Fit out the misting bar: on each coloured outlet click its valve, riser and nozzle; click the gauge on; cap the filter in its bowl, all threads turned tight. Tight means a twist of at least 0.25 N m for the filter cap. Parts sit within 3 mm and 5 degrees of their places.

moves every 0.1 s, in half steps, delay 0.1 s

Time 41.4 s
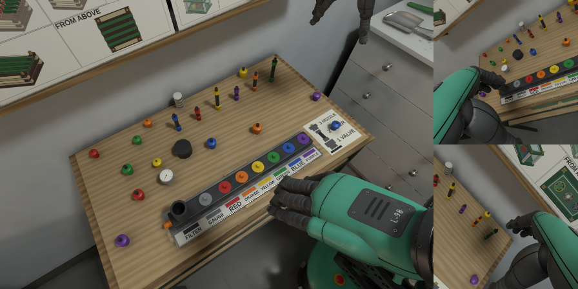C560 R565586374500600500428500570096t515488623i521606624m504606625r487607622l472604602e652586368 L533582269499600500572501430096t515512623i521394624m504394625r487393622l472396602e564595194

hold
R511500490
R527500473 L500500500
R547498456
R563498441
R569498436
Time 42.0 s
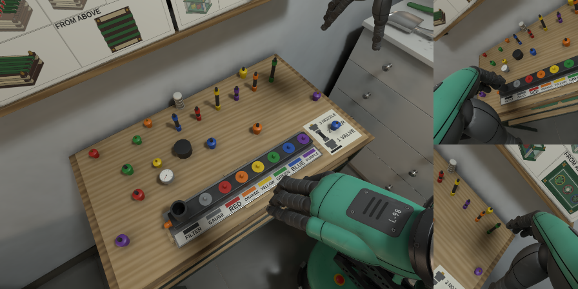C560 R572586367500600500428500570096t515488623i521606624m504606625r487607622l472604602e656586370 L533582269499600500572500430096t515512623i521394624m504394625r487393622l472396602e564595194

R564498439
R553498449
R538498462
R522500478
R510500492
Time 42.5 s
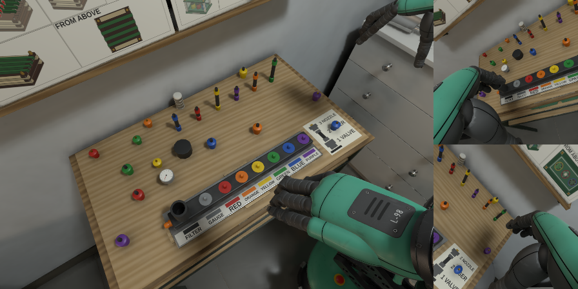C560 R586586353499600500428499570096t515488623i521606624m504606625r487607622l472604602e666584372 L533582269499600500572501430096t515512623i521394624m504394625r487393622l472396602e564595194

hold
hold
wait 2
Li501500500r500511501l500502501
Li502500500m501500500r500542494l502524507
Li502500500m502500500r502564467l506554496
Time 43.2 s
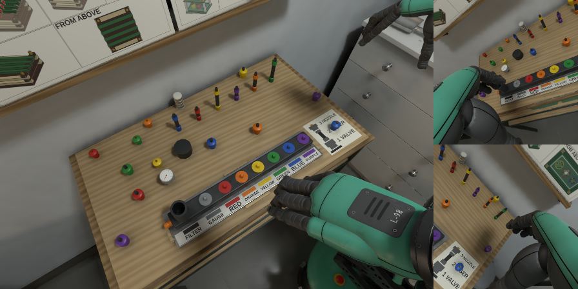C560 R587586353500600500428500570096t515488623i521606624m504606625r487607622l472604602e666584372 L533582269499600500572501430096t515512623i522395624m504394625r487400622l472398603e564595194

Lr503552448l507561468
Lr502524456l504538454
Ll502512463
Lr500500495l500500483
Lr500499495l501500494
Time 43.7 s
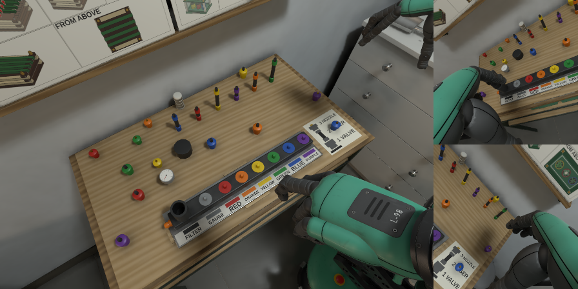C560 R587586353500600500428500570096t515488623i521606624m504606625r487607622l472604602e666584372 L533582269499600500572501430096t515512623i523394624m506394625r490460570l478461563e564595194

Lr500499496
Ri501500500r500489501l500498501
Ri502500500m501500500r500458494l502476507
Rm502500500r502436467l506446496
Ri502500500m502500500r503449447l507439468
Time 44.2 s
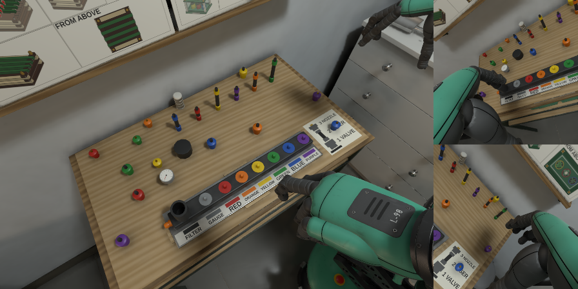C560 R587586353500600500428500570096t515488623i522605624m504606625r487578620l473590608e666584372 L533582269499600500572501430096t515512623i523394624m506394625r490460567l479461559e564595194

Rr502476456l504462454
Rl502488463
Rl500500483
Rr500501495l501500494
R500500500r500500498
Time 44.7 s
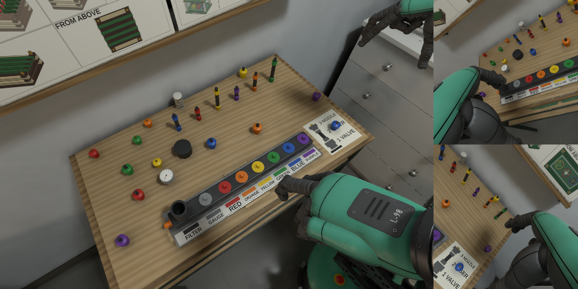C560 R587586353500600500428500570096t515488623i524605624m506606625r490539570l478539561e666584372 L533582269499600500572501430096t515512623i523394624m506394625r490460567l479461559e564595194

Rr500500498e504494499 L500500500
Rr500500499
R500500498e506490499 Le499496494
Re508490502 L500502500e498494491
R500500500e508486502 Le498490489
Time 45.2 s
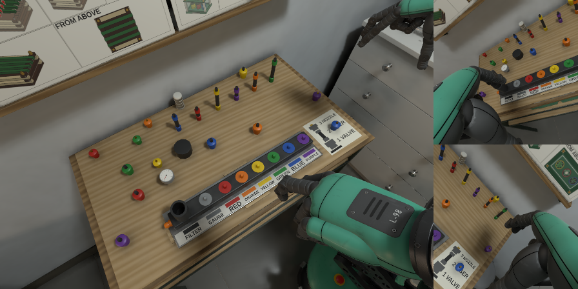C560 R587586353500600500428500570096t515488623i524605624m506606625r490540567l479539559e667583372 L533582269499600500572501430096t515512623i523394624m506394625r490460567l479461559e564594193

Re507486504 Le498490489
Re509484504 Le499490487
Re512482503 Le499488487
R500502500e514480503 Le497486485
Re514478503 L502502500e497486485
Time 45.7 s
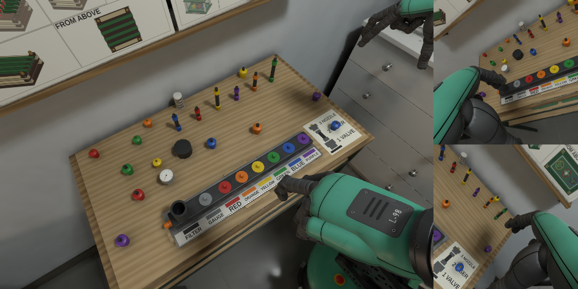C560 R587586353500600500428500570096t515488623i524605624m506606625r490540567l479539559e670579373 L533582269499600500572501430096t515512623i523394624m506394625r490460567l479461559e564591190

Re514474503 Le497484485
Re514474503 Le497484485
Re516472502 Le497482485
Re514472501 Le497484485
Re514470501 Le497484485
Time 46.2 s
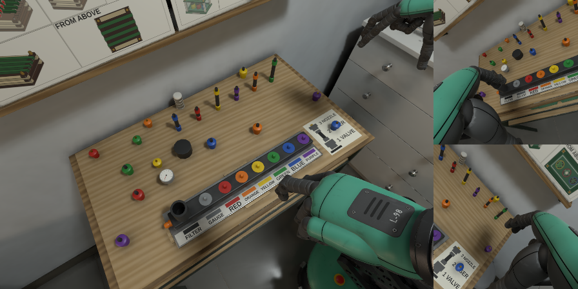C560 R587586353500600500428500570096t515488623i524605624m506606625r490540567l479539559e673572373 L533582269499600500572500430096t515512623i523394624m506394625r490460567l479461559e564587186

Re515468499 Le497484487
Re515468499 L502500500e497484487
Re512470501 Le496486489
Re512470501 Le496488489
Re513470499 Le496490491
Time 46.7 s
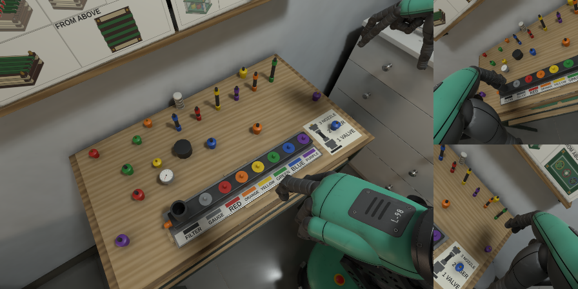C560 R587586353500600500428500570096t515488623i524605624m506606625r490540567l479539559e677563373 L533582268499600500572500430096t515512623i523394624m506394625r490460567l479461559e563582182

Re511470498 Le496490493
Re508470500 L502500500e495492495
Re508468500 Le493494494
Re509466498 Le492500498
Re509468498 Le491504502
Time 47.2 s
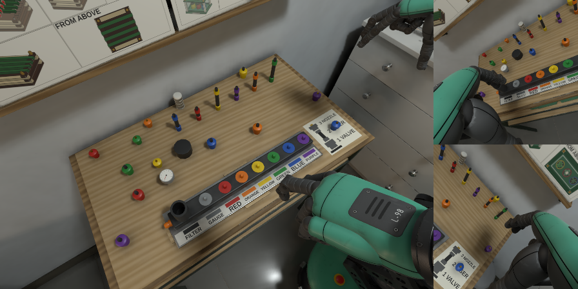C560 R587586353500600500428500570096t515488623i524605624m506606625r490540567l479539559e680555373 L533582268500600500572500431096t515512623i523394624m506394625r490460567l479461559e562580180

Re506470499 Le493508504
Re506470499 Le492512506
Re506468499 L502498500e493514511
Re504468499 Le495516511
R502498499e504468499 Le500514510
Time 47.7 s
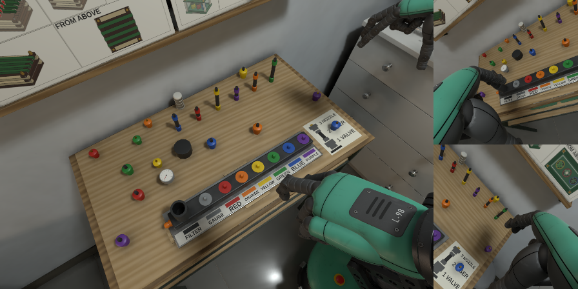C560 R587586353500600500428500570096t515488623i524605624m506606625r490540567l479539559e682546373 L533582268500600500572500430096t515512623i523394624m506394625r490460567l479461559e560583182

Re504470499 L500500500e504510507
Re502470499 Le507504506
Re500472500 Le510502502
Re500472500 Le514500501
Re500468500 Le516496500
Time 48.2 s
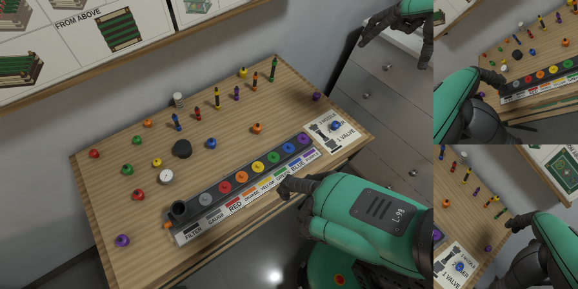C560 R587586353500600500428500570096t515488623i524605624m506606625r490540567l479539559e682538373 L533582269500600500572500430096t515512623i523394624m506394625r490460567l479461559e561585184

Re498468500 L502498500e517494498
Re498476500 Le515494497
R500500500e498480500 Le513496497
Re498484500 L500500500e511496496
R500496500e500484500 Le511494496
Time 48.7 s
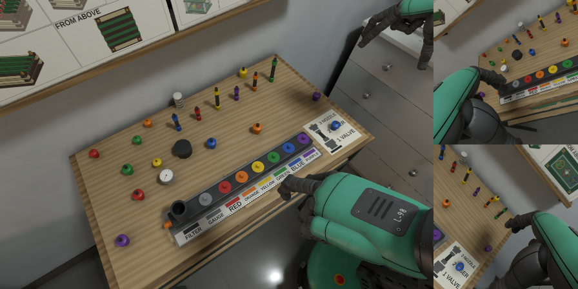C560 R587586353500600500428500570096t515488623i524605624m506606625r490540567l479539559e682531373 L533582269499600500572500430096t515512623i523394624m506394625r490460567l479461559e565584184

Re500486500 L500498498e509494498
Re500488500 Le509494498
hold
Re500492500 Le504496499
hold
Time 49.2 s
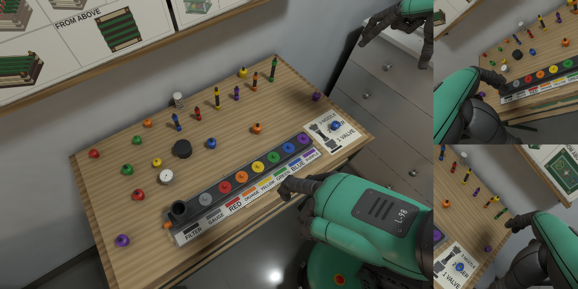C560 R587586353500600500428500570096t515488623i524605624m506606625r490540567l479539559e682527373 L533582268499600500572500430096t515512623i523394624m506394625r490460567l479461559e567582183

hold
hold
hold
hold
R500500500e499512504 L500500500
R500510500e497552514 L500510500e502522509
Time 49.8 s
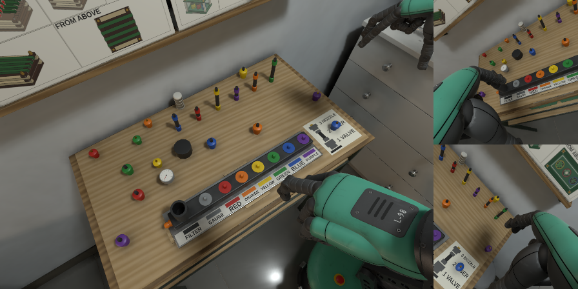C560 R587586353500600500428500570096t515488623i524605624m506606625r490540567l479539559e682527373 L533582268499600500572500430096t515512623i523394624m506394625r490460567l479461559e568582183

R500522500e495584519 L500520500e501540515
R500522502e496586516 L501522502e499542514
R500510502e496564509 Le497526512
R500498500e499534506
Re501508502
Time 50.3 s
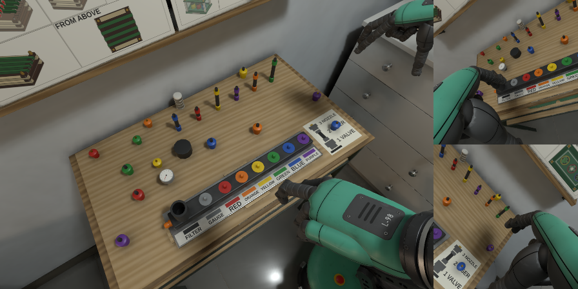C560 R587590353500600500428500570096t515488623i524605624m506606625r490540567l479539559e680544376 L533586269499600500572500430096t515512623i523394624m506394625r490460567l479461559e568590186

hold
hold
hold
B502504498
B507511495
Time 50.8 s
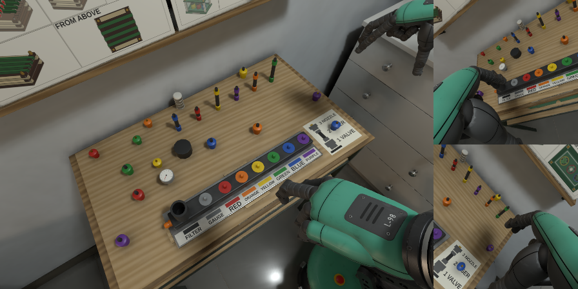C560 R587590353500600500428500570096t515488623i524605624m506606625r490540567l479539559e680545376 L533586268499600500572500430096t515512623i523394624m506394625r490460567l479461559e568590186

B512520490
B517529487
B522536483
B527542480
B530548477
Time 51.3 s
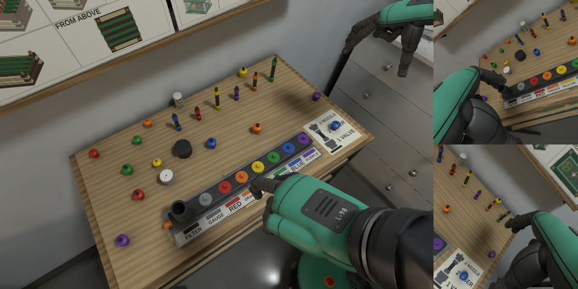C560 R577590352499600500431500572096t515488623i524605624m506606625r490540567l479539559e671545372 L521586270499600500569501427096t515512623i523394624m506394625r490460567l479461559e551590187

B533552475
B535555473
B536557473
B536558473
B535556473
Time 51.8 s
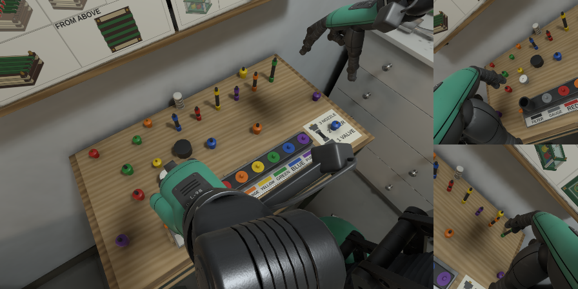C560 R553590352500600500438500579096t515488623i524605624m506606625r490540567l479539559e649545363 L489586276499600500562500421096t515512623i523394624m506394625r490460567l479461559e511590190

B534554473
B532551475
B529547478
B525541481
B521534483
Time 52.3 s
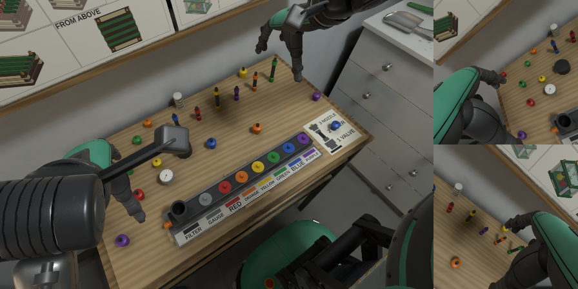C560 R528590355500600500446500584096t515488623i524605624m506606625r490540567l479539559e625545356 L457586285500600500554500416096t515512623i523394624m506394625r490460567l479461559e472590197

B517526487
B511518491
B506510496
hold
hold
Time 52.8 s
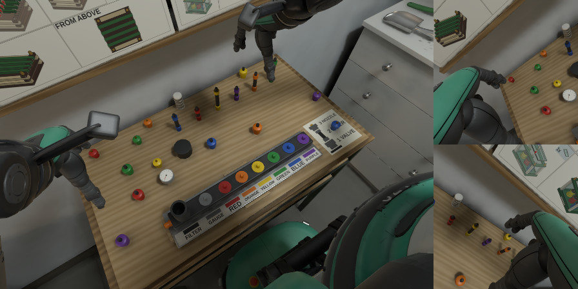C560 R517590357500600500450500586096t515488623i524605624m506606625r490540567l479539559e614545354 L443586290500600500550500413096t515512623i523394624m506394625r490460567l479461559e455590202

hold
hold
hold
hold
hold
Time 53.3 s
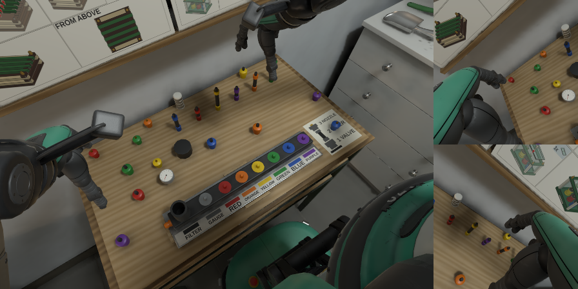C560 R518590357500600500450500586096t515488623i524605624m506606625r490540567l479539559e615545354 L444586290499600500550500413096t515512623i523394624m506394625r490460567l479461559e455590202

hold
hold
hold
L503500505500502500500
L505500514500506500500
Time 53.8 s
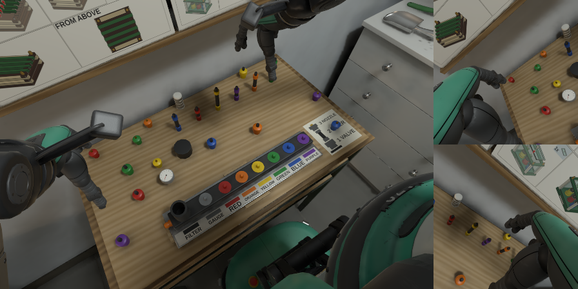C560 R518590357500600500450500586096t515488623i524605624m506606625r490540567l479539559e614545354 L444586290499600500550500413096t515512623i523394624m506394625r490460567l479461559e455590202

L509500523501510502500
L515502530501512502500
L520504536501514502500
L521506540501516502500e485478513
L523510542501518502500e483470512
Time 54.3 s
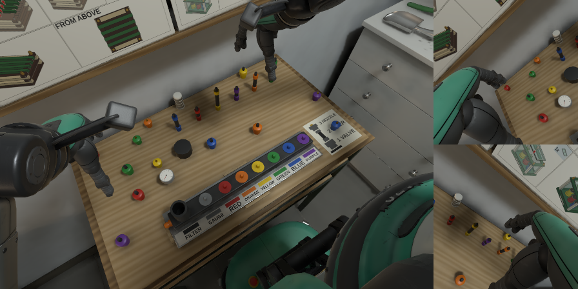C560 R518590357500600500450500586096t515488623i524605624m506606625r490540567l479539559e614545354 L447587296498600500542501409096t515512623i523394624m506394625r490460567l479461559e452587204

L523512542501520502500e483466510
L523516542500520502500e483468510
L520520538500518502500e485464511
L515526532500516502500e486462505
L508530527500514502500e488458499
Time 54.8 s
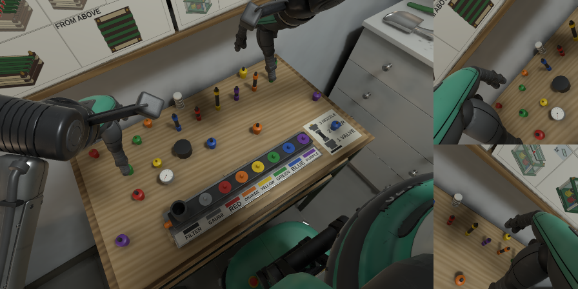C560 R518590357500600500450500586096t515488623i524605624m506606625r490540567l479539559e614545354 L452591307495600500526501403096t515512623i523394624m506394625r490460567l479461559e447578208

L501534521498512501500e489458493
L493536513498510500500e493458494
L485538505e497460487
L478538499500502498500e498462481
L473536492499500498500e500464484
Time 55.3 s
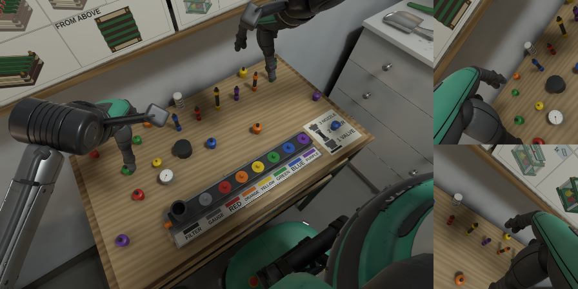C560 R518590357500600500450500586096t515488623i524605624m506606625r490540567l479539559e614545354 L451600312495600498516499401096t515512623i523394624m506394625r490460567l479461559e445567207

L468536488499498498500e501470478
L469534484500496498500e504476476
L467532482501494496500e505482479
L470528480503494497500e506484477
L474524481503494497500e507488481
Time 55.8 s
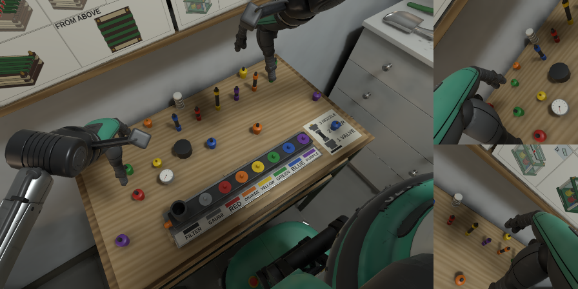C560 R518590357500600500450500586096t515488623i524605624m506606625r490540567l479539559e614545354 L443610309497600498519498402096t515512623i523394624m506394625r490460567l479461559e446560201

L477520484500494498500e504492484
L480516487500494498500e503494488
L486510490e502496490
L493506494500498498500e499498494
hold
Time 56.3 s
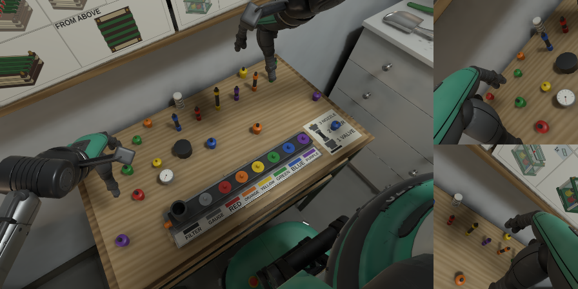C560 R518590357500600500450500586096t515488623i524605624m506606625r490540567l479539559e614545354 L437615305500600500524500403096t515512623i523394624m506394625r490460567l479461559e447558198

hold
L500500498
hold
hold
R500500498498500501500
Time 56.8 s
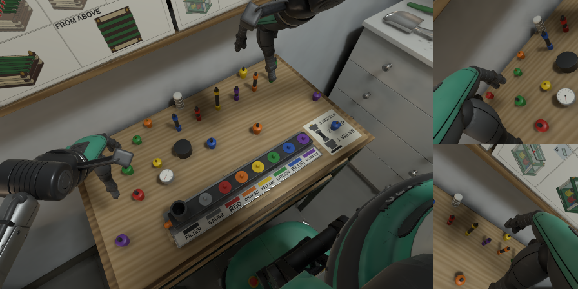C560 R518590357500600500450500586096t515488623i524605624m506606625r490540567l479539559e614545354 L437616304500600500524500403096t515512623i523394624m506394625r490460567l479461559e447557197

R499504494493500503500
R497508485488502505500
R494510474480504508500e508500500
R492512463471504512500e508504500
R491514453464506514500e515508499 L500498500
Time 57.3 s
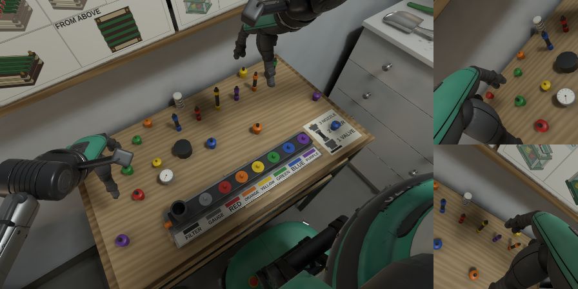C560 R517592352495599488451508587096t515488623i524605624m506606625r490540567l479539559e615546354 L437616304500600500524500403096t515512623i523394624m506394625r490460567l479461559e447558197

R489508444455510518500e515508499
R489510436446514520500e520518501 L500504498500500500500
R486492431440518521500e523510499
R486488427431522521500e523514497 Le500500500
R483474426423526523500e523518497
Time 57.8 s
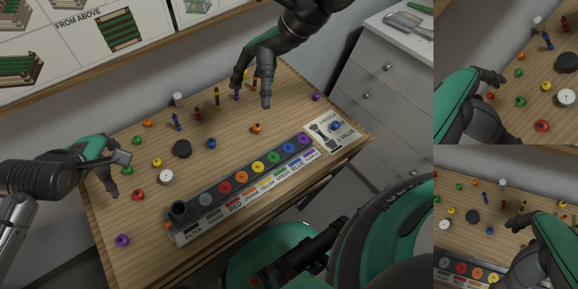C560 R513592333475580446458541581096t515488623i524605624m506606625r490540567l479539559e619549354 L437615304500600500524500403096t515512623i523394624m506394625r490460567l479461559e447557197

R481458432417532521500e528520496
R481442442409536520500e530518495
R479424458403542518500e530512493
R481420477396546514500e535518492
R481414502391548511500e533522491
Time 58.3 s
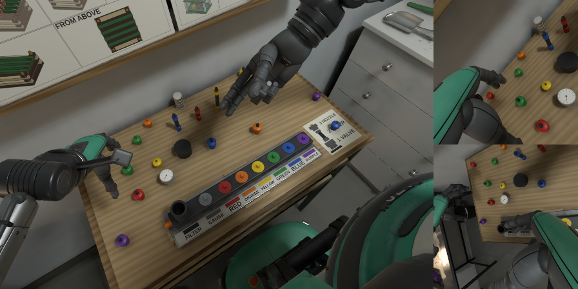C560 R506575317440512421467586538096t515488623i524605624m506606625r490540567l479539559e627553353 L437615304500600500524500403096t515512623i523394624m506394625r490460567l479461559e447557197

R485414529388552506500e535518490
R489424555384554503500e538520488
R496438579381556501500e538518486
R503456599379556498500e534518486
R513482610378556496500e537520484
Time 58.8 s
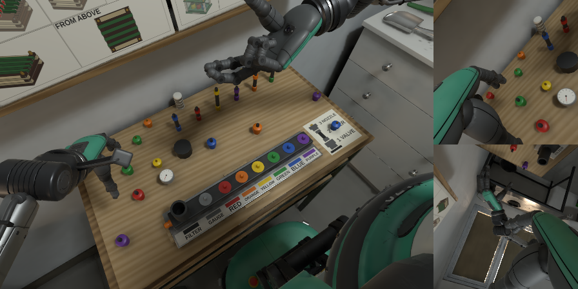C560 R502553332413452485463582456096t515488623i524605624m506606625r490540567l479539559e636557350 L437615304500600500524500403096t515512623i523394624m506394625r490460567l479461559e447557197

R524510615378554496500e535516484
R535536611378554494500e537512482
R543564603379556490500e535514482
R552576584385554489500e529508482
R559592565390550488500e529506482
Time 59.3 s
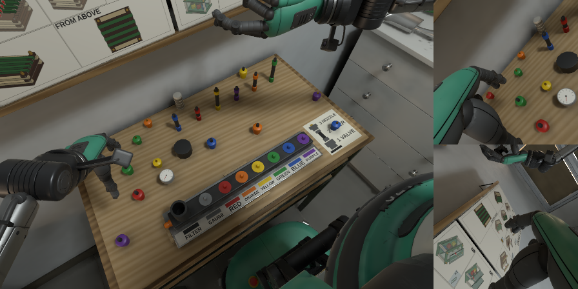C560 R511563364427493568432511428096t515488623i524605624m506606625r490540567l479539559e645560346 L437615304500600500524500403096t515512623i523394624m506394625r490460567l479461559e447557197

R564598544396550488500e529506482
R567600522403548485500e523506483
R567598504409546485500
R567592487415544484500
R566584474422540484500
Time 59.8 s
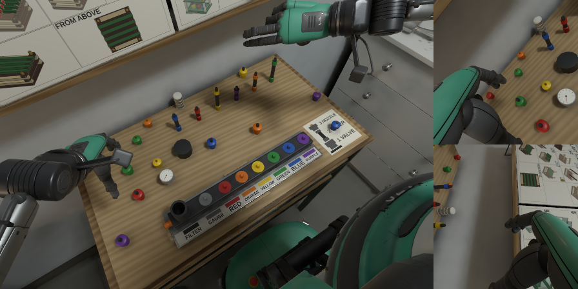C560 R530592372464568564407473477096t515488623i524605624m506606625r490540567l479539559e653562341 L437615304500600500524500403096t515512623i523394624m506394625r490460567l479461559e447557197

R561572467430536483500
R556560462439534481500
R548548460446530483500
R542538461454524485500
R535528465464520487500
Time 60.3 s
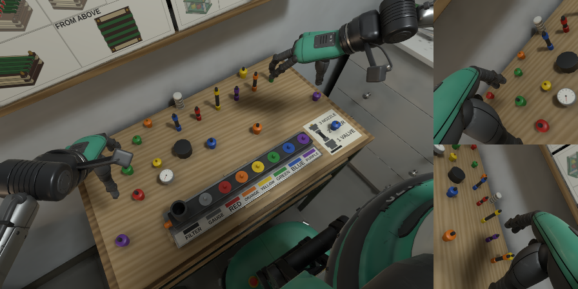C560 R546611361491598520403487521096t515488623i524605624m506606625r490540567l479539559e658561337 L437615304500600500524500403096t515512623i523394624m506394625r490460567l479461559e447557197

R527520472472516489500
R520514478480510491500
R511508486487506495500
R505502495
hold
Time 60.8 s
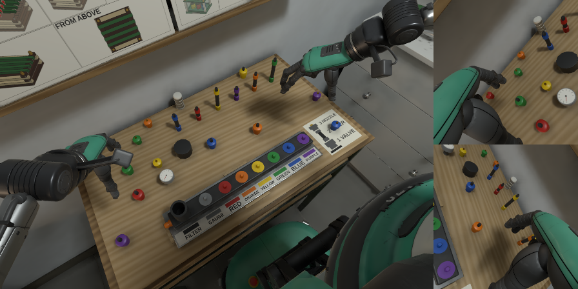C560 R552615354500600500406500533096t515488623i524605624m506606625r490540567l479539559e659561335 L437615304500600500524500403096t515512623i523394624m506394625r490460567l479461559e447557197

R500500500
hold
Rt500501500i500497501m500499500 Lt500499500i501503501m500501500
R490504498t500506501i500490501m500493500 L500504500t500494501i501510501m500507500
R477510494t500512501i500486501m500488500 L500510500t500488501i500515501m500512500
R461516493500498500500t500514501i500488500m500488500 L500518498t500486501i500512500m500512500
R447522491t500512500i500489500m500488500 L500524498t500488500i500511500m500512500
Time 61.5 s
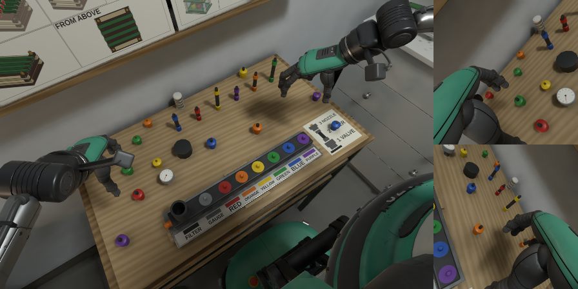C560 R549617353500600500406500533084t515497624i524593626m506597625r490540567l479539559e657562337 L437617304500600500524500403084t515503624i524407626m506403625r490460567l479461559e447558197

R440526492500498500500t500512500i500489500m500488500 L500526498t500488500i500511500m500512500
R439526490500496500500t500513500i500489500m500488500 L499526498t500487500i500512500m500512500
R441526488t500513500i500489500m500488500 L500526498t500487500i500511500m500512500
R441526488502498500500t500511500i500490500m500488500 L500526498t500489500i500506500m500512500
R441524490502498500500t500508500i500494500m500495500 L500524498t500492500i500505500m500505500
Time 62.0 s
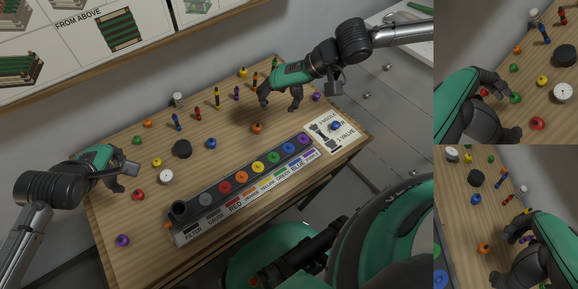C560 R533624350500600500405500531047t515516624i524577626m506579625r490540567l479539559e643569346 L437624304500600500524500403047t515484624i524424626m506421625r490460567l479461559e447559198

R441524490t500502500i500496500m500495500 L500524498500498500500t500498500i500504500m500505500
R441526490500498500500t500502500m500497500 L501526496t500497500
R441526488t500502499i500497499m500497499r500500499 L500526498i500502499m500503499r500500499
R441524488502498500500t500499500i500500499m500499500 L499526498t500501500i500501500m500501500
R441526488501498502500t500501500i500501500 L499526496t500499500
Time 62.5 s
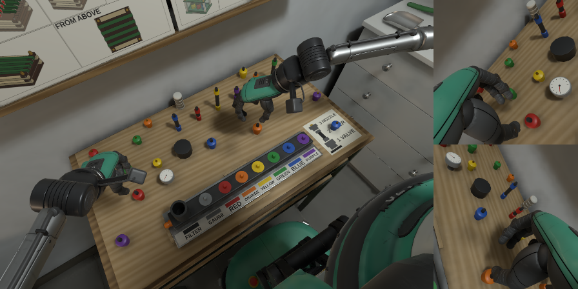C560 R517631347501600500404501529034t515522624i524570625m506572625r490540567l479539559e626576350 L437631303500600500525500403034t515478624i524429625m506428625r490460566l479461559e447560199

R441526488500498502500 L500524498502500500500
R441526490500498500500 L500524498t500499500
R441524490502496500500 L500526498
R441524490 L500526498
R443524491e444510493 L500524498
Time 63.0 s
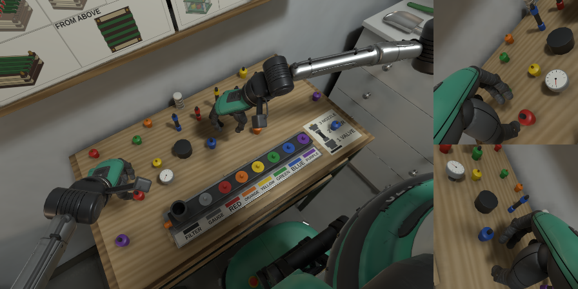C560 R500639344501600500403501526035t515522624i524572625m506572625r490540566l479539559e609582350 L436638302500600500525500403034t515478624i524429626m506428625r490460566l479461559e446561199

R447522490500498502500 L500522498500498502500
R459518492 L500518498
R471512493 L500512498
R482506496 L500506498
L500502500
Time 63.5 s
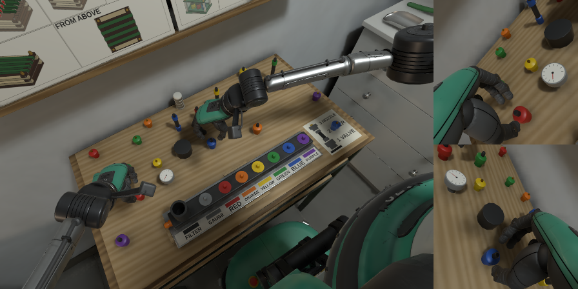C560 R489644342500600500403500525035t515522624i524572625m506572625r490540566l479539559e597585347 L436643302499600500526500403034t515478624i524429626m506428625r490460566l479461559e446563201

hold
hold
R502514500
R500528502t500502500i500497500m500497500
R500536500t500505500i500495500m500495500
R500534500i500495500m500495500
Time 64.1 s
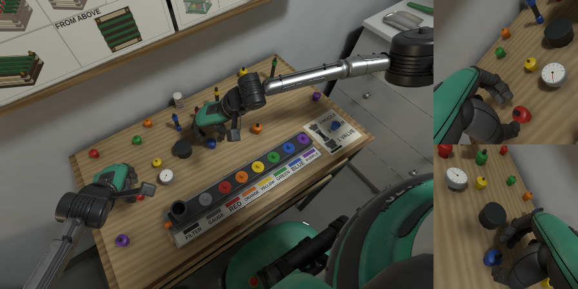C560 R488647342500600500403500525034t515522624i524571625m506571625r490540566l479539559e596586346 L436643302499600500526500403034t515478624i524429626m506428625r490460566l479461559e446563201

R500522500t500504500i500495500m500495500
R502510500t500504500i500495500m500495500
Rt500499500i500495500m500495500
Rt500504499i499498499m500498499
Rt501512497i499495498m500495498r500501498l500501498
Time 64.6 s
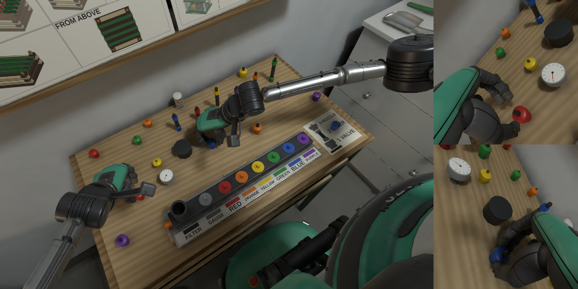C560 R488652342500600500403500525023t515526625i524564626m506565626r490540566l479539559e595589345 L436643302499600500526500403034t515478624i524429626m506428625r490460566l479461559e446563201

R500500500t502521494i498492497m500493496r500500497
R500492500t502522493i499491497m500491496r500500497l501500497
R500484500i499490497m500490496r500500497l501500498
R509470498500496500500i499489497r500500497l501501498
R521460497500494500500r500500497l500500498
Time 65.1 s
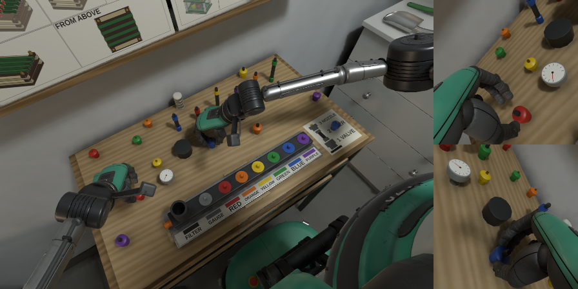C560 R489650342500600500403500525020t516529624i524564625m506564625r490540563l479539556e596588345 L436643302499600500526500403034t515478624i524429626m506428625r490460566l479461559e446563201

R549460493500488500500r500500497l500500498e549474520
R575464487500484500500
R592472485500482500500r500501497l500501498
R596480484498482500500
R596484484499480498500
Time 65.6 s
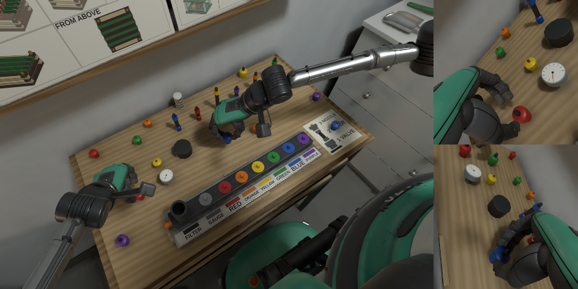C560 R503641340499600501401499514020t516529624i525564625m506564625r490540559l479540553e611582350 L436643302499600500526500403034t515478624i524429626m506428625r490460566l479461559e446563201

R594486483499480498500r500501498l500501498
R594486483498482500500
R594486485498482500500
R590488486500482498500r499502499
R581488486500484498500
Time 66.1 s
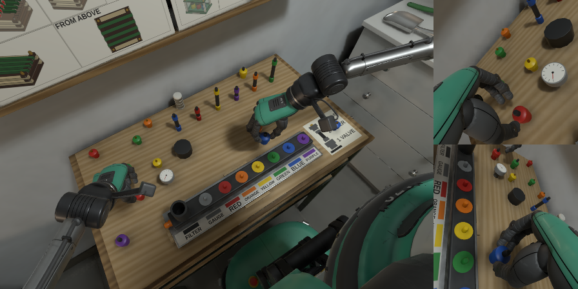C560 R529637336499600500400499497020t516529624i525564625m506564625r490541556l478542551e636575347 L436643302499600500526500403034t515478624i524429626m506428625r490460566l479461559e446563201

R564492489498486500500
R545494492498490500500
R524496495
hold
hold
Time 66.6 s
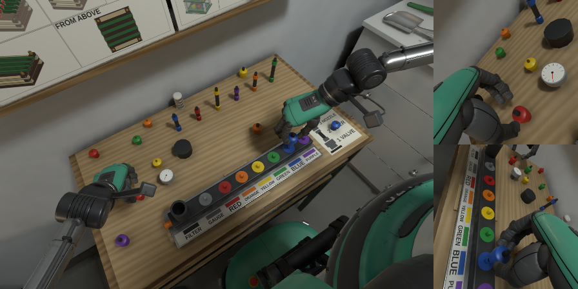C560 R544634333499600501401500486020t516529624i525564625m506564625r490543556l478542551e650570341 L436643302499600500526500403034t515478624i524429626m506428625r490460566l479461559e446563201

hold
R500512500500500498500e495498505 L502514499500500498500
R500524500 L502528499t500497500i500503500m500503500
R500522500 L502536500t500495500i500506500m500505500
R500514500 L500534502t500495500
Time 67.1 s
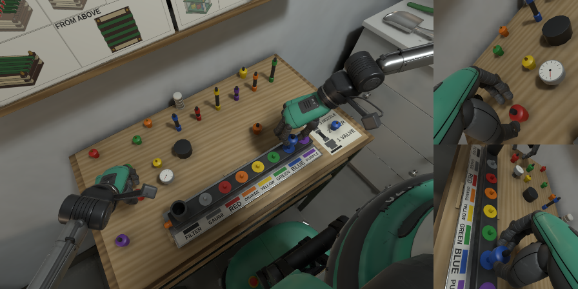C560 R544637333500600501401501486020t516529624i525564625m506564625r490543556l478542551e649570342 L437647302500600500526500403033t515478624i524430626m506429625r490460566l479461559e446564201

R500512500 L500522500t500495500i500506500m501505500
R500512498 L502508499t500495500i500506500m501505500
L500502498t500501500i500501500m500505500
Lt500495499i499503499m500502499
Lt501486496i499507497m499505497r500500498l500499498
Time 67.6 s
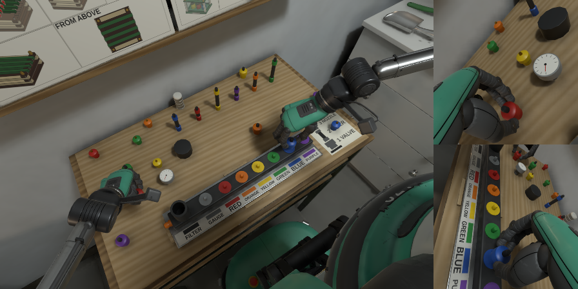C560 R544640333500600501401500486020t515529624i525564625m506564625r490543556l478542551e649571342 L437651302500600501526501403023t515473625i524436626m507435626r490460566l479461559e446566203

Lt502478493i498511496m499508496r500500497
R502502500 Lt502478493i498512496m499509496l501500497
Lm500509496r500500497l501499498
Lr500500497l501499498
Lm500509497l500500498
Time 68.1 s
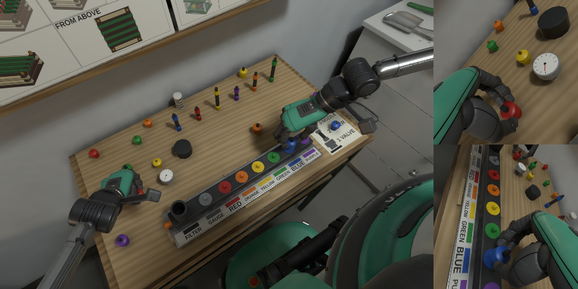C560 R544640333500600501401500486020t515529624i525564625m506564625r490543556l478542551e649571342 L437652302500600500526500403021t515471624i524436625m506436625r490460563l479461556e446566203

R500504500t503524492i497487496m499488495 Lr500500497l500500498
R500508500t504533487i497483494m499483493
R502516500t505534485i497482493m499483492 Lr500499497l500499498
R502524500t505535485i497481493m499483492
R502528500i496482493
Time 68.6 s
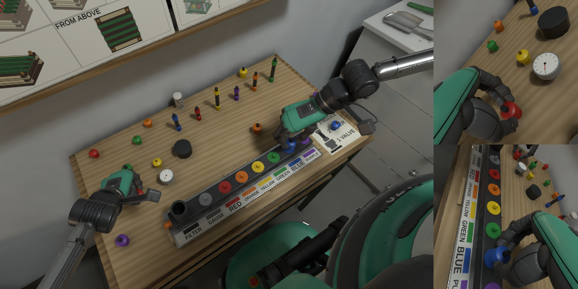C560 R544641333500600501401500486019t516529624i525563625m506564625r490543556l478542551e649571342 L437651302500600500526500403021t515471624i524436625m506436625r490459559l478459553e446566203

R502530500 L500500502t503479493r500499498l500499498
R501526502500500498500t503535485
R501528502
R501526502 Lr499499499
R503510503
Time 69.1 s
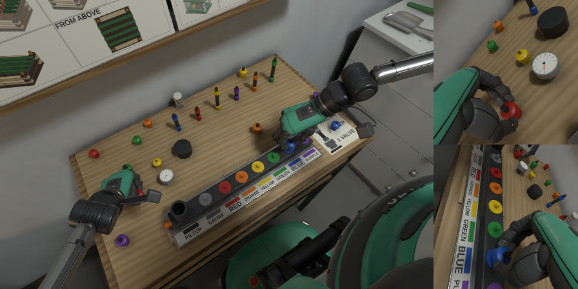C560 R544643333500600502401500486019t515528624i523562625m504563624r490543556l478542551e648572342 L437651301500600500526501403020t515471624i524436625m506436625r490458556l478458551e446566203

R503494503
R501492504
hold
hold
hold
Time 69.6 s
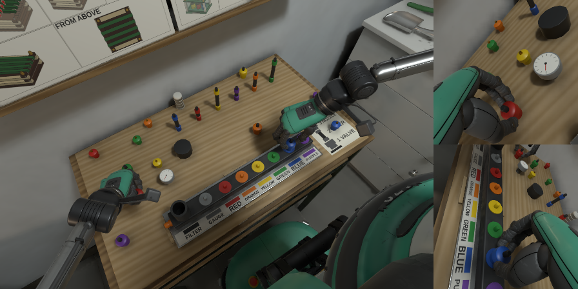C560 R544642333501600501401501486019t515529624i523563625m504564625r490543556l478542551e649572342 L437651302500600500526500403020t515471624i524436625m506436625r489458556l478458551e446566203

R500498500t502519494i499490497m501491496 L500492500
R500500500t501500500i500499500m500499500 L500484500
Rt500499500i500501500m500501500 L504468501500506500500
R500498500t500499500i500502500m499502500 L512456501500512500500
R500494500t500499500i500502500m500502500 L535450500500522500500
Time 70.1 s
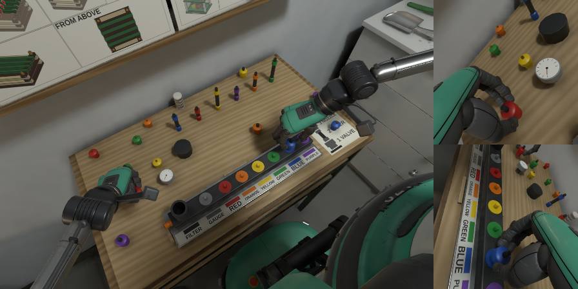C560 R544642333501600501401501486023t515527624i523565625m505565625r490543556l478542551e649572342 L437647302500600500523500403020t515471624i524436625m506436625r489458556l478458551e446565202

R500486500t500501500i499500500m500500499 L559452502500530500500
R500474500t500495500i500505500m500505500r500499502l500499501 L578466502500534500500
R498466501m501505500r500498504l500499504 L586478502500536498500
R486470515500506500500t500496500r500499503l500499503 L590488501500536498500
R470478532500514500500r500499506l501499505 L590492501499534498500e494500515
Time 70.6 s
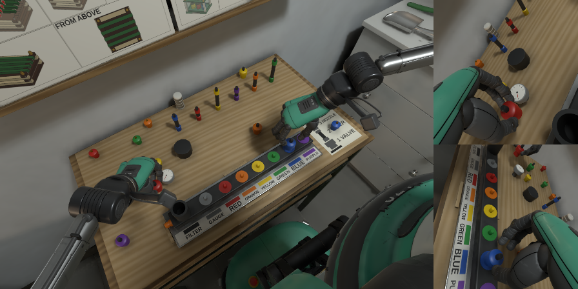C560 R544636334501600501401501487033t515522624i523570625m505570625r490541559l478541553e649570342 L456637303500600501494501400020t515471624i524436625m506436625r489458556l478458551e446562199

R459498542500518500500i500501500m501501500 L590494503498534500500
R455516549500520500500r500500504l500500503 L587492504500534500500
R455528549498522501500r500500502l500500502 L590496501500534498500
R456530547500520502500r500500502e457516517 L588492500500534498500
R459528544500518500500l501500501 L584492501500534500500t501479493r500499500
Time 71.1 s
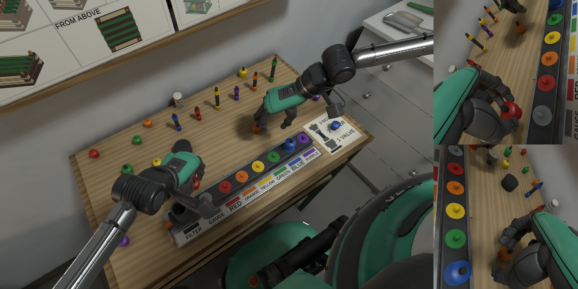C560 R532638346501600500400501505035t515522624i523571625m506571625r490541564l478540558e640573346 L480636303500600500463500407020t515471624i524436625m506436625r489458556l478458551e445564204

R462524538500518500500l501500501 L578492502500530500500
R470520530502514500500r500499501 L559494502500522498500
R480514522502510500500 L541496501500516498500
R491506510l500499501 L520498501
R497502503 L508498500500502500500
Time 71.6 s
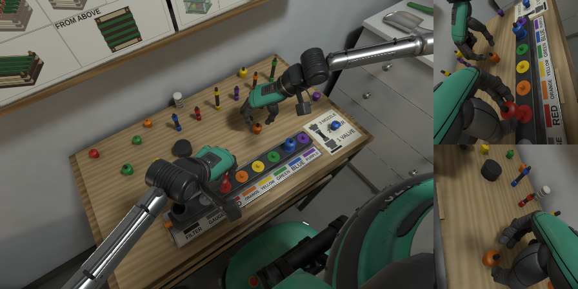C560 R524644354501600500402501517035t515522624i523571625m506571625r490540566l479540559e630577348 L497634304501600500443501418020t514471624i524436625m506436625r490457556l478458551e444568212

R500500500
hold
L498502500
R500512498500500502500 L500514502
R500526498t500503500i500497500m500498500 L501524504500500502500
R500534498t500505500i500495500m500496500 L501520502
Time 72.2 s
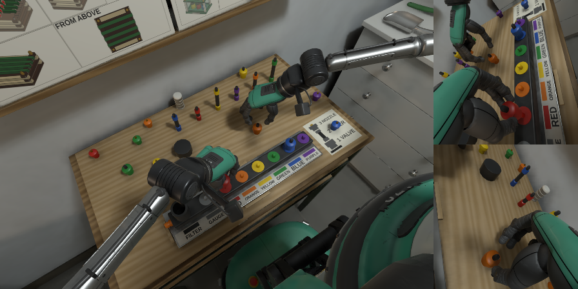C560 R524645354500600500402500517035t515522624i523571625m506571625r490540566l478539560e630578348 L497636304501600500443500418020t514471624i524436625m506436625r490457556l478458551e444569213

R500532500t500505500i500495500m500496500 L502514500500500502500
R500522500t500505500i500495500m500496500 L500512500
Rt500504500i500495500m500496500 L500512500
R500502498t500499500i500497500m500496500
Rt500501500i500499500m501500500
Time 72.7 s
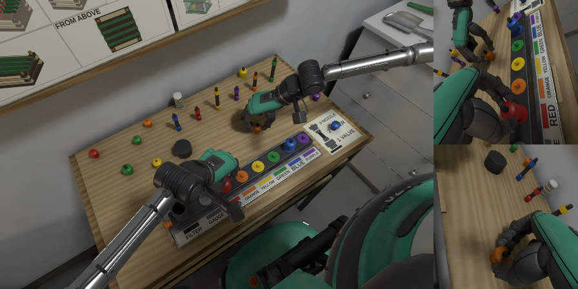C560 R524652354500600500402500517024t515527625i524565626m506566625r490540566l478539560e629581347 L497640305499600500443499418020t514471624i524436625m506436625r490457556l478458551e444571215

Rt501510498i499496499m500498499r500501499l501501499
Rt502519494i499493497m500494497r500500497l501500497 Lt503480493
Rt502523492i499490496m499491496
Rt502521493r500500497l501500497
R500498502i498488497m499490497r500500497l501501497
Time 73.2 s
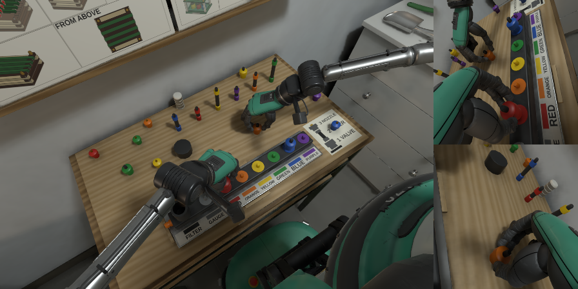C560 R524652354500600500402500517020t515529624i524564625m506566625r490540564l479539557e629581347 L497640305499600500443499418020t514471624i524436625m506436625r490457556l478458551e444571215

hold
Rr500500497l500500498 L500504498t504476492i498514496m500511495
R500500500r500501497l500500498 L498510500t505467487i497519494m500516493
L498516500t505466486i497520493
Rr500501497l500501498 L499524498t504465485m499516493
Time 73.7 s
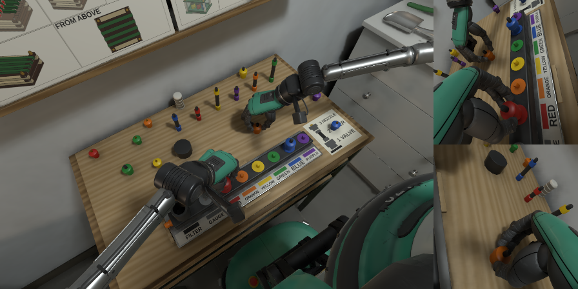C560 R524652354500600500402500517020t515529624i523564626m506565625r490540560l479540554e629581347 L497640305499600500443500418020t515471624i524436626m506436625r490457556l478458551e444571215

L499530498m499516493
L499532498
Rr500501499l500501499 L498528500
hold
hold
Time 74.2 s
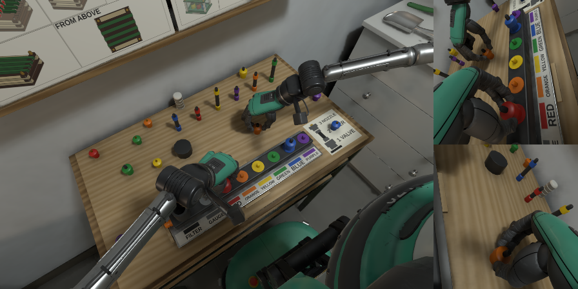C560 R524652354500600500402500517020t515529624i523564626m506565625r490541557l478541551e629581347 L497643305499600501443500418019t514472624i524438625m506437624r490457556l478458551e444572215

Rr499501499 L497510497
L497494497
L498494500
hold
hold
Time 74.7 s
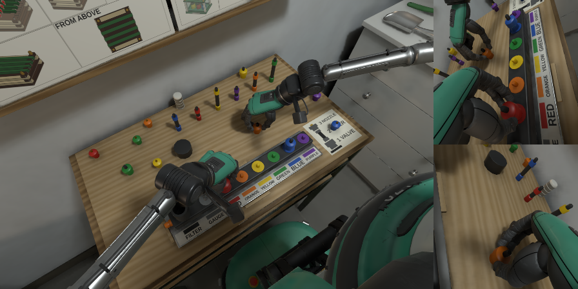C560 R524652354500600500402500517020t515529624i523564626m506565625r490542556l478542551e630581347 L497642305499600500443499418020t515471624i524437626m506436625r490457556l478458551e444572215

R500492498 L500498500t503473490i498515495m500513495
R500486500 L500500500t501490498i499505499m500505499
R500480500 Lt500501500i500499500m500499500
R499476496500502500500 L500498500t500501500
R495472486500504500500 L500494500t500501500i500498500m500498500
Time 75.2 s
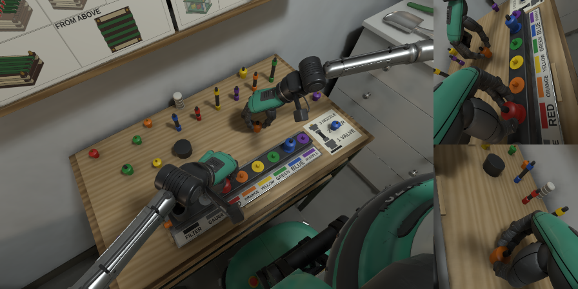C560 R524648354500600500402500518020t515529624i523564626m506565625r490542556l478542551e630580348 L497642305499600500443499418023t515473624i524435626m506435625r490457556l478458551e444572215

R491470475500506500500 L500486500t500499500i499500500m500500499
R488474464500508500500 L498466500t500502500i500497500m500497500
R487480460500510500500t500520494m500490496r500501500 L495450497500498500500t500505500i500494500m500494500r500500503l500501501
R485484457500510500500 L471444485500490500500t500505500r500501504l501502505
R485486457500508500500 L445448473500484500500t500503500r501504505l500502504
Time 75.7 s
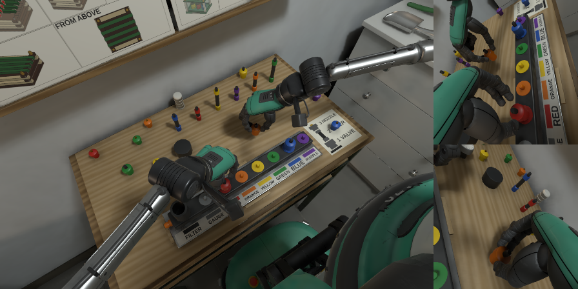C560 R521642346500600500403500525020t515529624i523564626m506565625r490543556l478542551e629580348 L496634304499600500444499417031t515477625i524431626m506430625r490457557l478459551e444569213

R484488455500508500500 L422470463500482500500r500502505l501502504
R484490455500508500500e477508501 L412494456500482500500r500500504l501501504
R486492456500508500500e473506502 L408510456499482498500t501499500r500499503l501500504
R485492457500508500500t503521493e475510500 L407514458498482500500r500500502
R485492457500508500500 L408516456500482500500r500500502
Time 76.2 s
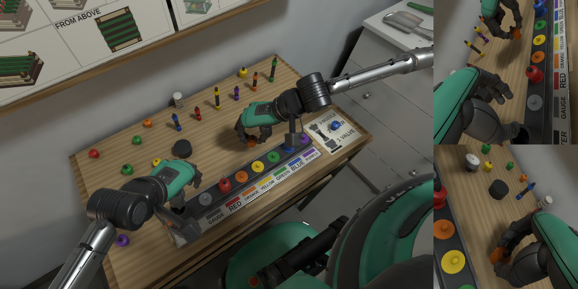C560 R517639334499600500405499532020t514529624i523563626m506565625r490543556l478542551e624582348 L473629293500600500459500409035t515478624i524428626m506428625r490459564l479461558e448558195

R485490457500508500500 L408514456500482500500l500500501
R485490457500508500500 L408516456500482500500r500500501
R483490457500508500500 L410516456500480500500e520490470
R483490457500508498500 L410516456500480500500
R486492456500508498500 L409516458500482500500
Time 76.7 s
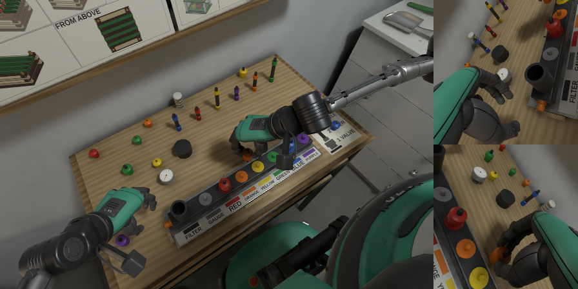C560 R513637322499600500408499539020t514529624i523563626m506565625r490543556l478542551e616587347 L449633281500600501477501403034t515478624i524428626m506428625r490459566l479461560e454552184

R487490460500508500500 L417524462500484500500
R488492462500508500500 L432534467500484500500
R490494471500506500500 L459538480500488502500
R492496480500504500500 L485536492500492502500
L498522500
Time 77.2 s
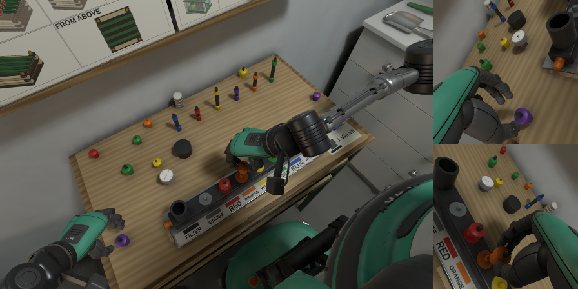C560 R510635312499600500411500546020t514529624i523563626m506565625r490543556l478542551e606591345 L431642272500600501490501401034t515478624i524428626m506428625r490459566l479461560e455552182

L502508500500498500500
hold
hold
R500510500 L502512499498500500500
R498520500500500502500 L502526499t500497500i500505499m501503500
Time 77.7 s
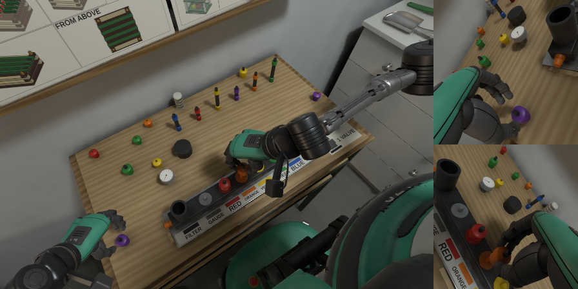C560 R510635312499600500411500546020t514529624i523563626m506565625r490543556l478542551e605592345 L431644272500600501492501400034t515478624i524428626m506428625r490459566l479461560e455552183

R498520500 L502534500t500495500i500507499m501505500
R500516500 L502532500t500495500
R500512500 L502522500t500495500i500504500m500505500
R500510500e500496500 Lt500496500i500504500m500505500
R500506500 L500502498t499500500i500499500m499500500
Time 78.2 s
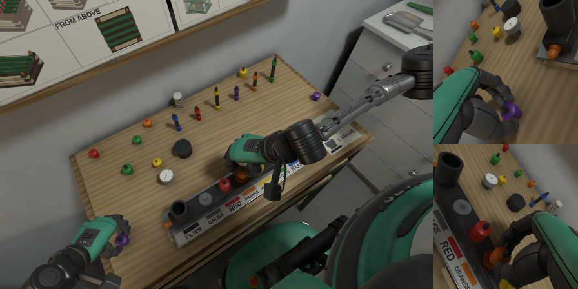C560 R509640312499600500411499546020t514529624i523563626m506565625r490543556l478542551e606593344 L432651272500600500492500400023t515473625i524435625m507434625r490459566l479461560e453555186

Lt500492497i499502499m499503498r500500499l500500499
Lt501483495i499506498m499506497r500500497l501500497
L500500502t502478493i498510497m500510496
Lt502480494r500500497
Lm500510496r500500497l501500497
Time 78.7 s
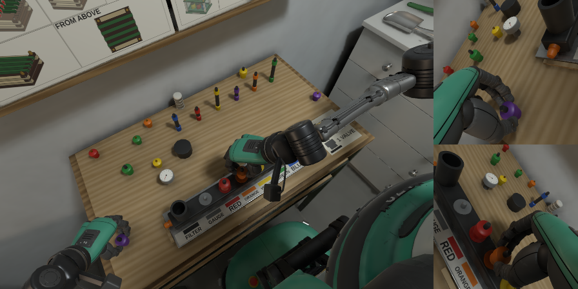C560 R509640312499600500411499546020t514529624i523563626m506565625r490543556l478542551e606593344 L432651272500600500492500400020t515470624i524436625m506434625r490459563l479461557e453555186

hold
Lr500500497
Rt504524492i498487496m500488495 Lr500500497l500500498
R500508498t505533486i498482493m500484492
R500516498t505534485
R502524500t504536485i497481493m499483493 Lt501481494r500499498l500499498
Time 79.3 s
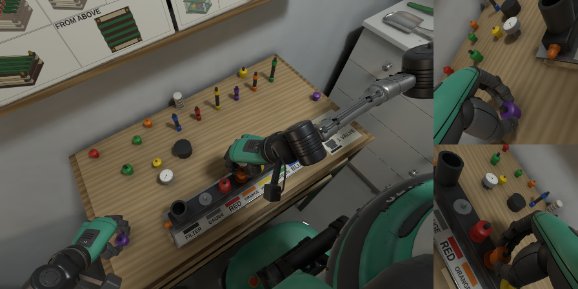C560 R509640312498600500411499546020t515529624i524563625m506564625r490543556l478542551e606593344 L432651272500600500492500400020t515470624i523436625m506434625r490460559l479461553e453555186

R502528500m499483493
R502530500
R502526500 Lr499499499l500499499
R502528500
R502524500
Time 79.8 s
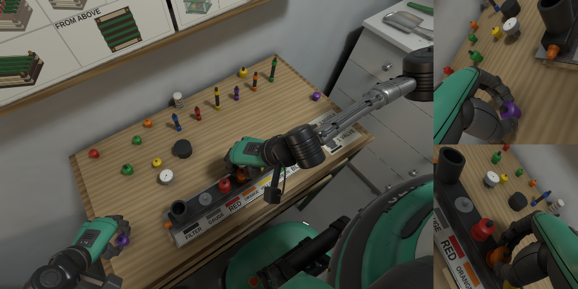C560 R509642312497600500411498546019t514529624i523562625m506564624r490543556l478542551e606594343 L432651272500600500492500400020t515470624i523436625m506434625r490459557l479460551e453555186

R502510500
R502494500 L498500501
R502492500
hold
R500494498
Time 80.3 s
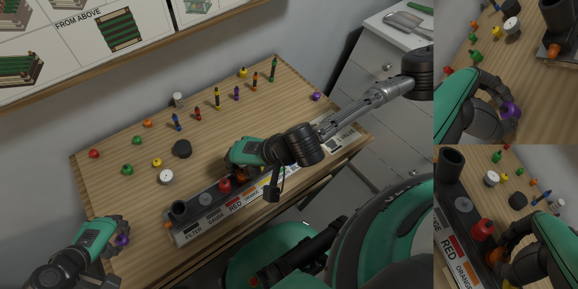C560 R509642312499600500411499546019t515529624i523563626m506565625r490543556l478542551e606594344 L431651272500600500492500400020t515470624i523436625m506434625r490458556l478459551e453555186

hold
Rt503528490i498485495m499487495
R500496500t501510498i499495499m500495499 L500494500
R500498500t500499500i500501500m500501500 L500484500
Rt500499500i500501500 L500464498
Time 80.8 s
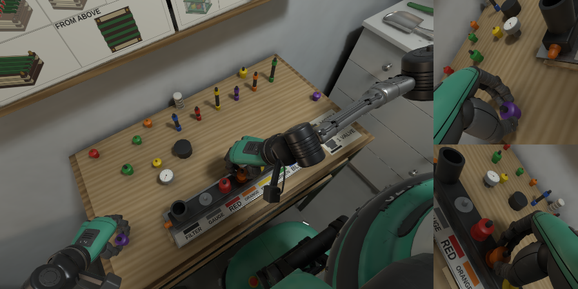C560 R509642312499600500411499546020t515529625i524563626m506565625r490543556l478542551e606594343 L432651272500600500492500400020t515470624i523436625m506434625r490458556l478459551e453554186

Rt500499499i500502499m500502499 L502444500
R502492500t500499500i500502500m500502500 L513422507500502500500
R502484500m500501500 L527410515500504500500e521484472
R502468500 L551424528500504500500
R501456506m500499500r500499502l500499502 L575448540498504500500
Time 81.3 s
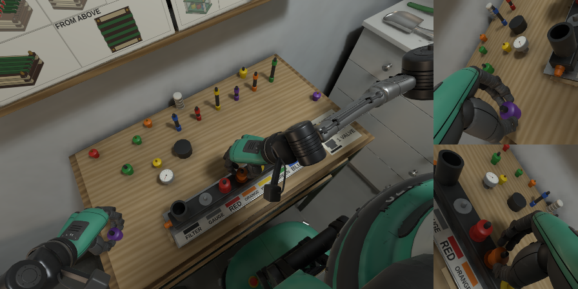C560 R509640312499600500411499546026t515526625i524566626m506568625r490543556l478542551e606593344 L435634274500600500490500401020t515470624i523436625m506434625r490458556l478459551e457550180

R501458541t500501500m500498500r500500504l500499503e510470519 L589472548498504500500
R500470576i500499499r500499504l501497504 L595486551500504500500
R500484597500498500500r500498506l501499505 L596494554
R501498601t500501500 L598494554500504498500
R503506601r500499504l500500503 L599494552
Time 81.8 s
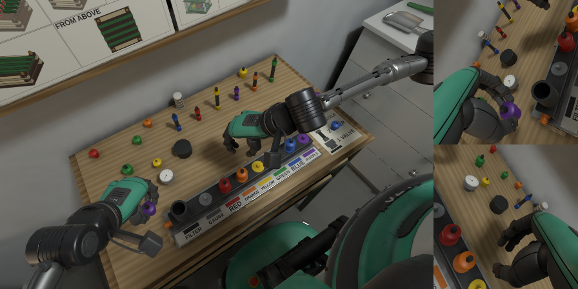C560 R509631325499600500411499546024t515527625i524566625m506566625r490541561l479539556e611586348 L458626287499600499486499401020t515470624i523436625m506434625r490458556l478459551e454552184

R501506601 L597496550500504500500
R501506601r500500502l500500502e515476508 L594496553
R500506603 L593496557502502500500
R500508603500498500500 L593494557502504499500
R501508601 L596494554e484544603
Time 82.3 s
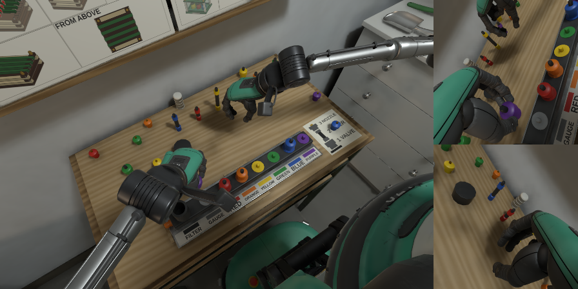C560 R509633353499600500411499545023t515527625i524566625m506566625r490540566l478539559e617581350 L484625302499600499483499401020t515470624i523436625m506434625r490458556l478459551e445562202

R501506599 L597494550500504500500
R501506599502500500500 L598494546
R501510593 L598496546500504500500
R501512582 L600496548
R501518558 L599496550500504500500t500481494r500499499l500499500
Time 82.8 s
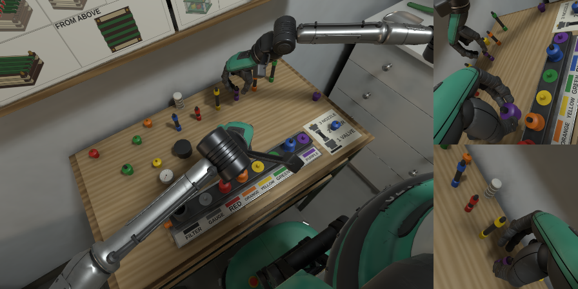C560 R509635380499600500410500544023t515527625i524566625m506566625r490540566l478539560e614579351 L510624316500600499479499402020t515470624i523437625m506434625r490458556l478459551e445575232

R500522533 L597494550502504499500e546526610
R501516513 L597494550502504499500e553518605
L597494550e562516601
L597500550500504500500
R500498500 L595506549
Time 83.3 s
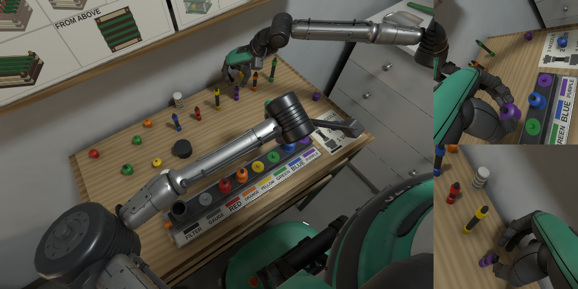C560 R510639389499600500410499544023t515527625i524566625m506566625r490540566l478539560e611580350 L536624330500600499476499403020t514470624i523437625m506434625r490457556l478458551e458582263

L581526542502504499500
L559546528502504499500
L530552513
L507544504500502500500
L498526500
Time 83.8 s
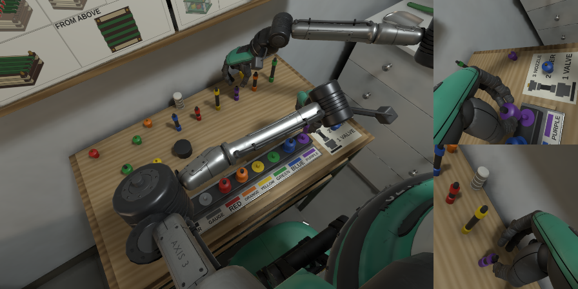C560 R510639389499600500410499544023t515527625i524566625m506566625r490540566l478539560e611580350 L555632340500600499473499404020t514470624i523437625m506434625r490457556l478458551e473588276

hold
hold
hold
R502512500500498498500 L500510500502500499500
R502526499t500504499i500499500m500497500 L498518500
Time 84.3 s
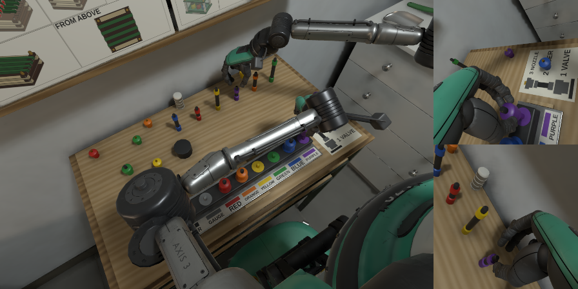C560 R509639389499600500410499544023t515527625i524566625m506566625r490540566l478539560e611580350 L555635340500600499473499404020t514470624i523437625m506434625r490457556l478458551e474589275

R500532498t500506499i500496500m500495500 L498518500502500499500e497502495
R500530500 L500512500
R500522500t500504500i500496500m500495500 L500510500
Rt500503500i500496500m500495500 L500512500
R500502500t500498500i500496500m500495500 L500508500
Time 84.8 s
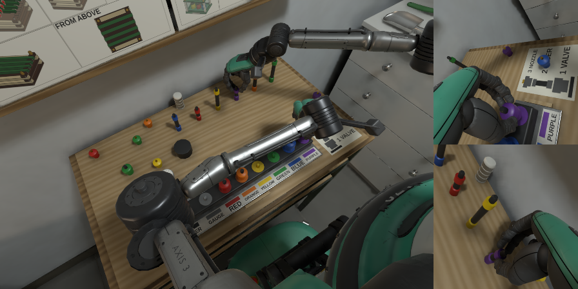C560 R510646389500600500410500544013t515533624i524562625m506561625r490540566l478539560e609583349 L555639340501600500473501404020t514470624i523437625m506434625r490457556l478458551e473591274

Ri500498500m500501500
Rt501509498i499498499m500497498r500500499l501500499
R500500500t502518495i499496498m500495497r500500497l501500497
Rt502520494i499494498m499492497
Rt501514496i499494498m499493497r500500497
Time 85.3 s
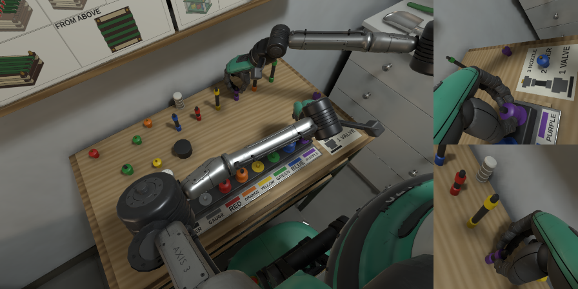C560 R510647389500600500410500544010t515534624i524560625m506559625r490540565l479539559e609583349 L555640340501600501472501404020t514470624i523437624m506434625r490457556l478458551e473591274

Ri499493498r500500497l501500498
Rm500492497l501501498
Rr500500497l501501498 Lt502477492i499510497m500512496
Rl500500498 L500512500t503468486i498514495m500516493
Rr500501497l500500498 L500520500t504467486i498515495m500517493
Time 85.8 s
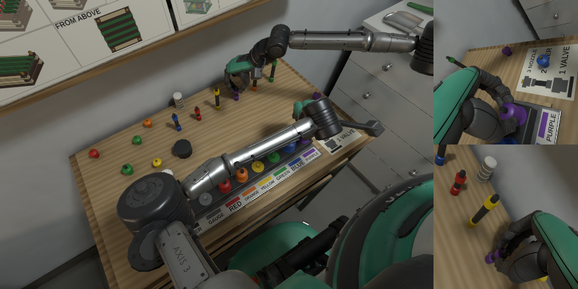C560 R510646389500600500410500544009t515535624i524560625m506558625r490540561l479540555e609583349 L555640340501600501472501404020t514470624i523437624m506434625r490457556l478458551e473591274

L498526500t504466486m499518493
Rr500501498l500501498 L498532501
L496534501t505466485i497515494
L498530501
Rr500501499l500501499 L498532501
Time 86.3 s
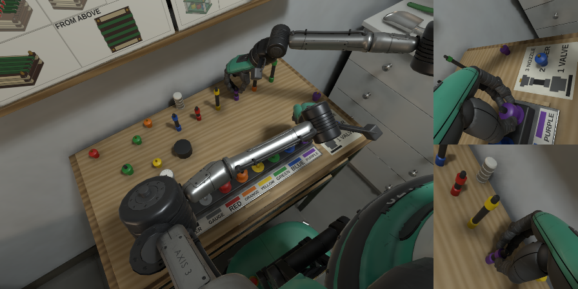C560 R510646389500600501410500544009t515535624i524560625m506558625r490541557l478541552e609583349 L555642340501600501472502404018t514470624i523439624m505435624r490457556l478458551e474592273

L498528501
L496512501
Rm500493497r499501499 L496498501
L498496501
hold
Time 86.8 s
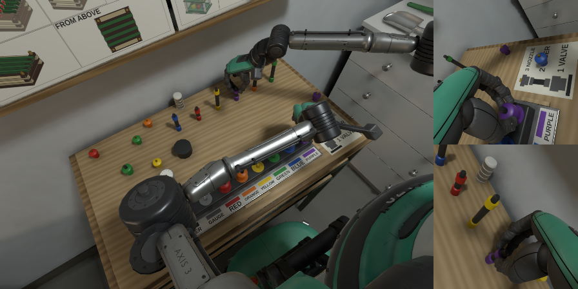C560 R510646389500600500410500544009t515535624i524560625m506558625r490542556l478542551e609583349 L555642340501600501472501404018t515470624i523438624m505435625r490457556l478458551e474592274

hold
Lt503473490i499511496m500513495
L500500500t501491498i500504499m500505499
Lt500501500i499500500m500500499
L500496500t500501500i499499500m500499500
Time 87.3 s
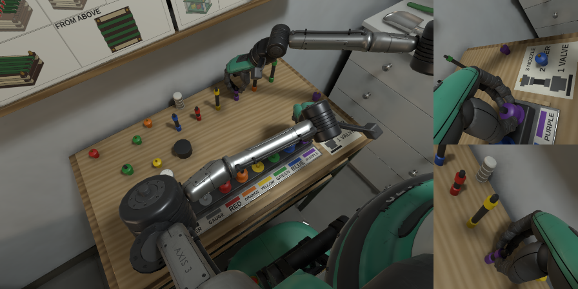C560 R510646389500600500410500544009t515535624i524560625m506558625r490543556l478542551e609583349 L555642340501600501472501404020t515471624i524438624m505434625r490457556l478458551e474592273

L500492500t500501500i499498500m500498500
L500484500t500499500i500500499m500501500
L500466498m500501500
L500446498t500500499i500501500r500500501l500500501e495474513
L500422500500496500500t500501500i500499501m501501500r500501504l501502503e495464519
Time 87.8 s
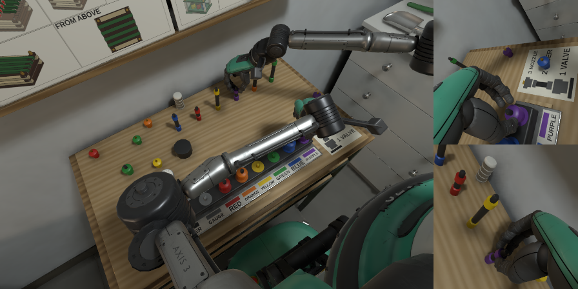C560 R510646389500600500410500544009t515535624i524560625m506558625r490543556l478542551e609583349 L555636340501600501473501404022t515472624i523437624m505434625r490457556l478458551e473591274

L500402500500492500500t500501500r500503505l501502506e499460522
L500394498500492500500i501498501r500502506l500501503e502458525
R500498500 L500392498500492500500r500501503l501502503
R500492500 L498394500498490501500r500500502l501501503
R500484500e503486505 L490396498498490501500r500500502l501501503
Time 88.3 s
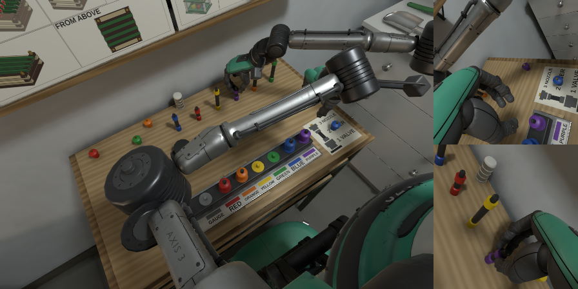C560 R510646389500600500410500544009t515535624i524560625m506558625r490543556l478542551e609583349 L555609340501600501479501402023t515473624i524435625m506434625r490460562l478461556e473580280

R502478499 L469408491500492500500r500500502
R505472495500498500500 L442424484500492500500r500500502l500500502
R512468482500492500500 L417454476500490500500r500500502
R523466473500488500500 L402482473500490500500
R531470466498486500500t500514495i498492497 L398502472498492500500e431502426
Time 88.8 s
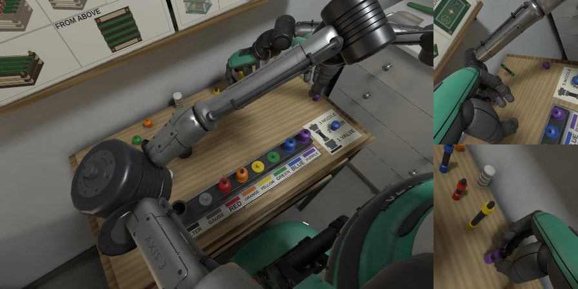C560 R512639387500600501408500540009t515535624i524560625m506558625r490543556l478542551e612580350 L541590336501600501488501401023t515473624i524435625m506434625r490460565l479461560e467572278

R536476461498486500500t500516494i498491497m499492496 L397508474498492501500
R538482460500486498500t501518493i498490496m499491495 L397510474500492502500
R540484460500484500500t501519493m500490495 L398510472500490500500
R538484460498484500500 L398510472498490500500
R538486460498486500500 L398510472498492501500
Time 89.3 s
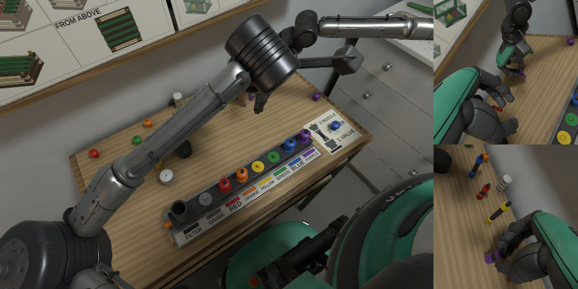C560 R522633377500600501404500527009t515535624i524559625m506558625r490543556l478542551e625577350 L513592328501600501497501400023t515473624i524435625m506434625r490460566l479461560e450573255

R538486460498486500500 L397510474500492502500
R538486460498486500500 L397510474500490500500
R538486460498486500500 L398510472500490500500e484476402
R538486460500486500500 L398510472500492502500e491470407
R538486460500484500500 L398510472500492502500e498470413
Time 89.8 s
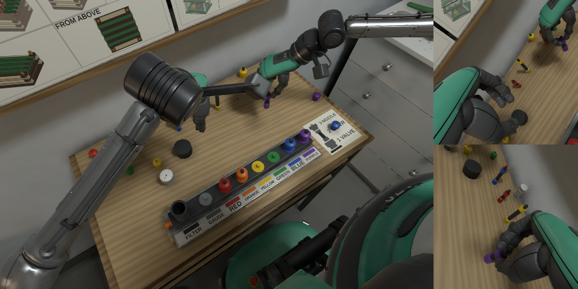C560 R532630366500600500401500514009t515535624i524559625m507558625r490543556l478542551e637574347 L485595320501600501505501400023t515473624i524435625m506434625r490460566l479461560e443570228

R538486460498484500500t502517494i498492497m499491496 L397510474498490500500
R538486460499486498500t502519493i497491497m499490495 L397510474498490500500
R538486462499486498500 L400512472500490500500
R538486462498486500500 L400520472500492500500
R538486460500486500500 L406530474500492500500
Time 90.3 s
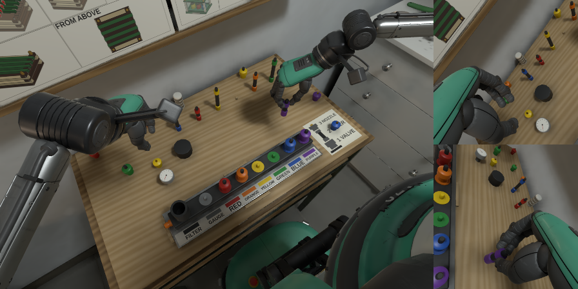C560 R543626355501600500400501500009t515535624i523560625m507559625r490543556l478542551e648570342 L457598312501600500514500401023t515473624i524435625m506434625r490460566l479461560e444563207

R538486460500486500500t502516494i499492497m499491496 L425554480500490500500
R538486462498486500500t502513495m499492496 L448578486500490502500
R535486463498486500500t502516494m499491496 L475590492500492502500
R531488466498488500500t502518494i498491497m499490496 L494588499500492500500
R525492473498490500500t502519493 L502570500500494500500
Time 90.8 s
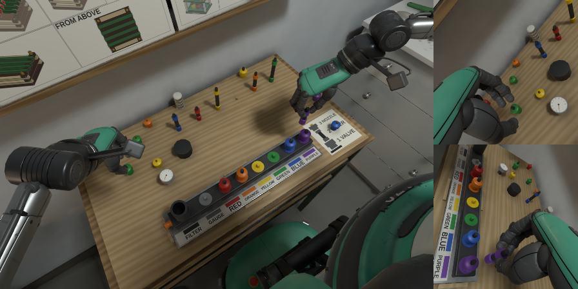C560 R553622344500600500401500488009t515535624i524559625m506558625r490543556l478542551e658565336 L442616308501600500521500402023t515473624i524435625m506434625r490460566l479461560e446561200

R519494482500492500500t501513496i499494498m500493497 L502548500500496500500
Ri499493498 L500524500
R501498496 L500506500
hold
R500500500
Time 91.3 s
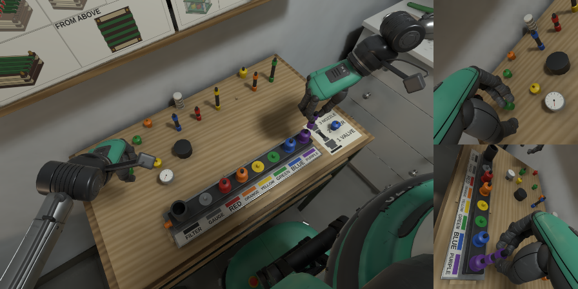C560 R556621341500600500401500483009t515534624i524559625m506558625r490543556l478542551e661563333 L442625308501600500524500403023t515473624i524435625m506434625r490460566l479461560e446563201

hold
R500510500498500501500
R500520500497500503500
R500518500
R500512500
R500508500
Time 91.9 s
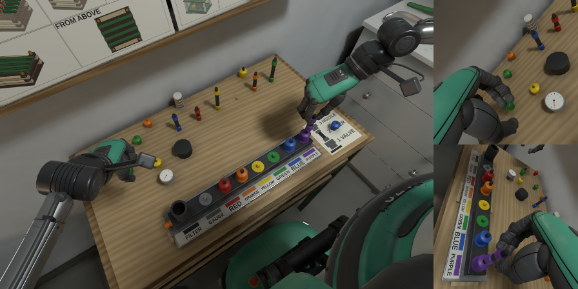C560 R556624341499600499401498483009t515534624i524559625m506558625r490543556l478542551e662564333 L442625308501600500524500403023t515473624i524435625m506434625r490460566l479461560e446563201

R500506500
R500508500
R500510500
hold
R500502500
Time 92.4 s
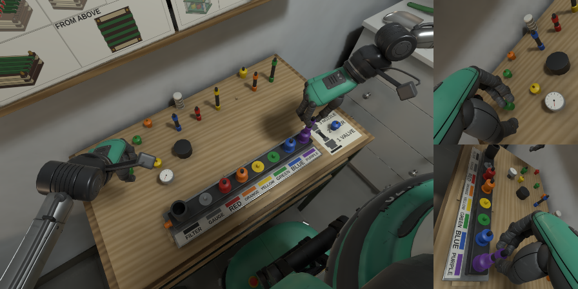C560 R556627341499600499401498483009t515534624i524559625m506558625r490543556l478542551e661565333 L442625308501600500524500403023t515473624i524435625m506434625r490460566l479461560e446563201

hold
hold
R500506500t502516495i498492497m500492496
R500514500t502519493i498490496m499491495
R500520500t502520493m499490495
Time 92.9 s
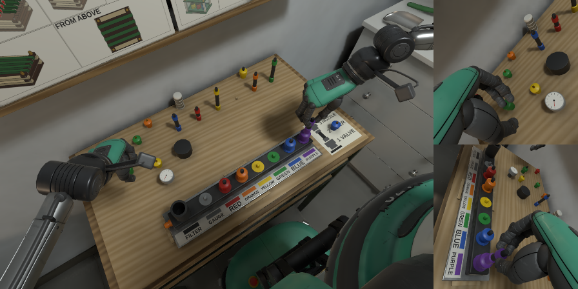C560 R556628341499600499401498483009t515534624i524559625m506558625r490543556l478542551e661565333 L442625308501600500524500403023t515473624i524435625m506434625r490460566l479461560e446563201

R502520500
R502522500500500500500t503523491i498489496m500490495
R502522500t504526489m500488495
R502524500t504529487i497487495m500487494
R502520500
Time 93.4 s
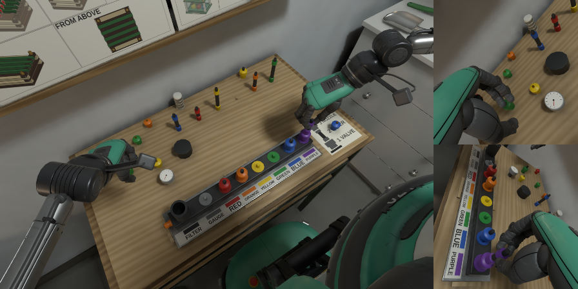C560 R556629341497600500401497483007t515535624i524559624m506557624r490543556l478542551e661566333 L442625307501600500524500403023t515473624i524435625m506434625r490460566l479461560e446563201

R502506500
R502492500i498487495
R502490500
hold
hold
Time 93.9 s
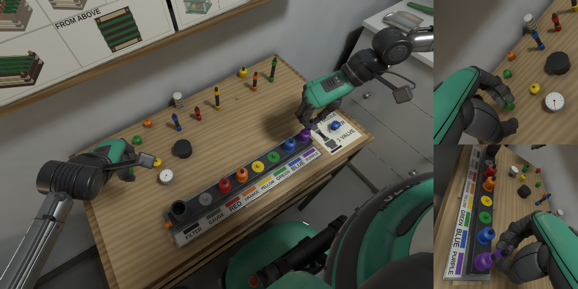C560 R556629341499600499401498483008t515536624i524559625m507558625r490543556l478542551e661565333 L442625308501600500524500403023t515473624i524435625m506434625r490460566l479461560e446563200

hold
R500496500t502521491i497489496m499489494 L509502514
R500500502t501507498i499496499m500496498 L517506531
Rt500499500i500501500m500501500 L528508548
R502496500t500499500i500501500m500502500 L533510559e492538558
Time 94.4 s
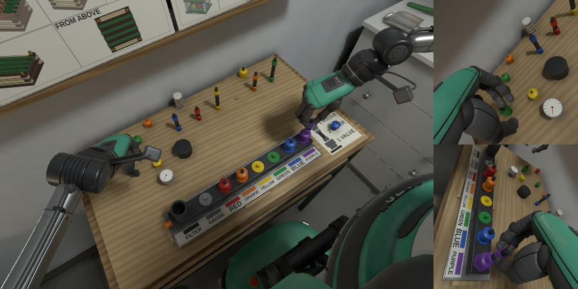C560 R556629341498600499401498483009t515535624i524560625m506558625r490543556l478542551e661565333 L444626312501600500524500403023t515473624i524435625m506434625r490460566l479461560e445566204

R502492500t500499500i500502500m500502500e502490500 L536510566501502502500
R502486500t500501500i500500499m500500499 L538510566
R502466500500502500500t500497500i500503500m500502500 L538510565
R505454505500508500500t500491500i500510500m500509500r500498503l500500502 L539512563
R516466535500520500500i499508500r500498506l501498505 L536510564500502500500
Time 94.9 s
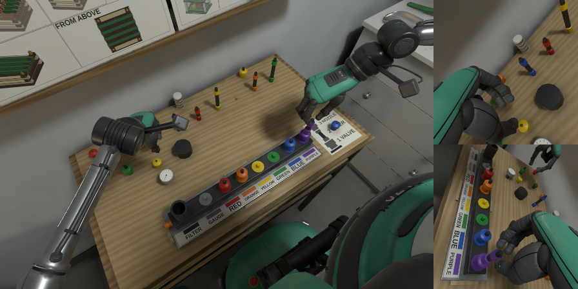C560 R556623341498600499401498484015t515532624i525563625m506561625r490543556l478542551e662563333 L454629330500600500523500403023t515473624i524435625m506434625r490460566l479461560e445577221

R528492562500530498500i499504500m500507500r500498506l500499503 L536510564
R535520576499536498500t500497500r500500503l501498505 L538510565
R537544579499536498500r500500502 L538510566
R537556579500536498500r500500502l501499504 L536510566502502500500
R535556576500538500500l500500502 L536512564
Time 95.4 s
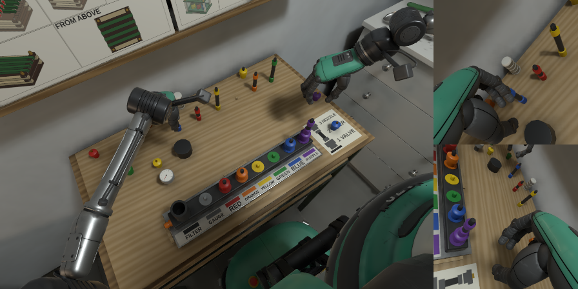C560 R564627359499600499401500514031t515524624i524570625m506570625r490540563l479539558e665561329 L464632348500600500522500402023t515473624i524435625m506434625r490460566l479461560e449585240

R536556574500538500500r500500502 L536510564
R536556574502536499500r500500502 L537510562
R533554569502534499500 L535514560500502502500
R530548563502532499500 L531516552
R523538549500524498500 L521520534e521502532
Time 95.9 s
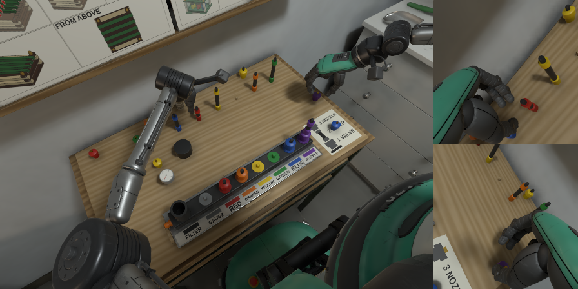C560 R574642379500600499411500546031t515524624i524570625m506570625r490540565l478539559e664563330 L473635365500600499520499402023t515473624i524435625m506434625r490460566l479461560e458588257

R516526535500516498500 L508520516e511502515
R507512516502510500500 L501512504e503502503
L500504500
hold
R502498500
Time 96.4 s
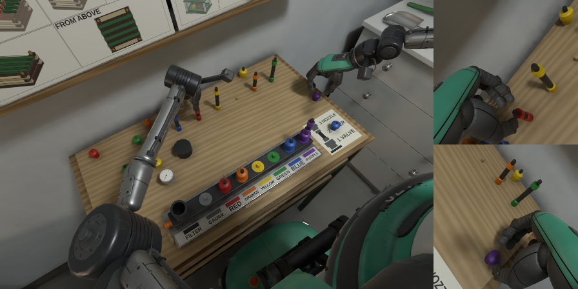C560 R577647385500600500417500556031t515524624i524570625m506570625r490540566l478539559e663566331 L475639369499600500520500402023t515473624i524435625m506434625r490460566l479461560e461589262

hold
L500502500
L502512500502500499500
L502522499t500498500i500503500m500502500
L500530498t500495500i500505500m500504500
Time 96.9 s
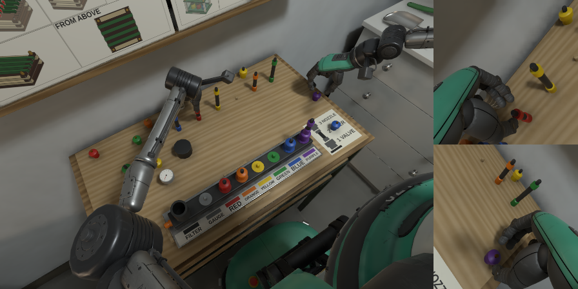C560 R577647385500600500417500556031t515524624i524570625m506570625r490540566l478539559e663565331 L475641369500600501520501402023t515473624i524435625m506434625r490460566l479461560e461589262

L500530500i500505500m500504500
L502520500t500496500i500505500m500504500
L500508500t500496500i500505500m500504500
Li500506500m500504500
L500502498t501500500i500502500m501500500
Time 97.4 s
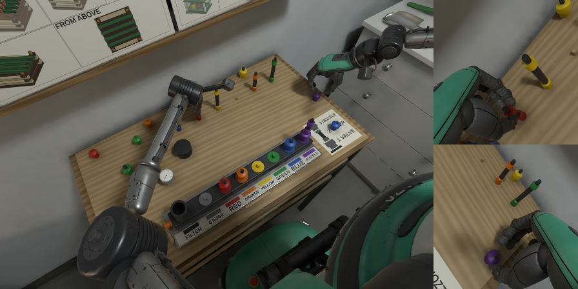C560 R577647385500600500417500555031t515524624i524570625m506570625r490540566l478539559e663565331 L476646369500600501520501402012t515468624i524442626m506440625r490460566l479461560e463591262

Lt501492497i499504498m500503498r500500499l500500499
L500500500t502484495i498507497m500506497r500500497l501500497
L498494500t502481494i498508497m499508497
L500484498t501486496i498507498m500506498r500500497l501499497
L501470494500506500500i498508497m500507497r500500497l501499497
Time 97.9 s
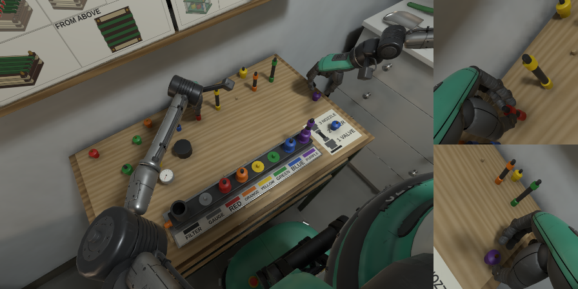C560 R577647385500600500417500555031t515524624i524570625m506570625r490540566l478539559e663566331 L475645369500600501520501402009t515466624i524443626m506440625r490460563l479461557e462591262

L504460484500512500500
L512456460500520500500r500500497l500500498
L519460437500528500500t502485495r500499497l500500498
L524468424498532500500l500500498
L525474420498534500500t502483494i498509497m499508496r500499498l500499498e463480438
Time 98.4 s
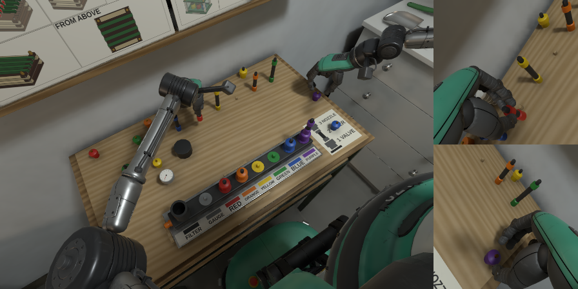C560 R577647385500600500417500555031t515524624i524570625m506570625r490540566l478539559e663566331 L479635359500600501503501400009t515466624i524443625m507440625r490460559l479460553e456589254

L526478418499534498500t502481493i498510496m499509496r500499498
L526480418499534498500t502480493m499510496l500499499
L526482418498534500500r499499499l500499499
L525480420500534500500r499499499
L525480420498534500500
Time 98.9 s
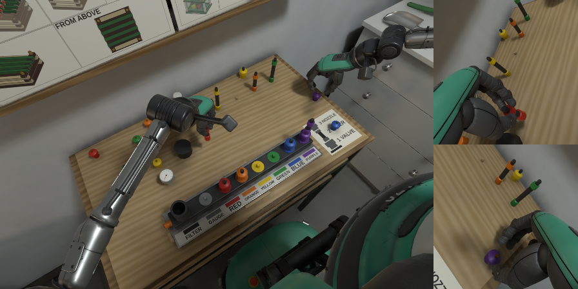C560 R577647385500600500417500555031t515524624i524570625m506570625r490540566l478539559e663565331 L486629337500600501472501404009t515466624i524443625m506441625r490458556l478459551e448584237

L526480418498534500500
L526478418499534498500
L525480420499532498500
L524482424498530500500
L522482431498530500500
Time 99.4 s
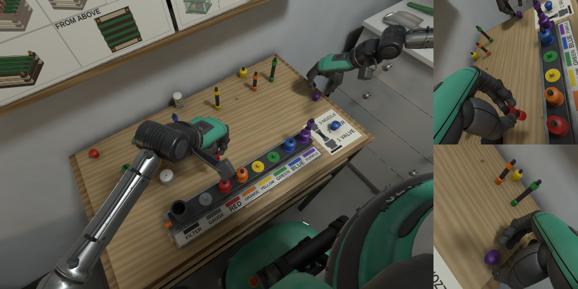C560 R577646385500600500417500555031t515524624i524570625m506570625r490540566l478539559e663565331 L493624315500600501444501417009t515466624i524443625m506441625r490458556l478458551e445577221

L517486446498524500500
L513492462499516498500
L507496481t502484494i498508497m500508496r500499500
L501498494500502500500t502487496i499507498m500507497
hold
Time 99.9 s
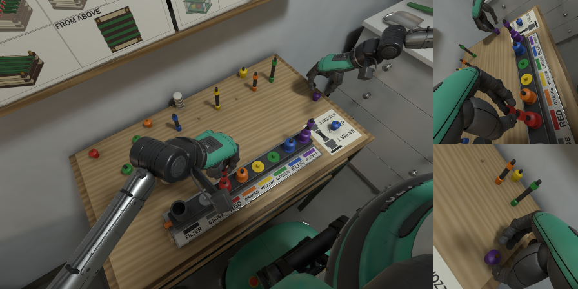C560 R577646385500600500417500555031t515524624i524570625m506570625r490540566l478539559e663565331 L497621304501600500432501426009t515466624i524443625m506441625r490457556l478458551e445572212

hold
R498510500 L500510500i498507497
R497522497t500502500i500498500m500497500 L500520500
R499528498t500504500i500496500m500495500 L500520500
R500528500i500496500m500495500 L500514500
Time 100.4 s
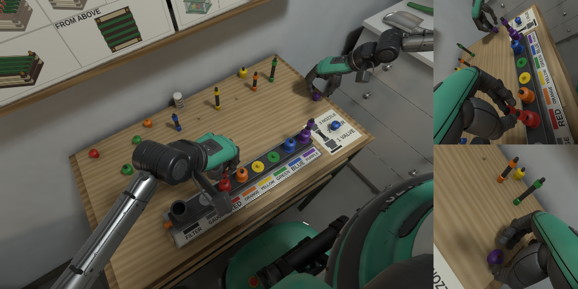C560 R576650385500600500417500555029t515525624i524569625m506569625r490540566l478539559e662566332 L497624304500600500432501426009t515466624i524443625m506441625r490457556l478458551e445572212

R500518500t500504500i500496500m500495500 L500512500
R500508500t500503500i500496500m500495500 L500510500
Rt500499500i500496500m500495500 L500506500
Ri500501500m500499500
R500502500500500498500t501508498i499497499m500497498r500500499
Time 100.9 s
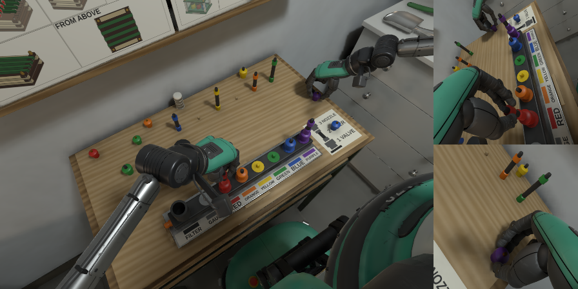C560 R576653385500600500417500555021t515527624i524563625m506563626r490540566l478539559e661568332 L497627304500600500432501426009t515466624i524443625m506441625r490457556l478458551e445573212

Rt501518496i499494498m499494497r500500497l501500497
R500498500t502522493i499490497m499491496
R500498500r500500497
Ri498489497m500490496r500500497l501501498 L500500500
Rt501516495i498491497m500491496l501501498
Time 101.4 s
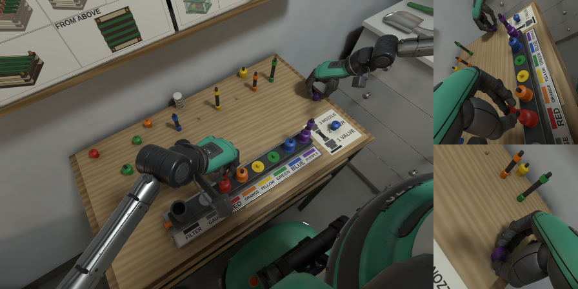C560 R577653385501600500417501555018t515530624i524563625m506562625r490540562l479539556e661568332 L497627304500600500432501426009t515466624i524443625m506441625r490457556l478458551e445573212

Rt501513497i499492498m500492498r500500497l500500498 Lt501484494i498508497m500508496
Rr500501497l500500498 L500506500t501480493i498509497m500509496
Rt501514496m500493497l500500498 L500512500t501480492i498510496m500510495
Rm500493497r500501498l500501498 L500518500
L500522498
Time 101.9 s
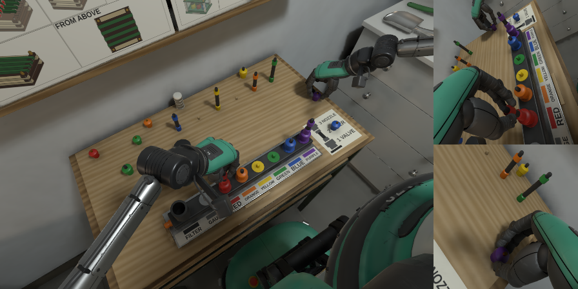C560 R576653385501600500417500555018t515529624i524563625m506562625r490541558l479540553e661568332 L497628305500600501432501426008t515466624i524444625m507441625r490457556l478458551e445574212

R500500500 L500524498t502477491i497510496m499511495
Rr500501499l500501499 L499526498t504474489i497512495m499512495
Lt504472488i497513494m499513494
hold
Rr500501499 L498506500
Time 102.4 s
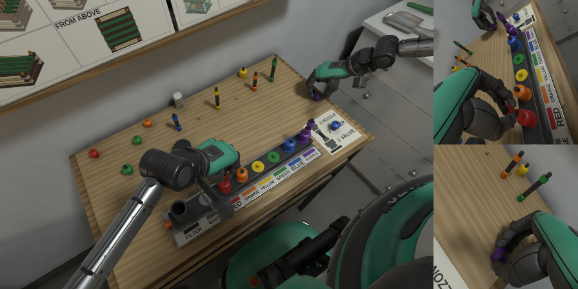C560 R577653385501600500417500555018t515529624i524563625m506562625r490542557l478542551e661568332 L497629305500600502432501426007t514465623i525445624m507441624r490457556l478458551e445574212

L498492500i496512495e497490503
L498490500
L500492500t504475490i496511496m498513495
Lt504474489i497513495m498514494
Lt504472488i497515494
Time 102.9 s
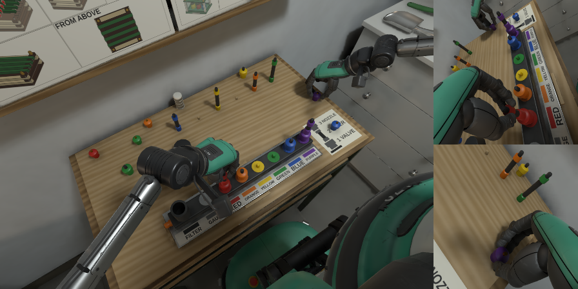C560 R576653385501600500417501555018t515529624i524563625m506562625r490543556l478542551e661568332 L497628304500600500432501426008t514465623i523444625m506440625r490457556l478458551e445573212

Lt504474489i497514494
R500494500 L500496500t504476490i497512495m500513494
R500486498 L500500498t503482494i498509497m500509496
R500476498500498500500 Lt501494498i500503499m500503499
R499472496500496500500 L500502498t500501500i501500500m500499500
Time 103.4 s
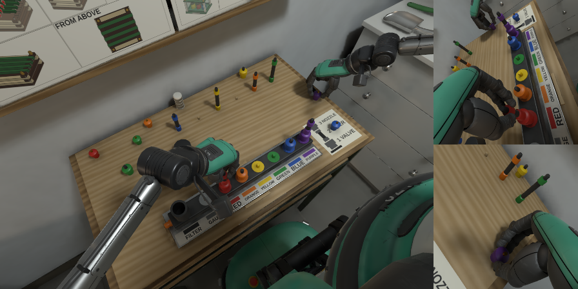C560 R576651385501600500417501555018t515529624i524563625m506562625r490543556l478542551e662568332 L497628304500600501432501426008t514465624i524444625m505440625r490457556l478458551e445573212

R495466488500490500500 L500500500i500499500
R490464481500484500500 L500496500t500501500i500498500m500498500
R488464474500482500500 L500492500t500501500i500497500m500498500
R485466470500480502500 L498484500t500502500m500497500
R485470468498480500500 L496468499500498500500t501508500i500490500m500492500r500501502l500501501
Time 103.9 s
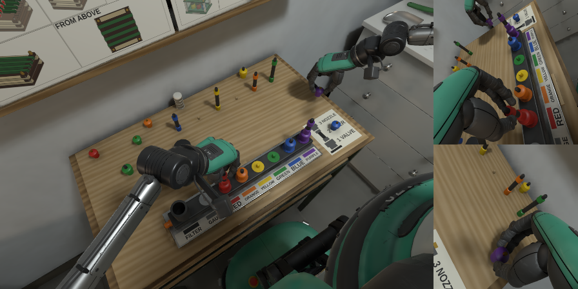C560 R574642380500600501410500545018t515529624i524563625m506562625r490543556l478542551e664564331 L497627304500600501432501426014t514468624i524441625m505438625r490457556l478458551e445573212

R485472468498482500500 L487454503500494500500t501508500i499490500m501493500r500502506l501502505
R484472465500482500500 L451468515498480500500r500501505l500501504
R484472465500482500500 L415492527498468500500r500501503l500501503
R484474465500480500500 L398512533500464500500r500500502l500500502
R482474465498480500500 L397522535500464500500i500499500r500500502
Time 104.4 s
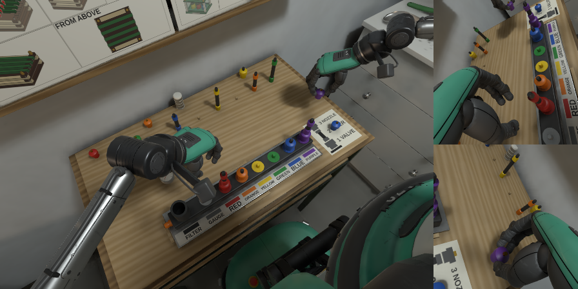C560 R570634371501600500404500528018t515529624i524563625m506562625r490543556l478542551e665562329 L484621308501600500446500416030t514476624i524431625m506430625r490459561l478460556e444569210

R484474465498482500500 L398524533500462500500r500500502l501500502
R484474465500482500500 L400526534500462502500r500500502
R484474465500482502500 L400526534500462502500r500500502l500500502
R484474465500480502500 L400526532500464502500l500500502
R484474465498480500500 L400526534501464502500
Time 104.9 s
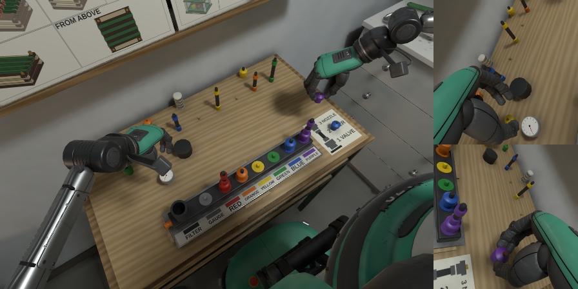C560 R565627362500600500401500511018t515529624i524563625m506562625r490543556l478542551e665561329 L456627317501600500478500402031t514476624i524430625m506430625r490459565l478461558e444570211

R482474465498482500500 L400526534502462500500r500501501
R484474465500482500500 L400526534500462500500
R484474465500480500500 L400524534500462502500e499514539
R484474465500480500500 L400524534501462502500e500514545
R484476465498482500500e491496510 L399524536501462502500e503518550
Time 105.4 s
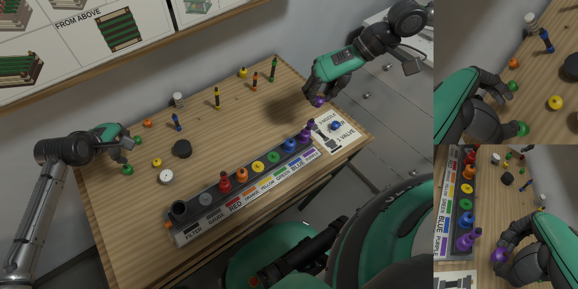C560 R561620352500600500400500492018t515529624i524563625m506562625r490543556l478542551e664561331 L428634326501600500513500401031t514476624i524430625m506430625r490460566l478461560e444575219

R484476463498482500500 L399526536500464502500e507520559
R482476465500482500500 L400526534500464502500e509518566
R484480465500482500500 L406526533501464502500
R487486470500484500500 L419528530501468504500
R491498479500488500500 L444528522499476504500
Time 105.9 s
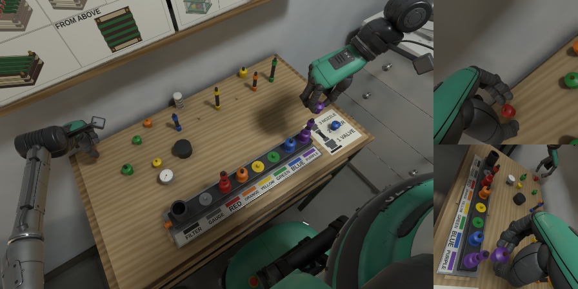C560 R556614342501600500403501475018t515529624i524563625m506562625r490543556l478542551e661561334 L401641334501600500545500411031t514476624i524430625m506430625r490460566l478461560e446580235

R496508491498492501500 L468526513500482502500
R500508498 L486516507
R500504498500498500500
L502500500
hold
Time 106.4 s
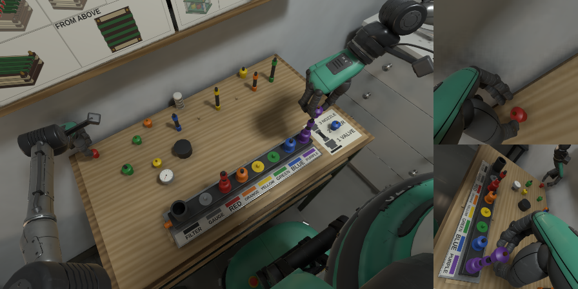C560 R556615340500600500405500470018t515529624i524563625m506562625r490543556l478542551e660562335 L395646336500600500555500416031t514476624i524430625m506430625r490460566l478461560e449582244

R500500500 L502502500
R502510500498500501500 L500510498
R501520502 L500520498t501498500i500503500m500502500
R501518502500500502500 L502526499502500500500t501496500i500505500m500505500
R500512500t502515496i498492498m500494498 L502526500i500505500
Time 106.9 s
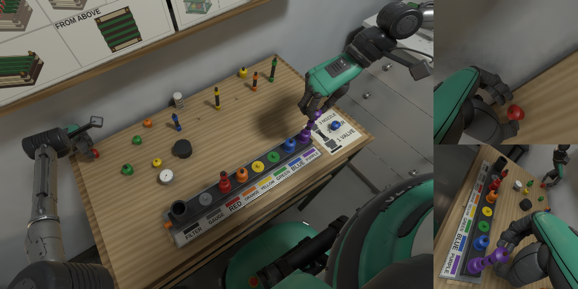C560 R556618341500600499405499470018t515529624i524563625m506562625r490543556l478542551e660563335 L395649336500600500554500416029t515475624i524431625m506431625r490460566l478461560e449582244

R500512498 L499518498t500497500i500505500m500505500
R500512500 L500508500t500497500i500505500m500505500
Li500505500m500505500
Rt502516495i498491497 L500502500t500502500i500506500m500499500
Rt502518495m499492497 Lt500493499i499504499m500503499l501500499
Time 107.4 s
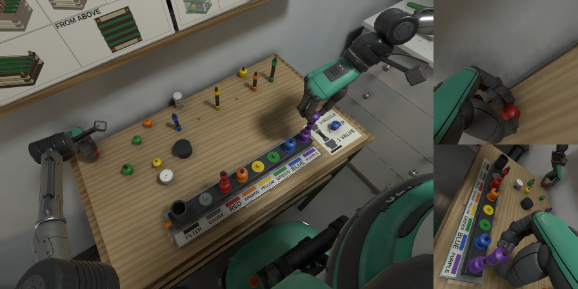C560 R556620341499600499405499470018t515529624i524563626m507562626r490543556l478542551e660564335 L395652336500600501555501416020t515473624i524438626m506437626r490460566l478461560e450584245

Rt503520493i498489496m499491496 Lt501485496i499506497m500506497r500500497l501500497
Rt503521493 L500500498t502477493i498508496m500510496
Li498509496r500500497
Lt502482495i498509498r500500497l501500498
Ll501500498
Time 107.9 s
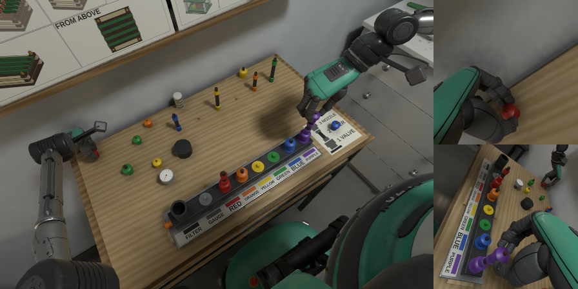C560 R556621341499600499405499470018t516530624i523563625m506562625r490543556l478542551e660564335 L395652336500600501555501416018t515471624i523439625m506438625r490460563l479461557e450584245

R500502500t502524491i498487495m500489495 Li499510497r500500497l500500498
R500508500t503533486i498482493m500485493 Lt501481494r500500497l500500498
R500516500t504534485
R500522500i498482493 Lr500499497l500499498
R500528498
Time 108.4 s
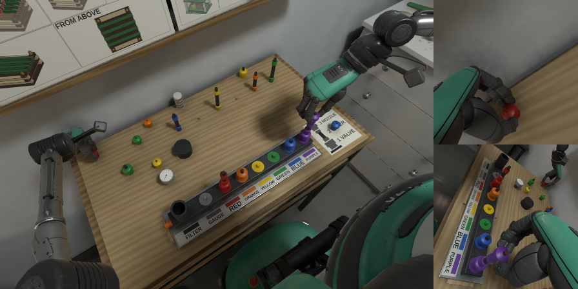C560 R555622341499600500405499470017t516530624i524563625m507562625r490543556l478542551e660564335 L395652336500600501555501416018t515471624i524439625m506438625r490460559l479460554e450584245

R502530499
R500526500i497483494m498483492 Lt502480494m499510496r500499499l500499499
R502526499
R502524499 Lt502479493i498510496r500499499l500499499
R502508500 Lr499499499
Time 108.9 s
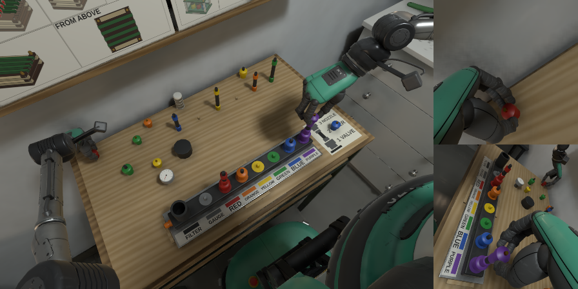C560 R555623341498600500405498470016t515530624i524562625m506561624r490543556l478542551e659564335 L395652335500600501554501416018t515471624i524439625m506438625r490459557l478459552e450584245

R502492500
R500490500
Rt503531487i497485494m500485493
Rt503532486i497484494m500484492
Rt504534485i497483493m499483491
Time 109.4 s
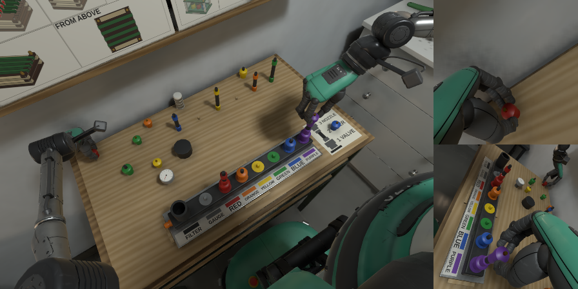C560 R556622341499600499405499470017t515530624i524563625m506562625r490543556l478542551e659564335 L395652336500600501555501416017t515471624i524439625m506438625r490458556l478458551e450584245

Rt503526490i498487495m499487494
R500496500t501509498i499496499m500495499 L500494500
R500498500t500499500i500501500m501501500 L502484499
Rt500499500i500501500m500501500 L509466496500504502500
R502496499t500499500i500502500m500502500 L522454493500512502500
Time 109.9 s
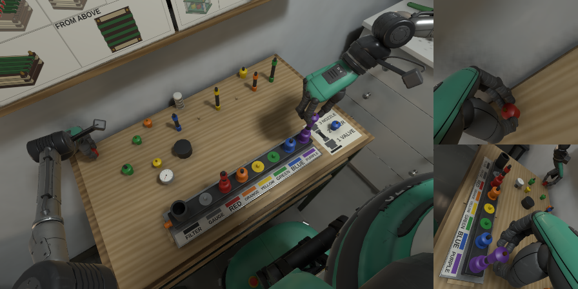C560 R555622341499600499405499470020t515528624i524564626m506563626r490543556l478542551e659564335 L396650336500600501554501416017t515471624i524439625m506438625r490458556l478458551e450584244

R502492499t500499500i500502500m500502500 L551450483500522500500
R500486500 L580454474500532498500
R500474502500502500500 L596460467499536498500e482474428
R496464507500506500500r500498502l500499501 L600464466498538500500
R483472535500516500500i500499500r500498506l501498505 L602466467500538498500
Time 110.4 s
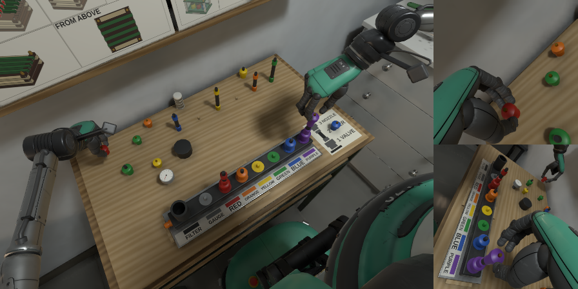C560 R555618341499600499404499471023t515527624i524566626m506565626r490543556l478542551e660563335 L414638330499600501531501405017t515471624i524439625m506438625r490458556l478458551e445579229

R469490562500526498500r500500505l500499503 L602468469499536498500
R462508575500530498500t500501500r500499503l500499502 L602470469499536498500
R461516579500530500500r500500502l501498503e461512528 L602470471499538498500
R461522577500530500500r500500502e459510527 L600470468499538498500
R464524576502530500500r500500502 L602468467499538498500
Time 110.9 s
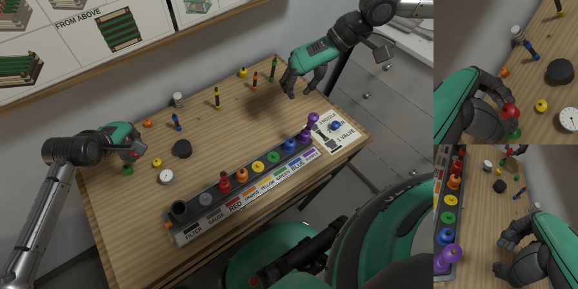C560 R547618359500600499400500495022t515528624i524565625m506565626r490541562l479539556e653566340 L442629322499600500497500400017t515471624i524439625m506438625r490458556l478458551e444573215

R464526576502530500500r500500502l500500502 L602468467499536498500
R462524575502532500500r500500502 L602468469500536498500
R461524577502532500500r500500502 L600468468500538498500
R461526577502530499500l500501501 L600468468499538498500
R461526577502530499500 L602466469499536498500
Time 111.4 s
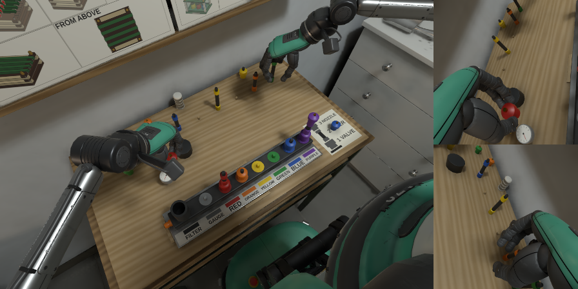C560 R536624379500600499403500523022t515528624i524565625m506565626r490541565l479538559e640570346 L469621313499600501464500407017t515471624i524439625m506438625r490458556l478458551e444568209

R464526576502530500500 L600468470499536498500
R467526570502530500500 L595472471498534500500
R469528561502528500500e448508512 L586478473500532500500
R478528542502520500500 L562494482500526498500
R488526524502514499500 L538508488499518498500
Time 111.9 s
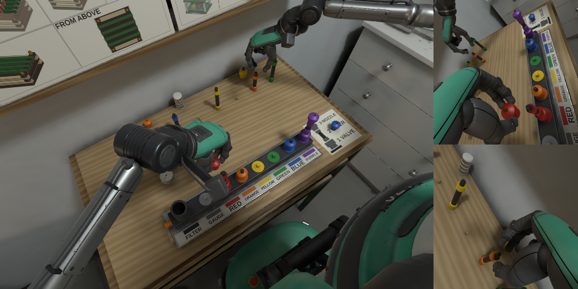C560 R527631397500600499412501548022t515528624i524565625m506565626r490541566l479539560e625574351 L494614306499600500437499422017t515471624i524439625m506438625r490458556l478458551e444569212

R496518509 L518508494
R500506502502502500500
L502500500
R502500499
R500502498 L500502500
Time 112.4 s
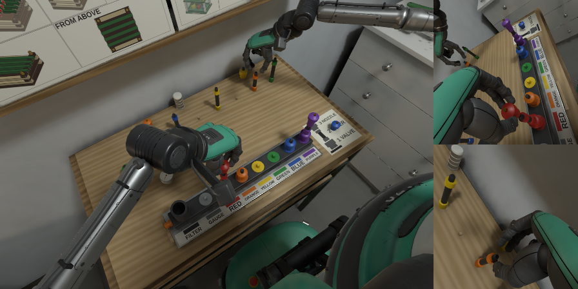C560 R526634399500600500414500552022t515528624i524565625m506565626r490541566l479539560e622575351 L498615305500600500433499426017t515471624i524439625m506438625r490458556l478458551e444571214

R500512500 L498510500500500498500
R500524498502500500500t500502500i499497500m500496500 L496518499
R500532498t500505500i499494500m500494500 L498518500
R500530500m500494500 L500512500
R500520500t499504500i500494500m500494499 L502510500
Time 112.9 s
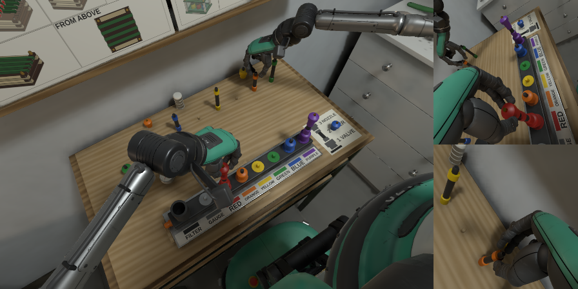C560 R526640399500600501414500552015t516531624i523561626m506561626r490541566l479539560e622577350 L497619305501600500433500426017t515471624i524439625m506438625r490458556l478458551e444571213

Ri500494500m500494499 L500510500
R500504500t500504499i500498499m500498499 L500508500
Rt502513496i499496498m500496498r500500498l500500498
Rt503522492i498493496m499493496r500500497l501500497
R500500500i498491496m499491495
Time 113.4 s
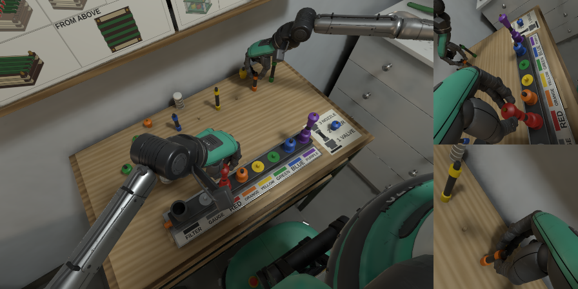C560 R526641399500600501414499552010t515533624i524559625m506558625r490541565l478539559e622578350 L497620305500600500433500426017t515471624i524439625m506438625r490458556l478458551e444572213

R500500500i498489496m499490495r500500497l501501497
Rm500490496r500500497
Rt501520493l500500498
Rr499500497l500500498
Lt503475491i497513496m500512495r500499500
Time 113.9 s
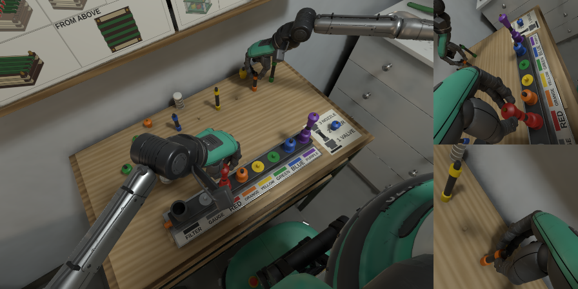C560 R526641399500600501414499552009t516534624i524558625m506557625r491541560l479540555e622578350 L497620305500600500433500426017t515471624i524439625m506438625r490458556l478458551e444572213

Rr500501497l500501498 L500508498t505467486i497517494m500516493
L501516496t505466485i497518493m500517492
L499524496t504465484i497519492m499518492
R500500500r500501499l500501498 L499530498
L499532498
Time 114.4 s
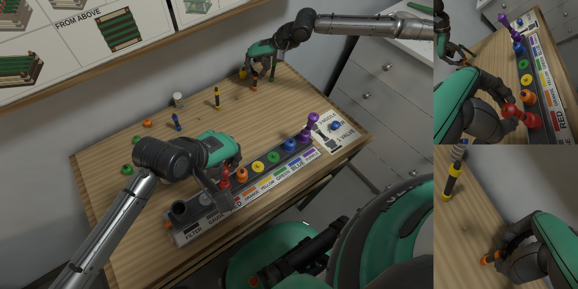C560 R526641399500600501414499552009t516534624i524558625m506558625r490541557l479541552e622578350 L498622305501600501433501426016t516470624i525440625m507438625r490457556l478458551e445572213

L499526498
Rr499501499 L499526498
hold
L497510497
L497494497e498490500
L498492500
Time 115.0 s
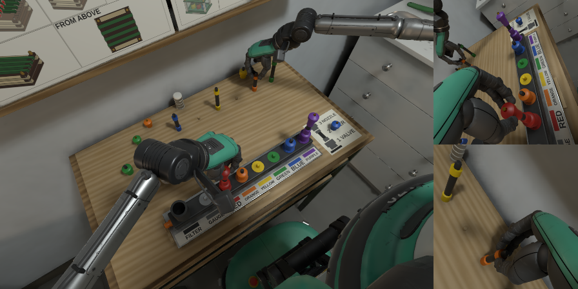C560 R526641399500600501414499552009t516534624i524558625m506558625r490543556l478542551e622578350 L498623305500600500433500426016t515470623i525440625m506438625r490457556l478458551e445573213

hold
hold
R502494499 L502498500t503473490i497513495m500513494
R500484498 L500500502t501490498i499505499m500505499
R499470494 Lt500501500i500499500m500499500
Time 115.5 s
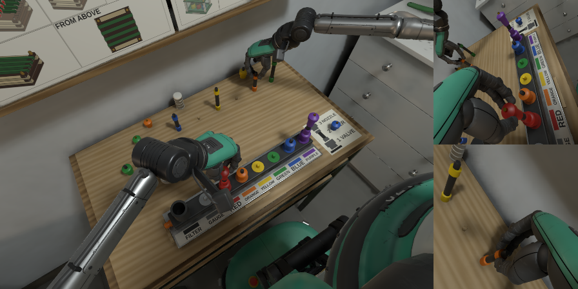C560 R526641399500600501414500552009t516534624i524558625m506558625r490543556l478542551e622578350 L497622305501600500433500426017t515471624i525440625m506438625r490457556l478458551e444572213

R496462483 L500498500t500501500i500499500
R491460459 L500494498t500501499i500498499m500498499
R487464433500498500500 L500486500t500499500i500500499m500500499
R484472418 L496470501500498500500t500502500i500497500m500497500
R483478416498498500500e510492500 L485462501500494500500t500506500i499491500m500493500r500501504l500500502
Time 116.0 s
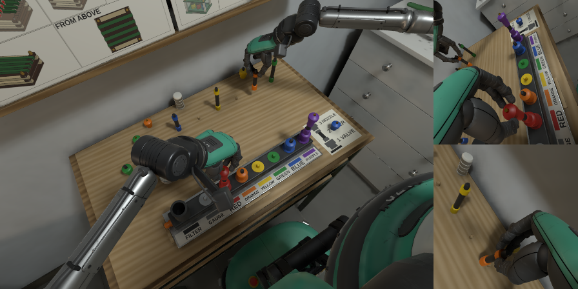C560 R524632390500600501414499551009t515534624i524558625m506558625r490543556l478542551e625575350 L497621305501600500433500426022t515473624i525438625m506436625r490457556l478458551e444571213

R483482416498498500500e506494501 L455480510500482500500t500505500l501502505
R485484416e502498500 L426506519500472500500i499494500m500495500r500503504l500501503
R483486414498498500500 L411524522500466500500r500501505l501502505
R481484413 L409532522500466500500r500501505
R483484414500498500500 L411538522500466500500l501501504
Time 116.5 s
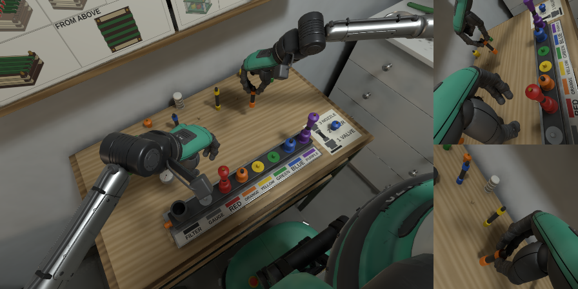C560 R520627367499600500414499550009t515534624i524558625m506558625r490543556l478542551e627574350 L483619308501600500448500415034t515478624i524429625m506429625r490460561l478460555e444568209

R485484416500498500500 L412538522500466500500r500500502
R483484416 L414540523500466502500r500500501
R483484416500498498500 L412540522501466502500r500500501
R483484414500496498500 L412538522501466502500
R483484414e460502505 L413538520500466502500
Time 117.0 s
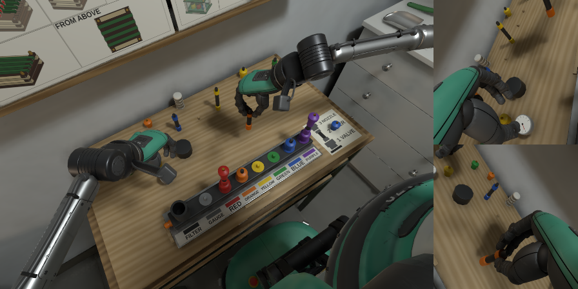C560 R516623344499600501413499549009t515534624i524558625m506558625r490543556l478542551e621577351 L459629314501600500478500403035t515478624i524429625m506429625r490460566l479461559e445569208

R483482416498498500500 L413538520500466500500
R483482416 L414538523502466500500
R484486420500498500500 L419536522501468502500
R486486429500498500500 L426532519500472502500
R491488444 L443526515500478502500e498508524
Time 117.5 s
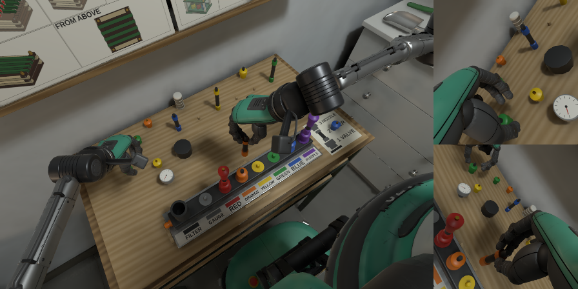C560 R511618321500600501412499547009t515534624i524558625m506558625r490543556l478542551e608579351 L435639319501600501509500400035t515478624i524429625m506429625r490460566l479461559e445574214

R493492461498498500500 L462518512501484502500e498502518
R497496479 L480506506501492502500e500504508
L495500503
hold
hold
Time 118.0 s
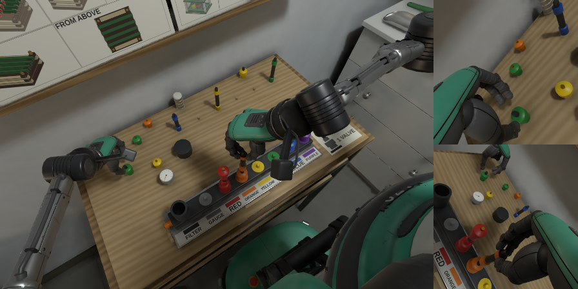C560 R510616312500600500411500546009t515534624i524558625m506558625r490543556l478542551e601580350 L425643322500600501521501402035t515478624i524429625m506429625r490460566l479461559e445576217

R500508502504500501500 L500512498
R500516500506500499500 L499526496t500498500i500502500m500502500
R500516498 L499536496t500496500i500504500m500504500
R500510500 L500534498m500505500
R500508500 L502522500t500497500i500504500m500505500
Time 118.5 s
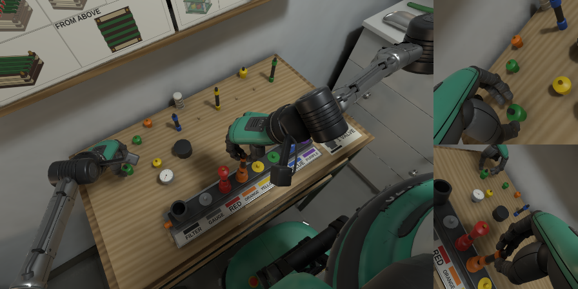C560 R510619312500600503411499546009t515534624i524558625m506558625r490543556l478542551e601581349 L425648321500600501521501402031t515477624i524431625m506430625r490460566l479461559e445578218

R500508500 L502510500t500497500i500504500m500505500
R500508500 Li500504500m500505500
R500508500 Lt499502500i500504500m500499500
R500506500 Li500504500m500499500
Lt500496499i499500500m500502499
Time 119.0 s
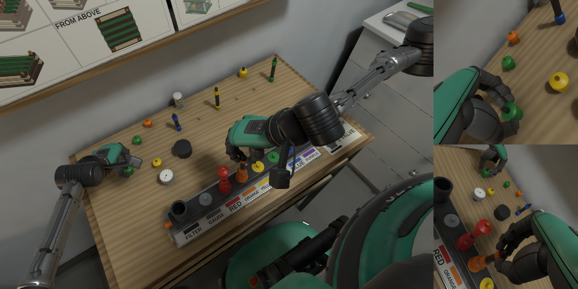C560 R510621312500600503411499546009t515534624i524558625m506558625r490543556l478542551e601582349 L425651321500600501521501402024t515475624i524436625m506436625r490460566l479461559e446579218

Lt501487498i499503499m500507498r500500498l500500498
Lt502486497r500500497
Lt501489498l501500497
Lt501488497i499505498m500506497r500500497
R500500500t503523491i498487495m499489495 Lt501486496i499506498m500508497r500500497l501499497
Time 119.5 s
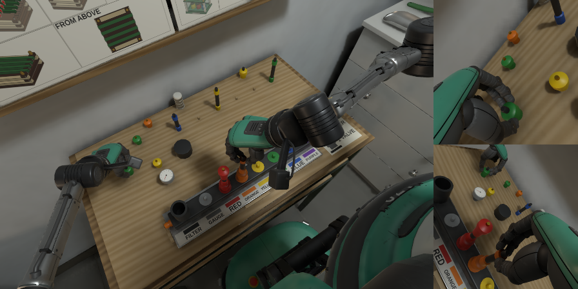C560 R510622312500600503411499546009t515534624i524558625m506558625r490543556l478542551e601582349 L425651321500600501521501402022t515473624i524437625m506436625r490460563l479461557e446579218

R500506500t503528488i497485494m499487494
R500512500t503529487i497484493m499486493 Lt501485496i499507498r500500497l500500498
R500518500m500486493 Lt501485496m499509497l500500498
R500520500i497483493e502502499 Lt501484496r500499497l500500498
R502522500 Ll500499498
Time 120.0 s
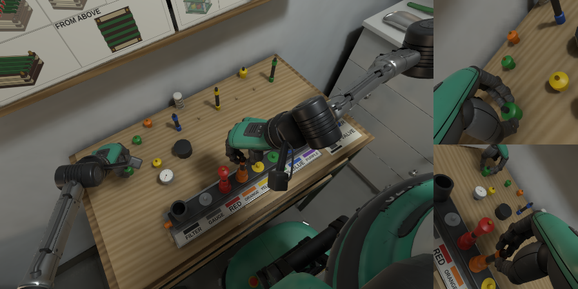C560 R509623312499600503411498546007t516535624i524558625m505557625r490543556l478542551e602583349 L425651321500600501521501402021t516473624i524437625m506437625r490460559l479460554e446579218

R502524500 Lt501483496r500499498
R502526500i496485494m499485492 Lt501483495i499508498r500499499l500499499
R504522501 Lm500510496r500499499l500499499
R504508501 Lt501482495
R503490503 Lr500499499
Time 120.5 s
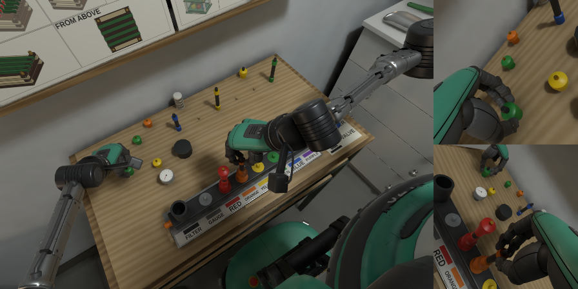C560 R509624312499600503411498546006t515536623i524558625m503556624r490543556l478542551e602583349 L425651321500600501521501402021t516472624i524437625m506437625r490458557l478459552e446579219

R501488502
Rm503487494 Lt501481494i498509497r499499499
Lt501480494m499511496
hold
Rt501527488i496482493
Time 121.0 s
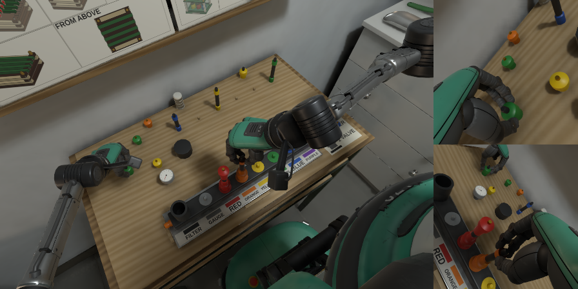C560 R510623312500600502411499546006t517536623i525560626m505555625r490543556l478542551e602582349 L425651321500600501521501402021t516472624i524437625m506437625r490457556l478458551e446579218

Rt500526488i496483493m500488493
R500496500t499523490i496484494m500489494
R502500500t499517494i496488496m500492496
R504500499t499506498i498496499m500497499
R504502499t500499500i500501500m500501500
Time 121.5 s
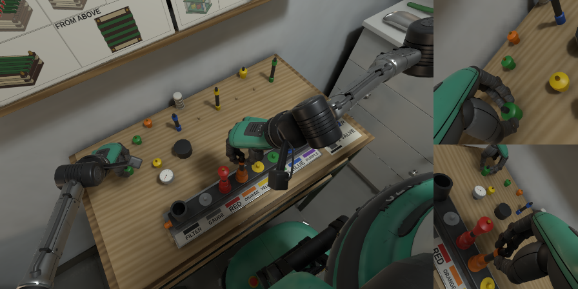C560 R510623313500600503411498546006t518536623i526560626m506555625r490543556l478542551e602582349 L425651321500600501521501402020t516472624i523437625m505437625r489457556l478458551e446579219

R502500500i500501500m500501500
R500496500t500499500i500502500m500502500
R500492500t500498500i500502500m500502500
R500486500i500502499m500503499 L500498500
R502472500500502500500t499492500i499506499m500510499r500500503l500499503 L500492500
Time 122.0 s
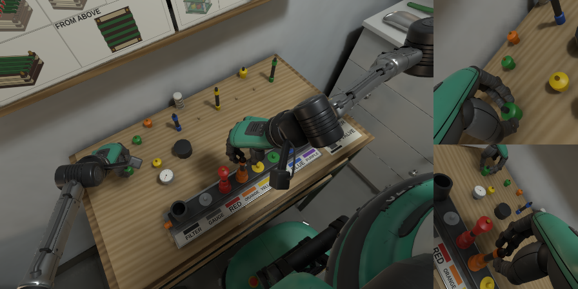C560 R510623312500600503411499546012t518533624i526563626m506558626r490543556l478542551e602582349 L425651321500600501521501402020t516472624i523437625m505437625r489457556l478458551e446579219

R503460507500504500500t498490500i498509499m500513500r500499504 L502484500
R504468536500512500500i498507500m500510501r501497505l501498506e508478508 L508468500
R505484567502522500500r500498505l501499503 L522456501500502500500
R507500582501526502500t499498500r500500504 L555452503498504500500
R508514586501526502500r500501503l500500502 L583456503500504500500
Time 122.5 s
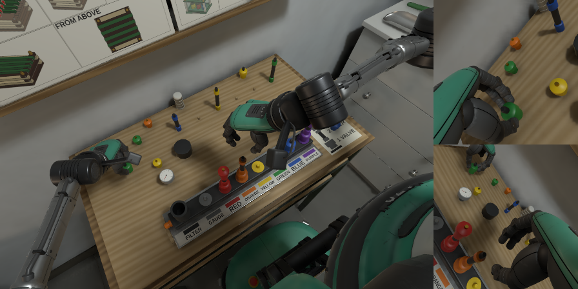C560 R510616320500600503416498554033t516523624i524572625m506571626r490540562l479539556e604578351 L428645321500600501520501402020t516472624i523437625m505437625r489457556l478458551e445577217

R508520586501526502500r500500502 L600462505500506500500
R508522586501528502500r500500502 L604468504500506500500
R507524584501528502500l500500502e520500501 L604472504500506500500
R507522584503526503500r500500501 L604474504498506500500
R506522586503526503500 L602474504499506498500t500480494m500511495
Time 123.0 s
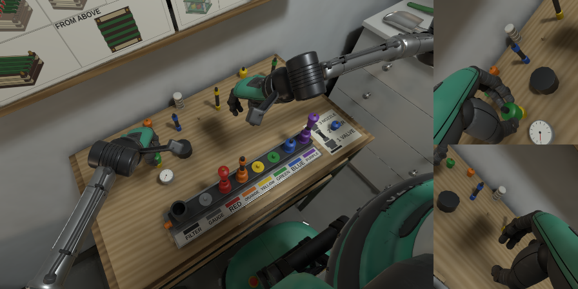C560 R512621343498600504432496574034t515522624i524572626m506571626r490541565l478539558e611579351 L453635323499600501516501401020t516472624i523437625m505437625r489457556l478458551e445576215

R506522586501528502500l501500501 L604472504500506498500
R509522584501528502500 L604472504500506500500e502514533
R507522584501526504500 L604472504500506500500e504516544
R507522584501526504500 L604472504500506500500
R507524584501526502500 L604474502498506500500
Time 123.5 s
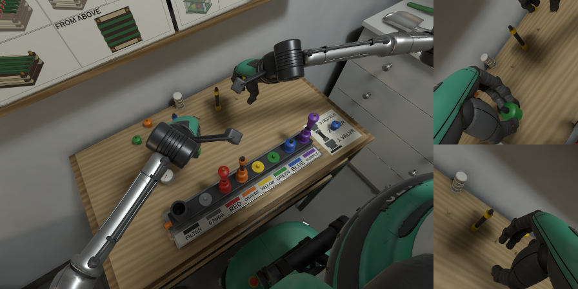C560 R514627367497600506453494588034t515522624i524572626m506571626r490541566l479539560e613580350 L482628324500600500510500401020t515473624i523437625m505437625r489457556l478458551e446580224

R507522584501526502500e485500501 L604472504498506500500
R507522584501526502500e484498500 L604472504500506498500
R506520586503528505500e478502499 L604474504500506498500
R507522584503528505500 L604478502500506500500
R507522584501526504500 L604490502500506500500
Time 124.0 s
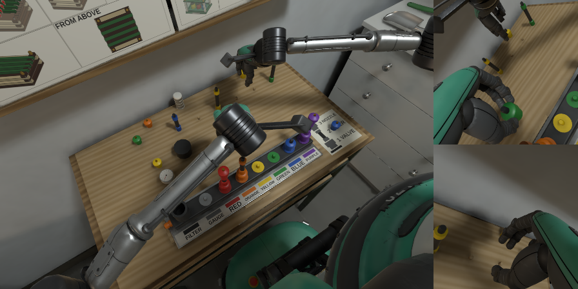C560 R516633390496600507477492597034t515522624i524572626m506571626r490541566l479539560e609581350 L510621325500600500505500400020t515473624i523437625m505437625r489457556l478458551e451587242

R507522584501526504500 L598506505500506500500
R506524578501524502500 L569540504500506500500e536526539
R505526567501522502500 L537568501e519524505
R502524546501518502500 L513566499500504498500
R498522524501514502500 L502548499
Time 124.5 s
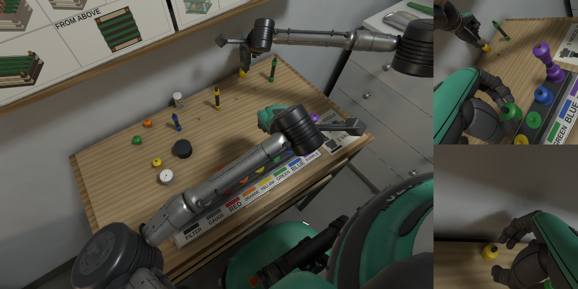C560 R518640412495600508500492600034t515522624i524572626m506571626r490541566l479539560e598582348 L531628327499600499500499400020t515473624i523437625m505437625r489457556l478458551e461595255

R500516508 L499526498
L500508498
hold
hold
R496502501 L500510498500500502500
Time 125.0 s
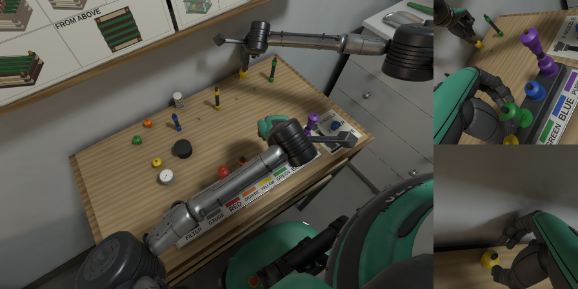C560 R518643415494599509506492599034t515522624i524572626m506571626r490541566l479539560e595583347 L532635326500600500498500400020t515473624i523437625m505437625r489457556l478458551e461597253

R491504502502500500500 L500520498501500502500
R493512503 L500520498
R500524502t500502501i500497500m500497500 L500514500
R500532500t500504501i500494500m500494500 L500512498
R500534500 L500510498
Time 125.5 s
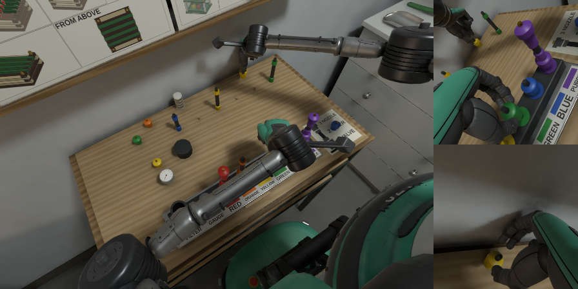C560 R517646416494599509506491599033t515523624i524571626m506571626r490541566l479539560e592584346 L531639326499600500498500400020t515473624i523437625m505437625r489457556l478458551e462598252

R500524500t499506500i500494500m500494500 L500506500
R500510500t499506500i500494500m500494500
Rt500501500i500494500m500499500 L500502500
Rt500506498i499497499m500497498
Rt501514496i499495498m500493497r500500498l500500498
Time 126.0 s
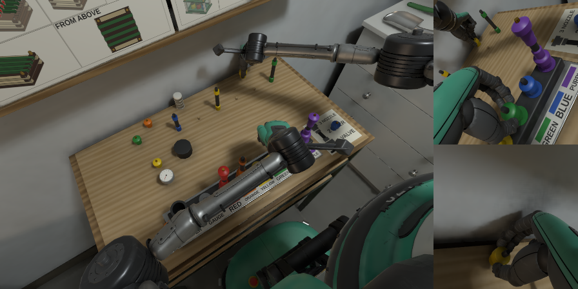C560 R517651416494599510506491599023t515527625i524564626m506565626r490541566l479539560e591586345 L532640326499600501498501400020t515473624i523437625m505437625r489457556l478458551e462599252

Rt502522493i498491497m500490496r500500497
Rt502523492i498489496m500489495l501500497
Rm500488495r500500497
Rr500500497l501500498 Lt499480494i499508498
Rt501522493l500500498
Rr500500497l500500498 L500502500t500476492i499510497m500513494
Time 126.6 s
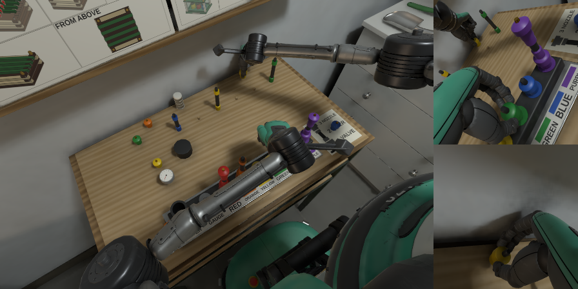C560 R517652416494599510506491599020t516528624i524563625m507564625r490540562l479539556e591586345 L532640326499600500498500400020t515473624i523437625m505437625r489457556l478458551e462599252

L500508500t502468487i498515495m500517492
Rr500501497l500501498 L498516500t503466486i498515494m500518491
R500500500 L498524500t503465485i497516494m499520491
L500528500
Rt502522493r499501498l500501498 L498530500
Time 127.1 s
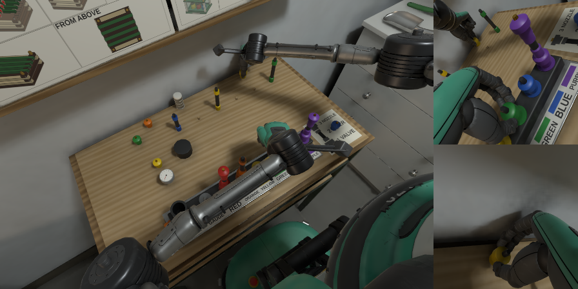C560 R517652416494599510506491599020t515528624i524563625m507564625r490541558l479540553e591586345 L532642326499600501498501400019t513472624i524439625m506437625r489457556l478458551e462599251

L498526500t506464485i497516494m501518492
L498526500
Rr500501499l500501499 L498524500
L498510500
L500494498
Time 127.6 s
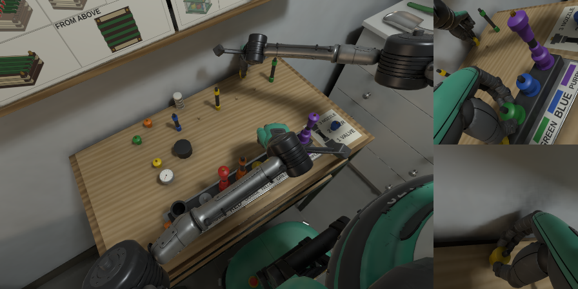C560 R517651416494599510506491599020t515528624i524563625m507564625r490542556l478542551e591586345 L531643326499600502498502400019t514472624i523439625m507437625r489457556l478458551e463600251

L500492498
hold
L500494500
Le496492507
hold
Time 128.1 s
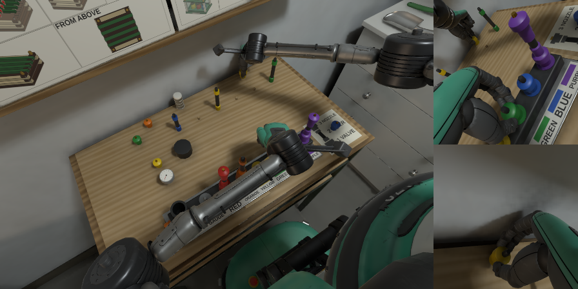C560 R517652416494599509506491599020t516528624i524563625m507564625r490542556l478542551e591586345 L531642326499600500498500400020t514472624i524438625m508437626r489457556l478458551e463600251

hold
L500496500t503472490i498513495m498515493
L500498500t501490498i499504499m499505498
Lt500501500i500499500m500499500
L500496498t500501500i500498500
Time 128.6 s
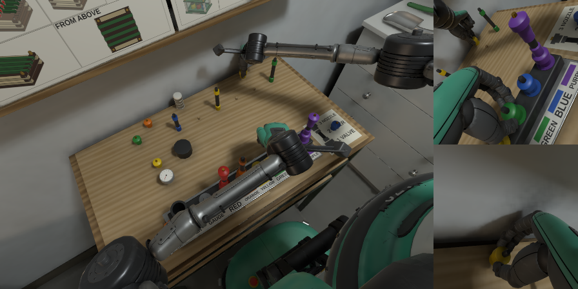C560 R517652416494599510506491599020t516528624i524563625m507564625r490542556l478542551e591586345 L531642326499600501498501400021t514473624i524438625m507437626r489457556l478458551e462599251

L500492498t500501500i500498500m501498500
L500486500i499500500m501500500
L498466500t500503500i500497500m500497500
L491450502500496500500t501504500i500495500m499495500r500502503l500501501
L458456513500484502500t501502500m499496499r500502506l501502505
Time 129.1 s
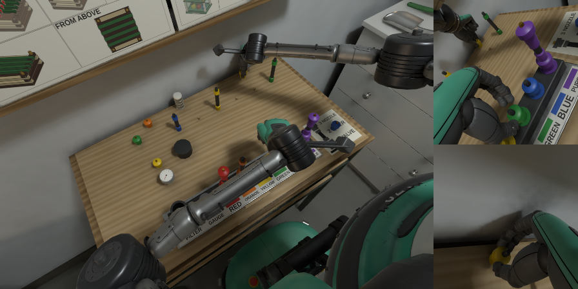C560 R517652416494599510506491599020t516528624i524563625m507564625r490542556l478542551e591586345 L531636326499600501499501400027t514476624i524434625m508433626r489457556l478458551e462598252

L420470526500472502500t501500500m499498499r500501505l500501504
L400486532500468500500r500500503l500501503
R500498500 L396496533500468500500t500499500r500500502l501502503e475478474
R500492500 L396502533502468500500l501501503e478480478
R500484498 L397502535502468500500r500500502e484484482
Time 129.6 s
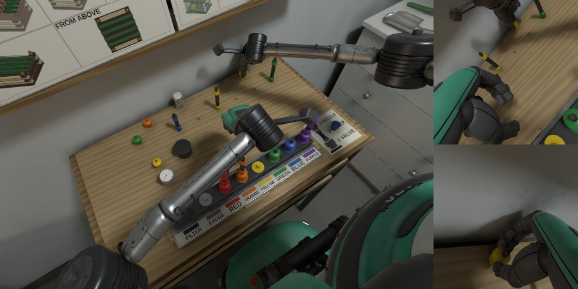C560 R517651416494599510506491599020t516528624i524563625m507564625r490542556l478542551e591586345 L508631333499600500525501403031t515477624i524431625m507430625r490459562l478461557e456593248

R502472490500494500500 L398506533500468500500r500500502e489490487
R501458480500488500500e535482517 L398502533502468500500r500500502l500500502e492488492
R503464451499478498500 L398504533502466500500r500500502
R504472423499468498500 L398504533502466500500
R505484409497464497500 L398504533502468500500
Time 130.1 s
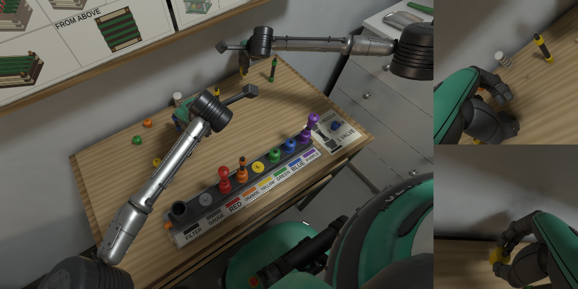C560 R517643408494599509494491599020t516528624i524563625m507564625r490542556l478542551e599584348 L480632342499600501553501415031t515477624i524431625m507430625r490459565l478461560e453590245

R504488404497464497500 L398504533501468502500
R502490404498464500500e553496502 L398504533501468502500
R502494404498464500500e549494501 L399506536502468500500
R504494404496464499500e544494498 L401512538502468500500
R504492404496464499500 L406522539502468500500
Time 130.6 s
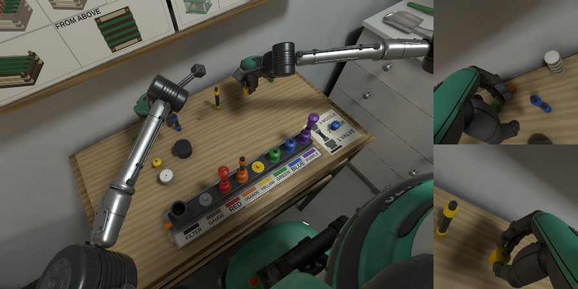C560 R518640383493600506462492592020t516528624i524563625m507564625r490542556l478542551e615583349 L451634351499600502576502435031t515477624i524431625m507430625r490459565l478461560e454589249

R504492406498464500500 L424534542502468500500
R504494404498464500500 L445550542501472502500
R504492404498464500500 L467548535501478502500
R504492406498464500500e521492499 L484538525501486502500
R504492406498464500500 L495520513501492502500
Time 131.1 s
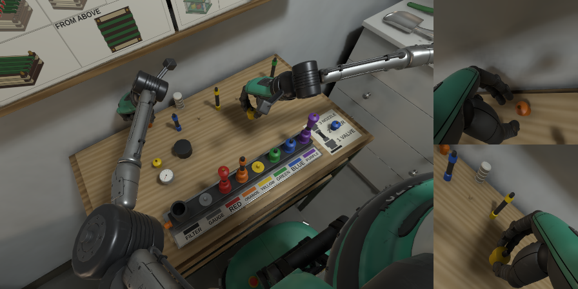C560 R520638357492600502433493574020t516528624i524563625m507564625r490542556l478542551e624583348 L435644361499600502590502456031t515477624i524431625m507430625r490459565l478461560e462589263

R502490404498464500500 L501506504
R504492404498464501500
R504492406498464501500
R502492412500466502500e500498502
R502494420500470502500
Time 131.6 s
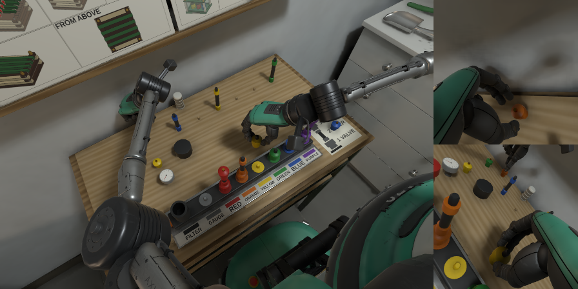C560 R521636331491600499413493548020t516528624i524563625m507564625r490542556l478542551e628583347 L435646362498600502591503458031t515477624i524431625m507430625r490459565l478461560e464589265

R502494439498476500500
R502496457498484500500
R501498478500492502500
hold
hold
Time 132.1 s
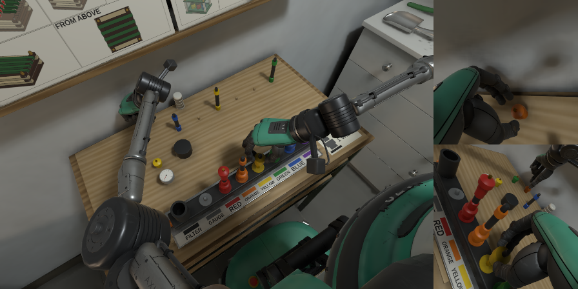C560 R521635319491600497406492533020t516528624i524563625m507564625r490542556l478542551e627583347 L435646362498600503591503458031t515477624i524431625m507430625r490459565l478461560e464590265

hold
R500508500499500498500 L497502503500500498500
R500516500 L494504507
R500518500 L497512505e503494507
R500514500 L500518502t500497500i500503500m500503500
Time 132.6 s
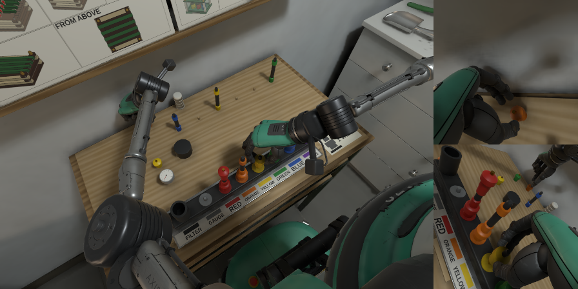C560 R521637319492600496406493533020t516528624i524563625m507564625r490542556l478542551e626584347 L434647363499600503591502458031t515477624i524431625m507430625r490459565l478461560e464589266

R500512500 L500524500t500495500i500505500m500505500
R500510500 L500528500t500495500i500505500
R500506500 L500520500t500495500i500505500m500505500
Lt500496500i500505500m500505500
L500504498t500500499i500501500m499500500
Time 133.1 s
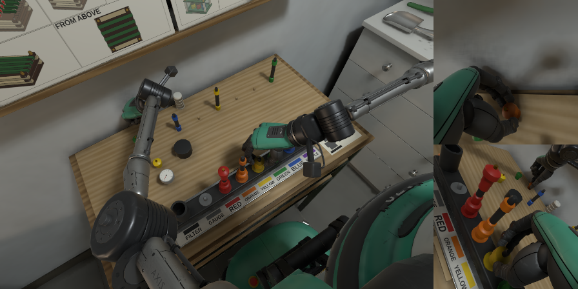C560 R521640319492600497406493533020t516528624i524563625m507564625r490542556l478542551e626585346 L434652363498600503591503458021t515472625i524436626m507435625r490459565l478461560e466590267

Ri499490497m499489496r500501500 Lt501492498i499504499m499503499l501499499
Lt502484495i498507497m499507497r500500497l501500497
L500500500t502479493i498511496m500510495l501499497
Lr500500497
Lt501486497i499508498m500507498r500500497l501499497
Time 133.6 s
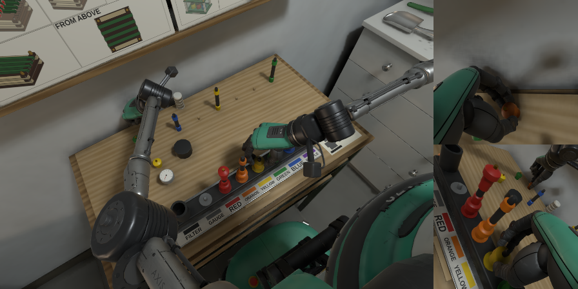C560 R521640319492600497406493533020t516528624i524563625m506564625r490543556l478542551e626585346 L434653363498600503591503458018t515470624i524437625m506437625r490459563l479461557e466590267

Lt501487496
R502502500 Lr500500497
R502504500t502526491i498489496m499487495 Lt501486496m500507497r500499497l500500498
R500510500t503534485i497484494m499483492
R500516500t503536485m499482492 Lr500499497l500500498
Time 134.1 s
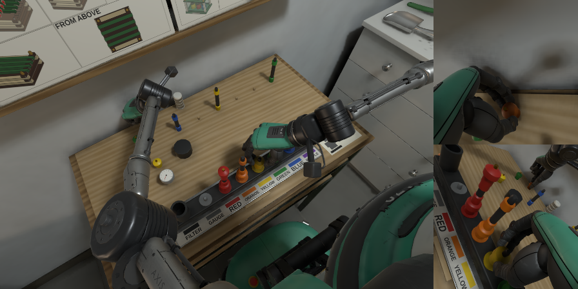C560 R521640319491600497406493533020t516529624i524563625m506564625r490543556l478542551e627585346 L434652363498600503591503458018t515470624i524437625m506437625r490459559l479460554e466590267

R502524500i497483494
R502530500
R501532502 Lr500499499l500499499
R501532502
R501530502
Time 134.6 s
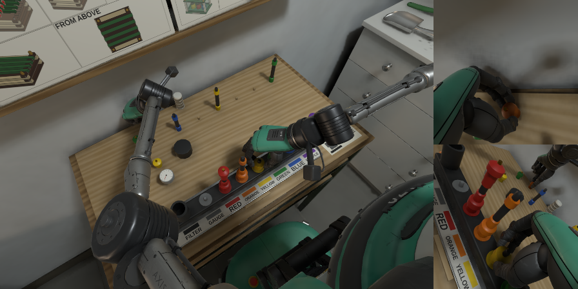C560 R521642319491600497406492533019t515529624i524563625m504563625r490543556l478542551e627586346 L434652363498600503591503458018t515470624i524437625m506437625r490458557l478459552e466590267

R501524502
R501508502
R501492502
R500492502
L500500500
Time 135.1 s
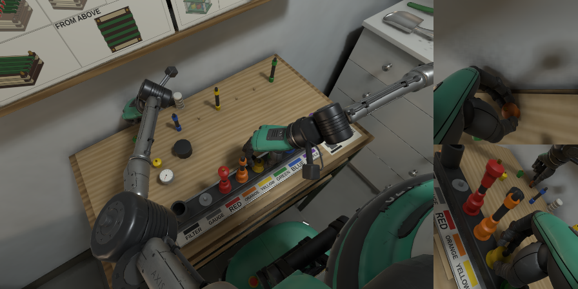C560 R521642319492600496406494533019t515529624i524563625m504563625r490543556l478542551e627586346 L434652363498600503591503458018t515470624i524438625m506437625r490458556l478459551e466590267

R500492500t504536484i497482493 Lt501484495i498508497m499507497l500499499
hold
R500494500t503528489i497486495m501486494
R500496500t501510498i499495499m501495499 L500494498
R500498500t500499500i500501500m500501500 L500484498500502498500
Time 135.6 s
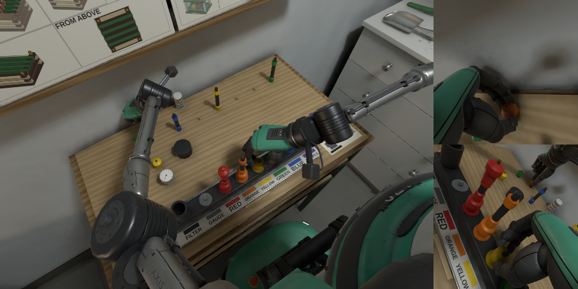C560 R521642319492600497406493533019t516529624i524563625m505564625r490543556l478542551e627586346 L434652363498600503591503458018t515470624i523437625m506437625r490457556l478458551e466590267

Rt500499500i500501500m499501500 L503472497500506500500
R500496498t500499499i500502499m499502499 L507462496500512500500
R500492498t500499500i500502500m499502500e497490505 L520458486500522500500
R500486500m500501500 L533460475500530500500
R500470500500500498500 L543466467498534500500t500483495i499509497m500508497
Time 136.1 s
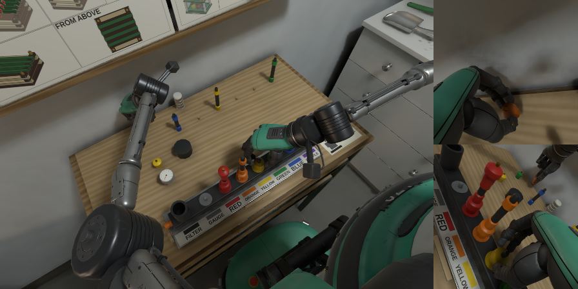C560 R521640319492600496406493533025t516526625i524566625m504566626r490543556l478542551e626585346 L437644361499600503585503447018t515470624i523437625m506437625r490457556l478458551e461589262

R499454506t500501500m501499500r500499502l500499501 L547470466498536500500t500481494i499510497m500509496
R485452536500502498500i499499500m502499500r500498506l501498505 L547470466498536500500t501480493
R470460567501506496500t499502500r500498504l500498504 L547474466499536498500
R459472585501508496500r500497504l501498506 L547476466499536498500e474484455
R456484590501508496500r500498504 L547476466499536498500
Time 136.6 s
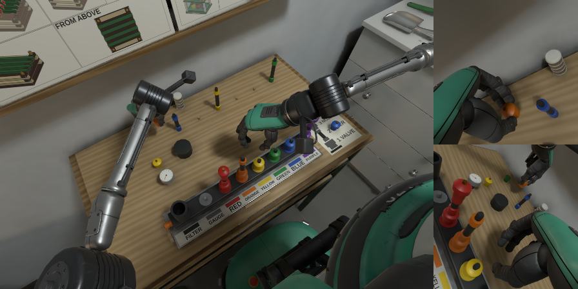C560 R517630329494600497407495536024t515527625i524566626m506566626r490541560l478540555e624580349 L450636352499600502563502422017t514470624i524438625m506436625r490457556l478458550e454588248

R458490593501508496500l501499504e469482511 L547476466500536498500
R458492591500508498500e465482510 L547474466500536500500
R458494591500508498500r500500502e461486507 L548474464498536500500
R458494593503508497500r500501501e457490506 L550476464499536498500
R458492593503508497500r500501501e454490503 L549474466499536498500
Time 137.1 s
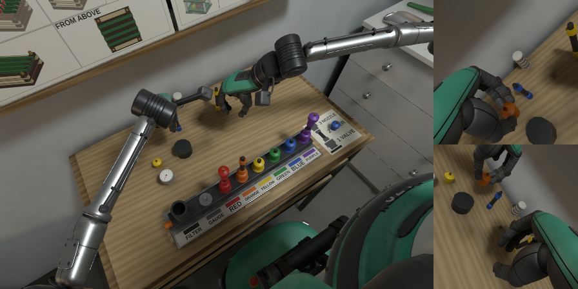C560 R505628354497600498410499543023t515527625i524566626m506566626r490539565l479539559e615575352 L463629342500600502534501406017t514469624i524438625m506436625r490457556l478458550e448584238

R458496591502508499500r500501501e452494501 L547476466499536498500
R461496587502508499500e449492500 L545474465500534498500
R466502576502506499500e449494498 L547476466500534500500
R475510554502504499500 L547474466498536500500
R486516532502504499500 L549474466499536498500
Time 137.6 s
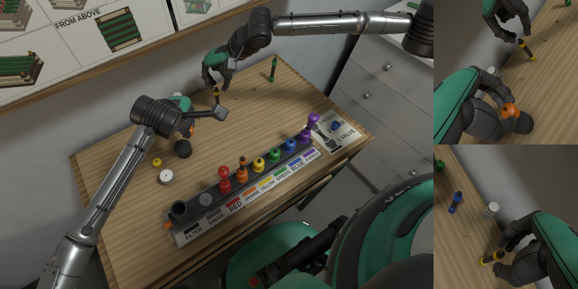C560 R494627377500600499412500548023t515527625i524566626m506566626r490540566l479539559e601573352 L476622333501600501501501400017t514469624i524438625m506436625r490457556l478458550e446580230

R495516513 L548476464499536498500
L548474464500536498500
L547474466500536498500
L549474466498536500500t503481494i498511496m500510496
L547474466498534500500
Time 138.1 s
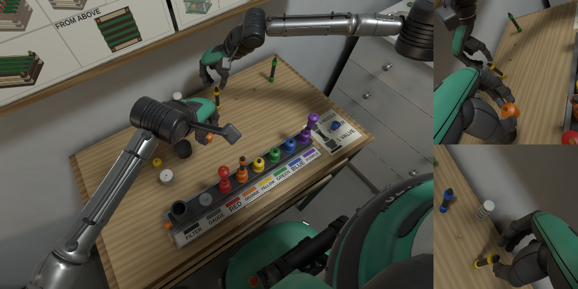C560 R493629379500600500413501550023t515527625i524566626m506566626r490540566l479539559e597574351 L489616324502600501468501405017t514469624i524438625m506436625r490457556l478458550e444576226

L547476466500534498500
L547476466500536498500
L547476466499536498500
L545480467499532498500
L542488469500530498500
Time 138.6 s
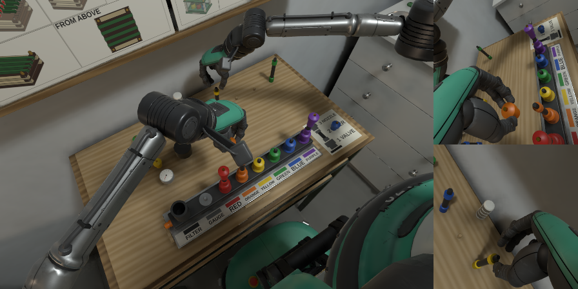C560 R493630379500600500413500550023t515527625i524566626m506566626r490540566l479539559e597574351 L503609315503600500439501421018t514470624i524438625m506437625r490457556l478458550e444575225

L529500480500524500500
L515510489500516500500
hold
L500504500499502498500
L500500500
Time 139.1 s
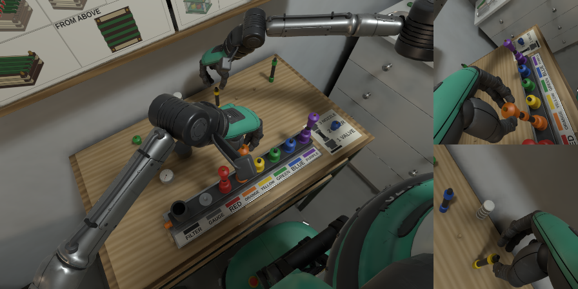C560 R493630379500600500413500550023t515527625i524566626m506566626r490540566l479539559e597574351 L508610311503600500427502432018t514470624i524438625m506437625r490457556l478458550e444576226

hold
R502500500 L500500500
R502510499 L501510502
R502522499500500502500t500504500i500497500m500497500 L503520503498500501500
R502530499t500506500i500494500m500494500 L503518503
R502530500t500506500 L502512500
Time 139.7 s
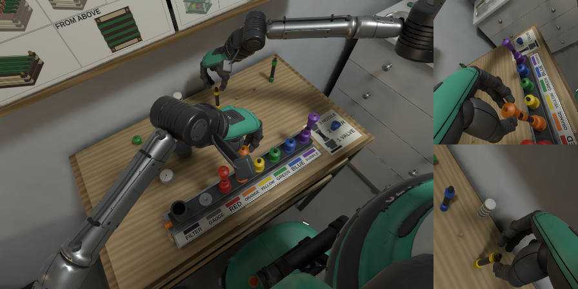C560 R493632379500600500413500550022t515528625i524565626m506565626r490540566l479539559e598575351 L508612311503600498427501432018t514470624i524438625m506437625r490457556l478458550e445577227

R500520500t500506500i500494500m500494500 L500508500
Ri500494500m500494500 L498508500
R500504500t501506498i500497499m500498499 L500508500
R500504500t502514495i499495498m500495497r500500498l500501498 L500508500
Rt503523491i498492496m500492495r500500497l501500497 L500506500
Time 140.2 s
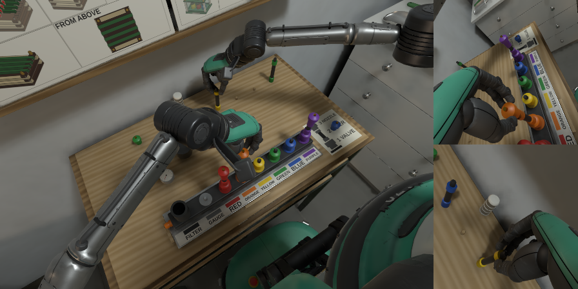C560 R493636379499600500413500550011t515532625i524558626m506558626r490540566l479539559e597577350 L508615312503600498427501432018t514470624i524438625m506437625r490457556l478458550e445578227

Ri498490496m500491495l501500497
Rt502522492i498488496m499489495r500500497l501500497
R500500500t502521492r500500497
Rl500500498
Rr500500497l500500498
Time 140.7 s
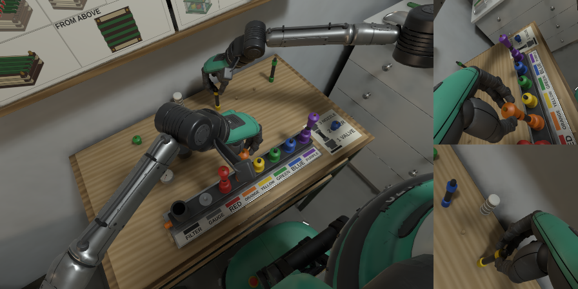C560 R494636379499600500413500550008t515535624i525558626m506558625r490540562l479539555e597577350 L508615312503600498427501432017t514470624i524438625m506437625r490457556l478458550e445578227

L500504500t503476492i498513496m500512495
Rr500501497l500501498 L500510498t504468487i497517494m500516493l500500501
L502516499t504467485i497518493m500516492
L500524498t504466485m499517492
Rr499501499l500501499 L500530500l501500500
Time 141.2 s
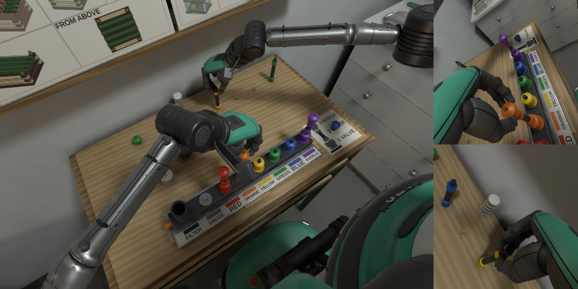C560 R494636379499600500413500550008t515535624i525558626m505558625r491541558l479540553e597577350 L509616312503600499427501432017t514469624i524438625m507437625r490457556l478458551e445578227

L499530498
L499526498
Rr500501499l500501499 L498528500
L498524500e500500498
L497508497e500496500
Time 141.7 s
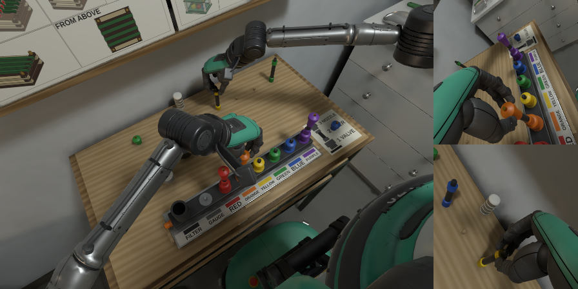C560 R494636379499600500413500550008t515535624i525558626m505558625r490542557l478541551e597577350 L509618312503600499427502432016t514469624i524439625m507437624r490457556l478458551e445579227

L497494497e498494500
L500492500e498496501
Lt505465485
hold
hold
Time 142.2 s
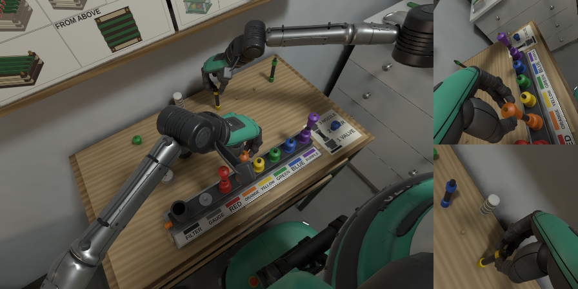C560 R493636379500600500413500550008t515535624i525558626m505558625r490542556l478542551e597577350 L508617312503600498427501432017t514470624i524439625m507437625r490457556l478458551e445578227

L500496500t502482494i498509497m499509497
Ri497488495m500490496r500501499 L500498500t500501500i500501500m500501500
R500494498 Lt500501500i500499500m500499500
R500486498 L500496500t500501500i500499500m500499500
R503472497 L500492500t500501499i500498499m500498499
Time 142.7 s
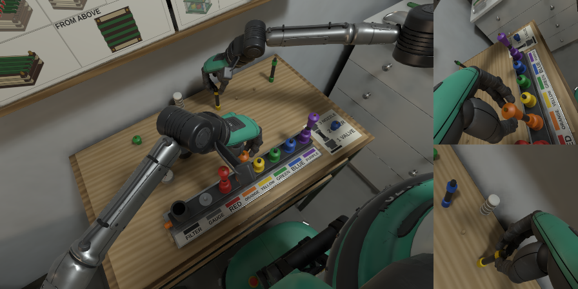C560 R494635379500600500413500550008t515535624i524558625m505558625r490543556l478542551e597577350 L508617312503600498427501432021t514472624i525437625m506435625r490457556l478458551e445578227

R504464491500498500500 L498486500t500499499i500500499m500500499
R513460470500494500500 L494472499500496500500t500500499i500499500m500499500
R524462450500492500500 L486460497498490500500t500501500m500500501r500501502l500501501
R529468437500490500500e541484508 L460470497500480502500t501501501r500501504l500500503
R530474433500490500500 L433490496500468502500i499499500l500501503
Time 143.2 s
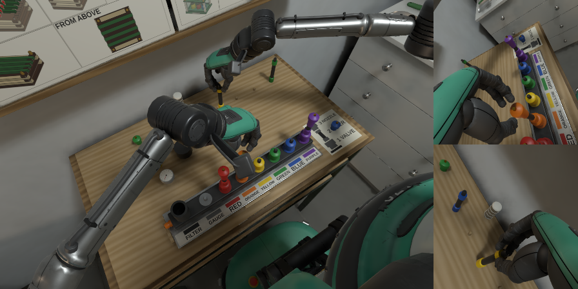C560 R497626371499600500411499546008t515535624i524558625m505558625r490543556l478542551e603574352 L506610311503600498431501428023t514473623i525435625m506434625r490458557l478459552e444575226

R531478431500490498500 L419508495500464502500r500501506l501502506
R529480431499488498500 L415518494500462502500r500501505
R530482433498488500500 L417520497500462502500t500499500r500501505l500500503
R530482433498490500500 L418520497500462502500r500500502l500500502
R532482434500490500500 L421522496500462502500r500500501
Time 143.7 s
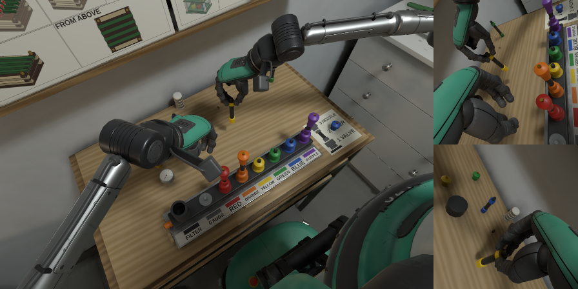C560 R505621353499600500407499537008t515535624i524558625m505558625r490543556l478542551e613572353 L484613310502600499459500409023t515472624i524435625m506435625r490460565l478460558e444569212

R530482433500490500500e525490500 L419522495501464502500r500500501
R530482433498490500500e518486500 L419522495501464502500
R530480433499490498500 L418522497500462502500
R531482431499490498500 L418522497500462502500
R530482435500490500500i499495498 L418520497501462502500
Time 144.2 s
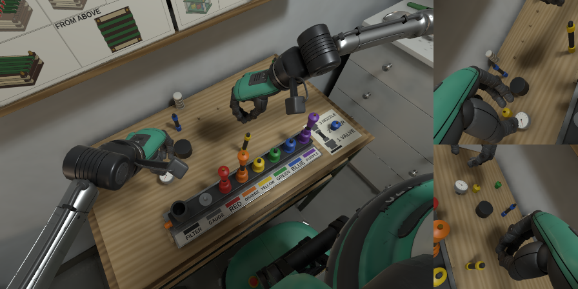C560 R514615335500600500404499528000t515545621i523552623m505552623r490543556l478542551e619570353 L462619309502600499494500400023t515472624i524435625m506435625r490460566l479461559e445564203

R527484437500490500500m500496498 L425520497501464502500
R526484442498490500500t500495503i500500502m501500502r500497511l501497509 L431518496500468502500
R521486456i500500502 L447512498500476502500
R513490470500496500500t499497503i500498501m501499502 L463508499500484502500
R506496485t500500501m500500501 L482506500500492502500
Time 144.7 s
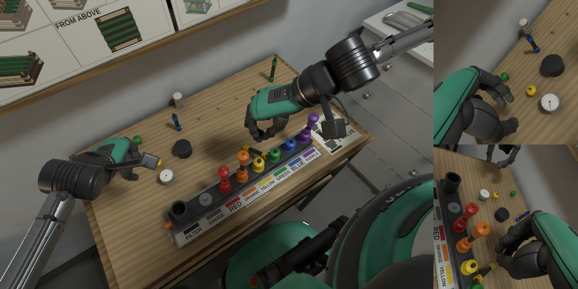C560 R521611320499600500402499521000t515541624i524553626m506552625r490540565l479539559e622569352 L444624308500600500522500402023t515472624i524435625m506435625r490460566l479461559e446563200

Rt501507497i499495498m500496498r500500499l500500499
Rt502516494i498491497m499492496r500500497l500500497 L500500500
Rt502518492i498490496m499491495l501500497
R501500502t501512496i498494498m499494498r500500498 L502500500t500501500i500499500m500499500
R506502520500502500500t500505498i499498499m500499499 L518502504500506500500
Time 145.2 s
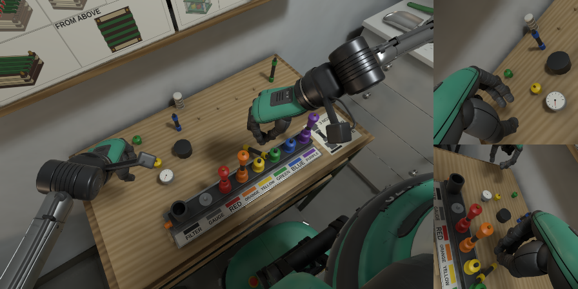C560 R521611319499600500402499520000t516544623i524550625m506550624r490540564l479539557e622569352 L442624308500600500524500403023t515472624i524435625m506435625r490460566l479461559e446563201

R510506544500506500500t500493500i500507500m500509500r500500501l500500501 L538508511498514500500
R516510570500510500500t499485501i501515501m500516501r500500502l500500503 L561512519499524498500m500499500
R520514587500512500500t499484501i501515501m500515501 L576514524499530498500
R524516596500514500500t500489501i500509500m500509501r500500502 L582516526499532498500
R524516596500514500500l500500501 L582516526499532498500
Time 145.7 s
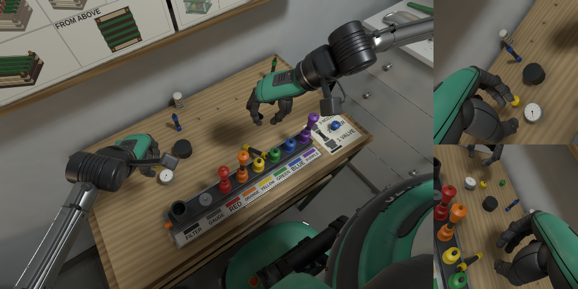C560 R525614335499600500404499528020t515530624i525565626m506565625r490540565l479539559e630569351 L456627312501600499505499400025t515473624i524434625m506433625r490460566l479461559e445567205

R523516594500514500500 L582516526499532498500
R523514596500514500500 L582516526499532496500
R523514596500514500500 L582516526499532496500
R523514596500514500500e515492495 L581516523499532498500
R523516596502514500500e509492498 L582516526499530496500
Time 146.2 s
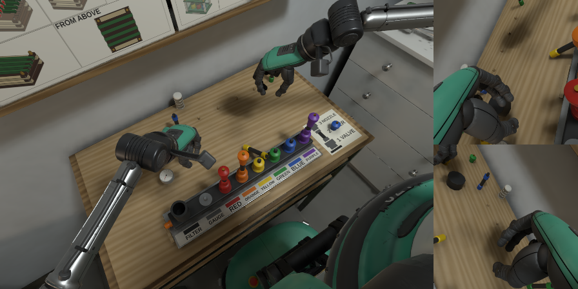C560 R531618361499600499408500540023t515528624i524565625m506566626r490540566l479539560e638568348 L479632319503600496475497403025t515473624i524434625m506433625r490460566l479461559e445577217

R523514596502514500500 L582516526499530496500
R523514594500512500500 L582516526499532496500e513528559
R523514594500512500500 L580516525499532496500
R523516596502514500500 L582516526501532496500
R523516596500514500500 L581516523501532496500
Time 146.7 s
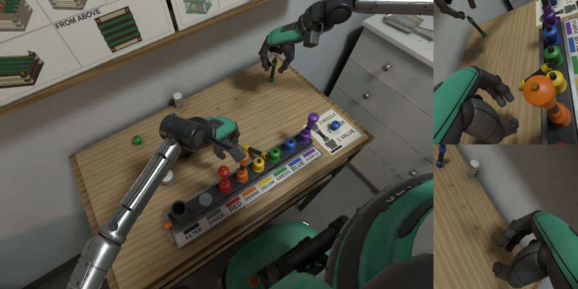C560 R537622388499600500414500551023t515528624i524565625m506566626r490540566l479539560e639567348 L501637327505600494447497415025t515473624i524434625m506433625r490460566l479461559e449586233

R522516589500514500500 L577518522501530496500
R520518579502512499500 L569520520499526496500
R513522557502510499500 L548522513499520496500
R507524532 L525522508500514498500
R501516513502504500500 L510516502502508499500
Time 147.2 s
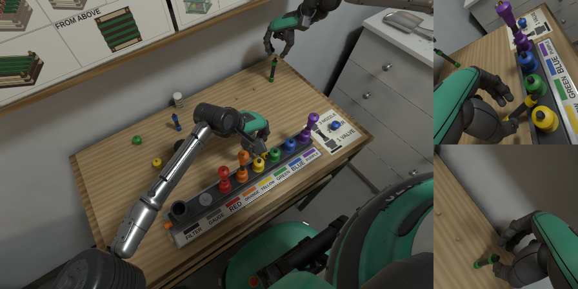C560 R542628408500600500420500560023t515528624i524565625m506566626r490540566l479539560e633570349 L518643332506599492428499430025t515473624i524434625m506433626r490460566l479461559e456593247

hold
R500498498
hold
L500502500
R500500500 L498510500
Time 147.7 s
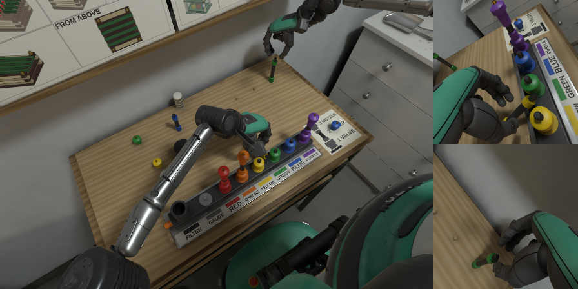C560 R542629409500600500421500561023t515528624i524565625m506566626r490540566l479539560e632570349 L519644332507600493427500432025t515473624i524434625m506433626r490460566l479461559e457594248

L498520500t500498500i500501500m500503500
L500526500t500495500i500504500m500505500
L500526500m500505500
L500518500t500496500i500504500m500506500
L500508500t500496500i500504500m500506500
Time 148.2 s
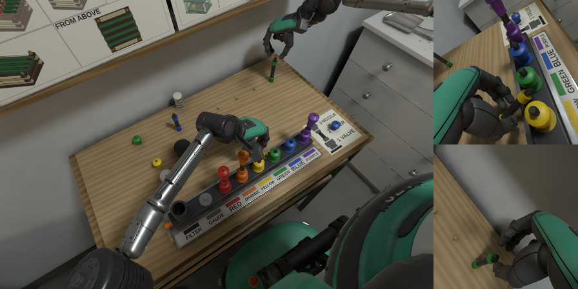C560 R542629409500600500421500561023t515528624i524565625m506566626r490540566l479539560e632571350 L518650332507599493427500432016t515469624i524437625m506438626r490460566l479461559e458596247

L500502500t500496500i500504500m500506500
L500502500t500496500i500504500m500506499
L500500500t500501500i500504500m500500499
L500500500498500500500i500505500
Lt500495499i500501500m500503499
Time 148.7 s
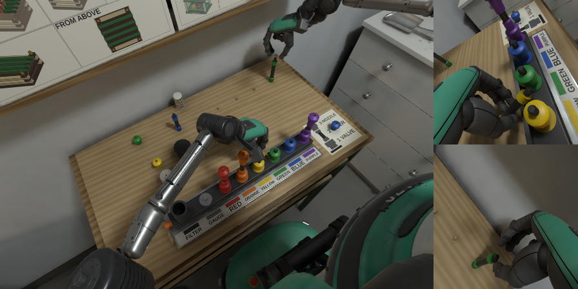C560 R542629409500600500421500561023t515528624i524565625m506566626r490540566l479539560e632570350 L519650332507599493427500432011t515468625i524442626m506442626r490460566l479461559e458596247

Lt501485496i499503498m499507498r500500498l500500499
Lt502478493i498506497m499510496r500500497l500500497
Lt502477491i498510496m499512495l501500497
L498494501r500500497
L495490503r500500497l501499498
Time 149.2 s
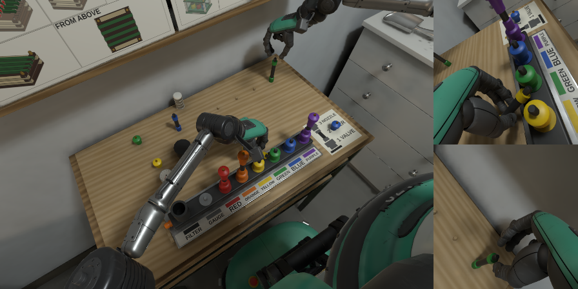C560 R542629409500600500421500561023t515528624i524565625m506566626r490540566l479539560e632570350 L518650332507599492427500432007t515465624i524443625m506443626r490460563l479461557e458596248

L491482510t502479492m499512494l500500498
L486478515r500500497l500500498
L489482514499496496500l500500498
L494488507497492487500r500500497l500499498
L496490501494486480500
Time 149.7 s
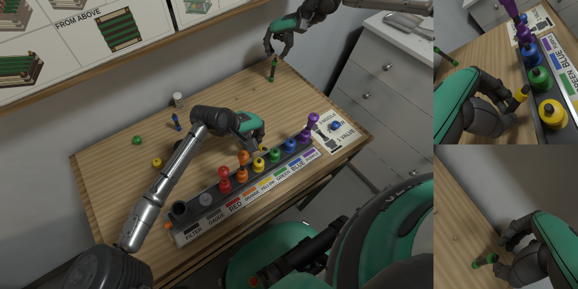C560 R542629409500600500421500561023t515528624i524565625m506566626r490540566l479539560e632570350 L516646335510599492428501430007t515465624i524442625m505444625r490460559l479460553e458595249

L493490503491484475500
L493492504490482473500t501479492r499499498l500499498
L492492508490482473500
L491496510490484473500e501506494
L493496511488484472500r500498499
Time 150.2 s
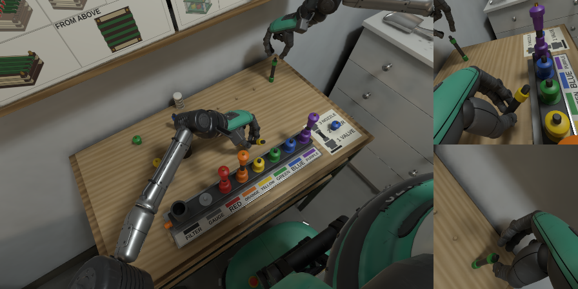C560 R542629409500600500421500561023t515528624i524565625m506566626r490540566l479539560e632570350 L515643336535593487441511420007t515465624i524443625m505444625r490459556l478458551e458597245

L493498511488484474500
L493500511488484474500
L491504510486486474500
L493504511486486474500
L493504511485486476500
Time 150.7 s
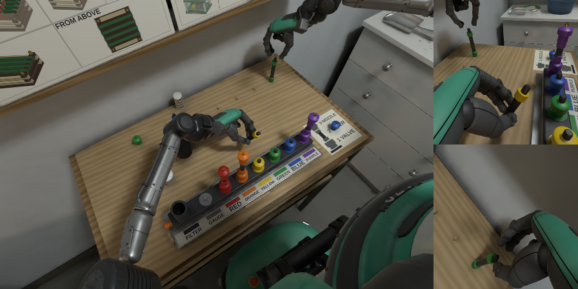C560 R542629409500600500421500561023t515528624i524565625m506566626r490540566l479539560e632571350 L514643339558579483457513411007t515465624i524443625m505444625r490457556l478458551e460600245

L493504511485488476500
L493506511485488476500
L493506511483488477500
L495506511483490477500
L494506509483490477500
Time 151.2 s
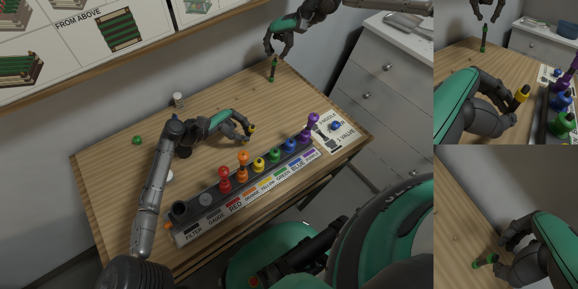C560 R542629409500600500421500561023t515528624i524565625m506566626r490540566l479539560e632571350 L513644342577561481470508405007t515465624i524443625m505444625r490457556l478458551e464604247

L494506509485490478500t500479492m500512494
L496504509484492480500
L498502508487496485500
L497502505492496490500
hold
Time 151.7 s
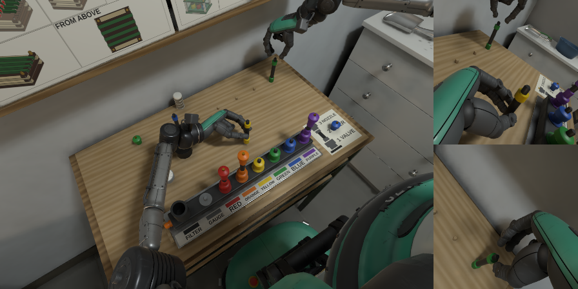C560 R542629409500600500421500561023t515528624i524565625m506566626r490540566l479539560e632571350 L512645345588544480477500403007t515465624i524443625m505444625r490457556l478458551e468606250

L500500500498500500500
hold
L500500500500500500500
hold
L500500498504500501500
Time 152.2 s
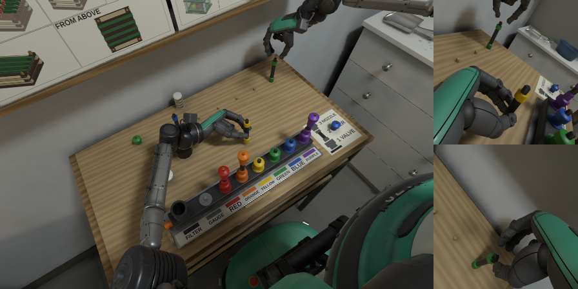C560 R542629409500600500421500561023t515528624i524565625m506566626r490540566l479539560e632571350 L512645345588542480478499402007t515465624i524443625m505444625r490457556l478458551e468606251

L500502498508500502500
L500504498510500502500
L500504498510500502500
L500506500
L500508500501500502500
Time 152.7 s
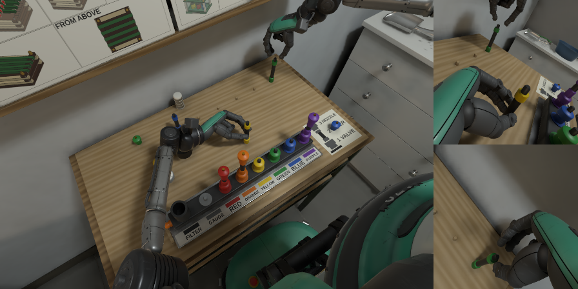C560 R542629409500600500421500561023t515528624i524565625m506566626r490540566l479539560e632571350 L512646345588545483478506403007t515465624i524443625m505444625r490457556l478458551e469607249

L500508500t499480492m500513493
L500508500t499484494i498508497m500510495
Lt500494498i499503499m500504498
L500498498t501500500i500499500m499500500
Lt500501500i501498500m499499500
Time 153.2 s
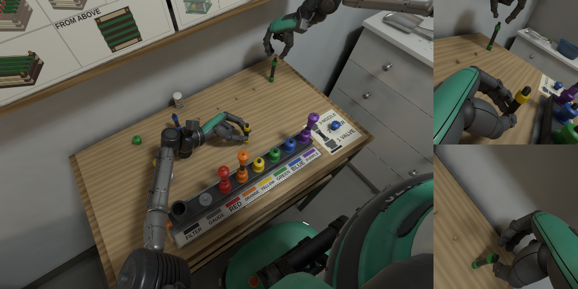C560 R542629409500600500421500561023t515528624i524565625m506566626r490540566l479539560e632571350 L512648345587546483478506403008t515466624i523443625m506443625r490457556l478458551e470608250

Lt500501500i500498500m499498500
Lt500501500i500497500m500497500
Lt500504500i500495500m500493500r500500501l500500501
Lt500507500i500492500m500491500r500500503l500501504
Lm501493500r500501504l501503504
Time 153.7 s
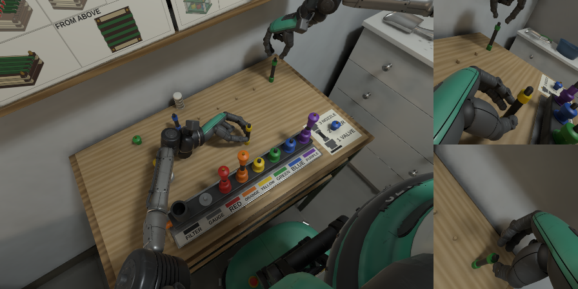C560 R542629409500600500421500561023t515528624i524565625m506566626r490540566l479539560e632571350 L512647345587546483478505403017t515470625i524438625m505438626r490457556l478458551e469608249

Lr500502507l500501504
Lt500501500r500501504
Lr500499503l500500502
Lr500500502
L500500500l500500502
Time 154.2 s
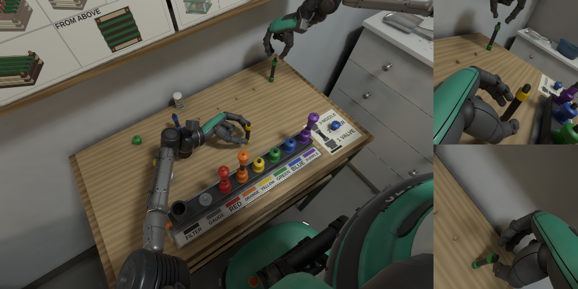C560 R542629409500600500421500561023t515528624i524565625m506566626r490540566l479539560e632571350 L512647345587546483478505403027t515475625i524432625m506432626r490458563l478460556e469608249

Ll500500502
Lr500500502
Lr500500502l501500501
L500498500r500501501l501500501
L500496500
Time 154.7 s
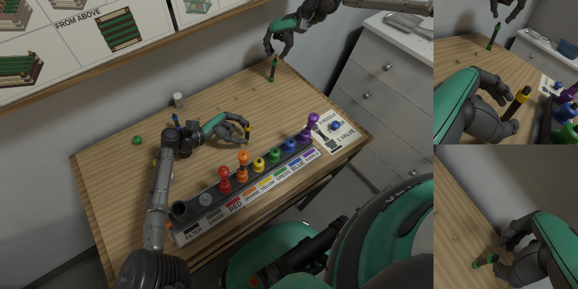C560 R542629409500600500421500561023t515528624i524565625m506566626r490540566l479539560e632571350 L512647345587546483478505403027t515474625i524432625m506432626r490459566l478460559e469608250

L494492501
L485488503
L476482505
L470478507e486484507
L478484505e488486505
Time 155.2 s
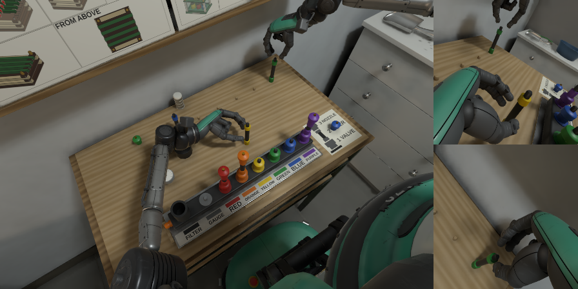C560 R542629409500600500421500561023t515528624i524565625m506566626r490540566l479539560e632571350 L508644346587546483478506403027t515474625i524432625m506432626r490460566l479460559e468606250

hold
hold
L502494499503500507500t500498500i500501501m500502500
L502486499506500518500t500495499i500501500m500502499
L502478499508500527500t501490498i500504499m500505498r500499498l500500499
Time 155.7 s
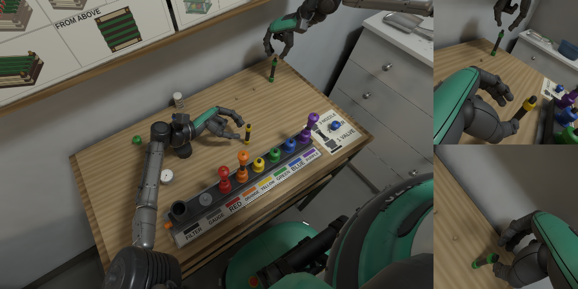C560 R542629409500600500421500561023t515528624i524565625m506566626r490540566l479539560e632571350 L506642346585549483478506403026t515474625i524433626m506433626r490460566l479460559e466604250

L504474499509500533500t500499500i500501500m500501500r500499500l500501500
L504474499508502535500r500500501
L505474497508502535500m500498501l500500501
L507474497508502535500
L509474498510500537500t500501500
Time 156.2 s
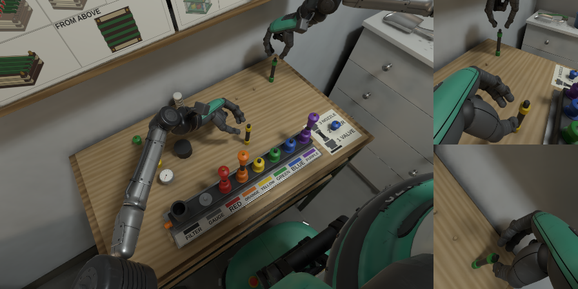C560 R542629409500600500421500561023t515528624i524565625m506566626r490540566l479539560e632571350 L507636346566574487475506403022t515471624i524434626m506435625r490460566l479461559e459598246

L509474498510500537500
L511474496508502535500
L513476497508502535500
L515480495508502537500
L520484494508502537500e492474517
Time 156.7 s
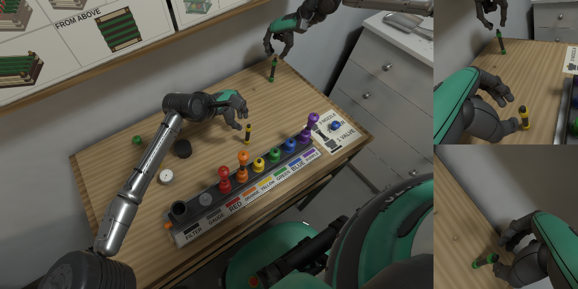C560 R542629409500600500421500561023t515528624i524565625m506566626r490540566l479539560e632571350 L509631345537593493472504404023t515472624i524434626m506434625r490460566l478461560e454590247

L524490493508502537500
L524494493508502535500
L522498493507502530500
L518500494505500524500
L513500497504500517500
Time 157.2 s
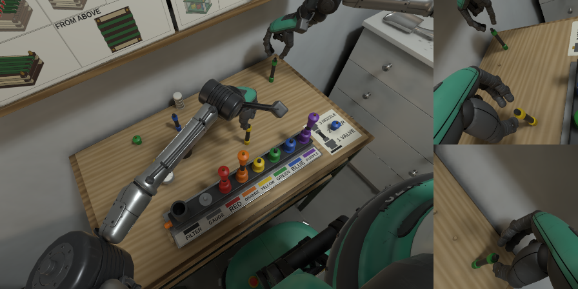C560 R542629409500600500421500561023t515528624i524565625m506566626r490540566l479539560e632571350 L513629344506600499470501405023t515472624i524434626m506434625r490460566l478461560e453585252

L506498499
hold
hold
L498512500500500502500
L498526501t500497500i500504500m500503500
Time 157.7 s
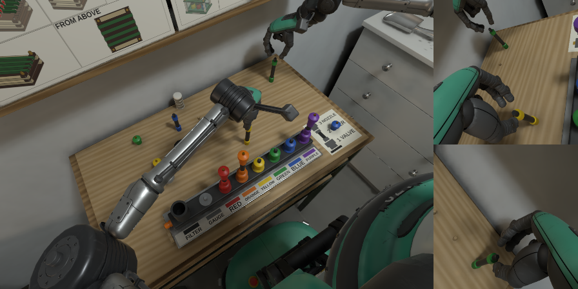C560 R542629409500600500421500561023t515528624i524565625m506566626r490540566l479539560e632571350 L514630344500600500470501405023t515472624i524434626m506434625r490460566l478461560e454585254

L500532500t500495500i500506500m500505500
L500532500t500495500i500506500m500505500
L500522500t500495500i500507500m500505500
Lt500495500i500506500m500505500
L500502498t500499499i500502499m500501499
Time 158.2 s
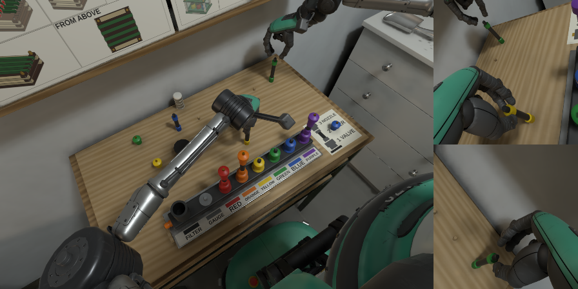C560 R542629409500600500421500561023t515528624i524565625m506566626r490540566l479539560e632571350 L514637344500600500470500405012t515467625i524441626m506440626r490460566l478461560e455588253

L500504498498500500500t501491497i499504498m500503498r500500498l501500499
L500502500t502482493i498507496m499506496r500500497l501500497
L500498500t503478492i498510496m499509496
L500492500r500500497l501500497
L500484498t502481493i498511496m500509496r500500497l500500498
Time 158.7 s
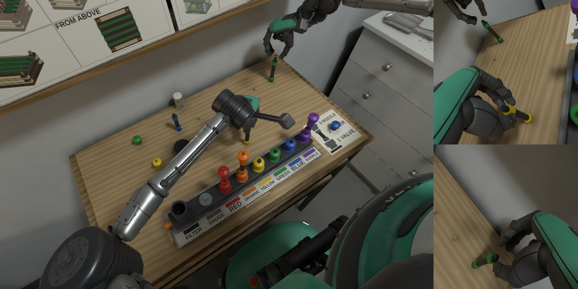C560 R542629409500600500421500561023t515528624i524565625m506566626r490540566l479539560e632571350 L514637344500600499470499405009t515465624i524442625m506441625r490460564l479461557e456588253

L501468494500504500500r500500497l500500498
L503454488500508500500r500500497l500500498
L505442468500512500500
L510436447500516500500r500499497l500499498e475466476
L513434435500518500500
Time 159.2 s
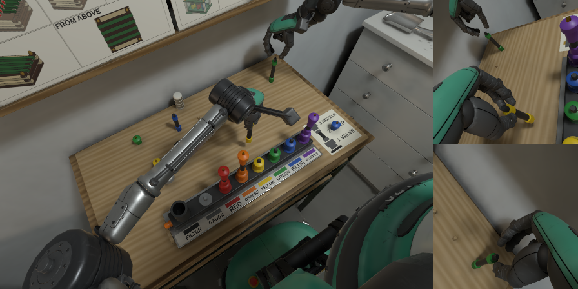C560 R542629409500600500421500561023t515528624i524565625m506566626r490540566l479539560e632571350 L515626339500600500463500407009t515465624i524442625m506441625r491460560l479461554e453584252

L515438429500520500500
L515446429498520500500r499499498l500499498
L513454437498518500500
L511476453498514500500
L507496471498510500500r500498499l500499499
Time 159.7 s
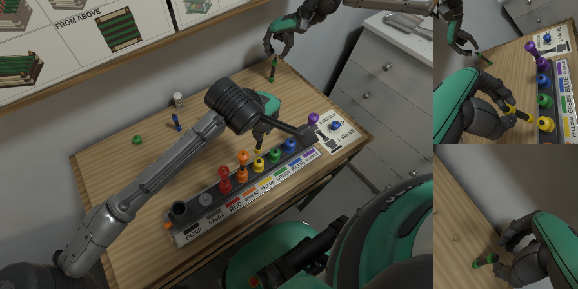C560 R542629409500600500421500561023t515528624i524565625m506566626r490540566l479539560e632570349 L519611321500600500448500414009t515465624i524442625m506441625r490459556l478459551e447577243

L503504486
hold
hold
hold
R500512500 L499512498500500498500
R500524500t500504500i500497500m500497500 L499522498503500497500
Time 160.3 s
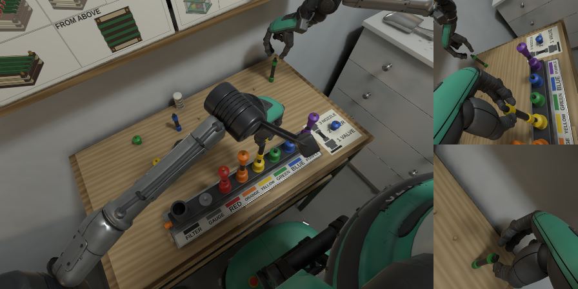C560 R542629409500600500421500561023t515528624i524565625m506566626r490540566l479539560e632570349 L520611319500600499446499416009t515465624i524442625m506441625r490457556l478458551e446576241

R500532498498500500500t500506500i500495500m500495500 L500522500
R500532498m500494500 L500514500
R500522500t500505500i500495500m500494500 L500510500
R500508500t500504500i500495500m500494500 L500512500
R500504498t500499500i500497500m500499500
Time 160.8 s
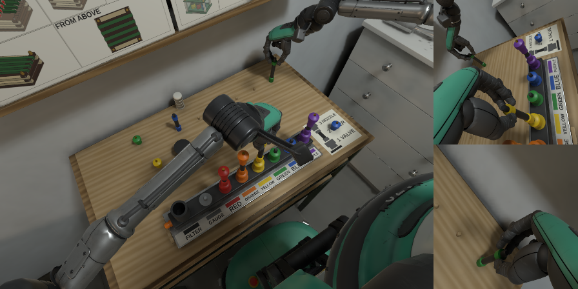C560 R542636409500600500421500561013t515533625i524561625m506560626r490540566l479539560e631573349 L520616319501600501446501416009t515465624i524442625m506441625r490457556l478458551e447578239

Rt500508498i499497499m500497498r500500499l500501499
Rt501517494i498495497m500494496r500500497l500500497
R500502500t502523491i498492496m500491495l501500497
R500500500r500500497l501500497
Rt502520493i498489497m499489496r500500497l501501497
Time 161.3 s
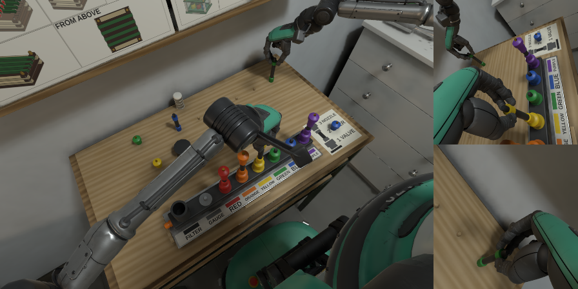C560 R542637409500600500421500561009t515535624i524559625m506559625r490540564l479539558e631573349 L520617318501600501446501416009t515465624i524442625m506441625r490457556l478458551e447579239

Rt502519493m499489495r500500497
Rr500500497l500500498
Rr500500497l500500498 L500500498t503478491i497513495m499511495
L500506500t503473488i497515494m499513494
L500514500t503472488i497516494
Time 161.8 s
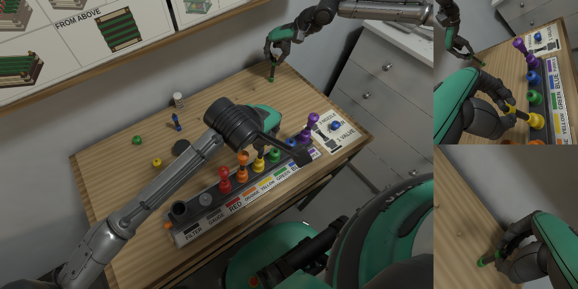C560 R542636409500600500421500561009t515535624i524559626m506559625r491540559l479540554e631573349 L520617318501600501446501416009t515465624i524442625m506441625r490457556l478458551e447579239

Ri498490496r499501498l500501498 L500518500m500513494
L500520500m500514494
L500524498
Rr500502499l500501499 L499526498498500500500
L498526500
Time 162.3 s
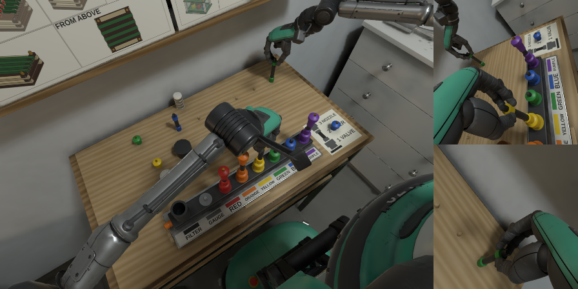C560 R542636409500600500421500561009t515535624i524559625m506559625r490540557l479541551e631573349 L520619319501600502446502416007t515464623i525444625m506441624r490457556l478458551e447580238

L496522499
L496508499
L496494499
L498492500
L500494500
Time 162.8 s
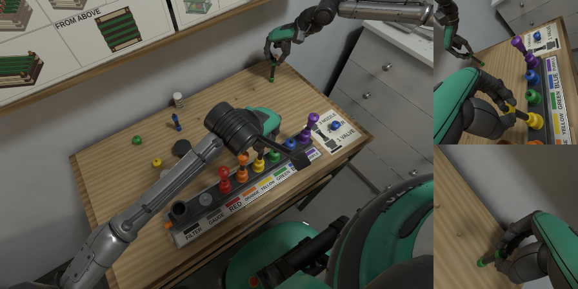C560 R542636409500600500421500561008t515535624i524559625m506559625r490542556l478542551e631573349 L520619318502600501446502416007t515464624i525443625m506441625r490457556l478458551e447580238

hold
hold
R500494500 L500498500t502485495i498507497m500507497
R500484500 L500500500t500501500i500501500m500501500
R499470494500496500500 Li500499500m500499500
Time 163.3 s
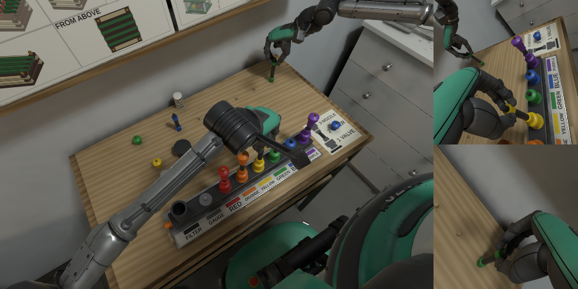C560 R542636409500600500421500561009t515535624i524559625m506559625r490542556l478542551e631573349 L520619319502600501446502416008t515465624i525443625m506441625r490457556l478458551e447580238

R499462485500492500500e512480501 L500498500t500501500i500498500m500498500
R497460462500486500500 L500492500t500501500i500498500m500498500
R492464437500480500500 L498484500t500499500i499500500m500500499
R489470423500476502500 L498466500t500505500i500493500m500495500r500501501l500501501
R490476420500476500500 L492454500500498500500t500510500i499489499m500491500r500501502e493474504
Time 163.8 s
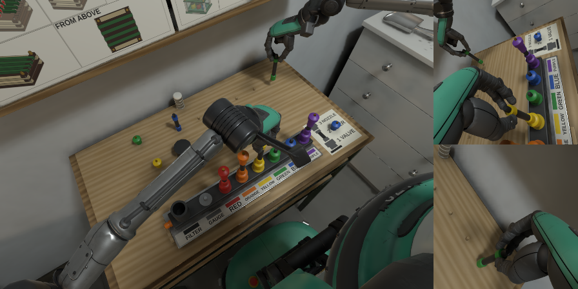C560 R541627401500600500415500552008t515535624i524559625m506559625r490542556l478542551e636569349 L520617319502600501446502416013t515468624i525440626m506439625r490457556l478458551e447579238

R493482418500476500500 L460464503500492500500t500509500m500492500r500502506l501502505
R491484418498476500500 L426488509500486502500t500505500i499495500m500496500r500501504l501501504
R489484417498476500500 L409518511500482502500r500503505l501501506
R489482417498478500500 L405540510498482500500r500502503
R491482418498478500500 L407552511498484500500r500501503l500501504
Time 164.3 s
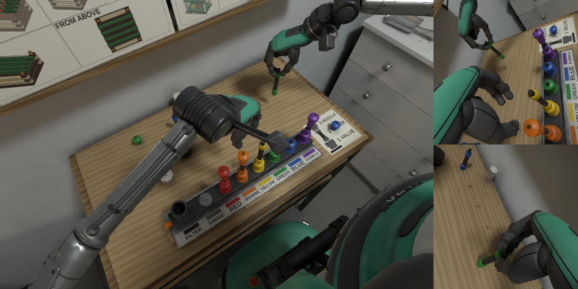C560 R539622379500600500405500532008t515535624i524559625m506559625r490542556l478542551e642568346 L506612320501600501454501411031t515476624i524430625m506430625r490460561l479460556e444574231

R492482420500476500500 L409554511500484500500r500500502l500500502
R492484420500476500500e504490499 L411554512500482500500l500500501
R490484420498476500500 L409554511500482502500r500499501
R488482419498476500500 L409554511500484502500r500499501
R488482419498476500500i497489496m499491496r500501499 L409554509500484502500r500499501
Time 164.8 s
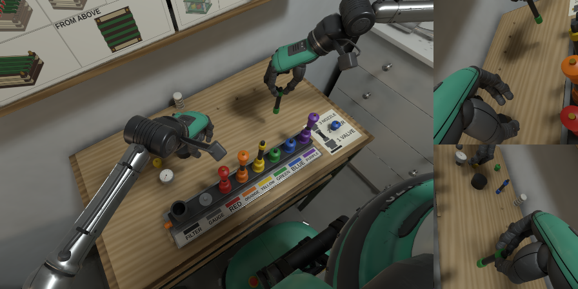C560 R537617357500600500401500511008t515535624i524559625m506559625r490542556l478542551e644566345 L481626323501600500468501405031t515476624i524430625m506430625r490461565l478461559e444574221

R490482420500476502500 L409552509500482502500
R492484420500478502500 L411552512501482502500
R492484422498478500500 L417550511502484500500
R492486430498480500500 L426544509500486500500
R494488447500484500500 L440534509500488502500
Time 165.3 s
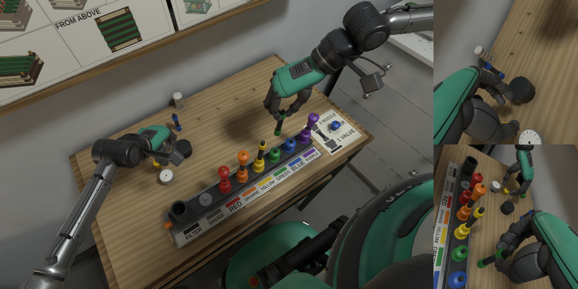C560 R534613335500600500401500489008t515535624i523559625m505558625r490543556l478542551e642566347 L456641325501600500484500401031t515476624i524430625m506430625r490460566l478461559e445576220

R496492464500490500500 L457524506500492502500
R498496481 L479512503
R499498494498498500500
hold
hold
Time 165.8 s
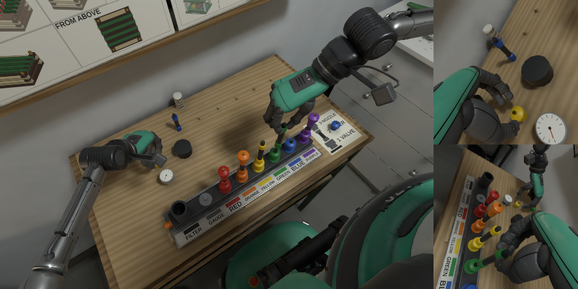C560 R533611326500600500402500481008t515535624i523559625m505558625r490543556l478542551e639567348 L446646327500600500490500401031t515476624i524430625m506430625r490460566l478461559e445578222

R502510500497500503500 L500510498e498496500
R501520502497500505500e512502495 L500520498502500500500t500498500i500503500m500503500
R501518502497500503500 L500524498t500495500i500505500m500505500
R500510500 L502524499i500505500m500505500
R500508498 L502518499t500496500i500505500m500505500
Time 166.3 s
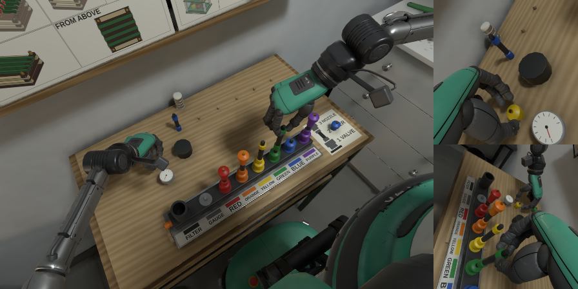C560 R533614326498600498402497480008t515535624i523559625m505558625r490543556l478542551e641567347 L447650326500600501490501401027t515475624i524432625m506433625r490460566l478461559e445579222

R500508500 L500508500t500496500i500505500m500505500
R500508500 Lt500501500i500505500m501500500
R500510500 L500504500t500497499i499502499m500502499
Lt501488497i499505498m500505498r500500498l501500498
L499500498t502480494i498508497m499509496r500500497
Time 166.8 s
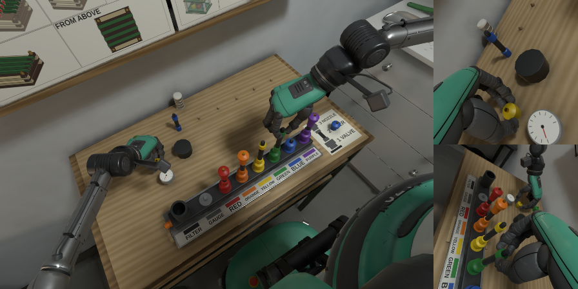C560 R533616326497600497402497480008t515535624i523559625m505558625r490543556l478542551e641568347 L447652327500600501490501401021t515473624i524438626m507436625r490460566l478461559e446580223

Lt502478493i498509497m499509496l501500497
L500500500i498510497m499510496r500500497
Lr500500497l500500498
Ll500500498
Rt502523491i498487495m500490496 Lr500500497l500500498
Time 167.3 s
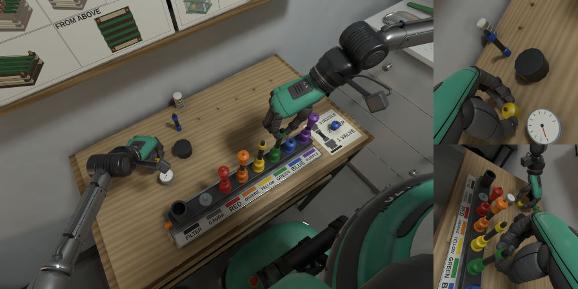C560 R533617326498600497402497480008t515535624i523559625m505558625r490543556l478542551e641568347 L447652326500600501490501401018t515470624i524438625m506438625r490460561l479460556e446580222

R500506500t502527488i498484493m500488494
R500514500t502528487m500487494 Lr500499497l500499498
R500520500t503529487i497484493m500486494
R500520500
R502522500 Lr499499499l500499498
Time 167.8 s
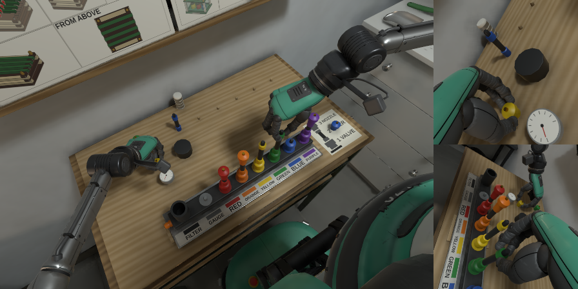C560 R533619326497600497402497480007t513536623i525558625m505558625r490543556l478542551e641569347 L447652326500600501490501401018t515470624i524438625m505438625r491459558l479460553e446580222

R502522500
R502522500t505528488i496486495m500485493
Lr500499499
R504506501
R504492501
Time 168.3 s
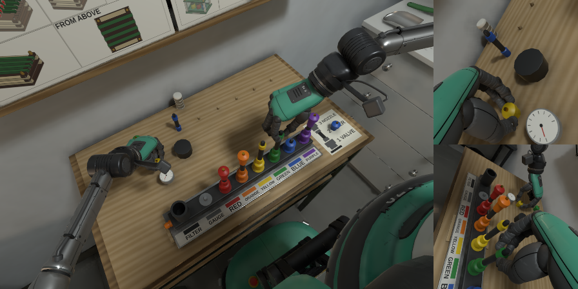C560 R533619326497600498402496480007t514536623i525558625m507558625r490543556l478542551e641569347 L447652326500600501490501401018t515470624i524438625m505438625r490458556l478459551e446580223

R502490500
hold
hold
hold
R500496500t504525489i496486494m498485492 L500492500
R500500502t503519493i497490496m499489494 L500484500
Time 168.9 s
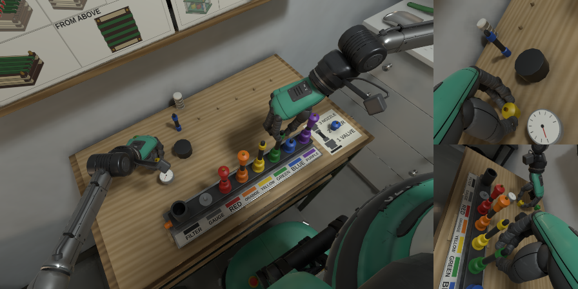C560 R533619326498600497402497480007t514537624i525559626m507559626r490543556l478542551e641569347 L447652326500600501490501401018t515470624i524438625m505438625r490458556l478459551e446580222

Rt501506498i499497499m500496498 L502472499
R502502500t501500500i500501500m501501501 L509462498500502500500
R502500500t500499500i500501500m501502500 L528454496500508500500
R500498500t500499500i500502500m501502500 L548450495500510500500
R500492500t500498500i500502500m501502500 L559452493498512500500
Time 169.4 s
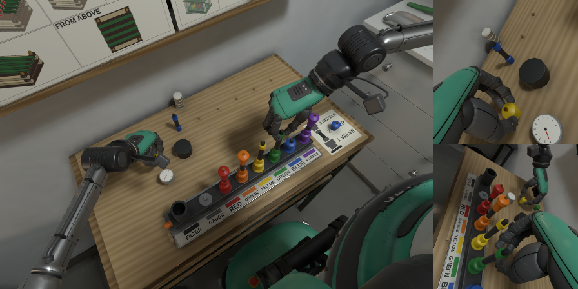C560 R533618327497600497402497480011t514535624i525560626m506561626r490543556l478542551e641569346 L450644326500600501487501401018t515470624i524438625m505438625r490458556l478459551e445577221

R500484500t500498500i500502500m500503500 L563454492498512500500t501480493r500499500
R502466500t501492500i499507500m500508500r500499504l500499503 L565458493500512500500
R507452504500502500500t501491500i499508500m499508499r500499503 L565460493500512500500
R535454518500508500500r500498507l501498506 L566460491500512500500
R566464534500512498500m499502499r500499504l500499504 L568460491500512498500
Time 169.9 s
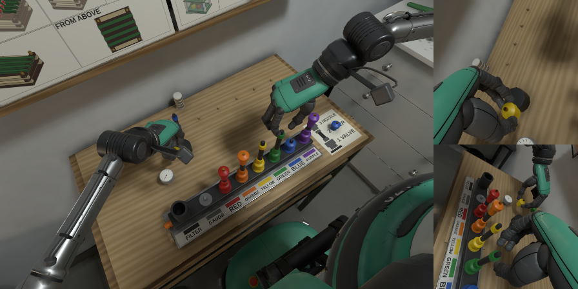C560 R534612327497600497402497481025t515528624i525567626m507569626r490542558l478541553e641567347 L467632324499600500476500403017t515470624i524438625m505437625r490457556l478459551e444574219

R586490543500512498500l500500502 L568460491500512498500
R592514546500512498500i499500500m500499500r500500502l500500502 L568460491498512500500e498492516
R591526548500512498500 L567460493498512500500e497492520
R589530550500512498500r500500502 L567462493500512500500
R587532549500514498500r500500502l500500502 L565464493500510500500
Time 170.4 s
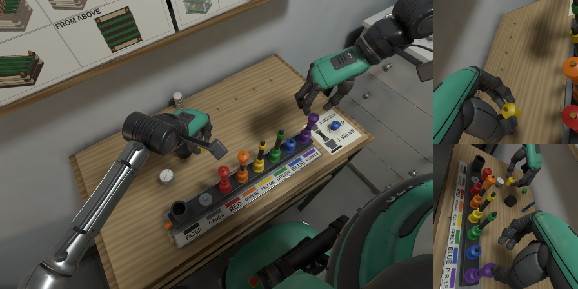C560 R555610339498600498400498492031t515524624i524570626m506570625r490541563l478539558e663559332 L485621322500600500465500406017t515470624i524438625m505437625r490457556l478459551e444572223

R587532549500514498500 L565460493500510500500
R585540547500512498500 L565460493500512500500
R580550544500512498500r500499501l501500500 L567462493499512498500
R562568533500514498500 L567460493499512498500
R542584524500514498500e505508495 L565462493500512500500
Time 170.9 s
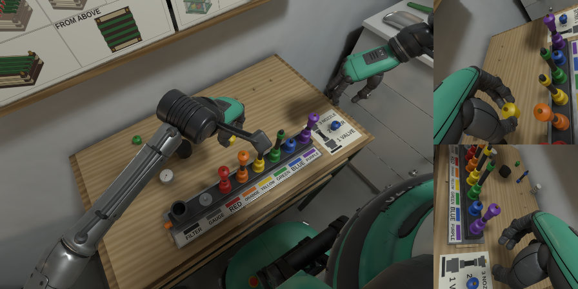C560 R579621352499600499400499505031t515524624i523570626m506570625r490541566l478539559e675552316 L503611321500600500456500410017t515470624i524438625m505437625r490457556l478459551e444573231

R522592513502512499500 L562466492500512500500
R507586504502510499500 L557474493500510500500
R500570498500508498500 L540490495500508500500
R499548498500506500500 L523506497500506500500
R499524498 L509506498
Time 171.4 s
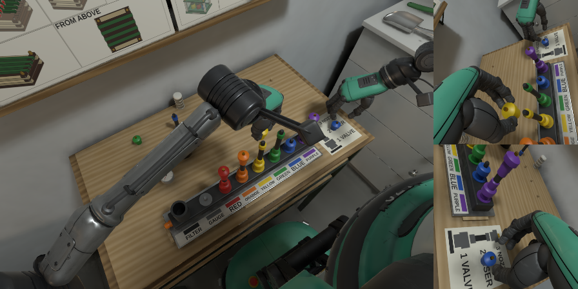C560 R585644355500600499401500515031t515524624i523570626m506570625r490540566l479539559e673555319 L519604319499600500447500415017t515470624i524438625m505437625r490457556l478459551e446574242

R499506498 L502502499
L500500500500500498500
L500500500
hold
hold
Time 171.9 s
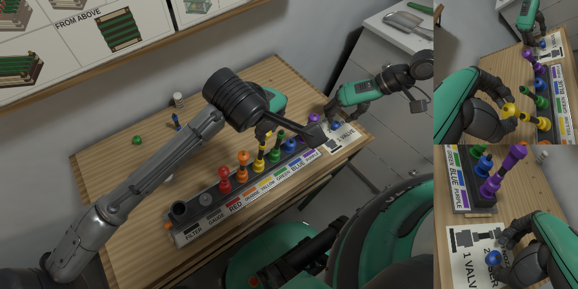C560 R584647355500600500401500516031t515524624i523570626m506570625r490540566l479539559e673556320 L520605319500600500446500416017t515470624i524438625m505437625r490457556l478459551e446574242

hold
L498508500497500497500
L498518501493500494500
L498518501495500495500
L500512500
R500500500 L500508500
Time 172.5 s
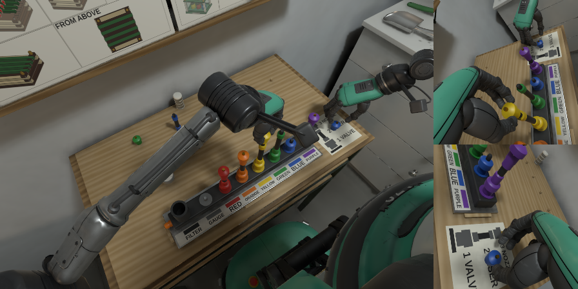C560 R584647355500600500401500516031t515524624i523570626m506570625r490540566l479539559e673556320 L520608319504600497446499416017t515470624i524438625m505437625r490457556l478459551e446576242

L500506500
L500508500
L500510498
hold
hold
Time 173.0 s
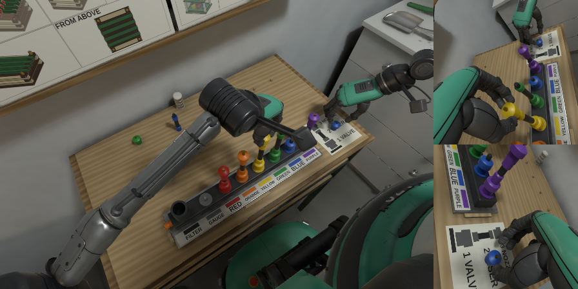C560 R584647355500600500401500516031t515524624i523570626m506570625r490540566l479539559e673556320 L520610319504600497446500416017t514470624i524438625m505437625r490457556l478459551e446577241

hold
L500510500t502471489i498516494m500514494e498496500
L500516500t503467486i497518493m500516493
L499524498t503466485i497518493m500517492
L499530498
L499532498t506466485
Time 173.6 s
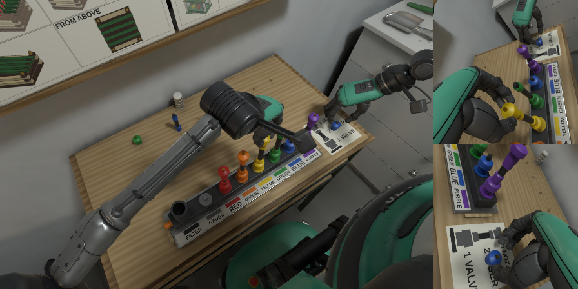C560 R585647355500600500401500516031t515524624i523570626m506570625r490540566l479539559e673556320 L520611319504600498446500416016t513469624i524439625m506437625r490457556l478459551e446576241

L498532500
L498526500
L496524499
L496508499
L496494499
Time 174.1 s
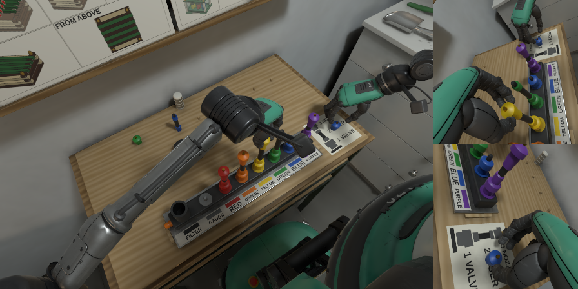C560 R585647354500600500401500516031t515524624i523570626m506570625r490540566l479539559e673556320 L520613319503600498446501416016t512469623i525439625m507437624r490457556l478459551e446577240

L498492500
hold
hold
hold
L500496500t506469487i497515494m499516493
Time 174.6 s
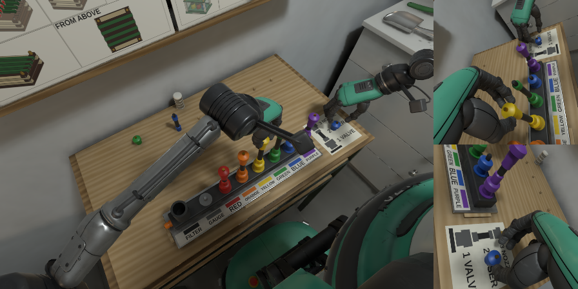C560 R584647355500600500401500516031t515524624i523570626m506570625r490540566l479539559e673556319 L520612319504600497446500416017t513470624i525439625m507437625r490457556l478459551e446577241

L502500500t504478492i497511496m499512495
Lt501492498i499504499m499504499
L500500500t500501500i500499500m500499500
Lt500501500i500499500
L500496500t500501500i500498500m501498500
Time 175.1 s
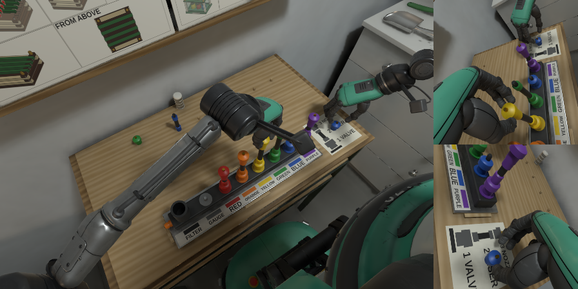C560 R584647355500600500401500516031t515524624i523570626m506570625r490540566l479539559e673556319 L520612319504600497446500416020t512472624i525438625m507436625r490457556l478459551e446577241

L500492498t500501500i500498500m500498500
L498486500
L495472503500498500500
L488462509500496500500t501501500r500501502l500501501
L461478526500490502500t502500500i499499500m500501500r500502504l501503503
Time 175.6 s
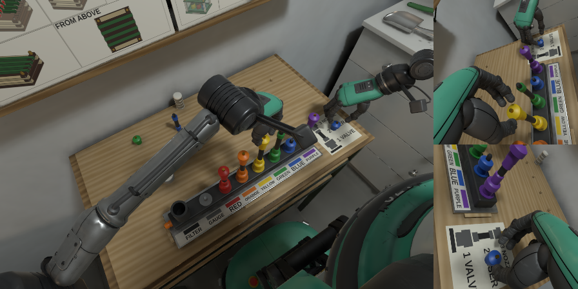C560 R584647355500600500401500516031t515524624i523570626m506570625r490540566l479539559e673556319 L519608319504600497447500415023t512473624i525436625m507434625r490457556l478459551e446575241

L434502544500482502500r500501503l500502505
L422522553500480502500r500501506
L422532553501480502500t501499500l500500502
L424536552501480502500r500501505l501500502
L424536552501480502500r500500502e501500502
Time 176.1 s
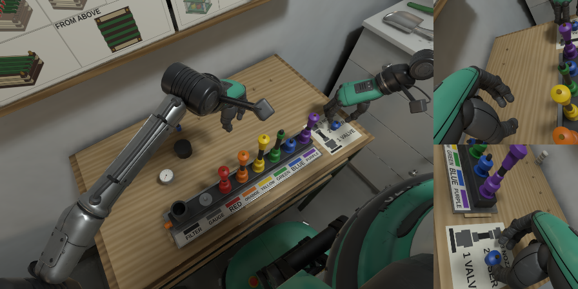C560 R584647355500600500401500516031t515524624i523570626m506570625r490540566l479539559e673556319 L501611331502600498461499408023t514473624i524435625m507435625r490459563l478461556e446575240

L424536550501480502500r500500502l501500502
L424536552501480502500l500500502
L424536552501480502500
L424536552501480502500l500500502
L424536552501480502500
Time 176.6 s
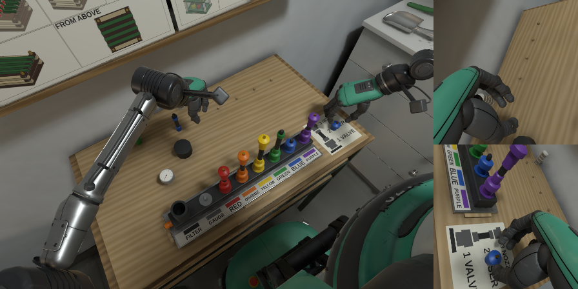C560 R584647355500600500401500516031t515524624i523570626m506570625r490540566l479539559e673556320 L480621345501600498479499402023t515472624i524435625m507435625r490459566l479461559e447576242

L424536550501480502500
L431536547501480502500
L438536543501482502500
L458534529504486501500
L478528515504490501500
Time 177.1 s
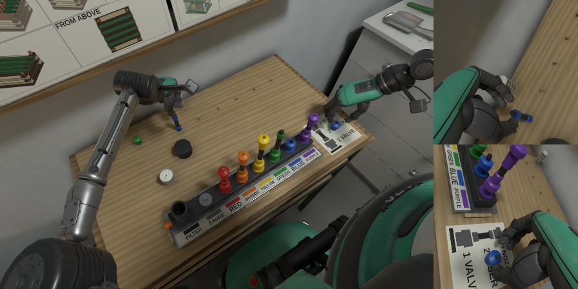C560 R584647355500600500401500516031t515524624i523570626m506570625r490540566l479539559e673556320 L461631357500600499497499400023t515472624i524435625m507435625r490459566l479461560e450580250

L492516506
hold
hold
L500500500
hold
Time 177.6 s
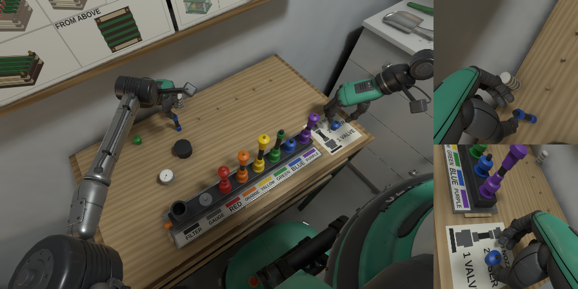C560 R585647355500600500401500516031t515524624i523570626m506570625r490540566l479539559e673556320 L459634359500600500500500400023t515472624i524435625m507435625r490459566l479461560e451581251

L500506500
L500516500
L502526500t500496500i500505500m500505500
L502532499
L500528498t500496500i500505500m500505500e501504502
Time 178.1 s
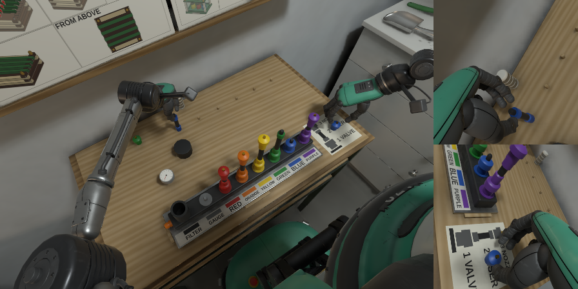C560 R584647355500600500401500516031t515524624i523570626m506570625r490540566l479539559e673556320 L459638359500600500500500400019t515470624i524437625m507437625r490459566l479461560e452583251

L498514500t500497500i500505500m500505500
L498504500t500497500i500505500m500505500
Lt500501500i500505500m499500500
Lt501495499i499502499m499502499l500500499
Lt502486496i498504498m499505497r500500497l500500498
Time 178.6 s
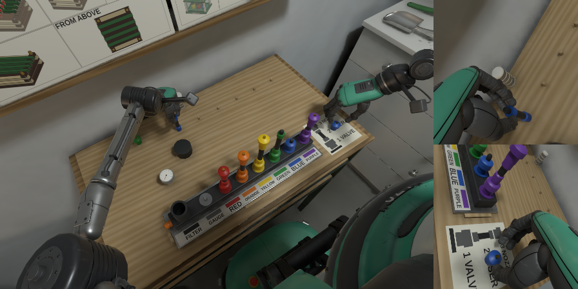C560 R585647355500600500401500516031t515524624i523570626m506570625r490540566l479539559e673556320 L459641359500600500500500400013t515470625i524443626m506441626r490459566l479461560e452583251

L500498500t502480493i498507497m500508496l501500497
L500490500t502486495i499506497m500506497r500500497
L504476499t501486496i499508497m500507497r500500497l501499497
L511460496r500500497
L533452489500502500500m499508497r500500497l500500498
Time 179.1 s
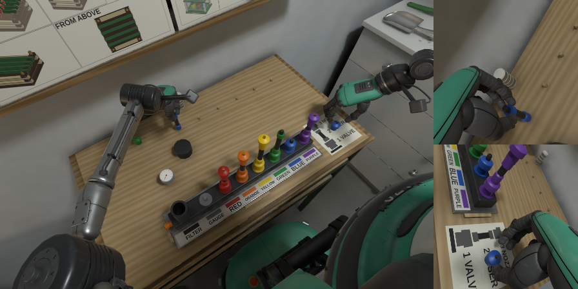C560 R584647355500600500401500516031t515524624i523570626m506570625r490540566l479539559e673556320 L460638358500600500500500400009t515466624i524442625m506442625r490459562l479461556e452583251

L564452480t502485495r500500497l500500498
L585460473498504500500t502484494i498509497l500500498
L593466471498504500500t502482494i498510497m500509496r500499497l500499498
L593470471500504500500t502481493i497511496m500510495l500499498
L596472469500504500500e501496506
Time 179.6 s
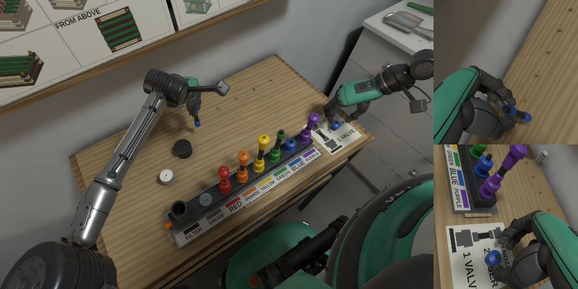C560 R584647355500600500401500516031t515524624i523570626m506570625r490540566l479539559e673556320 L479627353500600500497500400009t515466624i524442625m506442625r490459558l479460553e450581249

L596474469498504500500r499499499l500499499
L595472471498506500500
L593472471
L594472469500504500500r500499499
L596472469500504500500
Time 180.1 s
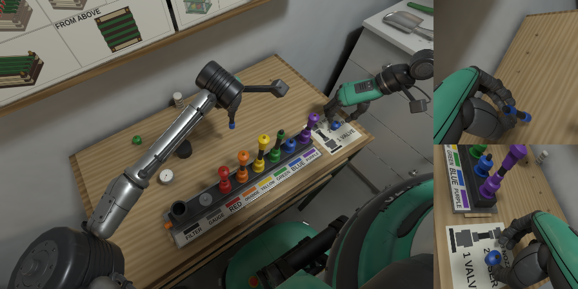C560 R584647355500600500401500516031t515524624i523570626m506570625r490540566l479539559e673556320 L505620345499600500493500400009t515466624i523442625m506442625r490458557l478459551e452581253

L595472471500504500500
L593472471500504500500e526498545
L596474469499504498500e532496549
L593480471499506498500
L586490473
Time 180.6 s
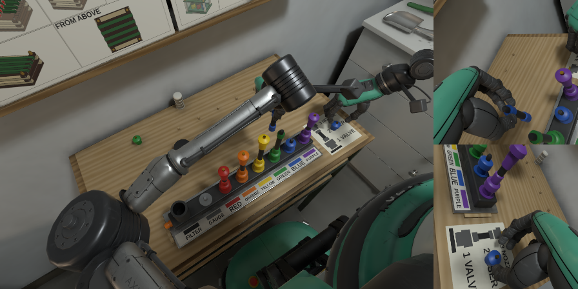C560 R584647355500600500401500516031t515524624i523570626m506570625r490540566l479539559e673556320 L532613337500600499489499401009t515466624i523442625m506442625r490457556l478459551e458581264

L565508478500504500500
L531526489
L509528496
L500514500
L498504500
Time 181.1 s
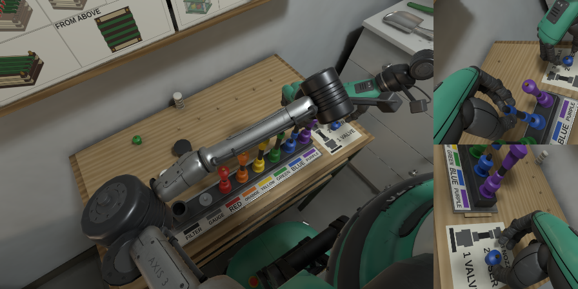C560 R585647355500600500401500516031t515524624i523570626m506570625r490540566l479539559e673556320 L543616333500600499487499401009t515466624i523442625m506442625r490457556l478459551e465584271

hold
hold
R500510500502500500500 L500510498502500500500
R500522500t500502500i500496500m500497500 L501520496504500501500
R500528500t500504500i500494500m500495500 L499520496
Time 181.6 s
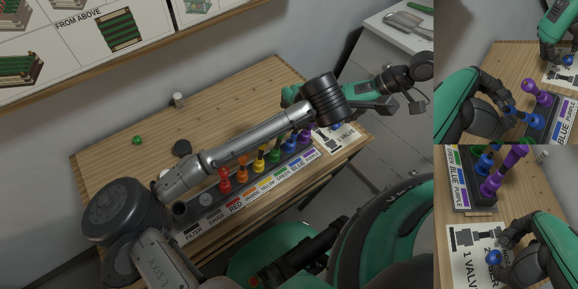C560 R585648355500600500401500516031t515524624i523570626m506570625r490540566l479539559e672556320 L543618333500600500487500401009t515466624i523442625m506442625r490457556l478459551e465585270

R498526500i500494500m500495500 L500512500t501481493
R500518500t500504500i500494499m500495500 L500512500
Rt500503500i500494499m500495500 L500512500
R500502498t500499500i500499500m500495500
R500502498t501507498i500497499m500497498r500500499
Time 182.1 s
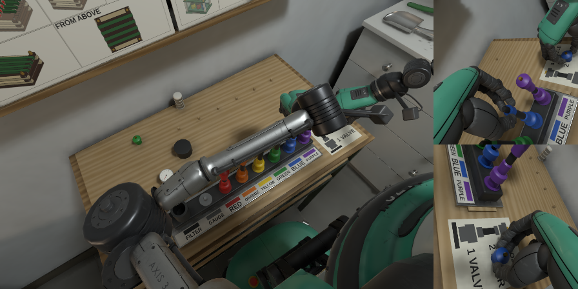C560 R584653355500600500401499516020t515527624i524562625m506563626r490540566l479539559e671558322 L543622333499600501487501401009t514466624i523442625m506442625r490457556l478459551e465587269

Rt502516496i499494498m500495497r500500497l500500498 L500500500
Rt502522493i498490497m500492496
Rt502517495i499492498m500493497r500500497l501500497
Rt502518494i499491497m499492496r500500497
Rt502519494i499490497m499491496l501500498
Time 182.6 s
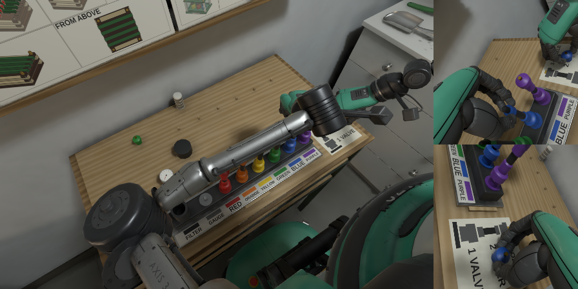C560 R585653355500600500401500516018t515529624i524562625m507563625r491540563l479539557e671558322 L543622333499600501487501401009t514466624i523442625m506442625r490457556l478459551e465587268

Rr500500497l500500498
Rl500500498 L500500500t502477491i498512495m500512494
Rr500500497l500500498 L500506500t503473488i498514494m500514493
L500514500t503472488m499514493
Rr499501498l500501498 L500518500
L500522498m498515492
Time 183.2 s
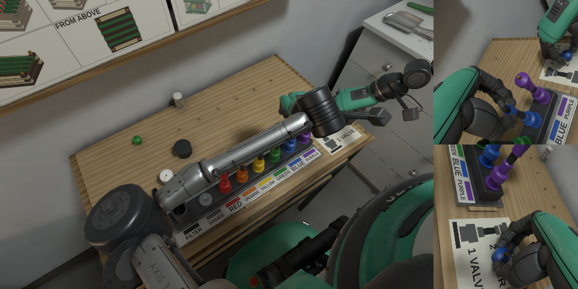C560 R585653355500600500401500516018t515529624i524561625m506563625r491540559l479540553e671558322 L543624333499600501487501401008t514466624i524443625m507442625r490457556l478459551e465588268

R500500500 L500524498
Rr500501499l500501499 L498526500
L498526500
L496522499
Rr500502499 L498508500
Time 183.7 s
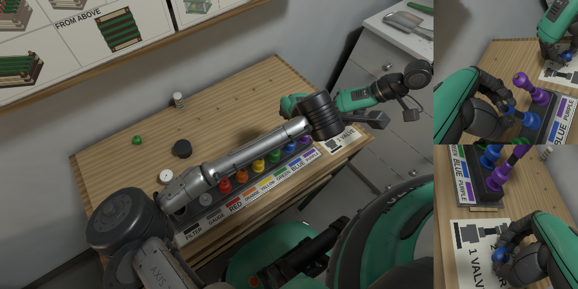C560 R585653354500600501401500516018t515529624i524561625m506563625r490541557l478541552e671558322 L543624333500600503487503401006t513464623i525444625m504443624r490457556l478459551e465589268

L498494500e497490505
L498492500t505473488m501514493
hold
L500494500
hold
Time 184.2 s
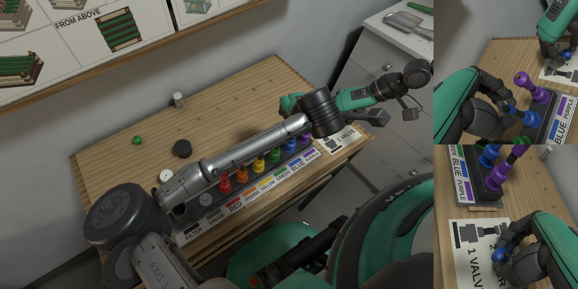C560 R585653355500600500401500516018t515529624i524561625m506563625r490543556l478541551e671558322 L543624333499600501487501401007t514465623i525443625m505442625r490457556l478459551e465587268

R500498500 Lt503479492i497510496m500511495
R500492500 L500496500t501493498i499504499m500504498
R500486500 L500500500t500501500i500499500m500499500
R500478498 Lt500501500i500499500m500499500
R500472500 L499498498t500501500i500498500m500498500
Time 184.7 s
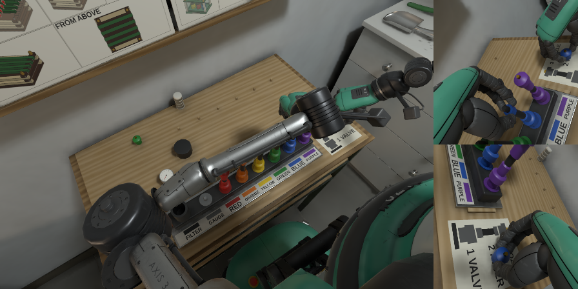C560 R585652355500600500401500516018t515529624i524561625m506563625r490543556l478541551e671558321 L543624333499600501487501401010t514466624i525442625m506441626r490457556l478459551e465587268

R500460500500496498500 L500492500t500502500i500498500m500498500
R499452498500492500500 L500486500i500498499m500498499
R500448500500490500500i497490496m500492497 L498468500t501508500i499491500m500492500r500500503l500501502
R498448500498490500500 L494450499t501508500i499491500m500492500r500501504l500502505
R499448498498492500500 L475436502500496500500r500502507
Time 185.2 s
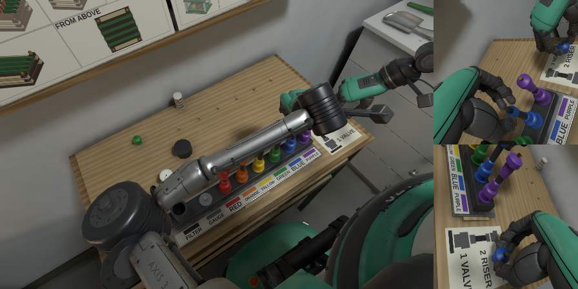C560 R584640355500600501401500512018t515529624i524562625m506563625r490543556l478541551e674554318 L543620333500600501487501401018t514470624i525438625m506437625r490457557l478459552e465586269

R495448497500492500500 L449436506500492500500i499497500
R489450495500492500500 L423468511500492500500m501499500r500499503l501500502
R483450492500492500500 L407502513500492500500r500500502l501500502
R478454489500492500500 L400526513498492500500r500500502e456494436
R473458485500490500500 L400534513498492500500r500501502l500500502e461494437
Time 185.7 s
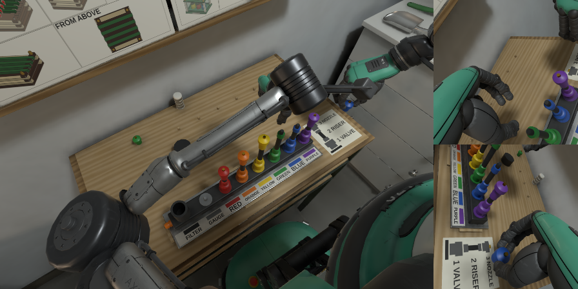C560 R582627354500600501400500504018t515529624i523562625m506563625r490543556l478541551e675552315 L527610335500600501493501400031t514476624i524431625m506430625r490459564l479461557e457581262

R467462482498490500500 L402536514500492500500t501500501e469496439
R465468482498492500500 L405536512500492500500
R461472481500492500500 L405534512500492500500r500500501
R460474478500492500500 L404536514500492502500
R458476478500492500500 L402536514500492502500
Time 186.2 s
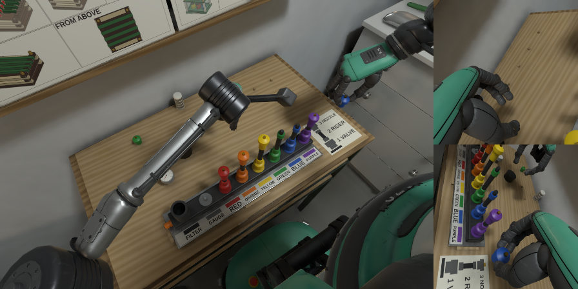C560 R574617349500600500400500495018t515529624i523562625m506563625r490543556l478541551e673554319 L501619338500600501500501400031t515477625i524431625m507430625r490460566l478461559e449580246

R458480478500492500500 L402536514500492500500
R458480478500490500500 L405536512500492500500
R458480478500490500500 L405536512500492500500
R456480477500492502500 L405534512500492500500
R456480477500492502500 L405534512500492500500e496494489
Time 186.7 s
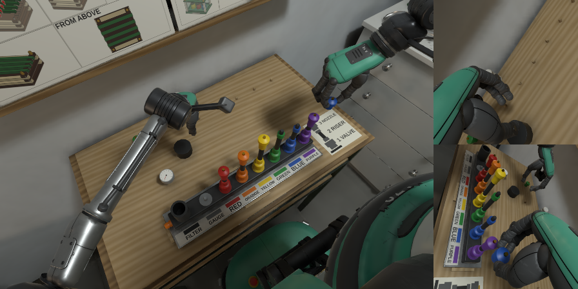C560 R562611343501600500401501487018t515529624i523562625m506563625r490543556l478541551e667558328 L474629341500600500508500400031t515476625i524430625m507430625r490460566l478461559e447580237

R458480478500492500500 L404534514502492500500
R458482478500492500500e465506535 L404536514502492500500
R457486475500492500500e459508535 L405538512500492500500
R456490477500492500500e457508535 L407534513500492500500
R463504481500492500500 L411532512500492502500
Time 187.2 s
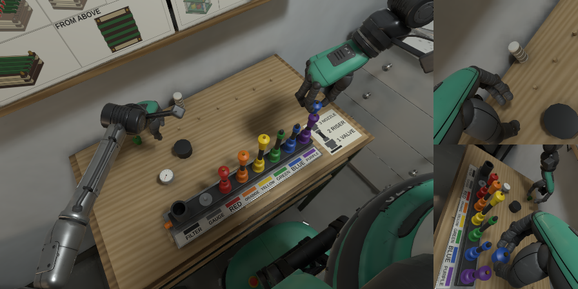C560 R550606336500600501402500479018t515529624i523562625m506563625r490543556l478541551e657561338 L448638345500600500515500401031t515476625i524430625m507430625r490460566l478461559e447580237

R473516485500492500500 L420530510500494502500
R486520490500494502500 L436522510500494500500
R497520497500496502500 L457514506
R502512500 L479506503501498502500
hold
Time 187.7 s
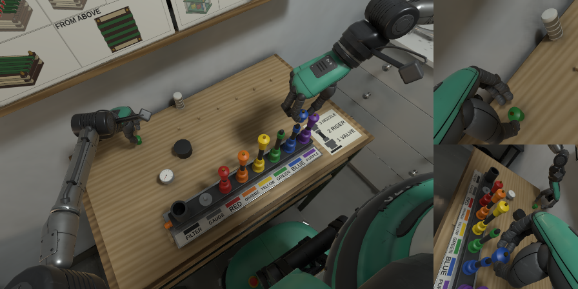C560 R544610333500600500404500473018t515529624i523562625m506563625r490543556l478541551e650563342 L428645347501600500520500402031t515476625i524430625m507430625r490460566l478461559e449582243

hold
hold
R500508500496500499500 L500512498
R502516500494500501500 L500522498500500498500t500496500i500502500m500503500
R502516500 L500528498t500494500i500504500m500505500
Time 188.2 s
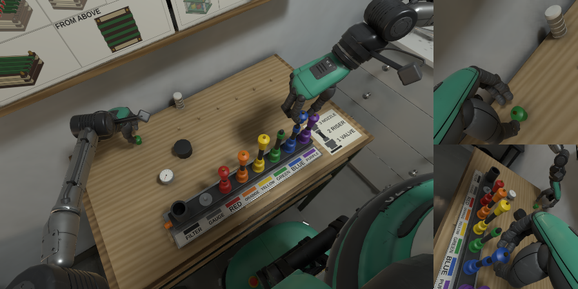C560 R544611333500600499404500473018t515529624i523562625m506563625r490543556l478541551e650564342 L427647347500600500521500402031t515476625i524430625m507430625r490460566l478461559e449582243

R501512502498500500500 L500528500t500494500i500504500m500505500
R500508500t501519494i499490497 L502520500t500494500i500504500m500506500
R498506500 L502508500t500495500i500504500m500506500
R500508500 Lt500500499i500505500m500500499
R500510500 L500504498t500494498i500501499m500503498
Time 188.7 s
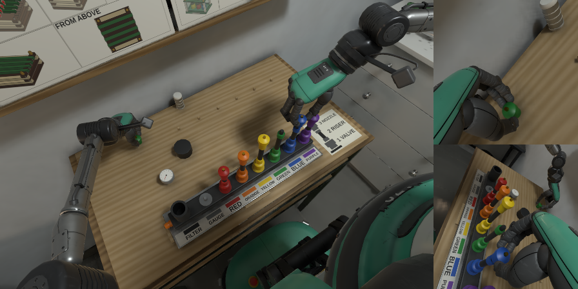C560 R544614333500600497404499473018t514529624i524562625m506563625r490543556l478541551e650565342 L427652347500600501521501402021t515471625i524435625m507436626r490460566l478461559e450584244

R500506500 Lt501485495i499504498m499507497r500500498l501500499
L500500500t502478493i499508497m499511496r500500497l501500497
Lt502477492i498510497m499512496
Lt502478493r500500497
Lr500500497l501500498
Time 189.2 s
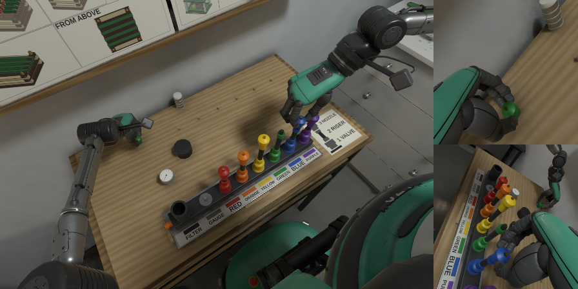C560 R544615333500600497404499473018t514529624i524562625m506563625r490543556l478541551e650565342 L427652347500600500521500402018t515469624i524436625m506437625r490460564l479461557e450585244

L500500500l501500498
R500502500t503523492i498488496m500490496 Lr500500497l500500498
R500508498t504532487i497484494m500486494 Ll500500498
R500516498t504533485i497483493m499485493
R500524498t504534485i497481493m499483493 Lr500499497l500499498
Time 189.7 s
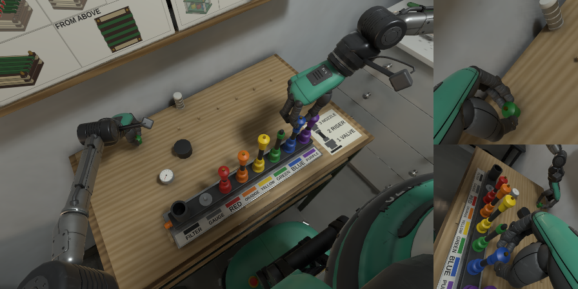C560 R544616333500600497404499473017t514530624i524561625m506563625r490543556l478541551e650565342 L428652347500600501521500402018t515469624i523436625m506437625r490460560l479461554e450585244

R502530500
R502530500
R502530500
Lt501479493r499499499l500499499
hold
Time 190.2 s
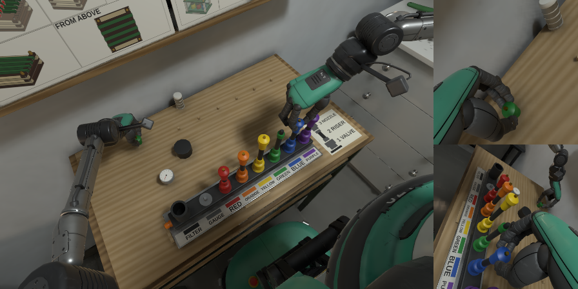C560 R544618333499600498404498473016t514530623i524561625m506563625r490543556l478541551e650566342 L428652347500600501521501402018t515469624i523436625m506437626r490459557l479460552e450585244

R504510501
R504494501 Lr500498499
R502492500
hold
hold
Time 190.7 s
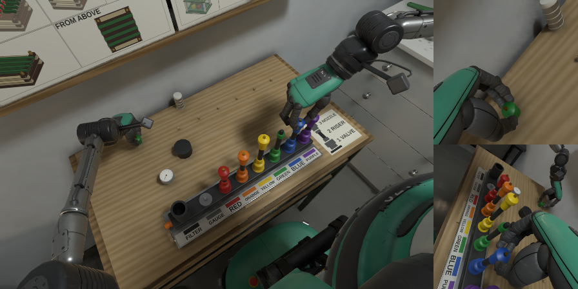C560 R544618333500600497404499473017t514530624i524561625m506563625r490543556l478541551e651566342 L427652347500600500521500402018t515469624i523436625m506437625r490457556l478459551e450585243

hold
R500496500t502518494i498491497m499491496 L500494498
R500498500t500501500i500499500m500499500 L500484498
Rt500499500i500501500m500501500 L506468499500502500500
Rt500499500i500502500m500502500 L519454496500504500500
R502492499t500499500i500502500m500502500 L546448488500508500500e483474475
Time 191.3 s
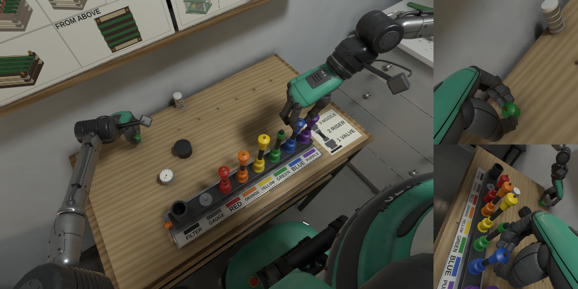C560 R544617333500600497404499473020t514528624i524562626m506564626r490543556l478541551e651566342 L428649347500600501520500402018t515469624i523436625m506437626r490457556l478459551e449583243

R502484500t500501500i500500499m500500499 L572448484500510500500e485476470
R501472502500502500500t500495500i500506500m500505500r500499501l500499501 L587452481500512500500
R504464507500506500500t501490500i500512500m500511500r500497503l500499504 L591458478498514500500
R515472524500516498500t501487500i500515500m500514500r500498506l500499503 L593462479498514500500
R526488545500526498500l501499506 L593462481500512500500
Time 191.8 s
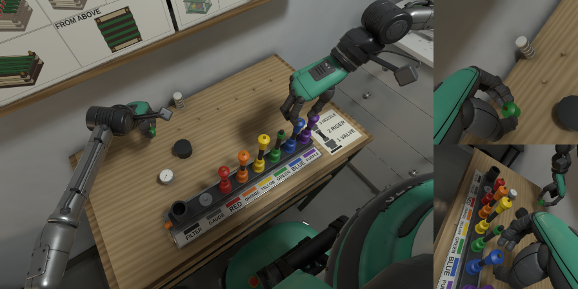C560 R545612334500600497403499475031t514523624i524569626m506570625r490541557l478541552e651564341 L447636343500600500511500401018t515469624i523436625m506437626r490457556l478459551e446578235

R532504555500532498500r500500503 L593462481500512498500
R532512557502532500500r500500502l501499504 L593462479499512498500
R532516557502532500500r500500502l500500502 L593460479498514500500
R532518557502532499500r500500502l500500501 L593460481498514500500
R530518556500530498500r500500502 L591462480498512500500e500492518
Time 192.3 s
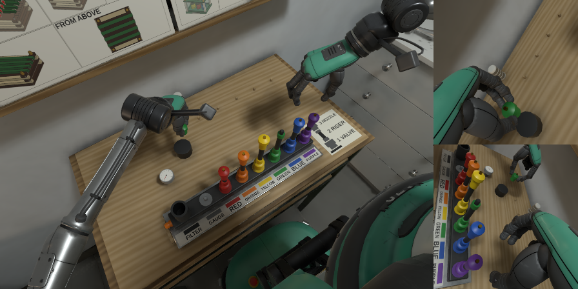C560 R553612348500600498400500503050t515514624i524579625m506580625r490540563l479539559e659561335 L472626338500600500499500400018t515469624i523436625m506437626r490457556l478459551e445577233

R530520556500530498500r500500502 L591462480500512500500e501492521
R532520557502532499500 L593462481500512498500e502494525
R532518555502532500500 L593460481499512498500e505500532
R532520555502532500500 L593462479498514500500e507502539
R530518556502532499500 L591460480500514500500
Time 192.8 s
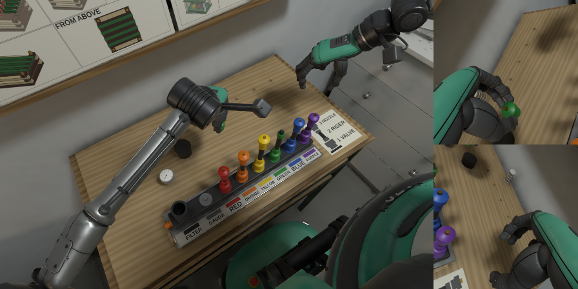C560 R561618363500600498405500532050t515514624i524579625m506580625r490540566l479539559e664560331 L498615333500600500487500401018t515469624i523436625m506437626r490457556l478459551e446576239

R530518556502532499500 L591462480500512500500
R532518557502532500500 L591464480500512500500
R531518552502530500500 L587468481498512500500
R526516547502526499500 L578472484499512498500
R520512536500520498500 L559490487500508498500
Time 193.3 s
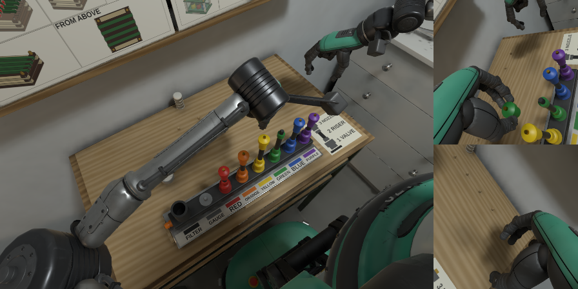C560 R569623379500600500419500559050t515514624i524579625m506580625r490540566l479539559e665560330 L522606328500600500476500403018t515469624i523436625m506437626r490457556l478459551e450576254

R513508524500514500500 L535506492500506500500
R505504512502508500500 L515508495
R501500502 Lt500479493m500512494
hold
hold
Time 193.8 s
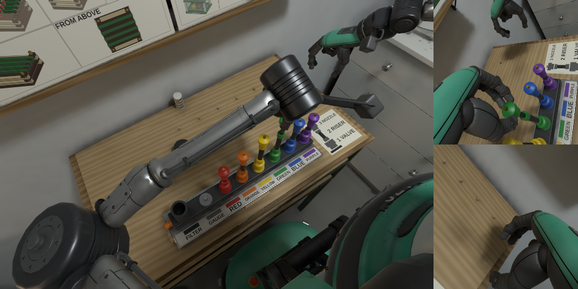C560 R573625385500600500426500568050t515514624i524579625m506580625r490540566l479539559e665560330 L531605326500600499471499404018t515469624i523436625m506437625r490457556l478459551e454577259

R500500500 L500512500500500498500
L498522500502500499500
L498520500502500499500
L500514500
L500512500
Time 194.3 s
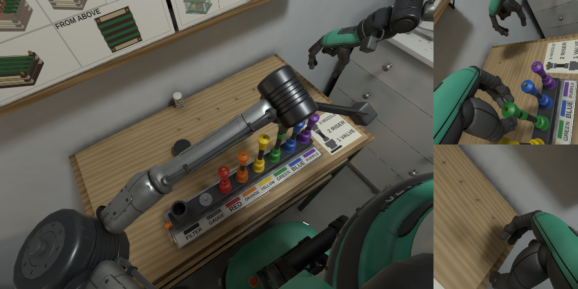C560 R573625385500600500426500567050t515514624i524579625m506580625r490540566l479539559e665560330 L531609326501600500471501404018t514469624i523436625m506437625r490457556l478459551e453579258

L500512500
hold
hold
hold
L500510498t503470488i498514495m499516493
L500518498t504466485i498516494m499518492
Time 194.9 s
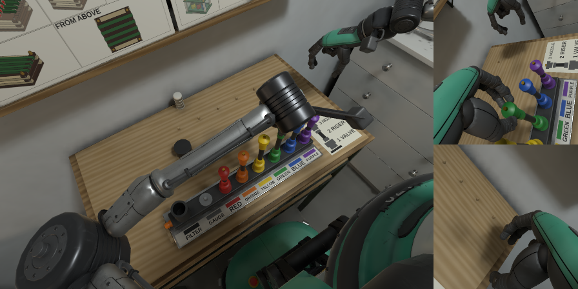C560 R573625384500600500426500567050t515514624i524579625m506580625r490540566l479539559e665560330 L531611326501600501471501404018t514469624i523436625m506437625r490457556l478459551e453580257

L500524498t504465484
L500530498i498516494m499518491
L499532498t505465483m499518492
L498532500
L498528500
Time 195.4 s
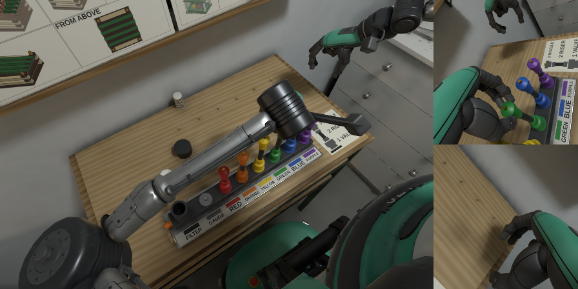C560 R573625384500600501426500567050t515514624i524579625m506580625r490540566l479539559e665560330 L532613326501600502471502404016t514468624i524437624m505437624r490457556l478459551e453581256

L498524500
L498508500
L498494500e497490503
L498492500e497488503
hold
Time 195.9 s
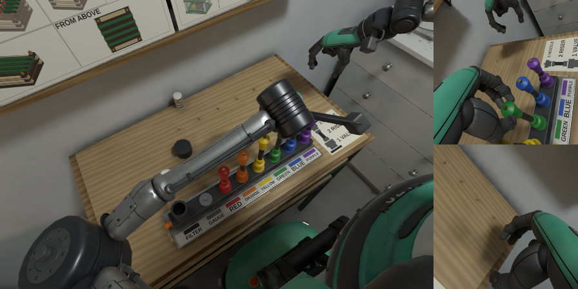C560 R573625384500600500426500567050t515514624i524579625m506580625r490540566l479539559e665561330 L531613325501600501471501404016t514468623i524437625m504437625r490457556l478459551e453581256

hold
hold
L500496500t505469487i497514495m501516493
L500498500t503477492i498510497m501511495
L500500500t501492498i499503499m500504499
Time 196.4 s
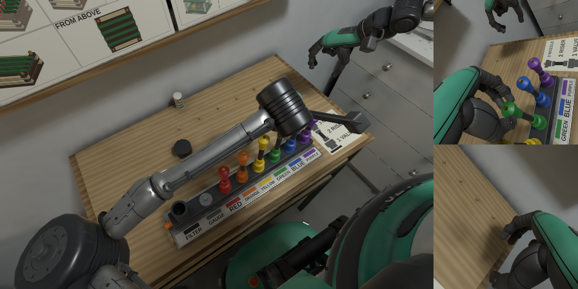C560 R573625385500600500426500567050t515514624i524579625m506580625r490540566l479539559e665560330 L531613326501600501471501404017t514468624i524436625m505437625r490457556l478459551e453580256

Lt499500500i501500500m499500500
L500500498t500501500i500499500m499499500
L500496498t500501500i500498500m499498500
L500492500t500501500i500498500m500498500
L500486500t500502499i500498499m500498499
L498470500t500509499i500492500m501492499r500502504l500500502
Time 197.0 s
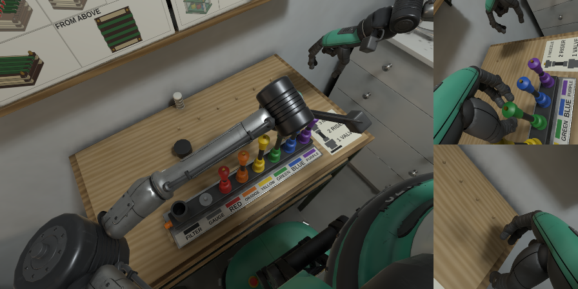C560 R573625385500600500426500567050t515514624i524579625m506580625r490540566l479539559e665560330 L531612325501600500471501404022t514471624i524434625m504434626r490457556l478459551e453580257

L490456498500498500500t501512500i500489501m501490500r500501503l500501503
L460462495500496500500i499491501r500502507l501502506
L428482491500494500500i499497501m501496501r500501504
L411510487498494500500i499500500m501498500r500500504l500500503
L407532484498494500500r500500502l500500502
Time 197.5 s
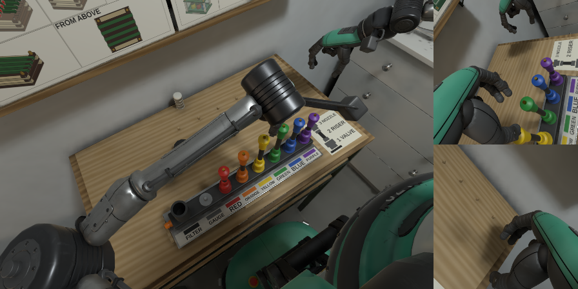C560 R573625385500600500426500567050t515514624i524579625m506580625r490540566l479539559e665560330 L523604324501600501474501404044t515483624i524423626m505424625r490459562l479461556e449576251

L409542487500494502500r500500502l500500502
L413546488500494502500
L412546489500492500500r500501502
L410544489500492500500e492480428
L411544487500494502500l500500501
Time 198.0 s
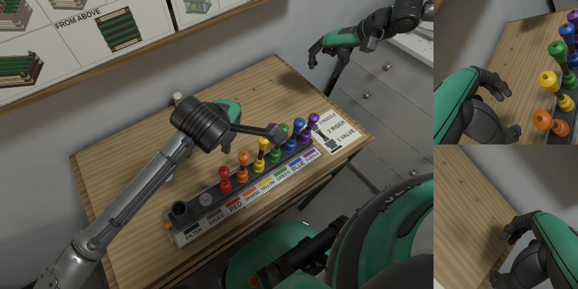C560 R573625385500600500426500567050t515514624i524579625m506580625r490540566l479539559e665560330 L499615321501600500480500402045t515483624i523424625m506423625r490459565l478461559e444574228

L411544487500494500500
L412546489500492500500
L412544489500492500500
L413546488500494500500
L414548488500494502500
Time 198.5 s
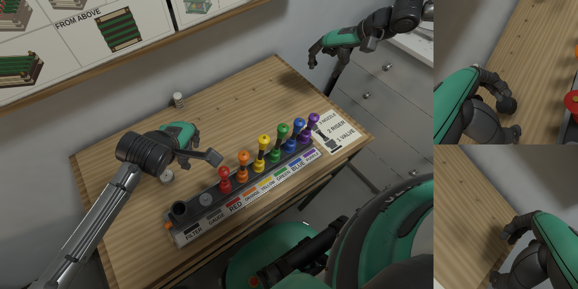C560 R573625385500600500426500567050t515514624i524579625m506580625r490540566l479539559e665560330 L474627317501600500486500401045t515483624i523424625m506423625r490460566l478461560e444570213

L424552490500494502500
L438554492500494500500
L465548494500494500500
L488540497
L500522500
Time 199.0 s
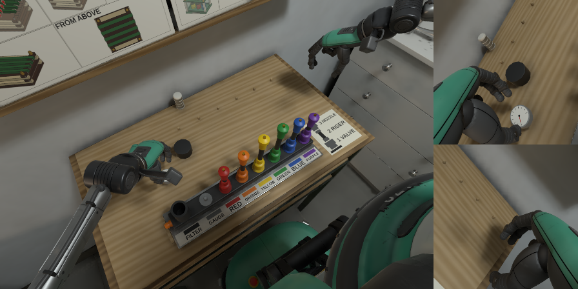C560 R573625385500600500426500567050t515514624i524579625m506580625r490540566l479539559e665560330 L456640314501600500492500400045t515483624i523424625m506423625r490460566l478461560e445571210

hold
hold
hold
L498510500
L498520500t500498500i500503500m500503500
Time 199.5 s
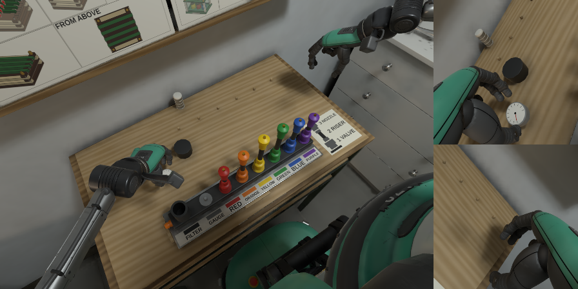C560 R573625385500600500426500567050t515514624i524579625m506580625r490540566l479539559e665560330 L456643314500600500492500400045t515483624i523424625m506423625r490460566l478461560e445572210

L500524500t500495500i500505500m500505500
L502524500i500505500m500505500
L500516500t500496500i500505500m500505500
L500506500t500497500i500505500m500505500
L500502500t500502500i501500500m500505500
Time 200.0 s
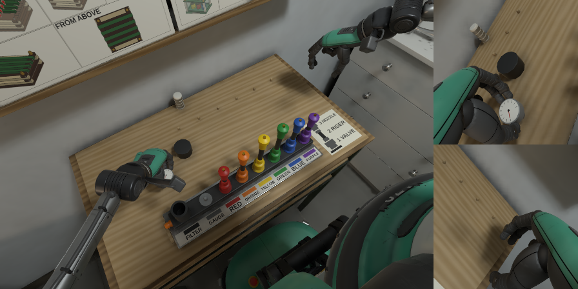C560 R573625385500600500426500567050t515514624i524579625m506580625r490540566l479539559e665560330 L456649314500600500492500400036t515480624i524429626m506429625r490460566l478461560e445574211

Lt500496499i500502499m500501499
L500504498t501487498i499505499m500504499r500500498l501500498
Lt502483497i499508498m500505498r500500497
Lm500506498l501500497
L500500500t501483497i499509498m500507498r500500497
L500494500t501481495i499510497m500508497r500500497l501500498
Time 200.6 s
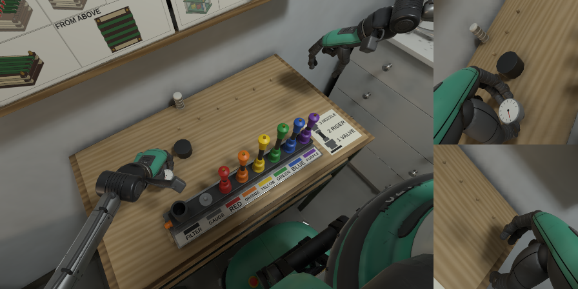C560 R573625384500600500426500567050t515514624i524579625m506580625r490540566l479539559e665560330 L456649314500600500492500400033t515478624i524430625m506430625r490460563l479461558e445574211

L500486500t501480495m500509497r500500497l501500498
L505468497500502502500t502480495r500500497l500500498
L517454490500506502500l500500498
L539450474500510500500r500499497l500500498
L561450461500514500500
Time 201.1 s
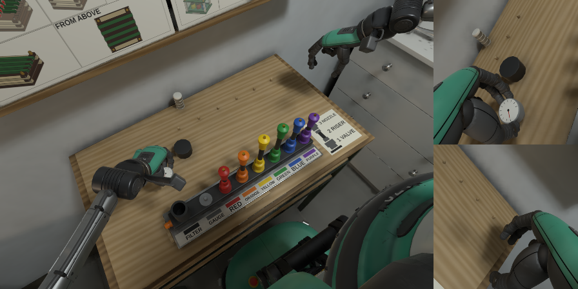C560 R573625385500600500426500567050t515514624i524579625m506580625r490540566l479539559e665560330 L457643313499600500490500401032t515478624i524431625m506431625r490460559l479460554e445571209

L573456452500518500500l500499498
L578464449500518498500
L575470452499516498500r499499499
L568476456498516500500
L551494469500512500500l500499499
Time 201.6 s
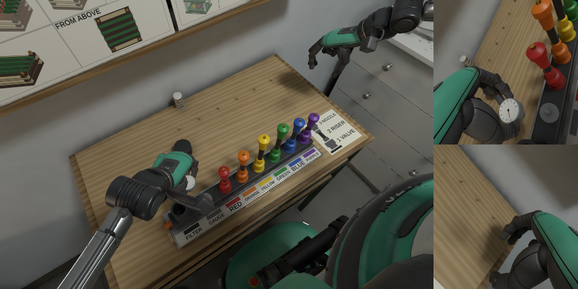C560 R573625384500600500426500567050t515514624i524579625m506580625r490540566l479539559e665560330 L476632301500600500476500403032t515478624i524431625m506431625r490459557l479460552e446564200

L531508481500508498500r500499499
L514508491
L502504499498502500500
hold
hold
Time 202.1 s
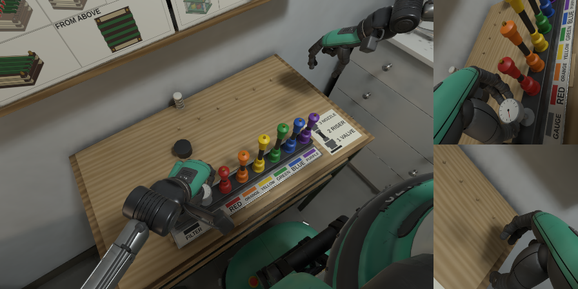C560 R573625385500600500426500567050t515514624i524579625m506580625r490540566l479539559e665560330 L484633296500600500469500405032t515478624i524431625m506431625r490458556l478459551e447563198

L500510500
L500520500
L500520500
L500512500
L500510500
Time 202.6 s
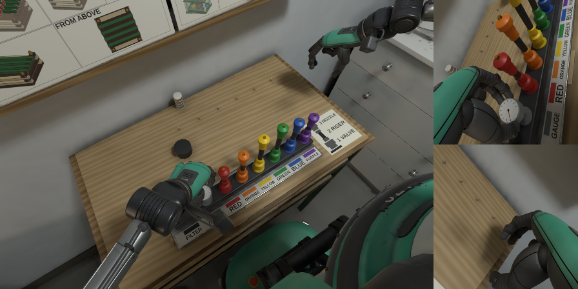C560 R573625385500600500426500567050t515514624i524579625m506580625r490540566l479539559e665560330 L484636297500600500469500405032t515478624i524431625m506431625r490458556l478459551e447564199

L500512500
hold
hold
hold
L500506500t503471490i497515496m499513495r500499500
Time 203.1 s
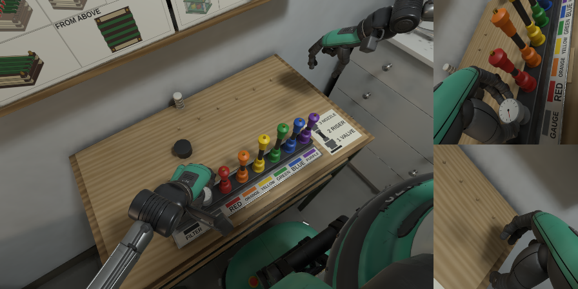C560 R573625385500600500426500567050t515514624i524579625m506580625r490540566l479539559e665560330 L484638297500600500469500405032t515478624i524431625m506431625r490458556l478459551e447565199

L500512500t504466488i497517495m499515494
L502518500t504465487i497519495m499517494
L500522500i498520494m500517494
L500526498t504465487
L499528498
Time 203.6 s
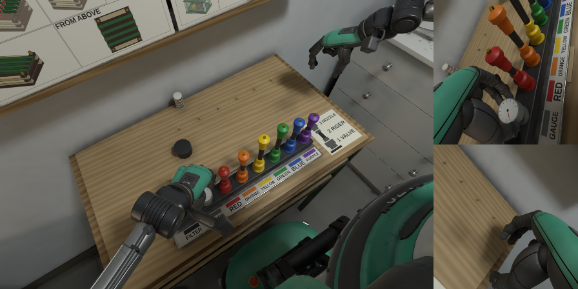C560 R573625384500600501426500567050t515514624i524579625m506580625r490540566l479539559e665560330 L484640297499600501469501405031t515478624i524432625m505432624r490457556l478459551e447566200

L499530498
L499526498
L499510498
L499494498
L499494498
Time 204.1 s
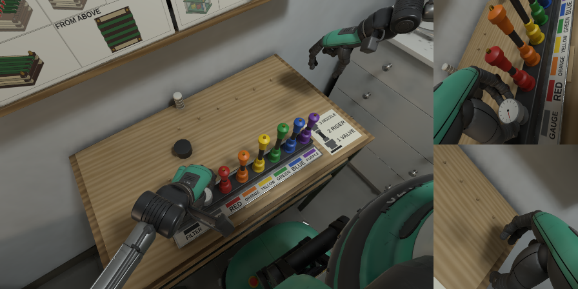C560 R573625384500600500426500567050t515514624i524579625m506580625r490540566l479539559e665560330 L484640297499600500469500405031t515478624i525432625m506432624r490457556l478459551e447566200

L500494498
hold
hold
L500498500t502473492i497514496m500513495
Lt500491498i499505499m500505498
Lt500501500i500499500m500499500
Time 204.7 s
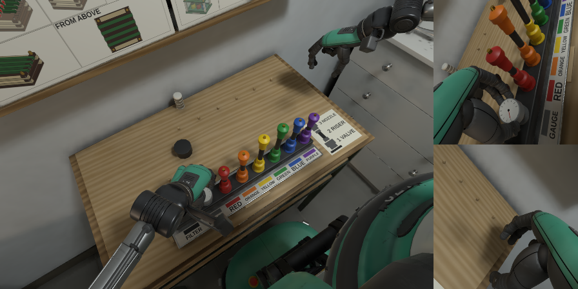C560 R573625385500600500426500567050t515514624i524579625m506580625r490540566l479539559e665560330 L484639297500600500469500405031t515478624i524431625m506432625r490457556l478459551e447565200

L500496500t500501500m500499500
L500490500t500501500i500498500m500498500
L500484500i500499500m500499500
L499474506502494500500
L494466517502486500500i500501500r500501501l500501501
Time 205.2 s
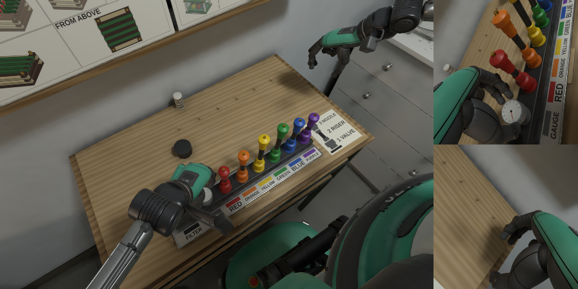C560 R573625385500600500426500567050t515514624i524579625m506580625r490540566l479539559e665560330 L484637297500600500469500405036t515480624i525429625m506429625r490457556l478459551e447565199

L488472540502476500500t500499500r500500503l501502503
L483484562504468501500i499500500r500501504l501502505e489526545
L479494573505464503500t500498500r500501503e490534559
L478500575505462503500r500503504
L481504573506462501500r500502504l500500502
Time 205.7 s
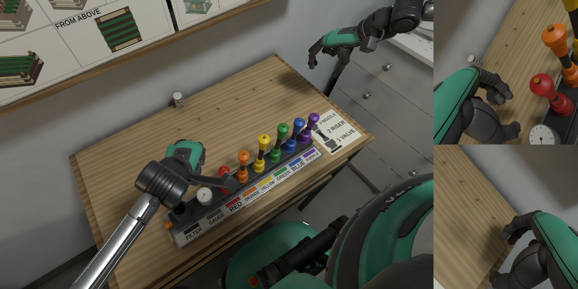C560 R573625385500600500426500567050t515514624i524579625m506580625r490540566l479539559e665560330 L480632311498600503495503400035t516479624i524429625m506429625r490458560l479461556e445569207

L481506573506462501500
L481506573506462501500r500500502l500500502
L481506573506464501500r500500502l500500502
L481506573506464501500
L481506573506462501500r500500502l500500502e518532572
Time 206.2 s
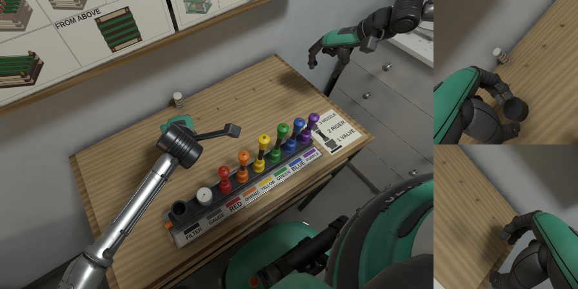C560 R573625384500600500426500567050t515514624i524579625m506580625r490540566l479539559e665560330 L474633331496600507530508405034t516478624i524429625m506429625r490460565l478461558e446581226

L481506573508462500500e522528571
L479508573508464500500e529526570
L479508571506464499500e532524571
L481506572506462499500e536522574
L481508573506462499500e542518576
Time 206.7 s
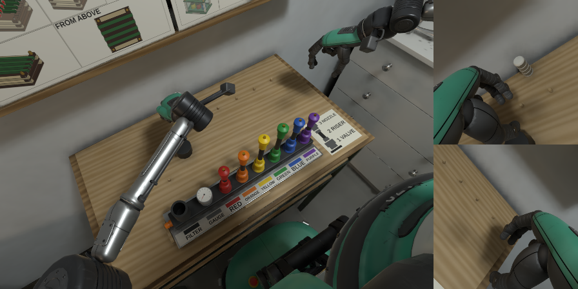C560 R573625385500600500426500567050t515514624i524579625m506580625r490540566l479539559e665560330 L468635351494599511560512421034t516478624i524429625m506429625r490460566l478461560e453589245

L481508573506464499500
L479506573508464500500
L481508572509464498500
L482508568507466497500
L483506562507470497500
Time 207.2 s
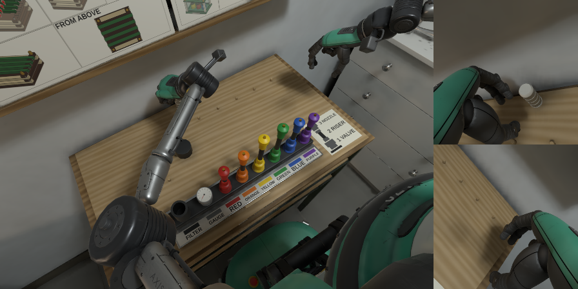C560 R573625385500600500426500567050t515514624i524579625m506580625r490540566l479539559e665560330 L462636371491599515584515447034t516478624i524429625m506429625r490460566l478461560e465591266

L487506546504476499500
L491504531504484499500
L494504515502492500500
hold
hold
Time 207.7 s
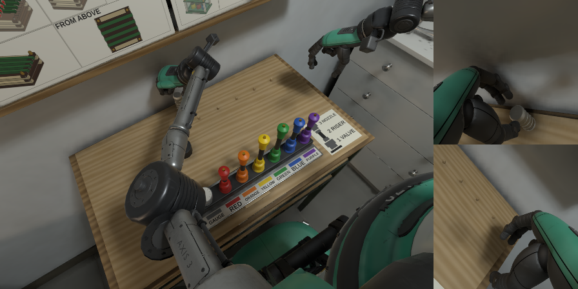C560 R573625385500600500426500567050t515514624i524579625m506580625r490540566l479539559e665560330 L460637381490598516591516462034t516478624i524429625m506429625r490460566l478461560e477589278

L500500498
L500500500502500500500
L501502502504498501500
L501506502503500503500
L501512502503500503500
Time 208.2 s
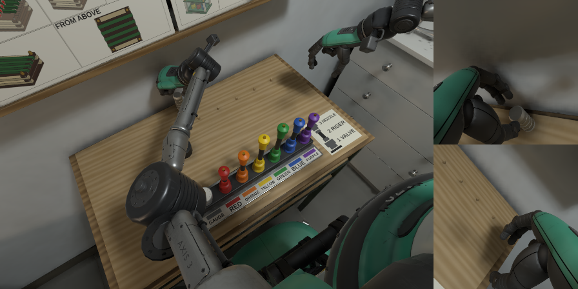C560 R573625385500600500426500567050t515514624i524579625m506580625r490540566l479539559e665560330 L460638381489598518591517463034t516478624i524429625m506429625r490460566l478461560e477589278

L500518500502500500500t499498500i500503500m500503500
L502524500t499496500i500505500m500505500
L500526500
L500518500t500496500i500505500m500505500
L500508498t500497500i500505500m500505500
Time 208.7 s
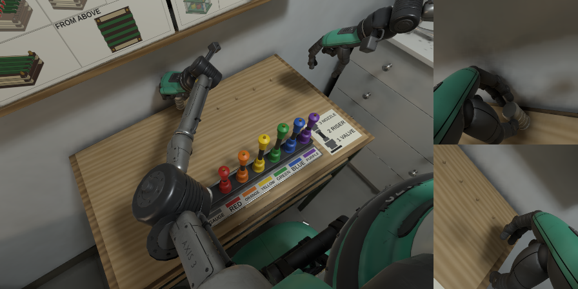C560 R573625385500600500426500567050t515514624i524579625m506580625r490540566l479539559e665560330 L460643382488597519591518463026t515475624i524433625m506433625r490460566l478461560e479591278

Lt500501500i499500500m500502500
L498504500t501493499i499503499m500502499r500499499l501500499
Lt502484496i499506498m500505497r500500497l501500497
L500502502t502481495i499508498m500507497
Lt501484495i499509497r500500497l501500497
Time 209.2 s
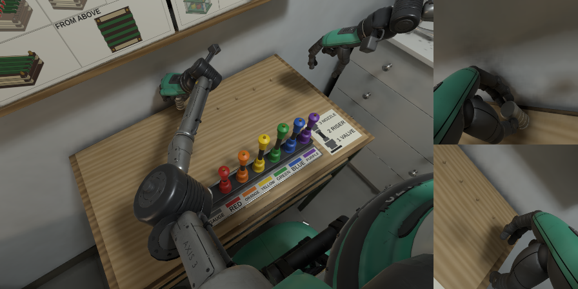C560 R573625385500600500426500567050t515514624i524579625m506580625r490540566l479539559e665560330 L459644381488597519591518463022t515472624i524435625m506435625r490460565l479461558e479591278

L500498500t501484495i499510497m500509497r500500497l501500497
L500492500t501483495i499511497r500500497
L499482498r500500497l500500498e488490499
L499470494500506500500t501482495m500509497r500500497l500500498
L500462484498512500500l500500498
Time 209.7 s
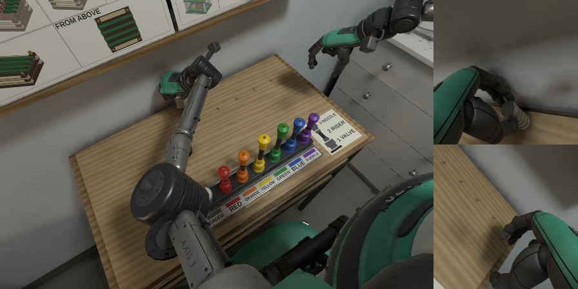C560 R573625385500600500426500567050t515514624i524579625m506580625r490540566l479539559e665560330 L459642381488597519591518462021t515472624i524436625m506436625r491460560l479461554e478590278

L501460461496522499500t502481494m499510496r499499498l500499498
L502464439496530499500t502480494r499499498
L503472425496534499500l500499499
L506478423496536499500
L508482422494538499500i498510497r500499499l500499499e440488414
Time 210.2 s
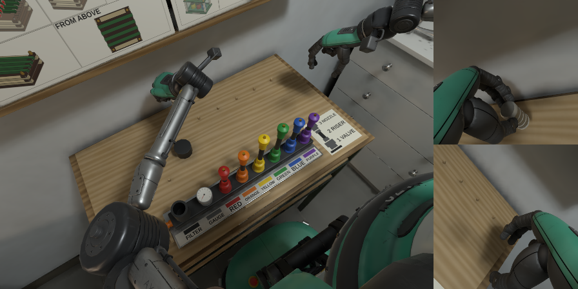C560 R573625385500600500426500567050t515514624i524579625m506580625r490540566l479539559e665560330 L461633367493598518579517441021t515472624i524436625m506436625r490460557l479460552e463591263

L508482422494538499500e445480413
L506484421496536499500e453476411
L506484421499536498500r500498499
L506484421499538498500
L506484421497538497500
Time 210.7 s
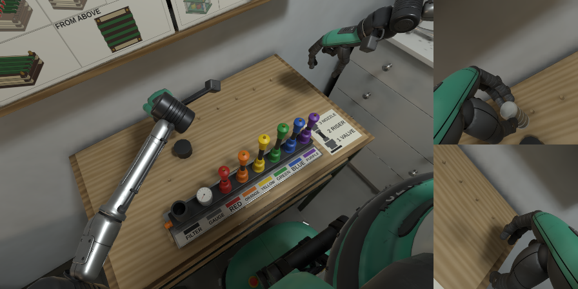C560 R573625385500600500426500567050t515514624i524579625m506580625r490540566l479539559e665560330 L463628346499599517554515417021t515472624i524436625m506436625r490458556l478459551e450586239

L506484421497536497500
L506484423499536498500
L506484423500538498500
L506484421500538498500
L506484421501538496500
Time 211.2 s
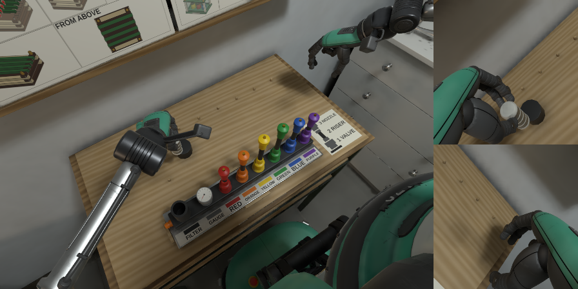C560 R573625385500600500426500567050t515514624i524579625m506580625r490540566l479539559e665560330 L466624325506599515523514404021t515472624i524436625m506436625r490457556l478459551e445574215

L506484421501538496500
L506484421501536496500
L506484421501536496500
L504484421501536496500
L504486423503536497500
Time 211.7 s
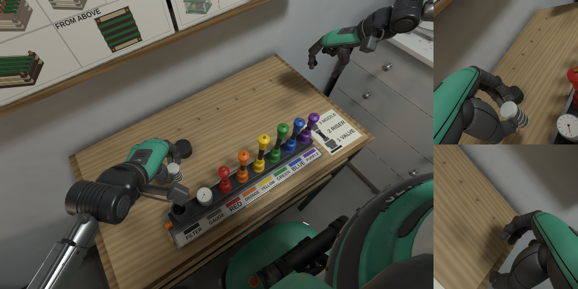C560 R573625385500600500426500567050t515514624i524579625m506580625r490540566l479539559e665560330 L468620304512598513489515402021t515472624i524436625m506436625r490457556l478459551e448558195

L504488429503534497500
L505494437503532497500e526472461
L502504455503526497500e516492477
L499512477503518497500
L498510491
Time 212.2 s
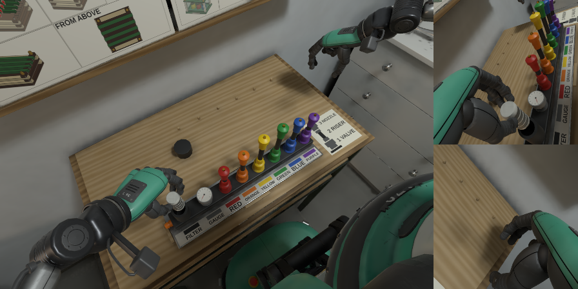C560 R573625384500600500426500567050t515514624i524579625m506580625r490540566l479539559e665560330 L470618288518598512464518409021t515472624i524436625m506436625r490457556l478459551e455548183

hold
hold
hold
L498504501496500499500
L497510505494500499500
L497512503
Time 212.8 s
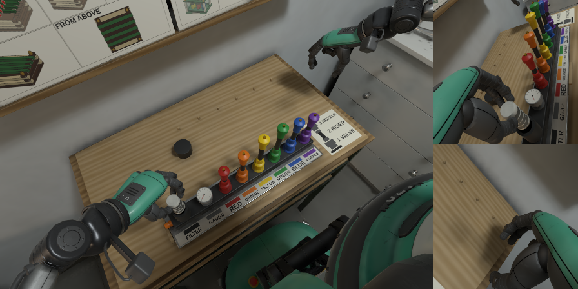C560 R573625384500600500426500567050t515514624i524579625m506580625r490540566l479539559e665560330 L470620287519598511462518409021t515472624i524436625m506436625r490457556l478459551e455548184

L498510501
L500508500
L500506498
L500510498
L500512500
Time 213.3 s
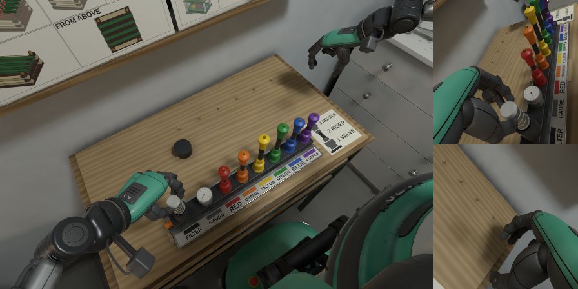C560 R573625385500600500426500567050t515514624i524579625m506580625r490540566l479539559e665560330 L469622287519598509462516409021t515472624i524436625m506436625r490457556l478459551e454550185

L500508500
L500502500
hold
hold
hold
L500514500
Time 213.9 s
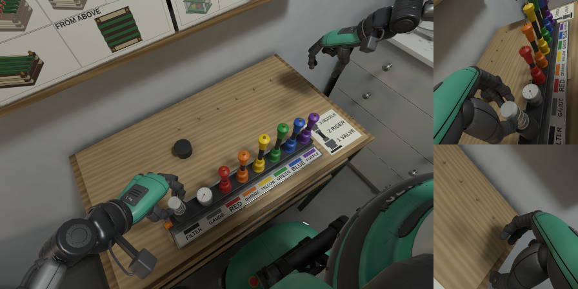C560 R573625385500600500426500567050t515514624i524579625m506580625r490540566l479539559e665560330 L469624287519598509462516409021t515472624i524436625m506436625r490457556l478459551e453550185

L500530500
L500536500
L500534500
L500526500
L502516500
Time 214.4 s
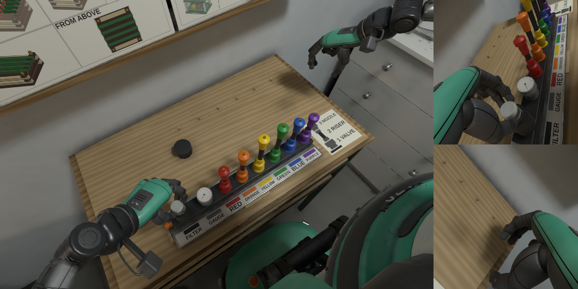C560 R573625385500600500426500567050t515514624i524579625m506580625r490540566l479539559e665560330 L469632287519598509462516409021t515472624i524436625m506436625r490457556l478459551e452552188

hold
hold
L500504500
Lt502485496i498508498m500507498
Lt501495499i499503499m500502499
Lt500501500i500499500m500499500
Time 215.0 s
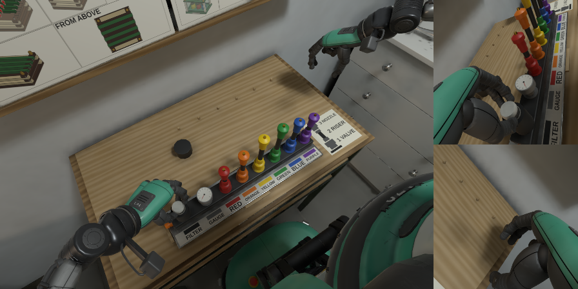C560 R573625384500600500426500567050t515514624i524579625m506580625r490540566l479539559e665560330 L469633288519598509462516409021t515472624i524435625m506436625r490457556l478459551e451553188

Lt500502500
Lt500503500i500499500m500499500
L500502500t500503500i500499499m500498499
L500498498t500507501i500495500m500494500r500501501l500501501
L500492498t500508501i500494500m500494500r500503503l501502503
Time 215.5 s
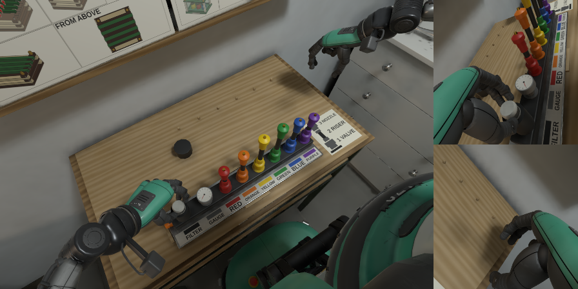C560 R573625385500600500426500567050t515514624i524579625m506580625r490540566l479539559e665560330 L469633288519598509462516409025t515473623i524432625m506433625r490457556l478459551e451553188

L500484500i500496500m500496500r500502506l501502505
L499468504500498500500t500507500i500493500m501494500r500501504
L499458514500496502500t500511500i500489500m501489500r500500503
L498470545497492505500t500510500i500489500m500489500r500500502l500500502
L497492575494488507500m500492500r500500502
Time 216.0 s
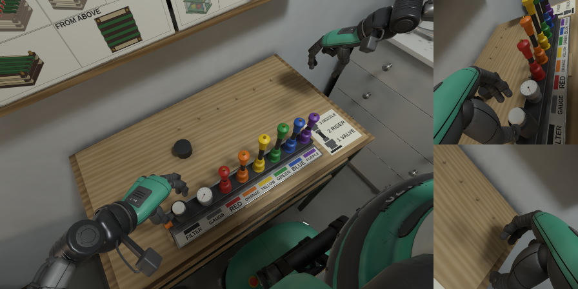C560 R573625384500600500426500567050t515514624i524579625m506580625r490540566l479539559e665560330 L469627289518598509463516408047t515484624i524422625m506423625r490460561l479461556e452552187

L495516589492484508500r500500502l500500502
L493532589494484509500r500500502l500500502
L493540589496484509500r500500502
L496542587496484509500r500500502
L496544585495484511500
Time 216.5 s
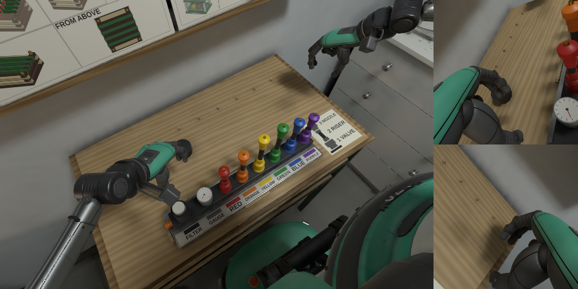C560 R572625385500600500426500567050t515514624i524579625m506580625r490540566l479539559e665560330 L467632311511599505474508404061t515491624i524416625m506415625r490460565l478461559e445567205

L497544583495486511500
L497542582495486511500
L497538575496486509500e509534576
L497530557498490508500
L497520538499494506500
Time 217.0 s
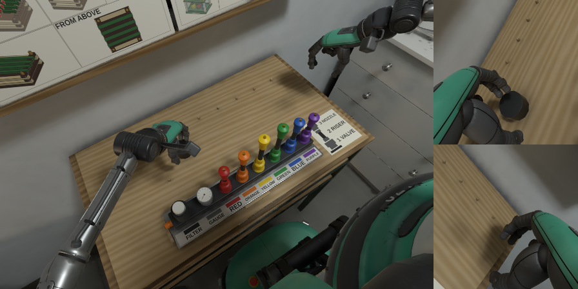C560 R573625385500600500426500567050t515514624i524579625m506580625r490540566l479539559e665560330 L466643333503600500487501401061t515491624i524416625m506415625r490460566l478461559e446580227

L498510518
hold
hold
hold
hold
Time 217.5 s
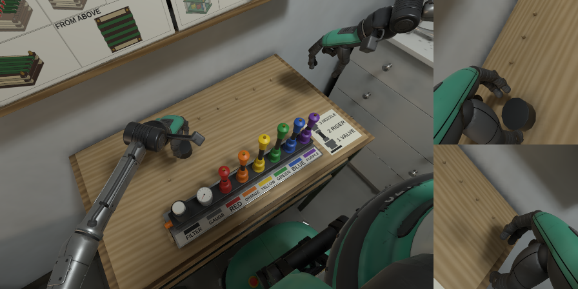C560 R573625385500600500426500567050t515514624i524579625m506580625r490540566l479539559e665561330 L465646338500600500490500400061t515491624i524416625m506415625r490460566l478461559e447582233

L500512500
L500522500502500500500t500497500i500503500m500503500
L500528500t500495500i500505500m500505500
L499526498t500495500i500505500m500505500
L500516498t500495500i500505500m500505500
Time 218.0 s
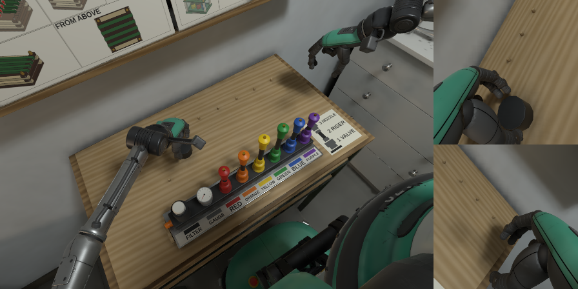C560 R573625385500600500426500567050t515514624i524579625m506580625r490540566l479539559e665561330 L465650338500600501490500400056t515489624i524418625m506417625r490460566l478461559e448584233

L502506500t500496500i500505500m500505500
L500504500t500501500i500505500m500505500
L500504500t501496500i499501500m500501500
Lt501487499i499504500m500504499r500500498l501500498
L500504498t502477496i499508499m500507498r500500497
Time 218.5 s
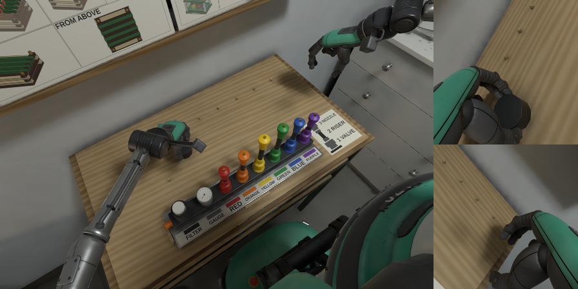C560 R573625385500600500426500567050t515514624i524579625m506580625r490540566l479539559e665561330 L465652338500600501490501400049t515487624i524423625m506423625r490460566l478461559e448585233

Lt502477496i499510499m500509498l501499497
L500500500t501478496i499513498m500512497r500500497
L500494500r500500497l500500498
L500486500l500500498
L499468494500498500500r500500497l500500498
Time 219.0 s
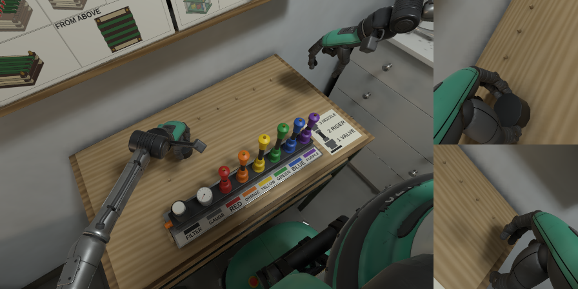C560 R573625385500600500426500567050t515514624i524579625m506580625r490540566l479539559e665561330 L465652338500600501490501400046t515484624i524423626m506423625r490460562l479460556e448585233

L501450480
L503440453500498500500r500499497l500499498
L507438428500496500500
L506442413500494500500
L508448407t502478495r499499498l500499498
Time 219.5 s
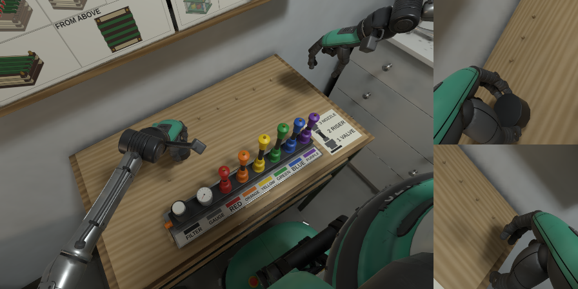C560 R573625385500600500426500567050t515514624i524579625m506580625r490540566l479539559e665561330 L466640329500600501492501400046t515484624i525423626m506423625r491459558l479459553e445578223

L508450405498496500500
L508450407498496500500
L508452405498496500500r500498499
L508456407499496498500
L501468416499496498500
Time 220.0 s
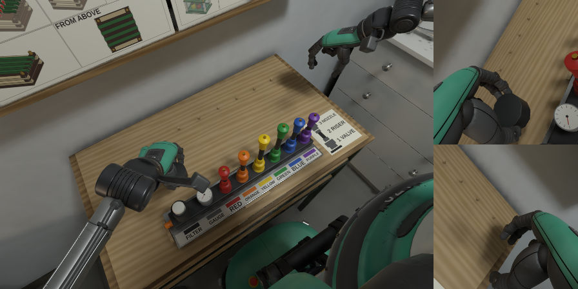C560 R573625385500600500426500567050t515514624i524579625m506580625r490540566l479539559e665561330 L468626303499600501497501400046t515484624i525423626m506423625r490458556l478458551e447561199

L496484431498496500500
L502508455
L510524476
L508518492
L504506499
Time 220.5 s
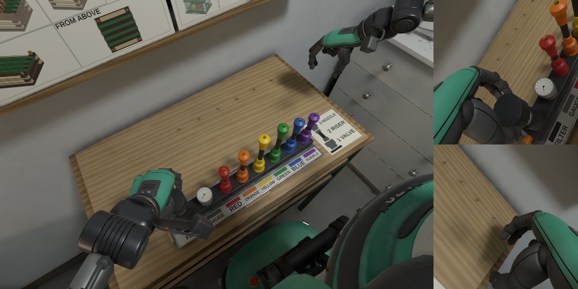C560 R573625384500600500426500567050t515514624i524579625m506580625r490540566l479539559e665561330 L470624288499600501499501400046t515484624i525423626m506423625r490457555l478458551e454549185

hold
hold
L500506498
L498514500
L500520500
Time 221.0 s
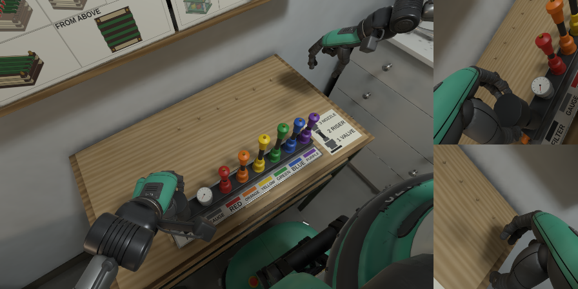C560 R573625384500600500426500567050t515514624i524579625m506580625r490540566l479539559e665561330 L470625287499600500499500400046t515484624i525423626m506423625r490457555l478458551e453549185

L500524500
L500522500500498500500
L500516500
L500510500
L500510500
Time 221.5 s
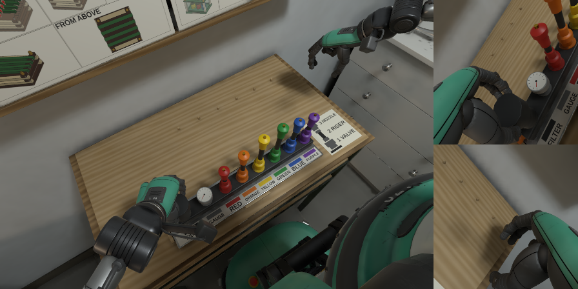C560 R573625385500600500426500567050t515514624i524579625m506580625r490540566l479539559e665561330 L470631287499600500500500400046t515484624i525423626m506423625r490457555l478458551e452551187

hold
hold
L500504498498528500500
L500504498498554500500
L499504498500564500500
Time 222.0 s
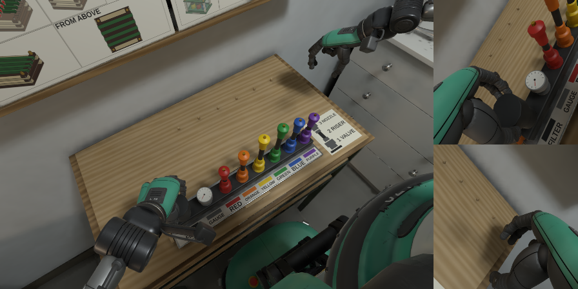C560 R573625385500600500426500567050t515514624i524579625m506580625r490540566l479539559e665561330 L470632288499600500492500400046t514484624i524423625m506423625r490457555l478458551e452551188

L499504498500570500500
L500504498498576500500
L500504498498582500500
L500504498498592500500
L501504496498600500500e478554569
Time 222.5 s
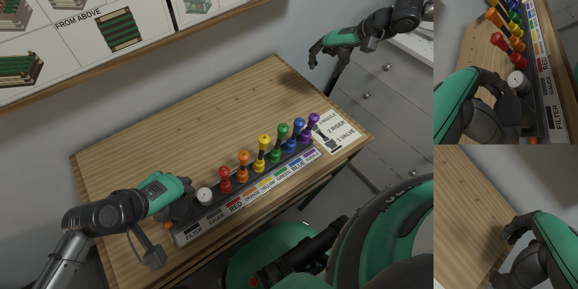C560 R573625385500600500426500567050t515514624i524579625m506580625r490540566l479539559e665561330 L470632288499600501433500426046t515484624i524423625m506423625r490457555l478458551e449557193

L499504496498604500500
L499504496500606500500
L499504496498604500500e490546586
L499504498498604501500
L499504498498604501500
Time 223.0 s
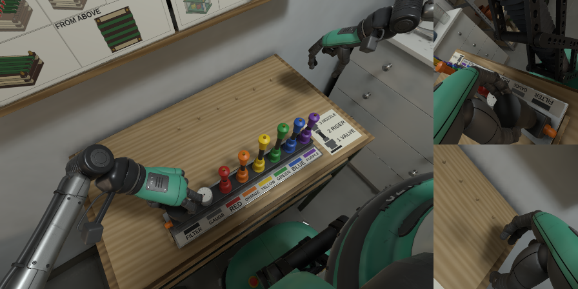C560 R573625385500600500426500567050t515514624i524579625m506580625r490540566l479539559e665560330 L470632288500600501401500511046t514484624i524423625m506423625r490457555l478458551e444571213

L499502498500604502500e502520577
L499502498500604502500
L499502498500604502500e501488564
L499502498498606501500e496458561
L498502500498606501500e495440554
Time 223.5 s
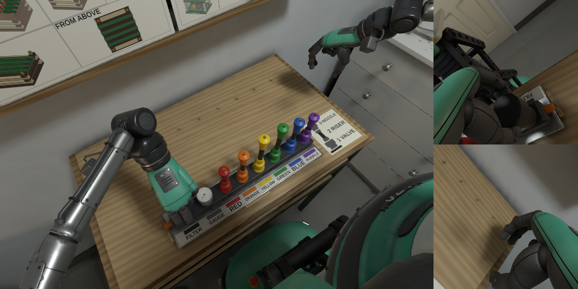C560 R573625385500600500426500567050t515514624i524579625m506580625r490540566l479539559e665560330 L470632287500600501452499588046t515485624i524424625m506423625r490457555l478458551e444574232

L498502500500604502500e497430547
L496502499500590502500e498434533
L497502497498552501500
hold
L496502499500502500500t503477496m500509498
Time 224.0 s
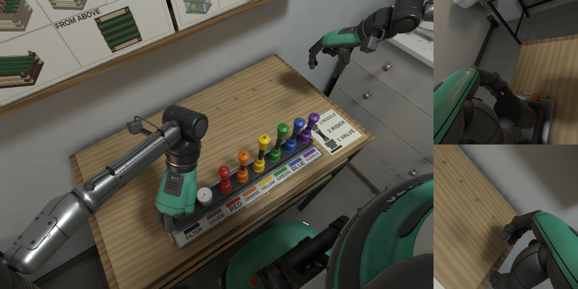C560 R573625385500600500426500567050t515514624i524579625m506580625r490540566l479539559e665560330 L470633287499600500531500595046t515485624i524424625m506424625r490457555l478458551e444560243

hold
L499500498t502485498i499507499m500506499
L498498500t500496500i500502500m500502500e500488502
L496498499t500501500i500499500m500499500e500484502
L498496500t500501500i500498500m500498500e500484502
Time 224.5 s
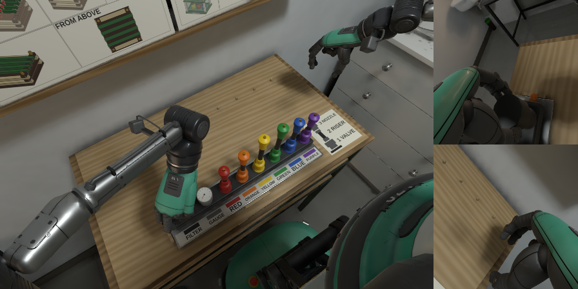C560 R573625385500600500426500567050t515514624i524579625m506580625r490540566l479539559e665560330 L470632287499600500532500595047t515486624i524424625m506424625r490457555l478458551e444559243

L500496500500486500500t501501500i500497500m500498500e501488504
L500498500500448500500t501501500i500497500m500497500
L500498498500414498500t501505500i500493500m500494500r500501502l500501501
L500500498500400498500t501505500r500504504l501502505
L500500500500398500500t500503500r500501505l500501504e492502463
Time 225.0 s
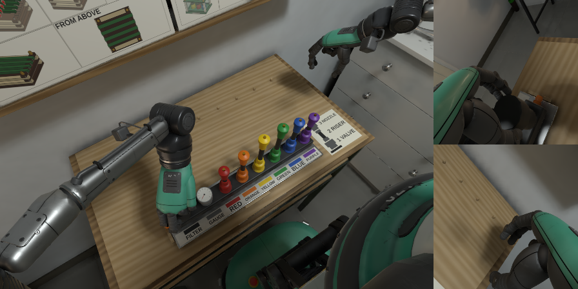C560 R573625385500600500426500567050t515514624i524579625m506580625r490540566l479539559e665560330 L470632287500600500497500600055t515490624i524420625m506419625r490457556l478459551e443558242

L500500500502398500500t501500500r500501503l501502504
L502498500502398500500t500499500i499499500r500499505l500501504
L500500498502398499500l501501504
L500500500502400499500l500499503
L500500500502400499500r500500502l500500502
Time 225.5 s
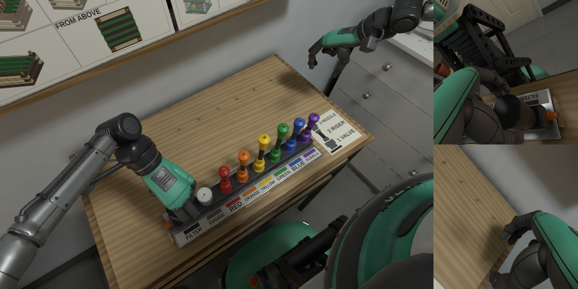C560 R573625385500600500426500567050t515514624i524579625m506580625r490540566l479539559e665561330 L470632287499600500416499555061t515492624i524415625m506416625r490459563l479461558e442559227

L500500500502398499500l500500501
L500500500502398500500r500501501
L500498498502398500500r500501501
L500498498502398500500
L500500500502402500500
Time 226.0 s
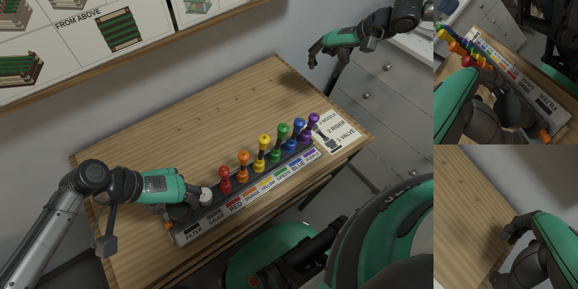C560 R573625385500600500426500567050t515514624i524579625m506580625r490540566l479539559e665561330 L470632288499600500407499463061t515492624i523415625m506416625r490459565l478461560e445559203

L502500500502408500500
L502498500502412500500t500498500i500501500m501501500
L502498500502418500500t500494500i500505500m501505500
L502498500502424500500
Re498500500 L502498500502432500500t500495500i500505500m500505500e513504480
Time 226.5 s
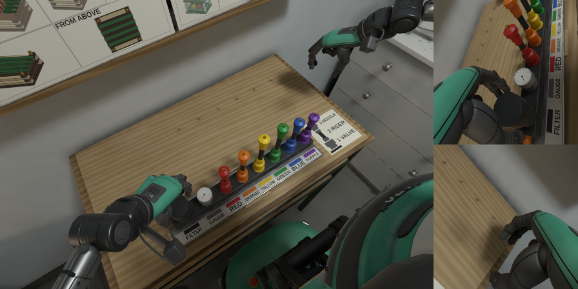C560 R573625384500600500426500567050t515514624i524579625m506580625r490540566l479539559e665561330 L470632287499600500467499406058t515490624i523416625m507417625r490460566l478461560e452557187

L500500500502458500500t500496500i500505500m500505500
L498500501502484500500t500496500i500505500m499500500
Lt500501500i500501500
L500504500498506500500t500493499i500503499m500504499r500500499l500500499
L500504498498532500500t501484498i499507499m500508498r500500497l501500497
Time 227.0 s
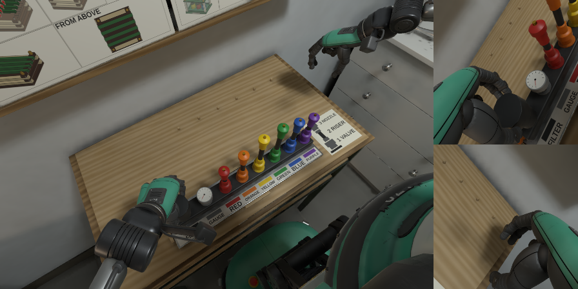C560 R573625385500600500426500567050t515514624i524579625m506580625r490540566l479539559e665560330 L470632288500600501499501400050t515486624i524422626m506421625r490460566l478461560e454557185

L499504498498558500500t501477496i499511498m500511497
L498504500500572500500t501479497r500500497l501499497
L500504500500578500500t501479496i499512498m500512497r500500497l501499497
L500502500500584500500m500511498
L500504500499592498500r500500497l500500498
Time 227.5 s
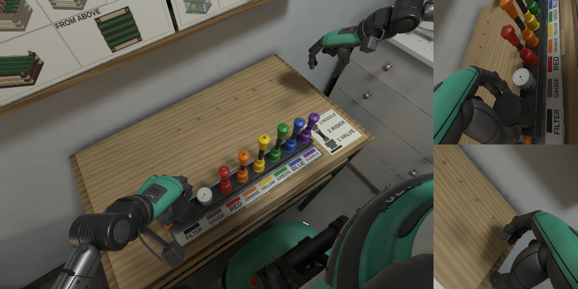C560 R573625384500600500426500567050t515514624i524579625m506580625r490540566l479539559e665560330 L470633288499600500450500413046t516484624i524422625m506422625r490460562l479460556e451557189

L500504500499600498500r500500497l500500498
L500502498500602500500e471508588
L500502498500602500500r500499498l500499498
L500502498498604500500
L500502498498604500500e487504598
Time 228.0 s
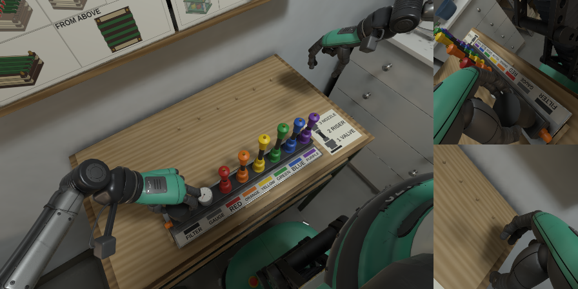C560 R573625385500600500426500567050t515514624i524579625m506580625r490540566l479539559e665560330 L470633288499600501401500485046t515484624i524423625m506422625r491460558l479460553e443559209

L500502498498604501500i499511499r499499499l500499499
L500502498498602501500
L500502498498602501500
L499502498498602501500r500499499e507498567
L499502498500602502500
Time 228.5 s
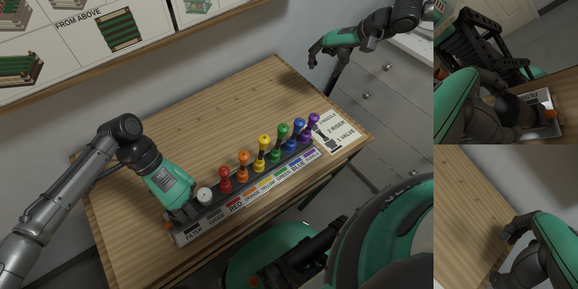C560 R573625385500600500426500567050t515514624i524579625m506580625r490540566l479539559e665560330 L470633288500600501431499573046t515485624i524423625m506423625r490458557l478458551e442561231

L499502498500604502500
L499502498498602501500e507490539
L499502498498600501500e508472537
L499500498500568502500
L499500498500526502500
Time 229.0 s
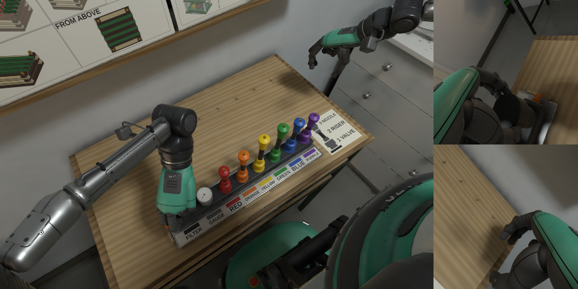C560 R573625385500600500426500567050t515514624i524579625m506580625r490540566l479539559e665560330 L470633288500600500520499598046t515485624i524424625m506424625r490458556l478458551e444557243

hold
L499502498500500500500
hold
L499500498t501481497i499508499m500508498r500499500
Lt500492499i500503499m500503499
L499498498t500501500i500499500m500499500r500501500
L499496498t500501500r500501500
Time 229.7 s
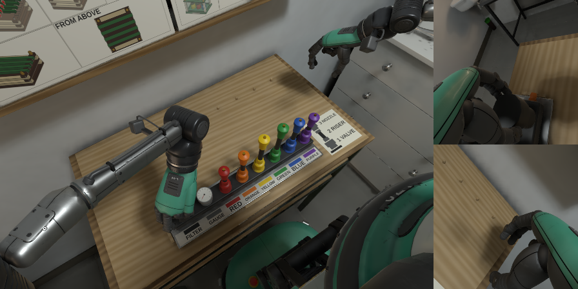C560 R573625385500600500426500567050t515514624i524579625m506580625r490540566l479539559e665560330 L470633287500600500532500595047t515486624i524424625m506424625r490457556l478458551e444556244

L499494498500496500500t500501500i500498500m500498500
L500496500500466500500t500501500i500497500m500497500e500496500
L500498500500426500500t500503500i500495500m500495500
L500500500502404500500t500504500i500494500m500494500r500502503l501502503
L500500500502398500500t500502500i500495500r500501506l500502505
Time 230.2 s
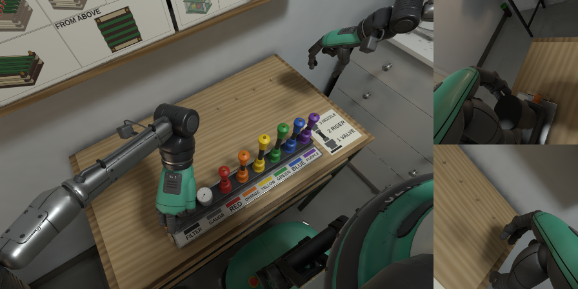C560 R573625385500600500426500567050t515514624i524579625m506580625r490540566l479539559e665561330 L470632287500600500505500600054t515489624i524420625m506420625r490458556l478458551e444556243

L500500500500398500500r500501505l500501504e492504455
L500500500500398498500l500500502
L500500498502398499500r500500502l500500502
L500502498502398500500r500500502
L500500500502400500500e500498420
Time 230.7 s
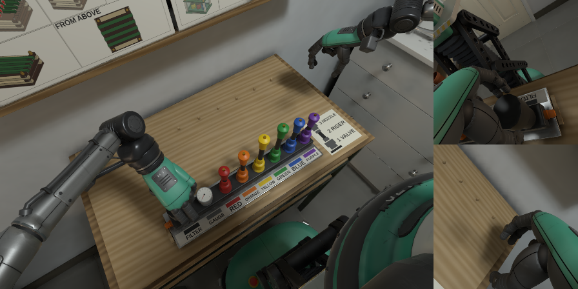C560 R573625385500600500426500567050t515514624i524579625m506580625r490540566l479539559e665560330 L470632287500600500421499561061t515491624i524415625m506416625r490460562l478460556e442559229

L500500500502400499500r500500502l500500502
L500500500502398499500r500500502
L500500498502398500500r500500502
L500498500502398500500l501500501
L502500500502400500500
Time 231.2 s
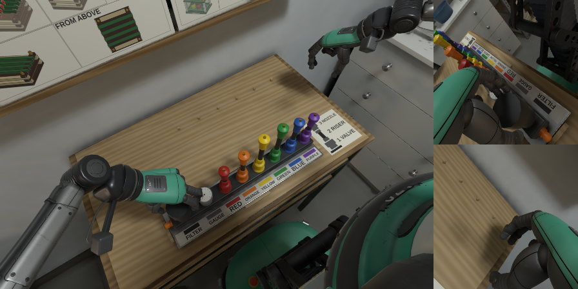C560 R573625385500600500426500567050t515514624i524579625m506580625r490540566l479539559e665560330 L470632288499600500404499470061t515491624i524415625m506416625r490460565l478460559e444559206

L502500500502404500500
L502498500502410500500
L502498500501418502500t500495500i500505500m500505500
Re498500500 L502498499502424500500e521502462
L502498500502426500500t500495500i500505500
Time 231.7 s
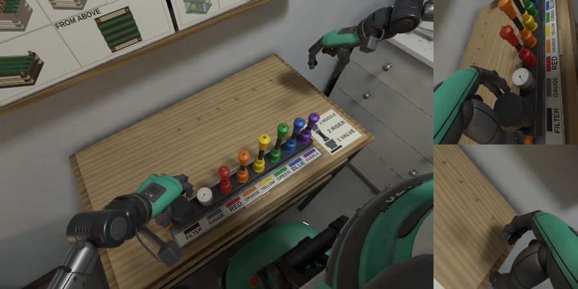C560 R573625384500600500426500567050t515514624i524579625m506580625r490540566l479539559e665560330 L470633287499600499461499408059t515491624i524416625m506416625r490460566l479460559e452557188

L500498502502444500500t500496500i500505500m500505500
L500500502502474500500t500496500i499500500m500500501
L498502500t500496500i500499500m500499500
Lt500495500i500503500m500502500
L500504500500520500500t501487498i500508499m500507498r500500498l500500498
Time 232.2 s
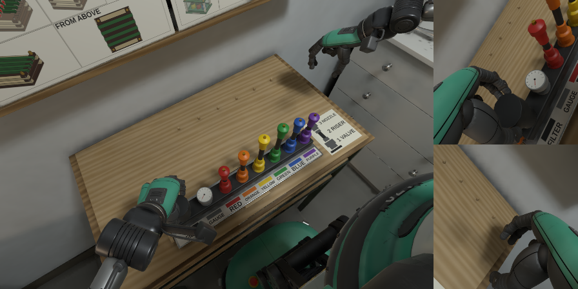C560 R573625385500600500426500567050t515514624i524579625m506580625r490540566l479539559e665560330 L470633288500600500499500400050t515485624i523420625m506420626r490460566l479460559e454558185

L500504500498548500500t501480496i499512498m500511497r500500497
L500504500498568500500t501479496l501500497
L500504500500578500500t501479496i499513499m500511498r500500497
L500504498500582500500r500500497l501499498
L500504498499588498500l500500498
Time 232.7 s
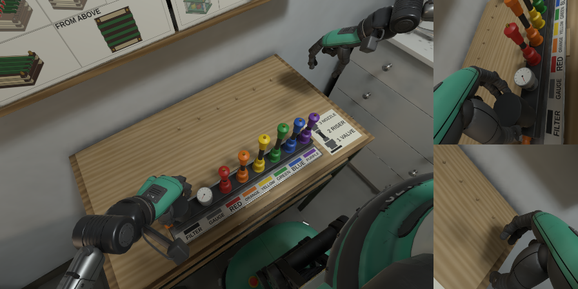C560 R573625385500600500426500567050t515514624i524579625m506580625r490540566l479539559e665560330 L470633288499600500456500410046t515483624i524422625m506422625r490460563l479460556e451557188

L500504498499598498500i499512498r500500497l500500498
L500504498498602500500e467502587
L500504498498604500500r500499497l500500498
L500504498498604500500
L501504496498604500500
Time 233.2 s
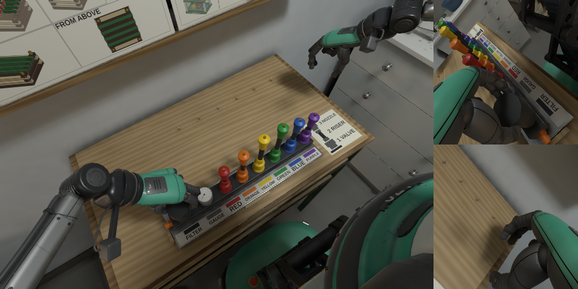C560 R573625385500600500426500567050t515514624i524579625m506580625r490540566l479539559e665560330 L470633288500600501402500478046t514483624i524422625m506422625r491460559l479460554e444558208

L501504496498604501500t503478496r499499498l500499499e492498595
L499504496498604501500
L499502496498604501500
L499502498498604501500m500509498r500498499l500499499
L499502498498604501500e508498562
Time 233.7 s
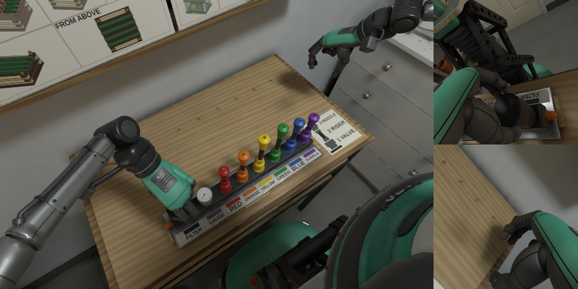C560 R573625385500600500426500567050t515514624i524579625m506580625r490540566l479539559e665560330 L470633288500600501426499567046t514484624i524423625m506423625r490458556l478459552e442559230

L497502495498602501500
L497502497498602501500e508488543
L497502497498604501500
L497502497498584501500
L497502497498544501500
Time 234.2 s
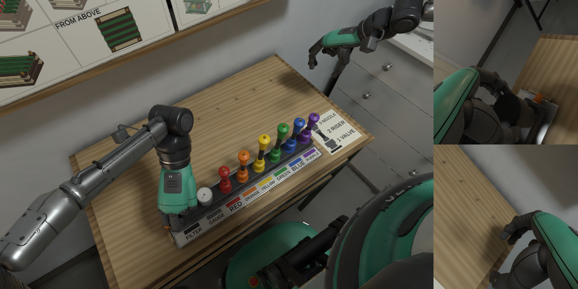C560 R573625385500600500426500567050t515514624i524579625m506580625r490540566l479539559e665560330 L470633288500600501513499599046t514484624i524423625m506423625r490457556l478458551e444557243

hold
hold
L497500497t502482497i499508499m500507499
L497498497t501493500i500503500m500503500
L497496497t500501500i500499500m500499500
L497496497500492500500t500501500i500499500
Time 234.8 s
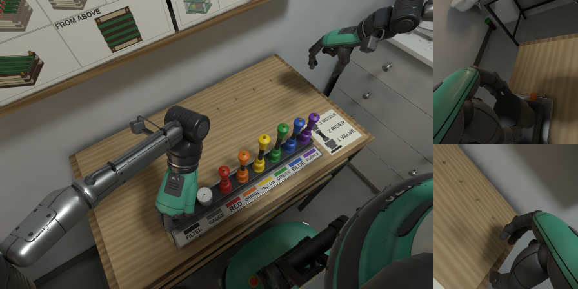C560 R573625385500600500426500567050t515514624i524579625m506580625r490540566l479539559e665560330 L470633287500600500532500595047t515485625i524423625m506423625r490457556l478458551e444557244

L498496500500456500500t500501500i500498500m500498500
L500498500500420500500t501501500i500497500m500497500e497504487
L500500500502402500500t501503500i500494500m500494500r500501501l500500501
L498500500502396500500t501505500m500494500r500502504l500502504
L500500498500396498500t500503500i500496500r500501503l500501503e491504451
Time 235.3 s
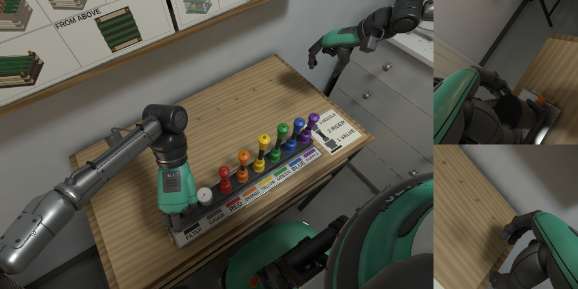C560 R573625385500600500426500567050t515514624i524579625m506580625r490540566l479539559e665560330 L470633287499600501483499599054t515489625i524419625m506420625r490457556l478458551e443558241

L500500498500398498500r500502506l501502505
L500500500500398500500m501499500r500501504l501500503
L500500500500398500500r500500504l500500503
L502500500502398500500r500500503l500500502
L500500498502398500500e507496409
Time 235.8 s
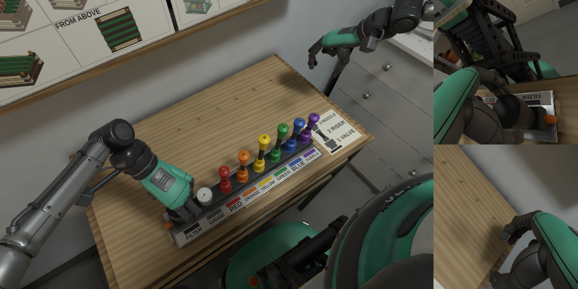C560 R573625385500600500426500567050t515514624i524579625m506580625r490540566l479539559e665560330 L470633288499600500409499542061t515492625i524415625m506415625r490459563l478460557e442559224

L500498500502396499500r500500502
L500498500502396499500r500500502l501500501
L500500500502398500500
L502500500502400500500
L502498500502404500500
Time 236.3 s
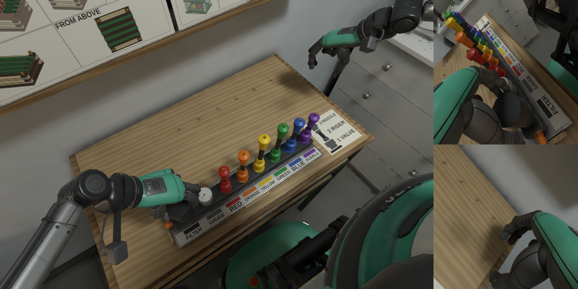C560 R573625384500600500426500567050t515514624i524579625m506580625r490540566l479539559e665560330 L470633287500600499414499450062t515492625i524415625m507415625r490459566l479460559e446558200

L502498500502410500500i500501500m500501500
L500498500502418500500t500496500i500505500m500505500
L500498500502424500500e520500468
L502498500502428500500t500496500i500505500m500505500
L501500502502450500500t500496500i500505500m500505500
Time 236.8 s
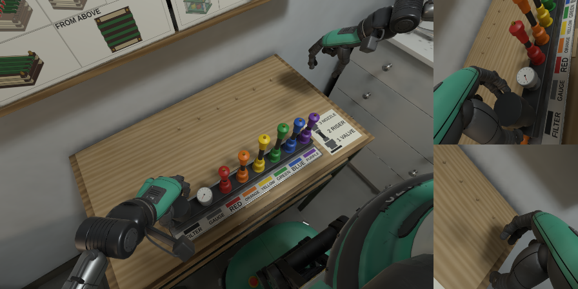C560 R573625385500600500426500567050t515514624i524579625m506580625r490540566l479539559e665560330 L470633287500600500477500403055t515489625i524419625m507419625r490459566l479460559e453557186

Lt500496500i499500500m500501500
L498502500t500496500i500499500m500499500
L498502500500502500500t500499500i500502500m500502500
L498504500500524500500t501490499i500507500m499507499r500500498l500500499
L500504498498554500500t501482497i499511499m499511498r500500497l500500497
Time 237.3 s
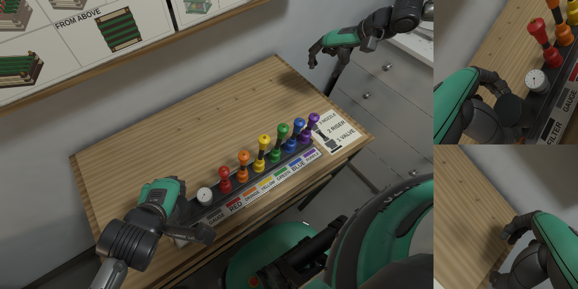C560 R573625385500600500426500567050t515514624i524579625m506580625r490540566l479539559e665561330 L470633287500600500498500400050t515486625i524421625m507421625r490459566l479460559e453557185

L500504498498570500500t501479496i499511498m500511497
L500504500500578500500t500478496i499513498m500513497r500500497
L500504500500584500500i499513498r500500497l501499498
L500502498498590500500l501499498e472506559
L500502498498598500500r500500497l500499498e466502576
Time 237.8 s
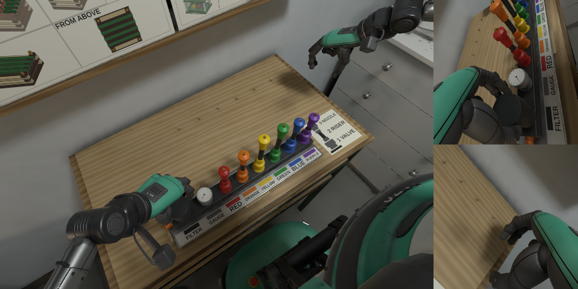C560 R573625385500600500426500567050t515514624i524579625m506580625r490540566l479539559e665561330 L470633288499600501440500420046t516484625i524423625m506423625r490459562l479460556e450558191

L500504498499602498500
L499502498498604500500r500500497l500500498
L499502498498604500500e480502594
L500502498498602500500t502478495r499499498l500499498
L500502498498602501500
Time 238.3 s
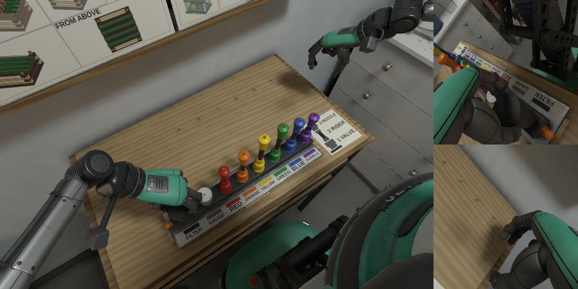C560 R573625385500600500426500567050t515514624i524579625m506580625r490540566l479539559e665560330 L470633288500600501400500501046t514484625i524424625m506423625r491459558l479459553e442559214

L499502498498602501500
L499502498500602502500i499511498m500511497r500499499l500500499e504498579
L499502498500602502500
L499502498498602501500
L498502500498602500500e510492554
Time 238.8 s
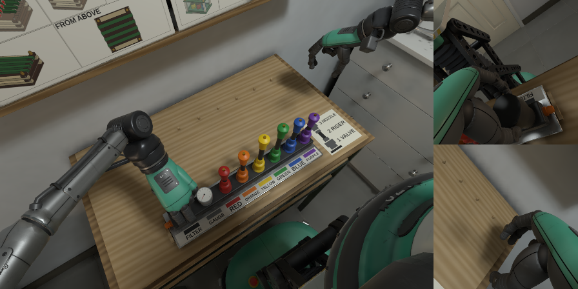C560 R573625385500600500426500567050t515514624i524579625m506580625r490540566l479539559e665560330 L470634287500600501444499583046t514485624i524424625m506424625r490458557l478458551e442559235

L498500500500602500500
L499500498500600502500
L499500498500572502500
L498500500500532500500
L498500500500508500500
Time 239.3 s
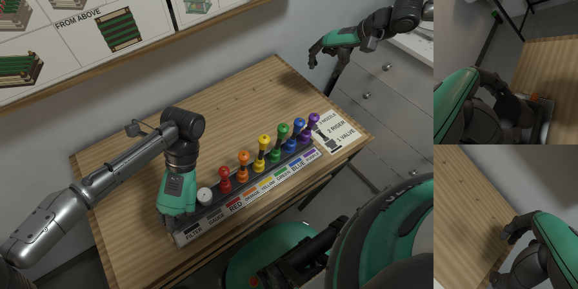C560 R573625385500600500426500567050t515514624i524579625m506580625r490540566l479539559e665560330 L470634287500600501528500596046t515486624i524425625m506424625r490458557l478458551e444557244

hold
Lt502478496i499509498m500509498r500499499
Lt501489499i499504499m500504499
L499496498t500501500i500499500m500501500r500501500
Lm500499500r500501501
L500496500t500501500i500498500m500498500
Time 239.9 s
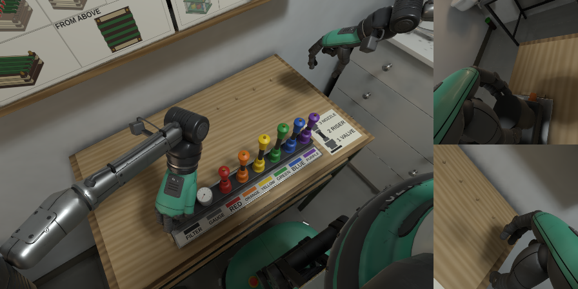C560 R573625385500600500426500567050t515514624i524579625m506580625r490540566l479539559e665560330 L470634287500600500531500595049t515488624i524424625m506424625r490458556l478458551e444557244

L500496500500472500500t500501500i500498500m500497500
L500498500500432500500t500502500i500496500m500496500e498502491
L500500500500406500500t500505500i500493500m500493500r500501504l500501501
L500500500502398499500t501503500l501502505
L500500498502398499500l500501504e491504453
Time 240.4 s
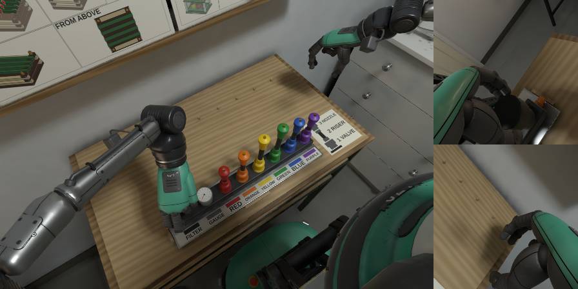C560 R573625385500600500426500567050t515514624i524579625m506580625r490540566l479539559e665560330 L470633287499600500479500598059t514491624i524418625m506417625r490459559l478459552e443558242

L500500498500398500500t500499500r500500502l500501503
L500500500500398500500t500499500r500500502l500500502
R500498500 L500498500502398499500
L502500499502400499500r500500502l501500502e499494416
L500500498502400500500r500500502
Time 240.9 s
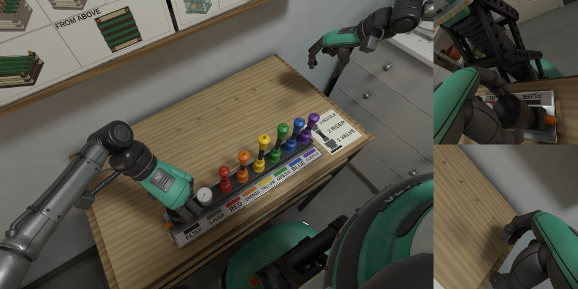C560 R573625385500600500426500567050t515514624i524579625m506580625r490540566l479539559e665560330 L470633288499600500408499539061t515491624i524416625m506415625r490459562l478460556e442560226

L500498500502398500500r500500502l500500502
L502500500502398499500r500500502l500500502
L502500500502398500500
L500500500502398500500r500500501
L500498500504404501500
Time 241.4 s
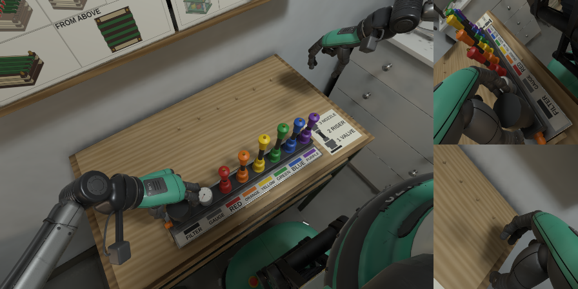C560 R572625384500600500426500567050t515514624i524579625m506580625r490540566l479539559e665560330 L470633288499600499415499447061t515491624i524416625m506415625r490459565l478461559e445559202

L502498499504410501500
L502498500502416500500t500496500i500504500m500504500
L502500500502422500500t500495500i500505500m500505500
L502500500502424500500t500495500i500505500e516502475
L502498500502440500500t500496500i500505500m500505500
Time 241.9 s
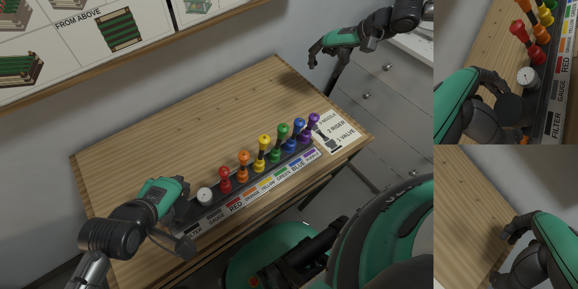C560 R573625384500600500426500567050t515514624i524579625m506580625r490540566l479539559e665560330 L470633287500600500479500402054t515488624i524419625m506419625r490459566l478460559e452557187

L500498502500468500500t500496500i500500501m500505500
L498498501t500496500i500499500m501500500
L498502500i500502500m500501500
L500504500500514500500t501488499i499507499m500505499r500500498l501500498
L500504500500542500500t501481497i499511499m500510498r500500497
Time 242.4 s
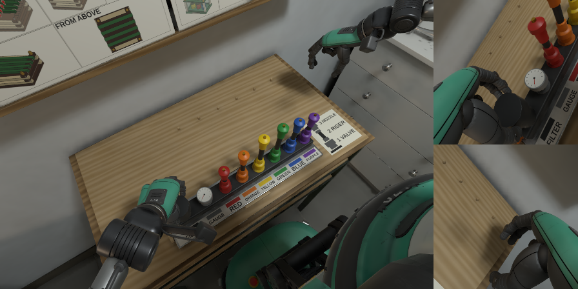C560 R573625385500600500426500567050t515514624i524579625m506580625r490540566l479539559e665561330 L470633287500600500498500400049t515485625i524421625m506421625r490459566l478460559e453558185

L500504500500562500500t501479496l501500497
L500504500500572500500t501478495i499512498m500512497r500500497
L500504500498578500500i499512498r500500497l500500498
L500504500498584500500l500500498
L500504498499592498500r500500497l500500498e468504564
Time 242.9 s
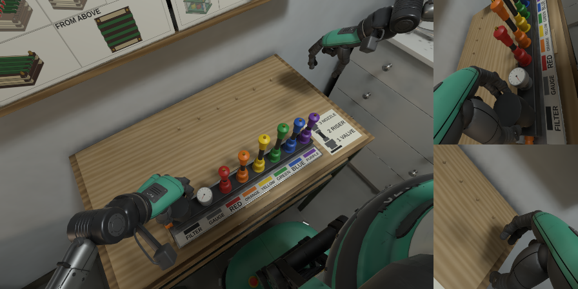C560 R573625384500600500426500567050t515514624i524579625m506580625r490540566l479539559e665561330 L470634288499600500441499419046t516483624i524422625m506423625r490459561l479460555e450558190

L500504498499600498500
L500504498500604500500r500499497l500499498e471500590
L500502498498604500500
L500502498498602501500
L501502496498602500500r499499498l500499498
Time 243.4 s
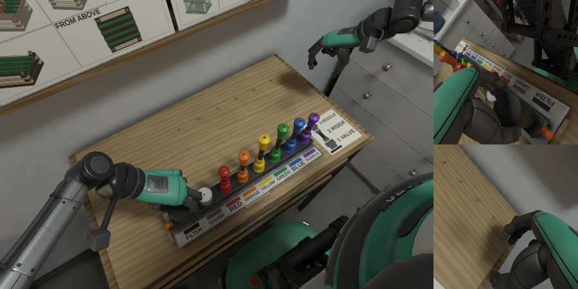C560 R573625385500600500426500567050t515514624i524579625m506580625r490540566l479539559e665560330 L470634288500600501400500499046t515484624i524423625m506423625r490459557l479459553e443559211

L499502496498602500500e496502587
L499502496498604501500
L499502498500604502500e505498575
L499502498498602501500
L499502498498602501500e509494558
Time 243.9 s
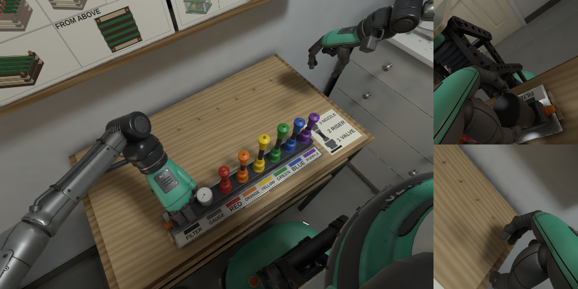C560 R573625385500600500426500567050t515514624i524579625m506580625r490540566l479539559e665560330 L470634288500600501442499581046t514484624i523423625m506423625r490458556l478459551e442560233

L499502498500602502500
L497502497500602502500
L497502497500594502500e506488526
L499500498500558502500
L499500498500520502500m500509498r500499500
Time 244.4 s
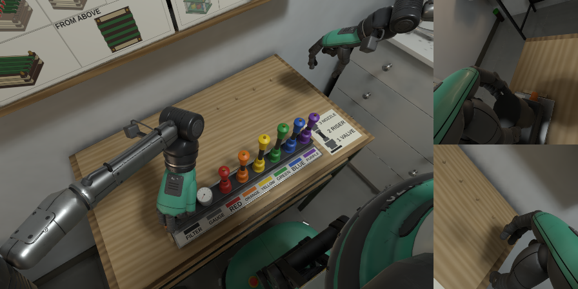C560 R573625385500600500426500567050t515514624i524579625m506580625r490540566l479539559e665560330 L470634287500600501527499596046t515484624i523423625m506424625r490458556l478459551e444558244

hold
L497500497500500500500
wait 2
Lt501482497i499507499m500507498
L496496499t500494500i500503500m500502500
Lt500501500i500499500m500499500
L498496500500492500500t500501500i500499500m500499500
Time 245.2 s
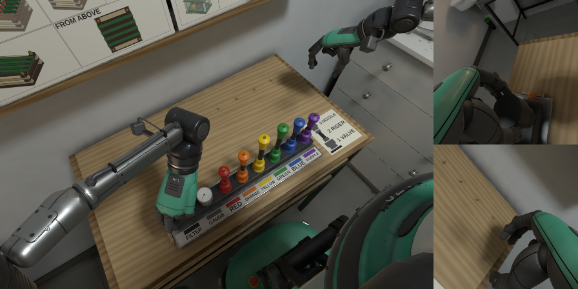C560 R573625385500600500426500567050t515514624i524579625m506580625r490540566l479539559e665560330 L470634287500600501532500595047t515485624i523423625m506424625r490457556l478459551e444557244

L500496500500456500500t501501500i500498500m500498500
L500498498500418500500t501501500i500497500m500497500
L500500498502400500500t501504500i500494500m500494500r500501501l500501501e493506470
L498500500502396500500i500494500m500494500r500503503l501502503
L500498500500396498500r500502506l501502505
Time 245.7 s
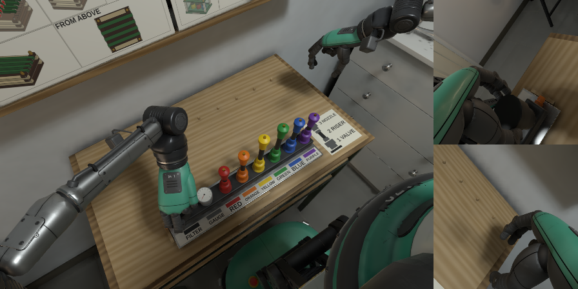C560 R573625385500600500426500567050t515514624i524579625m506580625r490540566l479539559e665560330 L470634287499600500482499598055t515489624i523420625m506420625r490458556l478459551e443559241

L500500500500396498500t500501500m501498500r500501504
L500500500502398500500r500500503e494500431
L502500500502398500500r500500502l500500502
L502498500502398499500r500500502
L500498500502396499500r500500502l500500502
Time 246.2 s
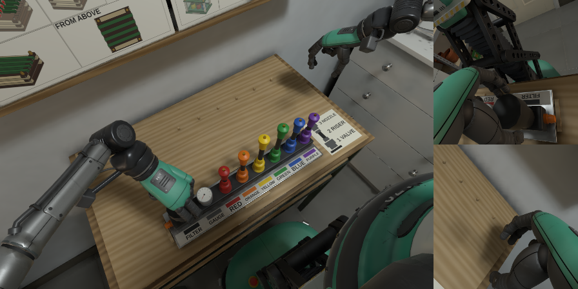C560 R573625385500600500426500567050t515514624i524579625m506580625r490540566l479539559e665560330 L470634287499600500409499542061t515492624i523415625m507416625r490460562l479461556e442560224

L500500500502396500500r500500502
L500500500502398500500r500500502l501500502
L500498500502398499500r500500502
L500498500502398499500
L502498500502406500500
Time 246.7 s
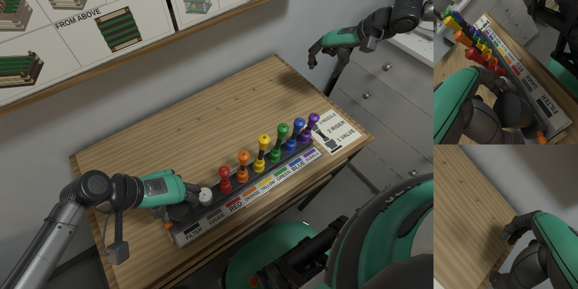C560 R573625384500600500426500567050t515514624i524579625m506580625r490540566l479539559e665560330 L470634287499600500414499450061t515492624i523415625m507415625r490460565l479461559e446559200

L502498500502414500500
L500498502502420500500t500494500i500505500m500505500
Re498500500 L500498500502424500500e518500467
L502498500502428500500i500505500m500505500
L501498502502448500500t500496500i500505500m500505500
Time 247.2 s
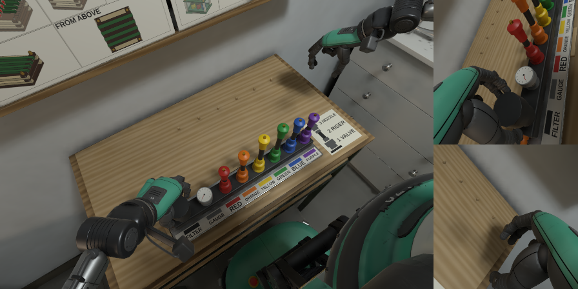C560 R573625385500600500426500567050t515514624i524579625m506580625r490540566l479539559e665560330 L470634287500600500476500403054t515488624i523419625m507419625r490460566l479461559e452557186

L500500502502476500500t500496500i500505500m500505500
Lt500496500i500499500m499500500
L498502500t501493499i500502499m500503499
L499504498498518500500t502482497i499508499m500508498r500500497l500500498
L499506498498548500500t502472494i499514498m500513496
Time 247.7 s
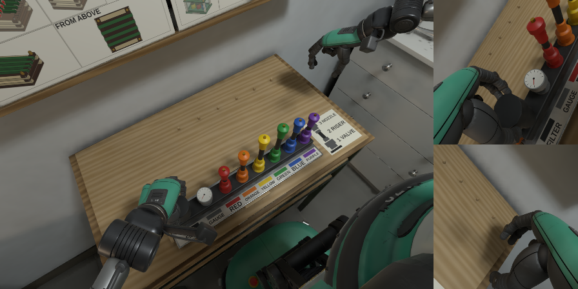C560 R573625385500600500426500567050t515514624i524579625m506580625r490540566l479539559e665560330 L470634288500600501499501400049t515485624i524421625m506421625r490460566l479461559e453557185

L500506500498566500500t501473494i499515498m499514496r500500497l501500497
L500504500500574500500t501472493i499516497m499516496r500500497l501499497
L500504500500578500500
L500504500500584500500r500500497l500500498
L500504500498592500500r500500497l500500498
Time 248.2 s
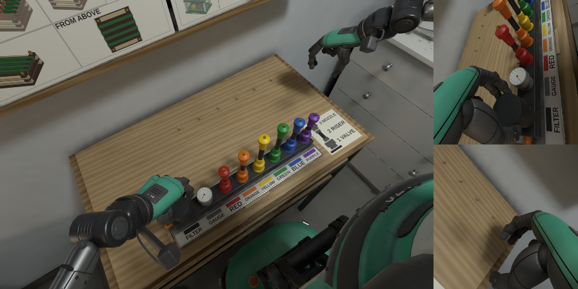C560 R573625385500600500426500567050t515514624i524579625m506580625r490540566l479539559e665560330 L470634288499600500445500416045t516483624i524423625m506423625r490460561l479460555e450558191

L500504498499598498500e469506581
L500504498499602498500m500514497r500499497l500499498
L500504498498602500500
L500504498498600500500
L500504498498600500500i498514498r499499499l500499499e490500594
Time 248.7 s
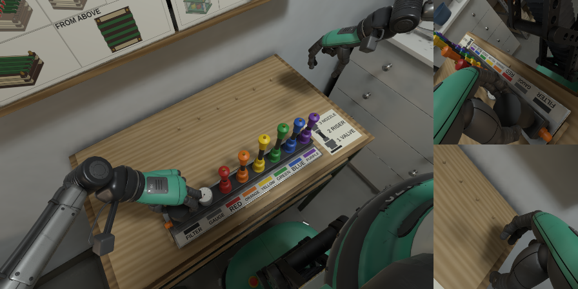C560 R573625385500600500426500567050t515514624i524579625m506580625r490540566l479539559e665560330 L470634288500600501400500491045t515483624i524423625m506423625r490459557l479460552e443560211

L500504498498602500500
L499504498498602501500
L499504498498602501500t499471493r500498499
L499504496498602501500
L499504496498602500500t491472493i500515497m502512496e509496558
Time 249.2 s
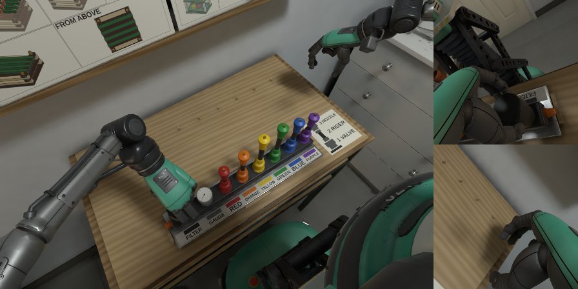C560 R573625385500600500426500567050t515514624i524579625m506580625r490540566l479539559e665560330 L470634288500600501433499574044t522483624i523423625m504424625r490458556l478459551e442560232

L497502497498588500500t486472492i500516497
L502502500500552500500t482473492i500513497m502513496
Lt480475493i500511498
hold
L514500503498504500500t480476493i499507499m501515496
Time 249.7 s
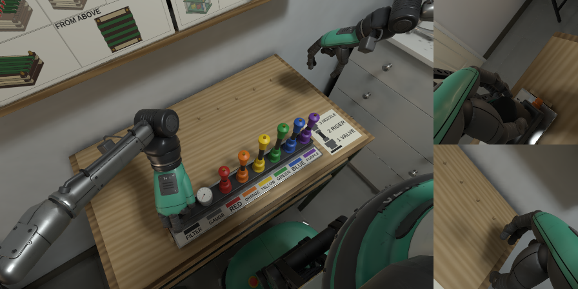C560 R572625384500600500426500567050t515514624i524579625m506580625r490540566l479539559e664560330 L468635287499600501483499599038t526479623i524429624m506424625r490457556l478459551e443559240

hold
hold
L506502499t492486497i500505499m500510498
L500500498t498498500i500501500m500502500
L502500499t501501500i500499500m500499500
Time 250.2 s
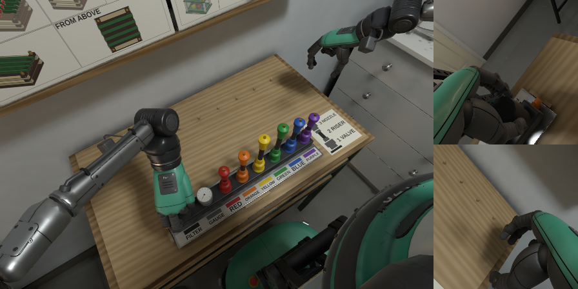C560 R572625384500600500426500567050t515514624i524579625m506580625r490540566l479539559e665560330 L468635287499600501484499599037t525478624i524429625m507423625r490457556l478459551e443559240

L502498499t501502500i500497500m500498500
L502494499t499502500i500497500m500498500
L500486500t498500500i500499500m499500500
L496470499500496500500t498505500i500495500m500496500
L493458496500488500500t493512501i500489501m500490500r500501502l500501504
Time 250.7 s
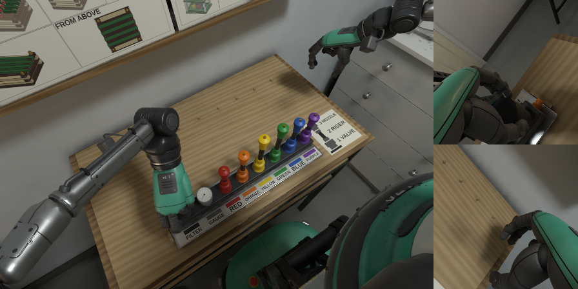C560 R573625385500600500426500567050t515514624i524579625m506580625r490540566l479539559e665560330 L468633287500600500485500599043t527482624i524426625m506421625r490457556l478459551e443559240

L484458490500476500500t491515501i500486501m500489500r500502506l500501503
L471464483500468500500t492510500m500493500r500502504l501502506
L461470481500464500500t495504500m500498500r500502506l501501504e495486453
L458474480500462500500t497500500r500501505l500500503e496486456
L456478479500462500500l500500502
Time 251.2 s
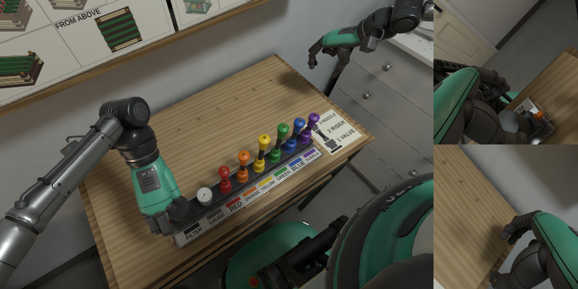C560 R573625385500600500426500567050t515514624i524579625m506580625r490540566l479539559e665560330 L462623284500600501463499593069t517495624i524412626m506411625r490459561l479461557e442556231

L456480479500462500500
L456478479500462500500r500500501
L458480480500464500500l501500501
L459482480500466498500
L461484481500468500500
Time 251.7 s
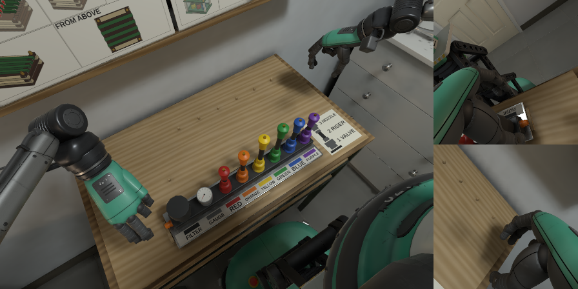C560 R573625385500600500426500567050t515514624i524579625m506580625r490540566l479539559e665560330 L451617278500600501433499574069t516495625i524412626m506411625r490460566l478461559e442555219

L471488485498474500500
L480492491500482500500
L491496496500492500500
hold
hold
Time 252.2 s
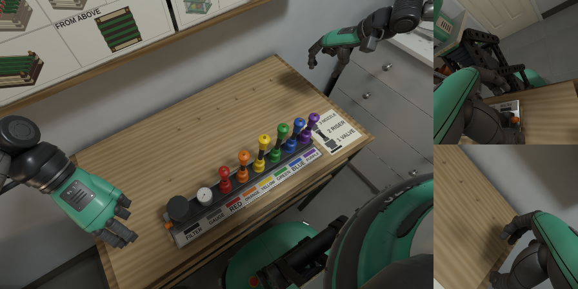C560 R573625385500600500426500567050t515514624i524579625m506580625r490540566l479539559e665560330 L444614274501600501419500558069t516495625i524412626m506411625r490460566l479461560e442555213

hold
hold
hold
hold
hold
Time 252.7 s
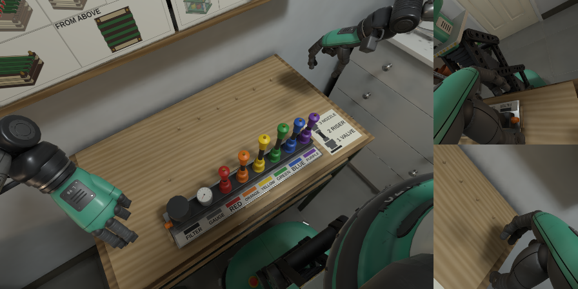C560 R573625385500600500426500567050t515514624i524579625m506580625r490540566l479539559e665560330 L444614274501600501419500559069t516495625i524412626m506411625r490460566l479461560e442555213

hold
hold
hold
hold
hold
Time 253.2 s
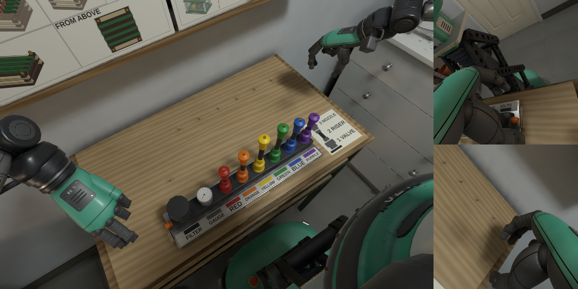C560 R573625385500600500426500567050t515514624i524579625m506580625r490540566l479539559e665560330 L444614274501600501419500559069t516495625i524412626m506411625r490460566l479461560e442555213

done
